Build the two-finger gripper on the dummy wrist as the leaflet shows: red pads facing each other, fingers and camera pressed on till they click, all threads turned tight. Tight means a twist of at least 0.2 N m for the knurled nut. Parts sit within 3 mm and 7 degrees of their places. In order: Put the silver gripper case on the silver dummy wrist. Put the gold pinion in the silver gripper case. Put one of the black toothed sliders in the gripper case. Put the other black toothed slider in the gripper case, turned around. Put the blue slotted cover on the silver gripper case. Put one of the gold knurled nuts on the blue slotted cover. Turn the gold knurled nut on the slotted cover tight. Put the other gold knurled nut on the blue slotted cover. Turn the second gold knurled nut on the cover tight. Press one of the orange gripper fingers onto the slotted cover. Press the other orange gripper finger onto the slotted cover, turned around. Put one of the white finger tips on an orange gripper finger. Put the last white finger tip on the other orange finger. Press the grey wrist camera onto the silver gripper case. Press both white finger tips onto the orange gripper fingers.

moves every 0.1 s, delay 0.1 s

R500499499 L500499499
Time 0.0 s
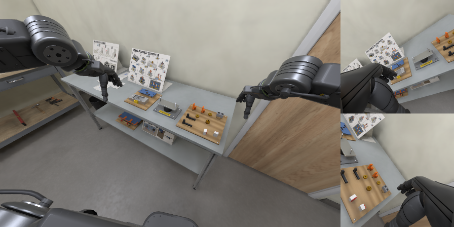C544 R568571338500600500517500599081t513490603i518589604m503590605r489590602l476588586e616526259 L443555343500600500483500401081t513510603i518411604m503410605r489410602l476412586e383512268

R500497499 L500497499
R500490499e500491501 L500490499e501490501
R500480499e500482501 L500480498e501481501
R500471498e500473501 L500471498e501473500
R500467498e499471500 L500467498e501470500
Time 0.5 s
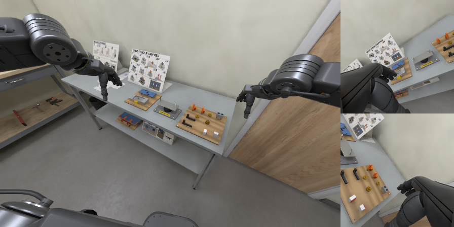C544 R567570338500600500517500599081t513490603i518589604m503590605r489590602l476588586e616526259 L443554343500600500483500401081t513510603i518411604m503410605r489410602l476412586e383512268

R500468498e499471500 L500468498e501471500
R500472499e499473501 L500473499e501472501
R500481499e500477502 L500481499e500476502
hold
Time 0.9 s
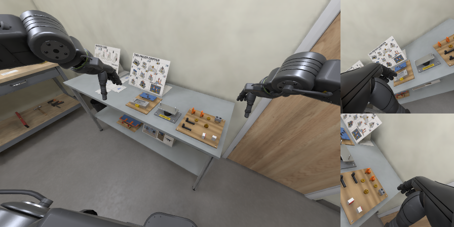C544 R567569338500600500517500599081t513490603i518589604m503590605r489590602l476588586e616525259 L443553343500600500483500401081t513510603i518411604m503410605r489410602l476412586e383512268

L500496499
R500499499
hold
hold
B501501499
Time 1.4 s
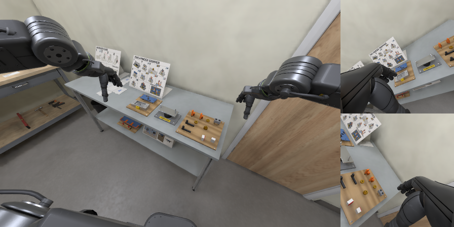C544 R567571338500600500517500599081t513490603i518589604m503590605r489590602l476588586e616526259 L443555343500600500483500401081t513510603i518411604m503410605r489410602l476412586e383512268

B505506497
B510513493
B517520488
B523526484
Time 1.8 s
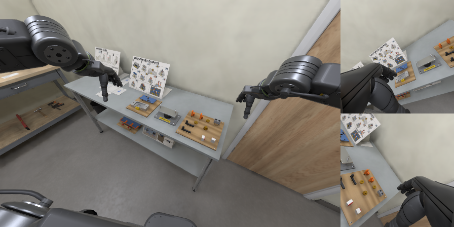C543 R567571338500600500517500599081t513490603i518589604m503590605r489590602l476588586e615526260 L443554343500600500483500401081t513510603i518411604m503410605r489410602l476412586e382512269

B528533481
B533538478
B537543475
B541547472
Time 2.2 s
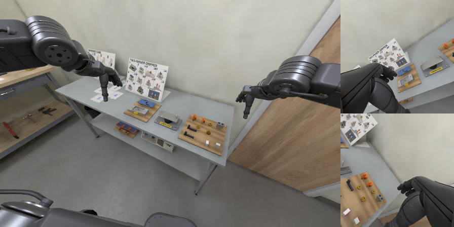C544 R567571338500600500517500599081t513490603i518589604m503590605r489590602l476588586e615526260 L443555343500600500483500401081t513510603i518411604m503410605r489410602l476412586e383512269

B544551470
B546553469
B547554468
B548554467
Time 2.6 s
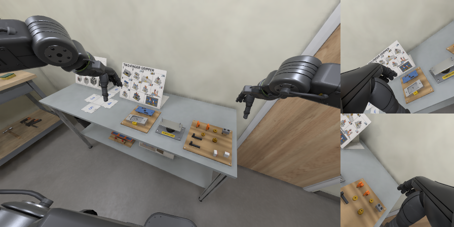C544 R567571338500600500517500599081t513490603i518589604m503590605r489590602l476588586e616526259 L443555343500600500483500401081t513510603i518411604m503410605r489410602l476412586e383512269

B548554468
B546552469
B544550470
B541547472
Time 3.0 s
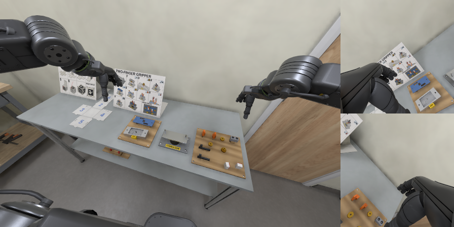C544 R568571338500600500517500599081t513490603i518589604m503590605r489590602l476588586e616526259 L443555343500600500483500401081t513510603i518411604m503410605r489410602l476412586e383512268

B537543475
B532537478
B527532481
B522526485
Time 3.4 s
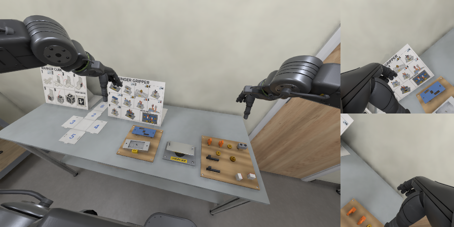C544 R568571338500600500517500599081t513490603i518589604m503590605r489590602l476588586e615526259 L443555343500600500483500401081t513510603i518411604m503410605r489410602l476412586e383512270

B517519489
B511512493
hold
hold
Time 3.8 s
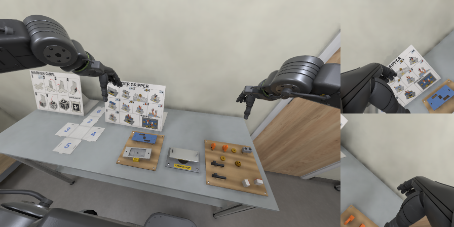C544 R568571337500600500517500599081t513490603i518589604m503590605r489590602l476588586e617526258 L443555342500600500483500401081t513510603i518411604m503410605r489410602l476412586e384512267

hold
hold
hold
hold
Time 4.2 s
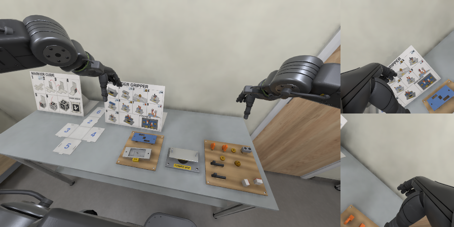C544 R567570338500600500517500599081t513490603i518589604m503590605r489590602l476588586e615526259 L443555343500600500483500401081t513510603i518411604m503410605r489410602l476412586e383512269

hold
hold
hold
hold
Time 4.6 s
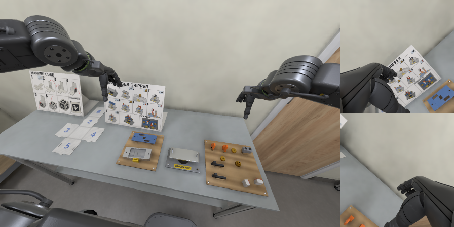C544 R567571338500600500517500599081t513490603i518589604m503590605r489590602l476588586e616526259 L443555343500600500483500401081t513510603i518411604m503410605r489410602l476412586e383512268

hold
hold
R499500499
R497501497499500503500
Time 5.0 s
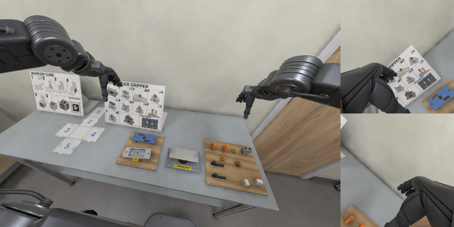C544 R567571338500600500517500599081t513490603i518589604m503590605r489590602l476588586e616526259 L443555343500600500483500401081t513510603i518411604m503410605r489410602l476412586e383512268

R492503494498501507500
R486505491496501513500e500500499
R479506489493502519500e501500498
R472506486491503525500e502502497
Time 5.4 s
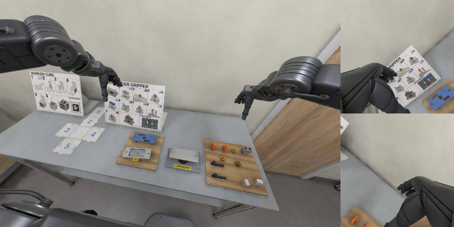C544 R565572337494600498517504598081t513490603i518589604m503590605r489590602l476588586e616526259 L443555343500600500483500401081t513510603i518411604m503410605r489410602l476412586e383512268

R466503483488506532500e503504497
R460499481486508538500e503504496
R456492480483511544500e504506495
R454483481481514550500e505507493
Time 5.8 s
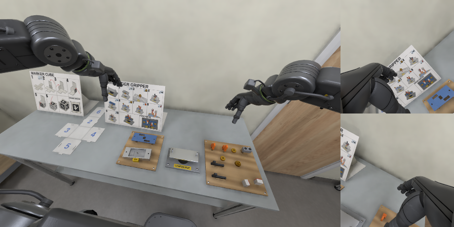C544 R554573332462591487519522596081t513490603i518589604m503590605r489590602l476588586e617527257 L443555343500600500483500401081t513510603i518411604m503410605r489410602l476412586e383512268

R455473485478519554500e505508493
R460463492475523558500e506508492
R469454501471528561500e506509492
R482448511468532564500e506509491
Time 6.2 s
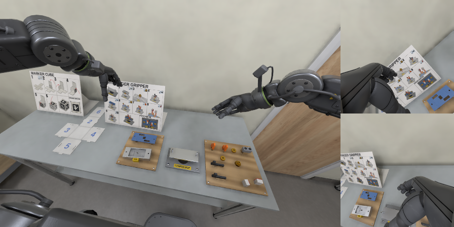C544 R537565326416551482514553583081t513490603i518589604m503590605r489590602l476588586e618529255 L443555343500600500483500401081t513510603i518411604m503410605r489410602l476412586e383512268

R498446522464536566500e506510490
R515451532461540566500e506510490
R533461540457543565500e506510489
R549477544453545564500e506510489
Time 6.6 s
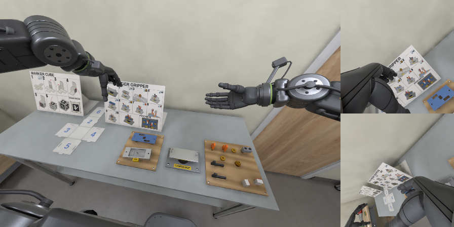C544 R533545333403479513490583554081t513490603i518589604m503590605r489590602l476588586e620531252 L443555343500600500483500401081t513510603i518411604m503410605r489410602l476412586e383512268

R561496544450546563500e506511489
R569517538447546561500
R571538528445546558500
R568556515443545555500e505510489
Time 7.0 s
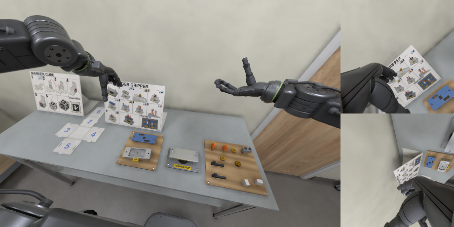C544 R552540350455451574447582522081t513490603i518589604m503590605r489590602l476588586e622534248 L443555343500600500483500401081t513510603i518411604m503410605r489410602l476412586e383512268

R562568500442544552500e504510490
R555576485441542550500e504510489
R549577472442541548500e505511486
R542574461444540547500e504513487
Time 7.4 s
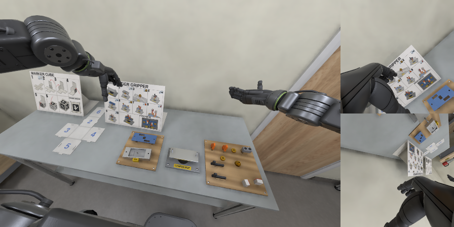C544 R575562354517503598414548514081t513490603i518589604m503590605r489590602l476588586e624538244 L443555343500600500483500401081t513510603i518411604m503410605r489410602l476412586e383512268

R535567454447538545500e504515486
R526557449450536542500
R517545448454532539500
R509533450459527535500
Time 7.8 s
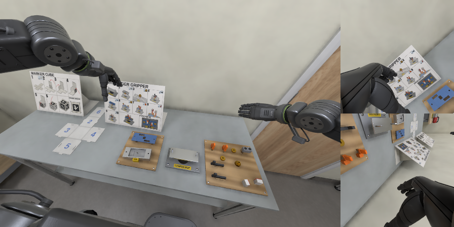C544 R589587340535570563407515535081t513490603i518589604m503590605r489590602l476588586e625543239 L443555343500600500483500401081t513510603i518411604m503410605r489410602l476412586e383512268

R503523455465522531500
R499514461470518526500
R497509468476514522500
R496504476481510517500
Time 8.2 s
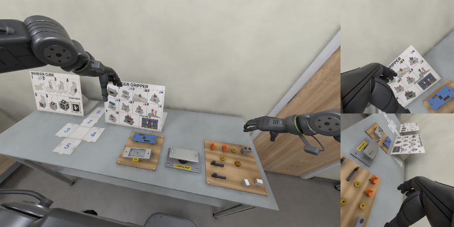C544 R590597323515597519417502556081t513490603i518589604m503590605r489590602l476588586e626546234 L443555343500600500483500401081t513510603i518411604m503410605r489410602l476412586e383512268

R497502484487507511500
R498500491
hold
R499499498499500501500
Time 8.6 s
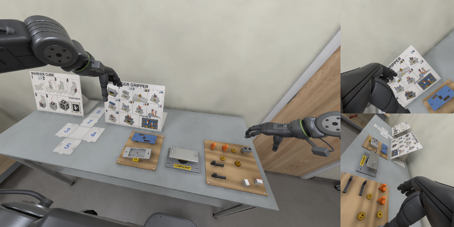C544 R589599316501600501423500564081t513490603i518589604m503590605r489590602l476588586e626547232 L443555343500600500483500401081t513510603i518411604m503410605r489410602l476412586e383512268

hold
hold
hold
hold
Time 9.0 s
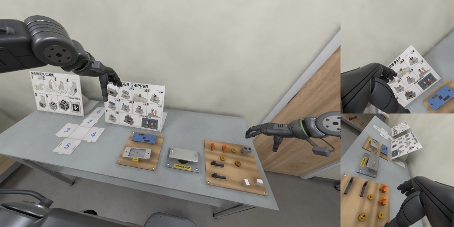C544 R589599316500600500423500564081t513490603i518589604m503590605r489590602l476588586e626547232 L443555343500600500483500401081t513510603i518411604m503410605r489410602l476412586e383512268

hold
R500499498
hold
R499499498
R499499498
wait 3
Rm500498500
Ri498500500m500483498r500489501l500497502
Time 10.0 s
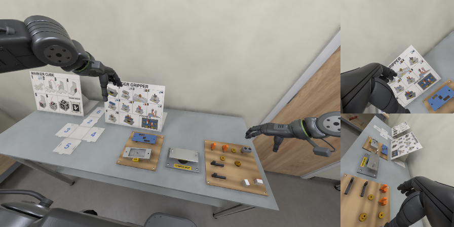C544 R589599316500600500423500564081t513490603i518589604m503590605r489590602l476588586e626547232 L443555343500600500483500401081t513510603i518411604m503410605r489410602l476412586e383512268

Ri496500500m500460486r500467495l501480506
Ri496500500m501452466r501448474l505452495
Ri497500500m502465461r502457457l506448471
Rm502485470r502476462l504466461
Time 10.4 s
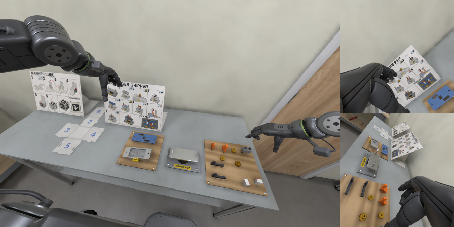C544 R589599316500600500423500564064t513490603i514589604m504544584r490547589l479554589e626547232 L443555343500600500483500401081t513510603i518411604m503410605r489410602l476412586e383512268

Rr500495478l501490469
Rr501499494l500500486
Rr500500495l501501495
Rr500500498
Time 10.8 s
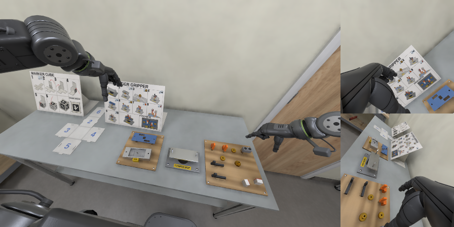C544 R589599316500600500423500564061t513489603i513589604m505537563r491534559l482532552e626547232 L443555343500600500483500401081t513510603i518411604m503410605r489410602l476412586e383512268

Rr500500498 Li501500500r500511501l500503502
Rr500500499 Lm501500500r500539494l501520506
Li502500500m502500500r501552474l505547495
Lr502543458l506552471
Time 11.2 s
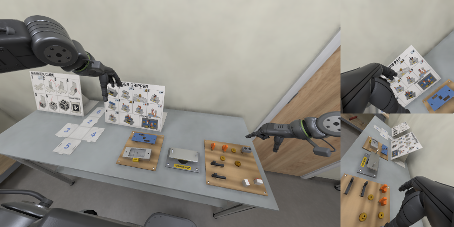C544 R589599316500600500423500564061t513489603i513589604m505537562r492534556l482533550e626547232 L443555343500600500483500401081t513510603i519411604m504410605r489434601l477423591e383512268

Lr502521460l504535461
Lr501504477l501510468
Lr500500491l500500486
hold
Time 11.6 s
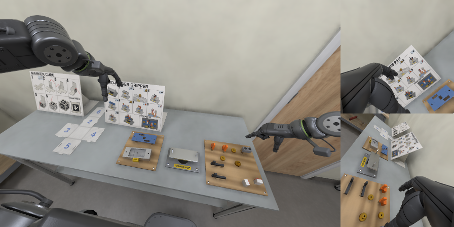C544 R589599316500600500423500564061t513489603i513589604m505537562r492534556l482533550e626547232 L443555343500600500483500401081t513511603i520411604m505410605r492466558l482468553e383512268

L497502499500499500500r500500499
L488509501500497501500l501500499
L474523503500494501500
L459541505499490502500
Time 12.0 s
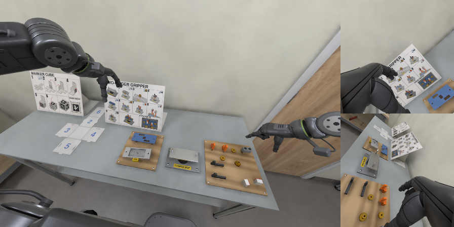C544 R589599316500600500423500564061t513489603i513589604m505537562r492534556l482533550e626547232 L441557343499600500485500401081t513511603i520411604m505410605r491466556l482468551e382513268

L448562503498487503500
L446581498497486504500e477558494
L455597491497487504500e479570494
L473608483496490504500e484580496
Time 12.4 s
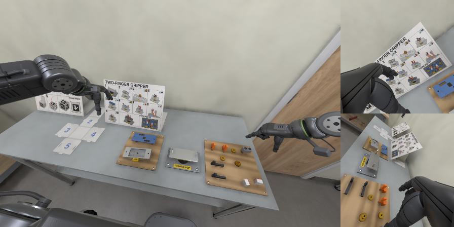C544 R589599316500600500423500564061t513489603i513589604m505537562r492534556l482533550e627547232 L425577344497600497499497400081t513511603i520411604m505410605r492466556l482468550e376527266

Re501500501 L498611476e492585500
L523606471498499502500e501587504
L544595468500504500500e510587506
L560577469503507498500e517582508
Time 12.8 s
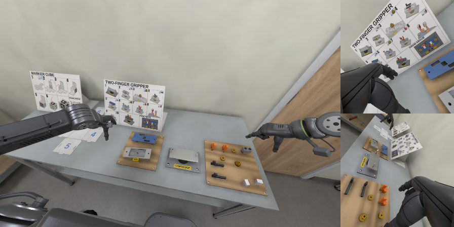C544 R589599316500600500423500564061t513489603i513589604m505537562r492534556l482533550e627547232 L424613337495600493505493400081t513511603i520411604m505410605r492466556l482468550e372553265

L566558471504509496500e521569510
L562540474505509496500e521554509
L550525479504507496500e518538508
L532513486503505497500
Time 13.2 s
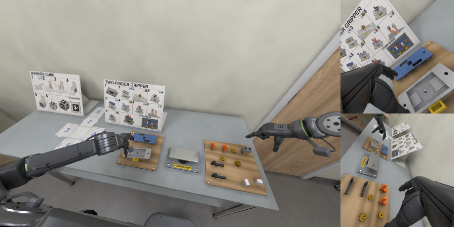C544 R589598316500600500423500564061t513489603i513589604m505537562r492534556l482533550e626547232 L444632329498600498496498400081t513511603i520411604m505410605r492466556l482468550e377577268

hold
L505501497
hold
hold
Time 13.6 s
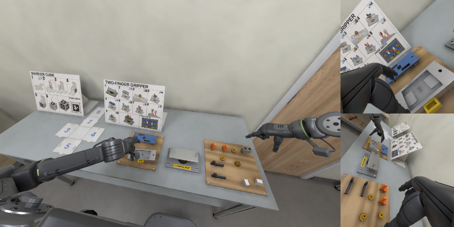C544 R589599316500600500423500564061t513489603i513589604m505537562r492534556l482533550e626547232 L450635326500600500493500400081t513511603i520411604m505410605r492466556l482468550e380583269

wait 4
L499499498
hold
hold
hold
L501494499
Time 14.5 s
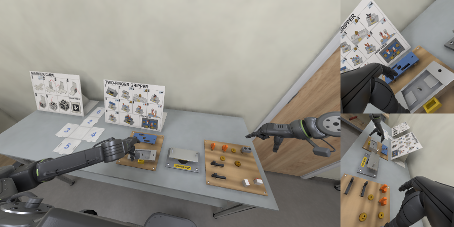C544 R589599316500600500423500564061t513489603i513589604m505537562r492534556l482533550e626547232 L450634326500600500493500400081t513511603i520411604m505410605r492466556l482468550e380583269

L505489498
L514489495
L521494492
L520502493501499499500
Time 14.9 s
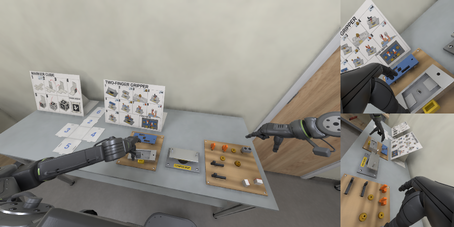C544 R589599316500600500423500564061t513489603i513589604m505537562r492534556l482533550e626547232 L453632325500600500493500400081t513511603i520411604m505410605r492466556l482468550e381583270

L514508495
L507508497
L502505498500500500500
hold
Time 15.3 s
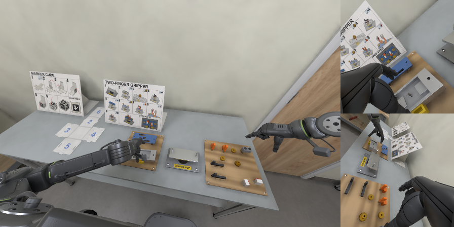C544 R589599316500600500423500564061t513489603i513589604m505537562r492534556l482533550e626547232 L458634324500600500494500400081t513511603i520411604m505410605r492466556l482468550e385590271

hold
hold
L500508499
L500516499
L500524499
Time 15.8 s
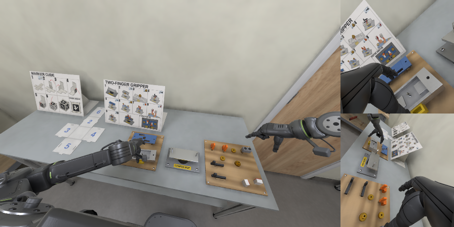C544 R589599316500600500423500564061t513489603i513589604m505537562r492534556l482533550e626547232 L458635324500600500493500400081t513511603i520411604m505410605r492466556l482468550e385590271

L500527499
L500525499
L499520499
L499512499
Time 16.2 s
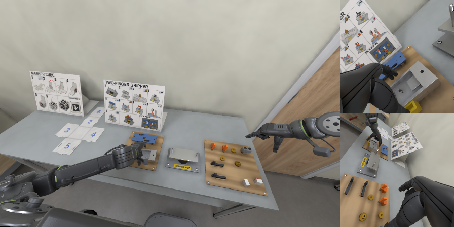C544 R589599316500600500423500564061t513489603i513589604m505537562r492534556l482533550e626547232 L458644324500600500493500400081t513511603i520411604m505410605r492466556l482468550e387593269

hold
hold
Lt500497501i500505501m500503500
Lt500495501i500508501m500505500
Lm500505500
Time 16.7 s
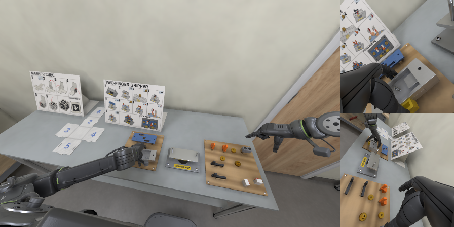C544 R589599316500600500423500564061t513489603i513589604m505537562r492534556l482533550e626547232 L458646324500600500493500400081t513510603i520412605m505411605r492466556l482468550e387594268

Lt500495501i500505500m500505500
Lt500494500i500505500m500505500
Li500505500m500505500
Lt500499500i500505500m500505500
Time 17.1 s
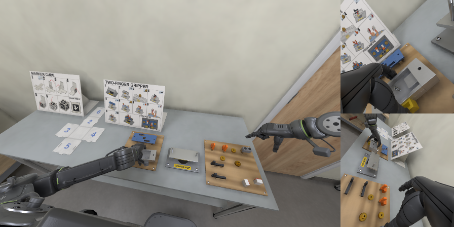C544 R589599316500600500423500564061t513489603i513589604m505537562r492534556l482533550e626547232 L458646324500600500493500400072t513504605i520421605m505417605r492466556l482468550e387594268

Lt500502500i501500500m500505500
Lm500505500
Lt500498500i500501500m501500500
Lt500480501i499510500m500508499r500500498l500499499
Lt501462498i498519500m500517498l500500498
Lt503450491i498526498m499524495r500500497
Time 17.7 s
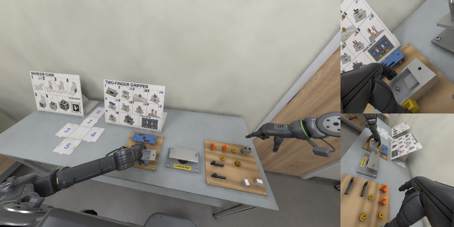C544 R589599316500600500423500564061t513489603i513589604m505537562r492534556l482533550e626547232 L458646324500600500493500400067t513502605i520423605m506422605r492466555l482467550e387594268

Lm499524495l501500498
Lt503452490i498527497m499525495r500500498l501500498
Lr500500498
Lr500500498l500500498
hold
Lr500500498l500500498
L500494499
L500485499
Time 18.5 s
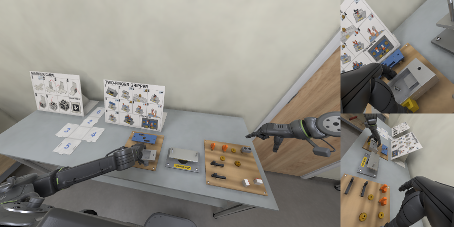C544 R589599316500600500423500564061t513489603i513589604m505537562r492534556l482533550e626547232 L458646324500600500493500400065t513500605i520423605m505423605r492466551l482467546e387594268

L502475499r500499498l500499498
L504469499e499492512
L507465499e498482524
L510465499500501500500e496462541
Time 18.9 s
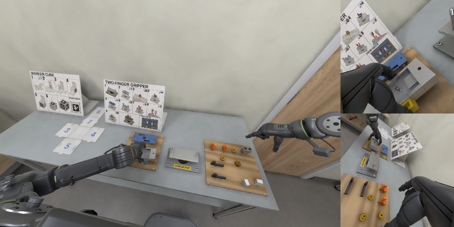C544 R589599316500600500423500564061t513489603i513589604m505537562r492534556l482533550e626547231 L458640324500600500493500400064t513500605i520423605m505423605r492466549l482467544e387593270

L513468499r500499499l500499500e499445554
L514473498e504437557
L514477498499500500500e511438553
L514477498e515442546
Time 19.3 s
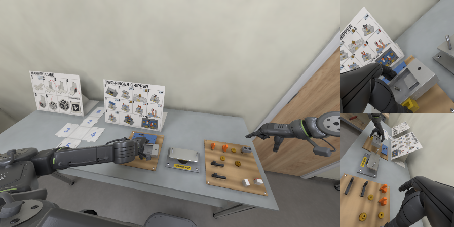C544 R589598316500600500423500564061t513489603i513589604m505537562r492534556l482533550e626547232 L463630324500600501492501400064t513500605i520423605m505423605r492465548l482466543e386579285

L524477497499501500500e529441551
L538476497500502500500e550438558
Re499498502 L553479497500503501500e569439562
L562483497500504501500e581447555
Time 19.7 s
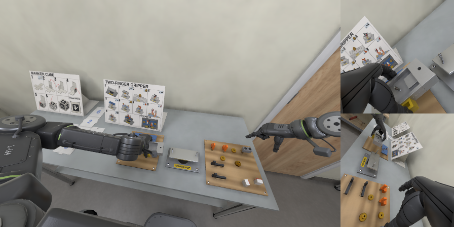C544 R589598316500600500423500564061t513489603i513589604m505537562r492534556l482533550e627547231 L471623323501600500491500400064t513500605i519423605m505423605r492465548l482465543e395560302

L567488496500504501500e588457544
L569490495500505500500e589459532
L568491495e590460520
L565492495500503499500e589459508
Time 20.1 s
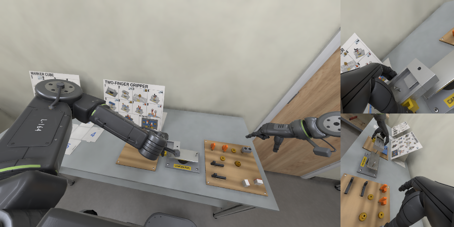C544 R589599315500600499423500564061t513489603i513589604m505537562r492534556l482533550e626547231 L492619322500600500487500401064t513500605i519423605m505423605r492465548l482465543e421545318

L554497495500502499500e573469501
L538504497e550486499
L521507498e528500499
L508506499e513505500
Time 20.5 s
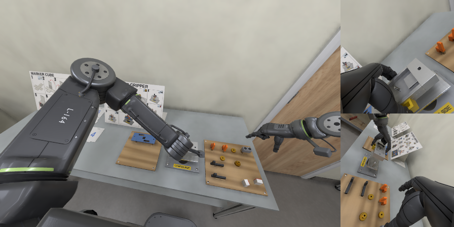C544 R588599315500600500423500564061t513489603i513589604m505537562r492534556l482533550e626547231 L511618321500600500484500401064t513500605i519423605m505423605r492465548l482465543e446534320

hold
Lt502452490i499527497r499499499l500499499
hold
hold
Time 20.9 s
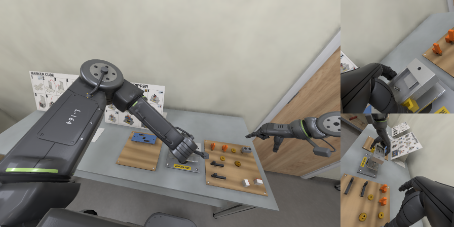C544 R588599315500600500423500564061t513489603i513589604m505537562r492534556l482533550e626547231 L514621321501600500484500401064t513500605i520423605m505423605r492464547l482465543e450535320

L498500498501501500500
L497503498
L497504498501501499500
L498504499
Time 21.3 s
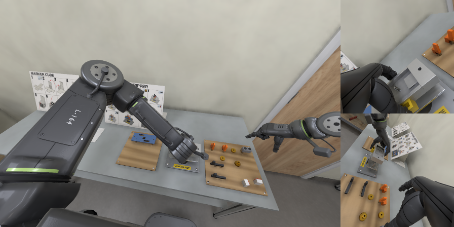C544 R588599316500600500423500564061t513489603i513589604m505537562r492534556l482533550e626547231 L513621321501600500483500401064t512500605i520423605m505423605r491464547l481464542e450536321

L499503499
L499504499
L499505499
L499506498
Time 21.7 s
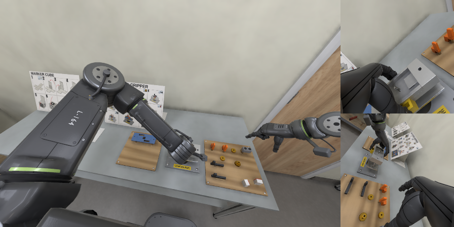C544 R588599315500600500423500564061t513489603i513589604m505537562r492534556l482533550e626547231 L513623321502600501483501401064t512500605i520423605m505423605r491464547l481464542e450537321

L498507498
L498508499
L498509499
L498511499
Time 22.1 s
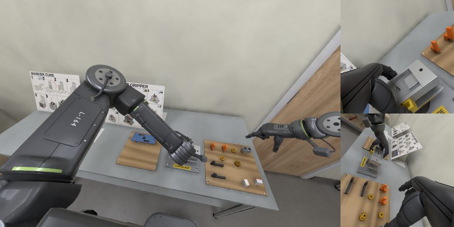C544 R588599316500600500423500564061t513489603i513589604m505537562r492534556l482533550e626547231 L514624321502600501483501401064t512500605i520423605m505423605r491464547l481464542e450539321

hold
Lt504451489i498526497m500524495
hold
hold
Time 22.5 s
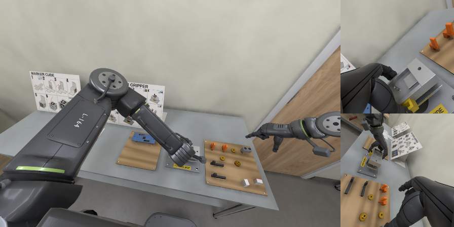C544 R588599316500600499423500564061t513489603i513589604m505537562r492534556l482533550e626547231 L513628321501600501483501401065t513500605i520423605m505423605r491464547l481464542e451541321

hold
hold
L498502499500500499500
L498506499499500498500
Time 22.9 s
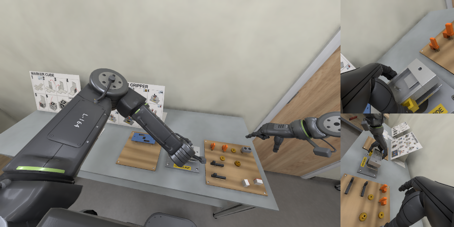C544 R588599316500600500423500564061t513489603i513589604m505537562r492534556l482533550e626547231 L513628321502600501483501401064t513500605i520423605m506423605r491464547l481464542e451541321

L498509499e499505501
L498509499
L499508499
L499507499
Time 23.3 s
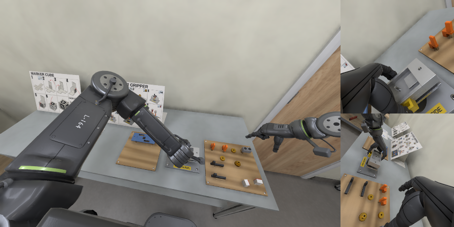C544 R588599315500600500423500564061t513489603i513589604m505537562r492534556l482533550e626547231 L513631321503600500483500401064t513500605i520423605m506423605r491464547l481464542e451543322

L499505499
L499504499
hold
L499500499
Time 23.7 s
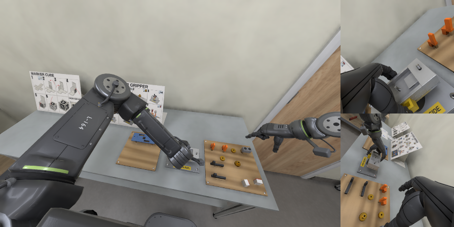C544 R588599315500600500423500564061t513489603i513589604m505537562r492534556l482533550e626547231 L513633321503600500483500401064t513500605i520423605m506423605r491464547l481464542e451545322

hold
Lt502451489m499524495
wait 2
L499501499t500474499i499513500m500513499
Lt501500500i501500500m501500500
Lt500501500i500499500m500499500
Lt500501500i500499500m500499500
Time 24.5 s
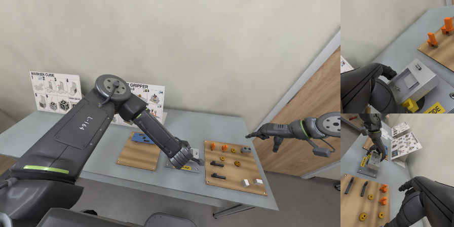C544 R588599316500600500423500564061t513489603i513589604m505537562r492534556l482533550e626547231 L513634321503600500483500401067t512502604i520422605m506422605r491464547l481464542e451546322

L499500499t500501500i500498500m500499500
Lt500502500i500498500m500498500
Lt500504500i500494500m500494500r500501503l500501503
Li500495500l500501502
Lt500501500i500497500m500497500r500502506l500501504
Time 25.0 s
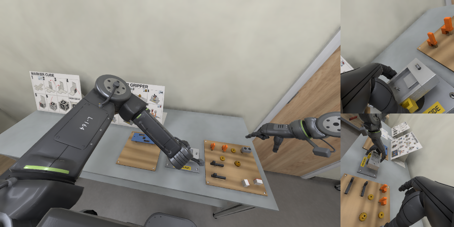C544 R588599316500600500423500564061t513489603i513589604m505537562r492534556l482533550e626547231 L513634321503600500483500401077t512506604i520417605m506417605r491464548l481465544e451546322

Lr500500504l501502505
hold
Lr500500502l500500502
Ll500500501
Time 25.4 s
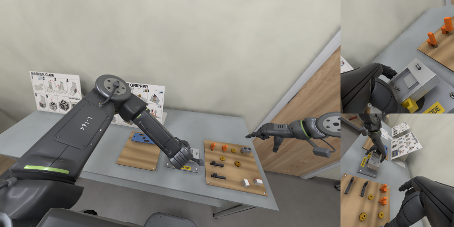C544 R588599316500600500423500564061t513489603i513589604m505537562r492534556l482533550e626547231 L513634321503600500483500401078t512506604i520415605m506415605r491465553l482467549e451546322

Ll500500501
Lr500500501
hold
R499501499t500503501i500498501 L499498499r500500501
R498508499500502500500t500508501i500492501 L498491499
R497518499500506500500t500511501i500489501 L498482499r500501501
R496531500500516500500t500512500i500488500 L497473500e494479498
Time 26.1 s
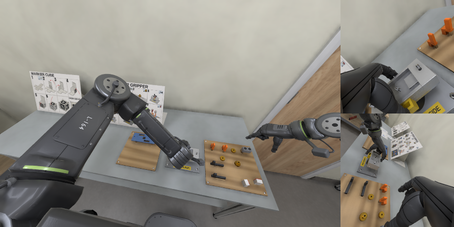C544 R588600316500600500423500564053t513494604i513583606m505537562r492534556l482533550e626547231 L513632321503600500483500401078t512506604i520415605m506415605r491466555l482467550e451545322

R495541499500527499500t500511500i500492499 L494466500e490473497
R495548499501537499500t500512500i500492499 L483461502500506500500e473466495
R494551499501542500500t500514500i500488500 L470461505500514500500e451463492
R493551499502540500500t500513500i500487500 L455470509500527501500e424473487
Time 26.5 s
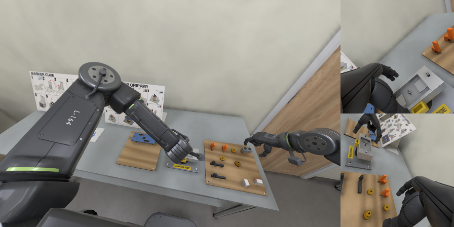C544 R588614316501600499447502585033t513508605i513571605m505537562r492534556l482533550e626549231 L510621322503600500480500402078t512506604i520415605m506415605r491466556l482467550e447537321

R492549500502534501500t500503500i500494500 L446481510500537501500e402491479
R493542500502522500500t501509498i501490498m500500499r500500499l500500499 L443490511500545501500e393509469
R495533500502512500500t500499500i500499500m500499500l500499500 L443495510500548501500e399515460
R497520499t499503500i499497500 L446496509501547501500e417509456
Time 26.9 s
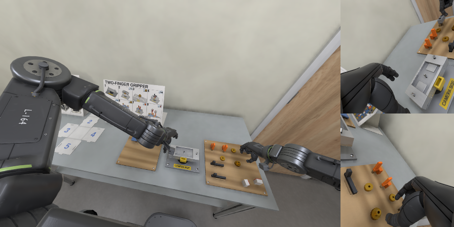C544 R586630316500600499480501598017t513519604i513559604m505537562r492534555l482533550e626551235 L494615325501600498442499418078t512506604i520415605m506415605r491466556l482467550e419532315

Rt500508499i500492499m499500500l500500499 L448496508501545500500e440495458
Rt499499500i499501500l500501500 L451495509501539499500e461484464
Rt501505499i501495499 L453495512502532499500e469489469
Rt500497501i500504501m500500501r500500501l500500501 L458495512502523499500e472503473
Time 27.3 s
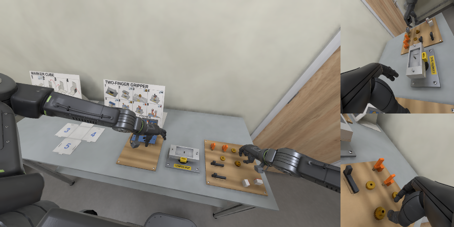C544 R586633316500600501482499598012t513522604i513556604m505536562r492534555l482533550e626553238 L477614327499600499410499456078t512506604i520415605m506415605r491466556l482467550e396532301

Ri500502501 L464496510501515499500e473517476
Ri499503501 L473497505500509499500e477520480
L484499502e486515488
R500500499
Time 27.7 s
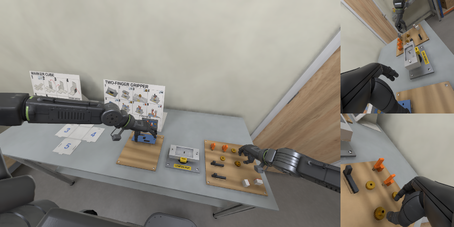C544 R586634316500600500482500598015t513520605i513558605m505536563r492534556l482533550e626553238 L466613331501600500404501473078t512506604i520415605m506415605r491466556l482467550e387535292

hold
hold
hold
R499507499 L499499499
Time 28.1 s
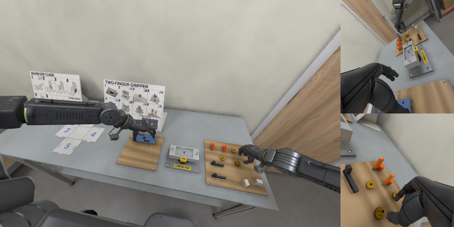C544 R586634316500600500482500598015t513520605i513559605m505536563r492534556l482533550e626553238 L465613331501600500404501473078t512506604i520415605m506415605r491466556l482467550e385537291

R499515498499499500500
R499523498
R500527499
R500525499
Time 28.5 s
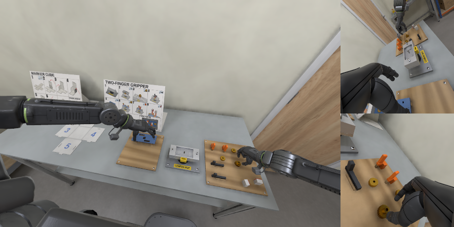C544 R586639316500600500481500598015t513520605i513559605m505536563r492534556l482533550e626554240 L465613331501600500404501473078t512506604i520415605m506415605r491466556l482467550e385537291

R499520499
R499511499
R499505499
hold
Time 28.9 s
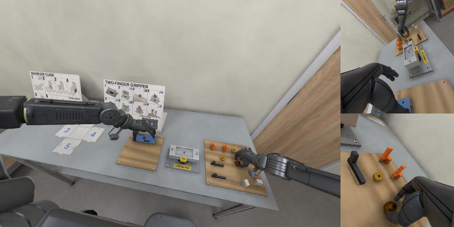C544 R586645316500600499481501598015t513520605i513559605m505536563r492534556l482533550e625557243 L465613331500600500404501473078t512506604i520415605m506415605r491466556l482467550e385537291

Rt500504500i500497500
Rt500506500i500495500
Rt500506500i500495500
Rt499500500i500494500
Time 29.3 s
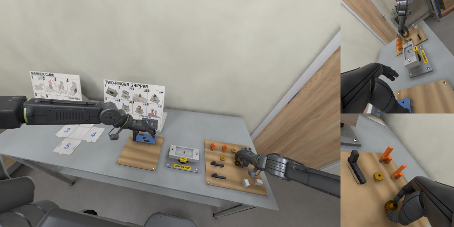C544 R586646316500600499481501598010t513523605i513556606m505536563r492534556l482533550e625557243 L465613331501600500404501473078t512506604i520415605m506415605r491466556l482467550e385537291

Rt500501500i500498500
Rt501506498i501494498m500500499r500500499l500500499
Rt501510498i501493498m500500497r500500497l501500498
Ri501492498
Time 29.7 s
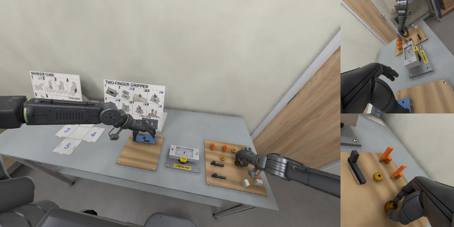C544 R586646316500600500481500598006t513526604i513552605m505536562r492534555l482533550e625557243 L465613331501600500404501473078t512506604i520415605m506415605r491466556l482467550e385537291

Rm500500497l501500498
Ri501494498m500500497r500500498l501500498
Rt500507498i501493498r500500498
Rm500500497r500500498l500500498
hold
R500495499m500500497r500500498l500500498
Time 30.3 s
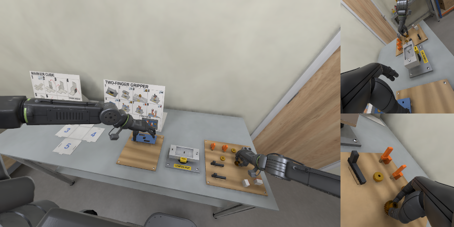C544 R586645316500600500481500598003t513528604i513551605m505537557r492534551l483533546e625557243 L465613331501600500404501473078t512506604i520415605m506415605r491466556l482467550e385537291

R499486499
R493474500
R483463501
R468460502
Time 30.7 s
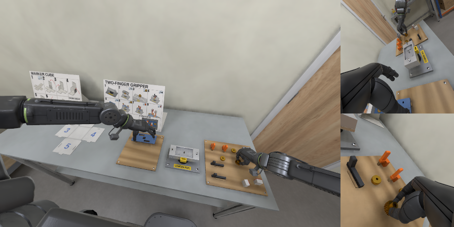C544 R585641316500600500481500598003t512528604i513550605m505537555r492533550l482533545e625556241 L465613331500600500404501473078t512506604i520415605m506415605r491466556l482467550e385537291

R453465504
R441472506
R434479506
R432481506e483499553
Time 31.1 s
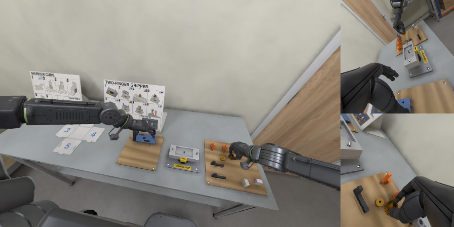C544 R570630318500600499481501598003t512528604i513550605m505537555r492533550l482533545e624554246 L465613331500600500404501473078t512506604i520415605m506415605r491466556l482467550e385537291

R431482506
R432482506
R431482506
R432482506e460500559
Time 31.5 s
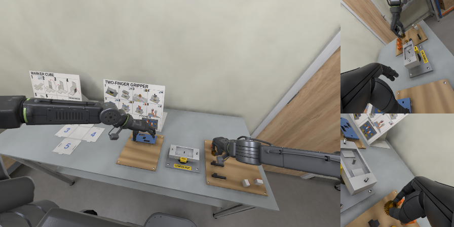C544 R547623320500600499482501598003t512528604i513550605m505537555r492533550l482533545e618554263 L465613331500600500404500473078t512506604i520415605m506415605r491466556l482467550e385537290

R431482506501500501500t502506499i501493498m500501499r500501499l500501499e454497558
R434486506
R437492505
R450501504e455498537
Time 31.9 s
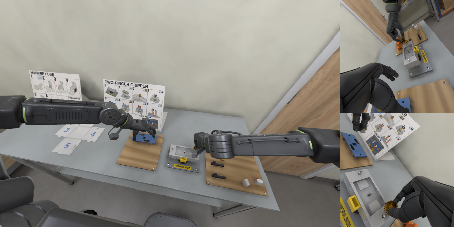C544 R525618322500600500482500598003t513528605i513550605m505537554r492534549l482534544e604553282 L465612331500600500404500473078t512506604i520415605m506415605r491466556l482467550e385537290

R467511501t501507498i501494498r500501499l500501500e467498525
R484514500
hold
R500504499
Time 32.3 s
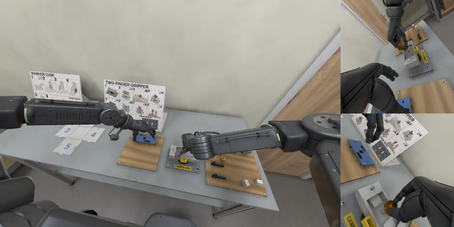C544 R514622323500600500482500598003t514528605i513550605m505538554r492535548l482535544e592554292 L465613331501600500404501473078t512506604i520415605m506415605r491466556l482467550e386537290

hold
hold
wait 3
R502499499
hold
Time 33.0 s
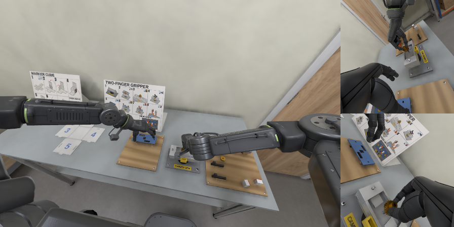C544 R514623323500600500481500598003t514528605i513550605m505538554r492535548l482535544e591555292 L465613331501600500404501473078t512506604i520415605m506415605r491466556l482467550e386537290

hold
hold
R502501497500500499500
R502502496500500498500
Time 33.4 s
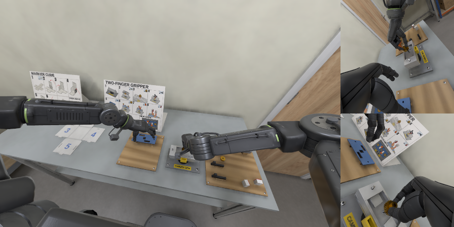C544 R514623323500600500481500598003t514528605i513550605m505538554r492535548l482535544e591555292 L465613331501600500404501473078t512506604i520415605m506415605r491466556l482467550e385537291

R502503496
R501502497
R501503498
R500504499t500507498
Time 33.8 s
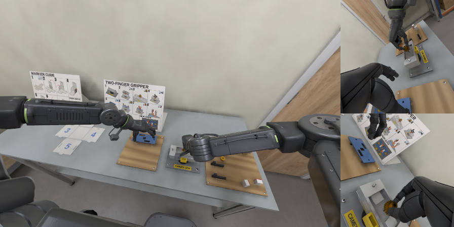C544 R515624322502600500481500598003t514528605i513550605m505538554r492535548l482535544e591555292 L465613331501600500404501473078t512506604i520415605m506415605r491466556l482467550e385537291

R500505499
R500506499
R501507499
R501508499
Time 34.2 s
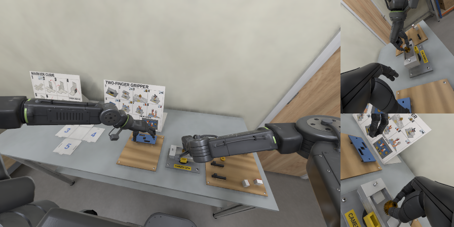C544 R515626322502600500482500598003t513528604i513550605m505538554r492535548l482535544e590556292 L465613331501600500404501473078t512506604i520415605m506415605r491466556l482467550e385537290

R501508498
R501507498
R501506498
R501505498
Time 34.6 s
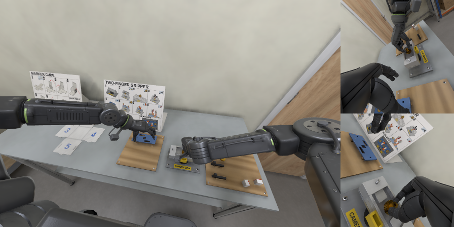C544 R515628322501600500481500598003t513529604i513550605m505538554r492535548l482535544e590558292 L465613331501600500404501473078t512506604i520415605m506415605r491466556l482467550e386537290

hold
hold
R501500499
hold
hold
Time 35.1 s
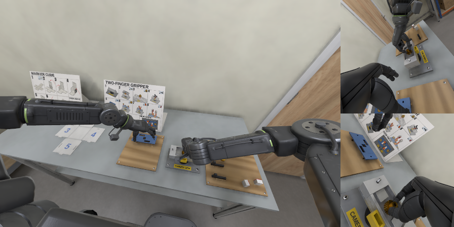C544 R515630322501600500481500598003t513529604i513550605m505538554r492535548l482535544e590559292 L465613331501600500404501473078t512506604i520415605m506415605r491466556l482467550e386537290

Rt500503499i501497499
Rt500501500i500501500
Rt500499500
Rt500498500i499502500
Rt500498500i500502500
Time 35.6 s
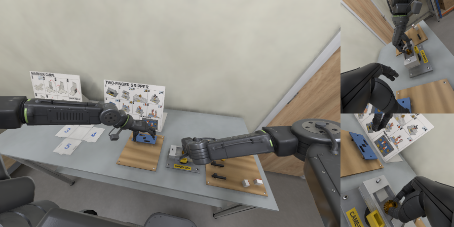C544 R515630322501600500481500598004t513528605i514551605m505538554r492535548l482535544e590559292 L465613331501600500404501473078t512506604i520415605m506415605r491466556l482467550e386537291

Rt500497500i500503500
Rt500494500i500506500m500500502r500499502l500499502
Rm500501503r500499504l500498503
Ri499504500m500499505r500499503l500499502
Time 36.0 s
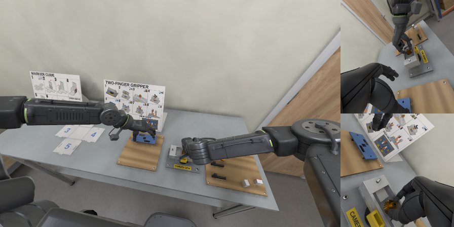C544 R515630322502600500481500598009t513524605i513555605m505538554r492535548l482535544e590559292 L465613331501600500404501473078t512506604i520415605m506415605r491466556l482467550e386537291

Rm500500505l501498503
Rm500500503r500500502l501499502
Rm500500502
Rm500500502l500500501
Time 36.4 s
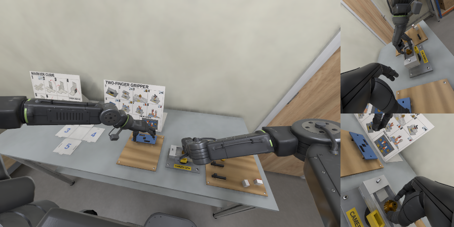C544 R515630322502600500481500598015t513521605i513559605m505537559r492534552l482532548e590559292 L465613331501600500404501473078t512506604i520415605m506415605r491466556l482467550e385537291

Rr500500502l500500501
hold
Rt500499500m500500501
R500498499r500500501l500501501
R501491498
R503482497t500502500i500498500m500500501e504488499
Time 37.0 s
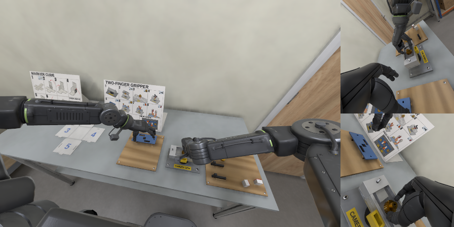C544 R515629322502600500481500598015t513520605i513559605m505537561r492534555l482532549e590559292 L465613331501600500404501473078t512506604i520415605m506415605r491466556l482467550e385537291

R514476492500502500500t500504499i501497499e514482493
R528475485500505500500t500508499i501493499m500500498r500500498l500500498e525482484
R544484477500510501500t500501500i500499500m500500501r500500501l500499500e535488473
R555495470500515501500t500503500i500497500m500500499r499500500l500500499
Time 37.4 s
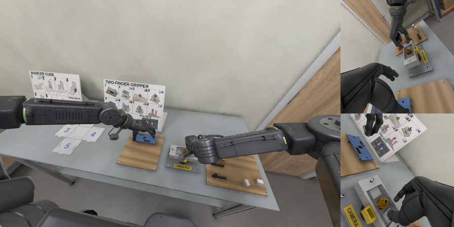C544 R520621319501600500485500599008t513525604i513555604m505537561r492534554l482533549e594554290 L465613331501600500404501473078t512506604i520415605m506415605r491466556l482467550e386537290

R562504467500519501500t499497501i499502501m500500502r500500501l500500501
R563509466500521501500m500500501
R560513468500519500500t500498500e540507450
R553518471500515500500t500499500e532508452
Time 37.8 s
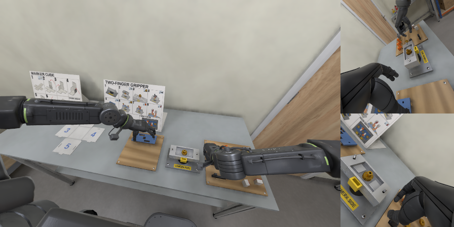C544 R539623310500600501505499600011t512523605i513556605m505537562r492534555l482533550e608555277 L465613331501600500404501473078t512506604i520415605m506415605r491466556l482467550e385537290

R537522479e522508465
R522524487e510509481
R509518494e502508494
hold
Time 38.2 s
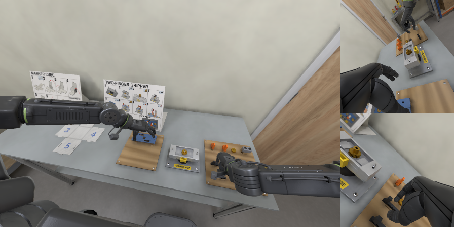C544 R551630304500600501515499599011t512522605i513556606m505537563r492534555l482533550e617558265 L465613331501600500404501473078t512506604i520415605m506415605r491466556l482467550e385537291

hold
hold
hold
R500506495500501500500
R499514491
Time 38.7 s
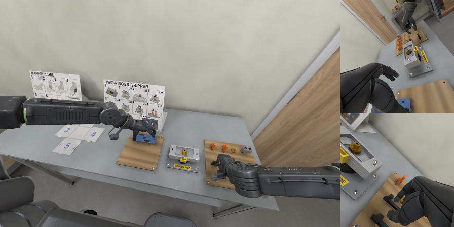C544 R552631303500600501515499599011t512522605i513556606m505537563r492534555l482533550e617559264 L465613331501600500404501473078t512506604i520415605m506415605r491466556l482467550e385537291

R499522489499502500500
R498526490
R499524493
R499520496
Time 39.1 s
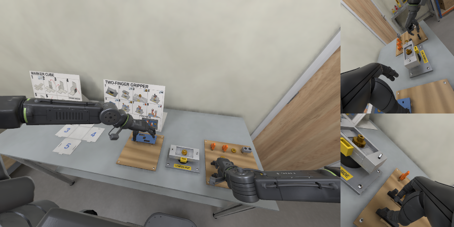C544 R551637301500600500517500599011t512522605i513556606m505537563r492534555l482533550e616563265 L465613331501600500404501473078t512506604i520415605m506415605r491466556l482467550e385537291

R500513498
hold
hold
Rt500503500i500496500
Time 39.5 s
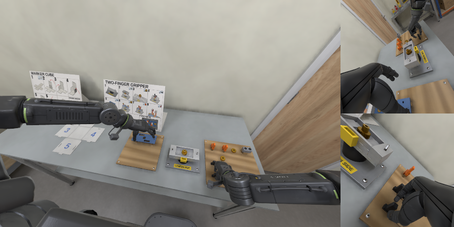C544 R551642300500600499517501599011t512522605i513556606m505537563r492534555l482533550e615566265 L465613331501600500404501473078t512506604i520415605m506415605r491466556l482467550e385537291

Rt500506500i500494500
hold
Rt500505500i501494500
Rt500505500i501494500
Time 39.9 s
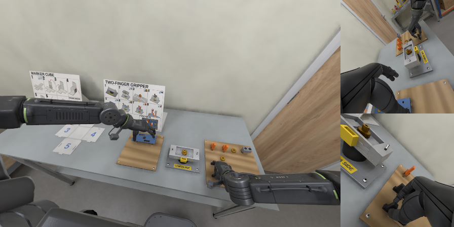C544 R551643300500600500517500599005t513527605i513551606m505537563r492534555l482533550e615566265 L465613331501600500404501473078t512506604i520415605m506415605r491466556l482467550e385537291

Rt500505500i501494500
Rt500501500
Rt501505498i501494498m500500499
Rt501510496i502490495m500500497r499500498l500500498
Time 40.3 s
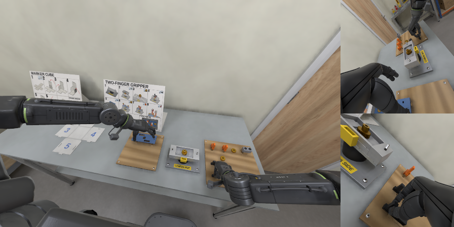C544 R551643300500600500517500599000t513529605i513548607m505537563r492534555l482533550e615566265 L465613331501600500404501473078t512506604i520415605m506415605r491466556l482467550e385537291

Rt501513495i502490495l501500498
Rt501513496i502489496m500500497r500500497
Rm500500497l501501498
Rt501511497i501488496r500500498
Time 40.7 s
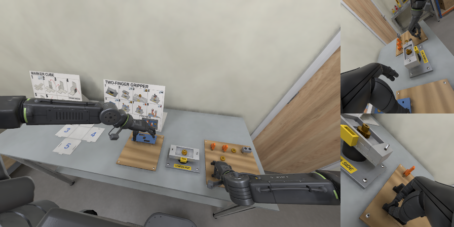C544 R551643300500600500517500599000t513530604i514547605m505537560r491534553l482533548e615566265 L465613331501600500404501473078t512506604i520415605m506415605r491466556l482467550e385537291

Ri501487495m500500497r500500498l500500498
hold
Rm500500497r500500498l500500498
hold
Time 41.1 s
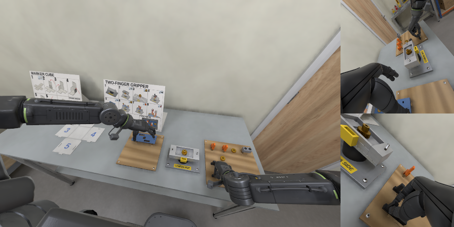C544 R551643300500600500517500599000t513530605i513547606m505537556r492534551l482533546e615566265 L465613331501600500404501473078t512506604i520415605m506415605r491466556l482467550e385537291

R500494499
R500484499i502488496m500501498r500501498l500501498e502490500
R497471502e502483503
R492457505e500477507
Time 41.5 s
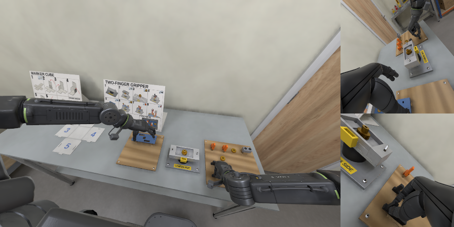C544 R551641300500600500517500599000t513530605i513547606m505537554r492534549l482534544e615565265 L465613331501600500404501473078t512506604i520415605m506415605r491466556l482467550e385537291

R481451512501500500500e490469524
R469452519r499501499l500501500e473455546
R457460527502500499500e455449562
R449469534502500499500e439448565
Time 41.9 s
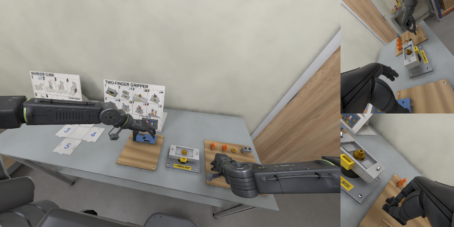C544 R546627304499600500517500599000t513530605i513547606m505538553r492535548l482535543e613556271 L465613331500600500404501473078t512506604i520415605m506415605r491466556l482467550e385537291

R442476538502500499500e428449560
R439481539502500500500e421447550
R440484538502500500500e418450538
R443489537502500500500e426466528
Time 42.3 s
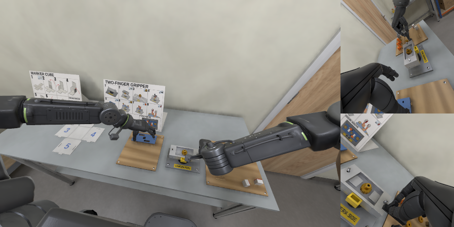C544 R528618315500600502517498599000t513530605i513547606m505538553r491536547l482535543e591539291 L465613331500600500404500473078t512506604i520415605m506415605r491466556l482467550e385537290

R453498530502500500500e444489520
R469510520e465507514
R485515509e482514509
R496512503e493510504
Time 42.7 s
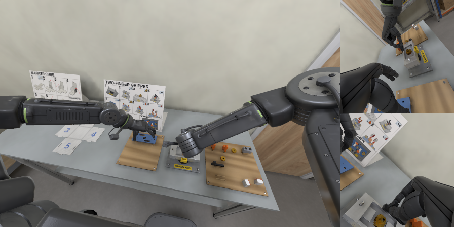C544 R512617326501600504517496598000t513530605i513547606m505538553r491536547l482535543e571532299 L465613331501600500404501473078t512506604i520415605m506415605r491466556l482467550e386537290

hold
hold
hold
hold
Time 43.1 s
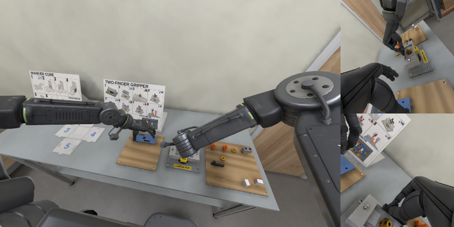C544 R510620327501600504517496598000t513530605i513547606m505538553r491536547l482535543e568533300 L465613331501600500404501473078t512506604i520415605m506415605r491466556l482467550e385537290

R500502498504502499500
R500505496506503497500
R500507496506503497500
R500508497
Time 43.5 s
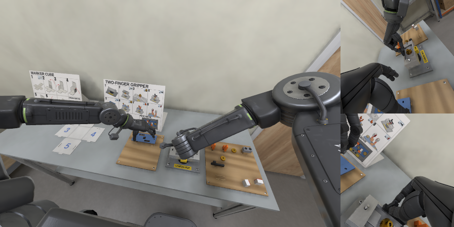C544 R510620327502600507518493598000t513530605i513547606m505538553r491536547l482535543e567534301 L465613331501600500404501473078t512506604i520415605m506415605r491466556l482467550e385537290

R501508498
R502507499
R502505499
R501504499
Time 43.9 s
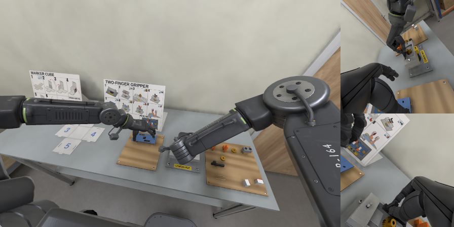C544 R510623327504599510520489597000t513530605i513547606m505538553r491536547l482535543e565537302 L465613331501600500404501473078t512506604i520415605m506415605r491466556l482467550e386537290

R500503499501499500500
R500502499503498500500
R501501499504497499500
R502502499504496499500
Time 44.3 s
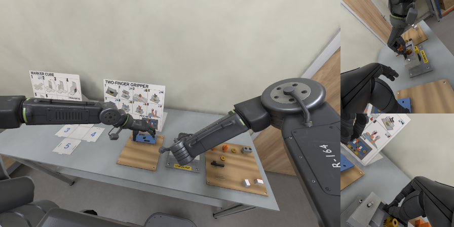C544 R510624327504599511519488597000t513530605i513547606m505538553r491536547l482535543e565538302 L465613331501600500404501473078t512506604i520415605m506415605r491466556l482467550e386537290

R502502500503496499500
R501502500502496500500
R501503500500497500500
R501503500498499501500
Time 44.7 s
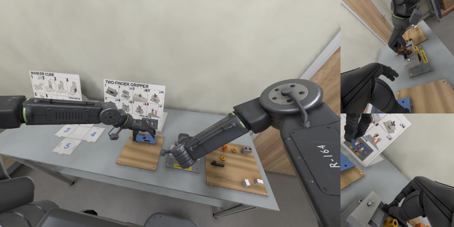C544 R510625327504599515515485598000t513530605i513547606m505538553r491536547l482535543e565539302 L465613331501600500404501473078t512506604i520415605m506415605r491466556l482467550e385537290

R501504501496501501500
R501504501494503501500
hold
hold
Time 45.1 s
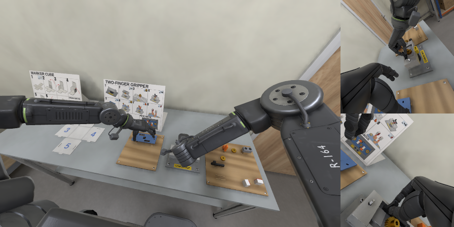C544 R510626328503599511515488598000t513530605i513547606m505538553r491536547l482535543e565539302 L465613331501600500404501473078t512506604i520415605m506415605r491466556l482467550e385537290

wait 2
Rt501509497i501491497
Rt500503499i500497499
Rt500499500i500501500
Rt500499500i500501500
Rt500498500i500502500
Rt500498500i500503500
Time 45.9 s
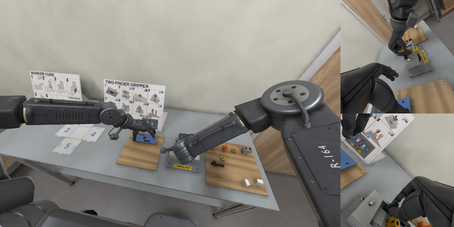C544 R510627328503600509516491598002t513528605i513548606m505538553r491536547l482535543e566539302 L465613331501600500404501473078t512506604i520415605m506415605r491466556l482467550e386537290

Rt500495500i499507500m500500501r500500501l500499501
Rt500493500i499508500m500501503r500499504l500500502
Rt500495500m500500504r500499503l500499503
Rt500498499i500503499m500499507r500499505l501498505
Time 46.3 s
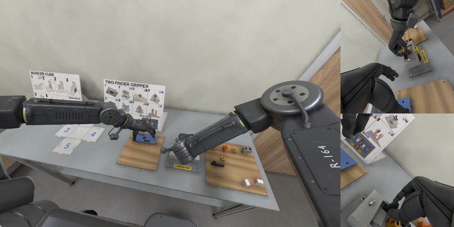C544 R510627328503600509516491598009t512524605i513553606m506538554r491535548l481535544e566539302 L465613331501600500404501473078t512506604i520415605m506415605r491466556l482467550e385537290

hold
Rt500501500m500499502r500499504l500500502
Rm500500502r500500502l500500501
Rr500500502l500500501
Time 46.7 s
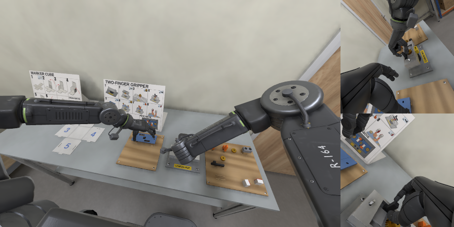C544 R510627328503600509516491598012t512522604i513556605m506537560r491534554l482533548e566539302 L465613331501600500404501473078t512506604i520415605m506415605r491466556l482467550e385537290

hold
Rm500500501
Rl501500501
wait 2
R501492498e499492499
R502484498e502486497
R508478496e509481495
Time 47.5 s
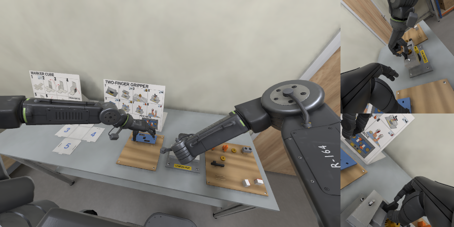C544 R510626328503600509516491598012t512522605i513557605m506537562r491534556l482533550e566539302 L465613331501600500404501473078t512506604i520415605m506415605r491466556l482467550e385537290

R517478494499500500500e519481492
R533486489498500501500e532484487
R548496485497500501500e545489482
R559503482496500501500e554493476
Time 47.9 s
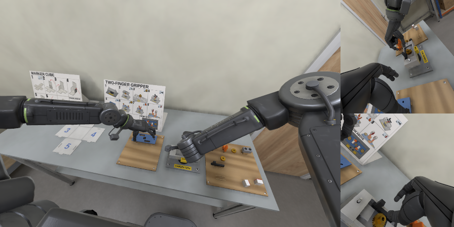C544 R517620326503600508516492598012t512522605i513557605m506537562r491534556l482533550e571533300 L465613331501600500404501473078t512506604i520415605m506415605r491466556l482467550e386537290

R563505480496500501500e558494471
R564506480495500502500e563502463
R563507480495500502500e569515454
R558512481e568527450
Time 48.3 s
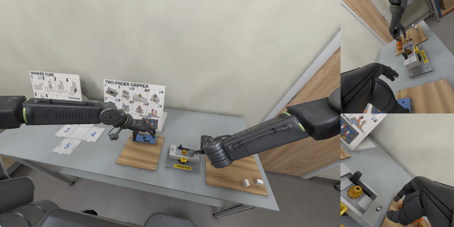C544 R537621320501600503516497599012t512522605i513557605m506537562r491534556l482533550e589531291 L465613331501600500404501473078t512506604i520415605m506415605r491466556l482467550e385537290

R550518483497501501500e557536452
R535522488e538536465
R520522493e522534478
R508516497
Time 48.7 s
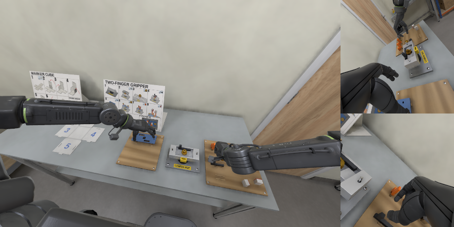C544 R552627315499600500516500599012t512522605i513557605m506537562r491534556l482533550e609541276 L465613331501600500404501473078t512506604i520415605m506415605r491466556l482467550e385537291

L499500499
hold
hold
hold
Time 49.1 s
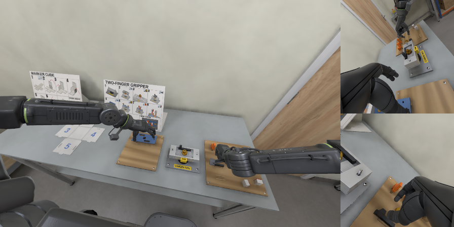C544 R553631315500600500517500599012t512522605i513557605m506537562r491534556l482533550e612547273 L465613331501600500404501473078t512506604i520415605m506415605r491466556l482467550e385537290

hold
R500507499500499500500e501510499
R500516499e501520497
R500524498501499499500e502529497
R501527499e502531496
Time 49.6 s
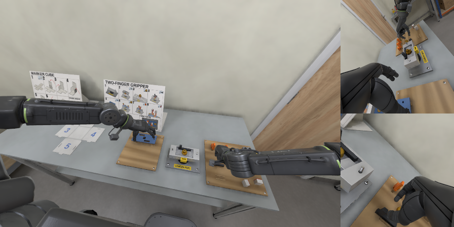C544 R553634315500600499516501599012t512522605i513557605m506537562r491534556l482533550e612549273 L465613331501600500404501473078t512506604i520415605m506415605r491466556l482467550e385537291

R501525498e500527497
R501520499e500523496
R500512498
R500506499
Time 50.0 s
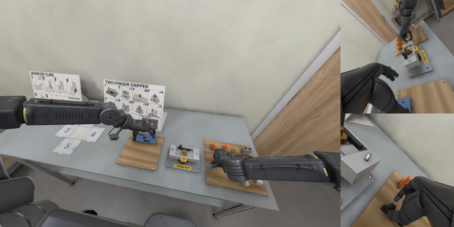C544 R554642315501600500516500599012t512522605i513557605m506537562r491534556l482533550e612558272 L465613331501600500404501473078t512506604i520415605m506415605r491466556l482467550e385537290

hold
R500500499t500504500i500498501
Rt500506500i500496501
Ri500495500
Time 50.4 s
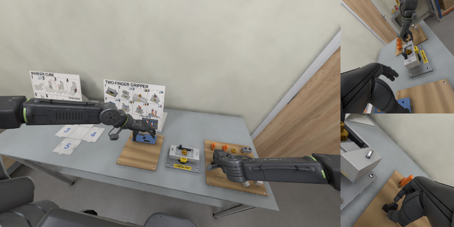C544 R553642315501600500516499599010t512524605i513556606m506537562r491534556l482533550e612560271 L465613331501600500404501473078t512506604i520415605m506415605r491466556l482467550e385537290

Rt500506500i500493500
Rt500505500i501493500
Rt500505500i501494500
Rt500502499i501494499
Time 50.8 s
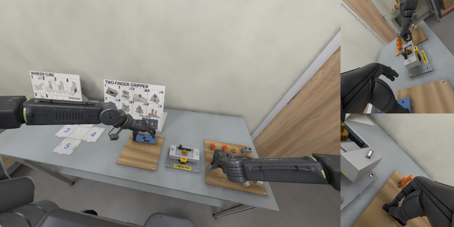C544 R553642315501600500516499599001t513530605i513549606m506537562r491534556l482533550e612560271 L465613331501600500404501473078t512506604i520415605m506415605r491466556l482467550e385537290

Rt501506498i501494498
Rt501510496i502490496m500500498r500500498l500500498
Rt502513496i502489496m500500497
Rt501513496r500500497
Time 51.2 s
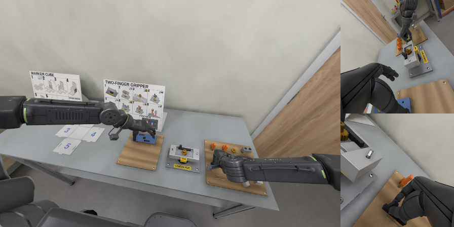C544 R553643315500600500516499599000t513531605i514548606m506537561r491534555l482533549e612560271 L465613331501600500404501473078t512506604i520415605m506415605r491466556l482467550e385537290

Rt501512496i501488496m500500497l501500498
Rt501511496m500500497r500500498
Rr500500498l501500498
hold
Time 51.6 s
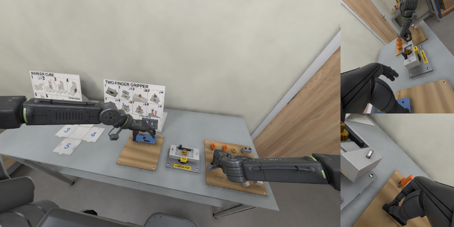C544 R553642315501600500516499599000t513531605i513548606m506537557r491534552l483533547e612560271 L465613331501600500404501473078t512506604i520415605m506415605r491466556l482467550e385537290

Rm500500498r500500498l500500498
hold
R500494499m500500498r500500498l500500498
R500485499m500500498r500501498
R499471500
R497457500e507475495
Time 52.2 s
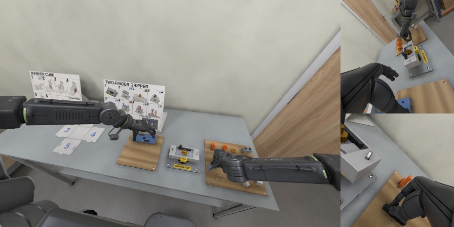C544 R553641315501600500516499599000t513531604i513548606m506537555r492534549l482533544e613560271 L465613331501600500404501473078t512506604i520415605m506415605r491466556l482467550e385537290

R494450500500492500500e508469492
R492450499500480500500m500501499r500501499l500501499e511465484
R490458499500466500500e514474475
R489466499500457500500e515479472
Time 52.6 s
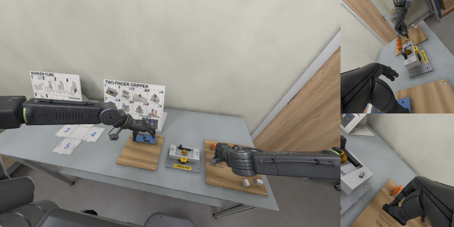C544 R552626315500600501508499600000t513531604i513548606m506537554r492535548l482533544e615551268 L465613331501600500404501473078t512506604i520415605m506415605r491466556l482467550e385537290

R489474500501452501500e512486474
R488479500501449501500e508489481
R487483501501449501500e504491490
R486485501501448501500e499493500
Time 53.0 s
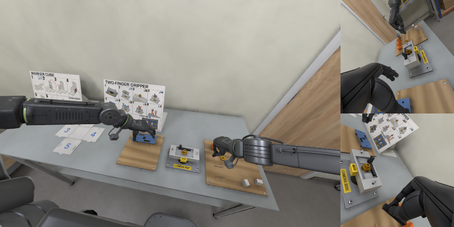C544 R548617315501600500458500591000t513531604i513548606m506538553r492535548l482534543e619545260 L465613331501600500404501473078t512506604i520415605m506415605r491466556l482467550e385537291

R485488502501449502500
R484490503501449502500
R484492503501449503500
R483494502501448503500
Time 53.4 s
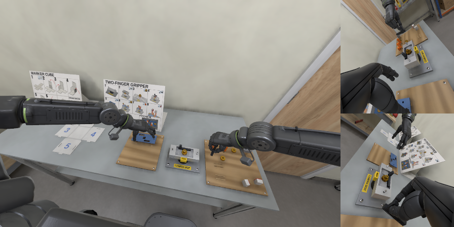C544 R544613315500600501415500553000t513531604i513548606m506538553r492535548l482534543e618542261 L465613331501600500404501473078t512506604i520415605m506415605r491466556l482467550e385537290

R482496501500448503500
R481498501500448503500
R481499501500448502500e472513540
R481500500500449502500e467510542
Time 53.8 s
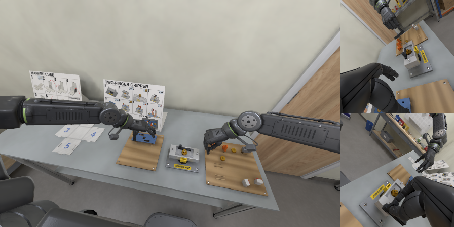C544 R539611316498600500400498504000t513531604i513548606m506538553r492535548l482534543e613547271 L465613331501600500404501473078t512506604i520415605m506415605r491466556l482467550e385537290

R481500501500449501500e461503543
R480501500499449501500e456501543
R479501501499449501500e449492543
R477501501499449501500e441482542
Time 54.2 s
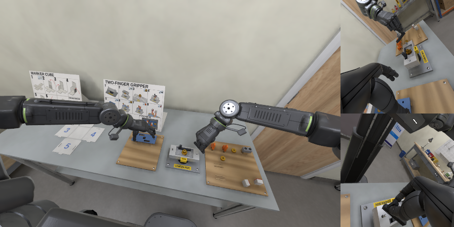C544 R532612317496600498419496442000t513531604i513548606m506538553r492535548l482534543e602549284 L465613331500600500404501473078t512506604i520415605m506415605r491466556l482467550e385537290

R475504501500450501500e433472539
R472509501500453500500e421464535
R475515501500463500500e425471527
R483520501500476499500e447490517
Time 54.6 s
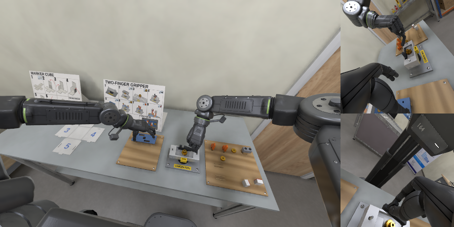C544 R524613317497600494464494407000t513531604i513548606m506538553r492535548l482534543e581542297 L465613331500600500404501473078t512506604i520415605m506415605r491466556l482467550e385537290

R491519500e473507509
R498512499501496500500e490508504
Re499506501
R501501499
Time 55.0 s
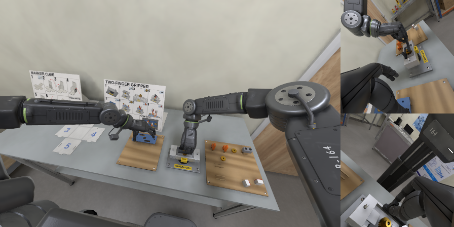C544 R519619317499600494484493402000t513531604i513548606m506538553r492535548l482534543e568540301 L465613331501600500404501473078t512506604i520415605m506415605r491466556l482467550e386537290

hold
hold
hold
hold
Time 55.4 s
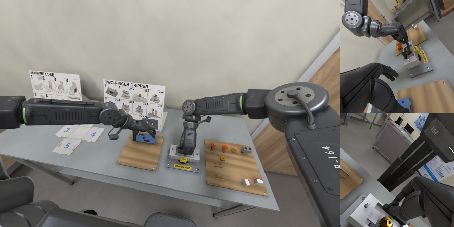C544 R519620318499600494484494401000t513531604i513548606m506538553r492535548l482534543e568540301 L465613331501600500404501473078t512506604i520415605m506415605r491466556l482467550e385537290

R502502498498501501500
R502505497497501502500e497503501
R501507497e496506502
R501507498
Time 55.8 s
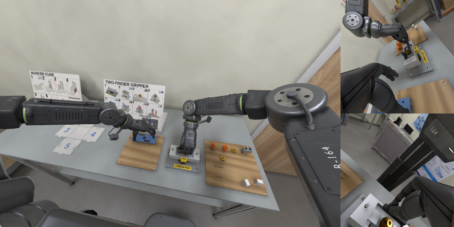C544 R519620317498600493483492402000t513531604i513548606m506538553r492535548l482534543e568541301 L465613331501600500404501473078t512506604i520415605m506415605r491466556l482467550e385537290

R501507498
R501507498
R501505498
R501504498
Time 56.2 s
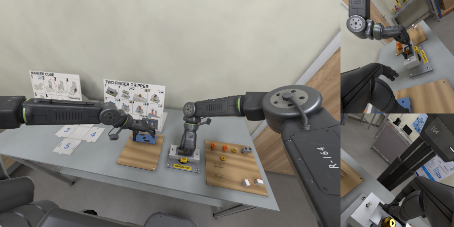C544 R519623317497600492483491402000t513531604i513548606m506538553r492535548l482534543e568542302 L465613331501600500404501473078t512506604i520415605m506415605r491466556l482467550e385537290

R500503498498499500500e494502501
R500502498497498500500e487496502
R500501498496497501500e482494503
R500501499497496501500e479489502
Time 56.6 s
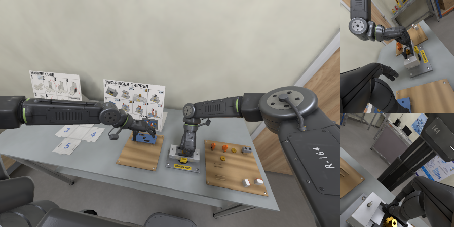C544 R519624317497599490483490402000t513531604i513548606m506538553r492535548l482534543e566543302 L465613331501600500404501473078t512506604i520415605m506415605r491466556l482467550e385537290

R501502498498496501500e479492503
R501502499499497500500
R501503498500498500500
R501503497502499499500
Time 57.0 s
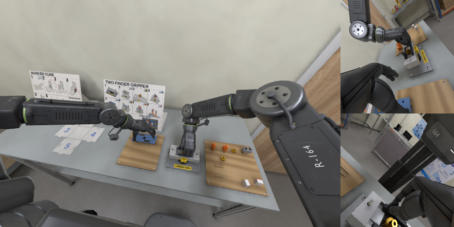C544 R519625316497599487488486402000t513531604i513548606m506538553r492535548l482534543e560540303 L465613331501600500404501473078t512506604i520415605m506415605r491466556l482467550e386537290

R501504497504501499500
R501504497506502499500e509499498
R501502498505502500500e507500499
R500501498
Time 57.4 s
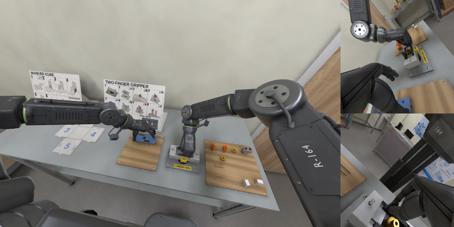C544 R519626316498599490488490401000t513531604i513548606m506538553r492535548l482534543e560539303 L465613330501600500404501473078t512506604i520415605m506415605r491466556l482467550e385537290

hold
hold
hold
Rt501505498i501494498
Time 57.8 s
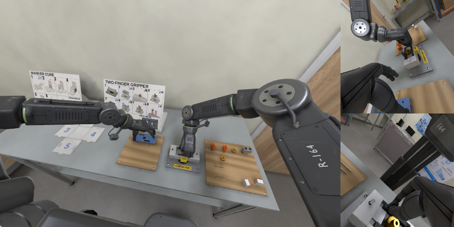C544 R519626316497600493487492401000t513531604i513547606m506538553r492535548l482534543e561539303 L465613331501600500404501473078t512506604i520415605m506415605r491466556l482467550e385537290

R501500498t499500500i500499500
Rt500499500i500501500
Rt500499500i500502500
Rt500498500i500502500
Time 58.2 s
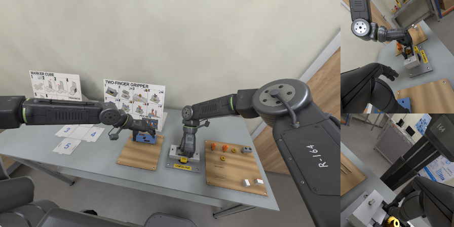C544 R519626316497600493487492401002t513529605i513548606m506538553r492535548l482534543e561539303 L465613331501600500404501473078t512506604i520415605m506415605r491466556l482467550e385537290

Rt500498500i499503500
Rt500492500i499508500m500498503r500499502l500499503
Rt500494500i499507499m500499503r500498503
Rt500496500i500505499m500499506r500499505l500499505
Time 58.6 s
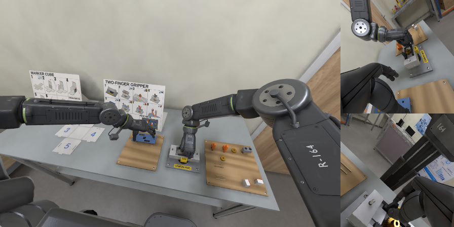C544 R519627316497600492487492401008t513525605i513553606m506537554r492535549l482534544e561539302 L465613331501600500404501473078t512506604i520415605m506415605r491466556l482467550e385537290

hold
Rr500500502l500500503
Rm499500502r500500502
Rm499500502l501500501
Rr500500502l501500501
Ri500499500m500500502
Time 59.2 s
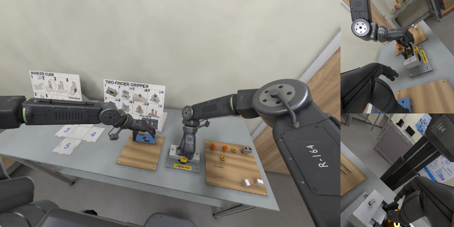C544 R519627316497600492487492401012t513522605i513557605m505536560r492534554l482533549e561539302 L465613331501600500404501473078t512506604i520415605m506415605r491466556l482467550e385537290

Rm500500502l500500501
Rr500500501
hold
R501498499 L500500500500499500500
R501491499e505499499 L498504506500496500500
R501481499501501500500e512496497 L495508513500491500500e501508504
R506469499501503500500e523493494 L492513520500479501500e499514503
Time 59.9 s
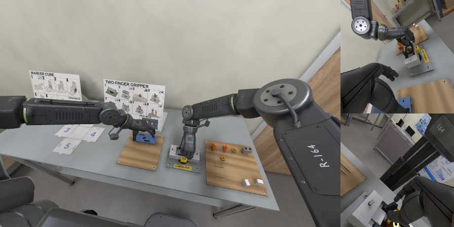C544 R519625316497600492487492401011t513522605i513556605m505536562r492534556l482533550e562539302 L464613332501600500404501471078t512506604i520415605m506415605r491466556l482467550e386537290

R512462499501508500500e534492490 L490516524500467500500e496522501
R524466500500520499500e548492484 L490516526500458500500e495530498
R533475500501534499500e560497477 L490515526501453500500e496533501
R537488500501545499500e569508470 L490515526501450500500
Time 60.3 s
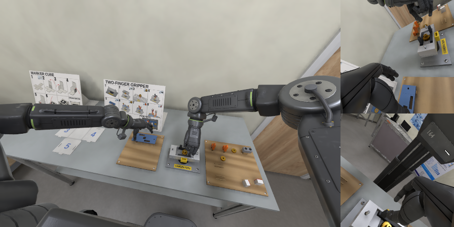C544 R524614316497600494474494404011t513522605i513556605m505536562r492534556l482533550e572535299 L461619340500600499420499440078t512506604i520415605m506415605r491466556l482467550e385543290

R536496500501550500500e571518464 L489516526502449500500
R533501500500551499500e566524460 L490520526502452500500
R530502500500552499500e558519457 L491525524502457500500
R528503500500552499500e551516455 L493528518502470500500
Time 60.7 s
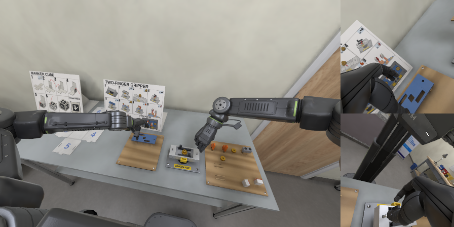C544 R535613317496600498427496432011t513522605i513556605m505536562r492534556l482533550e595539289 L457625348500600499464499407078t512506604i520415605m506415605r491466556l482467550e386551293

R527502500500552499500e544507454 L496526511501483500500
R527503500500552499500 L498518505
R527503499500552499500 L499509501
R528502500500552499500e528499456
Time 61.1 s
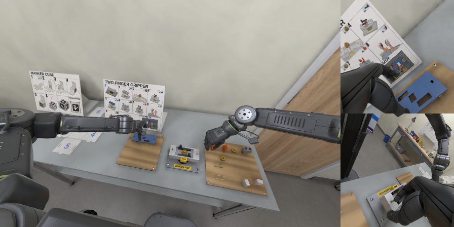C544 R544614318498600500401498486011t513522605i513556605m505536562r492534556l482533550e610542274 L455633353501600499484500401078t512506604i520415605m506415605r491466556l482467550e390556298

R529502500500551499500e524505458
R533503501499549499500e522512458
R535504501499545499500e518514461
R534504501499534500500e513511468
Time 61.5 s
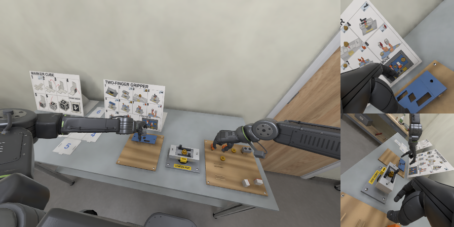C544 R554616319499600500409499542011t513522605i513556605m505536562r492534556l482533550e619543260 L455634353500600500484500401078t512506604i520415605m506415605r491466556l482467550e391556298

R529503501500522500500e509506476
R519501500500511500500
hold
hold
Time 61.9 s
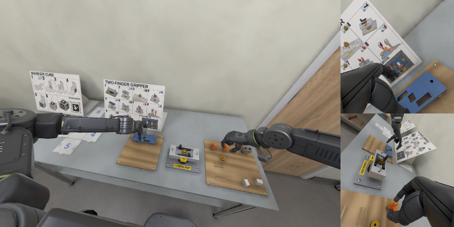C544 R563616319499600500423499564011t513522605i513556605m505536562r492534556l482533550e623546250 L455633353500600500484500401078t512506604i520415605m506415605r491466556l482467550e390556298

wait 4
R499499499
hold
hold
R499500499
hold
hold
hold
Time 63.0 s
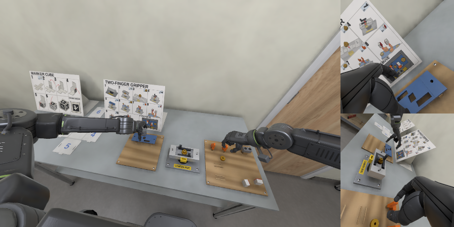C544 R563617319499600500423500564011t513522605i513556605m505536562r492534556l482533550e623546250 L455634353500600500484500401078t512506604i520415605m506415605r491466556l482467550e390556298

L500507499
L501516498501500501500
L501524498
L501527498
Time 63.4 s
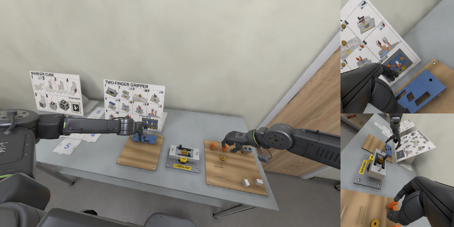C544 R563617319499600500423500564011t513522605i513556605m505536562r492534556l482533550e623546250 L455637353500600500484500401078t512506604i520415605m506415605r491466556l482467550e391557299

L501524499
L500519499
L500512499
hold
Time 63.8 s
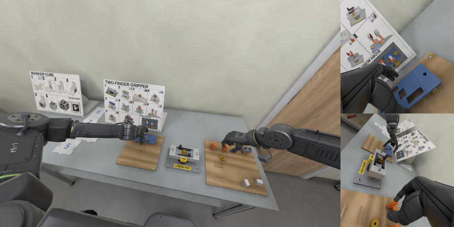C544 R563617319499600500423500564011t513522605i513556605m505536562r492534556l482533550e623546250 L456644353499600500484500401078t512506604i520415605m506415605r491466556l482467550e393562300

hold
Lt500497500i500504500m500503500
Lt500494500i500506500m500505500
Li500506500m500505500
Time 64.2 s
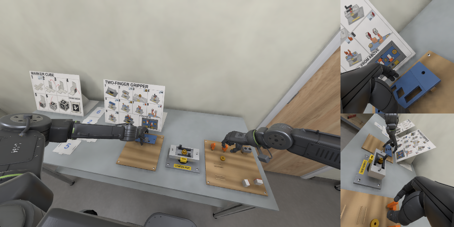C544 R563617319499600500423500564011t513522605i513556605m505536562r492534556l482533550e623546250 L456645353499600501484500401075t512505604i520417605m506417605r491466556l482467550e394563300

Lt500495500i500506500m500505500
Lt500495500i500506500m500505500
Lt500495500i500506500m500505500
Lt500495500i500506500m500505500
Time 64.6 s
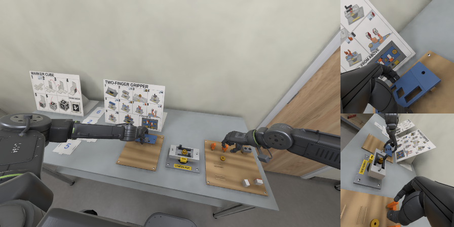C544 R563617319499600500423500564011t513522605i513556605m505536562r492534556l482533550e623546250 L456645353499600501484500401061t512498604i520425605m505423605r491466556l482467550e394563300

Lt500495500i500506500m500505500
Lt501500500i500501500m500505500
Lm500505500
Lt500495500i499502500m500501500
Lt500487500i499506500m500503499r500500498l501500499
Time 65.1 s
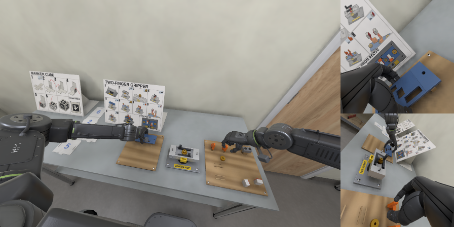C544 R563617319499600500423500564011t513522605i513556605m505536562r492534556l482533550e623546250 L456645353499600501484500401056t513497604i520428605m505428605r491466556l482467550e394563300

Lt500479499i499509500m500506499l501500498
Lt501479499i499510500m500508499r500500497
Lt501480498i499511499m500509498l501500498
Lr500500498l501500498
Lr500500498
Lm499509499r500500498l500500498
hold
Lr500500498l500500498
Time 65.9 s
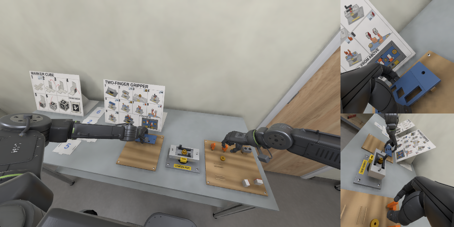C544 R563617319499600500423500564011t513522605i513556605m505536562r492534556l482533550e623546250 L456645353499600500484500401053t512494605i520429605m505429605r492467551l482467546e394563300

hold
L500494499
L500484498r500499498l500499499
L505471496
L514458492
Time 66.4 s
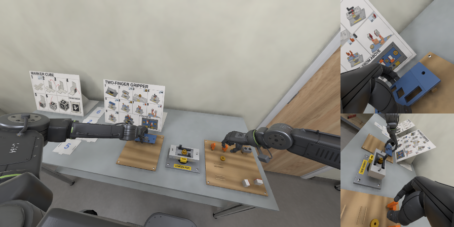C544 R563617319499600500423500564011t513522605i513556605m505536562r492534556l482533550e623546250 L456643352499600501484500401053t512494605i519429605m505429605r492466549l482466544e393562300

L528455485e504482507
L543459477e517486517
L555468470e529490526
L562474467
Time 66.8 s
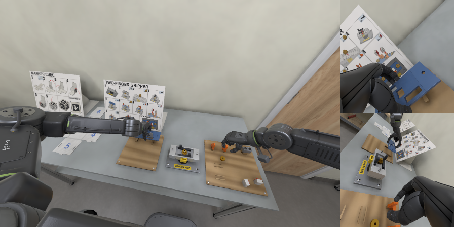C544 R563617319499600500423500564011t513522605i513556605m505536562r492534556l482533550e623546250 L466630348500600501484501401053t512494605i519429605m505429605r492466548l482466544e394557301

L565477465e548495534
L566478465e559485536
Re500499501 L565479464e571468535
L565478465t500481498i500510500r500499499l500499499e580454531
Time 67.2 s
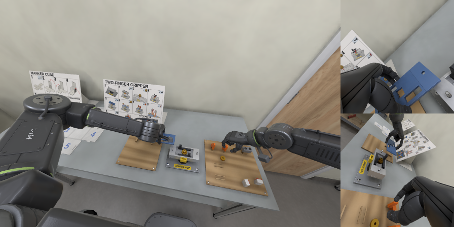C544 R563616319499600499423500564011t513522605i513556605m505536562r492534556l482533550e623546250 L487622337500600501484501401053t512494605i519429605m505429605r492466548l482466544e408555312

L563481465e586448522
L560486467e588450511
L549496472e578461502
L532508481e557480498
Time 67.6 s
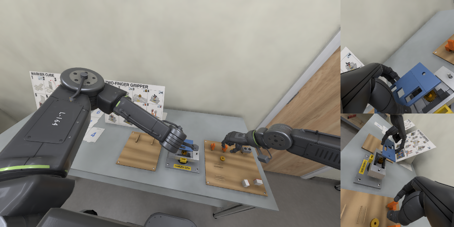C544 R563617319499600499423500564011t513522605i513556605m505536562r492534556l482533550e623546250 L508617326500600501484501401053t512494605i520429606m505429605r492465547l482465543e435540321

L516513490e531496499
L505511496e513503500
Le505503500
hold
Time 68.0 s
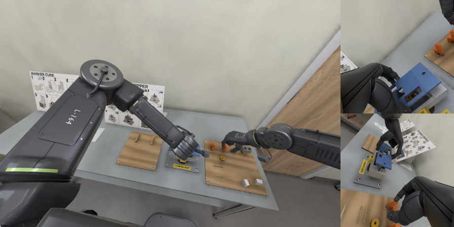C544 R563617319499600500423500564011t513522605i513556605m505536562r492534556l482533550e622546250 L514620323499600501484500401053t512494605i520429606m505429605r492465547l482465543e450535321

hold
hold
L499502499500500498500
L498504498500499496500
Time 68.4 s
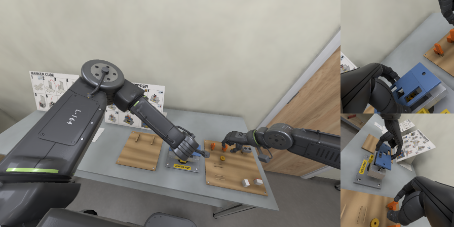C544 R563617319499600500423500564011t513522605i513556605m505536562r492534556l482533550e623546250 L514620323499600501484501401053t512494605i520429606m505429605r492465547l482465543e450535321

L498506498
L498507499
L499508499
L499508499500500499500
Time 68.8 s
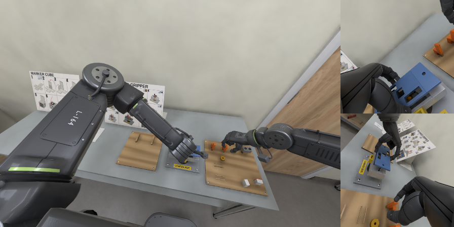C544 R563617319499600500423500564011t513522605i513556605m505536562r492534556l482533550e623546250 L514623323503600500485501401053t512494605i520429606m505429605r492465547l482465543e450537321

L499506499
L499505499
L498505499
L499506499
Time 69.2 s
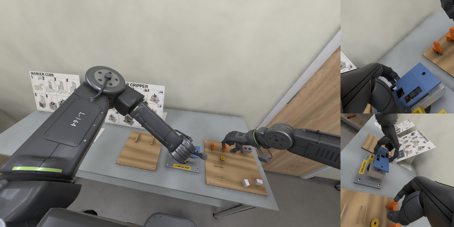C544 R563617319499600500423500564011t513522605i513556605m505536562r492534556l482533550e623546250 L514625323503600500485501401053t512494605i520429606m505429605r492465547l482465543e450540321

L499506499
L499505499
L499503499t502481498m500509499r500499500
hold
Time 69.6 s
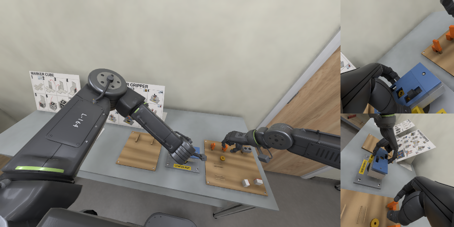C544 R563617319499600500423500564011t513522605i513556605m505536562r492534556l482533550e623546250 L514627323503600500485501401053t512494605i520429606m505428605r492465547l482465543e450541321

hold
hold
L498500499
L498501499
L498502499
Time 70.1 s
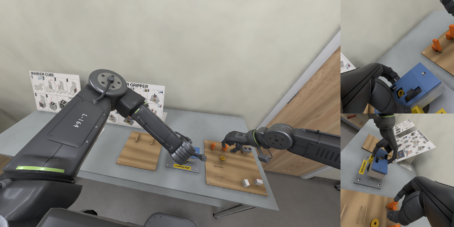C544 R563617319499600500423500564011t513522605i513556605m505536562r492534556l482533550e623546250 L514627323503600500485501401053t512494605i520429606m505428605r492464547l482465543e450542322

hold
L499502499
L499502499
L499503499
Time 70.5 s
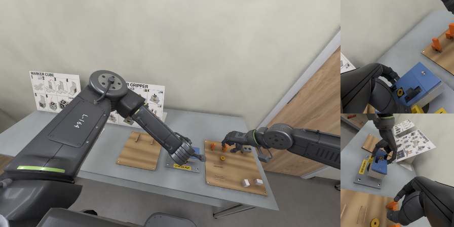C544 R563617319499600500423500564011t513522605i513556605m505536562r492534556l482533550e623546250 L514628322503600500485501401053t512494605i520429606m505428605r492464547l482465543e450542322

L499503499
hold
hold
hold
Lt501490500i499505500m500505500
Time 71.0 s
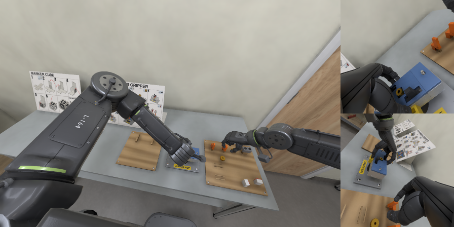C544 R563617319499600500423500564011t513522605i513556605m505536562r492534556l482533550e623546250 L514629323503600501485501401055t512496604i520428606m505428606r492464547l482465543e450543322

Lt500501500i500501500m500501500
Li500499500m500499500
Lt500501500i500498500m500498500
Lt500501500i500498500m500498500
Lt500503500i500497500m500497500
Lt500509500i500492500m500491500r500500501l500501503
Lt501510500i500492500r500502505
Lt501509500r500501504l501502505
Lt501504499l500500503
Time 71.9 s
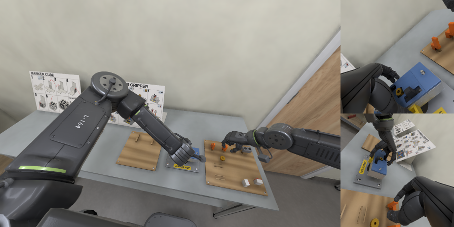C544 R563617319499600500423500564011t513522605i513556605m505536562r492534556l482533550e623546250 L514629322503600500485501401071t512504605i520420606m505419606r492465549l481466545e450543322

Lt500499500r500500502l500500503
Lt500497501l500500501
Lr500500502l500500501
Lt500498500l500500501
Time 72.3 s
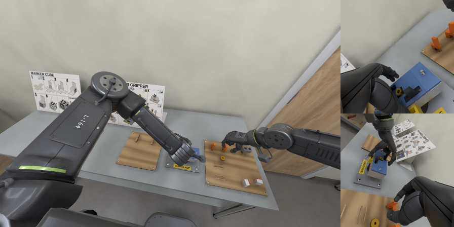C544 R563617319499600500423500564011t513522605i513556605m505536562r492534556l482533550e623546250 L514629322503600500485501401076t513506604i520418606m505417606r492466552l482466548e450543322

Lr500500502
Lr500501502l501501502
Ll501501501
Rt500497500i500505501m500500503
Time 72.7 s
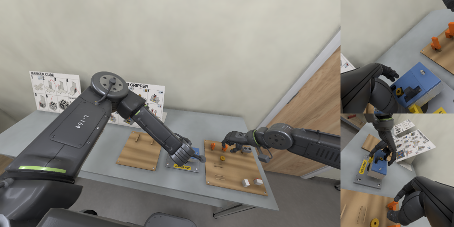C544 R563617319499600500423500564011t513522605i513556605m505536562r492534556l482533550e623546250 L514629322503600500485501401074t513504604i520418606m505417606r492466555l482467550e450543322

Rt499487501i501515502m499502517
Rt500476501i504525501m499520536
Rt500471499i504526499m499547539
Rt500478497i503518497m501547526
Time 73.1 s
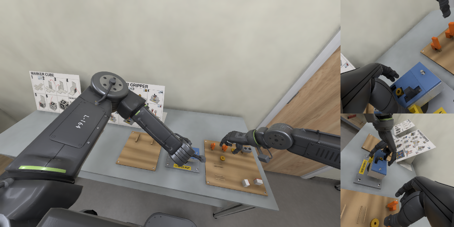C544 R563617319499600500423500564041t512506606i515575607m504543589r492534556l482533550e623546250 L514629322503600500485501401074t513504604i520418606m505417606r492466555l482467550e450543322

Ri504510497m501536508
Rm501517500
hold
hold
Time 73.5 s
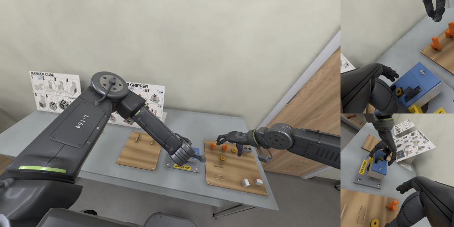C544 R563617319499600500423500564081t512490603i519586605m505588605r492534556l482533550e623546250 L514629322503600500485501401074t513504604i520418606m505417606r492466555l482467550e450543322

R501505500500495500500t500508501i501498500m500495500 L498490499e500490499
R504511502500488499500t500514501i500492500m500489500 L496479500
R506517503500477499500t500516501i500490500m500488500 L488466501500504501500
R507519503500467499500t500513500i500493499m500488500 L476460503500510501500
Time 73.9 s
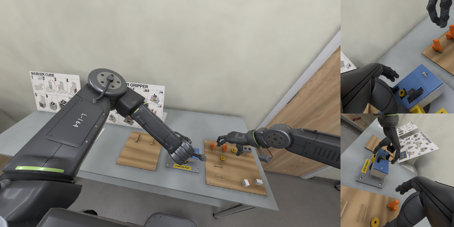C544 R564619320500600499418500558070t512499604i520580607m505582605r492534556l482533550e622546251 L513626323504600501485501401074t513504604i520418606m505417606r492466555l482467550e450541322

R505520503500458500500t500512500i500493499m500488500 L459465507500523501500
R504519503501454501500t500507500i500490500m500488500 L446475509499535501500e407481481
R503521503501454501500t500505500i501500500m500499500 L440486509500545501500e391500471
R502523502501458501500t501509500i500499500m500499500r500500499l500500499 L440493508500549501500e392513461
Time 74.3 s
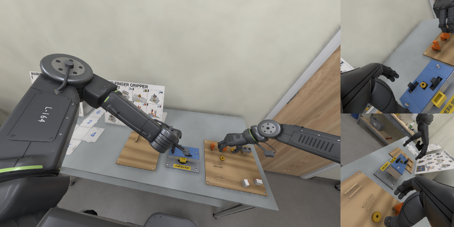C544 R566626321500600499401500516045t512512604i520569606m505568605r492534556l482533550e619552258 L500615325502600499459500409074t513504604i520418606m505417606r492466555l482467550e431531318

R502525501501470500500t500502500i500497500m500497500r499500500l501500500 L441496508500551501500e406512454
R502524500500483500500i500496500r499500500l501500500 L442497507500551501500e433493455
R502516500i500496500r500500501 L447495508501543499500e456480461
Rt500501500i500500499m500499500 L452493510502534498500e469487468
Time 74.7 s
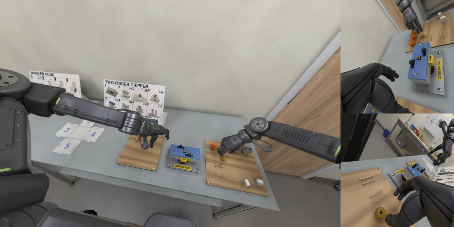C544 R568634321499600499401499483039t513515604i520568606m505566605r491534555l482533550e616557266 L481614327498600498416497446074t513504604i520418606m505417606r492466555l482467550e401533305

R501502499t500499500i500498500m500499500 L458494510502524498500e469505471
Ri500498500 L464496508501516499500e471520475
R499500499t500499500 L472497504500510499500e477523480
L483498502e486516488
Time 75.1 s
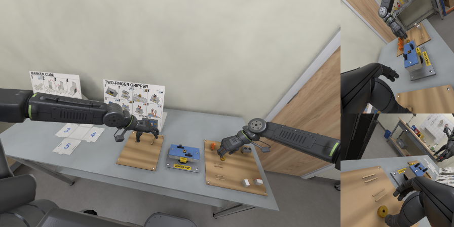C544 R568635322500600499402499482039t512514604i520566605m505565605r492534556l483533550e615558268 L468613330500600500404500471074t513504604i520418606m505417606r492466555l482467550e389533294

hold
hold
L500500499
hold
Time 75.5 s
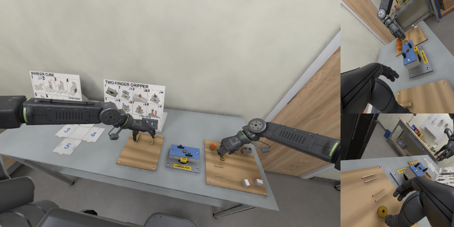C544 R568635322500600499402500482038t512514604i520565606m505565605r492534556l483533550e615558268 L465613331500600500404500474074t513504604i520418606m505417606r492466555l482467550e385537290

hold
R499506499
R500514499501500500500
R500523499
R500526498e494512507
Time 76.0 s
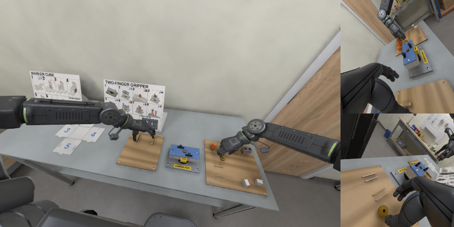C544 R568637322500600500402500482038t512514604i520565606m505565605r492534556l483533550e614559268 L465613331500600500404500473074t513504604i520418606m505417606r492466555l482467550e385537290

R500525499
R500520499
R500512499
R499506498
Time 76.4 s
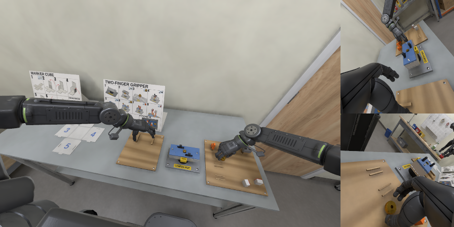C544 R568645322500600500402500482038t512514604i520565606m505565605r492534556l483533550e613563270 L465612331500600500404500473074t513504604i520418606m505417606r492466555l482467550e385537290

hold
Rt500502500i500497500m500497500
Rt500505500i500495500m500495500
Ri500495500m500495500
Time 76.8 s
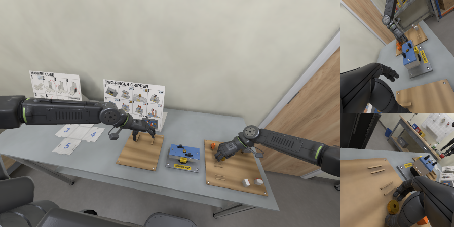C544 R567647322500600500402500482038t512514604i520565606m505564605r492534556l483533550e612564270 L465612331500600500404500473074t513504604i520418606m505417606r492466555l482467550e385537290

Rt500504500i500494500m500495500
Rt500504500i500494500m500495500
Rt500504500i500494500m500495500
Rt500504500i500494500m500495500
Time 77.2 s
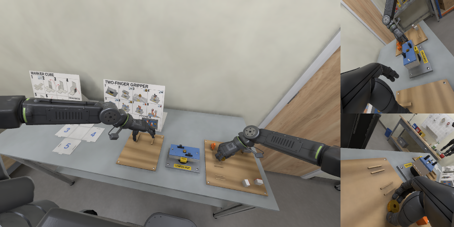C544 R567647321500600500402500482026t513519605i520557606m505558606r492534556l483533550e612564270 L465612331500600500404500473074t513504604i520418606m505417606r492466555l482467550e385537290

Rt500505500i500494500m500495500
Rt500501500i500498500m500499500
Rt500506499i499497499m500498499r500500499l500500499
Rt501511497i499495498m500496498r500500497l500500498
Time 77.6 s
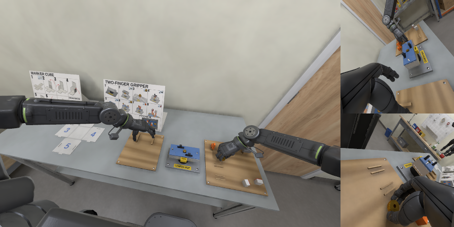C544 R567647321500600500402500482021t512520605i520554606m505554606r492534556l483533550e612564270 L465612331500600500404500473074t513504604i520418606m505417606r492466555l482467550e385537290

Rt501514496i499494497m500494497
Ri499494498l500500498
Rt501513497i499492498m500493498r500500498l501500498
R500499499r500500498
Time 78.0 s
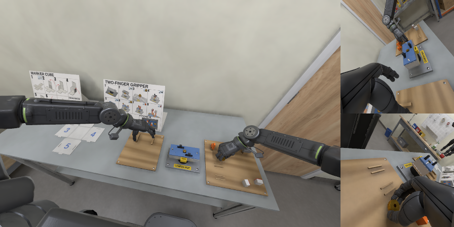C544 R567647321500600500402500482019t513522604i520554605m505554605r492534553l482533548e612564270 L465612331500600500404500473074t513504604i520418606m505417606r492466555l482467550e385537290

Rr500500498l501500498
hold
Rr500500498l500500498
hold
R500495499
R499486499r500501498l500501499
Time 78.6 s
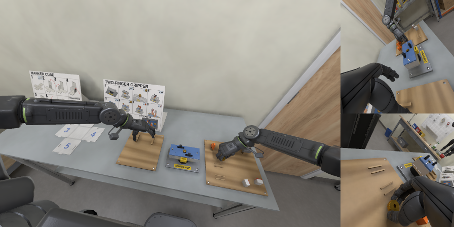C544 R568647322500600500402500482019t512522605i520553606m505553606r492533550l483533545e612564270 L465612331500600500404500473074t513504604i520418606m505417606r492466555l482467550e385537290

R496473499
R489460500500501500500e505479497
R479454500500505500500
R465455501500510500500t502514496r499501499l500501499
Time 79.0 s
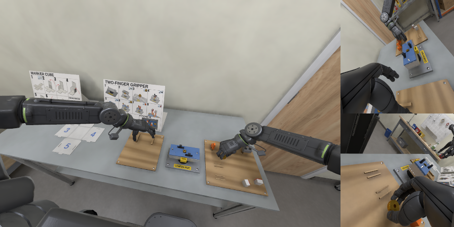C544 R566640322500600500402500483019t512522605i520553606m505553606r492534548l482534544e614560268 L465612331500600500404500473074t513504604i520418606m505417606r492466555l482467550e385537290

R452463502500516500500
R441471503500522500500e493480513
R435478503500527501500e487477521 Le501501501
R431482503500531501500
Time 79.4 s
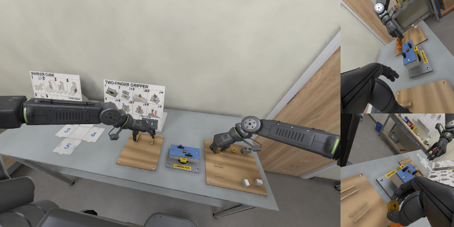C544 R553627323501600500400501498019t513522605i521553606m505553606r491535548l482535543e614553270 L465613331500600500404500473074t513504604i520418606m505417606r492466555l482467550e385537291

R431484503500533501500e472467533
R433484502500532501500e465467536
R434484501500530502500m500494497r500501499e463481535
R432484501501527502500e464497533
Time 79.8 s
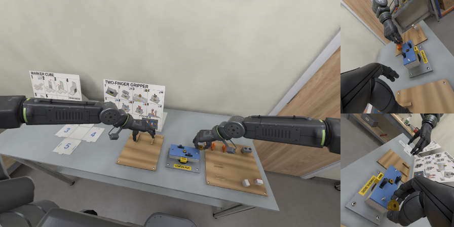C544 R531622324502600500406502533019t513522604i521553606m505553606r491535548l482535543e606543280 L465612331500600500404500473074t513504604i520418606m505417606r492466555l482467550e385537290

R432486502501524502500e462512533
R434491503502520502500e460520532
R443498503502514502500e461522528
R460508502501508501500e470522520
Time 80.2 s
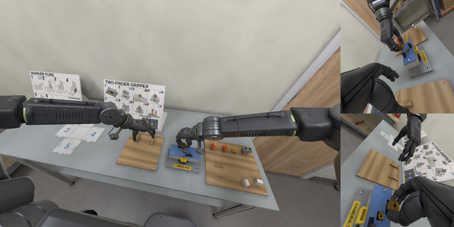C544 R509617325501600499419501558019t513522604i521553606m505553605r491536547l482535543e594543290 L465612331500600500404500473074t513504604i520418606m505417606r492466555l482467550e385537290

R478514501e481518512
R492513500e491514506
Re497507502
hold
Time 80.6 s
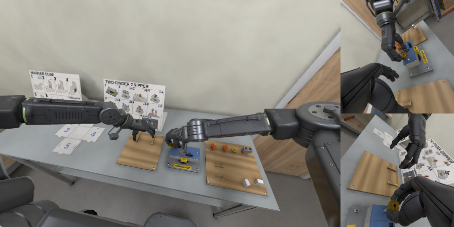C544 R499620325500600499423501564019t513522604i521553606m505553605r491536547l482535543e586549295 L465612331500600500404500473074t513504604i520418606m505417606r492466555l482467550e386537290

hold
hold
hold
hold
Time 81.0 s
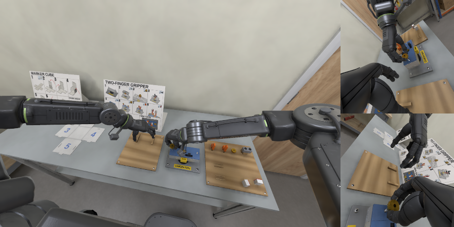C544 R499622325500600500423500564019t513522604i521553606m505553605r491536547l482535543e585550296 L465613331500600500404500473074t513504604i520418606m505417606r492466555l482467550e385537290

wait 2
R503501497502501500500
R503503497503501500500
R503504497
R502504498
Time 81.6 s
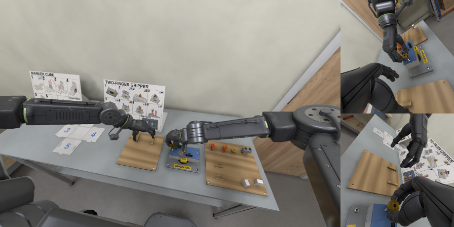C544 R499622325500600501423499564019t513522604i521553606m505553605r491536547l482535543e586551295 L465613331500600500404500473074t513504604i520418606m505417606r492466555l482467550e386537290

R501504498
R501504498
R501504499
R501504499
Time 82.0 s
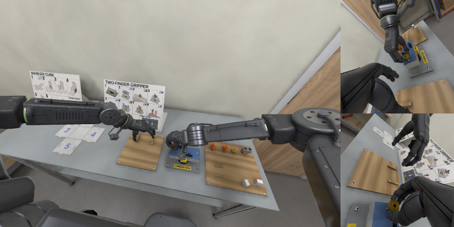C544 R499624325500600502424499564019t513522604i521553606m505553605r491536547l482535543e586553295 L465613331500600500404500473074t513504604i520418606m505417606r492466555l482467550e385537290

R501504499
R501504499
R501504499
R501503499
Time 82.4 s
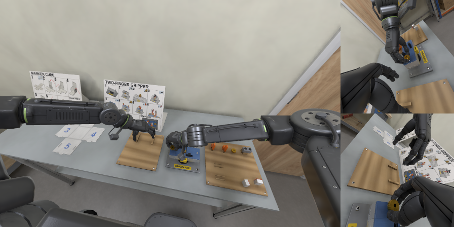C544 R499625325500600502423499564019t513522604i521553606m505553605r491536547l482535543e586554295 L465613331500600500404500473074t513504604i520418606m505417606r492466555l482467550e386537290

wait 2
Rt501510498i498493498m500495499
Rt500503499i499498499m500498499
Rt500499500i500501500m500501500
Rt500499500i500501500
Rt500498500i500502500m500502500
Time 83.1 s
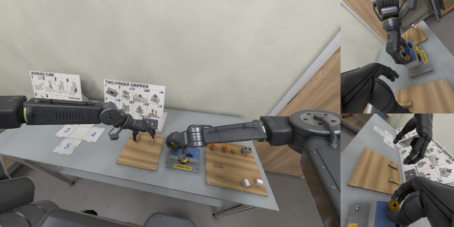C544 R500626325500600502424499564022t513521604i521555606m505555606r491536547l482535543e586554295 L465613331500600500404500473074t513504604i520418606m505417606r492466555l482467550e386537290

Rt500498500i500502500m500502500
Rt500494500i500507500m500507500r500499501l500500501
Rt500490500i500513499m500511500r500498503l500499503
Ri499511499m500510500r500499505
Rt499495500i499506500l500498504
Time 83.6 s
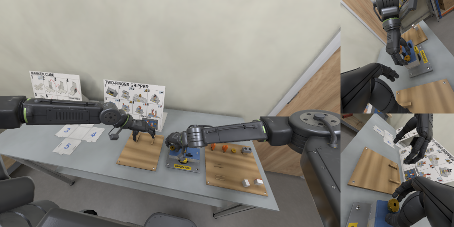C544 R500626325500600502424499564038t513514605i521565606m505563606r491534549l482534545e586554295 L465613331500600500404500473074t513504604i520418606m505417606r492466555l482467550e385537290

Rr500500502l500500503
Rr500500502
Ri500499500l501500501
Rr500500502l500500501
Rr500500502
Rl500500501
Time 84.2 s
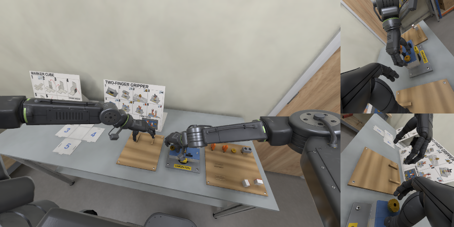C544 R499626325500600502424499564044t512511604i520567606m506567606r491534554l481534549e586554295 L465613331500600500404500473074t513504604i520418606m505417606r492466555l482467550e385537290

hold
Rr500500501
hold
Re501505499
Re504517496
Re508529492
Re508539489
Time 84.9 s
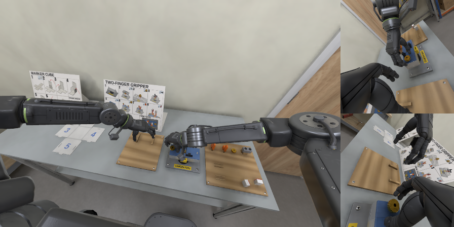C544 R499626325500600502423499564044t512511604i520567606m506567606r492534555l482533549e587556295 L465613331500600500404500473074t513504604i520418606m505417606r492466555l482467550e386537290

Re507538488
hold
hold
hold
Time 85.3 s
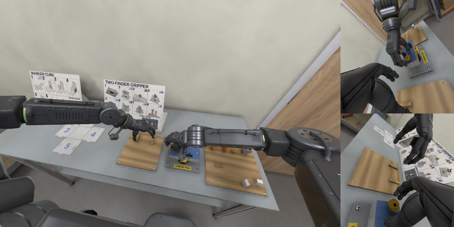C544 R499626325500600502423499564044t512511604i520567606m506567606r492534555l482533549e589567291 L465613331500600500404500473074t513504604i520418606m505417606r492466555l482467550e385537290

hold
R495500503499499500500
R489501506498499500500
R478501508
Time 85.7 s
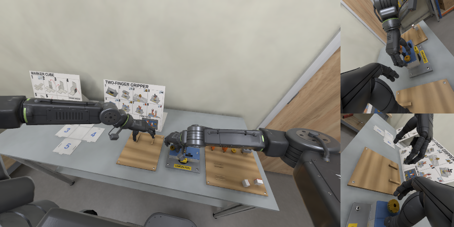C544 R499626325500600501423499564044t512511604i520567606m506567606r492534555l482533549e589568291 L465613331500600500404500473074t513504604i520418606m505417606r492466555l482467550e385537290

R471500508
R477499512
R488499516t502511501
R502499518t499516500
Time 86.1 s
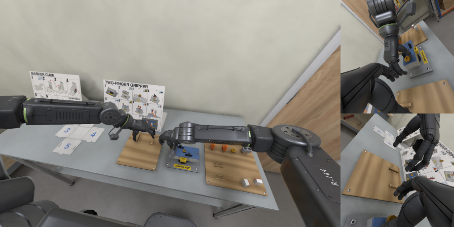C544 R491626329500600500423500564057t517498604i520567606m506567606r492534555l482533549e581569296 L465613331500600500404500473074t513504604i520418606m505417606r492466555l482467550e385537291

R513500516t493519500
R521500507t489516499
R524501497t485510499
R518501485t485500500
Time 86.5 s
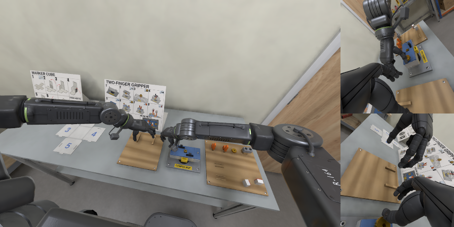C544 R495626333500600500423500564032t520522603i520567606m506567606r492534555l482533549e583568295 L465613331501600500404501473074t513504604i520418606m505417606r492466555l482467550e387537291

R508501478500499501500t489493501
R495500478t494488502
R485500482t500485502
R479500492t505487502
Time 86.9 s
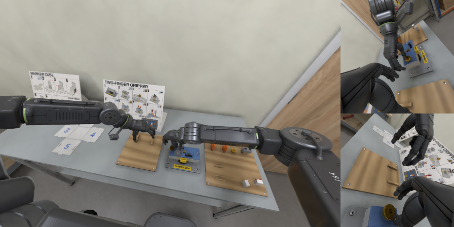C544 R496626327500600500423499564036t499519602i520567606m506567606r492534555l482533549e586568292 L465613330500600500404500473074t513504604i520418606m505417606r492466555l482467550e385537290

R479499502t511493502
R485499512500500500500t516501502
R492499517t520509503
R501499517t522516502e498494503
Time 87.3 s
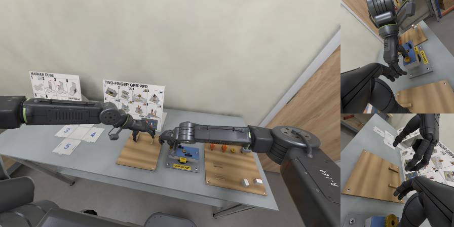C544 R491626329500600500423500563059t499495602i520567606m506567606r492534555l482533549e581570295 L464612331500600500404500473074t513504604i520418606m505417606r492466555l482467550e384537291

R507500513t521521501e506494499
R511500503t521522500
R514500491t519519499
R511499481t514512498
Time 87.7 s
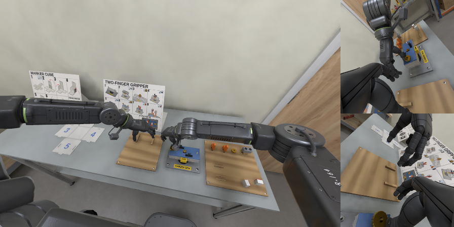C544 R495626332500600500422500563043t513512604i520567606m506567606r492534555l482533549e583567294 L465613330500600500404500473074t513504604i520418606m505417606r492466555l482467550e385537290

R504499476
R492500476t512501500
R483499480t515496501
R476499489t518496501
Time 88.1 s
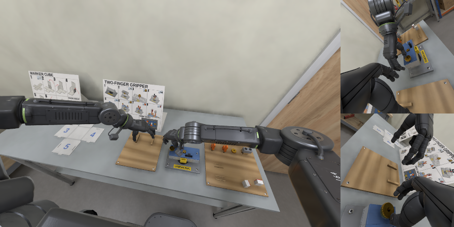C544 R496626327500600500422500563038t507516603i520567606m506567606r492534555l482533549e585568292 L464613330500600500404500473074t513504604i520418606m505417606r492466555l482467550e384537289

R475499500t520504500
R484500514t506504499
R497500520t491497501
R510500518t488496501
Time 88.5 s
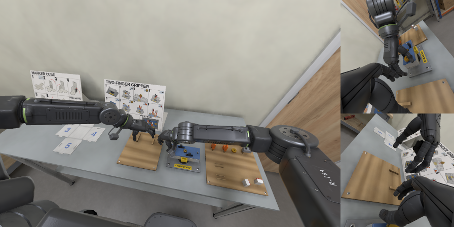C544 R491626329500600500423500563040t526515604i520567606m506567606r492534555l482533549e582569295 L465613331501600500404501473074t513504604i520418606m505417606r492466555l482467550e386537291

R518499511t488496501
R521499501t492496500e515495494
R521500492t490491500e518495492
R516501483t491487501
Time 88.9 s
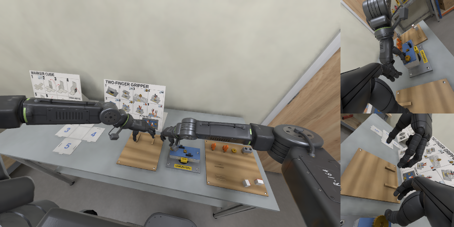C544 R494626333500600500423500564034t518521604i520567606m505567606r492534555l482533549e583568295 L465613331501600500404500473074t513504604i520418606m505417606r492466555l482467550e386537290

R508501477t494482501
R496501477t499482501
R485500483t504488500
R480500495t504496500
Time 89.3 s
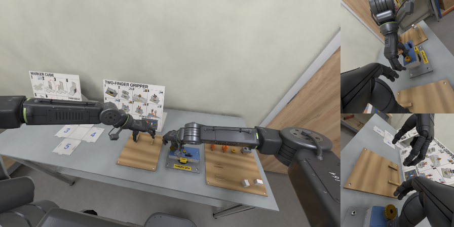C544 R496626327500600500423500563049t507506604i520567606m505567606r492534555l482533549e586568293 L465613330500600500404500473074t513504604i520418606m505417606r492466555l482467550e385537290

R481500506t504505500
R489499515t504509501
R497499519t502512501
R508499518t498515500
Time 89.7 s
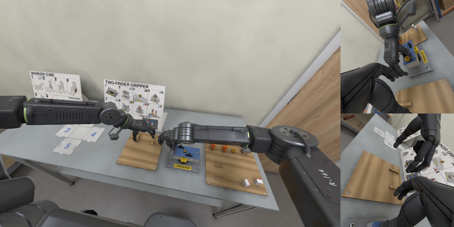C544 R490626329500600500423500564053t518501604i520567606m505567606r492534555l482533549e581570295 L465613331500600500404500473074t513504604i520418606m505417606r492466555l482467550e386537291

R517500514t493513499
R523500505t488511499
R523500495t487502500
R516500484t489495500e515498493
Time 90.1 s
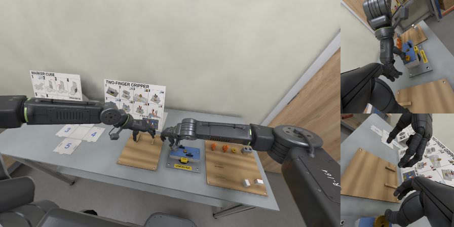C544 R495626332500600500423500564032t516523603i520567606m505567606r492534555l482533549e583569295 L465613331501600500404501473074t513504604i520418606m505417606r492466555l482467550e386537291

R508500478t493490501e510500495
R501500481t498487501
Rt503487502
Rt507490501
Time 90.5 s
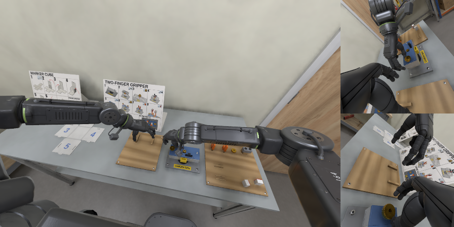C544 R497626327500600500423500563040t503514603i520567606m505567606r492534555l482533549e586568292 L465612330500600500404500473074t513504604i520418606m505417606r492466555l482467550e385537290

Rt509494501
R501500498t508498500
Rt506500500
R498499497t503503500
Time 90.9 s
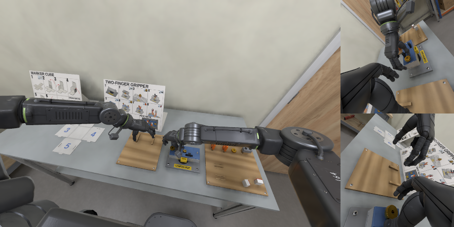C544 R497626327500600500423500563048t512507604i520567606m505567606r492534555l482533549e587568293 L465612331500600500404500473074t513504604i520418606m505417606r492466555l482467550e385537290

R491499495t500504501
R484499496
R481499502t499504500
R484499511t499506500
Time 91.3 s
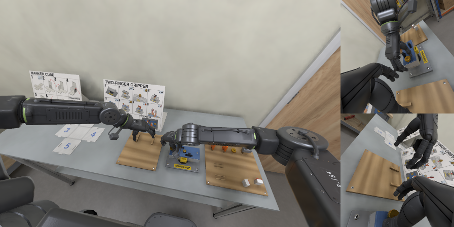C544 R493626326500600500423500563049t513506605i520567606m505567606r492534555l482533549e584569294 L465612331500600500404500473074t513504604i520418606m505417606r492466555l482467550e385537290

R491499518t499508500
R502499520t497510500
R513499517t494509499
R521500509t490507499
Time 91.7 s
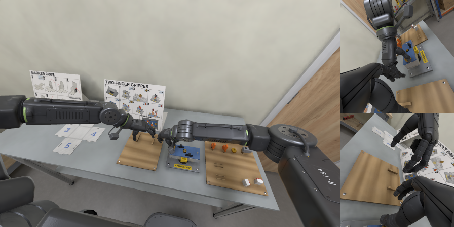C544 R491626331500600500423500564042t520512605i520567606m505567606r492534555l482533549e581569296 L465612331501600500404501473074t513504604i520418606m505417606r492466555l482467550e386537291

R524500499t490501499
R519500488t492495500
R511500480t495492500e511499494
R499500478t498491501
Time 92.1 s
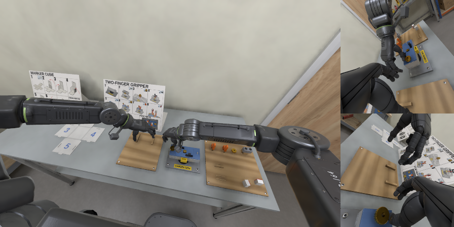C544 R497626331500600500423500564035t508520603i520567606m505567606r492534555l482533549e585568293 L465612330500600500404500473074t513504604i520418606m505417606r492466555l482467550e385537290

R488500481t502491501
R482499490t506493501
R479499499t510497501
R483499510t511503501
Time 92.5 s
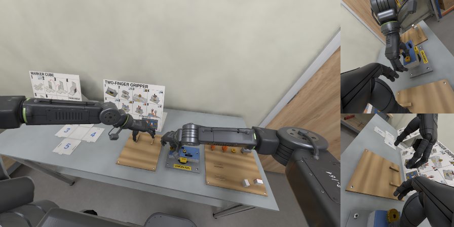C544 R494626326500600500423500563052t504503603i520567606m505567606r492534555l482533549e584569293 L465613331500600500404500473074t513504604i520418606m505417606r492466555l482467550e385537290

R490499517t510509501
R500499520t504512500
R511499518t498514500
R519500510t495512500
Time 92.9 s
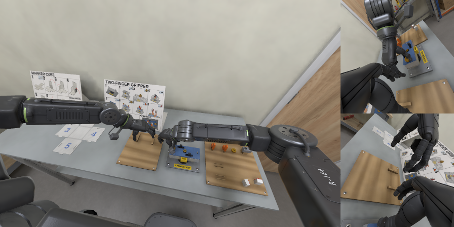C544 R491626331500600500423500564050t524505604i520567606m505567606r492534555l482533549e581569296 L465613331501600500404501473074t513504604i520418606m505417606r492466555l482467550e386537291

R523500501t489510500
R520500491t486502501
R513500482t486493501
R503501479t486485502e505501497
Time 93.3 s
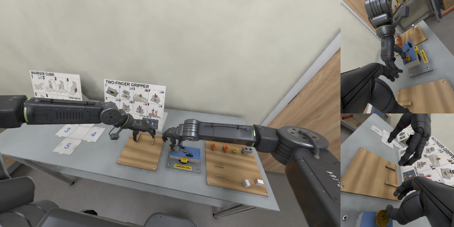C544 R496626331500600500423500564024t519531601i520567606m505567606r492534555l482533549e585568293 L465613331501600500404500473074t513504604i520418606m505417606r492466555l482467550e386537290

R492500480t489476503e496501502
R486499487t493468504
R484499495t498463504
R488499505t500461503
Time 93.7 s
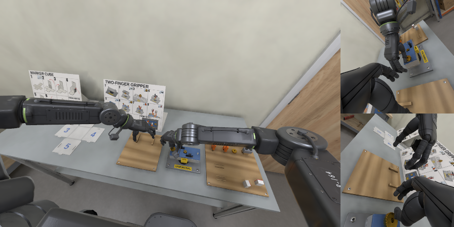C544 R493626326500600500423500563024t504531600i520567606m505567606r492534555l482533549e585569292 L465613330501600500404500473074t513504604i520418606m505417606r492466555l482467550e386537289

R495501513t504461501
R505502517t507464499
R516503515t507468497
R523503507t505472496
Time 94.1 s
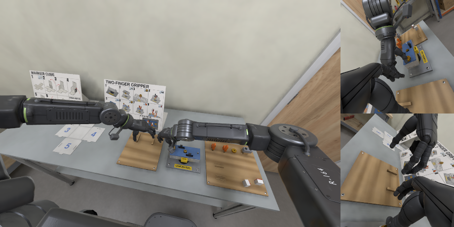C544 R491625331500600500422500563043t512512605i520567606m505567606r492534555l482533549e581569296 L465613331501600500404501473074t513504604i520418606m505417606r492466555l482467550e387537290

R526503496t500476496
R523503486t496476497
R517503479t492475497
R508503477t490472499
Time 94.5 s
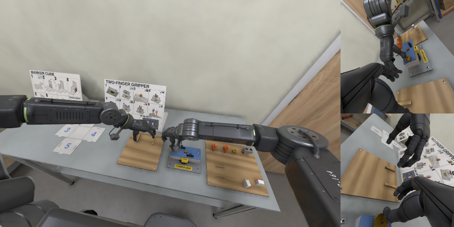C544 R496625331499600500423499564029t522525603i520567606m505567606r492534555l482533549e586568293 L466613330501600500404501473074t513504604i520418606m505417606r492466555l482467550e387536290

R497503478t490469500
R490503485t492468501
R486502495e482501509
R489502506t498469502
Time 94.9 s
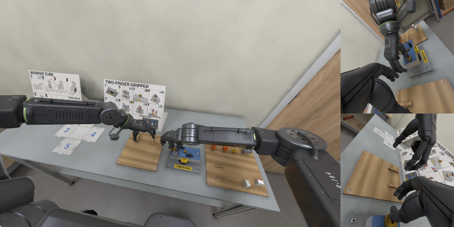C544 R493626326499600500423499563028t514527601i520567606m506567606r492534555l482533549e585570292 L466613330500600500404500473074t513504604i520418606m505417606r492466555l482467550e386536290

R496501516t496480500
R504501520
R513500518t493498499
R520500511
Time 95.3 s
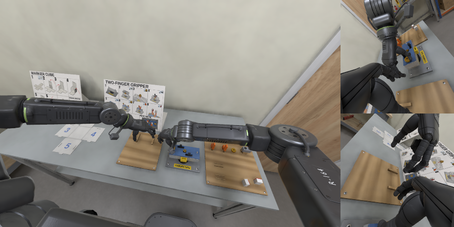C544 R491626331500600499423500564055t523500602i520567606m505567606r492534555l482533549e581569296 L465612331500600500404500473074t513504604i520418606m505417606r492466555l482467550e386537291

R524500502t486504501
R522501493t481504501
R515503487t478504501
R506505485t480506500
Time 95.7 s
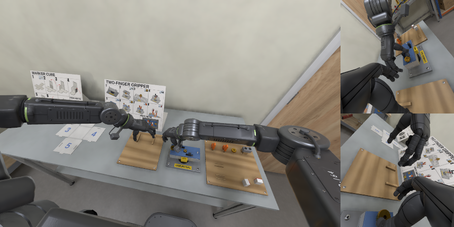C544 R497625331500600500423500564051t521504602i520567606m505567606r492534555l482533549e585568295 L465613331500600500404500473074t513504604i520418606m505417606r492466555l482467550e386537292

Rt484505499
Rt498505502
R499498495t506504503
Rt509502503
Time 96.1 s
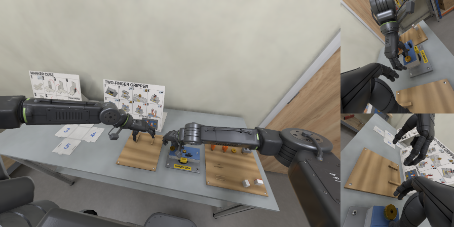C544 R497626327500600500423500564046t504509602i520567606m505567606r492534555l482533549e587569292 L465613330500600500404500473074t513504604i520418606m505417606r492466555l482467550e385537290

Rt507502502
R500500499t506503501
R493499497t504504500
R486499495
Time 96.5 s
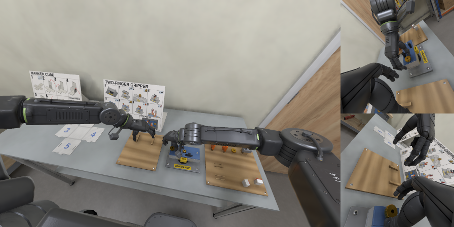C544 R496626327500600500423500563046t512509605i520567606m505567606r492534555l482533549e586569292 L465613331500600500404500473074t513504604i520418606m505417606r492466555l482467550e385537290

R481499499e483500509
R481499506t503507500
R488499515
R497499519t499508500
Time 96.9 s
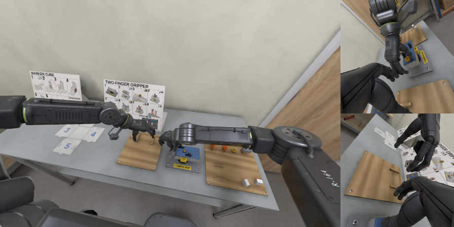C544 R491626327500600500423500563046t517509605i520567606m505567606r492534555l482533549e582569295 L465612331500600500404500473074t513504604i520418606m505417606r492466555l482467550e385537291

R508499517t496505499
R517499512t493504499
R521500502t493500499
R521500493t493495500
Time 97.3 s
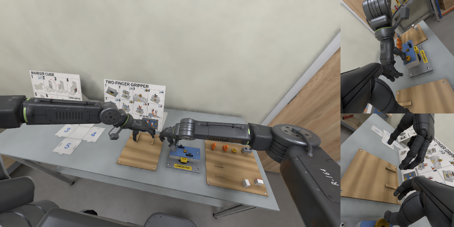C544 R493626332500600500423500564035t516520604i520567606m505567606r492534555l482533549e582568295 L465613331501600500404500473074t513504604i520418606m505417606r492466555l482467550e386537290

R515500484t494491501
R506500478t497488502
R494500478t500486502
R485500483t504488501
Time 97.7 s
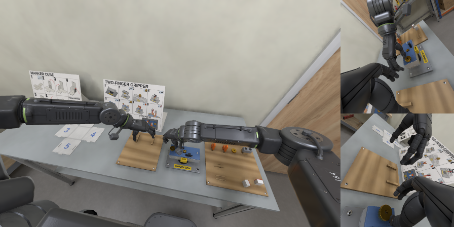C544 R497626328500600500423500563040t505515604i520567606m505567606r492534555l482533549e586568292 L465612330500600500404500473074t513504604i520418606m505417606r492466555l482467550e385537290

R480500493t508493501
R480500504t509500500
R487500514t507505500e486496508
R497499519t504509500
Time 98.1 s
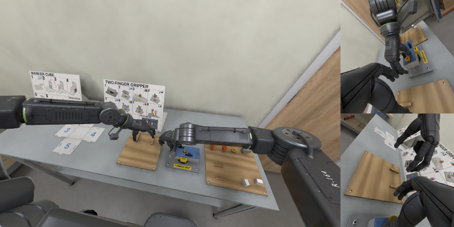C544 R491626327500600500423500563055t514500604i520567606m506567606r492534555l482533549e582570294 L465612331500600500404500473074t513504604i520418606m505417606r492466555l482467550e385537291

R508499518t500510500
R517499514t495511500
R522500505t490510500
R523500496t486509501
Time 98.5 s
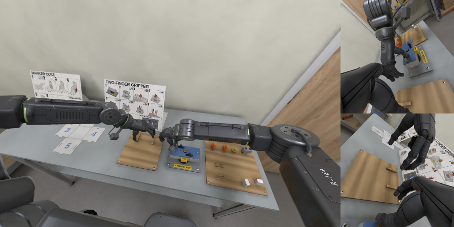C544 R493626332500600499423500564046t531509603i520567606m505567606r492534555l482533549e582569296 L465613331501600500404501473074t513504604i520418606m505417606r492466555l482467550e386537291

R518500489t478505501
R511500484t475500501
R500500485t473493502
R493500487t473487501
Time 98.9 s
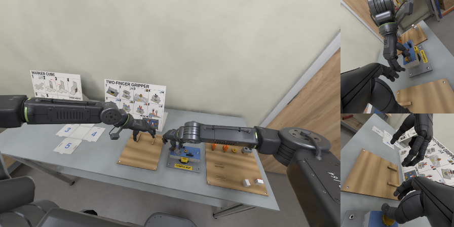C544 R496626328499600500423499564029t527525602i520567606m505567606r492534555l482533549e587569293 L466613331501600500404501473074t513504604i520418606m505417606r492466555l482467550e387537291

R493501492t475484500
Rt477487498
Rt481490498
hold
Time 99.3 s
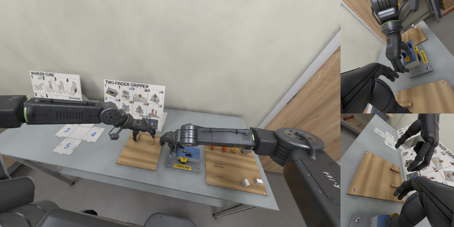C544 R493626325500600500423500564047t509508604i520567606m505567606r492534555l482533549e584570294 L465613331500600500404500473074t513504604i520418606m505417606r492466555l482467550e386537291

Rt490500498
Rt496505499
R499499501t500507500
R494499505t503509501
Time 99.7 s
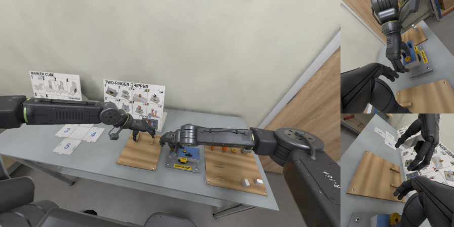C544 R493626325500600500423500564053t500502603i520567606m505567606r492534555l482533549e584570294 L465613331500600500404500473074t513504604i520418606m505417606r492466555l482467550e385537291

R490499511t505510501
R491499517t506513501
R497499521t506518500
R506499520t500523499
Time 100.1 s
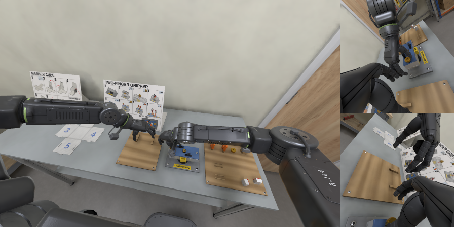C544 R490626329500600499423500564058t514496604i520567606m506567606r492534555l482533549e580570296 L465612331500600500404500473074t513504604i520418606m505417606r492466555l482467550e385537291

R515500516t493525499e509492498
R522500506t490520498
R523500494t488510499
R517500485t486504499
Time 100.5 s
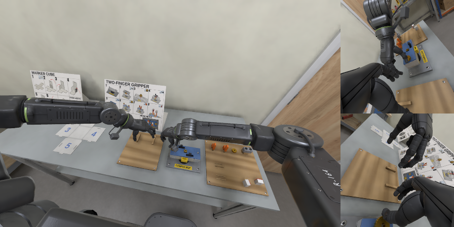C544 R494626332500600499423500564036t524519603i520567606m505567606r492534555l482533549e584568295 L465613331501600500404501473074t513504604i520418606m505417606r492466555l482467550e387537291

R509500480t483495501
R504500481t486485503
R504498484t488477504
R510494487t492469505
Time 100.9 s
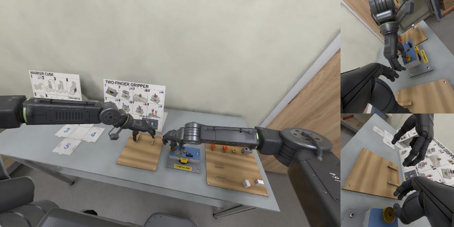C544 R497626327500600500423499564016t509539598i520567606m505567606r492534555l482533549e587569292 L465613330501600500404501473074t513504604i520418606m505417606r492466555l482467550e386537289

R514490488500494500500t493463505
R514487489500478499500t498455506
R513489489500461499500t503472507i500496500m500496500l501499501
R505495497500449500500t509499502i500495500m500494500
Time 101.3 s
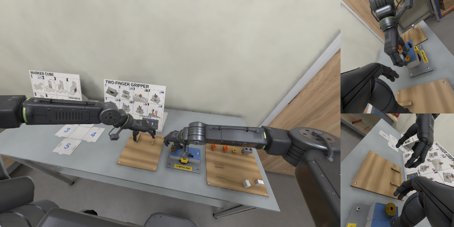C544 R499623324500600500415500553048t503507604i520567606m505567606r492534555l482533549e590566291 L465612330500600500404500473074t513504604i520418606m505417606r492466555l482467550e386536290

R499497503500445500500t508509501i500495500
R496498503500443501500t505509500
R498498501499443501500t503502499i500496499m500497499
R499498497499442502500t501500500i500499500m500500499
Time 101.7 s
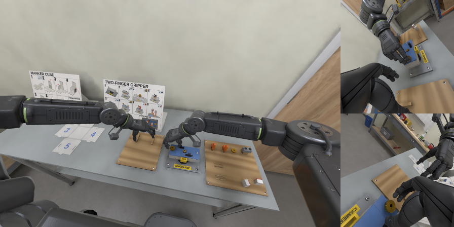C544 R500623325501600501400502494036t512514605i520562606m505562606r492534555l482532550e587562293 L465613331500600500404500473074t513504604i520418606m505417606r492466555l482467550e386537290

R501499497499447502500t500501500
R500506497500464501500t501511498i500496499m500496499r500500499l500500499
R500512498500481500500t500504500i500501500m500501501r500499500
hold
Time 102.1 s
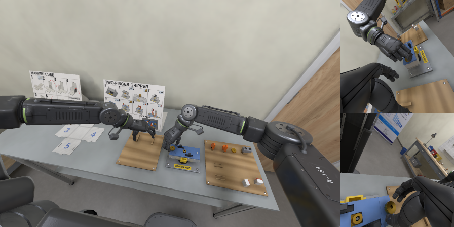C544 R499624325499600500417499444028t513519604i520559605m505559604r492534555l482533550e577568297 L465613331500600500404500473074t513504604i520418606m505417606r492466555l482467550e385537290

R501506499r500500501
Ri500501500m500501500l500500501
hold
hold
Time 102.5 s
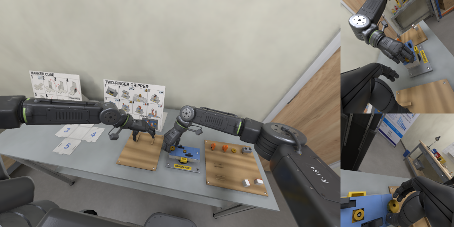C544 R499626325500600500419500441032t513517605i520562605m506562605r492534556l482532550e575569297 L465613331500600500404500473074t513504604i520418606m505417606r492466555l482467550e385537290

R501500499
R501500499500501500500t500503500i500497500m500497500
Rt500506500i500495500m500495500e500496501
Ri500495500m500495500
Rt500505500i500495500m500495500
Rt500499500i500495500m500495500
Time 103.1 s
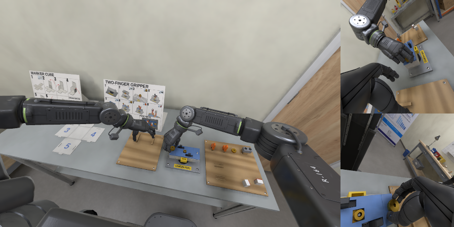C544 R499626325500600500418500442024t513521605i520557605m505558605r492534556l482533550e575568298 L465613331500600500404500473074t513504604i520418606m505417606r492466555l482467550e385537290

Rt500499500i500499500m500495500
Rt500507498i500497499m500497499r500500499l500500499
Rt502520494i499492497m499494496r500500498l500500498
R502500499t503530488i498487495m499489494r500500497l501500498
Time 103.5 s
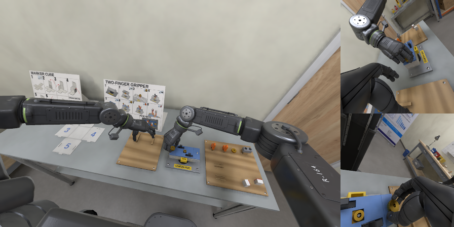C544 R499626325500600500418500442022t513521605i520555606m506554606r492534556l482533550e575568298 L465612331501600500404500473074t513504604i520418606m505417606r492466555l482467550e386537290

Rt504530488i498486495m499487494l501501498
R501499498500504500500r500500498l501501498
R501499498501523500500i498485495r500500498l501500498
R501499499501545500500r500500498l500500498
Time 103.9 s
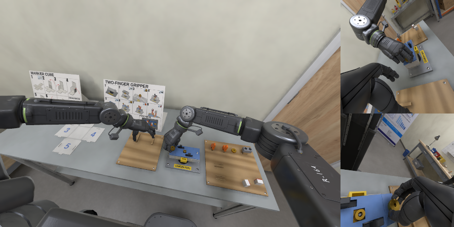C544 R499626325500600500418500443018t512524604i520555605m505554605r492534553l482533548e575568297 L465612331500600500404500473074t513504604i520418606m505417606r492466555l482467550e385537290

R501499499501560500500r500500498l500500498
R501499498500564501500e531478489
R500498498500549502500t510526489r500500498l500500498
R500498498500528503500
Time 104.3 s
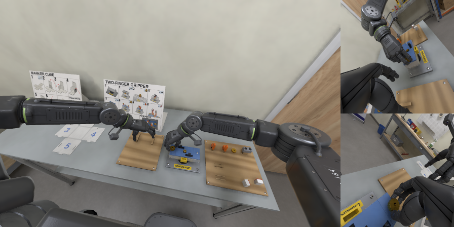C544 R500627325502600501400502496016t506526603i522554605m505554605r492534551l482533545e585565294 L465612331500600500404500473074t513504604i520418606m505417606r492466555l482467550e385537290

Rt515526489i496486495m500486494r500500498l500501498
hold
hold
R500499499500501500500t515527488r500501499l500501499
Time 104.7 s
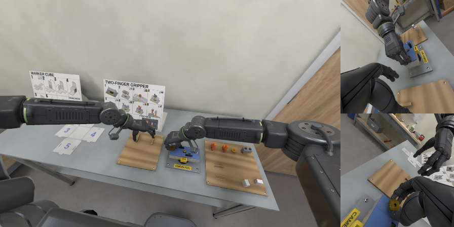C544 R499627325500600500402500519016t506525603i522553605m506555605r492534549l482534543e588562293 L465613331500600500404500473074t513504604i520418606m505417606r492466555l482467550e385537290

hold
hold
Rt515528487r500501499
R501499499500508500500
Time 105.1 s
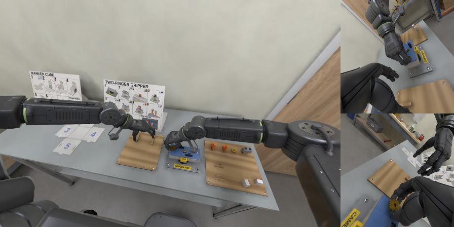C544 R499627325500600500402500520017t508525604i521554605m506555605r492535548l482535543e588562293 L465613331500600500404500473074t513504604i520418606m505417606r492466555l482467550e385537290

R501499498500526499500
R500499498500536500500
R500499499501531501500t514528487i496485494m499485493r499501500
hold
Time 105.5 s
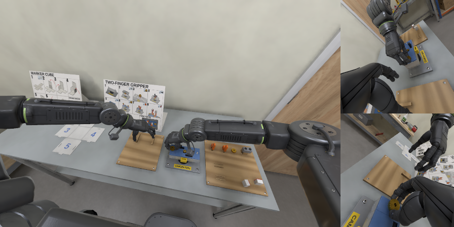C544 R500627324501600500408501539017t510525604i521554605m506555605r492535547l482535543e589562293 L465613331500600500404500473074t513504604i520418606m505417606r492466555l482467550e385537290

hold
hold
hold
R500499497500511500500
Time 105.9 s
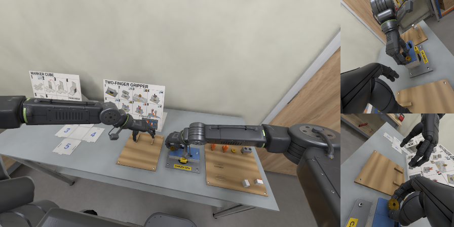C544 R499626325500600501415499552017t511524604i520555605m506554605r491536547l482535543e589564292 L465613330500600500404500473074t513504604i520418606m505417606r492466555l482467550e385537290

R500499497500520500500
R500499497500520500500
Rt515529487m498487494
R499499497
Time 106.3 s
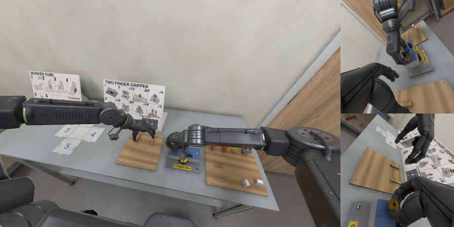C544 R500626325500600500424500564017t510525604i520555605m506554605r491536547l482535543e589567291 L465613330500600500404500473074t513504604i520418606m505417606r492466555l482467550e385537290

hold
hold
hold
R501499499500511500500t497521491i497484494m500487493e497503501
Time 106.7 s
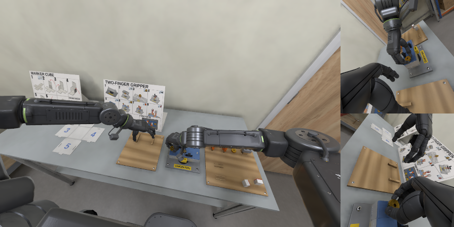C544 R499626325500600500426500567012t525529603i520553605m504553605r491536547l482535543e589568291 L465613331500600500404500473074t513504604i520418606m505417606r492466555l482467550e385537290

R503499498500520500500t489508497i499487496m500488495
R505498497500519500500t490502501
R505498496500512500500t491503500m500489496
Rt491505498i498487495m500487494
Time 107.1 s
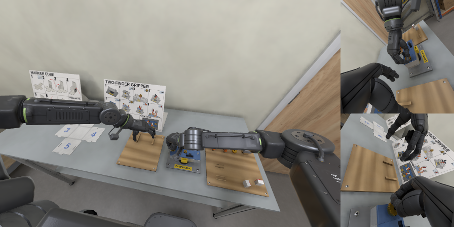C544 R499626325500600500437500578000t525548595i519549604m504550604r491536547l482535543e588570291 L465613330501600500404501473074t513504604i520418606m505417606r492466555l482467550e386537290

Ri498486495m500486494
Rm500485493
Rt491503499i498487495m500487494r500501499
Rt489496503i498491497m499491496r500501498l500501499
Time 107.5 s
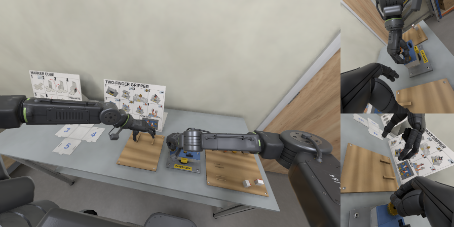C544 R499626325500600500441499580000t526548596i520550605m505550605r491536547l482535543e588570291 L465613330501600500404501473074t513504604i520418606m505417606r492466555l482467550e386537290

R501499497500500500500t488489506i499495498m499495498
Rt489484507i500498500m499497500r500500499
Rm500497499r500499502l501499502
Rr500499503l501498503
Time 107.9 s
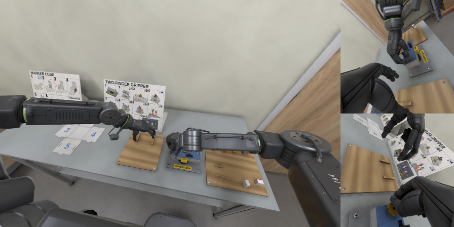C544 R499626325499600501441499581000t523546597i519551606m505551606r491537546l481536542e587570291 L465613330501600500404500473074t513504604i520418606m505417606r492466555l482467550e386537290

Ri500497499r500499504l501498503
Rt492486505i500498499m500498498r500500501l500500501
Rt491481506i500503499m500503499r500500501l500500501
Rt491475507i501508500m500508500r500497503l500499504
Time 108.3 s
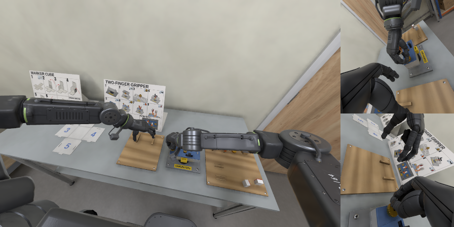C544 R498626325499600501441499581000t522544598i519551606m505551606r491535549l482534544e587570292 L465613331501600500404501473074t513504604i520418606m505417606r492466555l482467550e386537290

Rt491473507i500511500m500510500r500497504l500499503
Rt491470507
Rt491468506i500504500r500500502l500500501
Rt491467504l500500501
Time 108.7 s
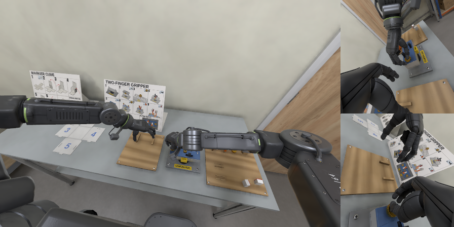C544 R498625325499600501441499581012t517536600i520560606m505560605r491533553l482533547e587570292 L465613331501600500404500473074t513504604i520418606m505417606r492466555l482467550e386537291

Rt491466503r500500501
R504506498t491466502r500500501l500500501
Rt491467501r500500501l501500501
Rt492469500
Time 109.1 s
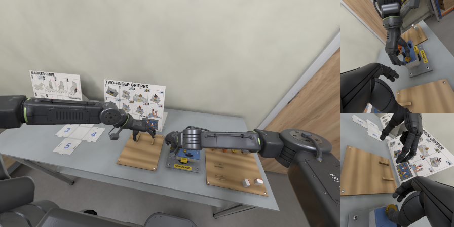C544 R498624326499600500441499581025t514524602i520561606m505561605r492533554l481533548e587570292 L465613331501600500404501473074t513504604i520418606m505417606r492466555l482467550e386537291

Rt499494500r500501501l501500501
Rt504515501
Rt506520502
hold
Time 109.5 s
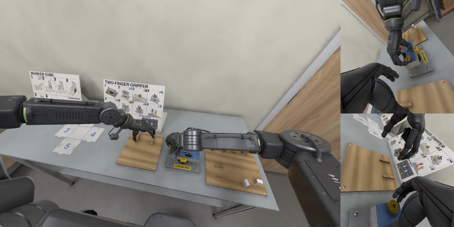C544 R499626325499600500441500581047t508502604i520561606m505561605r492533555l482533550e586571292 L465613331500600500404500473074t513504604i520418606m505417606r492466555l482467550e385537290

Rt502508500
R501499499
R502491499
R504482499
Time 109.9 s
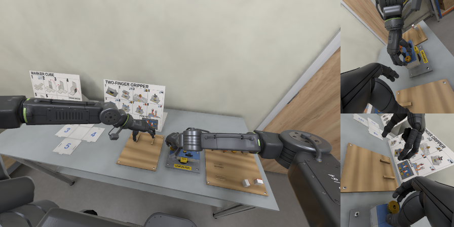C544 R499626325500600500441500581032t512517605i520561606m505561605r492534555l482533550e587571292 L465613331500600500404500473074t513504604i520418606m505417606r492466555l482467550e385537290

R518477500
R535479502
R554488503500499500500e543483473
R565497505e547485465
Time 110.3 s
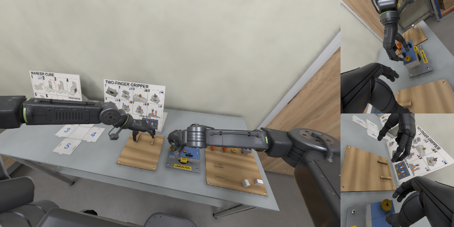C544 R503620325500600500441499580032t512517605i520561606m505561605r492534555l482533550e592567290 L465613331501600500404501473074t513504604i520418606m505417606r492466555l482467550e386537290

R570505505500499500500e547485460
R571508505500498500500
R571508505
R571508505499498500500
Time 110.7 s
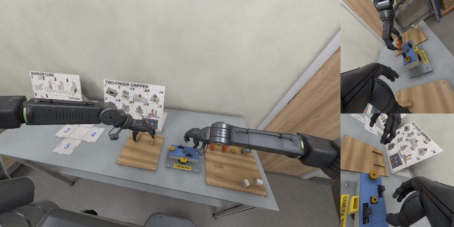C544 R522620327499600501440499580032t512517605i520561606m505561605r492534555l482533550e607562278 L465613331500600500404500473074t513504604i520418606m505417606r492466555l482467550e385537290

R571508505500498499500
R571508505500498499500
R571509505500498499500
R571508506500498500500
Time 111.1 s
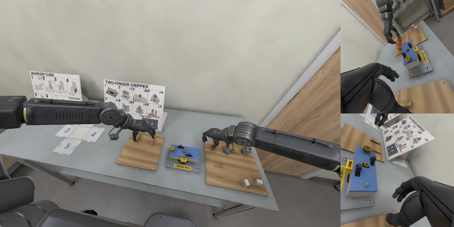C544 R545623330500600500438500578032t512517605i520561606m505561605r492534555l482533550e617559264 L465613331500600500404500473074t513504604i520418606m505417606r492466555l482467550e385537290

R571508506500498500500
R571508506
R566512505500499499500
R559518504500499499500e502504493
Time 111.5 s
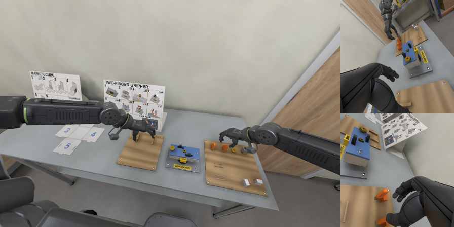C544 R571626332499600500436500577032t512517605i520561606m505561605r492534555l482533550e621558254 L465613331500600500404500473074t513504604i520418606m505417606r492466555l482467550e385537291

R542522503
R524523501
R510517500
hold
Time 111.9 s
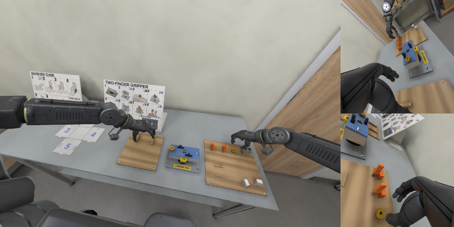C544 R587633334499600500435500576032t512517605i520561606m505561605r492534555l482533550e622560252 L465613331500600500404500473074t513504604i520418606m505417606r492466555l482467550e385537291

hold
hold
hold
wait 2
R498499499
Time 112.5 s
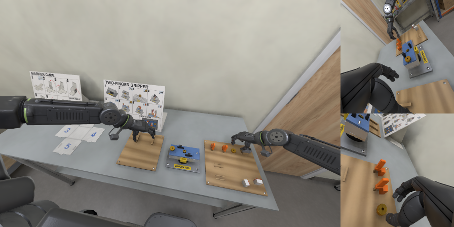C544 R588636334500600500435500576032t512517605i520561606m505561605r492534555l482533550e622561252 L465613331500600500404500473074t513504604i520418606m505417606r492466555l482467550e385537291

hold
hold
hold
R499508499t500498500i500502500m500502500
R498516499t500497500i500503500m500503500
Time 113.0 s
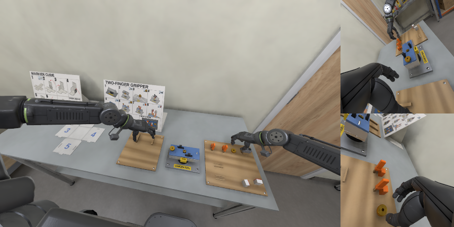C544 R588636334500600500435500576032t512517605i520561606m505561605r492534555l482533550e622560252 L465613331500600500404500473074t513504604i520418606m505417606r492466555l482467550e385537291

R497524499m500503500
R497527499
R498524499
R499520499
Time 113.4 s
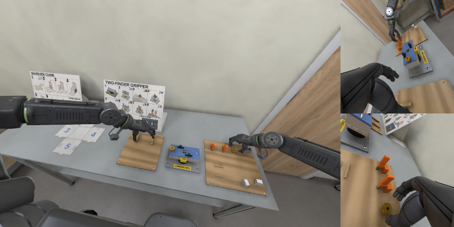C544 R587642334500600500435500576037t512515605i520564606m505564605r492534555l482533550e620564254 L465613331500600500404500473074t513504604i520418606m505417606r492466555l482467550e385537291

R499512499
R499506499500500500500
R500501499
Rt500504500i500496500m500497500
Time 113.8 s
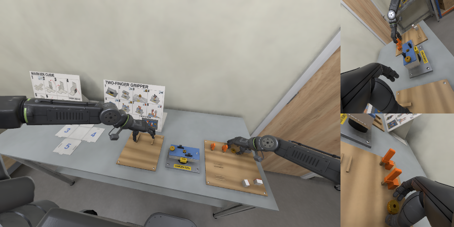C544 R587648334500600500435500576038t512514605i520564606m505565605r492534555l482533550e619566255 L465613331500600500404500473074t513504604i520418606m505417606r492466555l482467550e385537291

Rt500506500i500494500m500495500
Ri500494500
Rt500505500i500494500m500495500
Rt500505500i500494500m500495500
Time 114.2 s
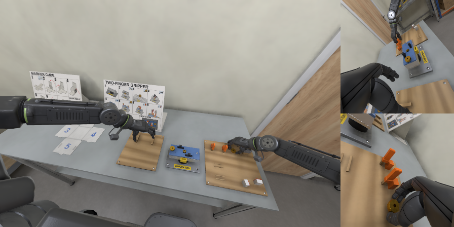C544 R587648334500600500435500576027t512519605i520559606m505560605r492534555l482533550e619566255 L465613331500600500404500473074t513504604i520418606m505417606r492466555l482467550e385537291

Rt500505500i500494500m500495500
Rt501500500i500498500m500495500
Rm500495500
Rt501503499i499496499m500499500
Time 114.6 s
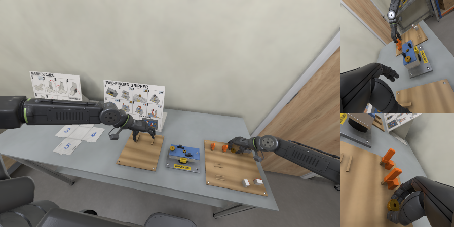C544 R587648334500600500435500576022t512521605i520555606m505555605r492534555l482533550e619566255 L465613331500600500404500473074t513504604i520418606m505417606r492466555l482467550e385537291

Rt500509498i499494499m500499499
Rt500514497i499493498m500498498r500500498l500500498
Rt501515496i499492498m500496498
Rr500500497
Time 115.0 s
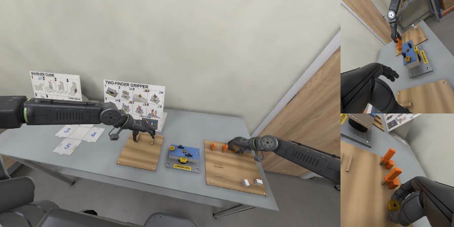C544 R587648334500600500435500576020t512522605i520554606m505554605r492534554l482533549e619566255 L465613331500600500404500473074t513504604i520418606m505417606r492466555l482467550e385537291

Rl501500498
Ri499491497m500495498r500500498
Rr500500498l501500498
hold
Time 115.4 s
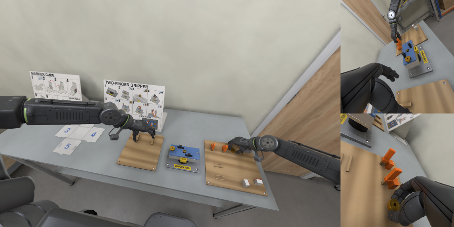C544 R587648334500600500435500576019t512523604i521554606m505554605r492534552l483533547e619566255 L465613331500600500404500473074t513504604i520418606m505417606r492466555l482467550e385537291

Rr500500498l500500498
hold
R499494499r500500498l500500498
R499484499
R495471498
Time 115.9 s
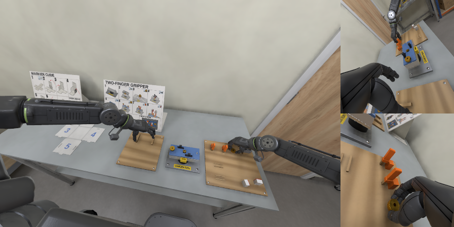C544 R587648334500600500435500576019t512523604i521554606m506554605r492533550l482533545e619566255 L465613331500600500404500473074t513504604i520418606m505417606r492466555l482467550e385537291

R488458496
R476452493500502500500t503513497r500501499l500501499e506477494
R463454490500503500500e505478495
R450461488500505500500e502482501
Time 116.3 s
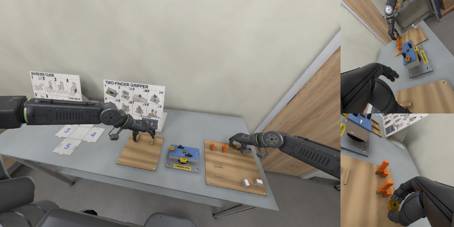C544 R584636333500600500435500576019t512523604i521554606m506554605r492533548l482534544e621561253 L465613331500600500404500473074t513504604i520418606m505417606r492466555l482467550e385537291

R440470485500506500500e498487509
R434476484500507501500r499501499l500501500e495493515
R431480483500507501500
R431481484500507501500
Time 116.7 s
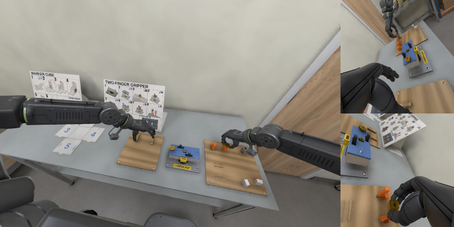C544 R566625329501600500440501580019t512522605i521554606m506554605r492534548l482535543e622555254 L465613331500600500404500473074t513504604i520418606m505417606r492466555l482467550e385537291

R431481483500507501500
R433484484500506501500
R436490484500505501500
R448500487
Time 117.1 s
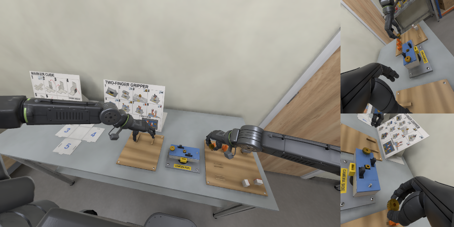C544 R544619323500600500447500585019t512522605i521554606m506554604r491535547l482535543e617557263 L465613331500600500404500473074t513504604i520418606m505417606r492466555l482467550e385537291

R466510491
R482514495e489509514
hold
R499505498
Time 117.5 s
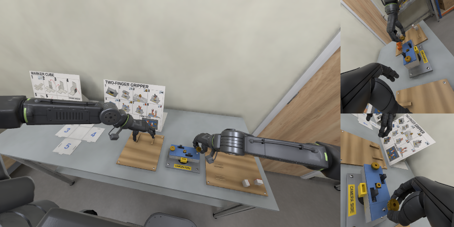C544 R530621320500600500449500586019t512522605i521554606m506554604r491535547l482535543e611562272 L465613331500600500404500473074t513504604i520418606m505417606r492466555l482467550e386537290

R500501498
hold
hold
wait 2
R501500499
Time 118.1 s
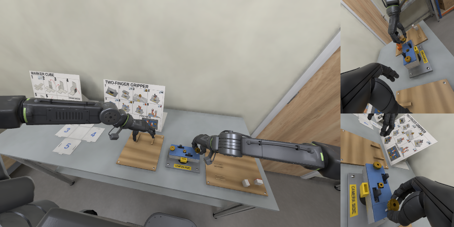C544 R529622320500600500449500586019t512522605i521554606m506554604r491535547l482535543e611562273 L465613331500600500404500473074t513504604i520418606m505417606r492466555l482467550e385537290

R501500499500501500500m499497499r500501500
hold
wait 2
R501502498501500500500
R502504498502500500500
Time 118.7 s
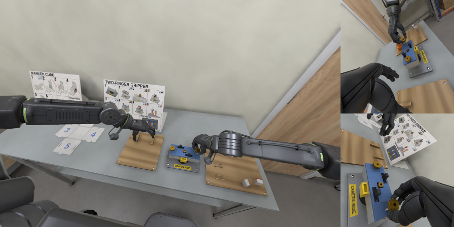C544 R530622320500600499449500586019t512523604i521554606m505554604r491536547l482535543e611562273 L465613331500600500404500473074t513504604i520418606m505417606r492466555l482467550e385537290

R502506498
R502505498
R501505499
R501504499
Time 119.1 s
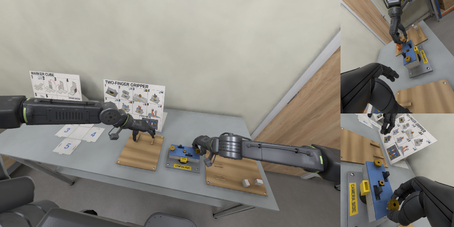C544 R530624320500600501449499586019t513523604i521554606m505554604r491536547l482535543e611563272 L465613331500600500404500473074t513504604i520418606m505417606r492466555l482467550e385537290

R500504499
R500503499
R500503499
hold
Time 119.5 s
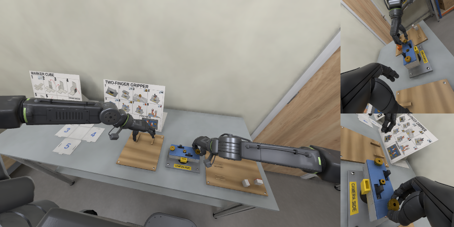C544 R530625320500600501449499586019t513523604i521554606m505554604r491536547l482535543e611564272 L465613331500600500404500473074t513504604i520418606m505417606r492466555l482467550e385537290

hold
R500500499i497490497m501497499
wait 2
Rt501507499i499495499m500499500
Rt500501500i501500500m499500500
Rt500499500i501501500m499501500
Rt500499500i501502500m500502500
Rt500498500i500502500m500503500
Rt500497500i500503500m500503500
Rt500492499i499509499m500509500r500500501l500498502
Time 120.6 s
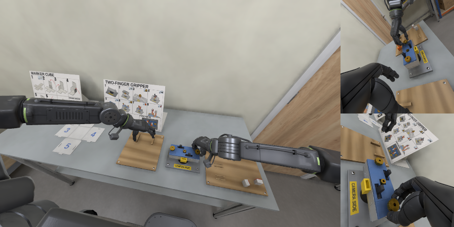C544 R530626320500600501449499586023t512521605i521557606m505556605r491536547l482535543e611564272 L465613331500600500404500473074t513504604i520418606m505417606r492466555l482467550e385537290

Rt500491499i499511499m500510500r500498505l500499502
Rt500493500i499508500l501498505
Ri500504500m500505500r500499503l500500503
Rr500500502l500500502
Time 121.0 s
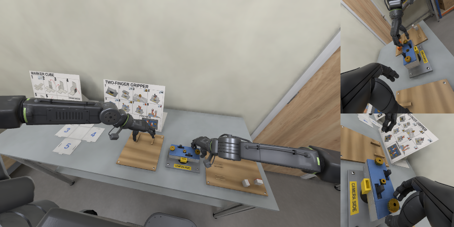C544 R530626320500600501449499586041t512512604i520567605m505565605r491534551l482534545e611564272 L465613331500600500404500473074t513504604i520418606m505417606r492466555l482467550e385537290

Rr500500502l500500501
Rl500500501
Rr500500502l500500501
Rr500500502l500500501
hold
Rl501500501
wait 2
R497500504
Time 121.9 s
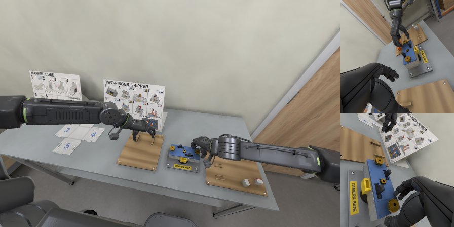C544 R530626320500600501449499586044t512511605i520568605m505567605r491534555l482533549e611564272 L465613331500600500404500473074t513504604i520418606m505417606r492466555l482467550e385537290

R491501509499499500500l500499501
R482501515
R475501518
R482500520t501502500
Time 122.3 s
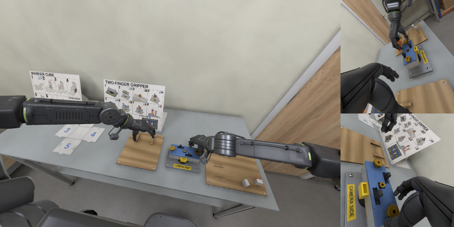C544 R527626323500600500449500586050t511505605i520568605m505567605r491534555l482533550e608565275 L465613331500600500404500473074t513504604i520418606m505417606r492466555l482467550e385537291

R494499520t502511500
R509499517t499517500
R518499510t493520500
R522500499t489517499
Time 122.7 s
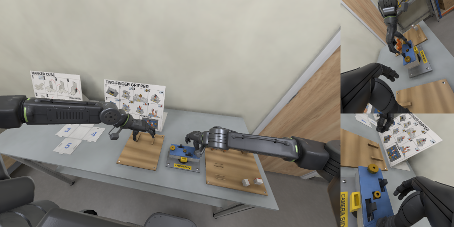C544 R525626329500600500449500586051t526504604i520568605m505567605r491534555l482533550e605565280 L465613331501600500404501473074t513504604i520418606m505417606r492466555l482467550e386537291

R521500490t482514499
R513501482t481504500e511497488
R502501478t485493501
R489501481t492488502
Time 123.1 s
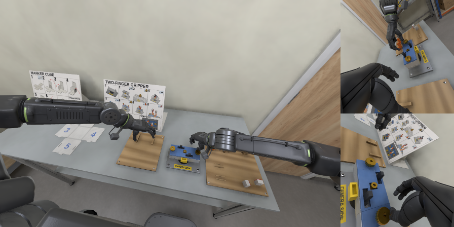C544 R529626326500600500449500586027t510528601i520568605m505567605r491534555l482533550e608564275 L465613331500600500404500473074t513504604i520418606m505417606r492466555l482467550e385537290

R481501489t497485502
R479501500t502485502
R482500509t508489502
R491499516t514498502
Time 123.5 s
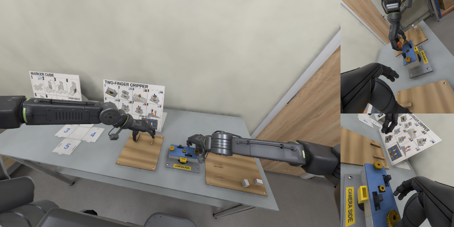C544 R524626324500600500449500586049t495506601i520568605m505567605r491534555l482533550e606565277 L465612331500600500404500473074t513504604i520418606m505417606r492466555l482467550e385537290

R500499518500501501500t518505503
R508499515t522511503
R512500507t524513502
R514500495t523513501
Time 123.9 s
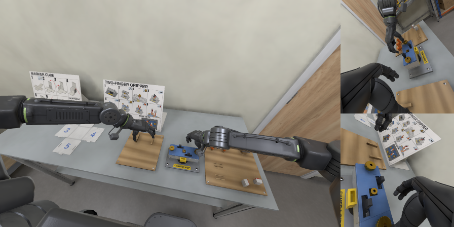C544 R525626329499600500449500586051t504504603i520568605m505567605r491534555l482533550e604565279 L465613331500600500404500473074t513504604i520418606m505417606r492466555l482467550e385537291

R513500484t519511500
R505500478
R496501476t513500500e503501496
R485501481t513496500e495503505
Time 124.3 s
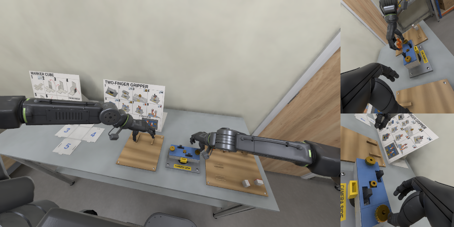C544 R530626326500600500449500586036t512519604i520568605m505567605r491534555l482533550e608564274 L465613330500600500404500473074t513504604i520418606m505417606r492466555l482467550e385537290

R478500489t514496500
R477500501
R482500512t505502500
R494500518500500500500t491499501
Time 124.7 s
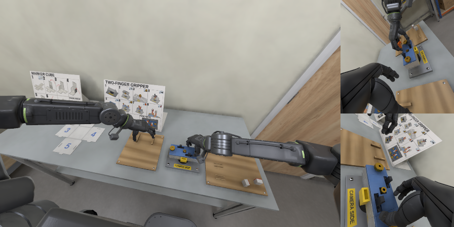C544 R524626324500600500449500586042t526513604i520568605m505567605r491534555l482533550e607565278 L465613331500600500404500473074t513504604i520418606m505417606r492466555l482467550e386537291

R505500519t488498501
R515499513t488498500
R520499505
R522500494t490496500
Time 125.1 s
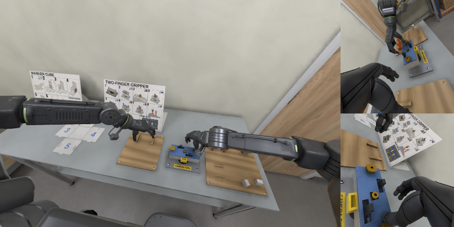C544 R525626329499600500449500586039t521516604i520568605m505567605r491534555l482533550e605565280 L465613331501600500404500473074t513504604i520418606m505417606r492466555l482467550e386537290

R519501485t489492500
R510502478t490487500
R499502476t495484501
R488500482t499488500
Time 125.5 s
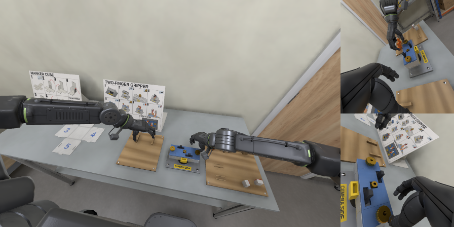C544 R529626325499600500449500586042t507513604i520568605m505567605r491534555l482533550e608564275 L465613330500600500404500473074t513504604i520418606m505417606r492466555l482467550e385537290

R481499491t502493500
R480500503t504501500
R484500512t505505501e485499517
R494500518t505509501
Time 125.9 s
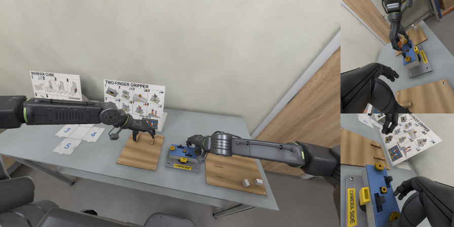C544 R524627323500600500449500586053t510502604i520568605m505567605r491534555l482533550e607566277 L465613331500600500404500473074t513504604i520418606m505417606r492466555l482467550e385537291

R504499520t502511501
R514499516t498513500
R521500508t494512499
R523500498t492509499
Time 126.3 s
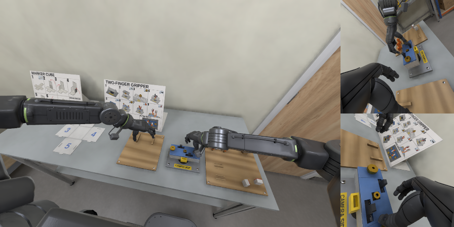C544 R525626329499600499449500586043t524512605i520568605m505567605r491534555l482533550e605565280 L465613331501600500404501473074t513504604i520418606m505417606r492466555l482467550e386537291

R520501487t489501500
R510501479t489495500
R501501477t491489501
R496500481t496485502
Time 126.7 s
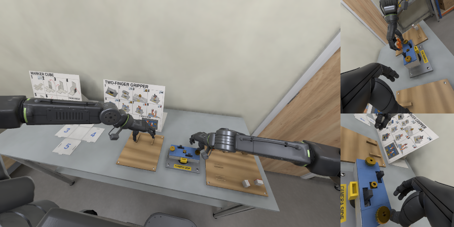C544 R529626325499600500449500586030t508525602i520568605m505567605r491534555l482533550e608564275 L465613330500600500404500473074t513504604i520418606m505417606r492466555l482467550e385537290

Rt502484502
Rt507489502
Rt507493501
Rt506499500
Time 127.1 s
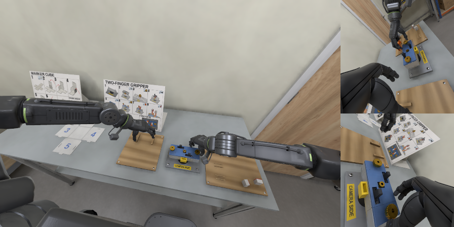C544 R528626323499600500449500586047t508508604i520568605m505567605r491534555l482533550e609565274 L465613331500600500404500473074t513504604i520418606m505417606r492466555l482467550e385537291

Rt504503500
Rt502505500
R499500498
R492500499
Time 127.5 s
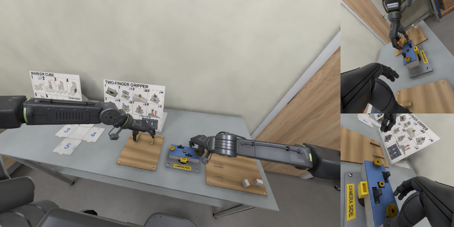C544 R528627322499600500449500586046t512509605i520568605m505567605r491534555l482533550e609565274 L465613331500600500404500473074t513504604i520418606m505417606r492466555l482467550e385537290

R485500500t500503500
R482499506
R484499513t502506500e486498517
R493499519t502509500e491496512
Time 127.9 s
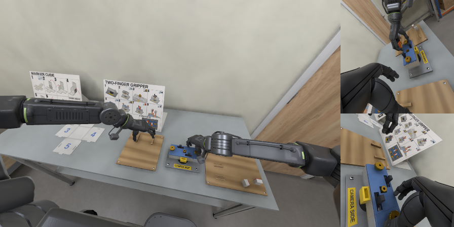C544 R524627323500600500449500586051t512504605i520568605m505567605r491534555l482533550e606566277 L465613331500600500404500473074t513504604i520418606m505417606r492466555l482467550e385537291

R503499520t500511500e496495506
R513499516t496512499e503495498
R521500508t492509499e510494491
R522500496t490503499
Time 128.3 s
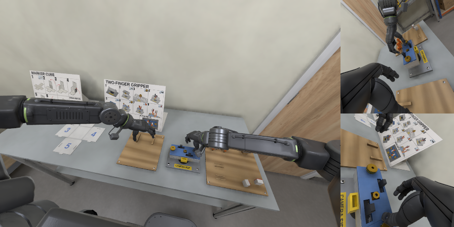C544 R525626329500600500449500586039t519517604i520568605m505567605r491534555l482533550e605565280 L465613331501600500404501473074t513504604i520418606m505417606r492466555l482467550e386537291

R519501486t492497500
R508500479t494493501
R498500478t498490501
R487499484t501490501
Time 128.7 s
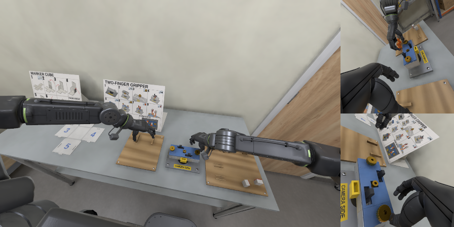C544 R529627325499600500449500586037t507519603i520568605m505567605r491534555l482533550e608564275 L465613330500600500404500473074t513504604i520418606m505417606r492466555l482467550e385537290

R480499491t505491501
R479499502t508495501
R482499511t510500501
R492499518t510506501
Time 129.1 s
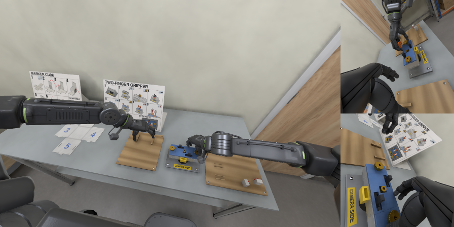C544 R524627323500600500449500586053t508502604i520568605m505567605r491534555l482533550e606566277 L465612331500600500404500473074t513504604i520418606m505417606r492466555l482467550e385537291

R502499521t506510500
R513500516t501513500
R520500509t496514500
R522500498t491511500
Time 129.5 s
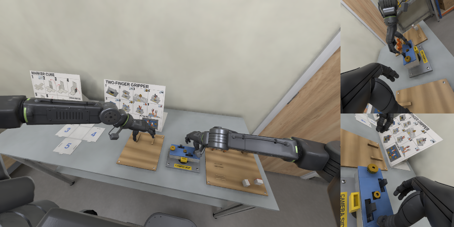C544 R525627328499600499449500586048t527507604i520568605m505567605r491534555l482533550e605566280 L465613331501600500404501473074t513504604i520418606m505417606r492466555l482467550e386537291

R520500489t487506501e514493486
R512500482t483497501e510496489
R502501479t485488502
R490501481t487480503
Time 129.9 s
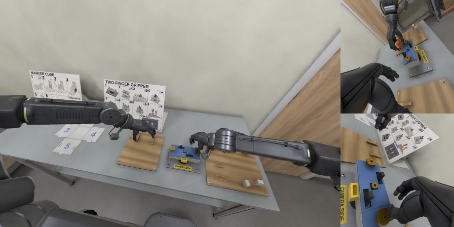C544 R529626326499600500449500586022t517533601i520568605m505567605r491534555l482533550e609564275 L465613330500600500404500473074t513504604i520418606m505417606r492466555l482467550e386537290

R483500487t492472504
R481500497t498467504
R484500505t503465503
R492500511t511465502
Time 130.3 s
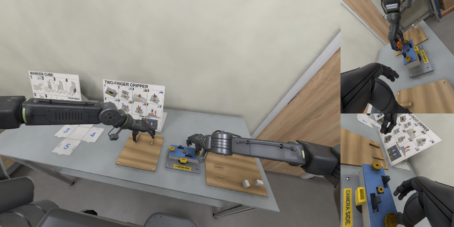C544 R524626324500600500449500586030t495525600i520568605m505567605r491534555l482533550e606565276 L465613330500600500404500473074t513504604i520418606m505417606r492466555l482467550e385537289

R502500513t516469502
R512500509t521473501
R518501502t522479500
R519501492t525484499
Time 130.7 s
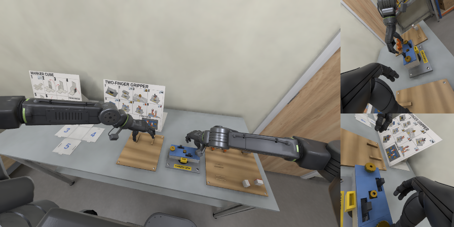C544 R525626329500600500448500586052t502504603i520568605m505567605r491534555l482533550e605565279 L465613330500600500404500473074t513504604i520418606m505417606r492466555l482467550e385537290

R515501484t523491498
R506499480t517501499
R497500481t500512502
R488500487t490517503e496501505
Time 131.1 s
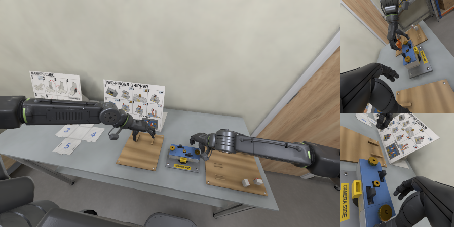C544 R529627325499600500449500586062t526493602i520568605m505567605r491534555l482533550e608565275 L465613331500600500404500473074t513504604i520418606m505417606r492466555l482467550e385537291

R482500493t488515502
R481499503t492510501
R485499511t496505500
R494499518t497505500
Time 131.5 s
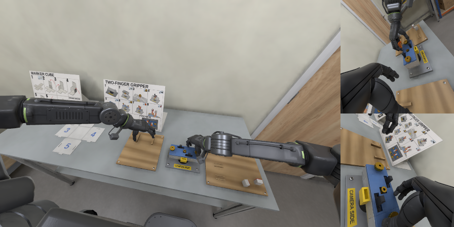C544 R524627323500600500449500586049t515506605i520568605m505567605r491534555l482533550e606566277 L465613331500600500404500473074t513504604i520418606m505417606r492466555l482467550e385537290

R504499520t496508500
R514499516t494509499
R521499509t490511499
R523500498t486509499
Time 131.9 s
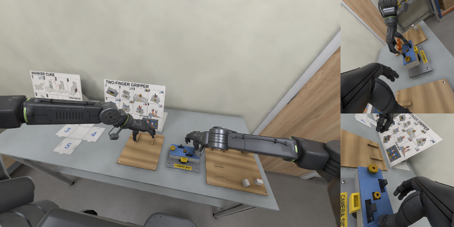C544 R524627328499600499449500586048t523507605i520568605m505567605r491534555l482533550e605565280 L465613331501600500404501473074t513504604i520418606m505417606r492466555l482467550e386537291

R521500490
R514500484t477503500
R507501482t474495501
R504501486t472488501
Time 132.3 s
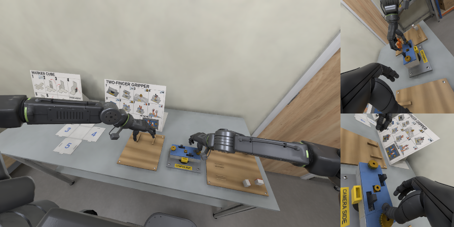C544 R529626325499600500450499587027t528528601i520568605m505567605r491534555l482533550e609565276 L466613331501600500404501473074t513504604i520418606m505417606r492466555l482467550e387537291

R505501491t472480501
Rt472474501
Rt471469500
Rt470465499
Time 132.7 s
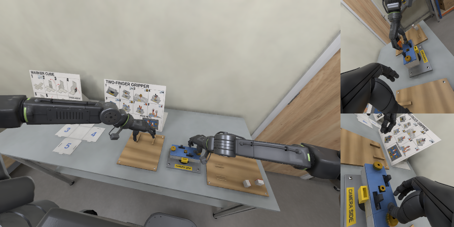C544 R528626322499600500449499586022t520533600i520568605m505567605r491534555l482533550e610566274 L466613330501600500404501473074t513504604i520418606m505417606r492466555l482467550e387537290

Rt470461497
Rt470457495
Rt470456494
Rt473455493
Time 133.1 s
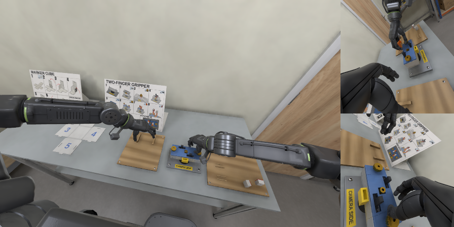C544 R527626322499600500449499586025t518530603i520568605m505567605r491534555l482533550e611566274 L466613330501600500404501473074t513504604i520418606m505417606r492466555l482467550e388536290

R513497496t474456493
R513492496t474459493
R508490498t486491495
R500494498t511514505
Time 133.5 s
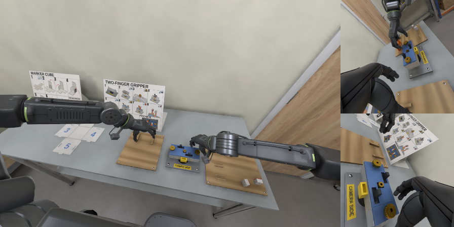C544 R529625322499600500450500586066t494489598i520568605m505567605r491534555l482533550e609565274 L465612331500600500404500473074t513504604i520418606m505417606r492466555l482467550e385536291

R497502498t517519506
R497509497t516517504
R500510498t509510501
hold
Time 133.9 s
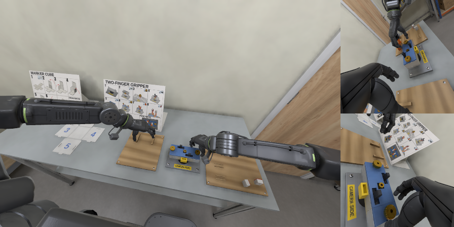C544 R529625322500600500449500586048t510507604i520568605m505567605r491534555l482533550e610565274 L465613331501600500404501473074t513504604i520418606m505417606r492466555l482467550e386537290

hold
hold
hold
R491499500e494499508
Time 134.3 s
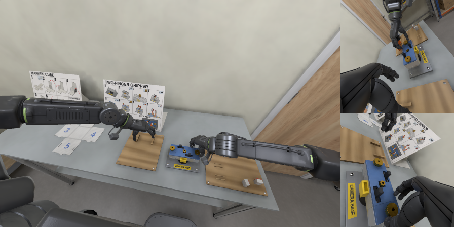C544 R528627322499600500449500586045t512510605i520568605m505567605r491534555l482533550e609566274 L465613331500600500404500473074t513504604i520418606m505417606r492466555l482467550e385537290

R484499502e488501514
R481499508e484502518
R484500514t500503500e485501517
R493500519t501507500
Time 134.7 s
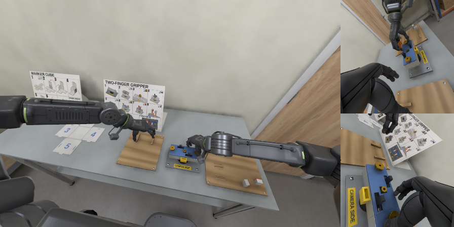C544 R524627323500600500449500586051t513505604i520568605m505567605r491534555l482533550e606566277 L465613331500600500404500473074t513504604i520418606m505417606r492466555l482467550e385537291

R503499520t499510500
R514499516t496511500
R521499509t492512499
R523500498t488510499
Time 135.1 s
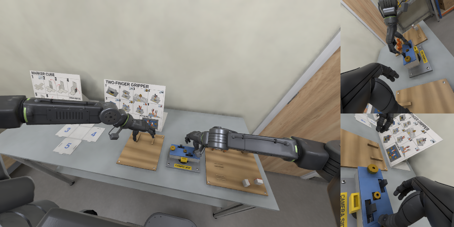C544 R525626329499600499449500586047t526509604i520568605m505567605r491534555l482533550e605565280 L465613331501600500404501473074t513504604i520418606m505417606r492466555l482467550e386537291

R521500490
R514502483t479500500
R504503479t481490501
R492503482t482482503
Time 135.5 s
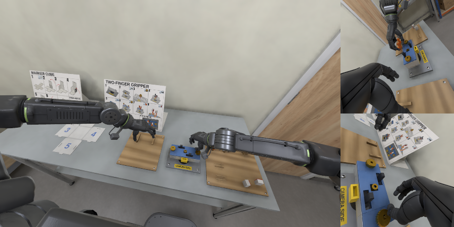C544 R529626326499600500450500586022t518533600i520568605m505567605r491534555l482533550e609565275 L465613331501600500404500473074t513504604i520418606m505417606r492466555l482467550e386537290

R486502488t483473504
R484501498t487466504
R488502507t492462503e487499515
R496502513t499460502
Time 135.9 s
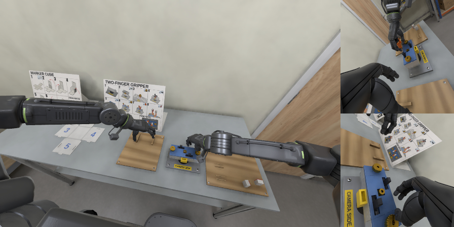C544 R524626324500600500449500586026t501530600i520568605m505567605r491534555l482533550e607566276 L465613330501600500404500473074t513504604i520418606m505417606r492466555l482467550e386537290

R506502515t502462500
R516503510t507465498
R523503503t506470497
R524503492t505473496
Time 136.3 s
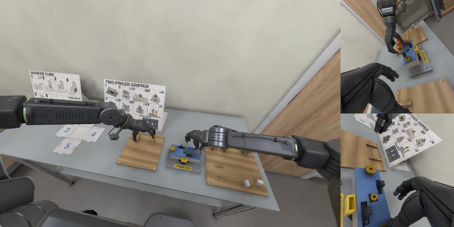C544 R525626329500600500449500586043t510512605i520568605m505567605r491534555l482533550e605565279 L465613330501600500404501473074t513504604i520418606m505417606r492466555l482467550e386537290

R521503482t500475496
R513504475t496475496
R505504473t494472497
R501504475t493469498
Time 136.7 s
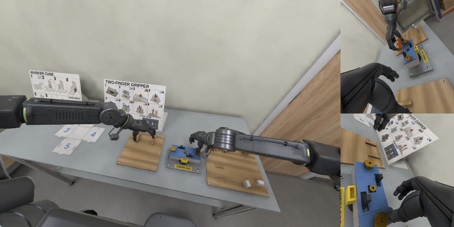C544 R529625326499600500450499586028t516527603i520568605m505567605r491534555l482533550e609564274 L466613330501600500404501473074t513504604i520418606m505417606r492466555l482467550e387536289

R502503478t496466500
R506499480t500464502
R509494480499497500500t503463503
R509491481499481500500t506462504
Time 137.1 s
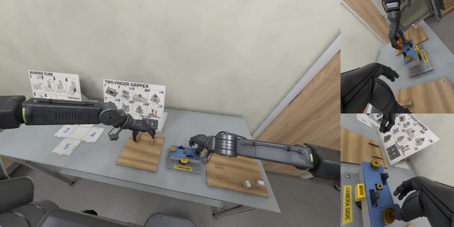C544 R529626321500600501449499586017t510538597i520568605m505567605r491534555l482533550e610565272 L465613329501600500404500473074t513504604i520418606m505417606r492466555l482467550e386536288

R507489482499463500500t504469507i500497500m501498501
R506488483499450500500t503475508i500495500m501496500
R505495493501445501500t501489503m500495500
R501498505501443501500i500496500m500496500
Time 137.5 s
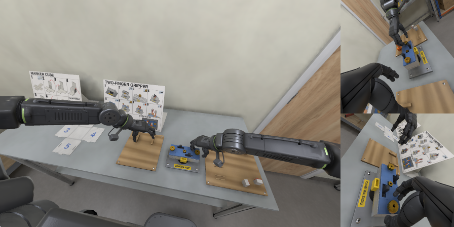C544 R530624319501600499419501559039t514513604i520565605m506565605r491534555l482533550e612559273 L465612330500600501404500473074t513504604i520418606m505417606r492466555l482467550e385537291

R499499509500443501500t499501500i500499500m500499500
R497499505500442501500t500509499i499495499m500496499r500500499l500500499e482508521
R498497499500441502500t499502500i500499500m500499500r501500500l501500500e478514523
R499497496500441502500t500506500i499497500m500497500r501500500
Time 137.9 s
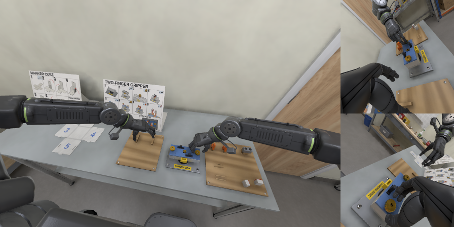C544 R530624319501600500400501499031t513517604i520561605m505561605r491534555l482533550e608556276 L465613330500600500404500473074t513504604i520418606m505417606r492466555l482467550e386537290

R500498497500444502500t499499501i500502501m500501501r500500501e470512527
R500506499500460501500i500501500
R500512500
R500512500t500499500
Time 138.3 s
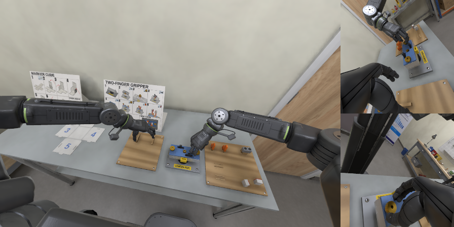C544 R530625320499600500417499445031t512518605i520561605m505561605r492534556l483533550e600561285 L465613331500600500404500473074t513504604i520418606m505417606r492466555l482467550e385537290

hold
hold
hold
hold
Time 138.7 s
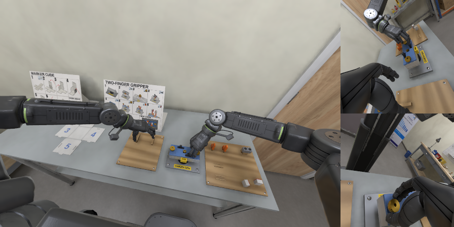C544 R530627320499600500419499442032t512517605i520561605m505561606r492534556l483533550e598562286 L465613331500600500404500473074t513504604i520418606m505417606r492466555l482467550e385537290

hold
R500499499t500506500i500495500m500494500
R500499499500503500500
R500499498500522499500e512495491
R500500499500544499500t500505500i500495500m500494500
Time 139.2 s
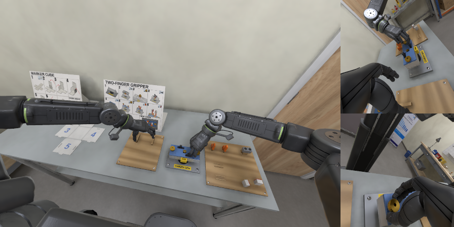C544 R530627320500600500418500443025t512521605i520558605m505557606r492534556l483533550e598562286 L465613331500600500404500473074t513504604i520418606m505417606r492466555l482467550e385537290

R501500498500562500500t500500499i500495500m500494500
R501499498500566501500t501506499i500498500m500497499e528480474
R501498498500549502500t503517495i499493498m499494497r500500498l500500498
R501498499500527502500t504527490i498489496m499488494
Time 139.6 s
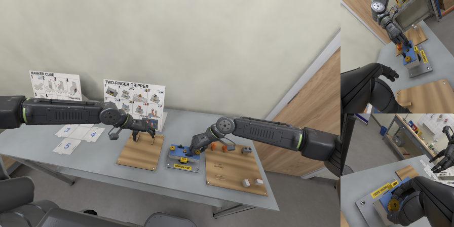C544 R530627320502600500400502496021t511521605i520555606m506555606r492534556l483533550e606558279 L465612331500600500404500473074t513504604i520418606m505417606r492466555l482467550e385537290

Rt506529488i498487495m499485493r500500497
R499499499t506526490l501500498
Rt506522492i498489496m500488495r500500498
Rt506525491i497488496m500487495r500500498l501500498
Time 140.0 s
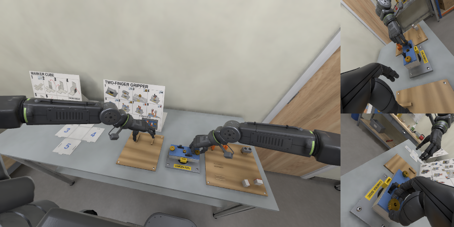C544 R530627320500600499402500519017t510524604i521555605m505554605r492534553l482533548e608555277 L465613331500600500404500473074t513504604i520418606m505417606r492466555l482467550e385537290

Rt507528489i497487496m500486494r500500498l500500498
R500499499500510500500t506526490i497488496m499487494r500500498l500500498
R500499498500526500500t505523492i498490497m499489495r500500498l500500498e505497494
R500499498500542500500t506527489i498487496m499487494r500500498e510508487
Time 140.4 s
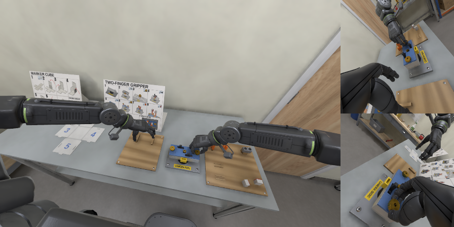C544 R530627320500600499402500521018t511524604i520554605m505554605r492533551l483533546e608555277 L465613331500600500404500473074t513504604i520418606m505417606r492466555l482467550e385537290

R499499498500552500500t507529488i498486495m500485493r500501498l500501499
R500499500501549501500t508526490i498488496m500486494l500501499
R500498501502534501500t510529487i497488495m499483492
Rt512529487r500501499l500501499
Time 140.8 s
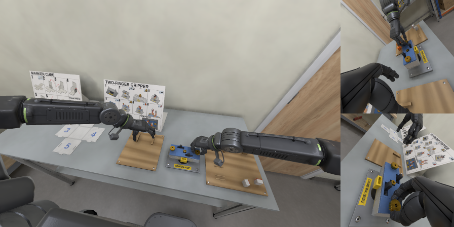C544 R530627319501600498424502565017t507525604i521552605m506555606r492534549l482533544e611559273 L465613331500600500404500473074t513504604i520418606m505417606r492466555l482467550e385537290

Rt513529487
hold
hold
R500499499500520500500t513529487i497486495m502486493r499501499l500501500
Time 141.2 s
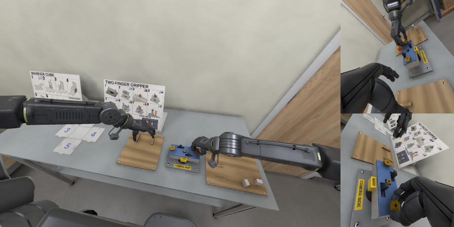C544 R530627320500600500435500576016t508525604i521553605m503553605r492535548l482534543e611562272 L465613331500600500404500473074t513504604i520418606m505417606r492466555l482467550e385537291

R499499498500536500500m502489495
R498498498500535501500
R497498498501522501500
hold
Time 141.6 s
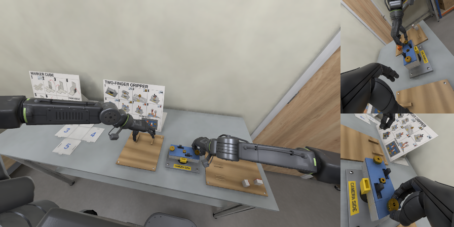C544 R530627320500600500458500591015t508525604i521554605m506552605r491536547l482535543e609567272 L465613330500600500404500473074t513504604i520418606m505417606r492466555l482467550e385537290

Rt515529487i497485494
R497499497
hold
Rt509515496i499492498m499494498
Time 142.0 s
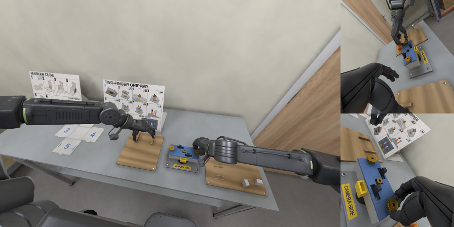C544 R530627320500600501465499594014t508525604i519554605m506551604r491536547l482535543e608568272 L465613330500600500404500473074t513504604i520418606m505417606r492466555l482467550e385537290

Rt499500500i501500500m500501500
Rt499499500i501501500m500502500
Rt500499500i500502500m501502500
Rt502499500i500502500m501502500
Rt502498500i500503500m501502500
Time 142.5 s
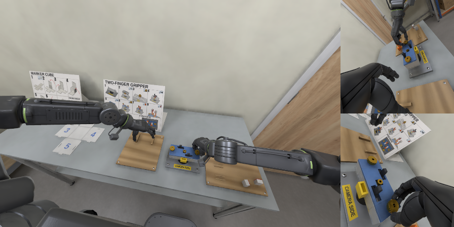C544 R530626320499600501465499594019t505523604i520556605m506554605r491536547l482535543e609569273 L465613331500600500404500473074t513504604i520418606m505417606r492466555l482467550e385537290

Rt505493500i500507500m500507500r500500502l500498502
Rt507493500i500505500m499508500r500499503l500499502
Rt506495500i500503500m498507500r500499506l500498505
Rt503499500m499502500r500499505l500500503
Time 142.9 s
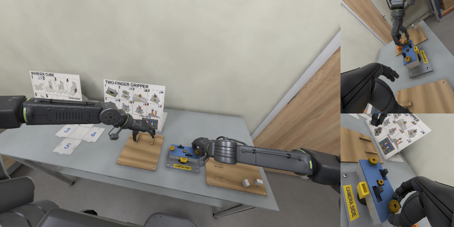C544 R530626320499600501465499594031t509517604i520561605m507560605r491535549l482534544e609569273 L465613331500600500404500473074t513504604i520418606m505417606r492466555l482467550e385537290

R501495499r500500503
R501486499499500500500t500502500r500500502l501500501e501488503
R500478499l500500501
R500474499
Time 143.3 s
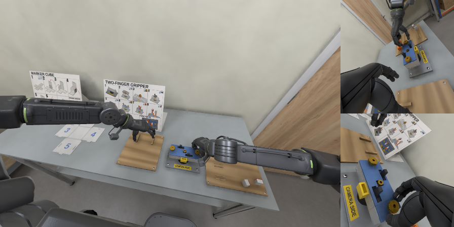C544 R530625320500600500465500594033t512516604i520562605m506562605r491535553l482534548e609568273 L465613331500600500404500473074t513504604i520418606m505417606r492466555l482467550e385537290

R500478498r500500501l500500501
hold
R500494499
Rr500499501l501500501
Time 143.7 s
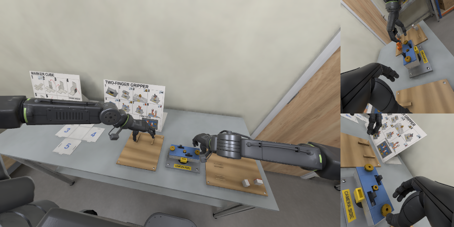C544 R530618320500600500465500594032t513517604i520562605m506562605r491534555l482533549e610563274 L465613331500600500404500473074t513504604i520418606m505417606r492466555l482467550e385537291

hold
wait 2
Rt500497501i499504501m499496498l500499500
Rt500489502i498513502m499486490
Rt500479501i496522500m499476473
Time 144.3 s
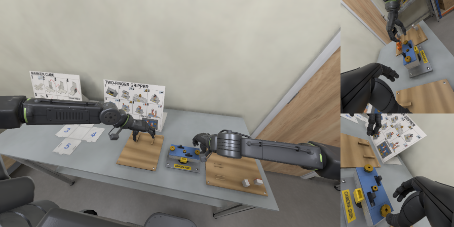C544 R530618320500600500465500594033t512517604i520562605m505561605r491534556l482533550e610563274 L465613331500600500404500473074t513504604i520418606m505417606r492466555l482467550e385537291

Rt500476499i494522498m500479465
Rt500482497m501489469
Ri496507498
Rm500500493
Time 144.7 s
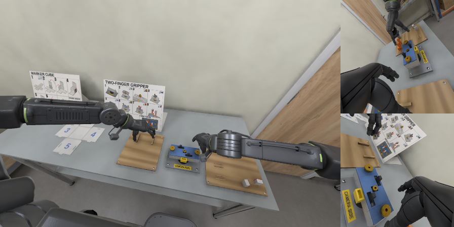C544 R530618320500600500465500594058t512492604i514588604m505537567r491533556l482533550e610563274 L465613331500600500404500473074t513504604i520418606m505417606r492466555l482467550e385537290

Rm500500497
R502499499t500507501i500497501
R509500501t500513501i500492501
R519501505500502500500t500516501i500488501
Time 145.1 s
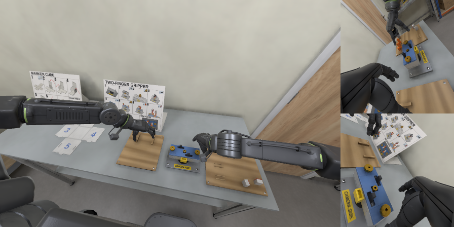C544 R530618320500600500465500594056t512493604i513587605m505537562r491533556l482533550e610563274 L465613331500600500404500473074t513504604i520418606m505417606r492466555l482467550e385537290

R534503509500507500500t500513500i500489500
R547505513500513500500t500513500
R557506516501520500500t500513500i500493499
R562506518501526500500t500508500i500489500e515495475
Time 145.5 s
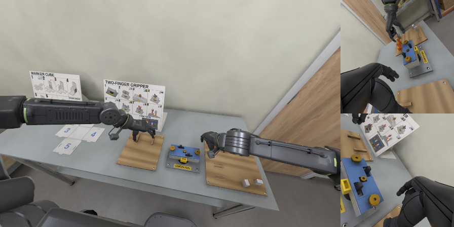C544 R541619323499600499473501596033t512510604i513574605m505537562r491533556l482533550e614562268 L465613331500600500404500473074t513504604i520418606m505417606r492466555l482467550e385537290

R565506519501529499500i500488500e512497478
R565507518500528499500t500502500i500495500e510496481
R560512517500523499500t500502500i500496500
R552517515500518500500t501505499i501493499r500500499
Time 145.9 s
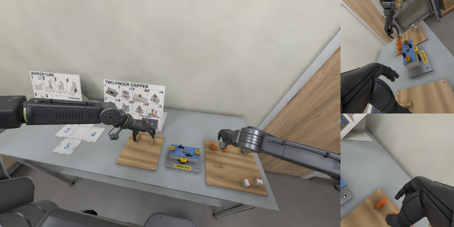C544 R562621330499600500504500600021t512516604i513563605m505537562r491533556l482533550e619561260 L465613331500600500404500473074t513504604i520418606m505417606r492466555l482467550e385537291

R536521510t500501500i500498500r500501500
R521521505t501506499i501493499
R509515501t500499500i500502500
hold
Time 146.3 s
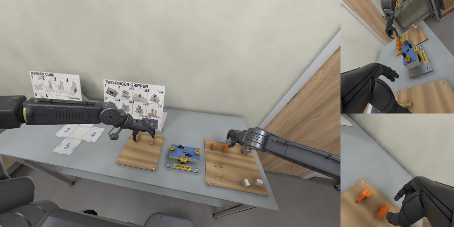C544 R573628334499600499516501599014t513520604i513558605m505537562r492534555l482532550e620562257 L465612331500600500404500473074t513504604i520418606m505417606r492466555l482467550e385537290

hold
Rt500498501
hold
Ri499500500
R499504499
R499511499500501499500
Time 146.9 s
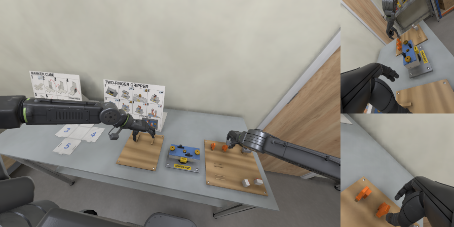C544 R574629334499600500516500599019t513518605i513561605m505537562r492534556l482532550e620563256 L465612331500600500404500473074t513504604i520418606m505417606r492466555l482467550e385537290

R498520499
R498525498
R498526498
R500523498
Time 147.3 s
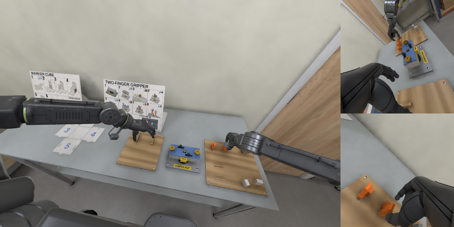C544 R573635334500600500517500599019t513518605i512561605m505537562r492534556l482532550e619566258 L465612331500600500404500473074t513504604i520418606m505417606r492466555l482467550e385537291

R500516499
R500509499
hold
hold
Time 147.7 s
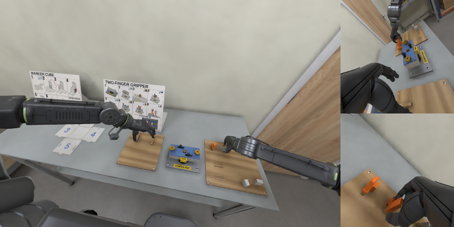C544 R573641333500600500517500599019t513518605i512561605m505537562r492534556l482532550e618569258 L465612331500600500404500473074t513504604i520418606m505417606r492466555l482467550e385537290

Rt500506500i500496501
hold
Rt500506500i500495500
Rt500505500i501492500
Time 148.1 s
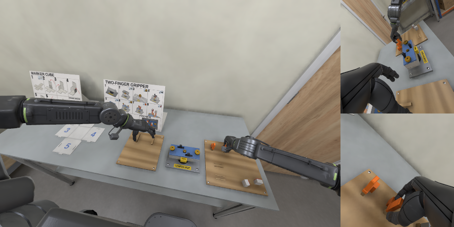C544 R573641334500600500517500599014t513521605i512560606m505537562r492534556l482532550e618569259 L465613331500600500404500473074t513504604i520418606m505417606r492466555l482467550e385537291

Rt500505500
Rt500500499i501493500
Rt500500499i501491499
Ri501491499
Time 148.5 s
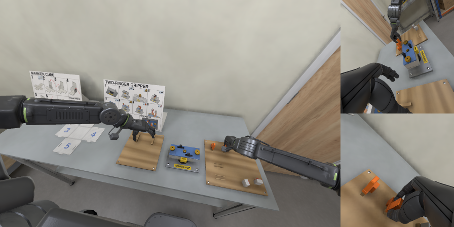C544 R573641334500600500517500599010t513524605i513555606m505537562r492534556l482532550e618569259 L465613331500600500404500473074t513504604i520418606m505417606r492466555l482467550e385537291

Ri501491499
Ri501492499
Ri501493499
Rt501512497i502487495m500500499r500500499
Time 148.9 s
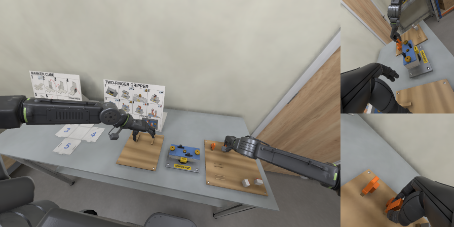C544 R573641334500600500517500599008t513522604i513549606m505537562r492534556l482532550e618569258 L465613331500600500404500473074t513504604i520418606m505417606r492466555l482467550e385537291

Rt502523493i504477489m500500497r500500497l501500498
Rt503530488i506471483
Rm500500497
Rt503530487i506470483m500500497r500500498l501500498
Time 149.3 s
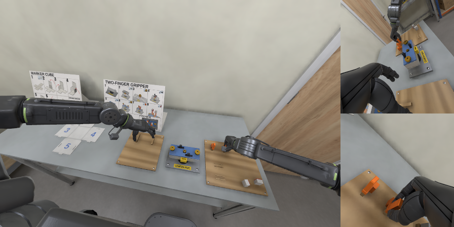C544 R573641334500600500517500599005t513524604i514547606m505537560r492534553l482533548e618569258 L465613331500600500404500473074t513504604i520418606m505417606r492466555l482467550e385537290

Rr500500498
Rm500500497r500500498l500500498
hold
Rm500500498r500500498l500500498
R500500498m500500498r500500498
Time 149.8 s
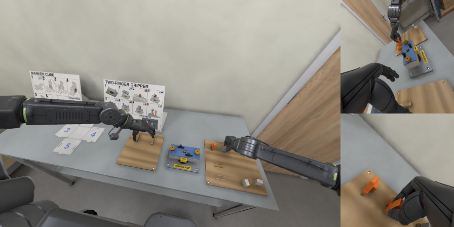C544 R573641334500600500517500599005t513525604i513547606m505537556r492534551l483533546e618569258 L465612331500600500404500473074t513504604i520418606m505417606r492466555l482467550e385537290

R500493498
R500484498m500501498r500501498l500501499e502491500
R498471498e504485499
R493462498
R481458496
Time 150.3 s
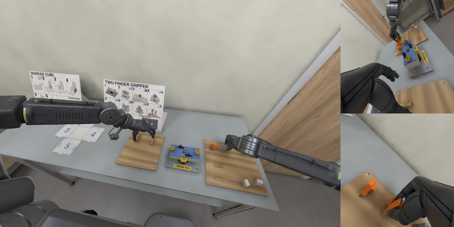C544 R573637333500600500517500599005t512525604i513547606m505538553r492535548l482533544e618567258 L465613331500600500404500473074t513504604i520418606m505417606r492466555l482467550e385537290

R467459495
R452466493t505529487r500501499l500501499
R441474492e480498537
R434480491e474493546
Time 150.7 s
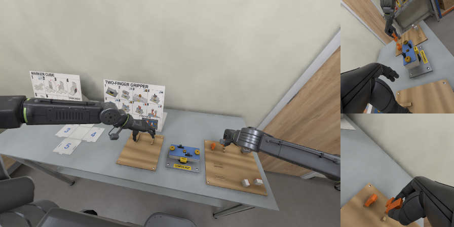C544 R564624332500600500517500599005t512525604i513547606m505538553r492535548l482534544e618563261 L465613331500600500404500473074t513504604i520418606m505417606r492466555l482467550e385537291

R432482491e465483554
R432483490500501500500e459472557
R432483490e450463558
R432483490e443455555 Le501499501
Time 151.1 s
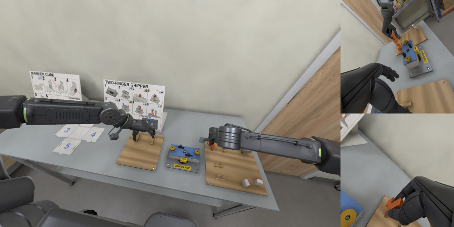C544 R542618329500600500517500599005t513525604i513547606m505538553r492536547l482535543e608559277 L465613331500600500404500473074t513504604i520418606m505417606r492466555l482467550e385537290

R433483490e436451549
R436484490e431449541
R442487490e431453531
R456495492e443463520
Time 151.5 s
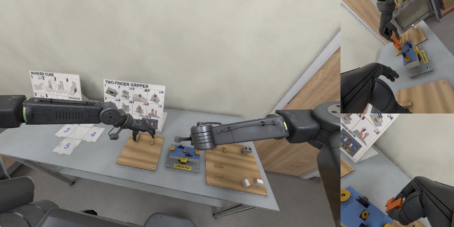C544 R520612326500600500518500598005t513525604i513547606m505538553r492536547l482535543e588544294 L465612331500600500404500473074t513504604i520418606m505417606r492466555l482467550e386536290

R472505494e458477512
R487507497e476487505
Re489495502
hold
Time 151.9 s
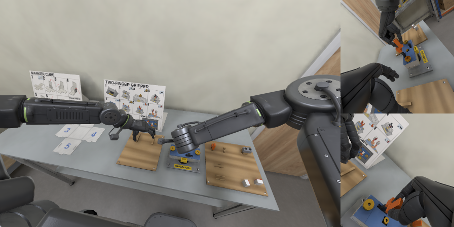C544 R509613324501600500518500598005t513525604i513547606m505538553r492536547l482535543e572534299 L465613331500600500404500473074t513504604i520418606m505417606r492466555l482467550e386536291

hold
hold
R501501497502501502500e500500500
R503502497504502503500e500499500
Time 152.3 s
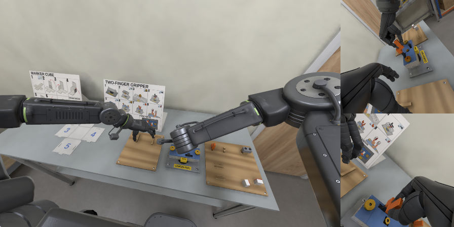C544 R508613324500600500518500598005t513525604i513547606m505538553r492536547l482535543e571533299 L465613331500600500404500473074t513504604i520418606m505417606r492466555l482467550e386536290

R503503497504502503500e498496500
R503503498e495495500
R501504498501501501500e495495500
R501504498
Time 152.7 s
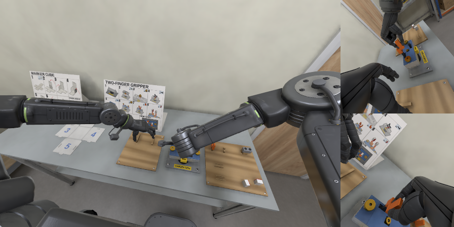C544 R508614324498600503520497598005t513525604i513547606m505538553r492536547l482535543e570533299 L465613331500600500404500473074t513504604i520418606m505417606r492466555l482467550e386536291

R501504498
R501504499
R501505499
R501506499
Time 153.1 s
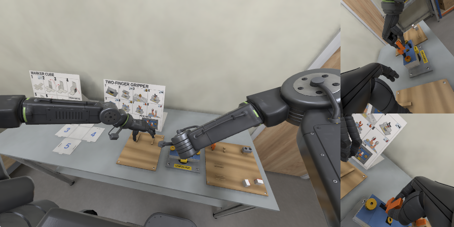C544 R509615324497600504520497598005t513525604i513547606m505538553r492536547l482535543e570532300 L465612331500600500404500473074t513504604i520418606m505417606r492466555l482467550e386536290

R501507498
R501507498
R501505499
hold
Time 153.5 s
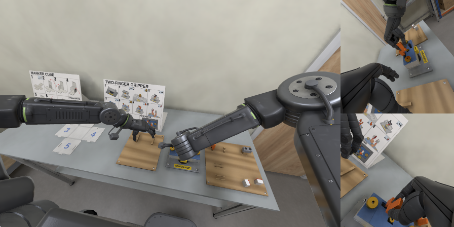C544 R509618324497600503520497598005t513525604i513547606m505538553r492536547l482535543e569534300 L465612331500600500404500473074t513504604i520418606m505417606r492466555l482467550e386536290

hold
hold
R501502498
R501504498500499500500
R501506499
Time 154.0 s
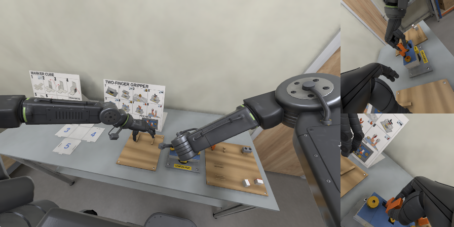C544 R509619324497600504520497598005t513525604i513547606m505538553r492536547l482535543e569534300 L465612331500600500404500473074t513504604i520418606m505417606r492466555l482467550e386536290

R501506499
R501507499
R501509499
hold
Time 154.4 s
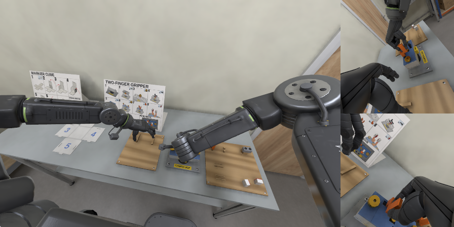C544 R509620324497600504520497598005t513524604i514546606m505538553r492536547l482535543e569536301 L465612331500600500404500473074t513504604i520418606m505417606r492466555l482467550e386536291

hold
R502505499
R502502499
R502499499
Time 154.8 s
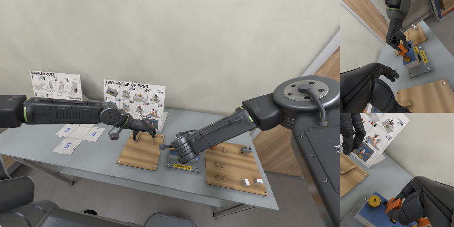C544 R509620325497600504520496598006t513524604i514546606m505538553r492536547l482535543e569536301 L465612331500600500404500473074t513504604i520418606m505417606r492466555l482467550e386536291

R501497499
R501496499
R501495499
hold
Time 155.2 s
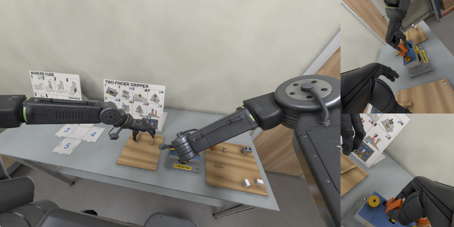C544 R509619324497600503520497598006t513524604i514546606m505538553r492536547l482535543e569535300 L465612331500600500404500473074t513504604i520418606m505417606r492466555l482467550e386536290

hold
hold
R500500498
R500502498t502523492i504477489
Rt501508498i502492497
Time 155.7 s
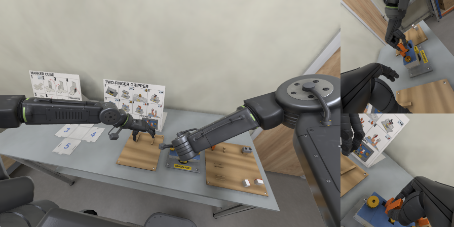C544 R509619324497600503520497598005t513524604i514546606m505538553r492536547l482535543e569535300 L465612330500600500404500473074t513504604i520418606m505417606r492466555l482467550e386536290

Rt500499500i500501500e498499501
R501501499t500499500i499501500
Rt500498500i499501500
Rt500498500i499502500
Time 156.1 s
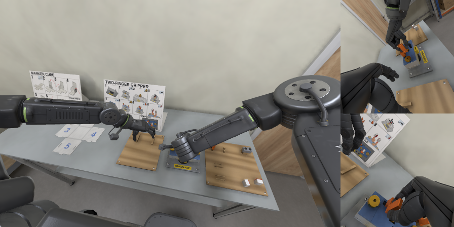C544 R509620324497600503520497598008t513522605i514548606m505538553r492536547l482535543e569536301 L465613331501600500404500473074t513504604i520418606m505417606r492466555l482467550e386536291

Rt500495499i499507499m500500501r500500501l500500501
Rt500491499i499515498m500501503r500499504l501498502
Rt500494500i499517498m500500504r500499503l500499504
Rt500499501m500499507r500499506l500499503
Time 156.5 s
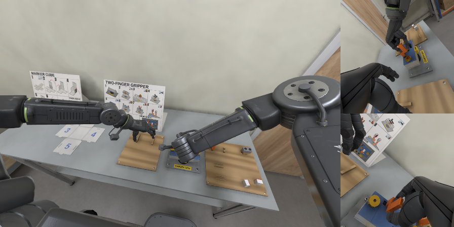C544 R509620324497600503520497598015t512518604i513553605m505538554r492535548l482534544e569536301 L465613331500600500404500473074t513504604i520418606m505417606r492466555l482467550e386537291

Rt500503501i500503501
Ri500497501m500499505r500499504l500500503
Rr500500502
Ri500497500
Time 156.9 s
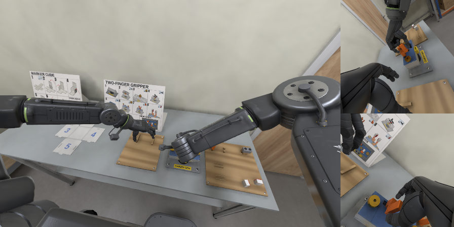C544 R509620324497600503520497598021t512517605i512564605m505537561r492534554l482533547e569536301 L465613331500600500404500473074t513504604i520418606m505417606r492466555l482467550e386537291

Rl501500502
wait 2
R501491499
R501482499
R501474499
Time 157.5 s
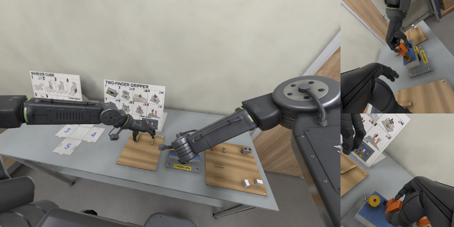C544 R509620324497600503520497598019t512517605i512561605m505537562r492534555l483533550e569536300 L465613331500600500404500473074t513504604i520418606m505417606r492466555l482467550e386537291

R504472499e507480492
R516478502e515478489
R531488506e525481485
R548501510e537490482
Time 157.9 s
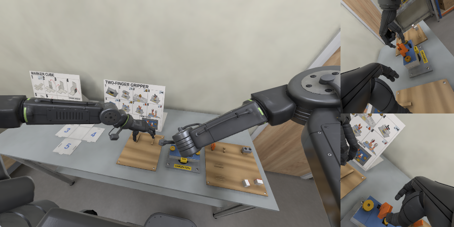C544 R510611324497600504520497598019t512517605i512561605m505537562r492534555l483533550e572529298 L465613331500600500404500473074t513504604i520418606m505417606r492466555l482467550e386536291

R559510513499499499500e546498479
R565516514498498499500e553512476
R566519514498498498500e560527472
R567520514498498498500e563539466
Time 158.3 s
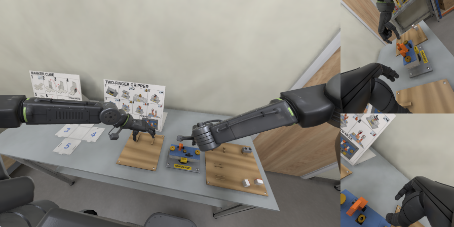C544 R527613329498600503519498598019t512517605i512561605m505537562r492534555l483533550e586527292 L465613331501600500404500473074t513504604i520418606m505417606r492466555l482467550e386536290

R566520515e557542463
R562524513499499499500e548541463
R554528511499499499500e535536469
R538529507
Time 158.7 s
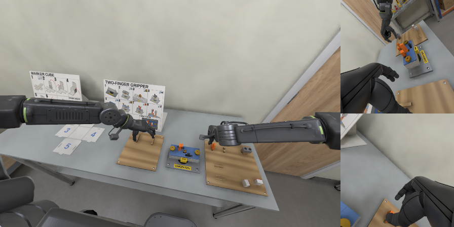C544 R548620334499600500516500599019t512517605i512561605m505537562r492534555l483533550e604540280 L465613331500600500404500473074t513504604i520418606m505417606r492466555l482467550e385537290

R521526504
R508517501
hold
hold
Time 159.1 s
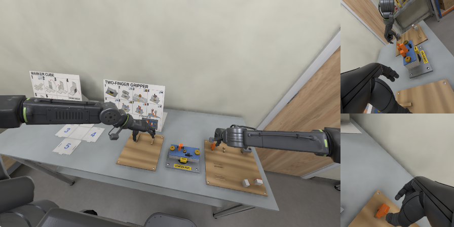C544 R557629336500600499516501599019t512517605i512561605m505537562r492534555l483533550e609548276 L465613331500600500404500473074t513504604i520418606m505417606r492466555l482467550e385536290

hold
hold
R500508498
R500516498501501500500
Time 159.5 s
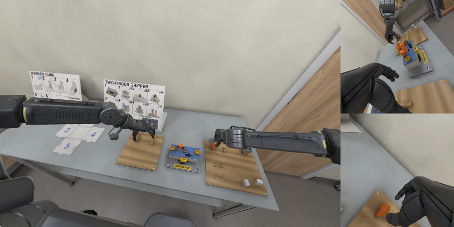C544 R558629336500600500516501599019t512517605i512561605m505537562r492534555l483533550e610548276 L465613331500600500404500473074t513504604i520418606m505417606r492466555l482467550e385536291

R499524498
R499526498
R499525498
R500520498
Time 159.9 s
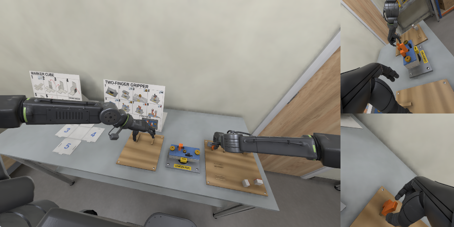C544 R557637336500600500517500599019t512517605i512561605m505537562r492534555l483533550e609553277 L465613331500600500404500473074t513504604i520418606m505417606r492466555l482467550e385536290

R500512498
R501505499
hold
Rt500504499i500498500
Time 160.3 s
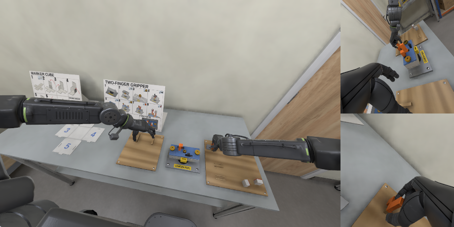C544 R557641336500600500517500599019t512517605i512561605m505537562r492534555l483533550e608556278 L465613331500600500404500473074t513504604i520418606m505417606r492466555l482467550e385536290

Rt500506499i500496500
R500500499t500506500
Ri500496500
Rt500503500i500495500
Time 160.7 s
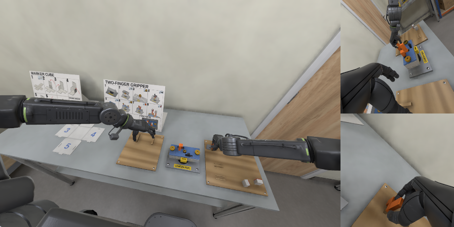C544 R558641336500600500517500599013t513523604i512559605m505537562r492534555l483533550e608556277 L465613331500600500404500473074t513504604i520418606m505417606r492466555l482467550e385536291

Rt500504500
Rt500505500i500495500
Rt500499500i501494500
Ri501494500
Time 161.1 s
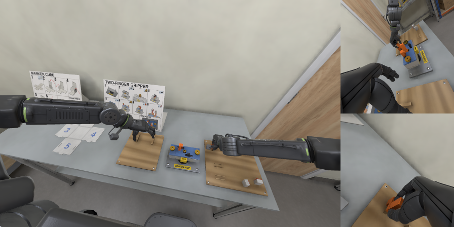C544 R557641336500600501517500599009t513525605i512556606m505537562r492534555l483533550e608556278 L465613331500600500404500473074t513504604i520418606m505417606r492466555l482467550e385536291

Ri501494500
Ri501493500
Ri501493500
Ri501492499
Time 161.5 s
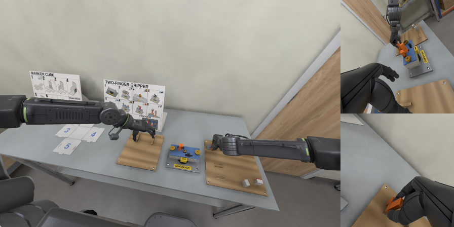C544 R557641336500600501517499599008t512523605i513551606m505537562r492534555l483533550e608556277 L465613331500600500404500473074t513504604i520418606m505417606r492466555l482467550e385536291

Rt501507499i501491497
Rt502518494i503481491m500500498r500500498l500500498
Rt503528489i505473485m500500497
Rt503529487i505471483r500500497
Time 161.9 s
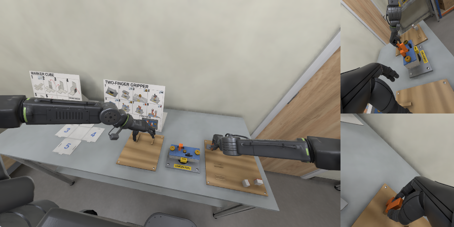C544 R558641336500600501517499599005t513525604i516548606m505537561r492534554l482533549e608556277 L465613331500600500404500473074t513504604i520418606m505417606r492466555l482467550e385536290

Rm500500497l500500498
Rm500500497r500500498
Ri505472484r500500498l501500498
Rm500500497r500500498l501500498
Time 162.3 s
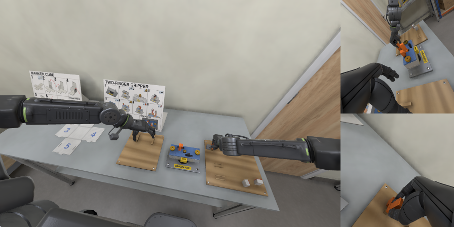C544 R557641336500600501517500599004t512526604i514548606m505537557r492534552l482533547e608556277 L465613331500600500404500473074t513504604i520418606m505417606r492466555l482467550e386536290

hold
Rt505528488m500500498r499500498l500500498
R501496498500500499500m500500498r499500498l500500498e498494503
R501488498
R499476498500499500500
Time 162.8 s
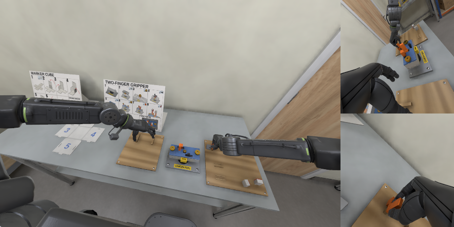C544 R558641336500600501517499599004t512526604i514548606m505537554r492534549l482533544e608556277 L465613331500600500404500473074t513504604i520418606m505417606r492466555l482467550e385536290

R497464497500498500500m500501499r500501499l500501499
R492459495500489500500
R487461494500475500500e510480486
R483467493500462500500e512480483
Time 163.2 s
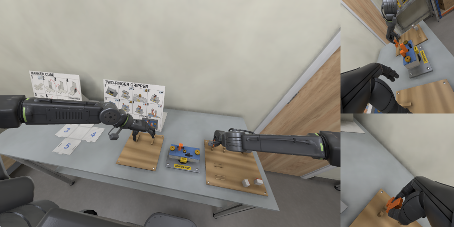C544 R556630335500600501510499599005t512526604i514548606m506538553r492535548l482534543e609550276 L465612331500600500404500473074t513504604i520418606m505417606r492466555l482467550e385536290

R482475492500454500500e511486483
R482481491500451500500t506528487r500501499l500501499e508490487
R482486491500449501500e504491493
R483488493500449501500e501494498
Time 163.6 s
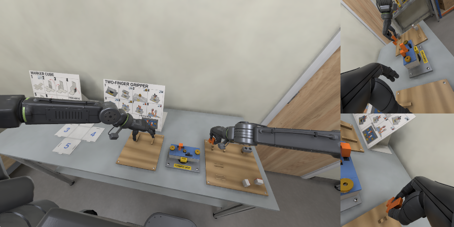C544 R550621332501600500461500592005t512526604i514548606m506538553r492535547l482535543e613544271 L465612331500600500404500473074t513504604i520418606m505417606r492466555l482467550e385536290

R483489494500449501500e498497503
R484490495501450501500
R483490495501450502500
R483490494500449502500
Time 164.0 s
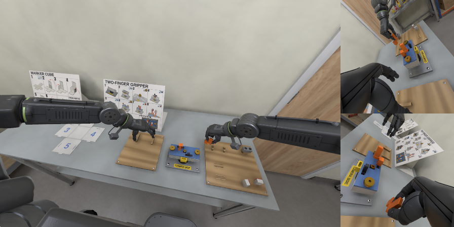C544 R545618330501600500417501556005t513526604i514548606m506538553r492535547l482535542e613543271 L465612331500600500404500473074t513504604i520418606m505417606r492466555l482467550e385536290

R483491493499449502500
R483491492499449502500e482516524
R483492492499449502500
R484491492500449501500
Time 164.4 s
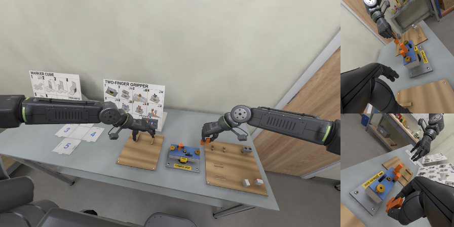C544 R540615328500600500400500502005t514526604i514548606m506538553r492535547l482535542e610549276 L465612331500600500404500473074t513504604i520418606m505417606r492466555l482467550e385536290

R484491492500449501500e468501533
R483491492500449500500e464494534
R482491492500449500500e457484535
R481490492500450499500e452474534 Le501500502
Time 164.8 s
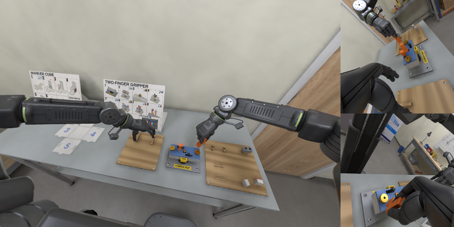C544 R534613326499600499416499446005t514526604i514548606m506538553r492535547l482535542e600551285 L465612331500600500404500473074t513504604i520418606m505417606r492466555l482467550e385536290

R479489491500450499500e445463532
R477490490500452499500e436451528
R473491488500455499500e428448523
R475498489500465499500t503528487i506472485r500501500e437462516
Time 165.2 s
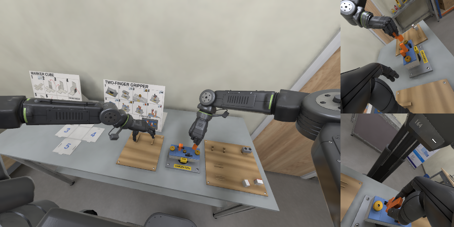C544 R527610323500600499458499409005t514526604i514548606m506538553r492535547l482535542e584540295 L465613330500600500404500473074t513504604i520418606m505417606r492466555l482467550e385537290

R482508491500478500500e460489511
R490513494500489500500e482507507
R497511496
hold
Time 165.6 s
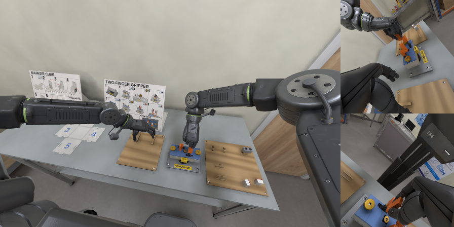C544 R521612321500600499482499402004t513526604i513548606m506538553r492536547l482535542e569532300 L465613331501600500404500473074t513504604i520418606m505417606r492466555l482467550e386537290

hold
hold
hold
R499501499498498497500e477491503
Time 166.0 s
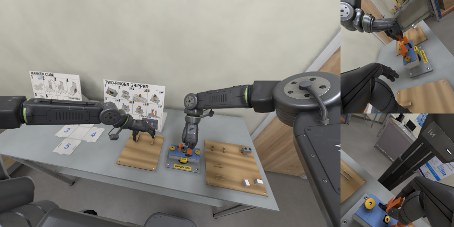C544 R521613320500600499483499401004t513526604i513548606m506538553r492536547l482535542e568534300 L465613331500600500404500473074t513504604i520418606m505417606r492466555l482467550e385537290

R498503500496496494500e456482503
R498503501497496494500e455483503
R498502501
R500503500500499498500
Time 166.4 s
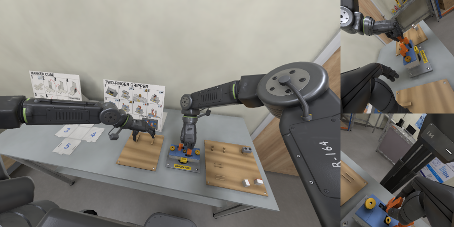C544 R520614321506600496486496401004t513526604i513548606m506538553r492536547l482535542e558529301 L465613331500600500404500473074t513504604i520418606m505417606r492466555l482467550e386537290

R502504499
R502504498
R501504498t502527488i506471484e503508502
R500505498
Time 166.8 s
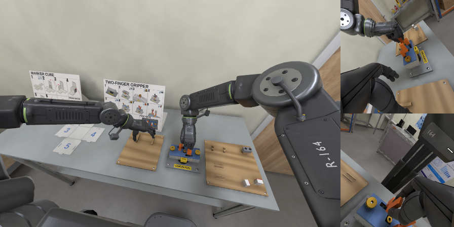C544 R520615321507600496487496401004t513526604i513548606m506538553r492536547l482535542e556529301 L465613331500600500404500473074t513504604i520418606m505417606r492466555l482467550e385537290

R500506499
R501507499
R502507499e504511502
R502506499
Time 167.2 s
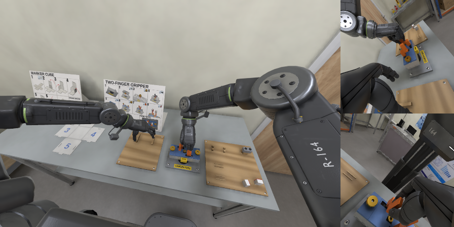C544 R520618321507600495487496401004t512526604i513548606m506538553r492536547l482535542e557531302 L465613331500600500404500473074t513504604i520418606m505417606r492466555l482467550e386537290

R501503499
hold
hold
R501501498500503500500
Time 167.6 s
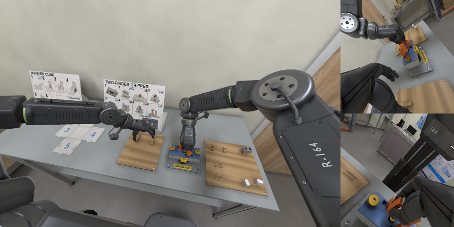C544 R520619321507600495487496401004t512526604i513548606m506538553r492536547l482535542e558533302 L465613331500600500404500473074t513504604i520418606m505417606r492466555l482467550e385537290

R501502498500506499500e506507501
R501503498
R501503498e506509501
R501503498e505509501
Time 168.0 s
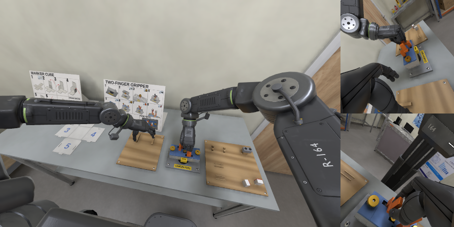C544 R520619321508600495482496402004t511526604i514548606m506538553r492536547l482535542e559535302 L465613331500600500404500473074t513504604i520418606m505417606r492466555l482467550e386537290

R501505498t506527488e506511501
R501507498e504513502
R501509499
R501509499
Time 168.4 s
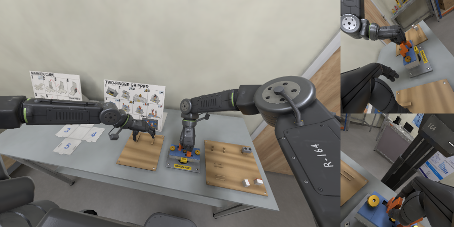C544 R520620321508600495482496402005t512525604i514547605m506538553r492536547l482535542e561537303 L465613331501600500404501473074t513504604i520418606m505417606r492466555l482467550e386537291

R501507499
R501505499
R501502499
R501499499e499496499
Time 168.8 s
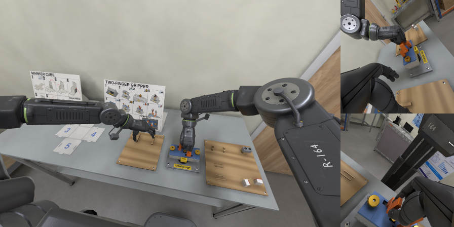C544 R520620321508600495482496402005t512525604i514547605m506538553r492536547l482535542e561538303 L465613331500600500404500473074t513504604i520418606m505417606r492466555l482467550e386537291

R501497499e497493499
R501495498e497493499
R501495498e497494499
hold
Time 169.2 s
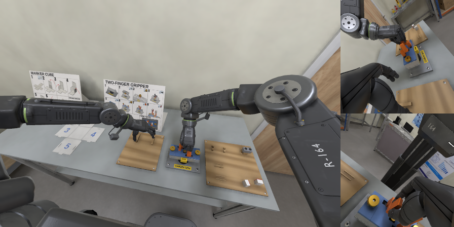C544 R520619320508600495482496402005t512525604i514547605m506538553r492536547l482535542e561536302 L465613330500600500404500473074t513504604i520418606m505417606r492466555l482467550e386537290

hold
R501497499
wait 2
R501500499
R501502499
R502502498
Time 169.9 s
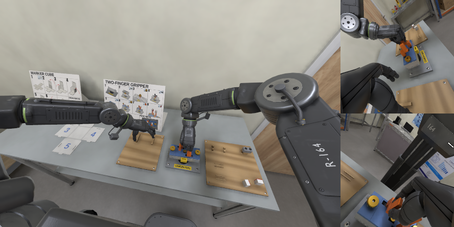C544 R520619320508600495482496402005t512525604i514548606m506538553r492536547l482535542e561535302 L465612330500600500404500473074t513504604i520418606m505417606r492466555l482467550e386537290

R503501498
hold
Rt503522492i504477489
Rt501508498i501492497
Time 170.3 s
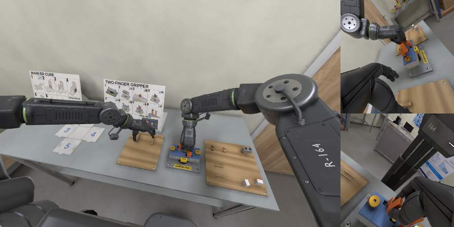C544 R521620320508600495482497402005t512525604i514547606m506538553r492536547l482535542e561536302 L465612331500600500404500473074t513504604i520418606m505417606r492466555l482467550e385537290

Rt500499500i500501500
Rt500499500i500501500
Rt500498500i500502500
Rt501498500i500502500
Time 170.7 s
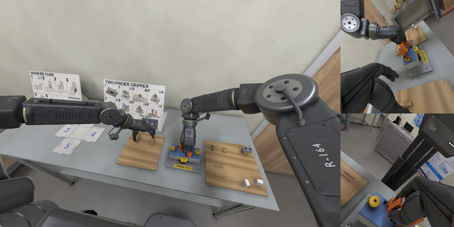C544 R521620320508600495482497402008t511523604i514549606m506538553r492536547l482535542e561536302 L465612331500600500404500473074t513504604i520418606m505417606r492466555l482467550e385537290

Rt501495500i499507500m500500501r500499501l500499501
Rt501492500i499513499m500500502r500500503l501498502
Rt501495500i499513499m500499503r500498505l500499504
Rt500499500i499507499m500499506r500499503l500499503
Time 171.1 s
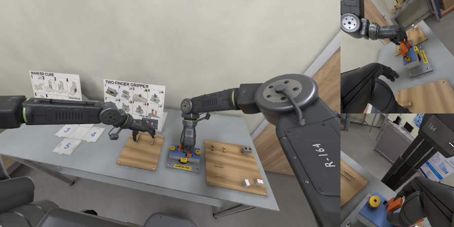C544 R521620320508600495482496402018t512517604i513558605m506538554r492536549l482534544e561536302 L465612331500600500404500473074t513504604i520418606m505417606r492466555l482467550e385537290

Ri500501500m500499507r500498504l500499505
Ri500498500
Rr500499503
hold
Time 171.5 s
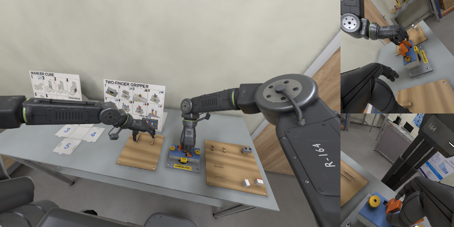C544 R521620320508600495482496402019t512518604i513561605m506537562r492534554l482532549e561536302 L465612331500600500404500473074t513504604i520418606m505417606r492466555l482467550e385537290

Rr500500502l500500501
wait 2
R501491499m500500501
R501482499e496484497
R501473498e492473495
R504470497500502500500t500496500i500503500e492467492
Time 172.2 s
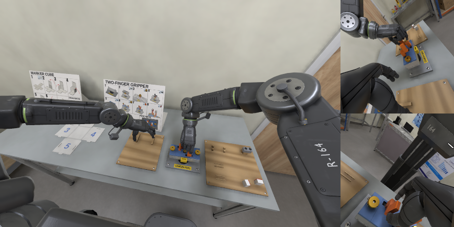C544 R521618320508600495482496402019t512518604i513561605m506537562r492534555l482532550e561534302 L465612331500600500404500473074t513504604i520418606m505417606r492466555l482467550e385537290

R516477491500508500500e514475490
R531488485500515500500e541488487
R542500481500528501500e570504482
R547507480501539501500e587517473
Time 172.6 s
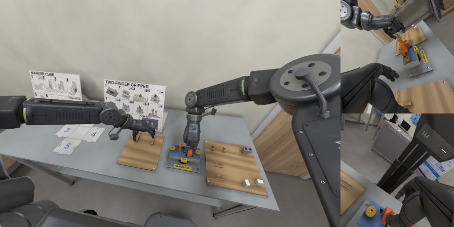C544 R525610319507600495475497403023t512514604i513564605m506537563r492534555l482532550e565525299 L465613331501600500404501473074t513504604i520418606m505417606r492466555l482467550e386537290

R544510480501547501500e591527464
R539509481501550501500e587531454
R534508483501551501500e579533446
R531507484501551501500e571536439
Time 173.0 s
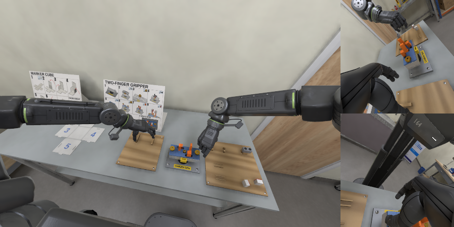C544 R538613312504600494433498426024t512514604i513564605m506537563r492534555l482532550e593531288 L465613330500600500404500473074t513504604i520418606m505417606r492466555l482467550e385537290

R530507485501551501500e561534435
R529507486501551500500e550528434
R529507487501552500500e539520435
R527507487501552500500e532517434
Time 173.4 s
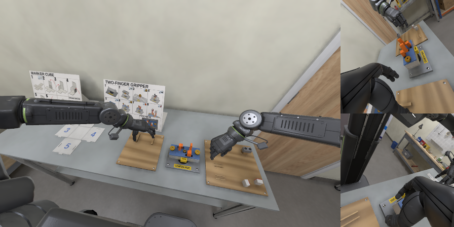C544 R549615308500600494403498475024t512514604i513564605m506537563r492534555l482532550e615542268 L465612331501600500404501473074t513504604i520418606m505417606r492466555l482467550e385537290

R526507486501551500500e526518434
R526506486502551499500e520517435
R527506486501551499500e514516438
R528507486501551499500
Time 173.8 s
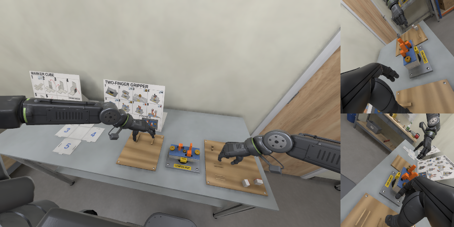C544 R558618304498600497406499533024t512514604i513564605m506537563r492534555l482532550e624548246 L465613331500600500404500473074t513504604i520418606m505417606r492466555l482467550e385537291

R529507485501551499500
R530508485501551499500
R534509483501551498500
R538511482501550498500
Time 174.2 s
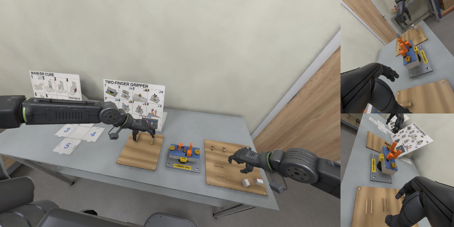C544 R567620300498600499440500580024t512514604i513564605m506537563r492534555l482532550e627552227 L465612331500600500404500473074t513504604i520418606m505417606r492466555l482467550e385537291

R541515481501545498500
R540521482500538499500e497499475
R531526486500525499500
R519526491
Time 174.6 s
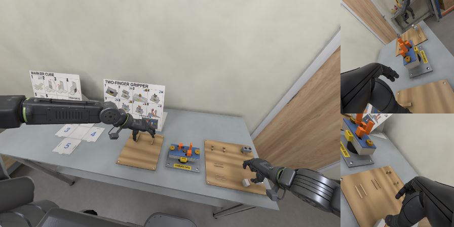C544 R580625294499600500488500599024t512514604i513564605m506537563r492534555l482532550e625554214 L465612331500600500404500473074t513504604i520418606m505417606r492466555l482467550e385537291

R509519495
hold
hold
hold
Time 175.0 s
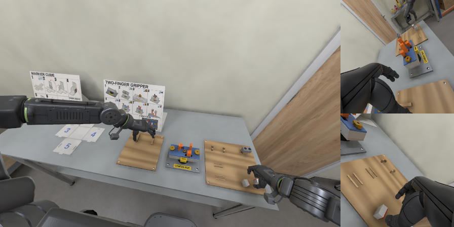C544 R585633292499600500499500600024t512514604i513564605m506537563r492534555l482532550e625554214 L465613331500600500404500473074t513504604i520418606m505417606r492466555l482467550e385537291

hold
hold
R499508500500501499500
R499516500
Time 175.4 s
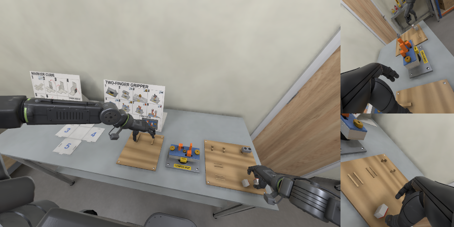C544 R585633292500600500499500600024t512514604i513564605m506537563r492534555l482532550e625554214 L465613331500600500404500473074t513504604i520418606m505417606r492466555l482467550e385537291

R498524500
R498526500500501500500
R499524499
R499520499
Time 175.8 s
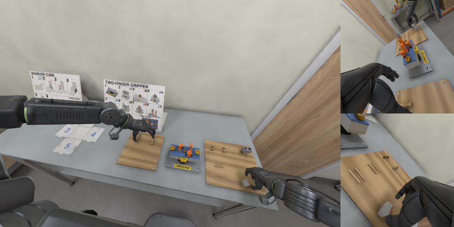C544 R585639292500600500500500600024t512514604i513564605m506537563r492534555l482532550e626555220 L465613331500600500404500473074t513504604i520418606m505417606r492466555l482467550e385537291

hold
R499506499
hold
Rt500504500i500498500
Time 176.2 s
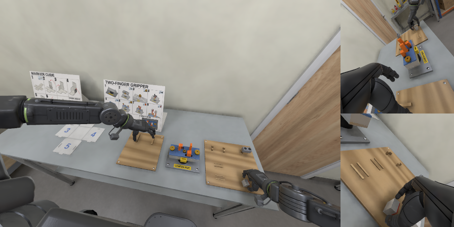C544 R585644292500600500501500600024t512514604i513564605m506537563r492534555l482532550e626556224 L465613331500600500404500473074t513504604i520418606m505417606r492466555l482467550e385537291

Rt500506500i500496500
hold
Rt500504500i500496500
Rt500504500i500496500
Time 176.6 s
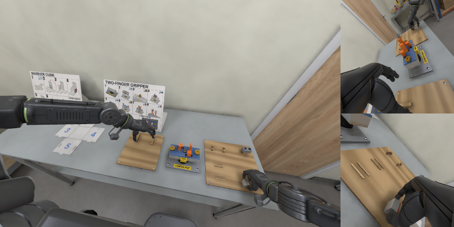C544 R585645292500600500501500600018t512519604i513561605m506537563r492534555l482532550e626556224 L465613331500600500404500473074t513504604i520418606m505417606r492466555l482467550e385537291

Ri500496500
Rt500504500i500496500
Rt500504500i500496500
Rt500504500i500496500
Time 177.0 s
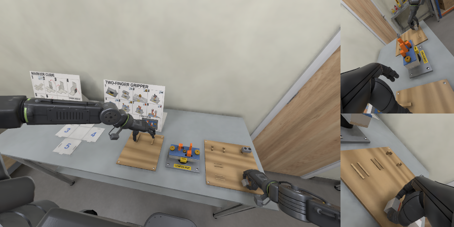C544 R585645292500600500501500600012t512523604i513557605m506537563r492534555l482532550e626556224 L465613331500600500404500473074t513504604i520418606m505417606r492466555l482467550e385537291

Rt500502500i500498500
Rt501507498i501493498m500500498r500500499l501501499
Rt501512496i502488496m500500497r500500497l501500498
Rt501512496i502488496
Rt501513496i502487496m500500497l500500498
Rm500500497r500500498l500500498
Rr500500498
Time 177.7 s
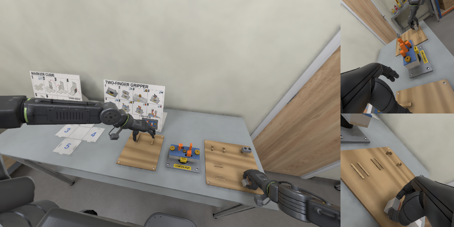C544 R585645292500600500501500600009t513524604i513555605m506537560r492533553l482533548e626556224 L465613331500600500404500473074t513504604i520418606m505417606r492466555l482467550e385537291

Rm500500497r500500498l501500498
hold
Rm500500497r500500498l500501498
R500494500
R499484500
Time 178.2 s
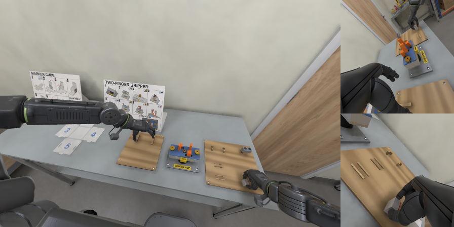C544 R585645292500600500501500600009t513524604i513555605m506537555r492533550l483533545e626556224 L465613331500600500404500473074t513504604i520418606m505417606r492466555l482467550e385537291

R494471504m500501498r500501498l500501499
R486460509
R473457518500501500500
R461460527500502500500
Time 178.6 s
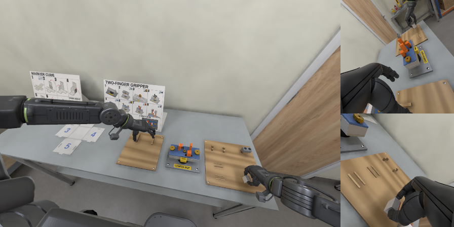C544 R582635294500600500501500600009t513524604i513555605m506538553r492534548l482534544e626555221 L465613331500600500404500473074t513504604i520418606m505417606r492466555l482467550e385537291

R452466534501503500500r499501499l500501499
R446471536502504500500
R442473535502504500500
R440473533503504500500e476494586
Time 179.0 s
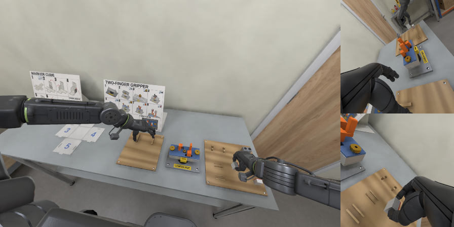C544 R567624305500600501505499600010t513524604i513555605m506538553r491535547l482535543e626554238 L465613331500600500404500473074t513504604i520418606m505417606r492466555l482467550e385537291

R439472530503505500500
R438471528503505500500e459485583
R436471523503505500500e450474579
R435471519503504500500e440460574
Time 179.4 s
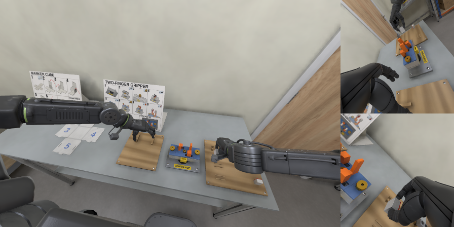C544 R547615316500600504510496599010t513524604i513555605m506538553r491535547l482535543e617552265 L465613331500600500404500473074t513504604i520418606m505417606r492466555l482467550e385537291

R434471514503504500500e430448566
R433471509502504500500e421443555
R434473505502503500500e417440541
R436479502501502499500e416445529
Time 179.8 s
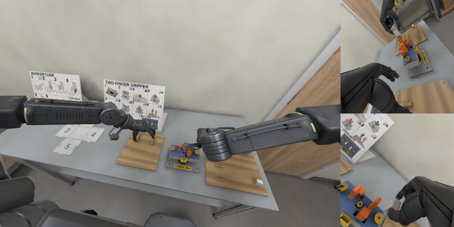C544 R525606320501600506515494599010t513524604i513555605m506538553r491535547l482535543e595537288 L465613331500600500404500473074t513504604i520418606m505417606r492466555l482467550e385537290

R448490501501501500500e426456517
R466504500e444473510
R483512499e465486505
R495510499e483496503
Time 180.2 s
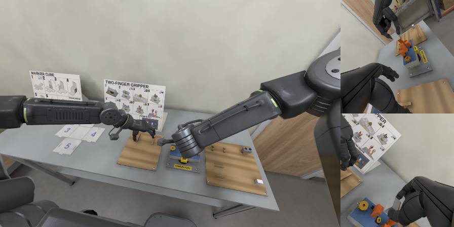C544 R509604321501600507517493598010t513524604i513555605m506538553r491535547l482535543e571522296 L465613331501600500404500473074t513504604i520418606m505417606r492466555l482467550e386537291

R500505499500500500500e493499501
Re498501501
hold
hold
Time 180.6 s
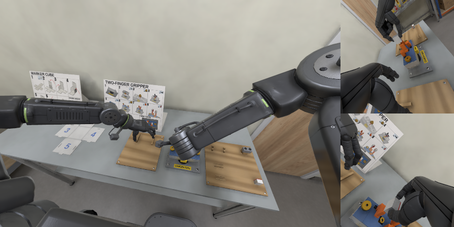C544 R508606321501600507517493598010t513524604i513555605m506538553r491535547l482535543e566520296 L465613331500600500404500473074t513504604i520418606m505417606r492466555l482467550e386537291

R500502498500501500500
R500505498500501499500
R500506498
R500506499500501499500
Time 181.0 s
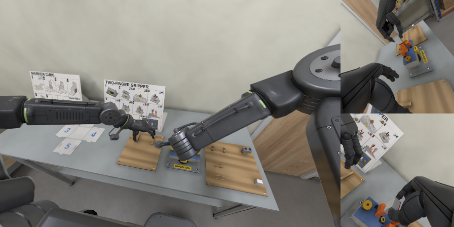C544 R508607321502600507517493598010t513524604i513555605m506538553r491535547l482535543e565521297 L465613331500600500404500473074t513504604i520418606m505417606r492466555l482467550e386537291

R501505499
R501505499
R502506500
R502507501499500501500
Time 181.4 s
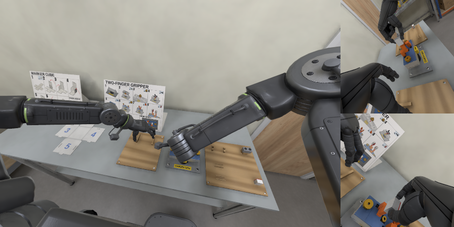C544 R508609321503600507518493598010t513524604i513555605m506538553r491535547l482535543e564522298 L465613331500600500404500473074t513504604i520418606m505417606r492466555l482467550e386537291

R502508502498500501500
R501509502497500501500
R501509502497501501500
R501509502497501501500
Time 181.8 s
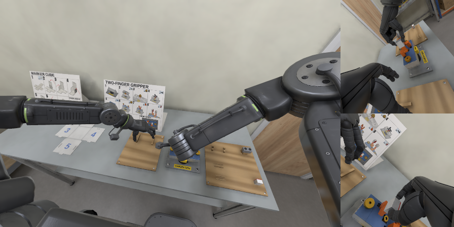C544 R508612322502600504518495598010t512524604i513555605m506538553r491535547l482535543e565525298 L465613331500600500404500473074t513504604i520418606m505417606r492466555l482467550e386537291

R501508501
R501506501498500500500
R501505500
R501503499
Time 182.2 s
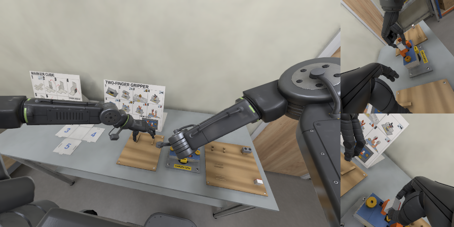C544 R508614323502600502519498598010t512524604i513555605m506538553r491535547l482535543e565527299 L465613331500600500404500473074t513504604i520418606m505417606r492466555l482467550e386537290

hold
hold
Rt501510498i501491498r500501500
Rt500503499i500497499
Rt500499500i500501500r500499500
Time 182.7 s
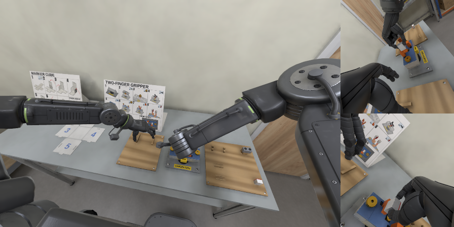C544 R508615323502600501519498598010t512524604i513555605m506538553r491536547l482535543e565527299 L465613331500600500404500473074t513504604i520418606m505417606r492466555l482467550e386537291

Rt500499500i500501500r500499500
Rt500498500i500502500
Rt500498500i500502500
Rt500494500i500506500m500500501r500500501l500499501
Rt500493500i500507500m500499505r500500503l500500502
Rm500498506r500501504l500499503
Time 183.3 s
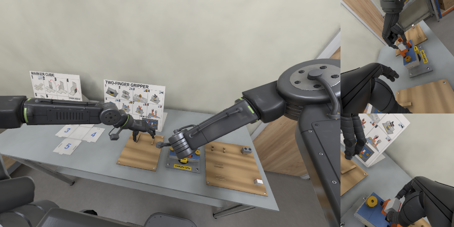C544 R508615323502600501519499598015t512520604i513558605m506538553r492535547l482535543e565528299 L465613331500600500404500473074t513504604i520418606m505417606r492466555l482467550e386537291

Rm500499506r500499505l501498505
Rm499500505r500500503
Rl500500502
Rm500500503r500500502l500500501
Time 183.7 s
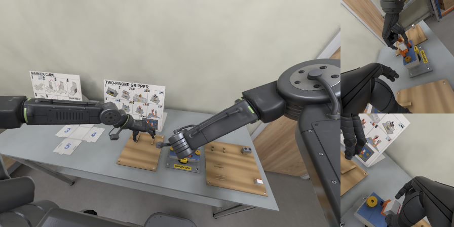C544 R508615323502600501519499598023t512515604i513564605m506536560r492534552l482533548e565528299 L465613331500600500404500473074t513504604i520418606m505417606r492466555l482467550e386537291

Rr500499502l500500502
Rr500499502l500500501
Rl500500501
Rr500500501
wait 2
R501491499
R503483498e504487494
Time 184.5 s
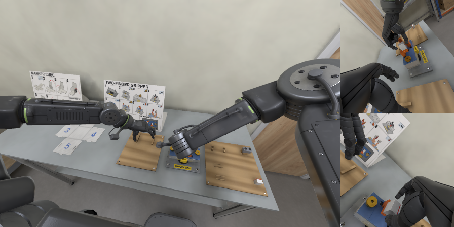C544 R508615323502600501519499598023t512515604i513564605m506536563r492534555l482533550e565528299 L465613331500600500404500473074t513504604i520418606m505417606r492466555l482467550e386537291

R511479495500499500500e513482490
R523482491500497500500e524484487
R541492486500492499500e541488482
R555502482500486498500e555493476
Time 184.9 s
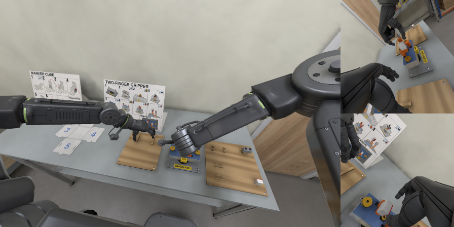C544 R511609322502600501518498598023t512515604i513564605m506536563r492534555l482533550e569522297 L465613331501600500404500473074t513504604i520418606m505417606r492466555l482467550e386537290

R564510478499478497500e571504466
R566513476499471496500e587518453
R566513475500465495500e593530437
R566513475501461494500e591535420
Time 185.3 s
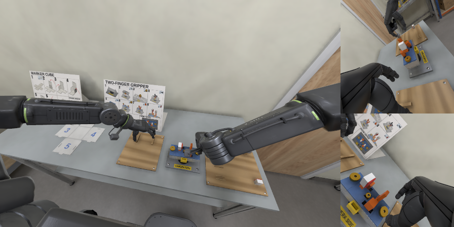C544 R530611316504600502496499600023t512515604i513564605m506536563r492534555l482533550e590523287 L465613331501600500404501473074t513504604i520418606m505417606r492466555l482467550e386537290

R564513475502459493500e578534409
R562513476502458493500e561534404
R557512478503460494500e546537404
R553511481503462496500e531540411
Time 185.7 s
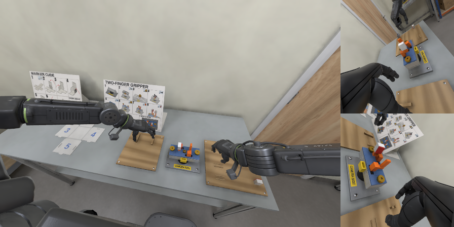C544 R551616309510599506453500588023t512515604i513564605m506536563r492534555l482533550e618534259 L465613331500600500404500473074t513504604i520418606m505417606r492466555l482467550e385537291

R550510483504465496500e519541420
R551510483504466497500e509538430
R553510482504467497500
R557511480504467498500
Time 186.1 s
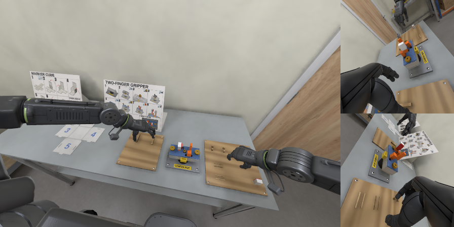C544 R569620303511598514421500562023t512514604i513564605m506536563r492534555l482533550e626547231 L465613331500600500404500473074t513504604i520418606m505417606r492466555l482467550e385537291

R561511478504469498500e497519462
R560514478504474499500e497510474
R557519479503480499500e499501485
R544523484501487499500e501496497
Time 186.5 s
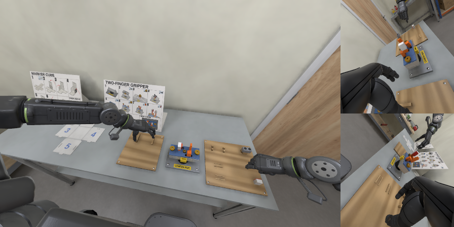C544 R588624297506597522405499531023t512514604i513564605m506536563r492534555l482533550e625555216 L465613331500600500404500473074t513504604i520418606m505417606r492466555l482467550e385537291

R528525490e502495508
R513520495
R504512498
hold
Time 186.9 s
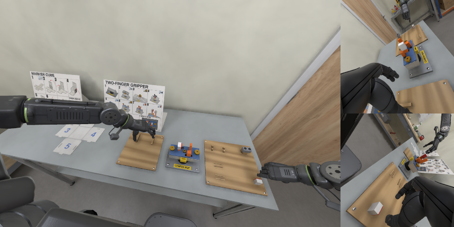C544 R600632294504597524402499521023t512514604i513564605m506536563r492534555l482533550e625554216 L465613331500600500404500473074t513504604i520418606m505417606r492466555l482467550e385537291

R499501499
hold
hold
hold
hold
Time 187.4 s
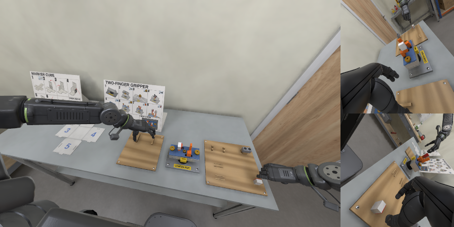C544 R600633294505597523402500520023t512514604i513564605m506536563r492534555l482533550e626554217 L465613331500600500404500473074t513504604i520418606m505417606r492466555l482467550e385537291

R499499499
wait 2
R498507499
R497515500501500500500
R496523500
R497526500
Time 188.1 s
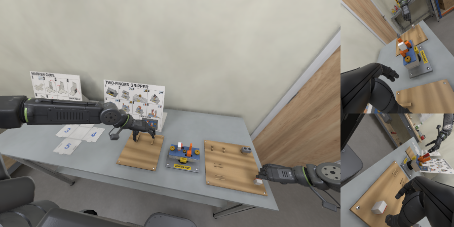C544 R600635294505597523402500520023t512514604i513564605m506536563r492534555l482533550e626554218 L465613331500600500404500473074t513504604i520418606m505417606r492466555l482467550e385537291

R498524499
R499520498
R499512498e499503506
Re499503503
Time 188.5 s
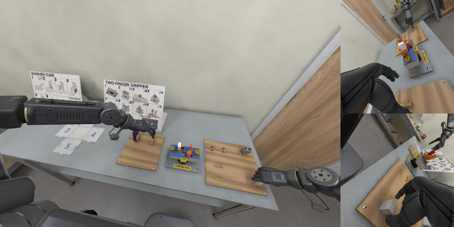C544 R599643294504597524402499520023t512514604i513564605m506536563r492534555l482533550e626554223 L465613331500600500404500473074t513504604i520418606m505417606r492466555l482467550e385537291

R500501499
Rt500503500i500498500
Rt500505500i500496500
hold
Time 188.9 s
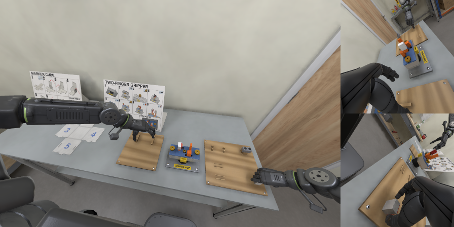C544 R599644294505597524402500520023t512515604i513564605m506536563r492534555l482533550e626555224 L465613331500600500404500473074t513504604i520418606m505417606r492466555l482467550e385537291

Rt500504500i500496500
Rt500504500i500496500
hold
Rt500504500i500496500
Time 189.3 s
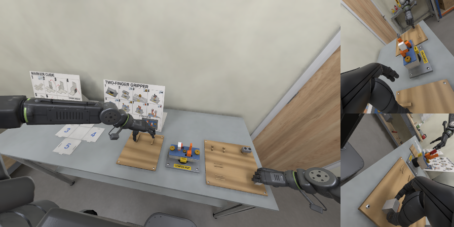C544 R599644294505597524402500520015t512520604i513559605m506536563r492534555l482533550e626555224 L465613331500600500404500473074t513504604i520418606m505417606r492466555l482467550e385537291

Rt500504500i500496500
Rt500504500
Rt501500500i500499500
Rt501505499i501495499m500500499r500500499
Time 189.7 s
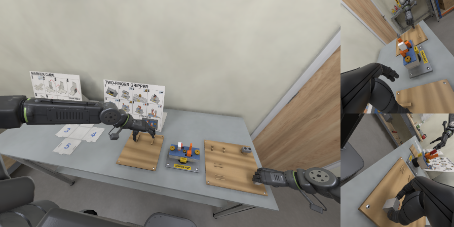C544 R599644294505597524402500520011t512523605i513556605m506536563r492534555l482533550e626555224 L465613331500600500404500473074t513504604i520418606m505417606r492466555l482467550e385537291

Rt501510497i501490497m500500497r500500498l501500498
Rt501513496i502488496
Rm500500497r500500497
Rt501513496i502488496m500500497l500500498
Ri502488497r500500498
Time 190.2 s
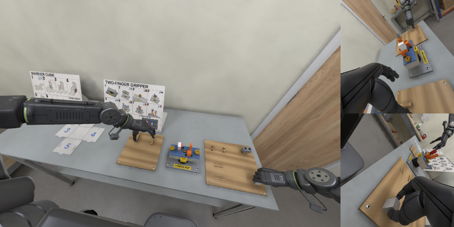C544 R599644294505597524402500520009t513524604i513555605m506536560r492534553l482533548e626555224 L465613331500600500404500473074t513504604i520418606m505417606r492466555l482467550e385537291

Rm500500497r500500498l500500498
hold
Ri501487496m500500497r500500498l500501498
R499494500
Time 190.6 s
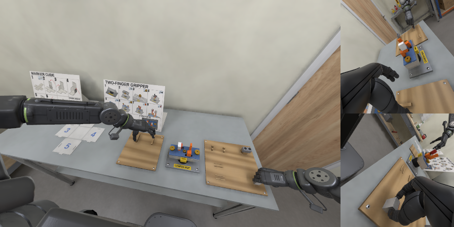C544 R599644294505597524402500520009t513525604i514555605m506537556r492533551l482533546e626555224 L465613331500600500404500473074t513504604i520418606m505417606r492466555l482467550e385537291

R498484500t501512497m500500498r500500498l500501498
R492472502500498500500
R483460505500495500500
R470457510500489500500m500501499r500501499l500501499
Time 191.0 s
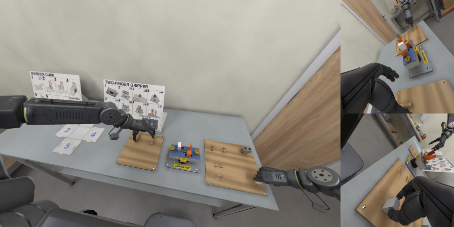C544 R598640294504597524402500520009t513525604i513555605m506537554r492533549l482534544e626554221 L465613331500600500404500473074t513504604i520418606m505417606r492466555l482467550e385537291

R457460516500482500500
R447467521500473501500
R441472523500465502500
R439474524500458503500r500501499
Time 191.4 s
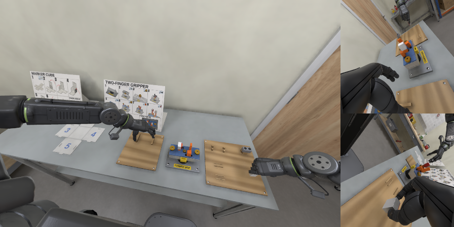C544 R586627299500597524400500502009t513525604i513555605m506537553r492534548l482535543e626553226 L465613331500600500404500473074t513504604i520418606m505417606r492466555l482467550e385537291

R439475523499454503500
R439475523499451502500
R440476523499451502500
R440476523498451502500e461494586
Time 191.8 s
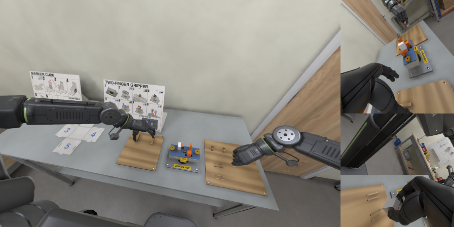C544 R566619306486597520411497454009t513525604i513555605m506537553r492535547l482535543e623552249 L465613331500600500404500473074t513504604i520418606m505417606r492466555l482467550e385537291

R438476524498452502500e449486585
R437475524498455502500e438475582
R436474524498459501500e425460576
R438475524499466501500e415447564
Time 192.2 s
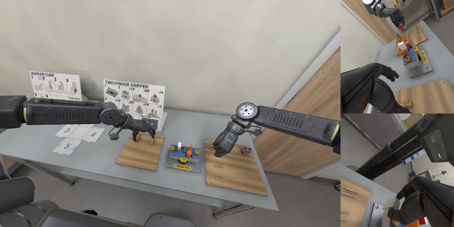C544 R546611314476597507449494414009t513525604i513555605m506537553r492535547l482535543e608548277 L465613331500600500404500473074t513504604i520418606m505417606r492466555l482467550e385537290

R440476522500474500500e408441550
R450483519500483500500e417451533
R465494513e441475521
R480503507501496500500e468496512
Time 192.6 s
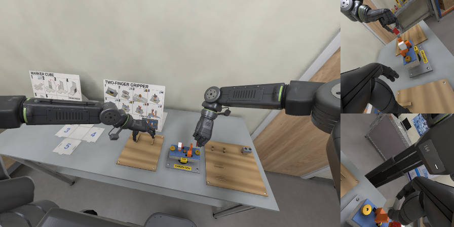C544 R526604321475597496481491402009t513525604i513555605m506537553r492535547l482535543e581530295 L465613330500600500404500473074t513504604i520418606m505417606r492466555l482467550e386537290

R492505503
hold
hold
R500500498
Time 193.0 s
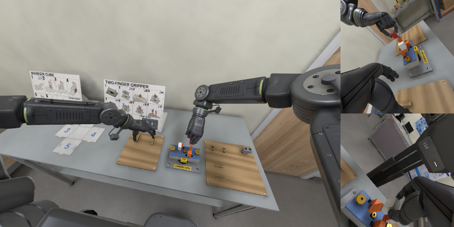C544 R521605323475597496484492402009t513525604i513555605m506537553r492535547l482535543e573529298 L465613331500600500404500473074t513504604i520418606m505417606r492466555l482467550e386537290

hold
R501500498
R502502499500499500500e492498502
R504503499499498500500e487494502
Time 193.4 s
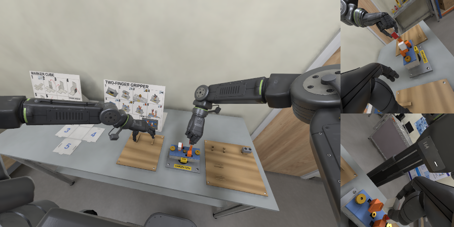C544 R521605323475597496484492402009t513525604i513555605m506537553r492535547l482535543e573529298 L465613331501600500404500473074t513504604i520418606m505417606r492466555l482467550e386537290

R503504499
R502505499
R501505499t500512496r499501500e501507502
R501505498e503509502
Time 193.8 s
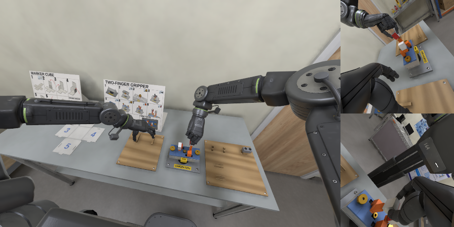C544 R521606323475597495486491401009t513525604i513555605m506537553r492535547l482535543e570527298 L465613331500600500404500473074t513504604i520418606m505417606r492466555l482467550e386537290

R501505498e504510502
R501505498e503510502
R501506497501500500500e505509501
R500506496502500500500e506508500
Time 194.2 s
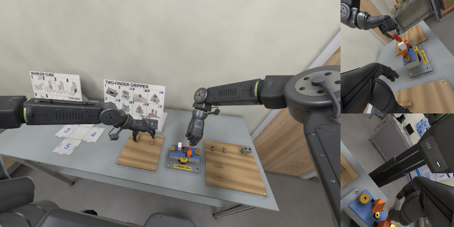C544 R521608323475597495486491401009t512525604i513555605m506537553r491536547l482535543e571530298 L465613331500600500404500473074t513504604i520418606m505417606r492466555l482467550e385537290

R500508495503500500500e508508499
R500508495504501500500e508507499
R501509495504501500500e507508500
R501509496503501500500e507508499
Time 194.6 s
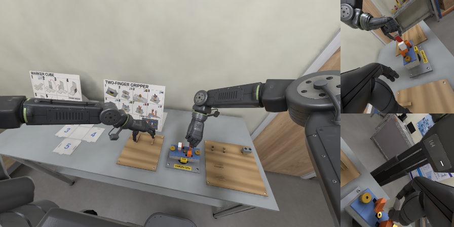C544 R521611322475597497486494401009t512525604i513555605m506537553r491536547l482535543e574532298 L465613331500600500404500473074t513504604i520418606m505417606r492466555l482467550e385537290

R501508496502501500500e506510500
R501507497502501500500e506510500
R500504498e506510500
R501503498e505509500
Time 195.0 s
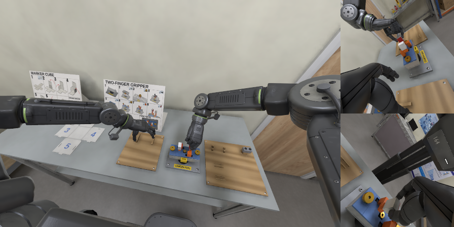C544 R521614321476597501484497401009t512525604i513555605m506537553r491536547l482535543e576535298 L465613331500600500404500473074t513504604i520418606m505417606r492466555l482467550e385537290

hold
hold
hold
Rt502509498i502490498
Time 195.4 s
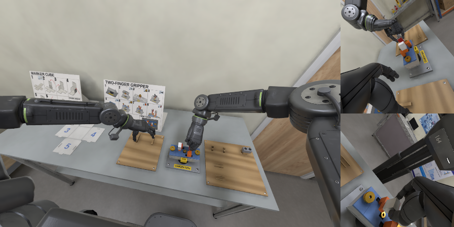C544 R521615321475597501484497401009t511524604i513555605m506537553r491536547l482535543e578537298 L465613331500600500404500473074t513504604i520418606m505417606r492466555l482467550e385537290

Rt501503499i501497499
Rt500499500i500501500
Rt500499500
Rt500499500i500502500
Rt500498500i500502500
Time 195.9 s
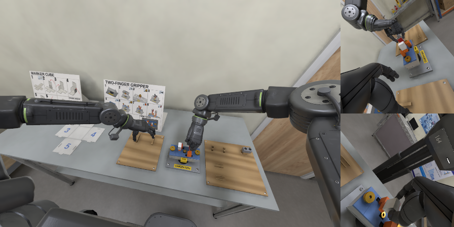C544 R521615321475597501484497401012t511522604i513556605m506537553r491536547l482535543e578537298 L465613331500600500404500473074t513504604i520418606m505417606r492466555l482467550e385537290

Rt500493500i500506500m500500501r500499501l500499501
Rt501492500i500507500m500499505r500498503l500500502
Rm500498506r500498505l500499503
Rm500499506r500500504l501498505
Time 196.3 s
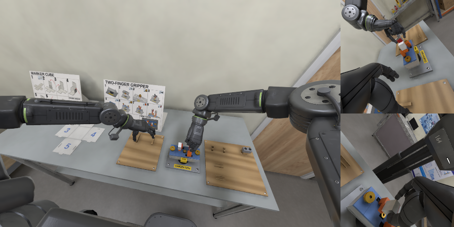C544 R521615321475597501484497401021t512516604i513563605m506537556r491534549l481535544e578537298 L465613331500600500404500473074t513504604i520418606m505417606r492466555l482467550e385537290

R500498499m499500505r500500503
R500492499l500500502e503502499
R500484498r500500502l500500501e506501498
R501479498l500500501e507498497
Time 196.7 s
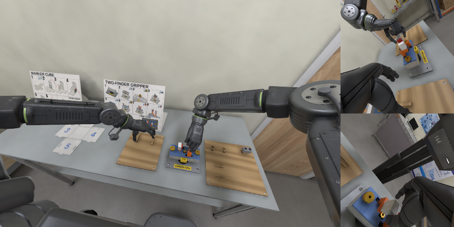C544 R521614321476597501484497401023t512514604i513564605m505536561r491534553l482533548e578537298 L465613331500600500404500473074t513504604i520418606m505417606r492466555l482467550e385537290

R501478498r500500502l501499502
R501484499
hold
Rr500500501
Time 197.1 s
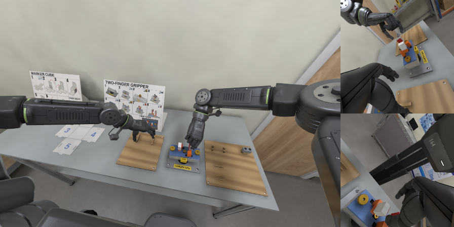C544 R521607321475597502484498401024t512514604i513564605m505536562r491534555l482533550e580535297 L465613331500600500404500473074t513504604i520418606m505417606r492466555l482467550e385537290

hold
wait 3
R503500498
hold
hold
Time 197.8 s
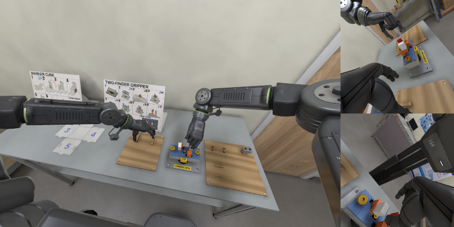C544 R521607321475597501484497401024t512514604i513564605m505536562r491534555l482533550e580535296 L465613331500600500404500473074t513504604i520418606m505417606r492466555l482467550e385537290

hold
R501499498
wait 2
Rt500499501i500501501m500500502
Rt500494501i501508501m500501510
Rt500486501i504513501m499508527
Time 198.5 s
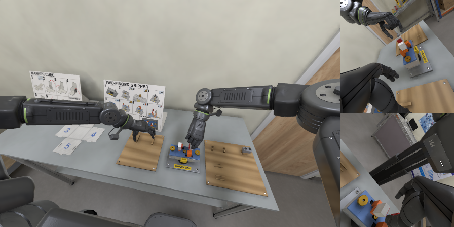C544 R521607321475597501484497401024t512514604i513565605m505536562r491534555l482533550e581535296 L465613331500600500404500473074t513504604i520418606m505417606r492466555l482467550e385537290

Rt500480499i504519499m499532539
Rt500481498i505518498m500551533
Ri504512498m501541517
Rm502525503
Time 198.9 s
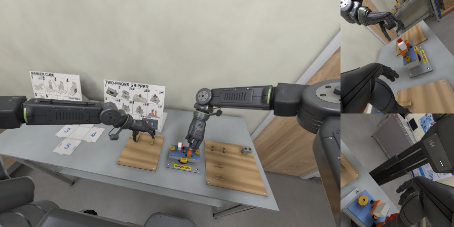C544 R521607321475597501484497401065t512496604i517584605m503562602r491534555l482533550e581535296 L465613331500600500404500473074t513504604i520418606m505417606r492466555l482467550e385537290

Rm501511500
Rm500506500
R501500499t500505501i500496501m500498500
R509501499500501500500t500509501i500489501m500490499
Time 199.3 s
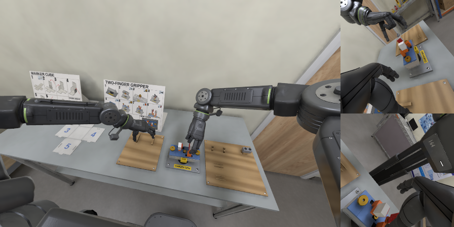C544 R521607321475597501484497401081t512490603i520589604m505589606r491534555l482533550e581535296 L465613331500600500404500473074t513504604i520418606m505417606r492466555l482467550e385537290

R519503500500502500500i500486501m500489500
R536506502500507501500t500506500i500494500m500490500e524503488
R550509504501514502500t500505500i500496500m500495500e535504481
R561510505502525503500t500502500i500499500m500499500e548507471
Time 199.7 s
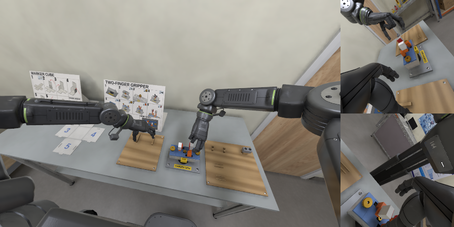C544 R526608321475597502482497402066t512499604i519576605m505578605r491534555l482533550e584536295 L465613331501600500404501473074t513504604i520418606m505417606r492466555l482467550e386537290

R568512504502535504500t501507501i500495500m500498500r500500499l500500499e559515459
R569512504503542504500t500502500i501500500m500499500r501500500l500501500e564522447
R567512503504546504500t500507500i500498500m500497499r500500499l500500499e561527440
R564511503505549503500t500500499i500501500m500499500r500500501l500500501e553528438
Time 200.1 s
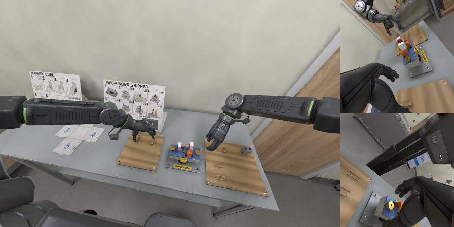C544 R547612324474596513450498414058t513504605i520574605m505575605r492534555l482533550e602539282 L465613331501600500404501473074t513504604i520418606m505417606r492466555l482467550e385537290

R562511503505550503500t500499500e544520436
R562511504506550502500e535514438
R563512504506549502500m500501500e527509442
R565512505506547501500l500500499e521511448
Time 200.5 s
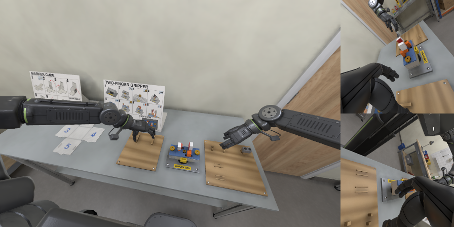C544 R568616327483594531411499454058t512504604i520575605m505574605r492534556l482533551e618547262 L465613331500600500404500473074t513504604i520418606m505417606r492466555l482467550e385537290

R567512506506543500500
R564516506505535500500
R559520505504526499500
R544524504502516499500
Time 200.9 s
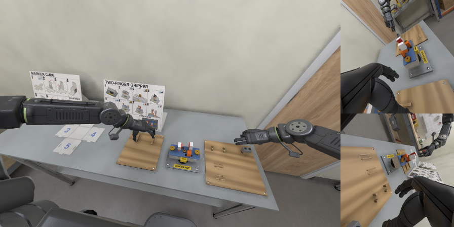C544 R590620329500591541400499502058t512504605i520575605m505575605r492534556l482533550e624550247 L465613331500600500404500473074t513504604i520418606m505417606r492466555l482467550e385537291

R527525503
R511519501
hold
hold
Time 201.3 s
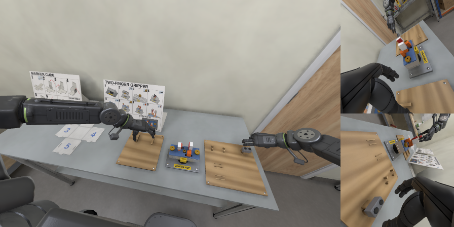C544 R602628331506591541401499516059t512504605i520575605m505575605r492534556l482533550e624554245 L465613331500600500404500473074t513504604i520418606m505417606r492466555l482467550e385537291

hold
R499500499
hold
R499503500
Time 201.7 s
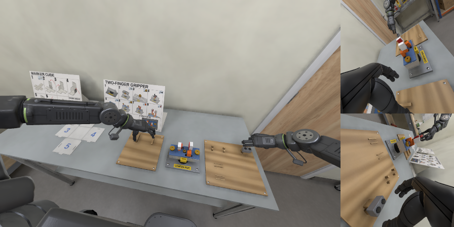C544 R602629331507591542401500516059t512504605i520575605m505575605r492534556l482533550e624554245 L465613331500600500404500473074t513504604i520418606m505417606r492466555l482467550e385537291

R498510500
R498518500
R498525500
R498527500500501500500
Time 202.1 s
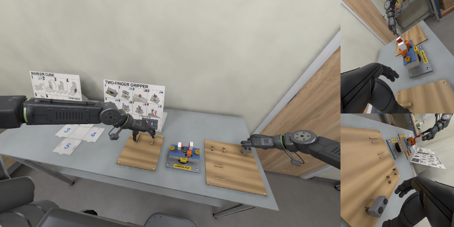C544 R602632331507591542401500516059t512504605i520575605m505575605r492534556l482533550e624555247 L465613331500600500404500473074t513504604i520418606m505417606r492466555l482467550e385537291

R498525500
R499519499
hold
hold
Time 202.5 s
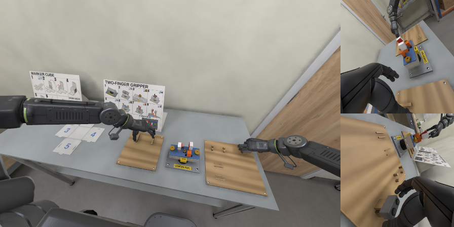C544 R601640331507591541401500517059t512504605i520575605m505575605r492534556l482533550e623559249 L465613331500600500404500473074t513504604i520418606m505417606r492466555l482467550e385537291

hold
Rt500504500i500496500m500496500
Rt500505500i500495500m500495500
Ri500495500m500495500
Rt500504500i500495500m500495500
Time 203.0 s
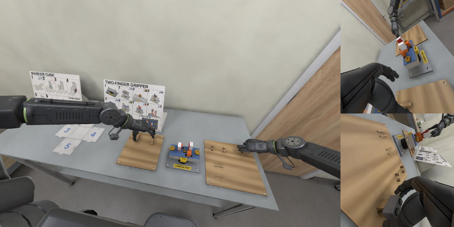C544 R601641331507591541401500517053t513506605i520572605m505572605r492534556l482533550e623560250 L465613331500600500404500473074t513504604i520418606m505417606r492466555l482467550e385537291

Rt500504500i500495500m500495500
Rt500504500i500495500m500495500
Rt500504500i500495500m500495500
Rt500504500i500495500m500495500
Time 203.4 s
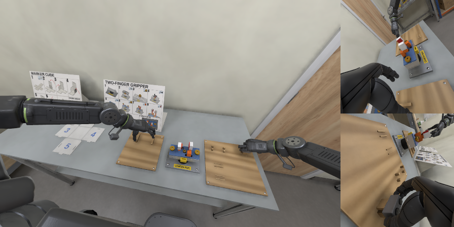C544 R601641331507591541401500517043t513511605i520566605m505566605r492534556l482533550e623560250 L465613331500600500404500473074t513504604i520418606m505417606r492466555l482467550e385537291

Rt500499500i500495500m500495500
Rt500504500i500499500m500499500
Rt501515498i500495499m500495498r500500498l501500499
Rt502527494i499491498m500491497l501500498
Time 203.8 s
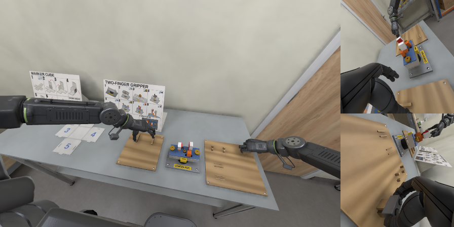C544 R601641331507591541401500517040t512510605i520562606m505563606r492534556l482533550e623560250 L465613331500600500404500473074t513504604i520418606m505417606r492466555l482467550e385537291

Rt502528493i499488497m500488496r500500497
Rt502528492i499485496m500486495l501500498
Rr500500498l501500498
Rm499485496r500500498
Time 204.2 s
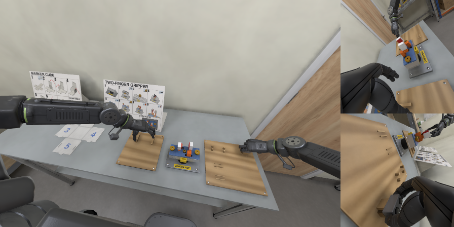C544 R601641331507591541401500517036t513514604i520563605m505563605r492534553l483533548e623560250 L465613331500600500404500473074t513504604i520418606m505417606r492466555l482467550e385537291

Rm499486496r500500498l500500498
hold
Rt503528492i498486497r500500498l500500498
hold
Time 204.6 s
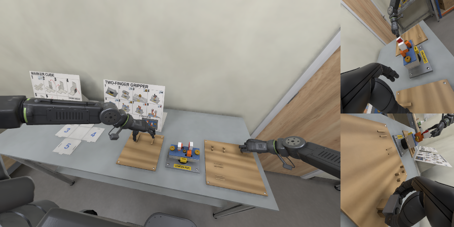C544 R601641331507591541401500517036t512514604i521562605m505563605r492534551l483533546e623560250 L465613331500600500404500473074t513504604i520418606m505417606r492466555l482467550e385537291

hold
R498499500r500501498l500501499
hold
hold
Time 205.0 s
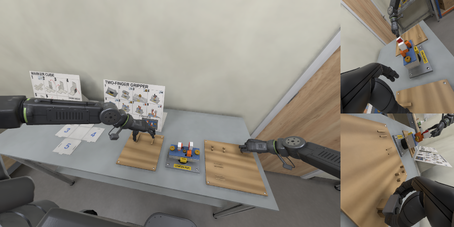C544 R601641331507591541401500517036t513514604i520563605m505563605r492534549l482533544e623560250 L465613331500600500404500473074t513504604i520418606m505417606r492466555l482467550e385537291

hold
R499490499
R499481499r500501499l500501499
R498470498
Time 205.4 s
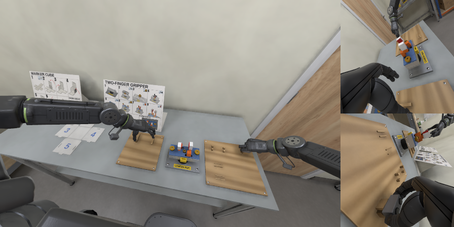C544 R601640331507591541401500517036t513513604i520562605m505562605r492534548l482534544e622560250 L465613331500600500404500473074t513504604i520418606m505417606r492466555l482467550e385537291

R494463497
R484458492
R470457487
R455464481
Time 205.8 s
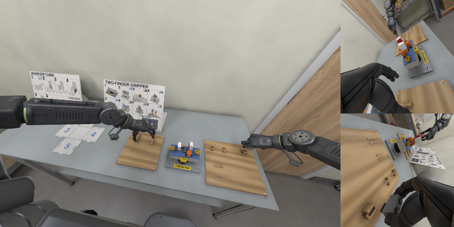C544 R598628330507591542401500517036t513514604i520562605m505562605r492535547l482535543e624555245 L465613331500600500404500473074t513504604i520418606m505417606r492466555l482467550e385537291

R444473477
R437480475e502490493
R433483475e500490499 Le502498502
R431484476
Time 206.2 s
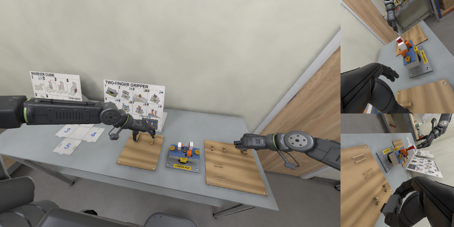C544 R581620323508591542402501517036t513514604i520562605m505562605r492535547l482535543e626551240 L465613331500600500404500473074t513504604i520418606m505417606r492466555l482467550e385537291

R431484477
R430484479
R430483481
R429483484
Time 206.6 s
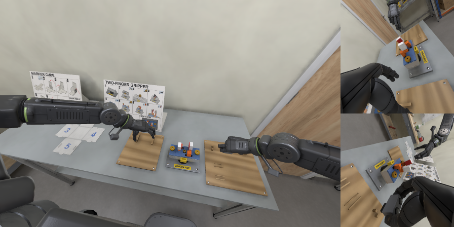C544 R558614316508591542401501517036t513514604i520562605m505562605r492535547l482535543e625548243 L465613331500600500404500473074t513504604i520418606m505417606r492466555l482467550e385537291

R429483487
R429483492
R430484495501500501500
R432492498
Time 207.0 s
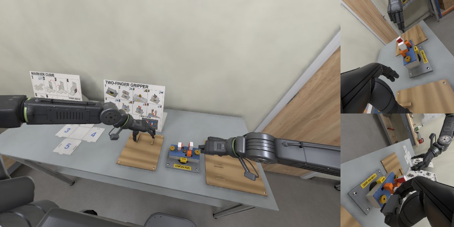C544 R535609312508591541401501517036t513514604i520562605m505562605r492535547l482535543e620548258 L465613331500600500404500473074t513504604i520418606m505417606r492466555l482467550e385536291

R437502499
R449518499
R463531499
R479535499
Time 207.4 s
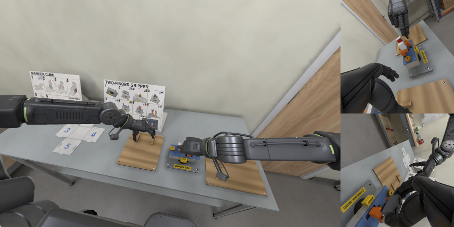C544 R516611312508590542401501517036t513514604i520562605m505562605r492535547l482535543e608552277 L465613331500600500404500473074t513504604i520418606m505417606r492466555l482467550e386536291

R491532498
R498521498
hold
hold
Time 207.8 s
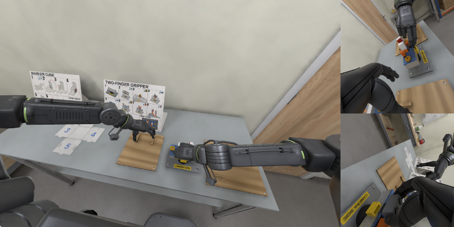C544 R511620312507590542401500517036t513514604i520562605m505562605r492535547l482535543e603562282 L465613331500600500404500473074t513504604i520418606m505417606r492466555l482467550e386536291

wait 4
R501500499
R502500499
hold
hold
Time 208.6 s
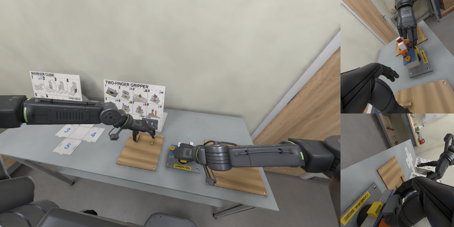C544 R512621312507590542401500517036t513514604i520562605m505562605r492535547l482535543e603562281 L465613331500600500404500473074t513504604i520418606m505417606r492466555l482467550e386537291

hold
R501501499
R502503500499501500500
R502504499
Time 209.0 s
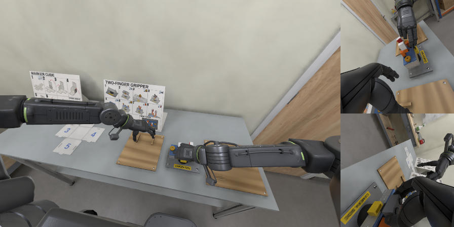C544 R512621312507590542401500517036t513514604i520562605m505562605r492535547l482535543e604562281 L465613331500600500404500473074t513504604i520418606m505417606r492466555l482467550e386537291

R502504499
R501504499
R501504499
R500504499
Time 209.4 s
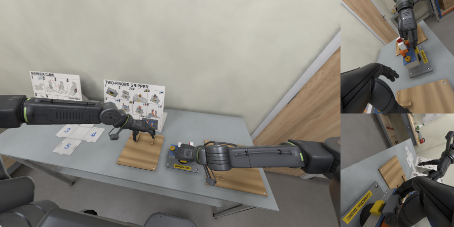C544 R512623312508591541402500518036t513514604i520562605m505562605r492535547l482535543e604563281 L465613331500600500404500473074t513504604i520418606m505417606r492466555l482467550e386537291

R500504499t501528493r499501499
R500505499
R500506499
R501506499
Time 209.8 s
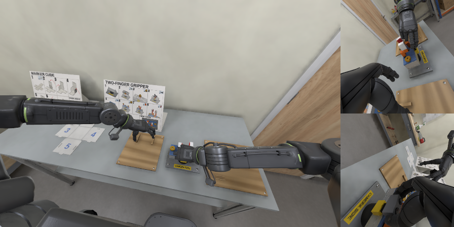C544 R512624312508591541402500518036t513513605i520562605m505562605r491536547l482535543e603564281 L465613331500600500404500473074t513504604i520418606m505417606r492466555l482467550e386537291

R501505499
R501504498
R500502498
hold
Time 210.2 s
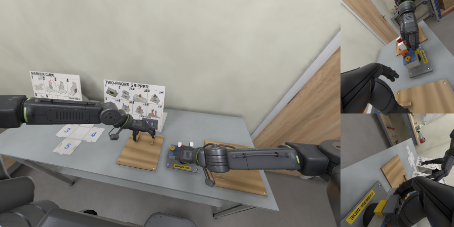C544 R512626312508591541402500518036t512513605i520562605m505562605r491536547l482535543e603566280 L465613331500600500404500473074t513504604i520418606m505417606r492466555l482467550e386537291

hold
hold
R500502499501499500500
R500505499
R500507499
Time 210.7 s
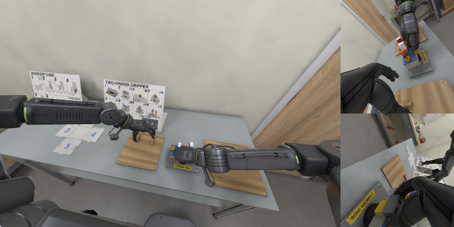C544 R512626312508591541402500518036t512513605i520562605m505562605r491536547l482535543e603566280 L465613331500600500404500473074t513504604i520418606m505417606r492466555l482467550e386537291

R500508499
R501510499
R501512500t504529492
hold
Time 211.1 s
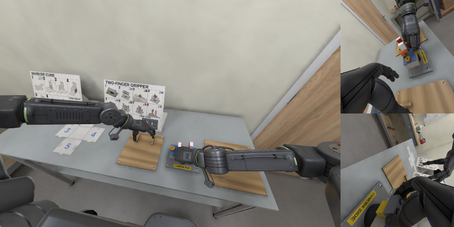C544 R512628312507590542401500517036t511513605i520562605m505562605r491536547l482535543e603568281 L465613331500600500404500473074t513504604i520418606m505417606r492466555l482467550e386537291

hold
R501505501
R501501501e500496502
R501498501e500495502
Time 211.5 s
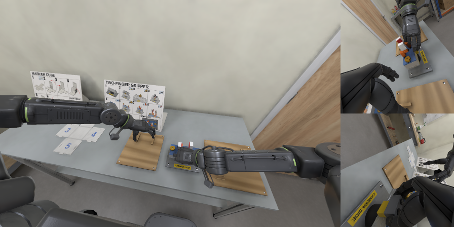C544 R512628313507590543401500517036t510513604i519561605m505562604r491536547l482535543e603568281 L465613331500600500404500473074t513504604i520418606m505417606r492466555l482467550e386537292

R501496500e501493502
R501495500
Rt502529492
R500496499
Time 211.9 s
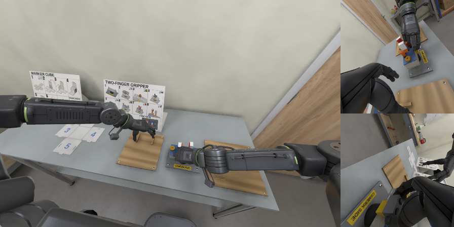C544 R512627312507591542401500517036t513513604i520562605m505562605r491536547l482535543e603566281 L465613331500600500404500473074t513504604i520418606m505417606r492466555l482467550e386536291

R500496499
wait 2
R500498499
R500500499t500522496i499489498m499489497
Rt500507499i500496499m500496499
R500500499t500499500i500501500m500501500
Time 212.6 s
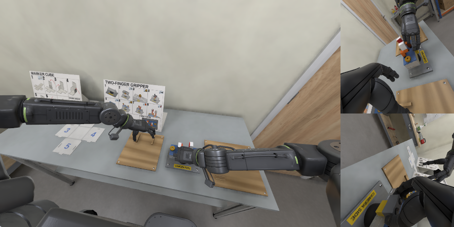C544 R512627312507591542401500517037t513513605i520562605m505562605r491536547l482535543e603566281 L465613331500600500404500473074t513504604i520418606m505417606r492466555l482467550e385536290

Rt500499500i500502500m500502500
Rt500499500i500502500m500502500
Rt500499500i500503500m500503500
Rt500496500i500505500m500505500r500499501l500500501
Rt500491499i499510500m500510500l501498502
Rt500493500r500498505l500499503
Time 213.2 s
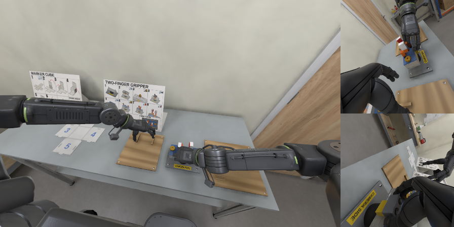C544 R512627312507590542401500517044t513509605i521566605m506566605r491536547l482535543e603566281 L465613331500600500404500473074t513504604i520418606m505417606r492466555l482467550e386536291

Rt500496500r500499504l501498504
Rl500499505
Rt500501500r500501503
Rr500501503
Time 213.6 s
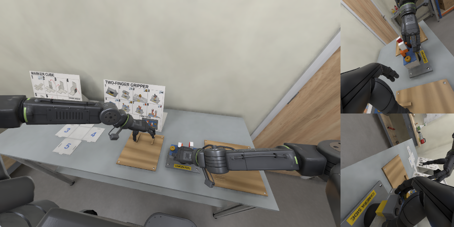C544 R512627312507591542401500517059t513503604i520574605m506574605r491534551l482533546e603566281 L465613331500600500404500473074t513504604i520418606m505417606r492466555l482467550e386536291

Rt500501500r500500502
Rr500500502l500500501
hold
Rr500500501
Rr500499501
hold
R501495499
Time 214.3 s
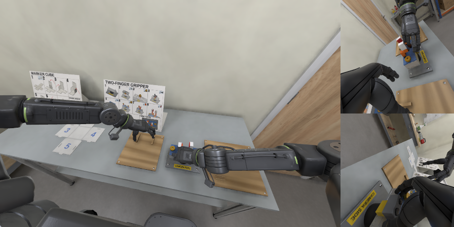C544 R512627312507591542401500517058t513504604i520574605m506575605r491534555l482532550e603566281 L465613331500600500404500473074t513504604i520418606m505417606r492466555l482467550e386536291

R501487499
R501476499500498501500
R501467500499496501500
R501466501496489500500t500502500m500499500
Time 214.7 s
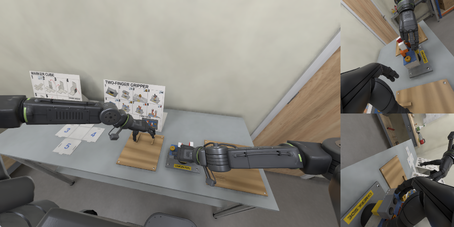C544 R512623312506591542401500516058t513504604i520574605m506575605r491534556l482532550e604564281 L465613331500600500404500473074t513504604i520418606m505417606r492466555l482467550e386536291

R502472502492481499500t500508500i500496500m500496500r500500499
R503479503490474499500t500502500i500498500m500498500r500500499
R503482507488470499500t500505500i500497500m500497500e490457508
R503484510487468499500t501514499i500492500m500492499r500500498l501501498e491483508
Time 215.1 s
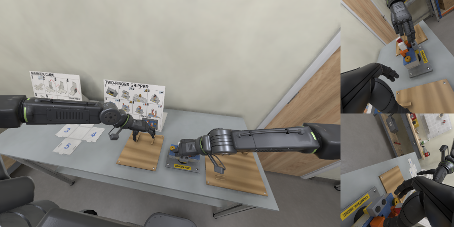C544 R513614312500594535400502494051t513508605i520572605m505572605r491534555l482532550e604549282 L465613331500600500404500473074t513504604i520418606m505417606r492466555l482467550e386536291

R502485510486465498500t500500499i500499500m500499500r500500501l501500500e488509511 Le499501500
R501486510485460496500t500497500r500500501e481518518
R501487510484456494500l500500501e469517526
R501488513485455492500e455510533
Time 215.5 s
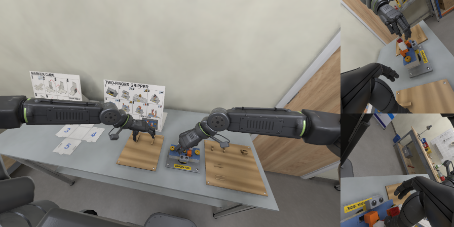C544 R514610316494598518411502455047t513510604i520570605m505570605r492534555l482532550e600546286 L465613331500600500404500473074t513504604i520418606m505417606r492466555l482467550e385537291

R501490515486458491500e449501533
R502497514490469492500e454496527
R502504511494480494500e466497518
R503506506e480498510
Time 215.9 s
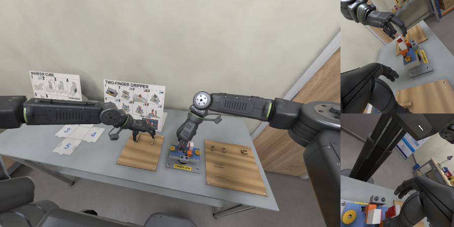C544 R514608320498600501439499421050t513508605i520571605m505571605r492534555l482533550e586548295 L465613331500600500404500473074t513504604i520418606m505417606r492466555l482467550e386537290

R503504502500496498500
hold
R501500499
hold
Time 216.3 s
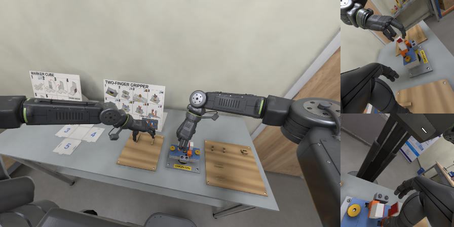C544 R515609321500600500443500418050t513508605i520571605m505571605r492534555l482533550e581547297 L465613331500600500404500473074t513504604i520418606m505417606r492466555l482467550e385537290

hold
hold
R502504499
R503508498e498500501
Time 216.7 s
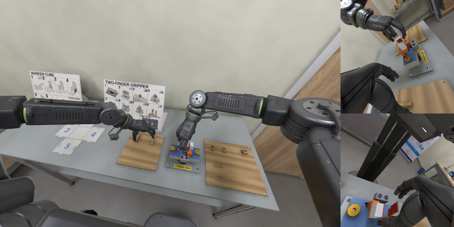C544 R515609321500600500443500418050t513508605i520571605m505571605r492534555l482533550e581547297 L465613331500600500404500473074t513504604i520418606m505417606r492466555l482467550e385537290

R503512498500499501500e496500502
R502513498500501501500e498500501
R501509499500510501500e504498498
R501505498500521500500e513499494
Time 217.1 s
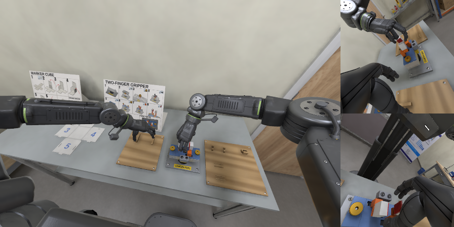C544 R515613321500600500443500418050t513508605i520571605m505571605r492534555l482533550e581547298 L465613331500600500404500473074t513504604i520418606m505417606r492466555l482467550e385537290

R501501498500528500500e519501491
R501499498500530500500
R500499498500528501500
R500499498500526501500
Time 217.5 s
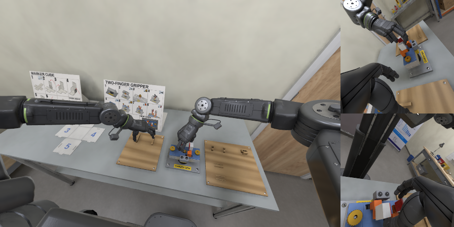C544 R515614321500600500421500439050t513508605i520571605m505571605r492534555l482533550e586547295 L465613331500600500404500473074t513504604i520418606m505417606r492466555l482467550e385537290

R500499499500523501500
R500499499500520500500
R500499499500516500500e507494495
R500500498500512500500
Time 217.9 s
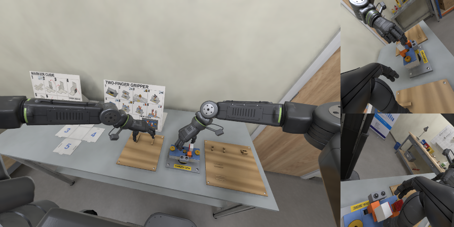C544 R515614321500600500408500461050t513508605i520571605m506571605r492534555l482533550e591546292 L465613331500600500404500473074t513504604i520418606m505417606r492466555l482467550e385537290

R500500498500508500500
R501499499500503500500
R501499499500496500500
R501500499500490500500
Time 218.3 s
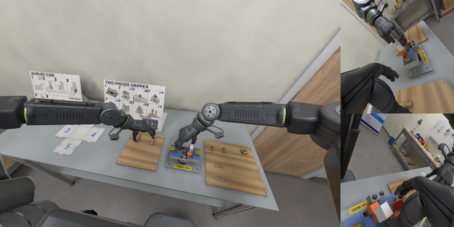C544 R515614321500600500405500469050t512508605i520571605m506571605r492534555l482533550e593544291 L465613331500600500404500473074t513504604i520418606m505417606r492466555l482467550e385537291

R501500499500487500500
R501500499500486500500
R501499498500486500500e491505506
R501499499500487500500
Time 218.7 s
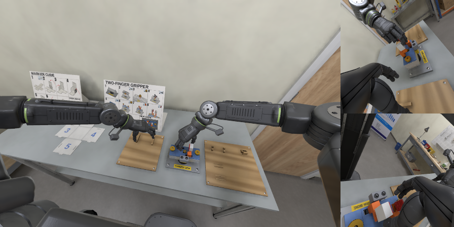C544 R515615321500600500410500456050t513508605i520571605m506571605r492534555l482533550e591546292 L465613331500600500404500473074t513504604i520418606m505417606r492466555l482467550e385537290

R501499499500488500500
R501499499500489500500
R501500499500490500500
R501500499500490500500
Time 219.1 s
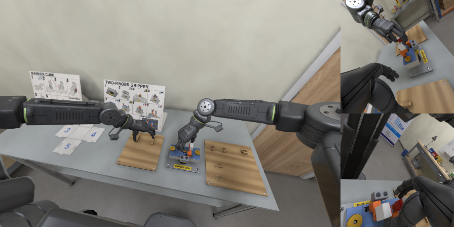C544 R515614321500600500417500444050t513508605i520571605m506571605r492534555l482533550e589547294 L465613331500600500404500473074t513504604i520418606m505417606r492466555l482467550e385537290

R500500499500490500500e492499504
R500499499501490500500
R501499499501489500500e489496506
R501499499500487500500
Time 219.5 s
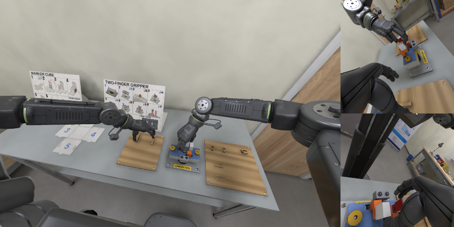C544 R515614321500600500424500435050t513508605i520571605m506571605r492534555l482533550e586547295 L465613331500600500404500473074t513504604i520418606m505417606r492466555l482467550e385537290

R501500499500482500500
R501500499500479500500
R501500499500483500500
R501499499500490500500
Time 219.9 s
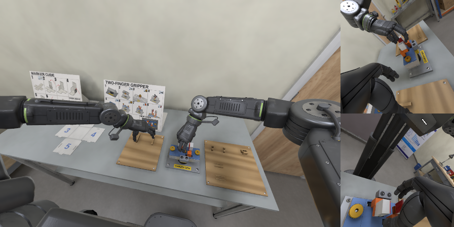C544 R515614321500600500439500421050t513508605i520571605m506571605r492534555l482533550e582548297 L465613331500600500404500473074t513504604i520418606m505417606r492466555l482467550e385537290

hold
hold
hold
R501492499e499493500
R501484499e499489500
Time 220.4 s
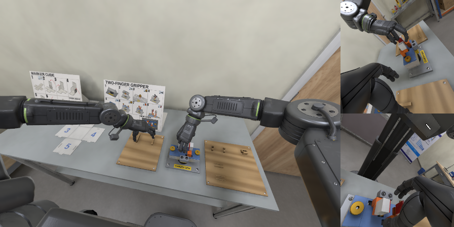C544 R515614321500600500444500417050t513508605i520571605m506571605r492534555l482533550e580548298 L465613331500600500404500473074t513504604i520418606m505417606r492466555l482467550e385537290

R501473498e502484498
R501467498e500477498
R501468498e498474498
R501474499
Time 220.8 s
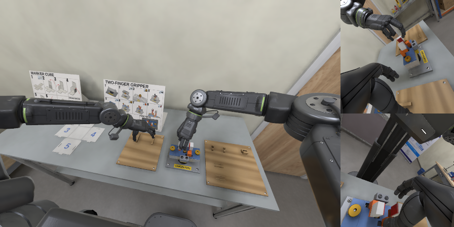C544 R515607321500600500443500418050t513508605i520571605m506571605r492534555l482533550e581543297 L465613330500600500404500473074t513504604i520418606m505417606r492466555l482467550e385537290

R501484499
hold
hold
hold
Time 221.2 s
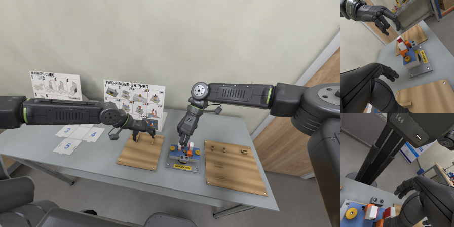C544 R515600322500600500443500418050t513508605i520571605m506571605r492534555l482533550e581537297 L465613331500600500404500473074t513504604i520418606m505417606r492466555l482467550e386537290

hold
R501506498
R501513498
R501521499
R501526499e497513503
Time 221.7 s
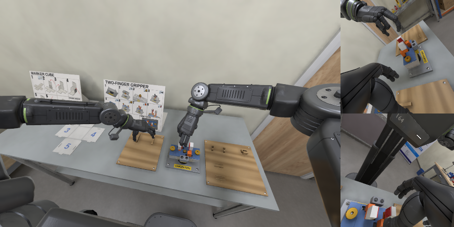C544 R515602321500600500443500418050t513508605i520571605m506571605r492534555l482533550e581538297 L465613331500600500404500473074t513504604i520418606m505417606r492466555l482467550e385537290

R501524500
R500521499
R500517499
R500515498501502500500
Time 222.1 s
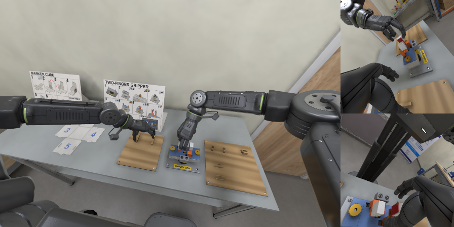C544 R515610322500600500443499418050t513508605i520571605m506571605r492534555l482533550e580543298 L465613331500600500404500473074t513504604i520418606m505417606r492466555l482467550e385537290

R501510498501510500500
R501505498500520500500e513500494
R500501498500527500500e518496491
R500499498500530500500
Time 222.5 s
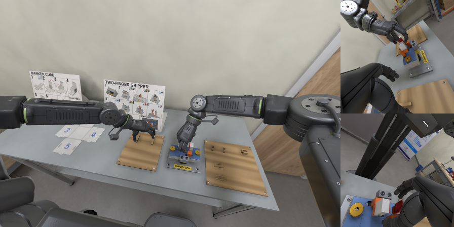C544 R515614321500600500436500423050t513508605i520571605m506571605r492534555l482533550e581545297 L465613331501600500404500473074t513504604i520418606m505417606r492466555l482467550e386537290

R500499498500529501500e518494490
R500499499500526501500
R500499499500523501500
R500499499500520500500
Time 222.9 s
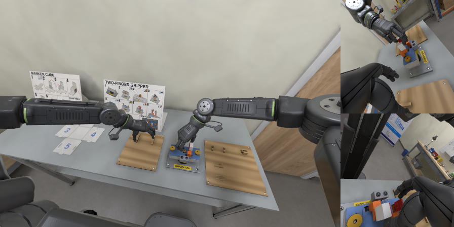C544 R515614321500600500415500448050t513508605i520571605m506571605r492534555l482533550e587542294 L465613331500600500404500473074t513504604i520418606m505417606r492466555l482467550e385537290

R500499498500516500500
R500499498500513500500e505494496
R501499499
hold
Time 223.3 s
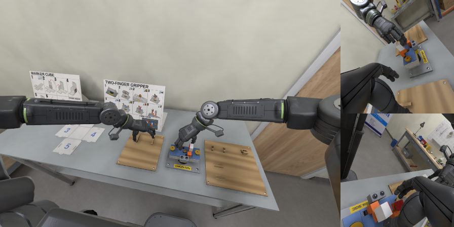C544 R515614321500600500406500466050t513508605i520571605m506571605r492534555l482533550e590540292 L465613331500600500404500473074t513504604i520418606m505417606r492466555l482467550e385537290

R501500499
Rm499499500
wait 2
R500500499501495500500
R500500500501491501500
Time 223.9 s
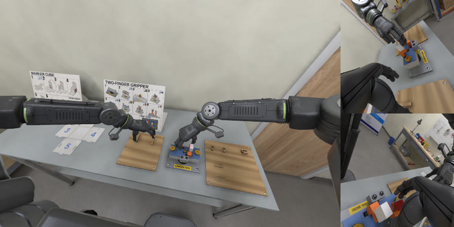C544 R515614321500600500405500469051t513508605i520571605m505571605r492534555l482533550e591539292 L465613331500600500404500473074t513504604i520418606m505417606r492466555l482467550e385537290

R500500500500487501500
R501500500500486500500m500499500e493506505
R501500499500486500500
R501500498500488500500
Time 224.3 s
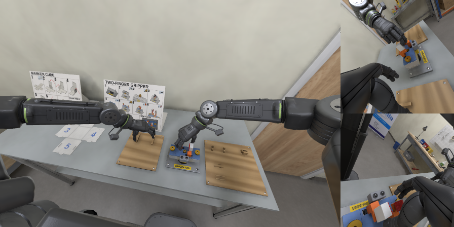C544 R515614322499600500409499458050t513508605i520571605m505571605r492534555l482533550e589542293 L465613331500600500404500473074t513504604i520418606m505417606r492466555l482467550e385537290

R501499498500489500500
R501499498500490500500
R501499499500491500500
R501500499500492500500
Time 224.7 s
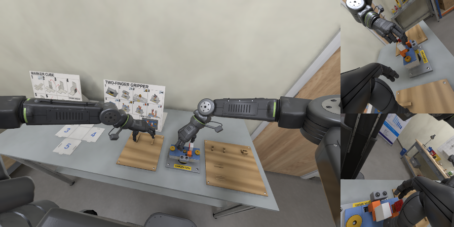C544 R515614321499600500416499446050t513508605i520571605m505570605r492534555l482533550e587543294 L465613331500600500404500473074t513504604i520418606m505417606r492466555l482467550e385537290

R501500499500493500500
R501500499501493500500
R501499499501493500500e494499503
R501499499500492500500
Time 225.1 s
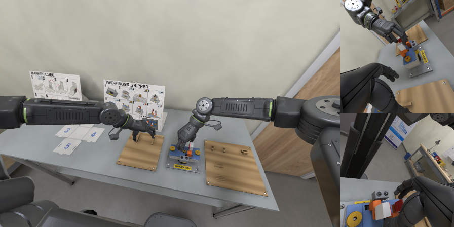C544 R515614322499600500421499439050t513508605i520571605m505570605r492534555l482533550e586544295 L465613331500600500404500473074t513504604i520418606m505417606r492466555l482467550e385537290

R501499499500492500500
R501500499500491500500
R501500499500490500500
R501500498500488500500
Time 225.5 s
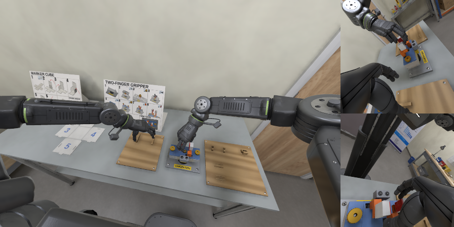C544 R515614322499600500427499432050t513508605i520571605m505570605r492534555l482533550e584544296 L465613331500600500404500473074t513504604i520418606m505417606r492466555l482467550e385537290

R501499499500486500500
R501499499500484500500
R501499499500488500500
hold
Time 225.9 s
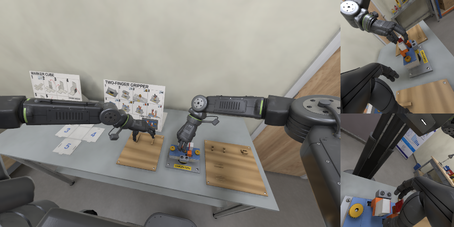C544 R515614322499600500438499421050t513508605i520571605m505570605r492534555l482533550e581545298 L465613331500600500404500473074t513504604i520418606m505417606r492466555l482467550e385537290

hold
R501500498501499500500
hold
hold
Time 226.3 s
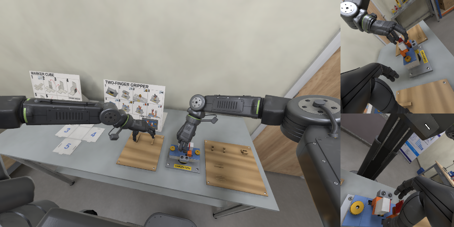C544 R515614322499600500443499418050t513508605i520571605m505570605r492534555l482533550e580546298 L465613331500600500404500473074t513504604i520418606m505417606r492466555l482467550e385537290

hold
R501491499e499494500
R501482499e500488499
R501470499e501483498
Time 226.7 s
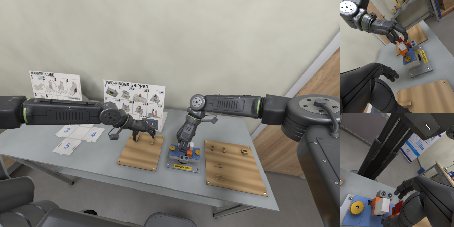C544 R515613322499600500443500418050t513508605i520571605m505570605r492534555l482533550e580545298 L465613331500600500404500473074t513504604i520418606m505417606r492466555l482467550e385537290

R501464498e502481497
R501465498e501481497
R501472499e500486498
R501482499
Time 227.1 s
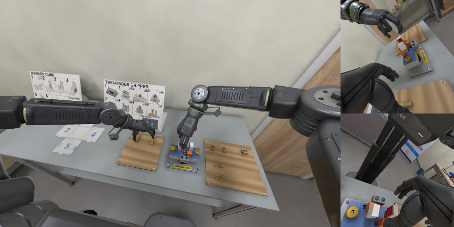C544 R515602322499600500443500418050t513508605i520571605m505570605r492534555l482533550e581539297 L465613331500600500404500473074t513504604i520418606m505417606r492466555l482467550e385537290

hold
hold
hold
hold
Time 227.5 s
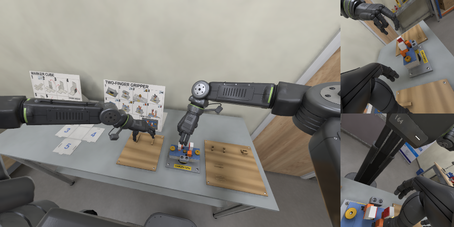C544 R515599322499600500443500418050t513508605i520571605m505570605r492534555l482533550e581537296 L465613331500600500404500473074t513504604i520418606m505417606r492466555l482467550e385537290

hold
hold
hold
hold
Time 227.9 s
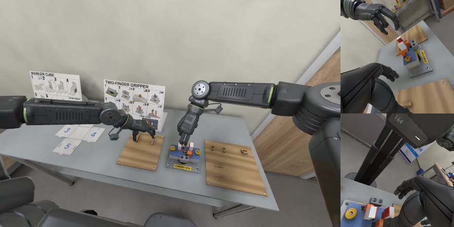C544 R515599322499600500443500418050t513508605i520571605m505570605r492534555l482533550e581537296 L465613331500600500404500473074t513504604i520418606m505417606r492466555l482467550e385537290

hold
hold
hold
hold
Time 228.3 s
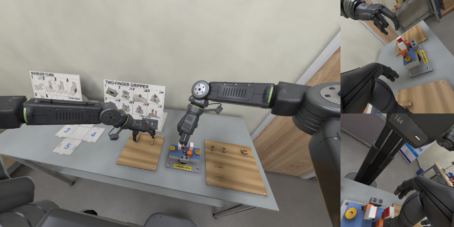C544 R515599322499600500443500418050t513508605i520571605m505570605r492534555l482533550e581537296 L465613331500600500404500473074t513504604i520418606m505417606r492466555l482467550e385537290

done
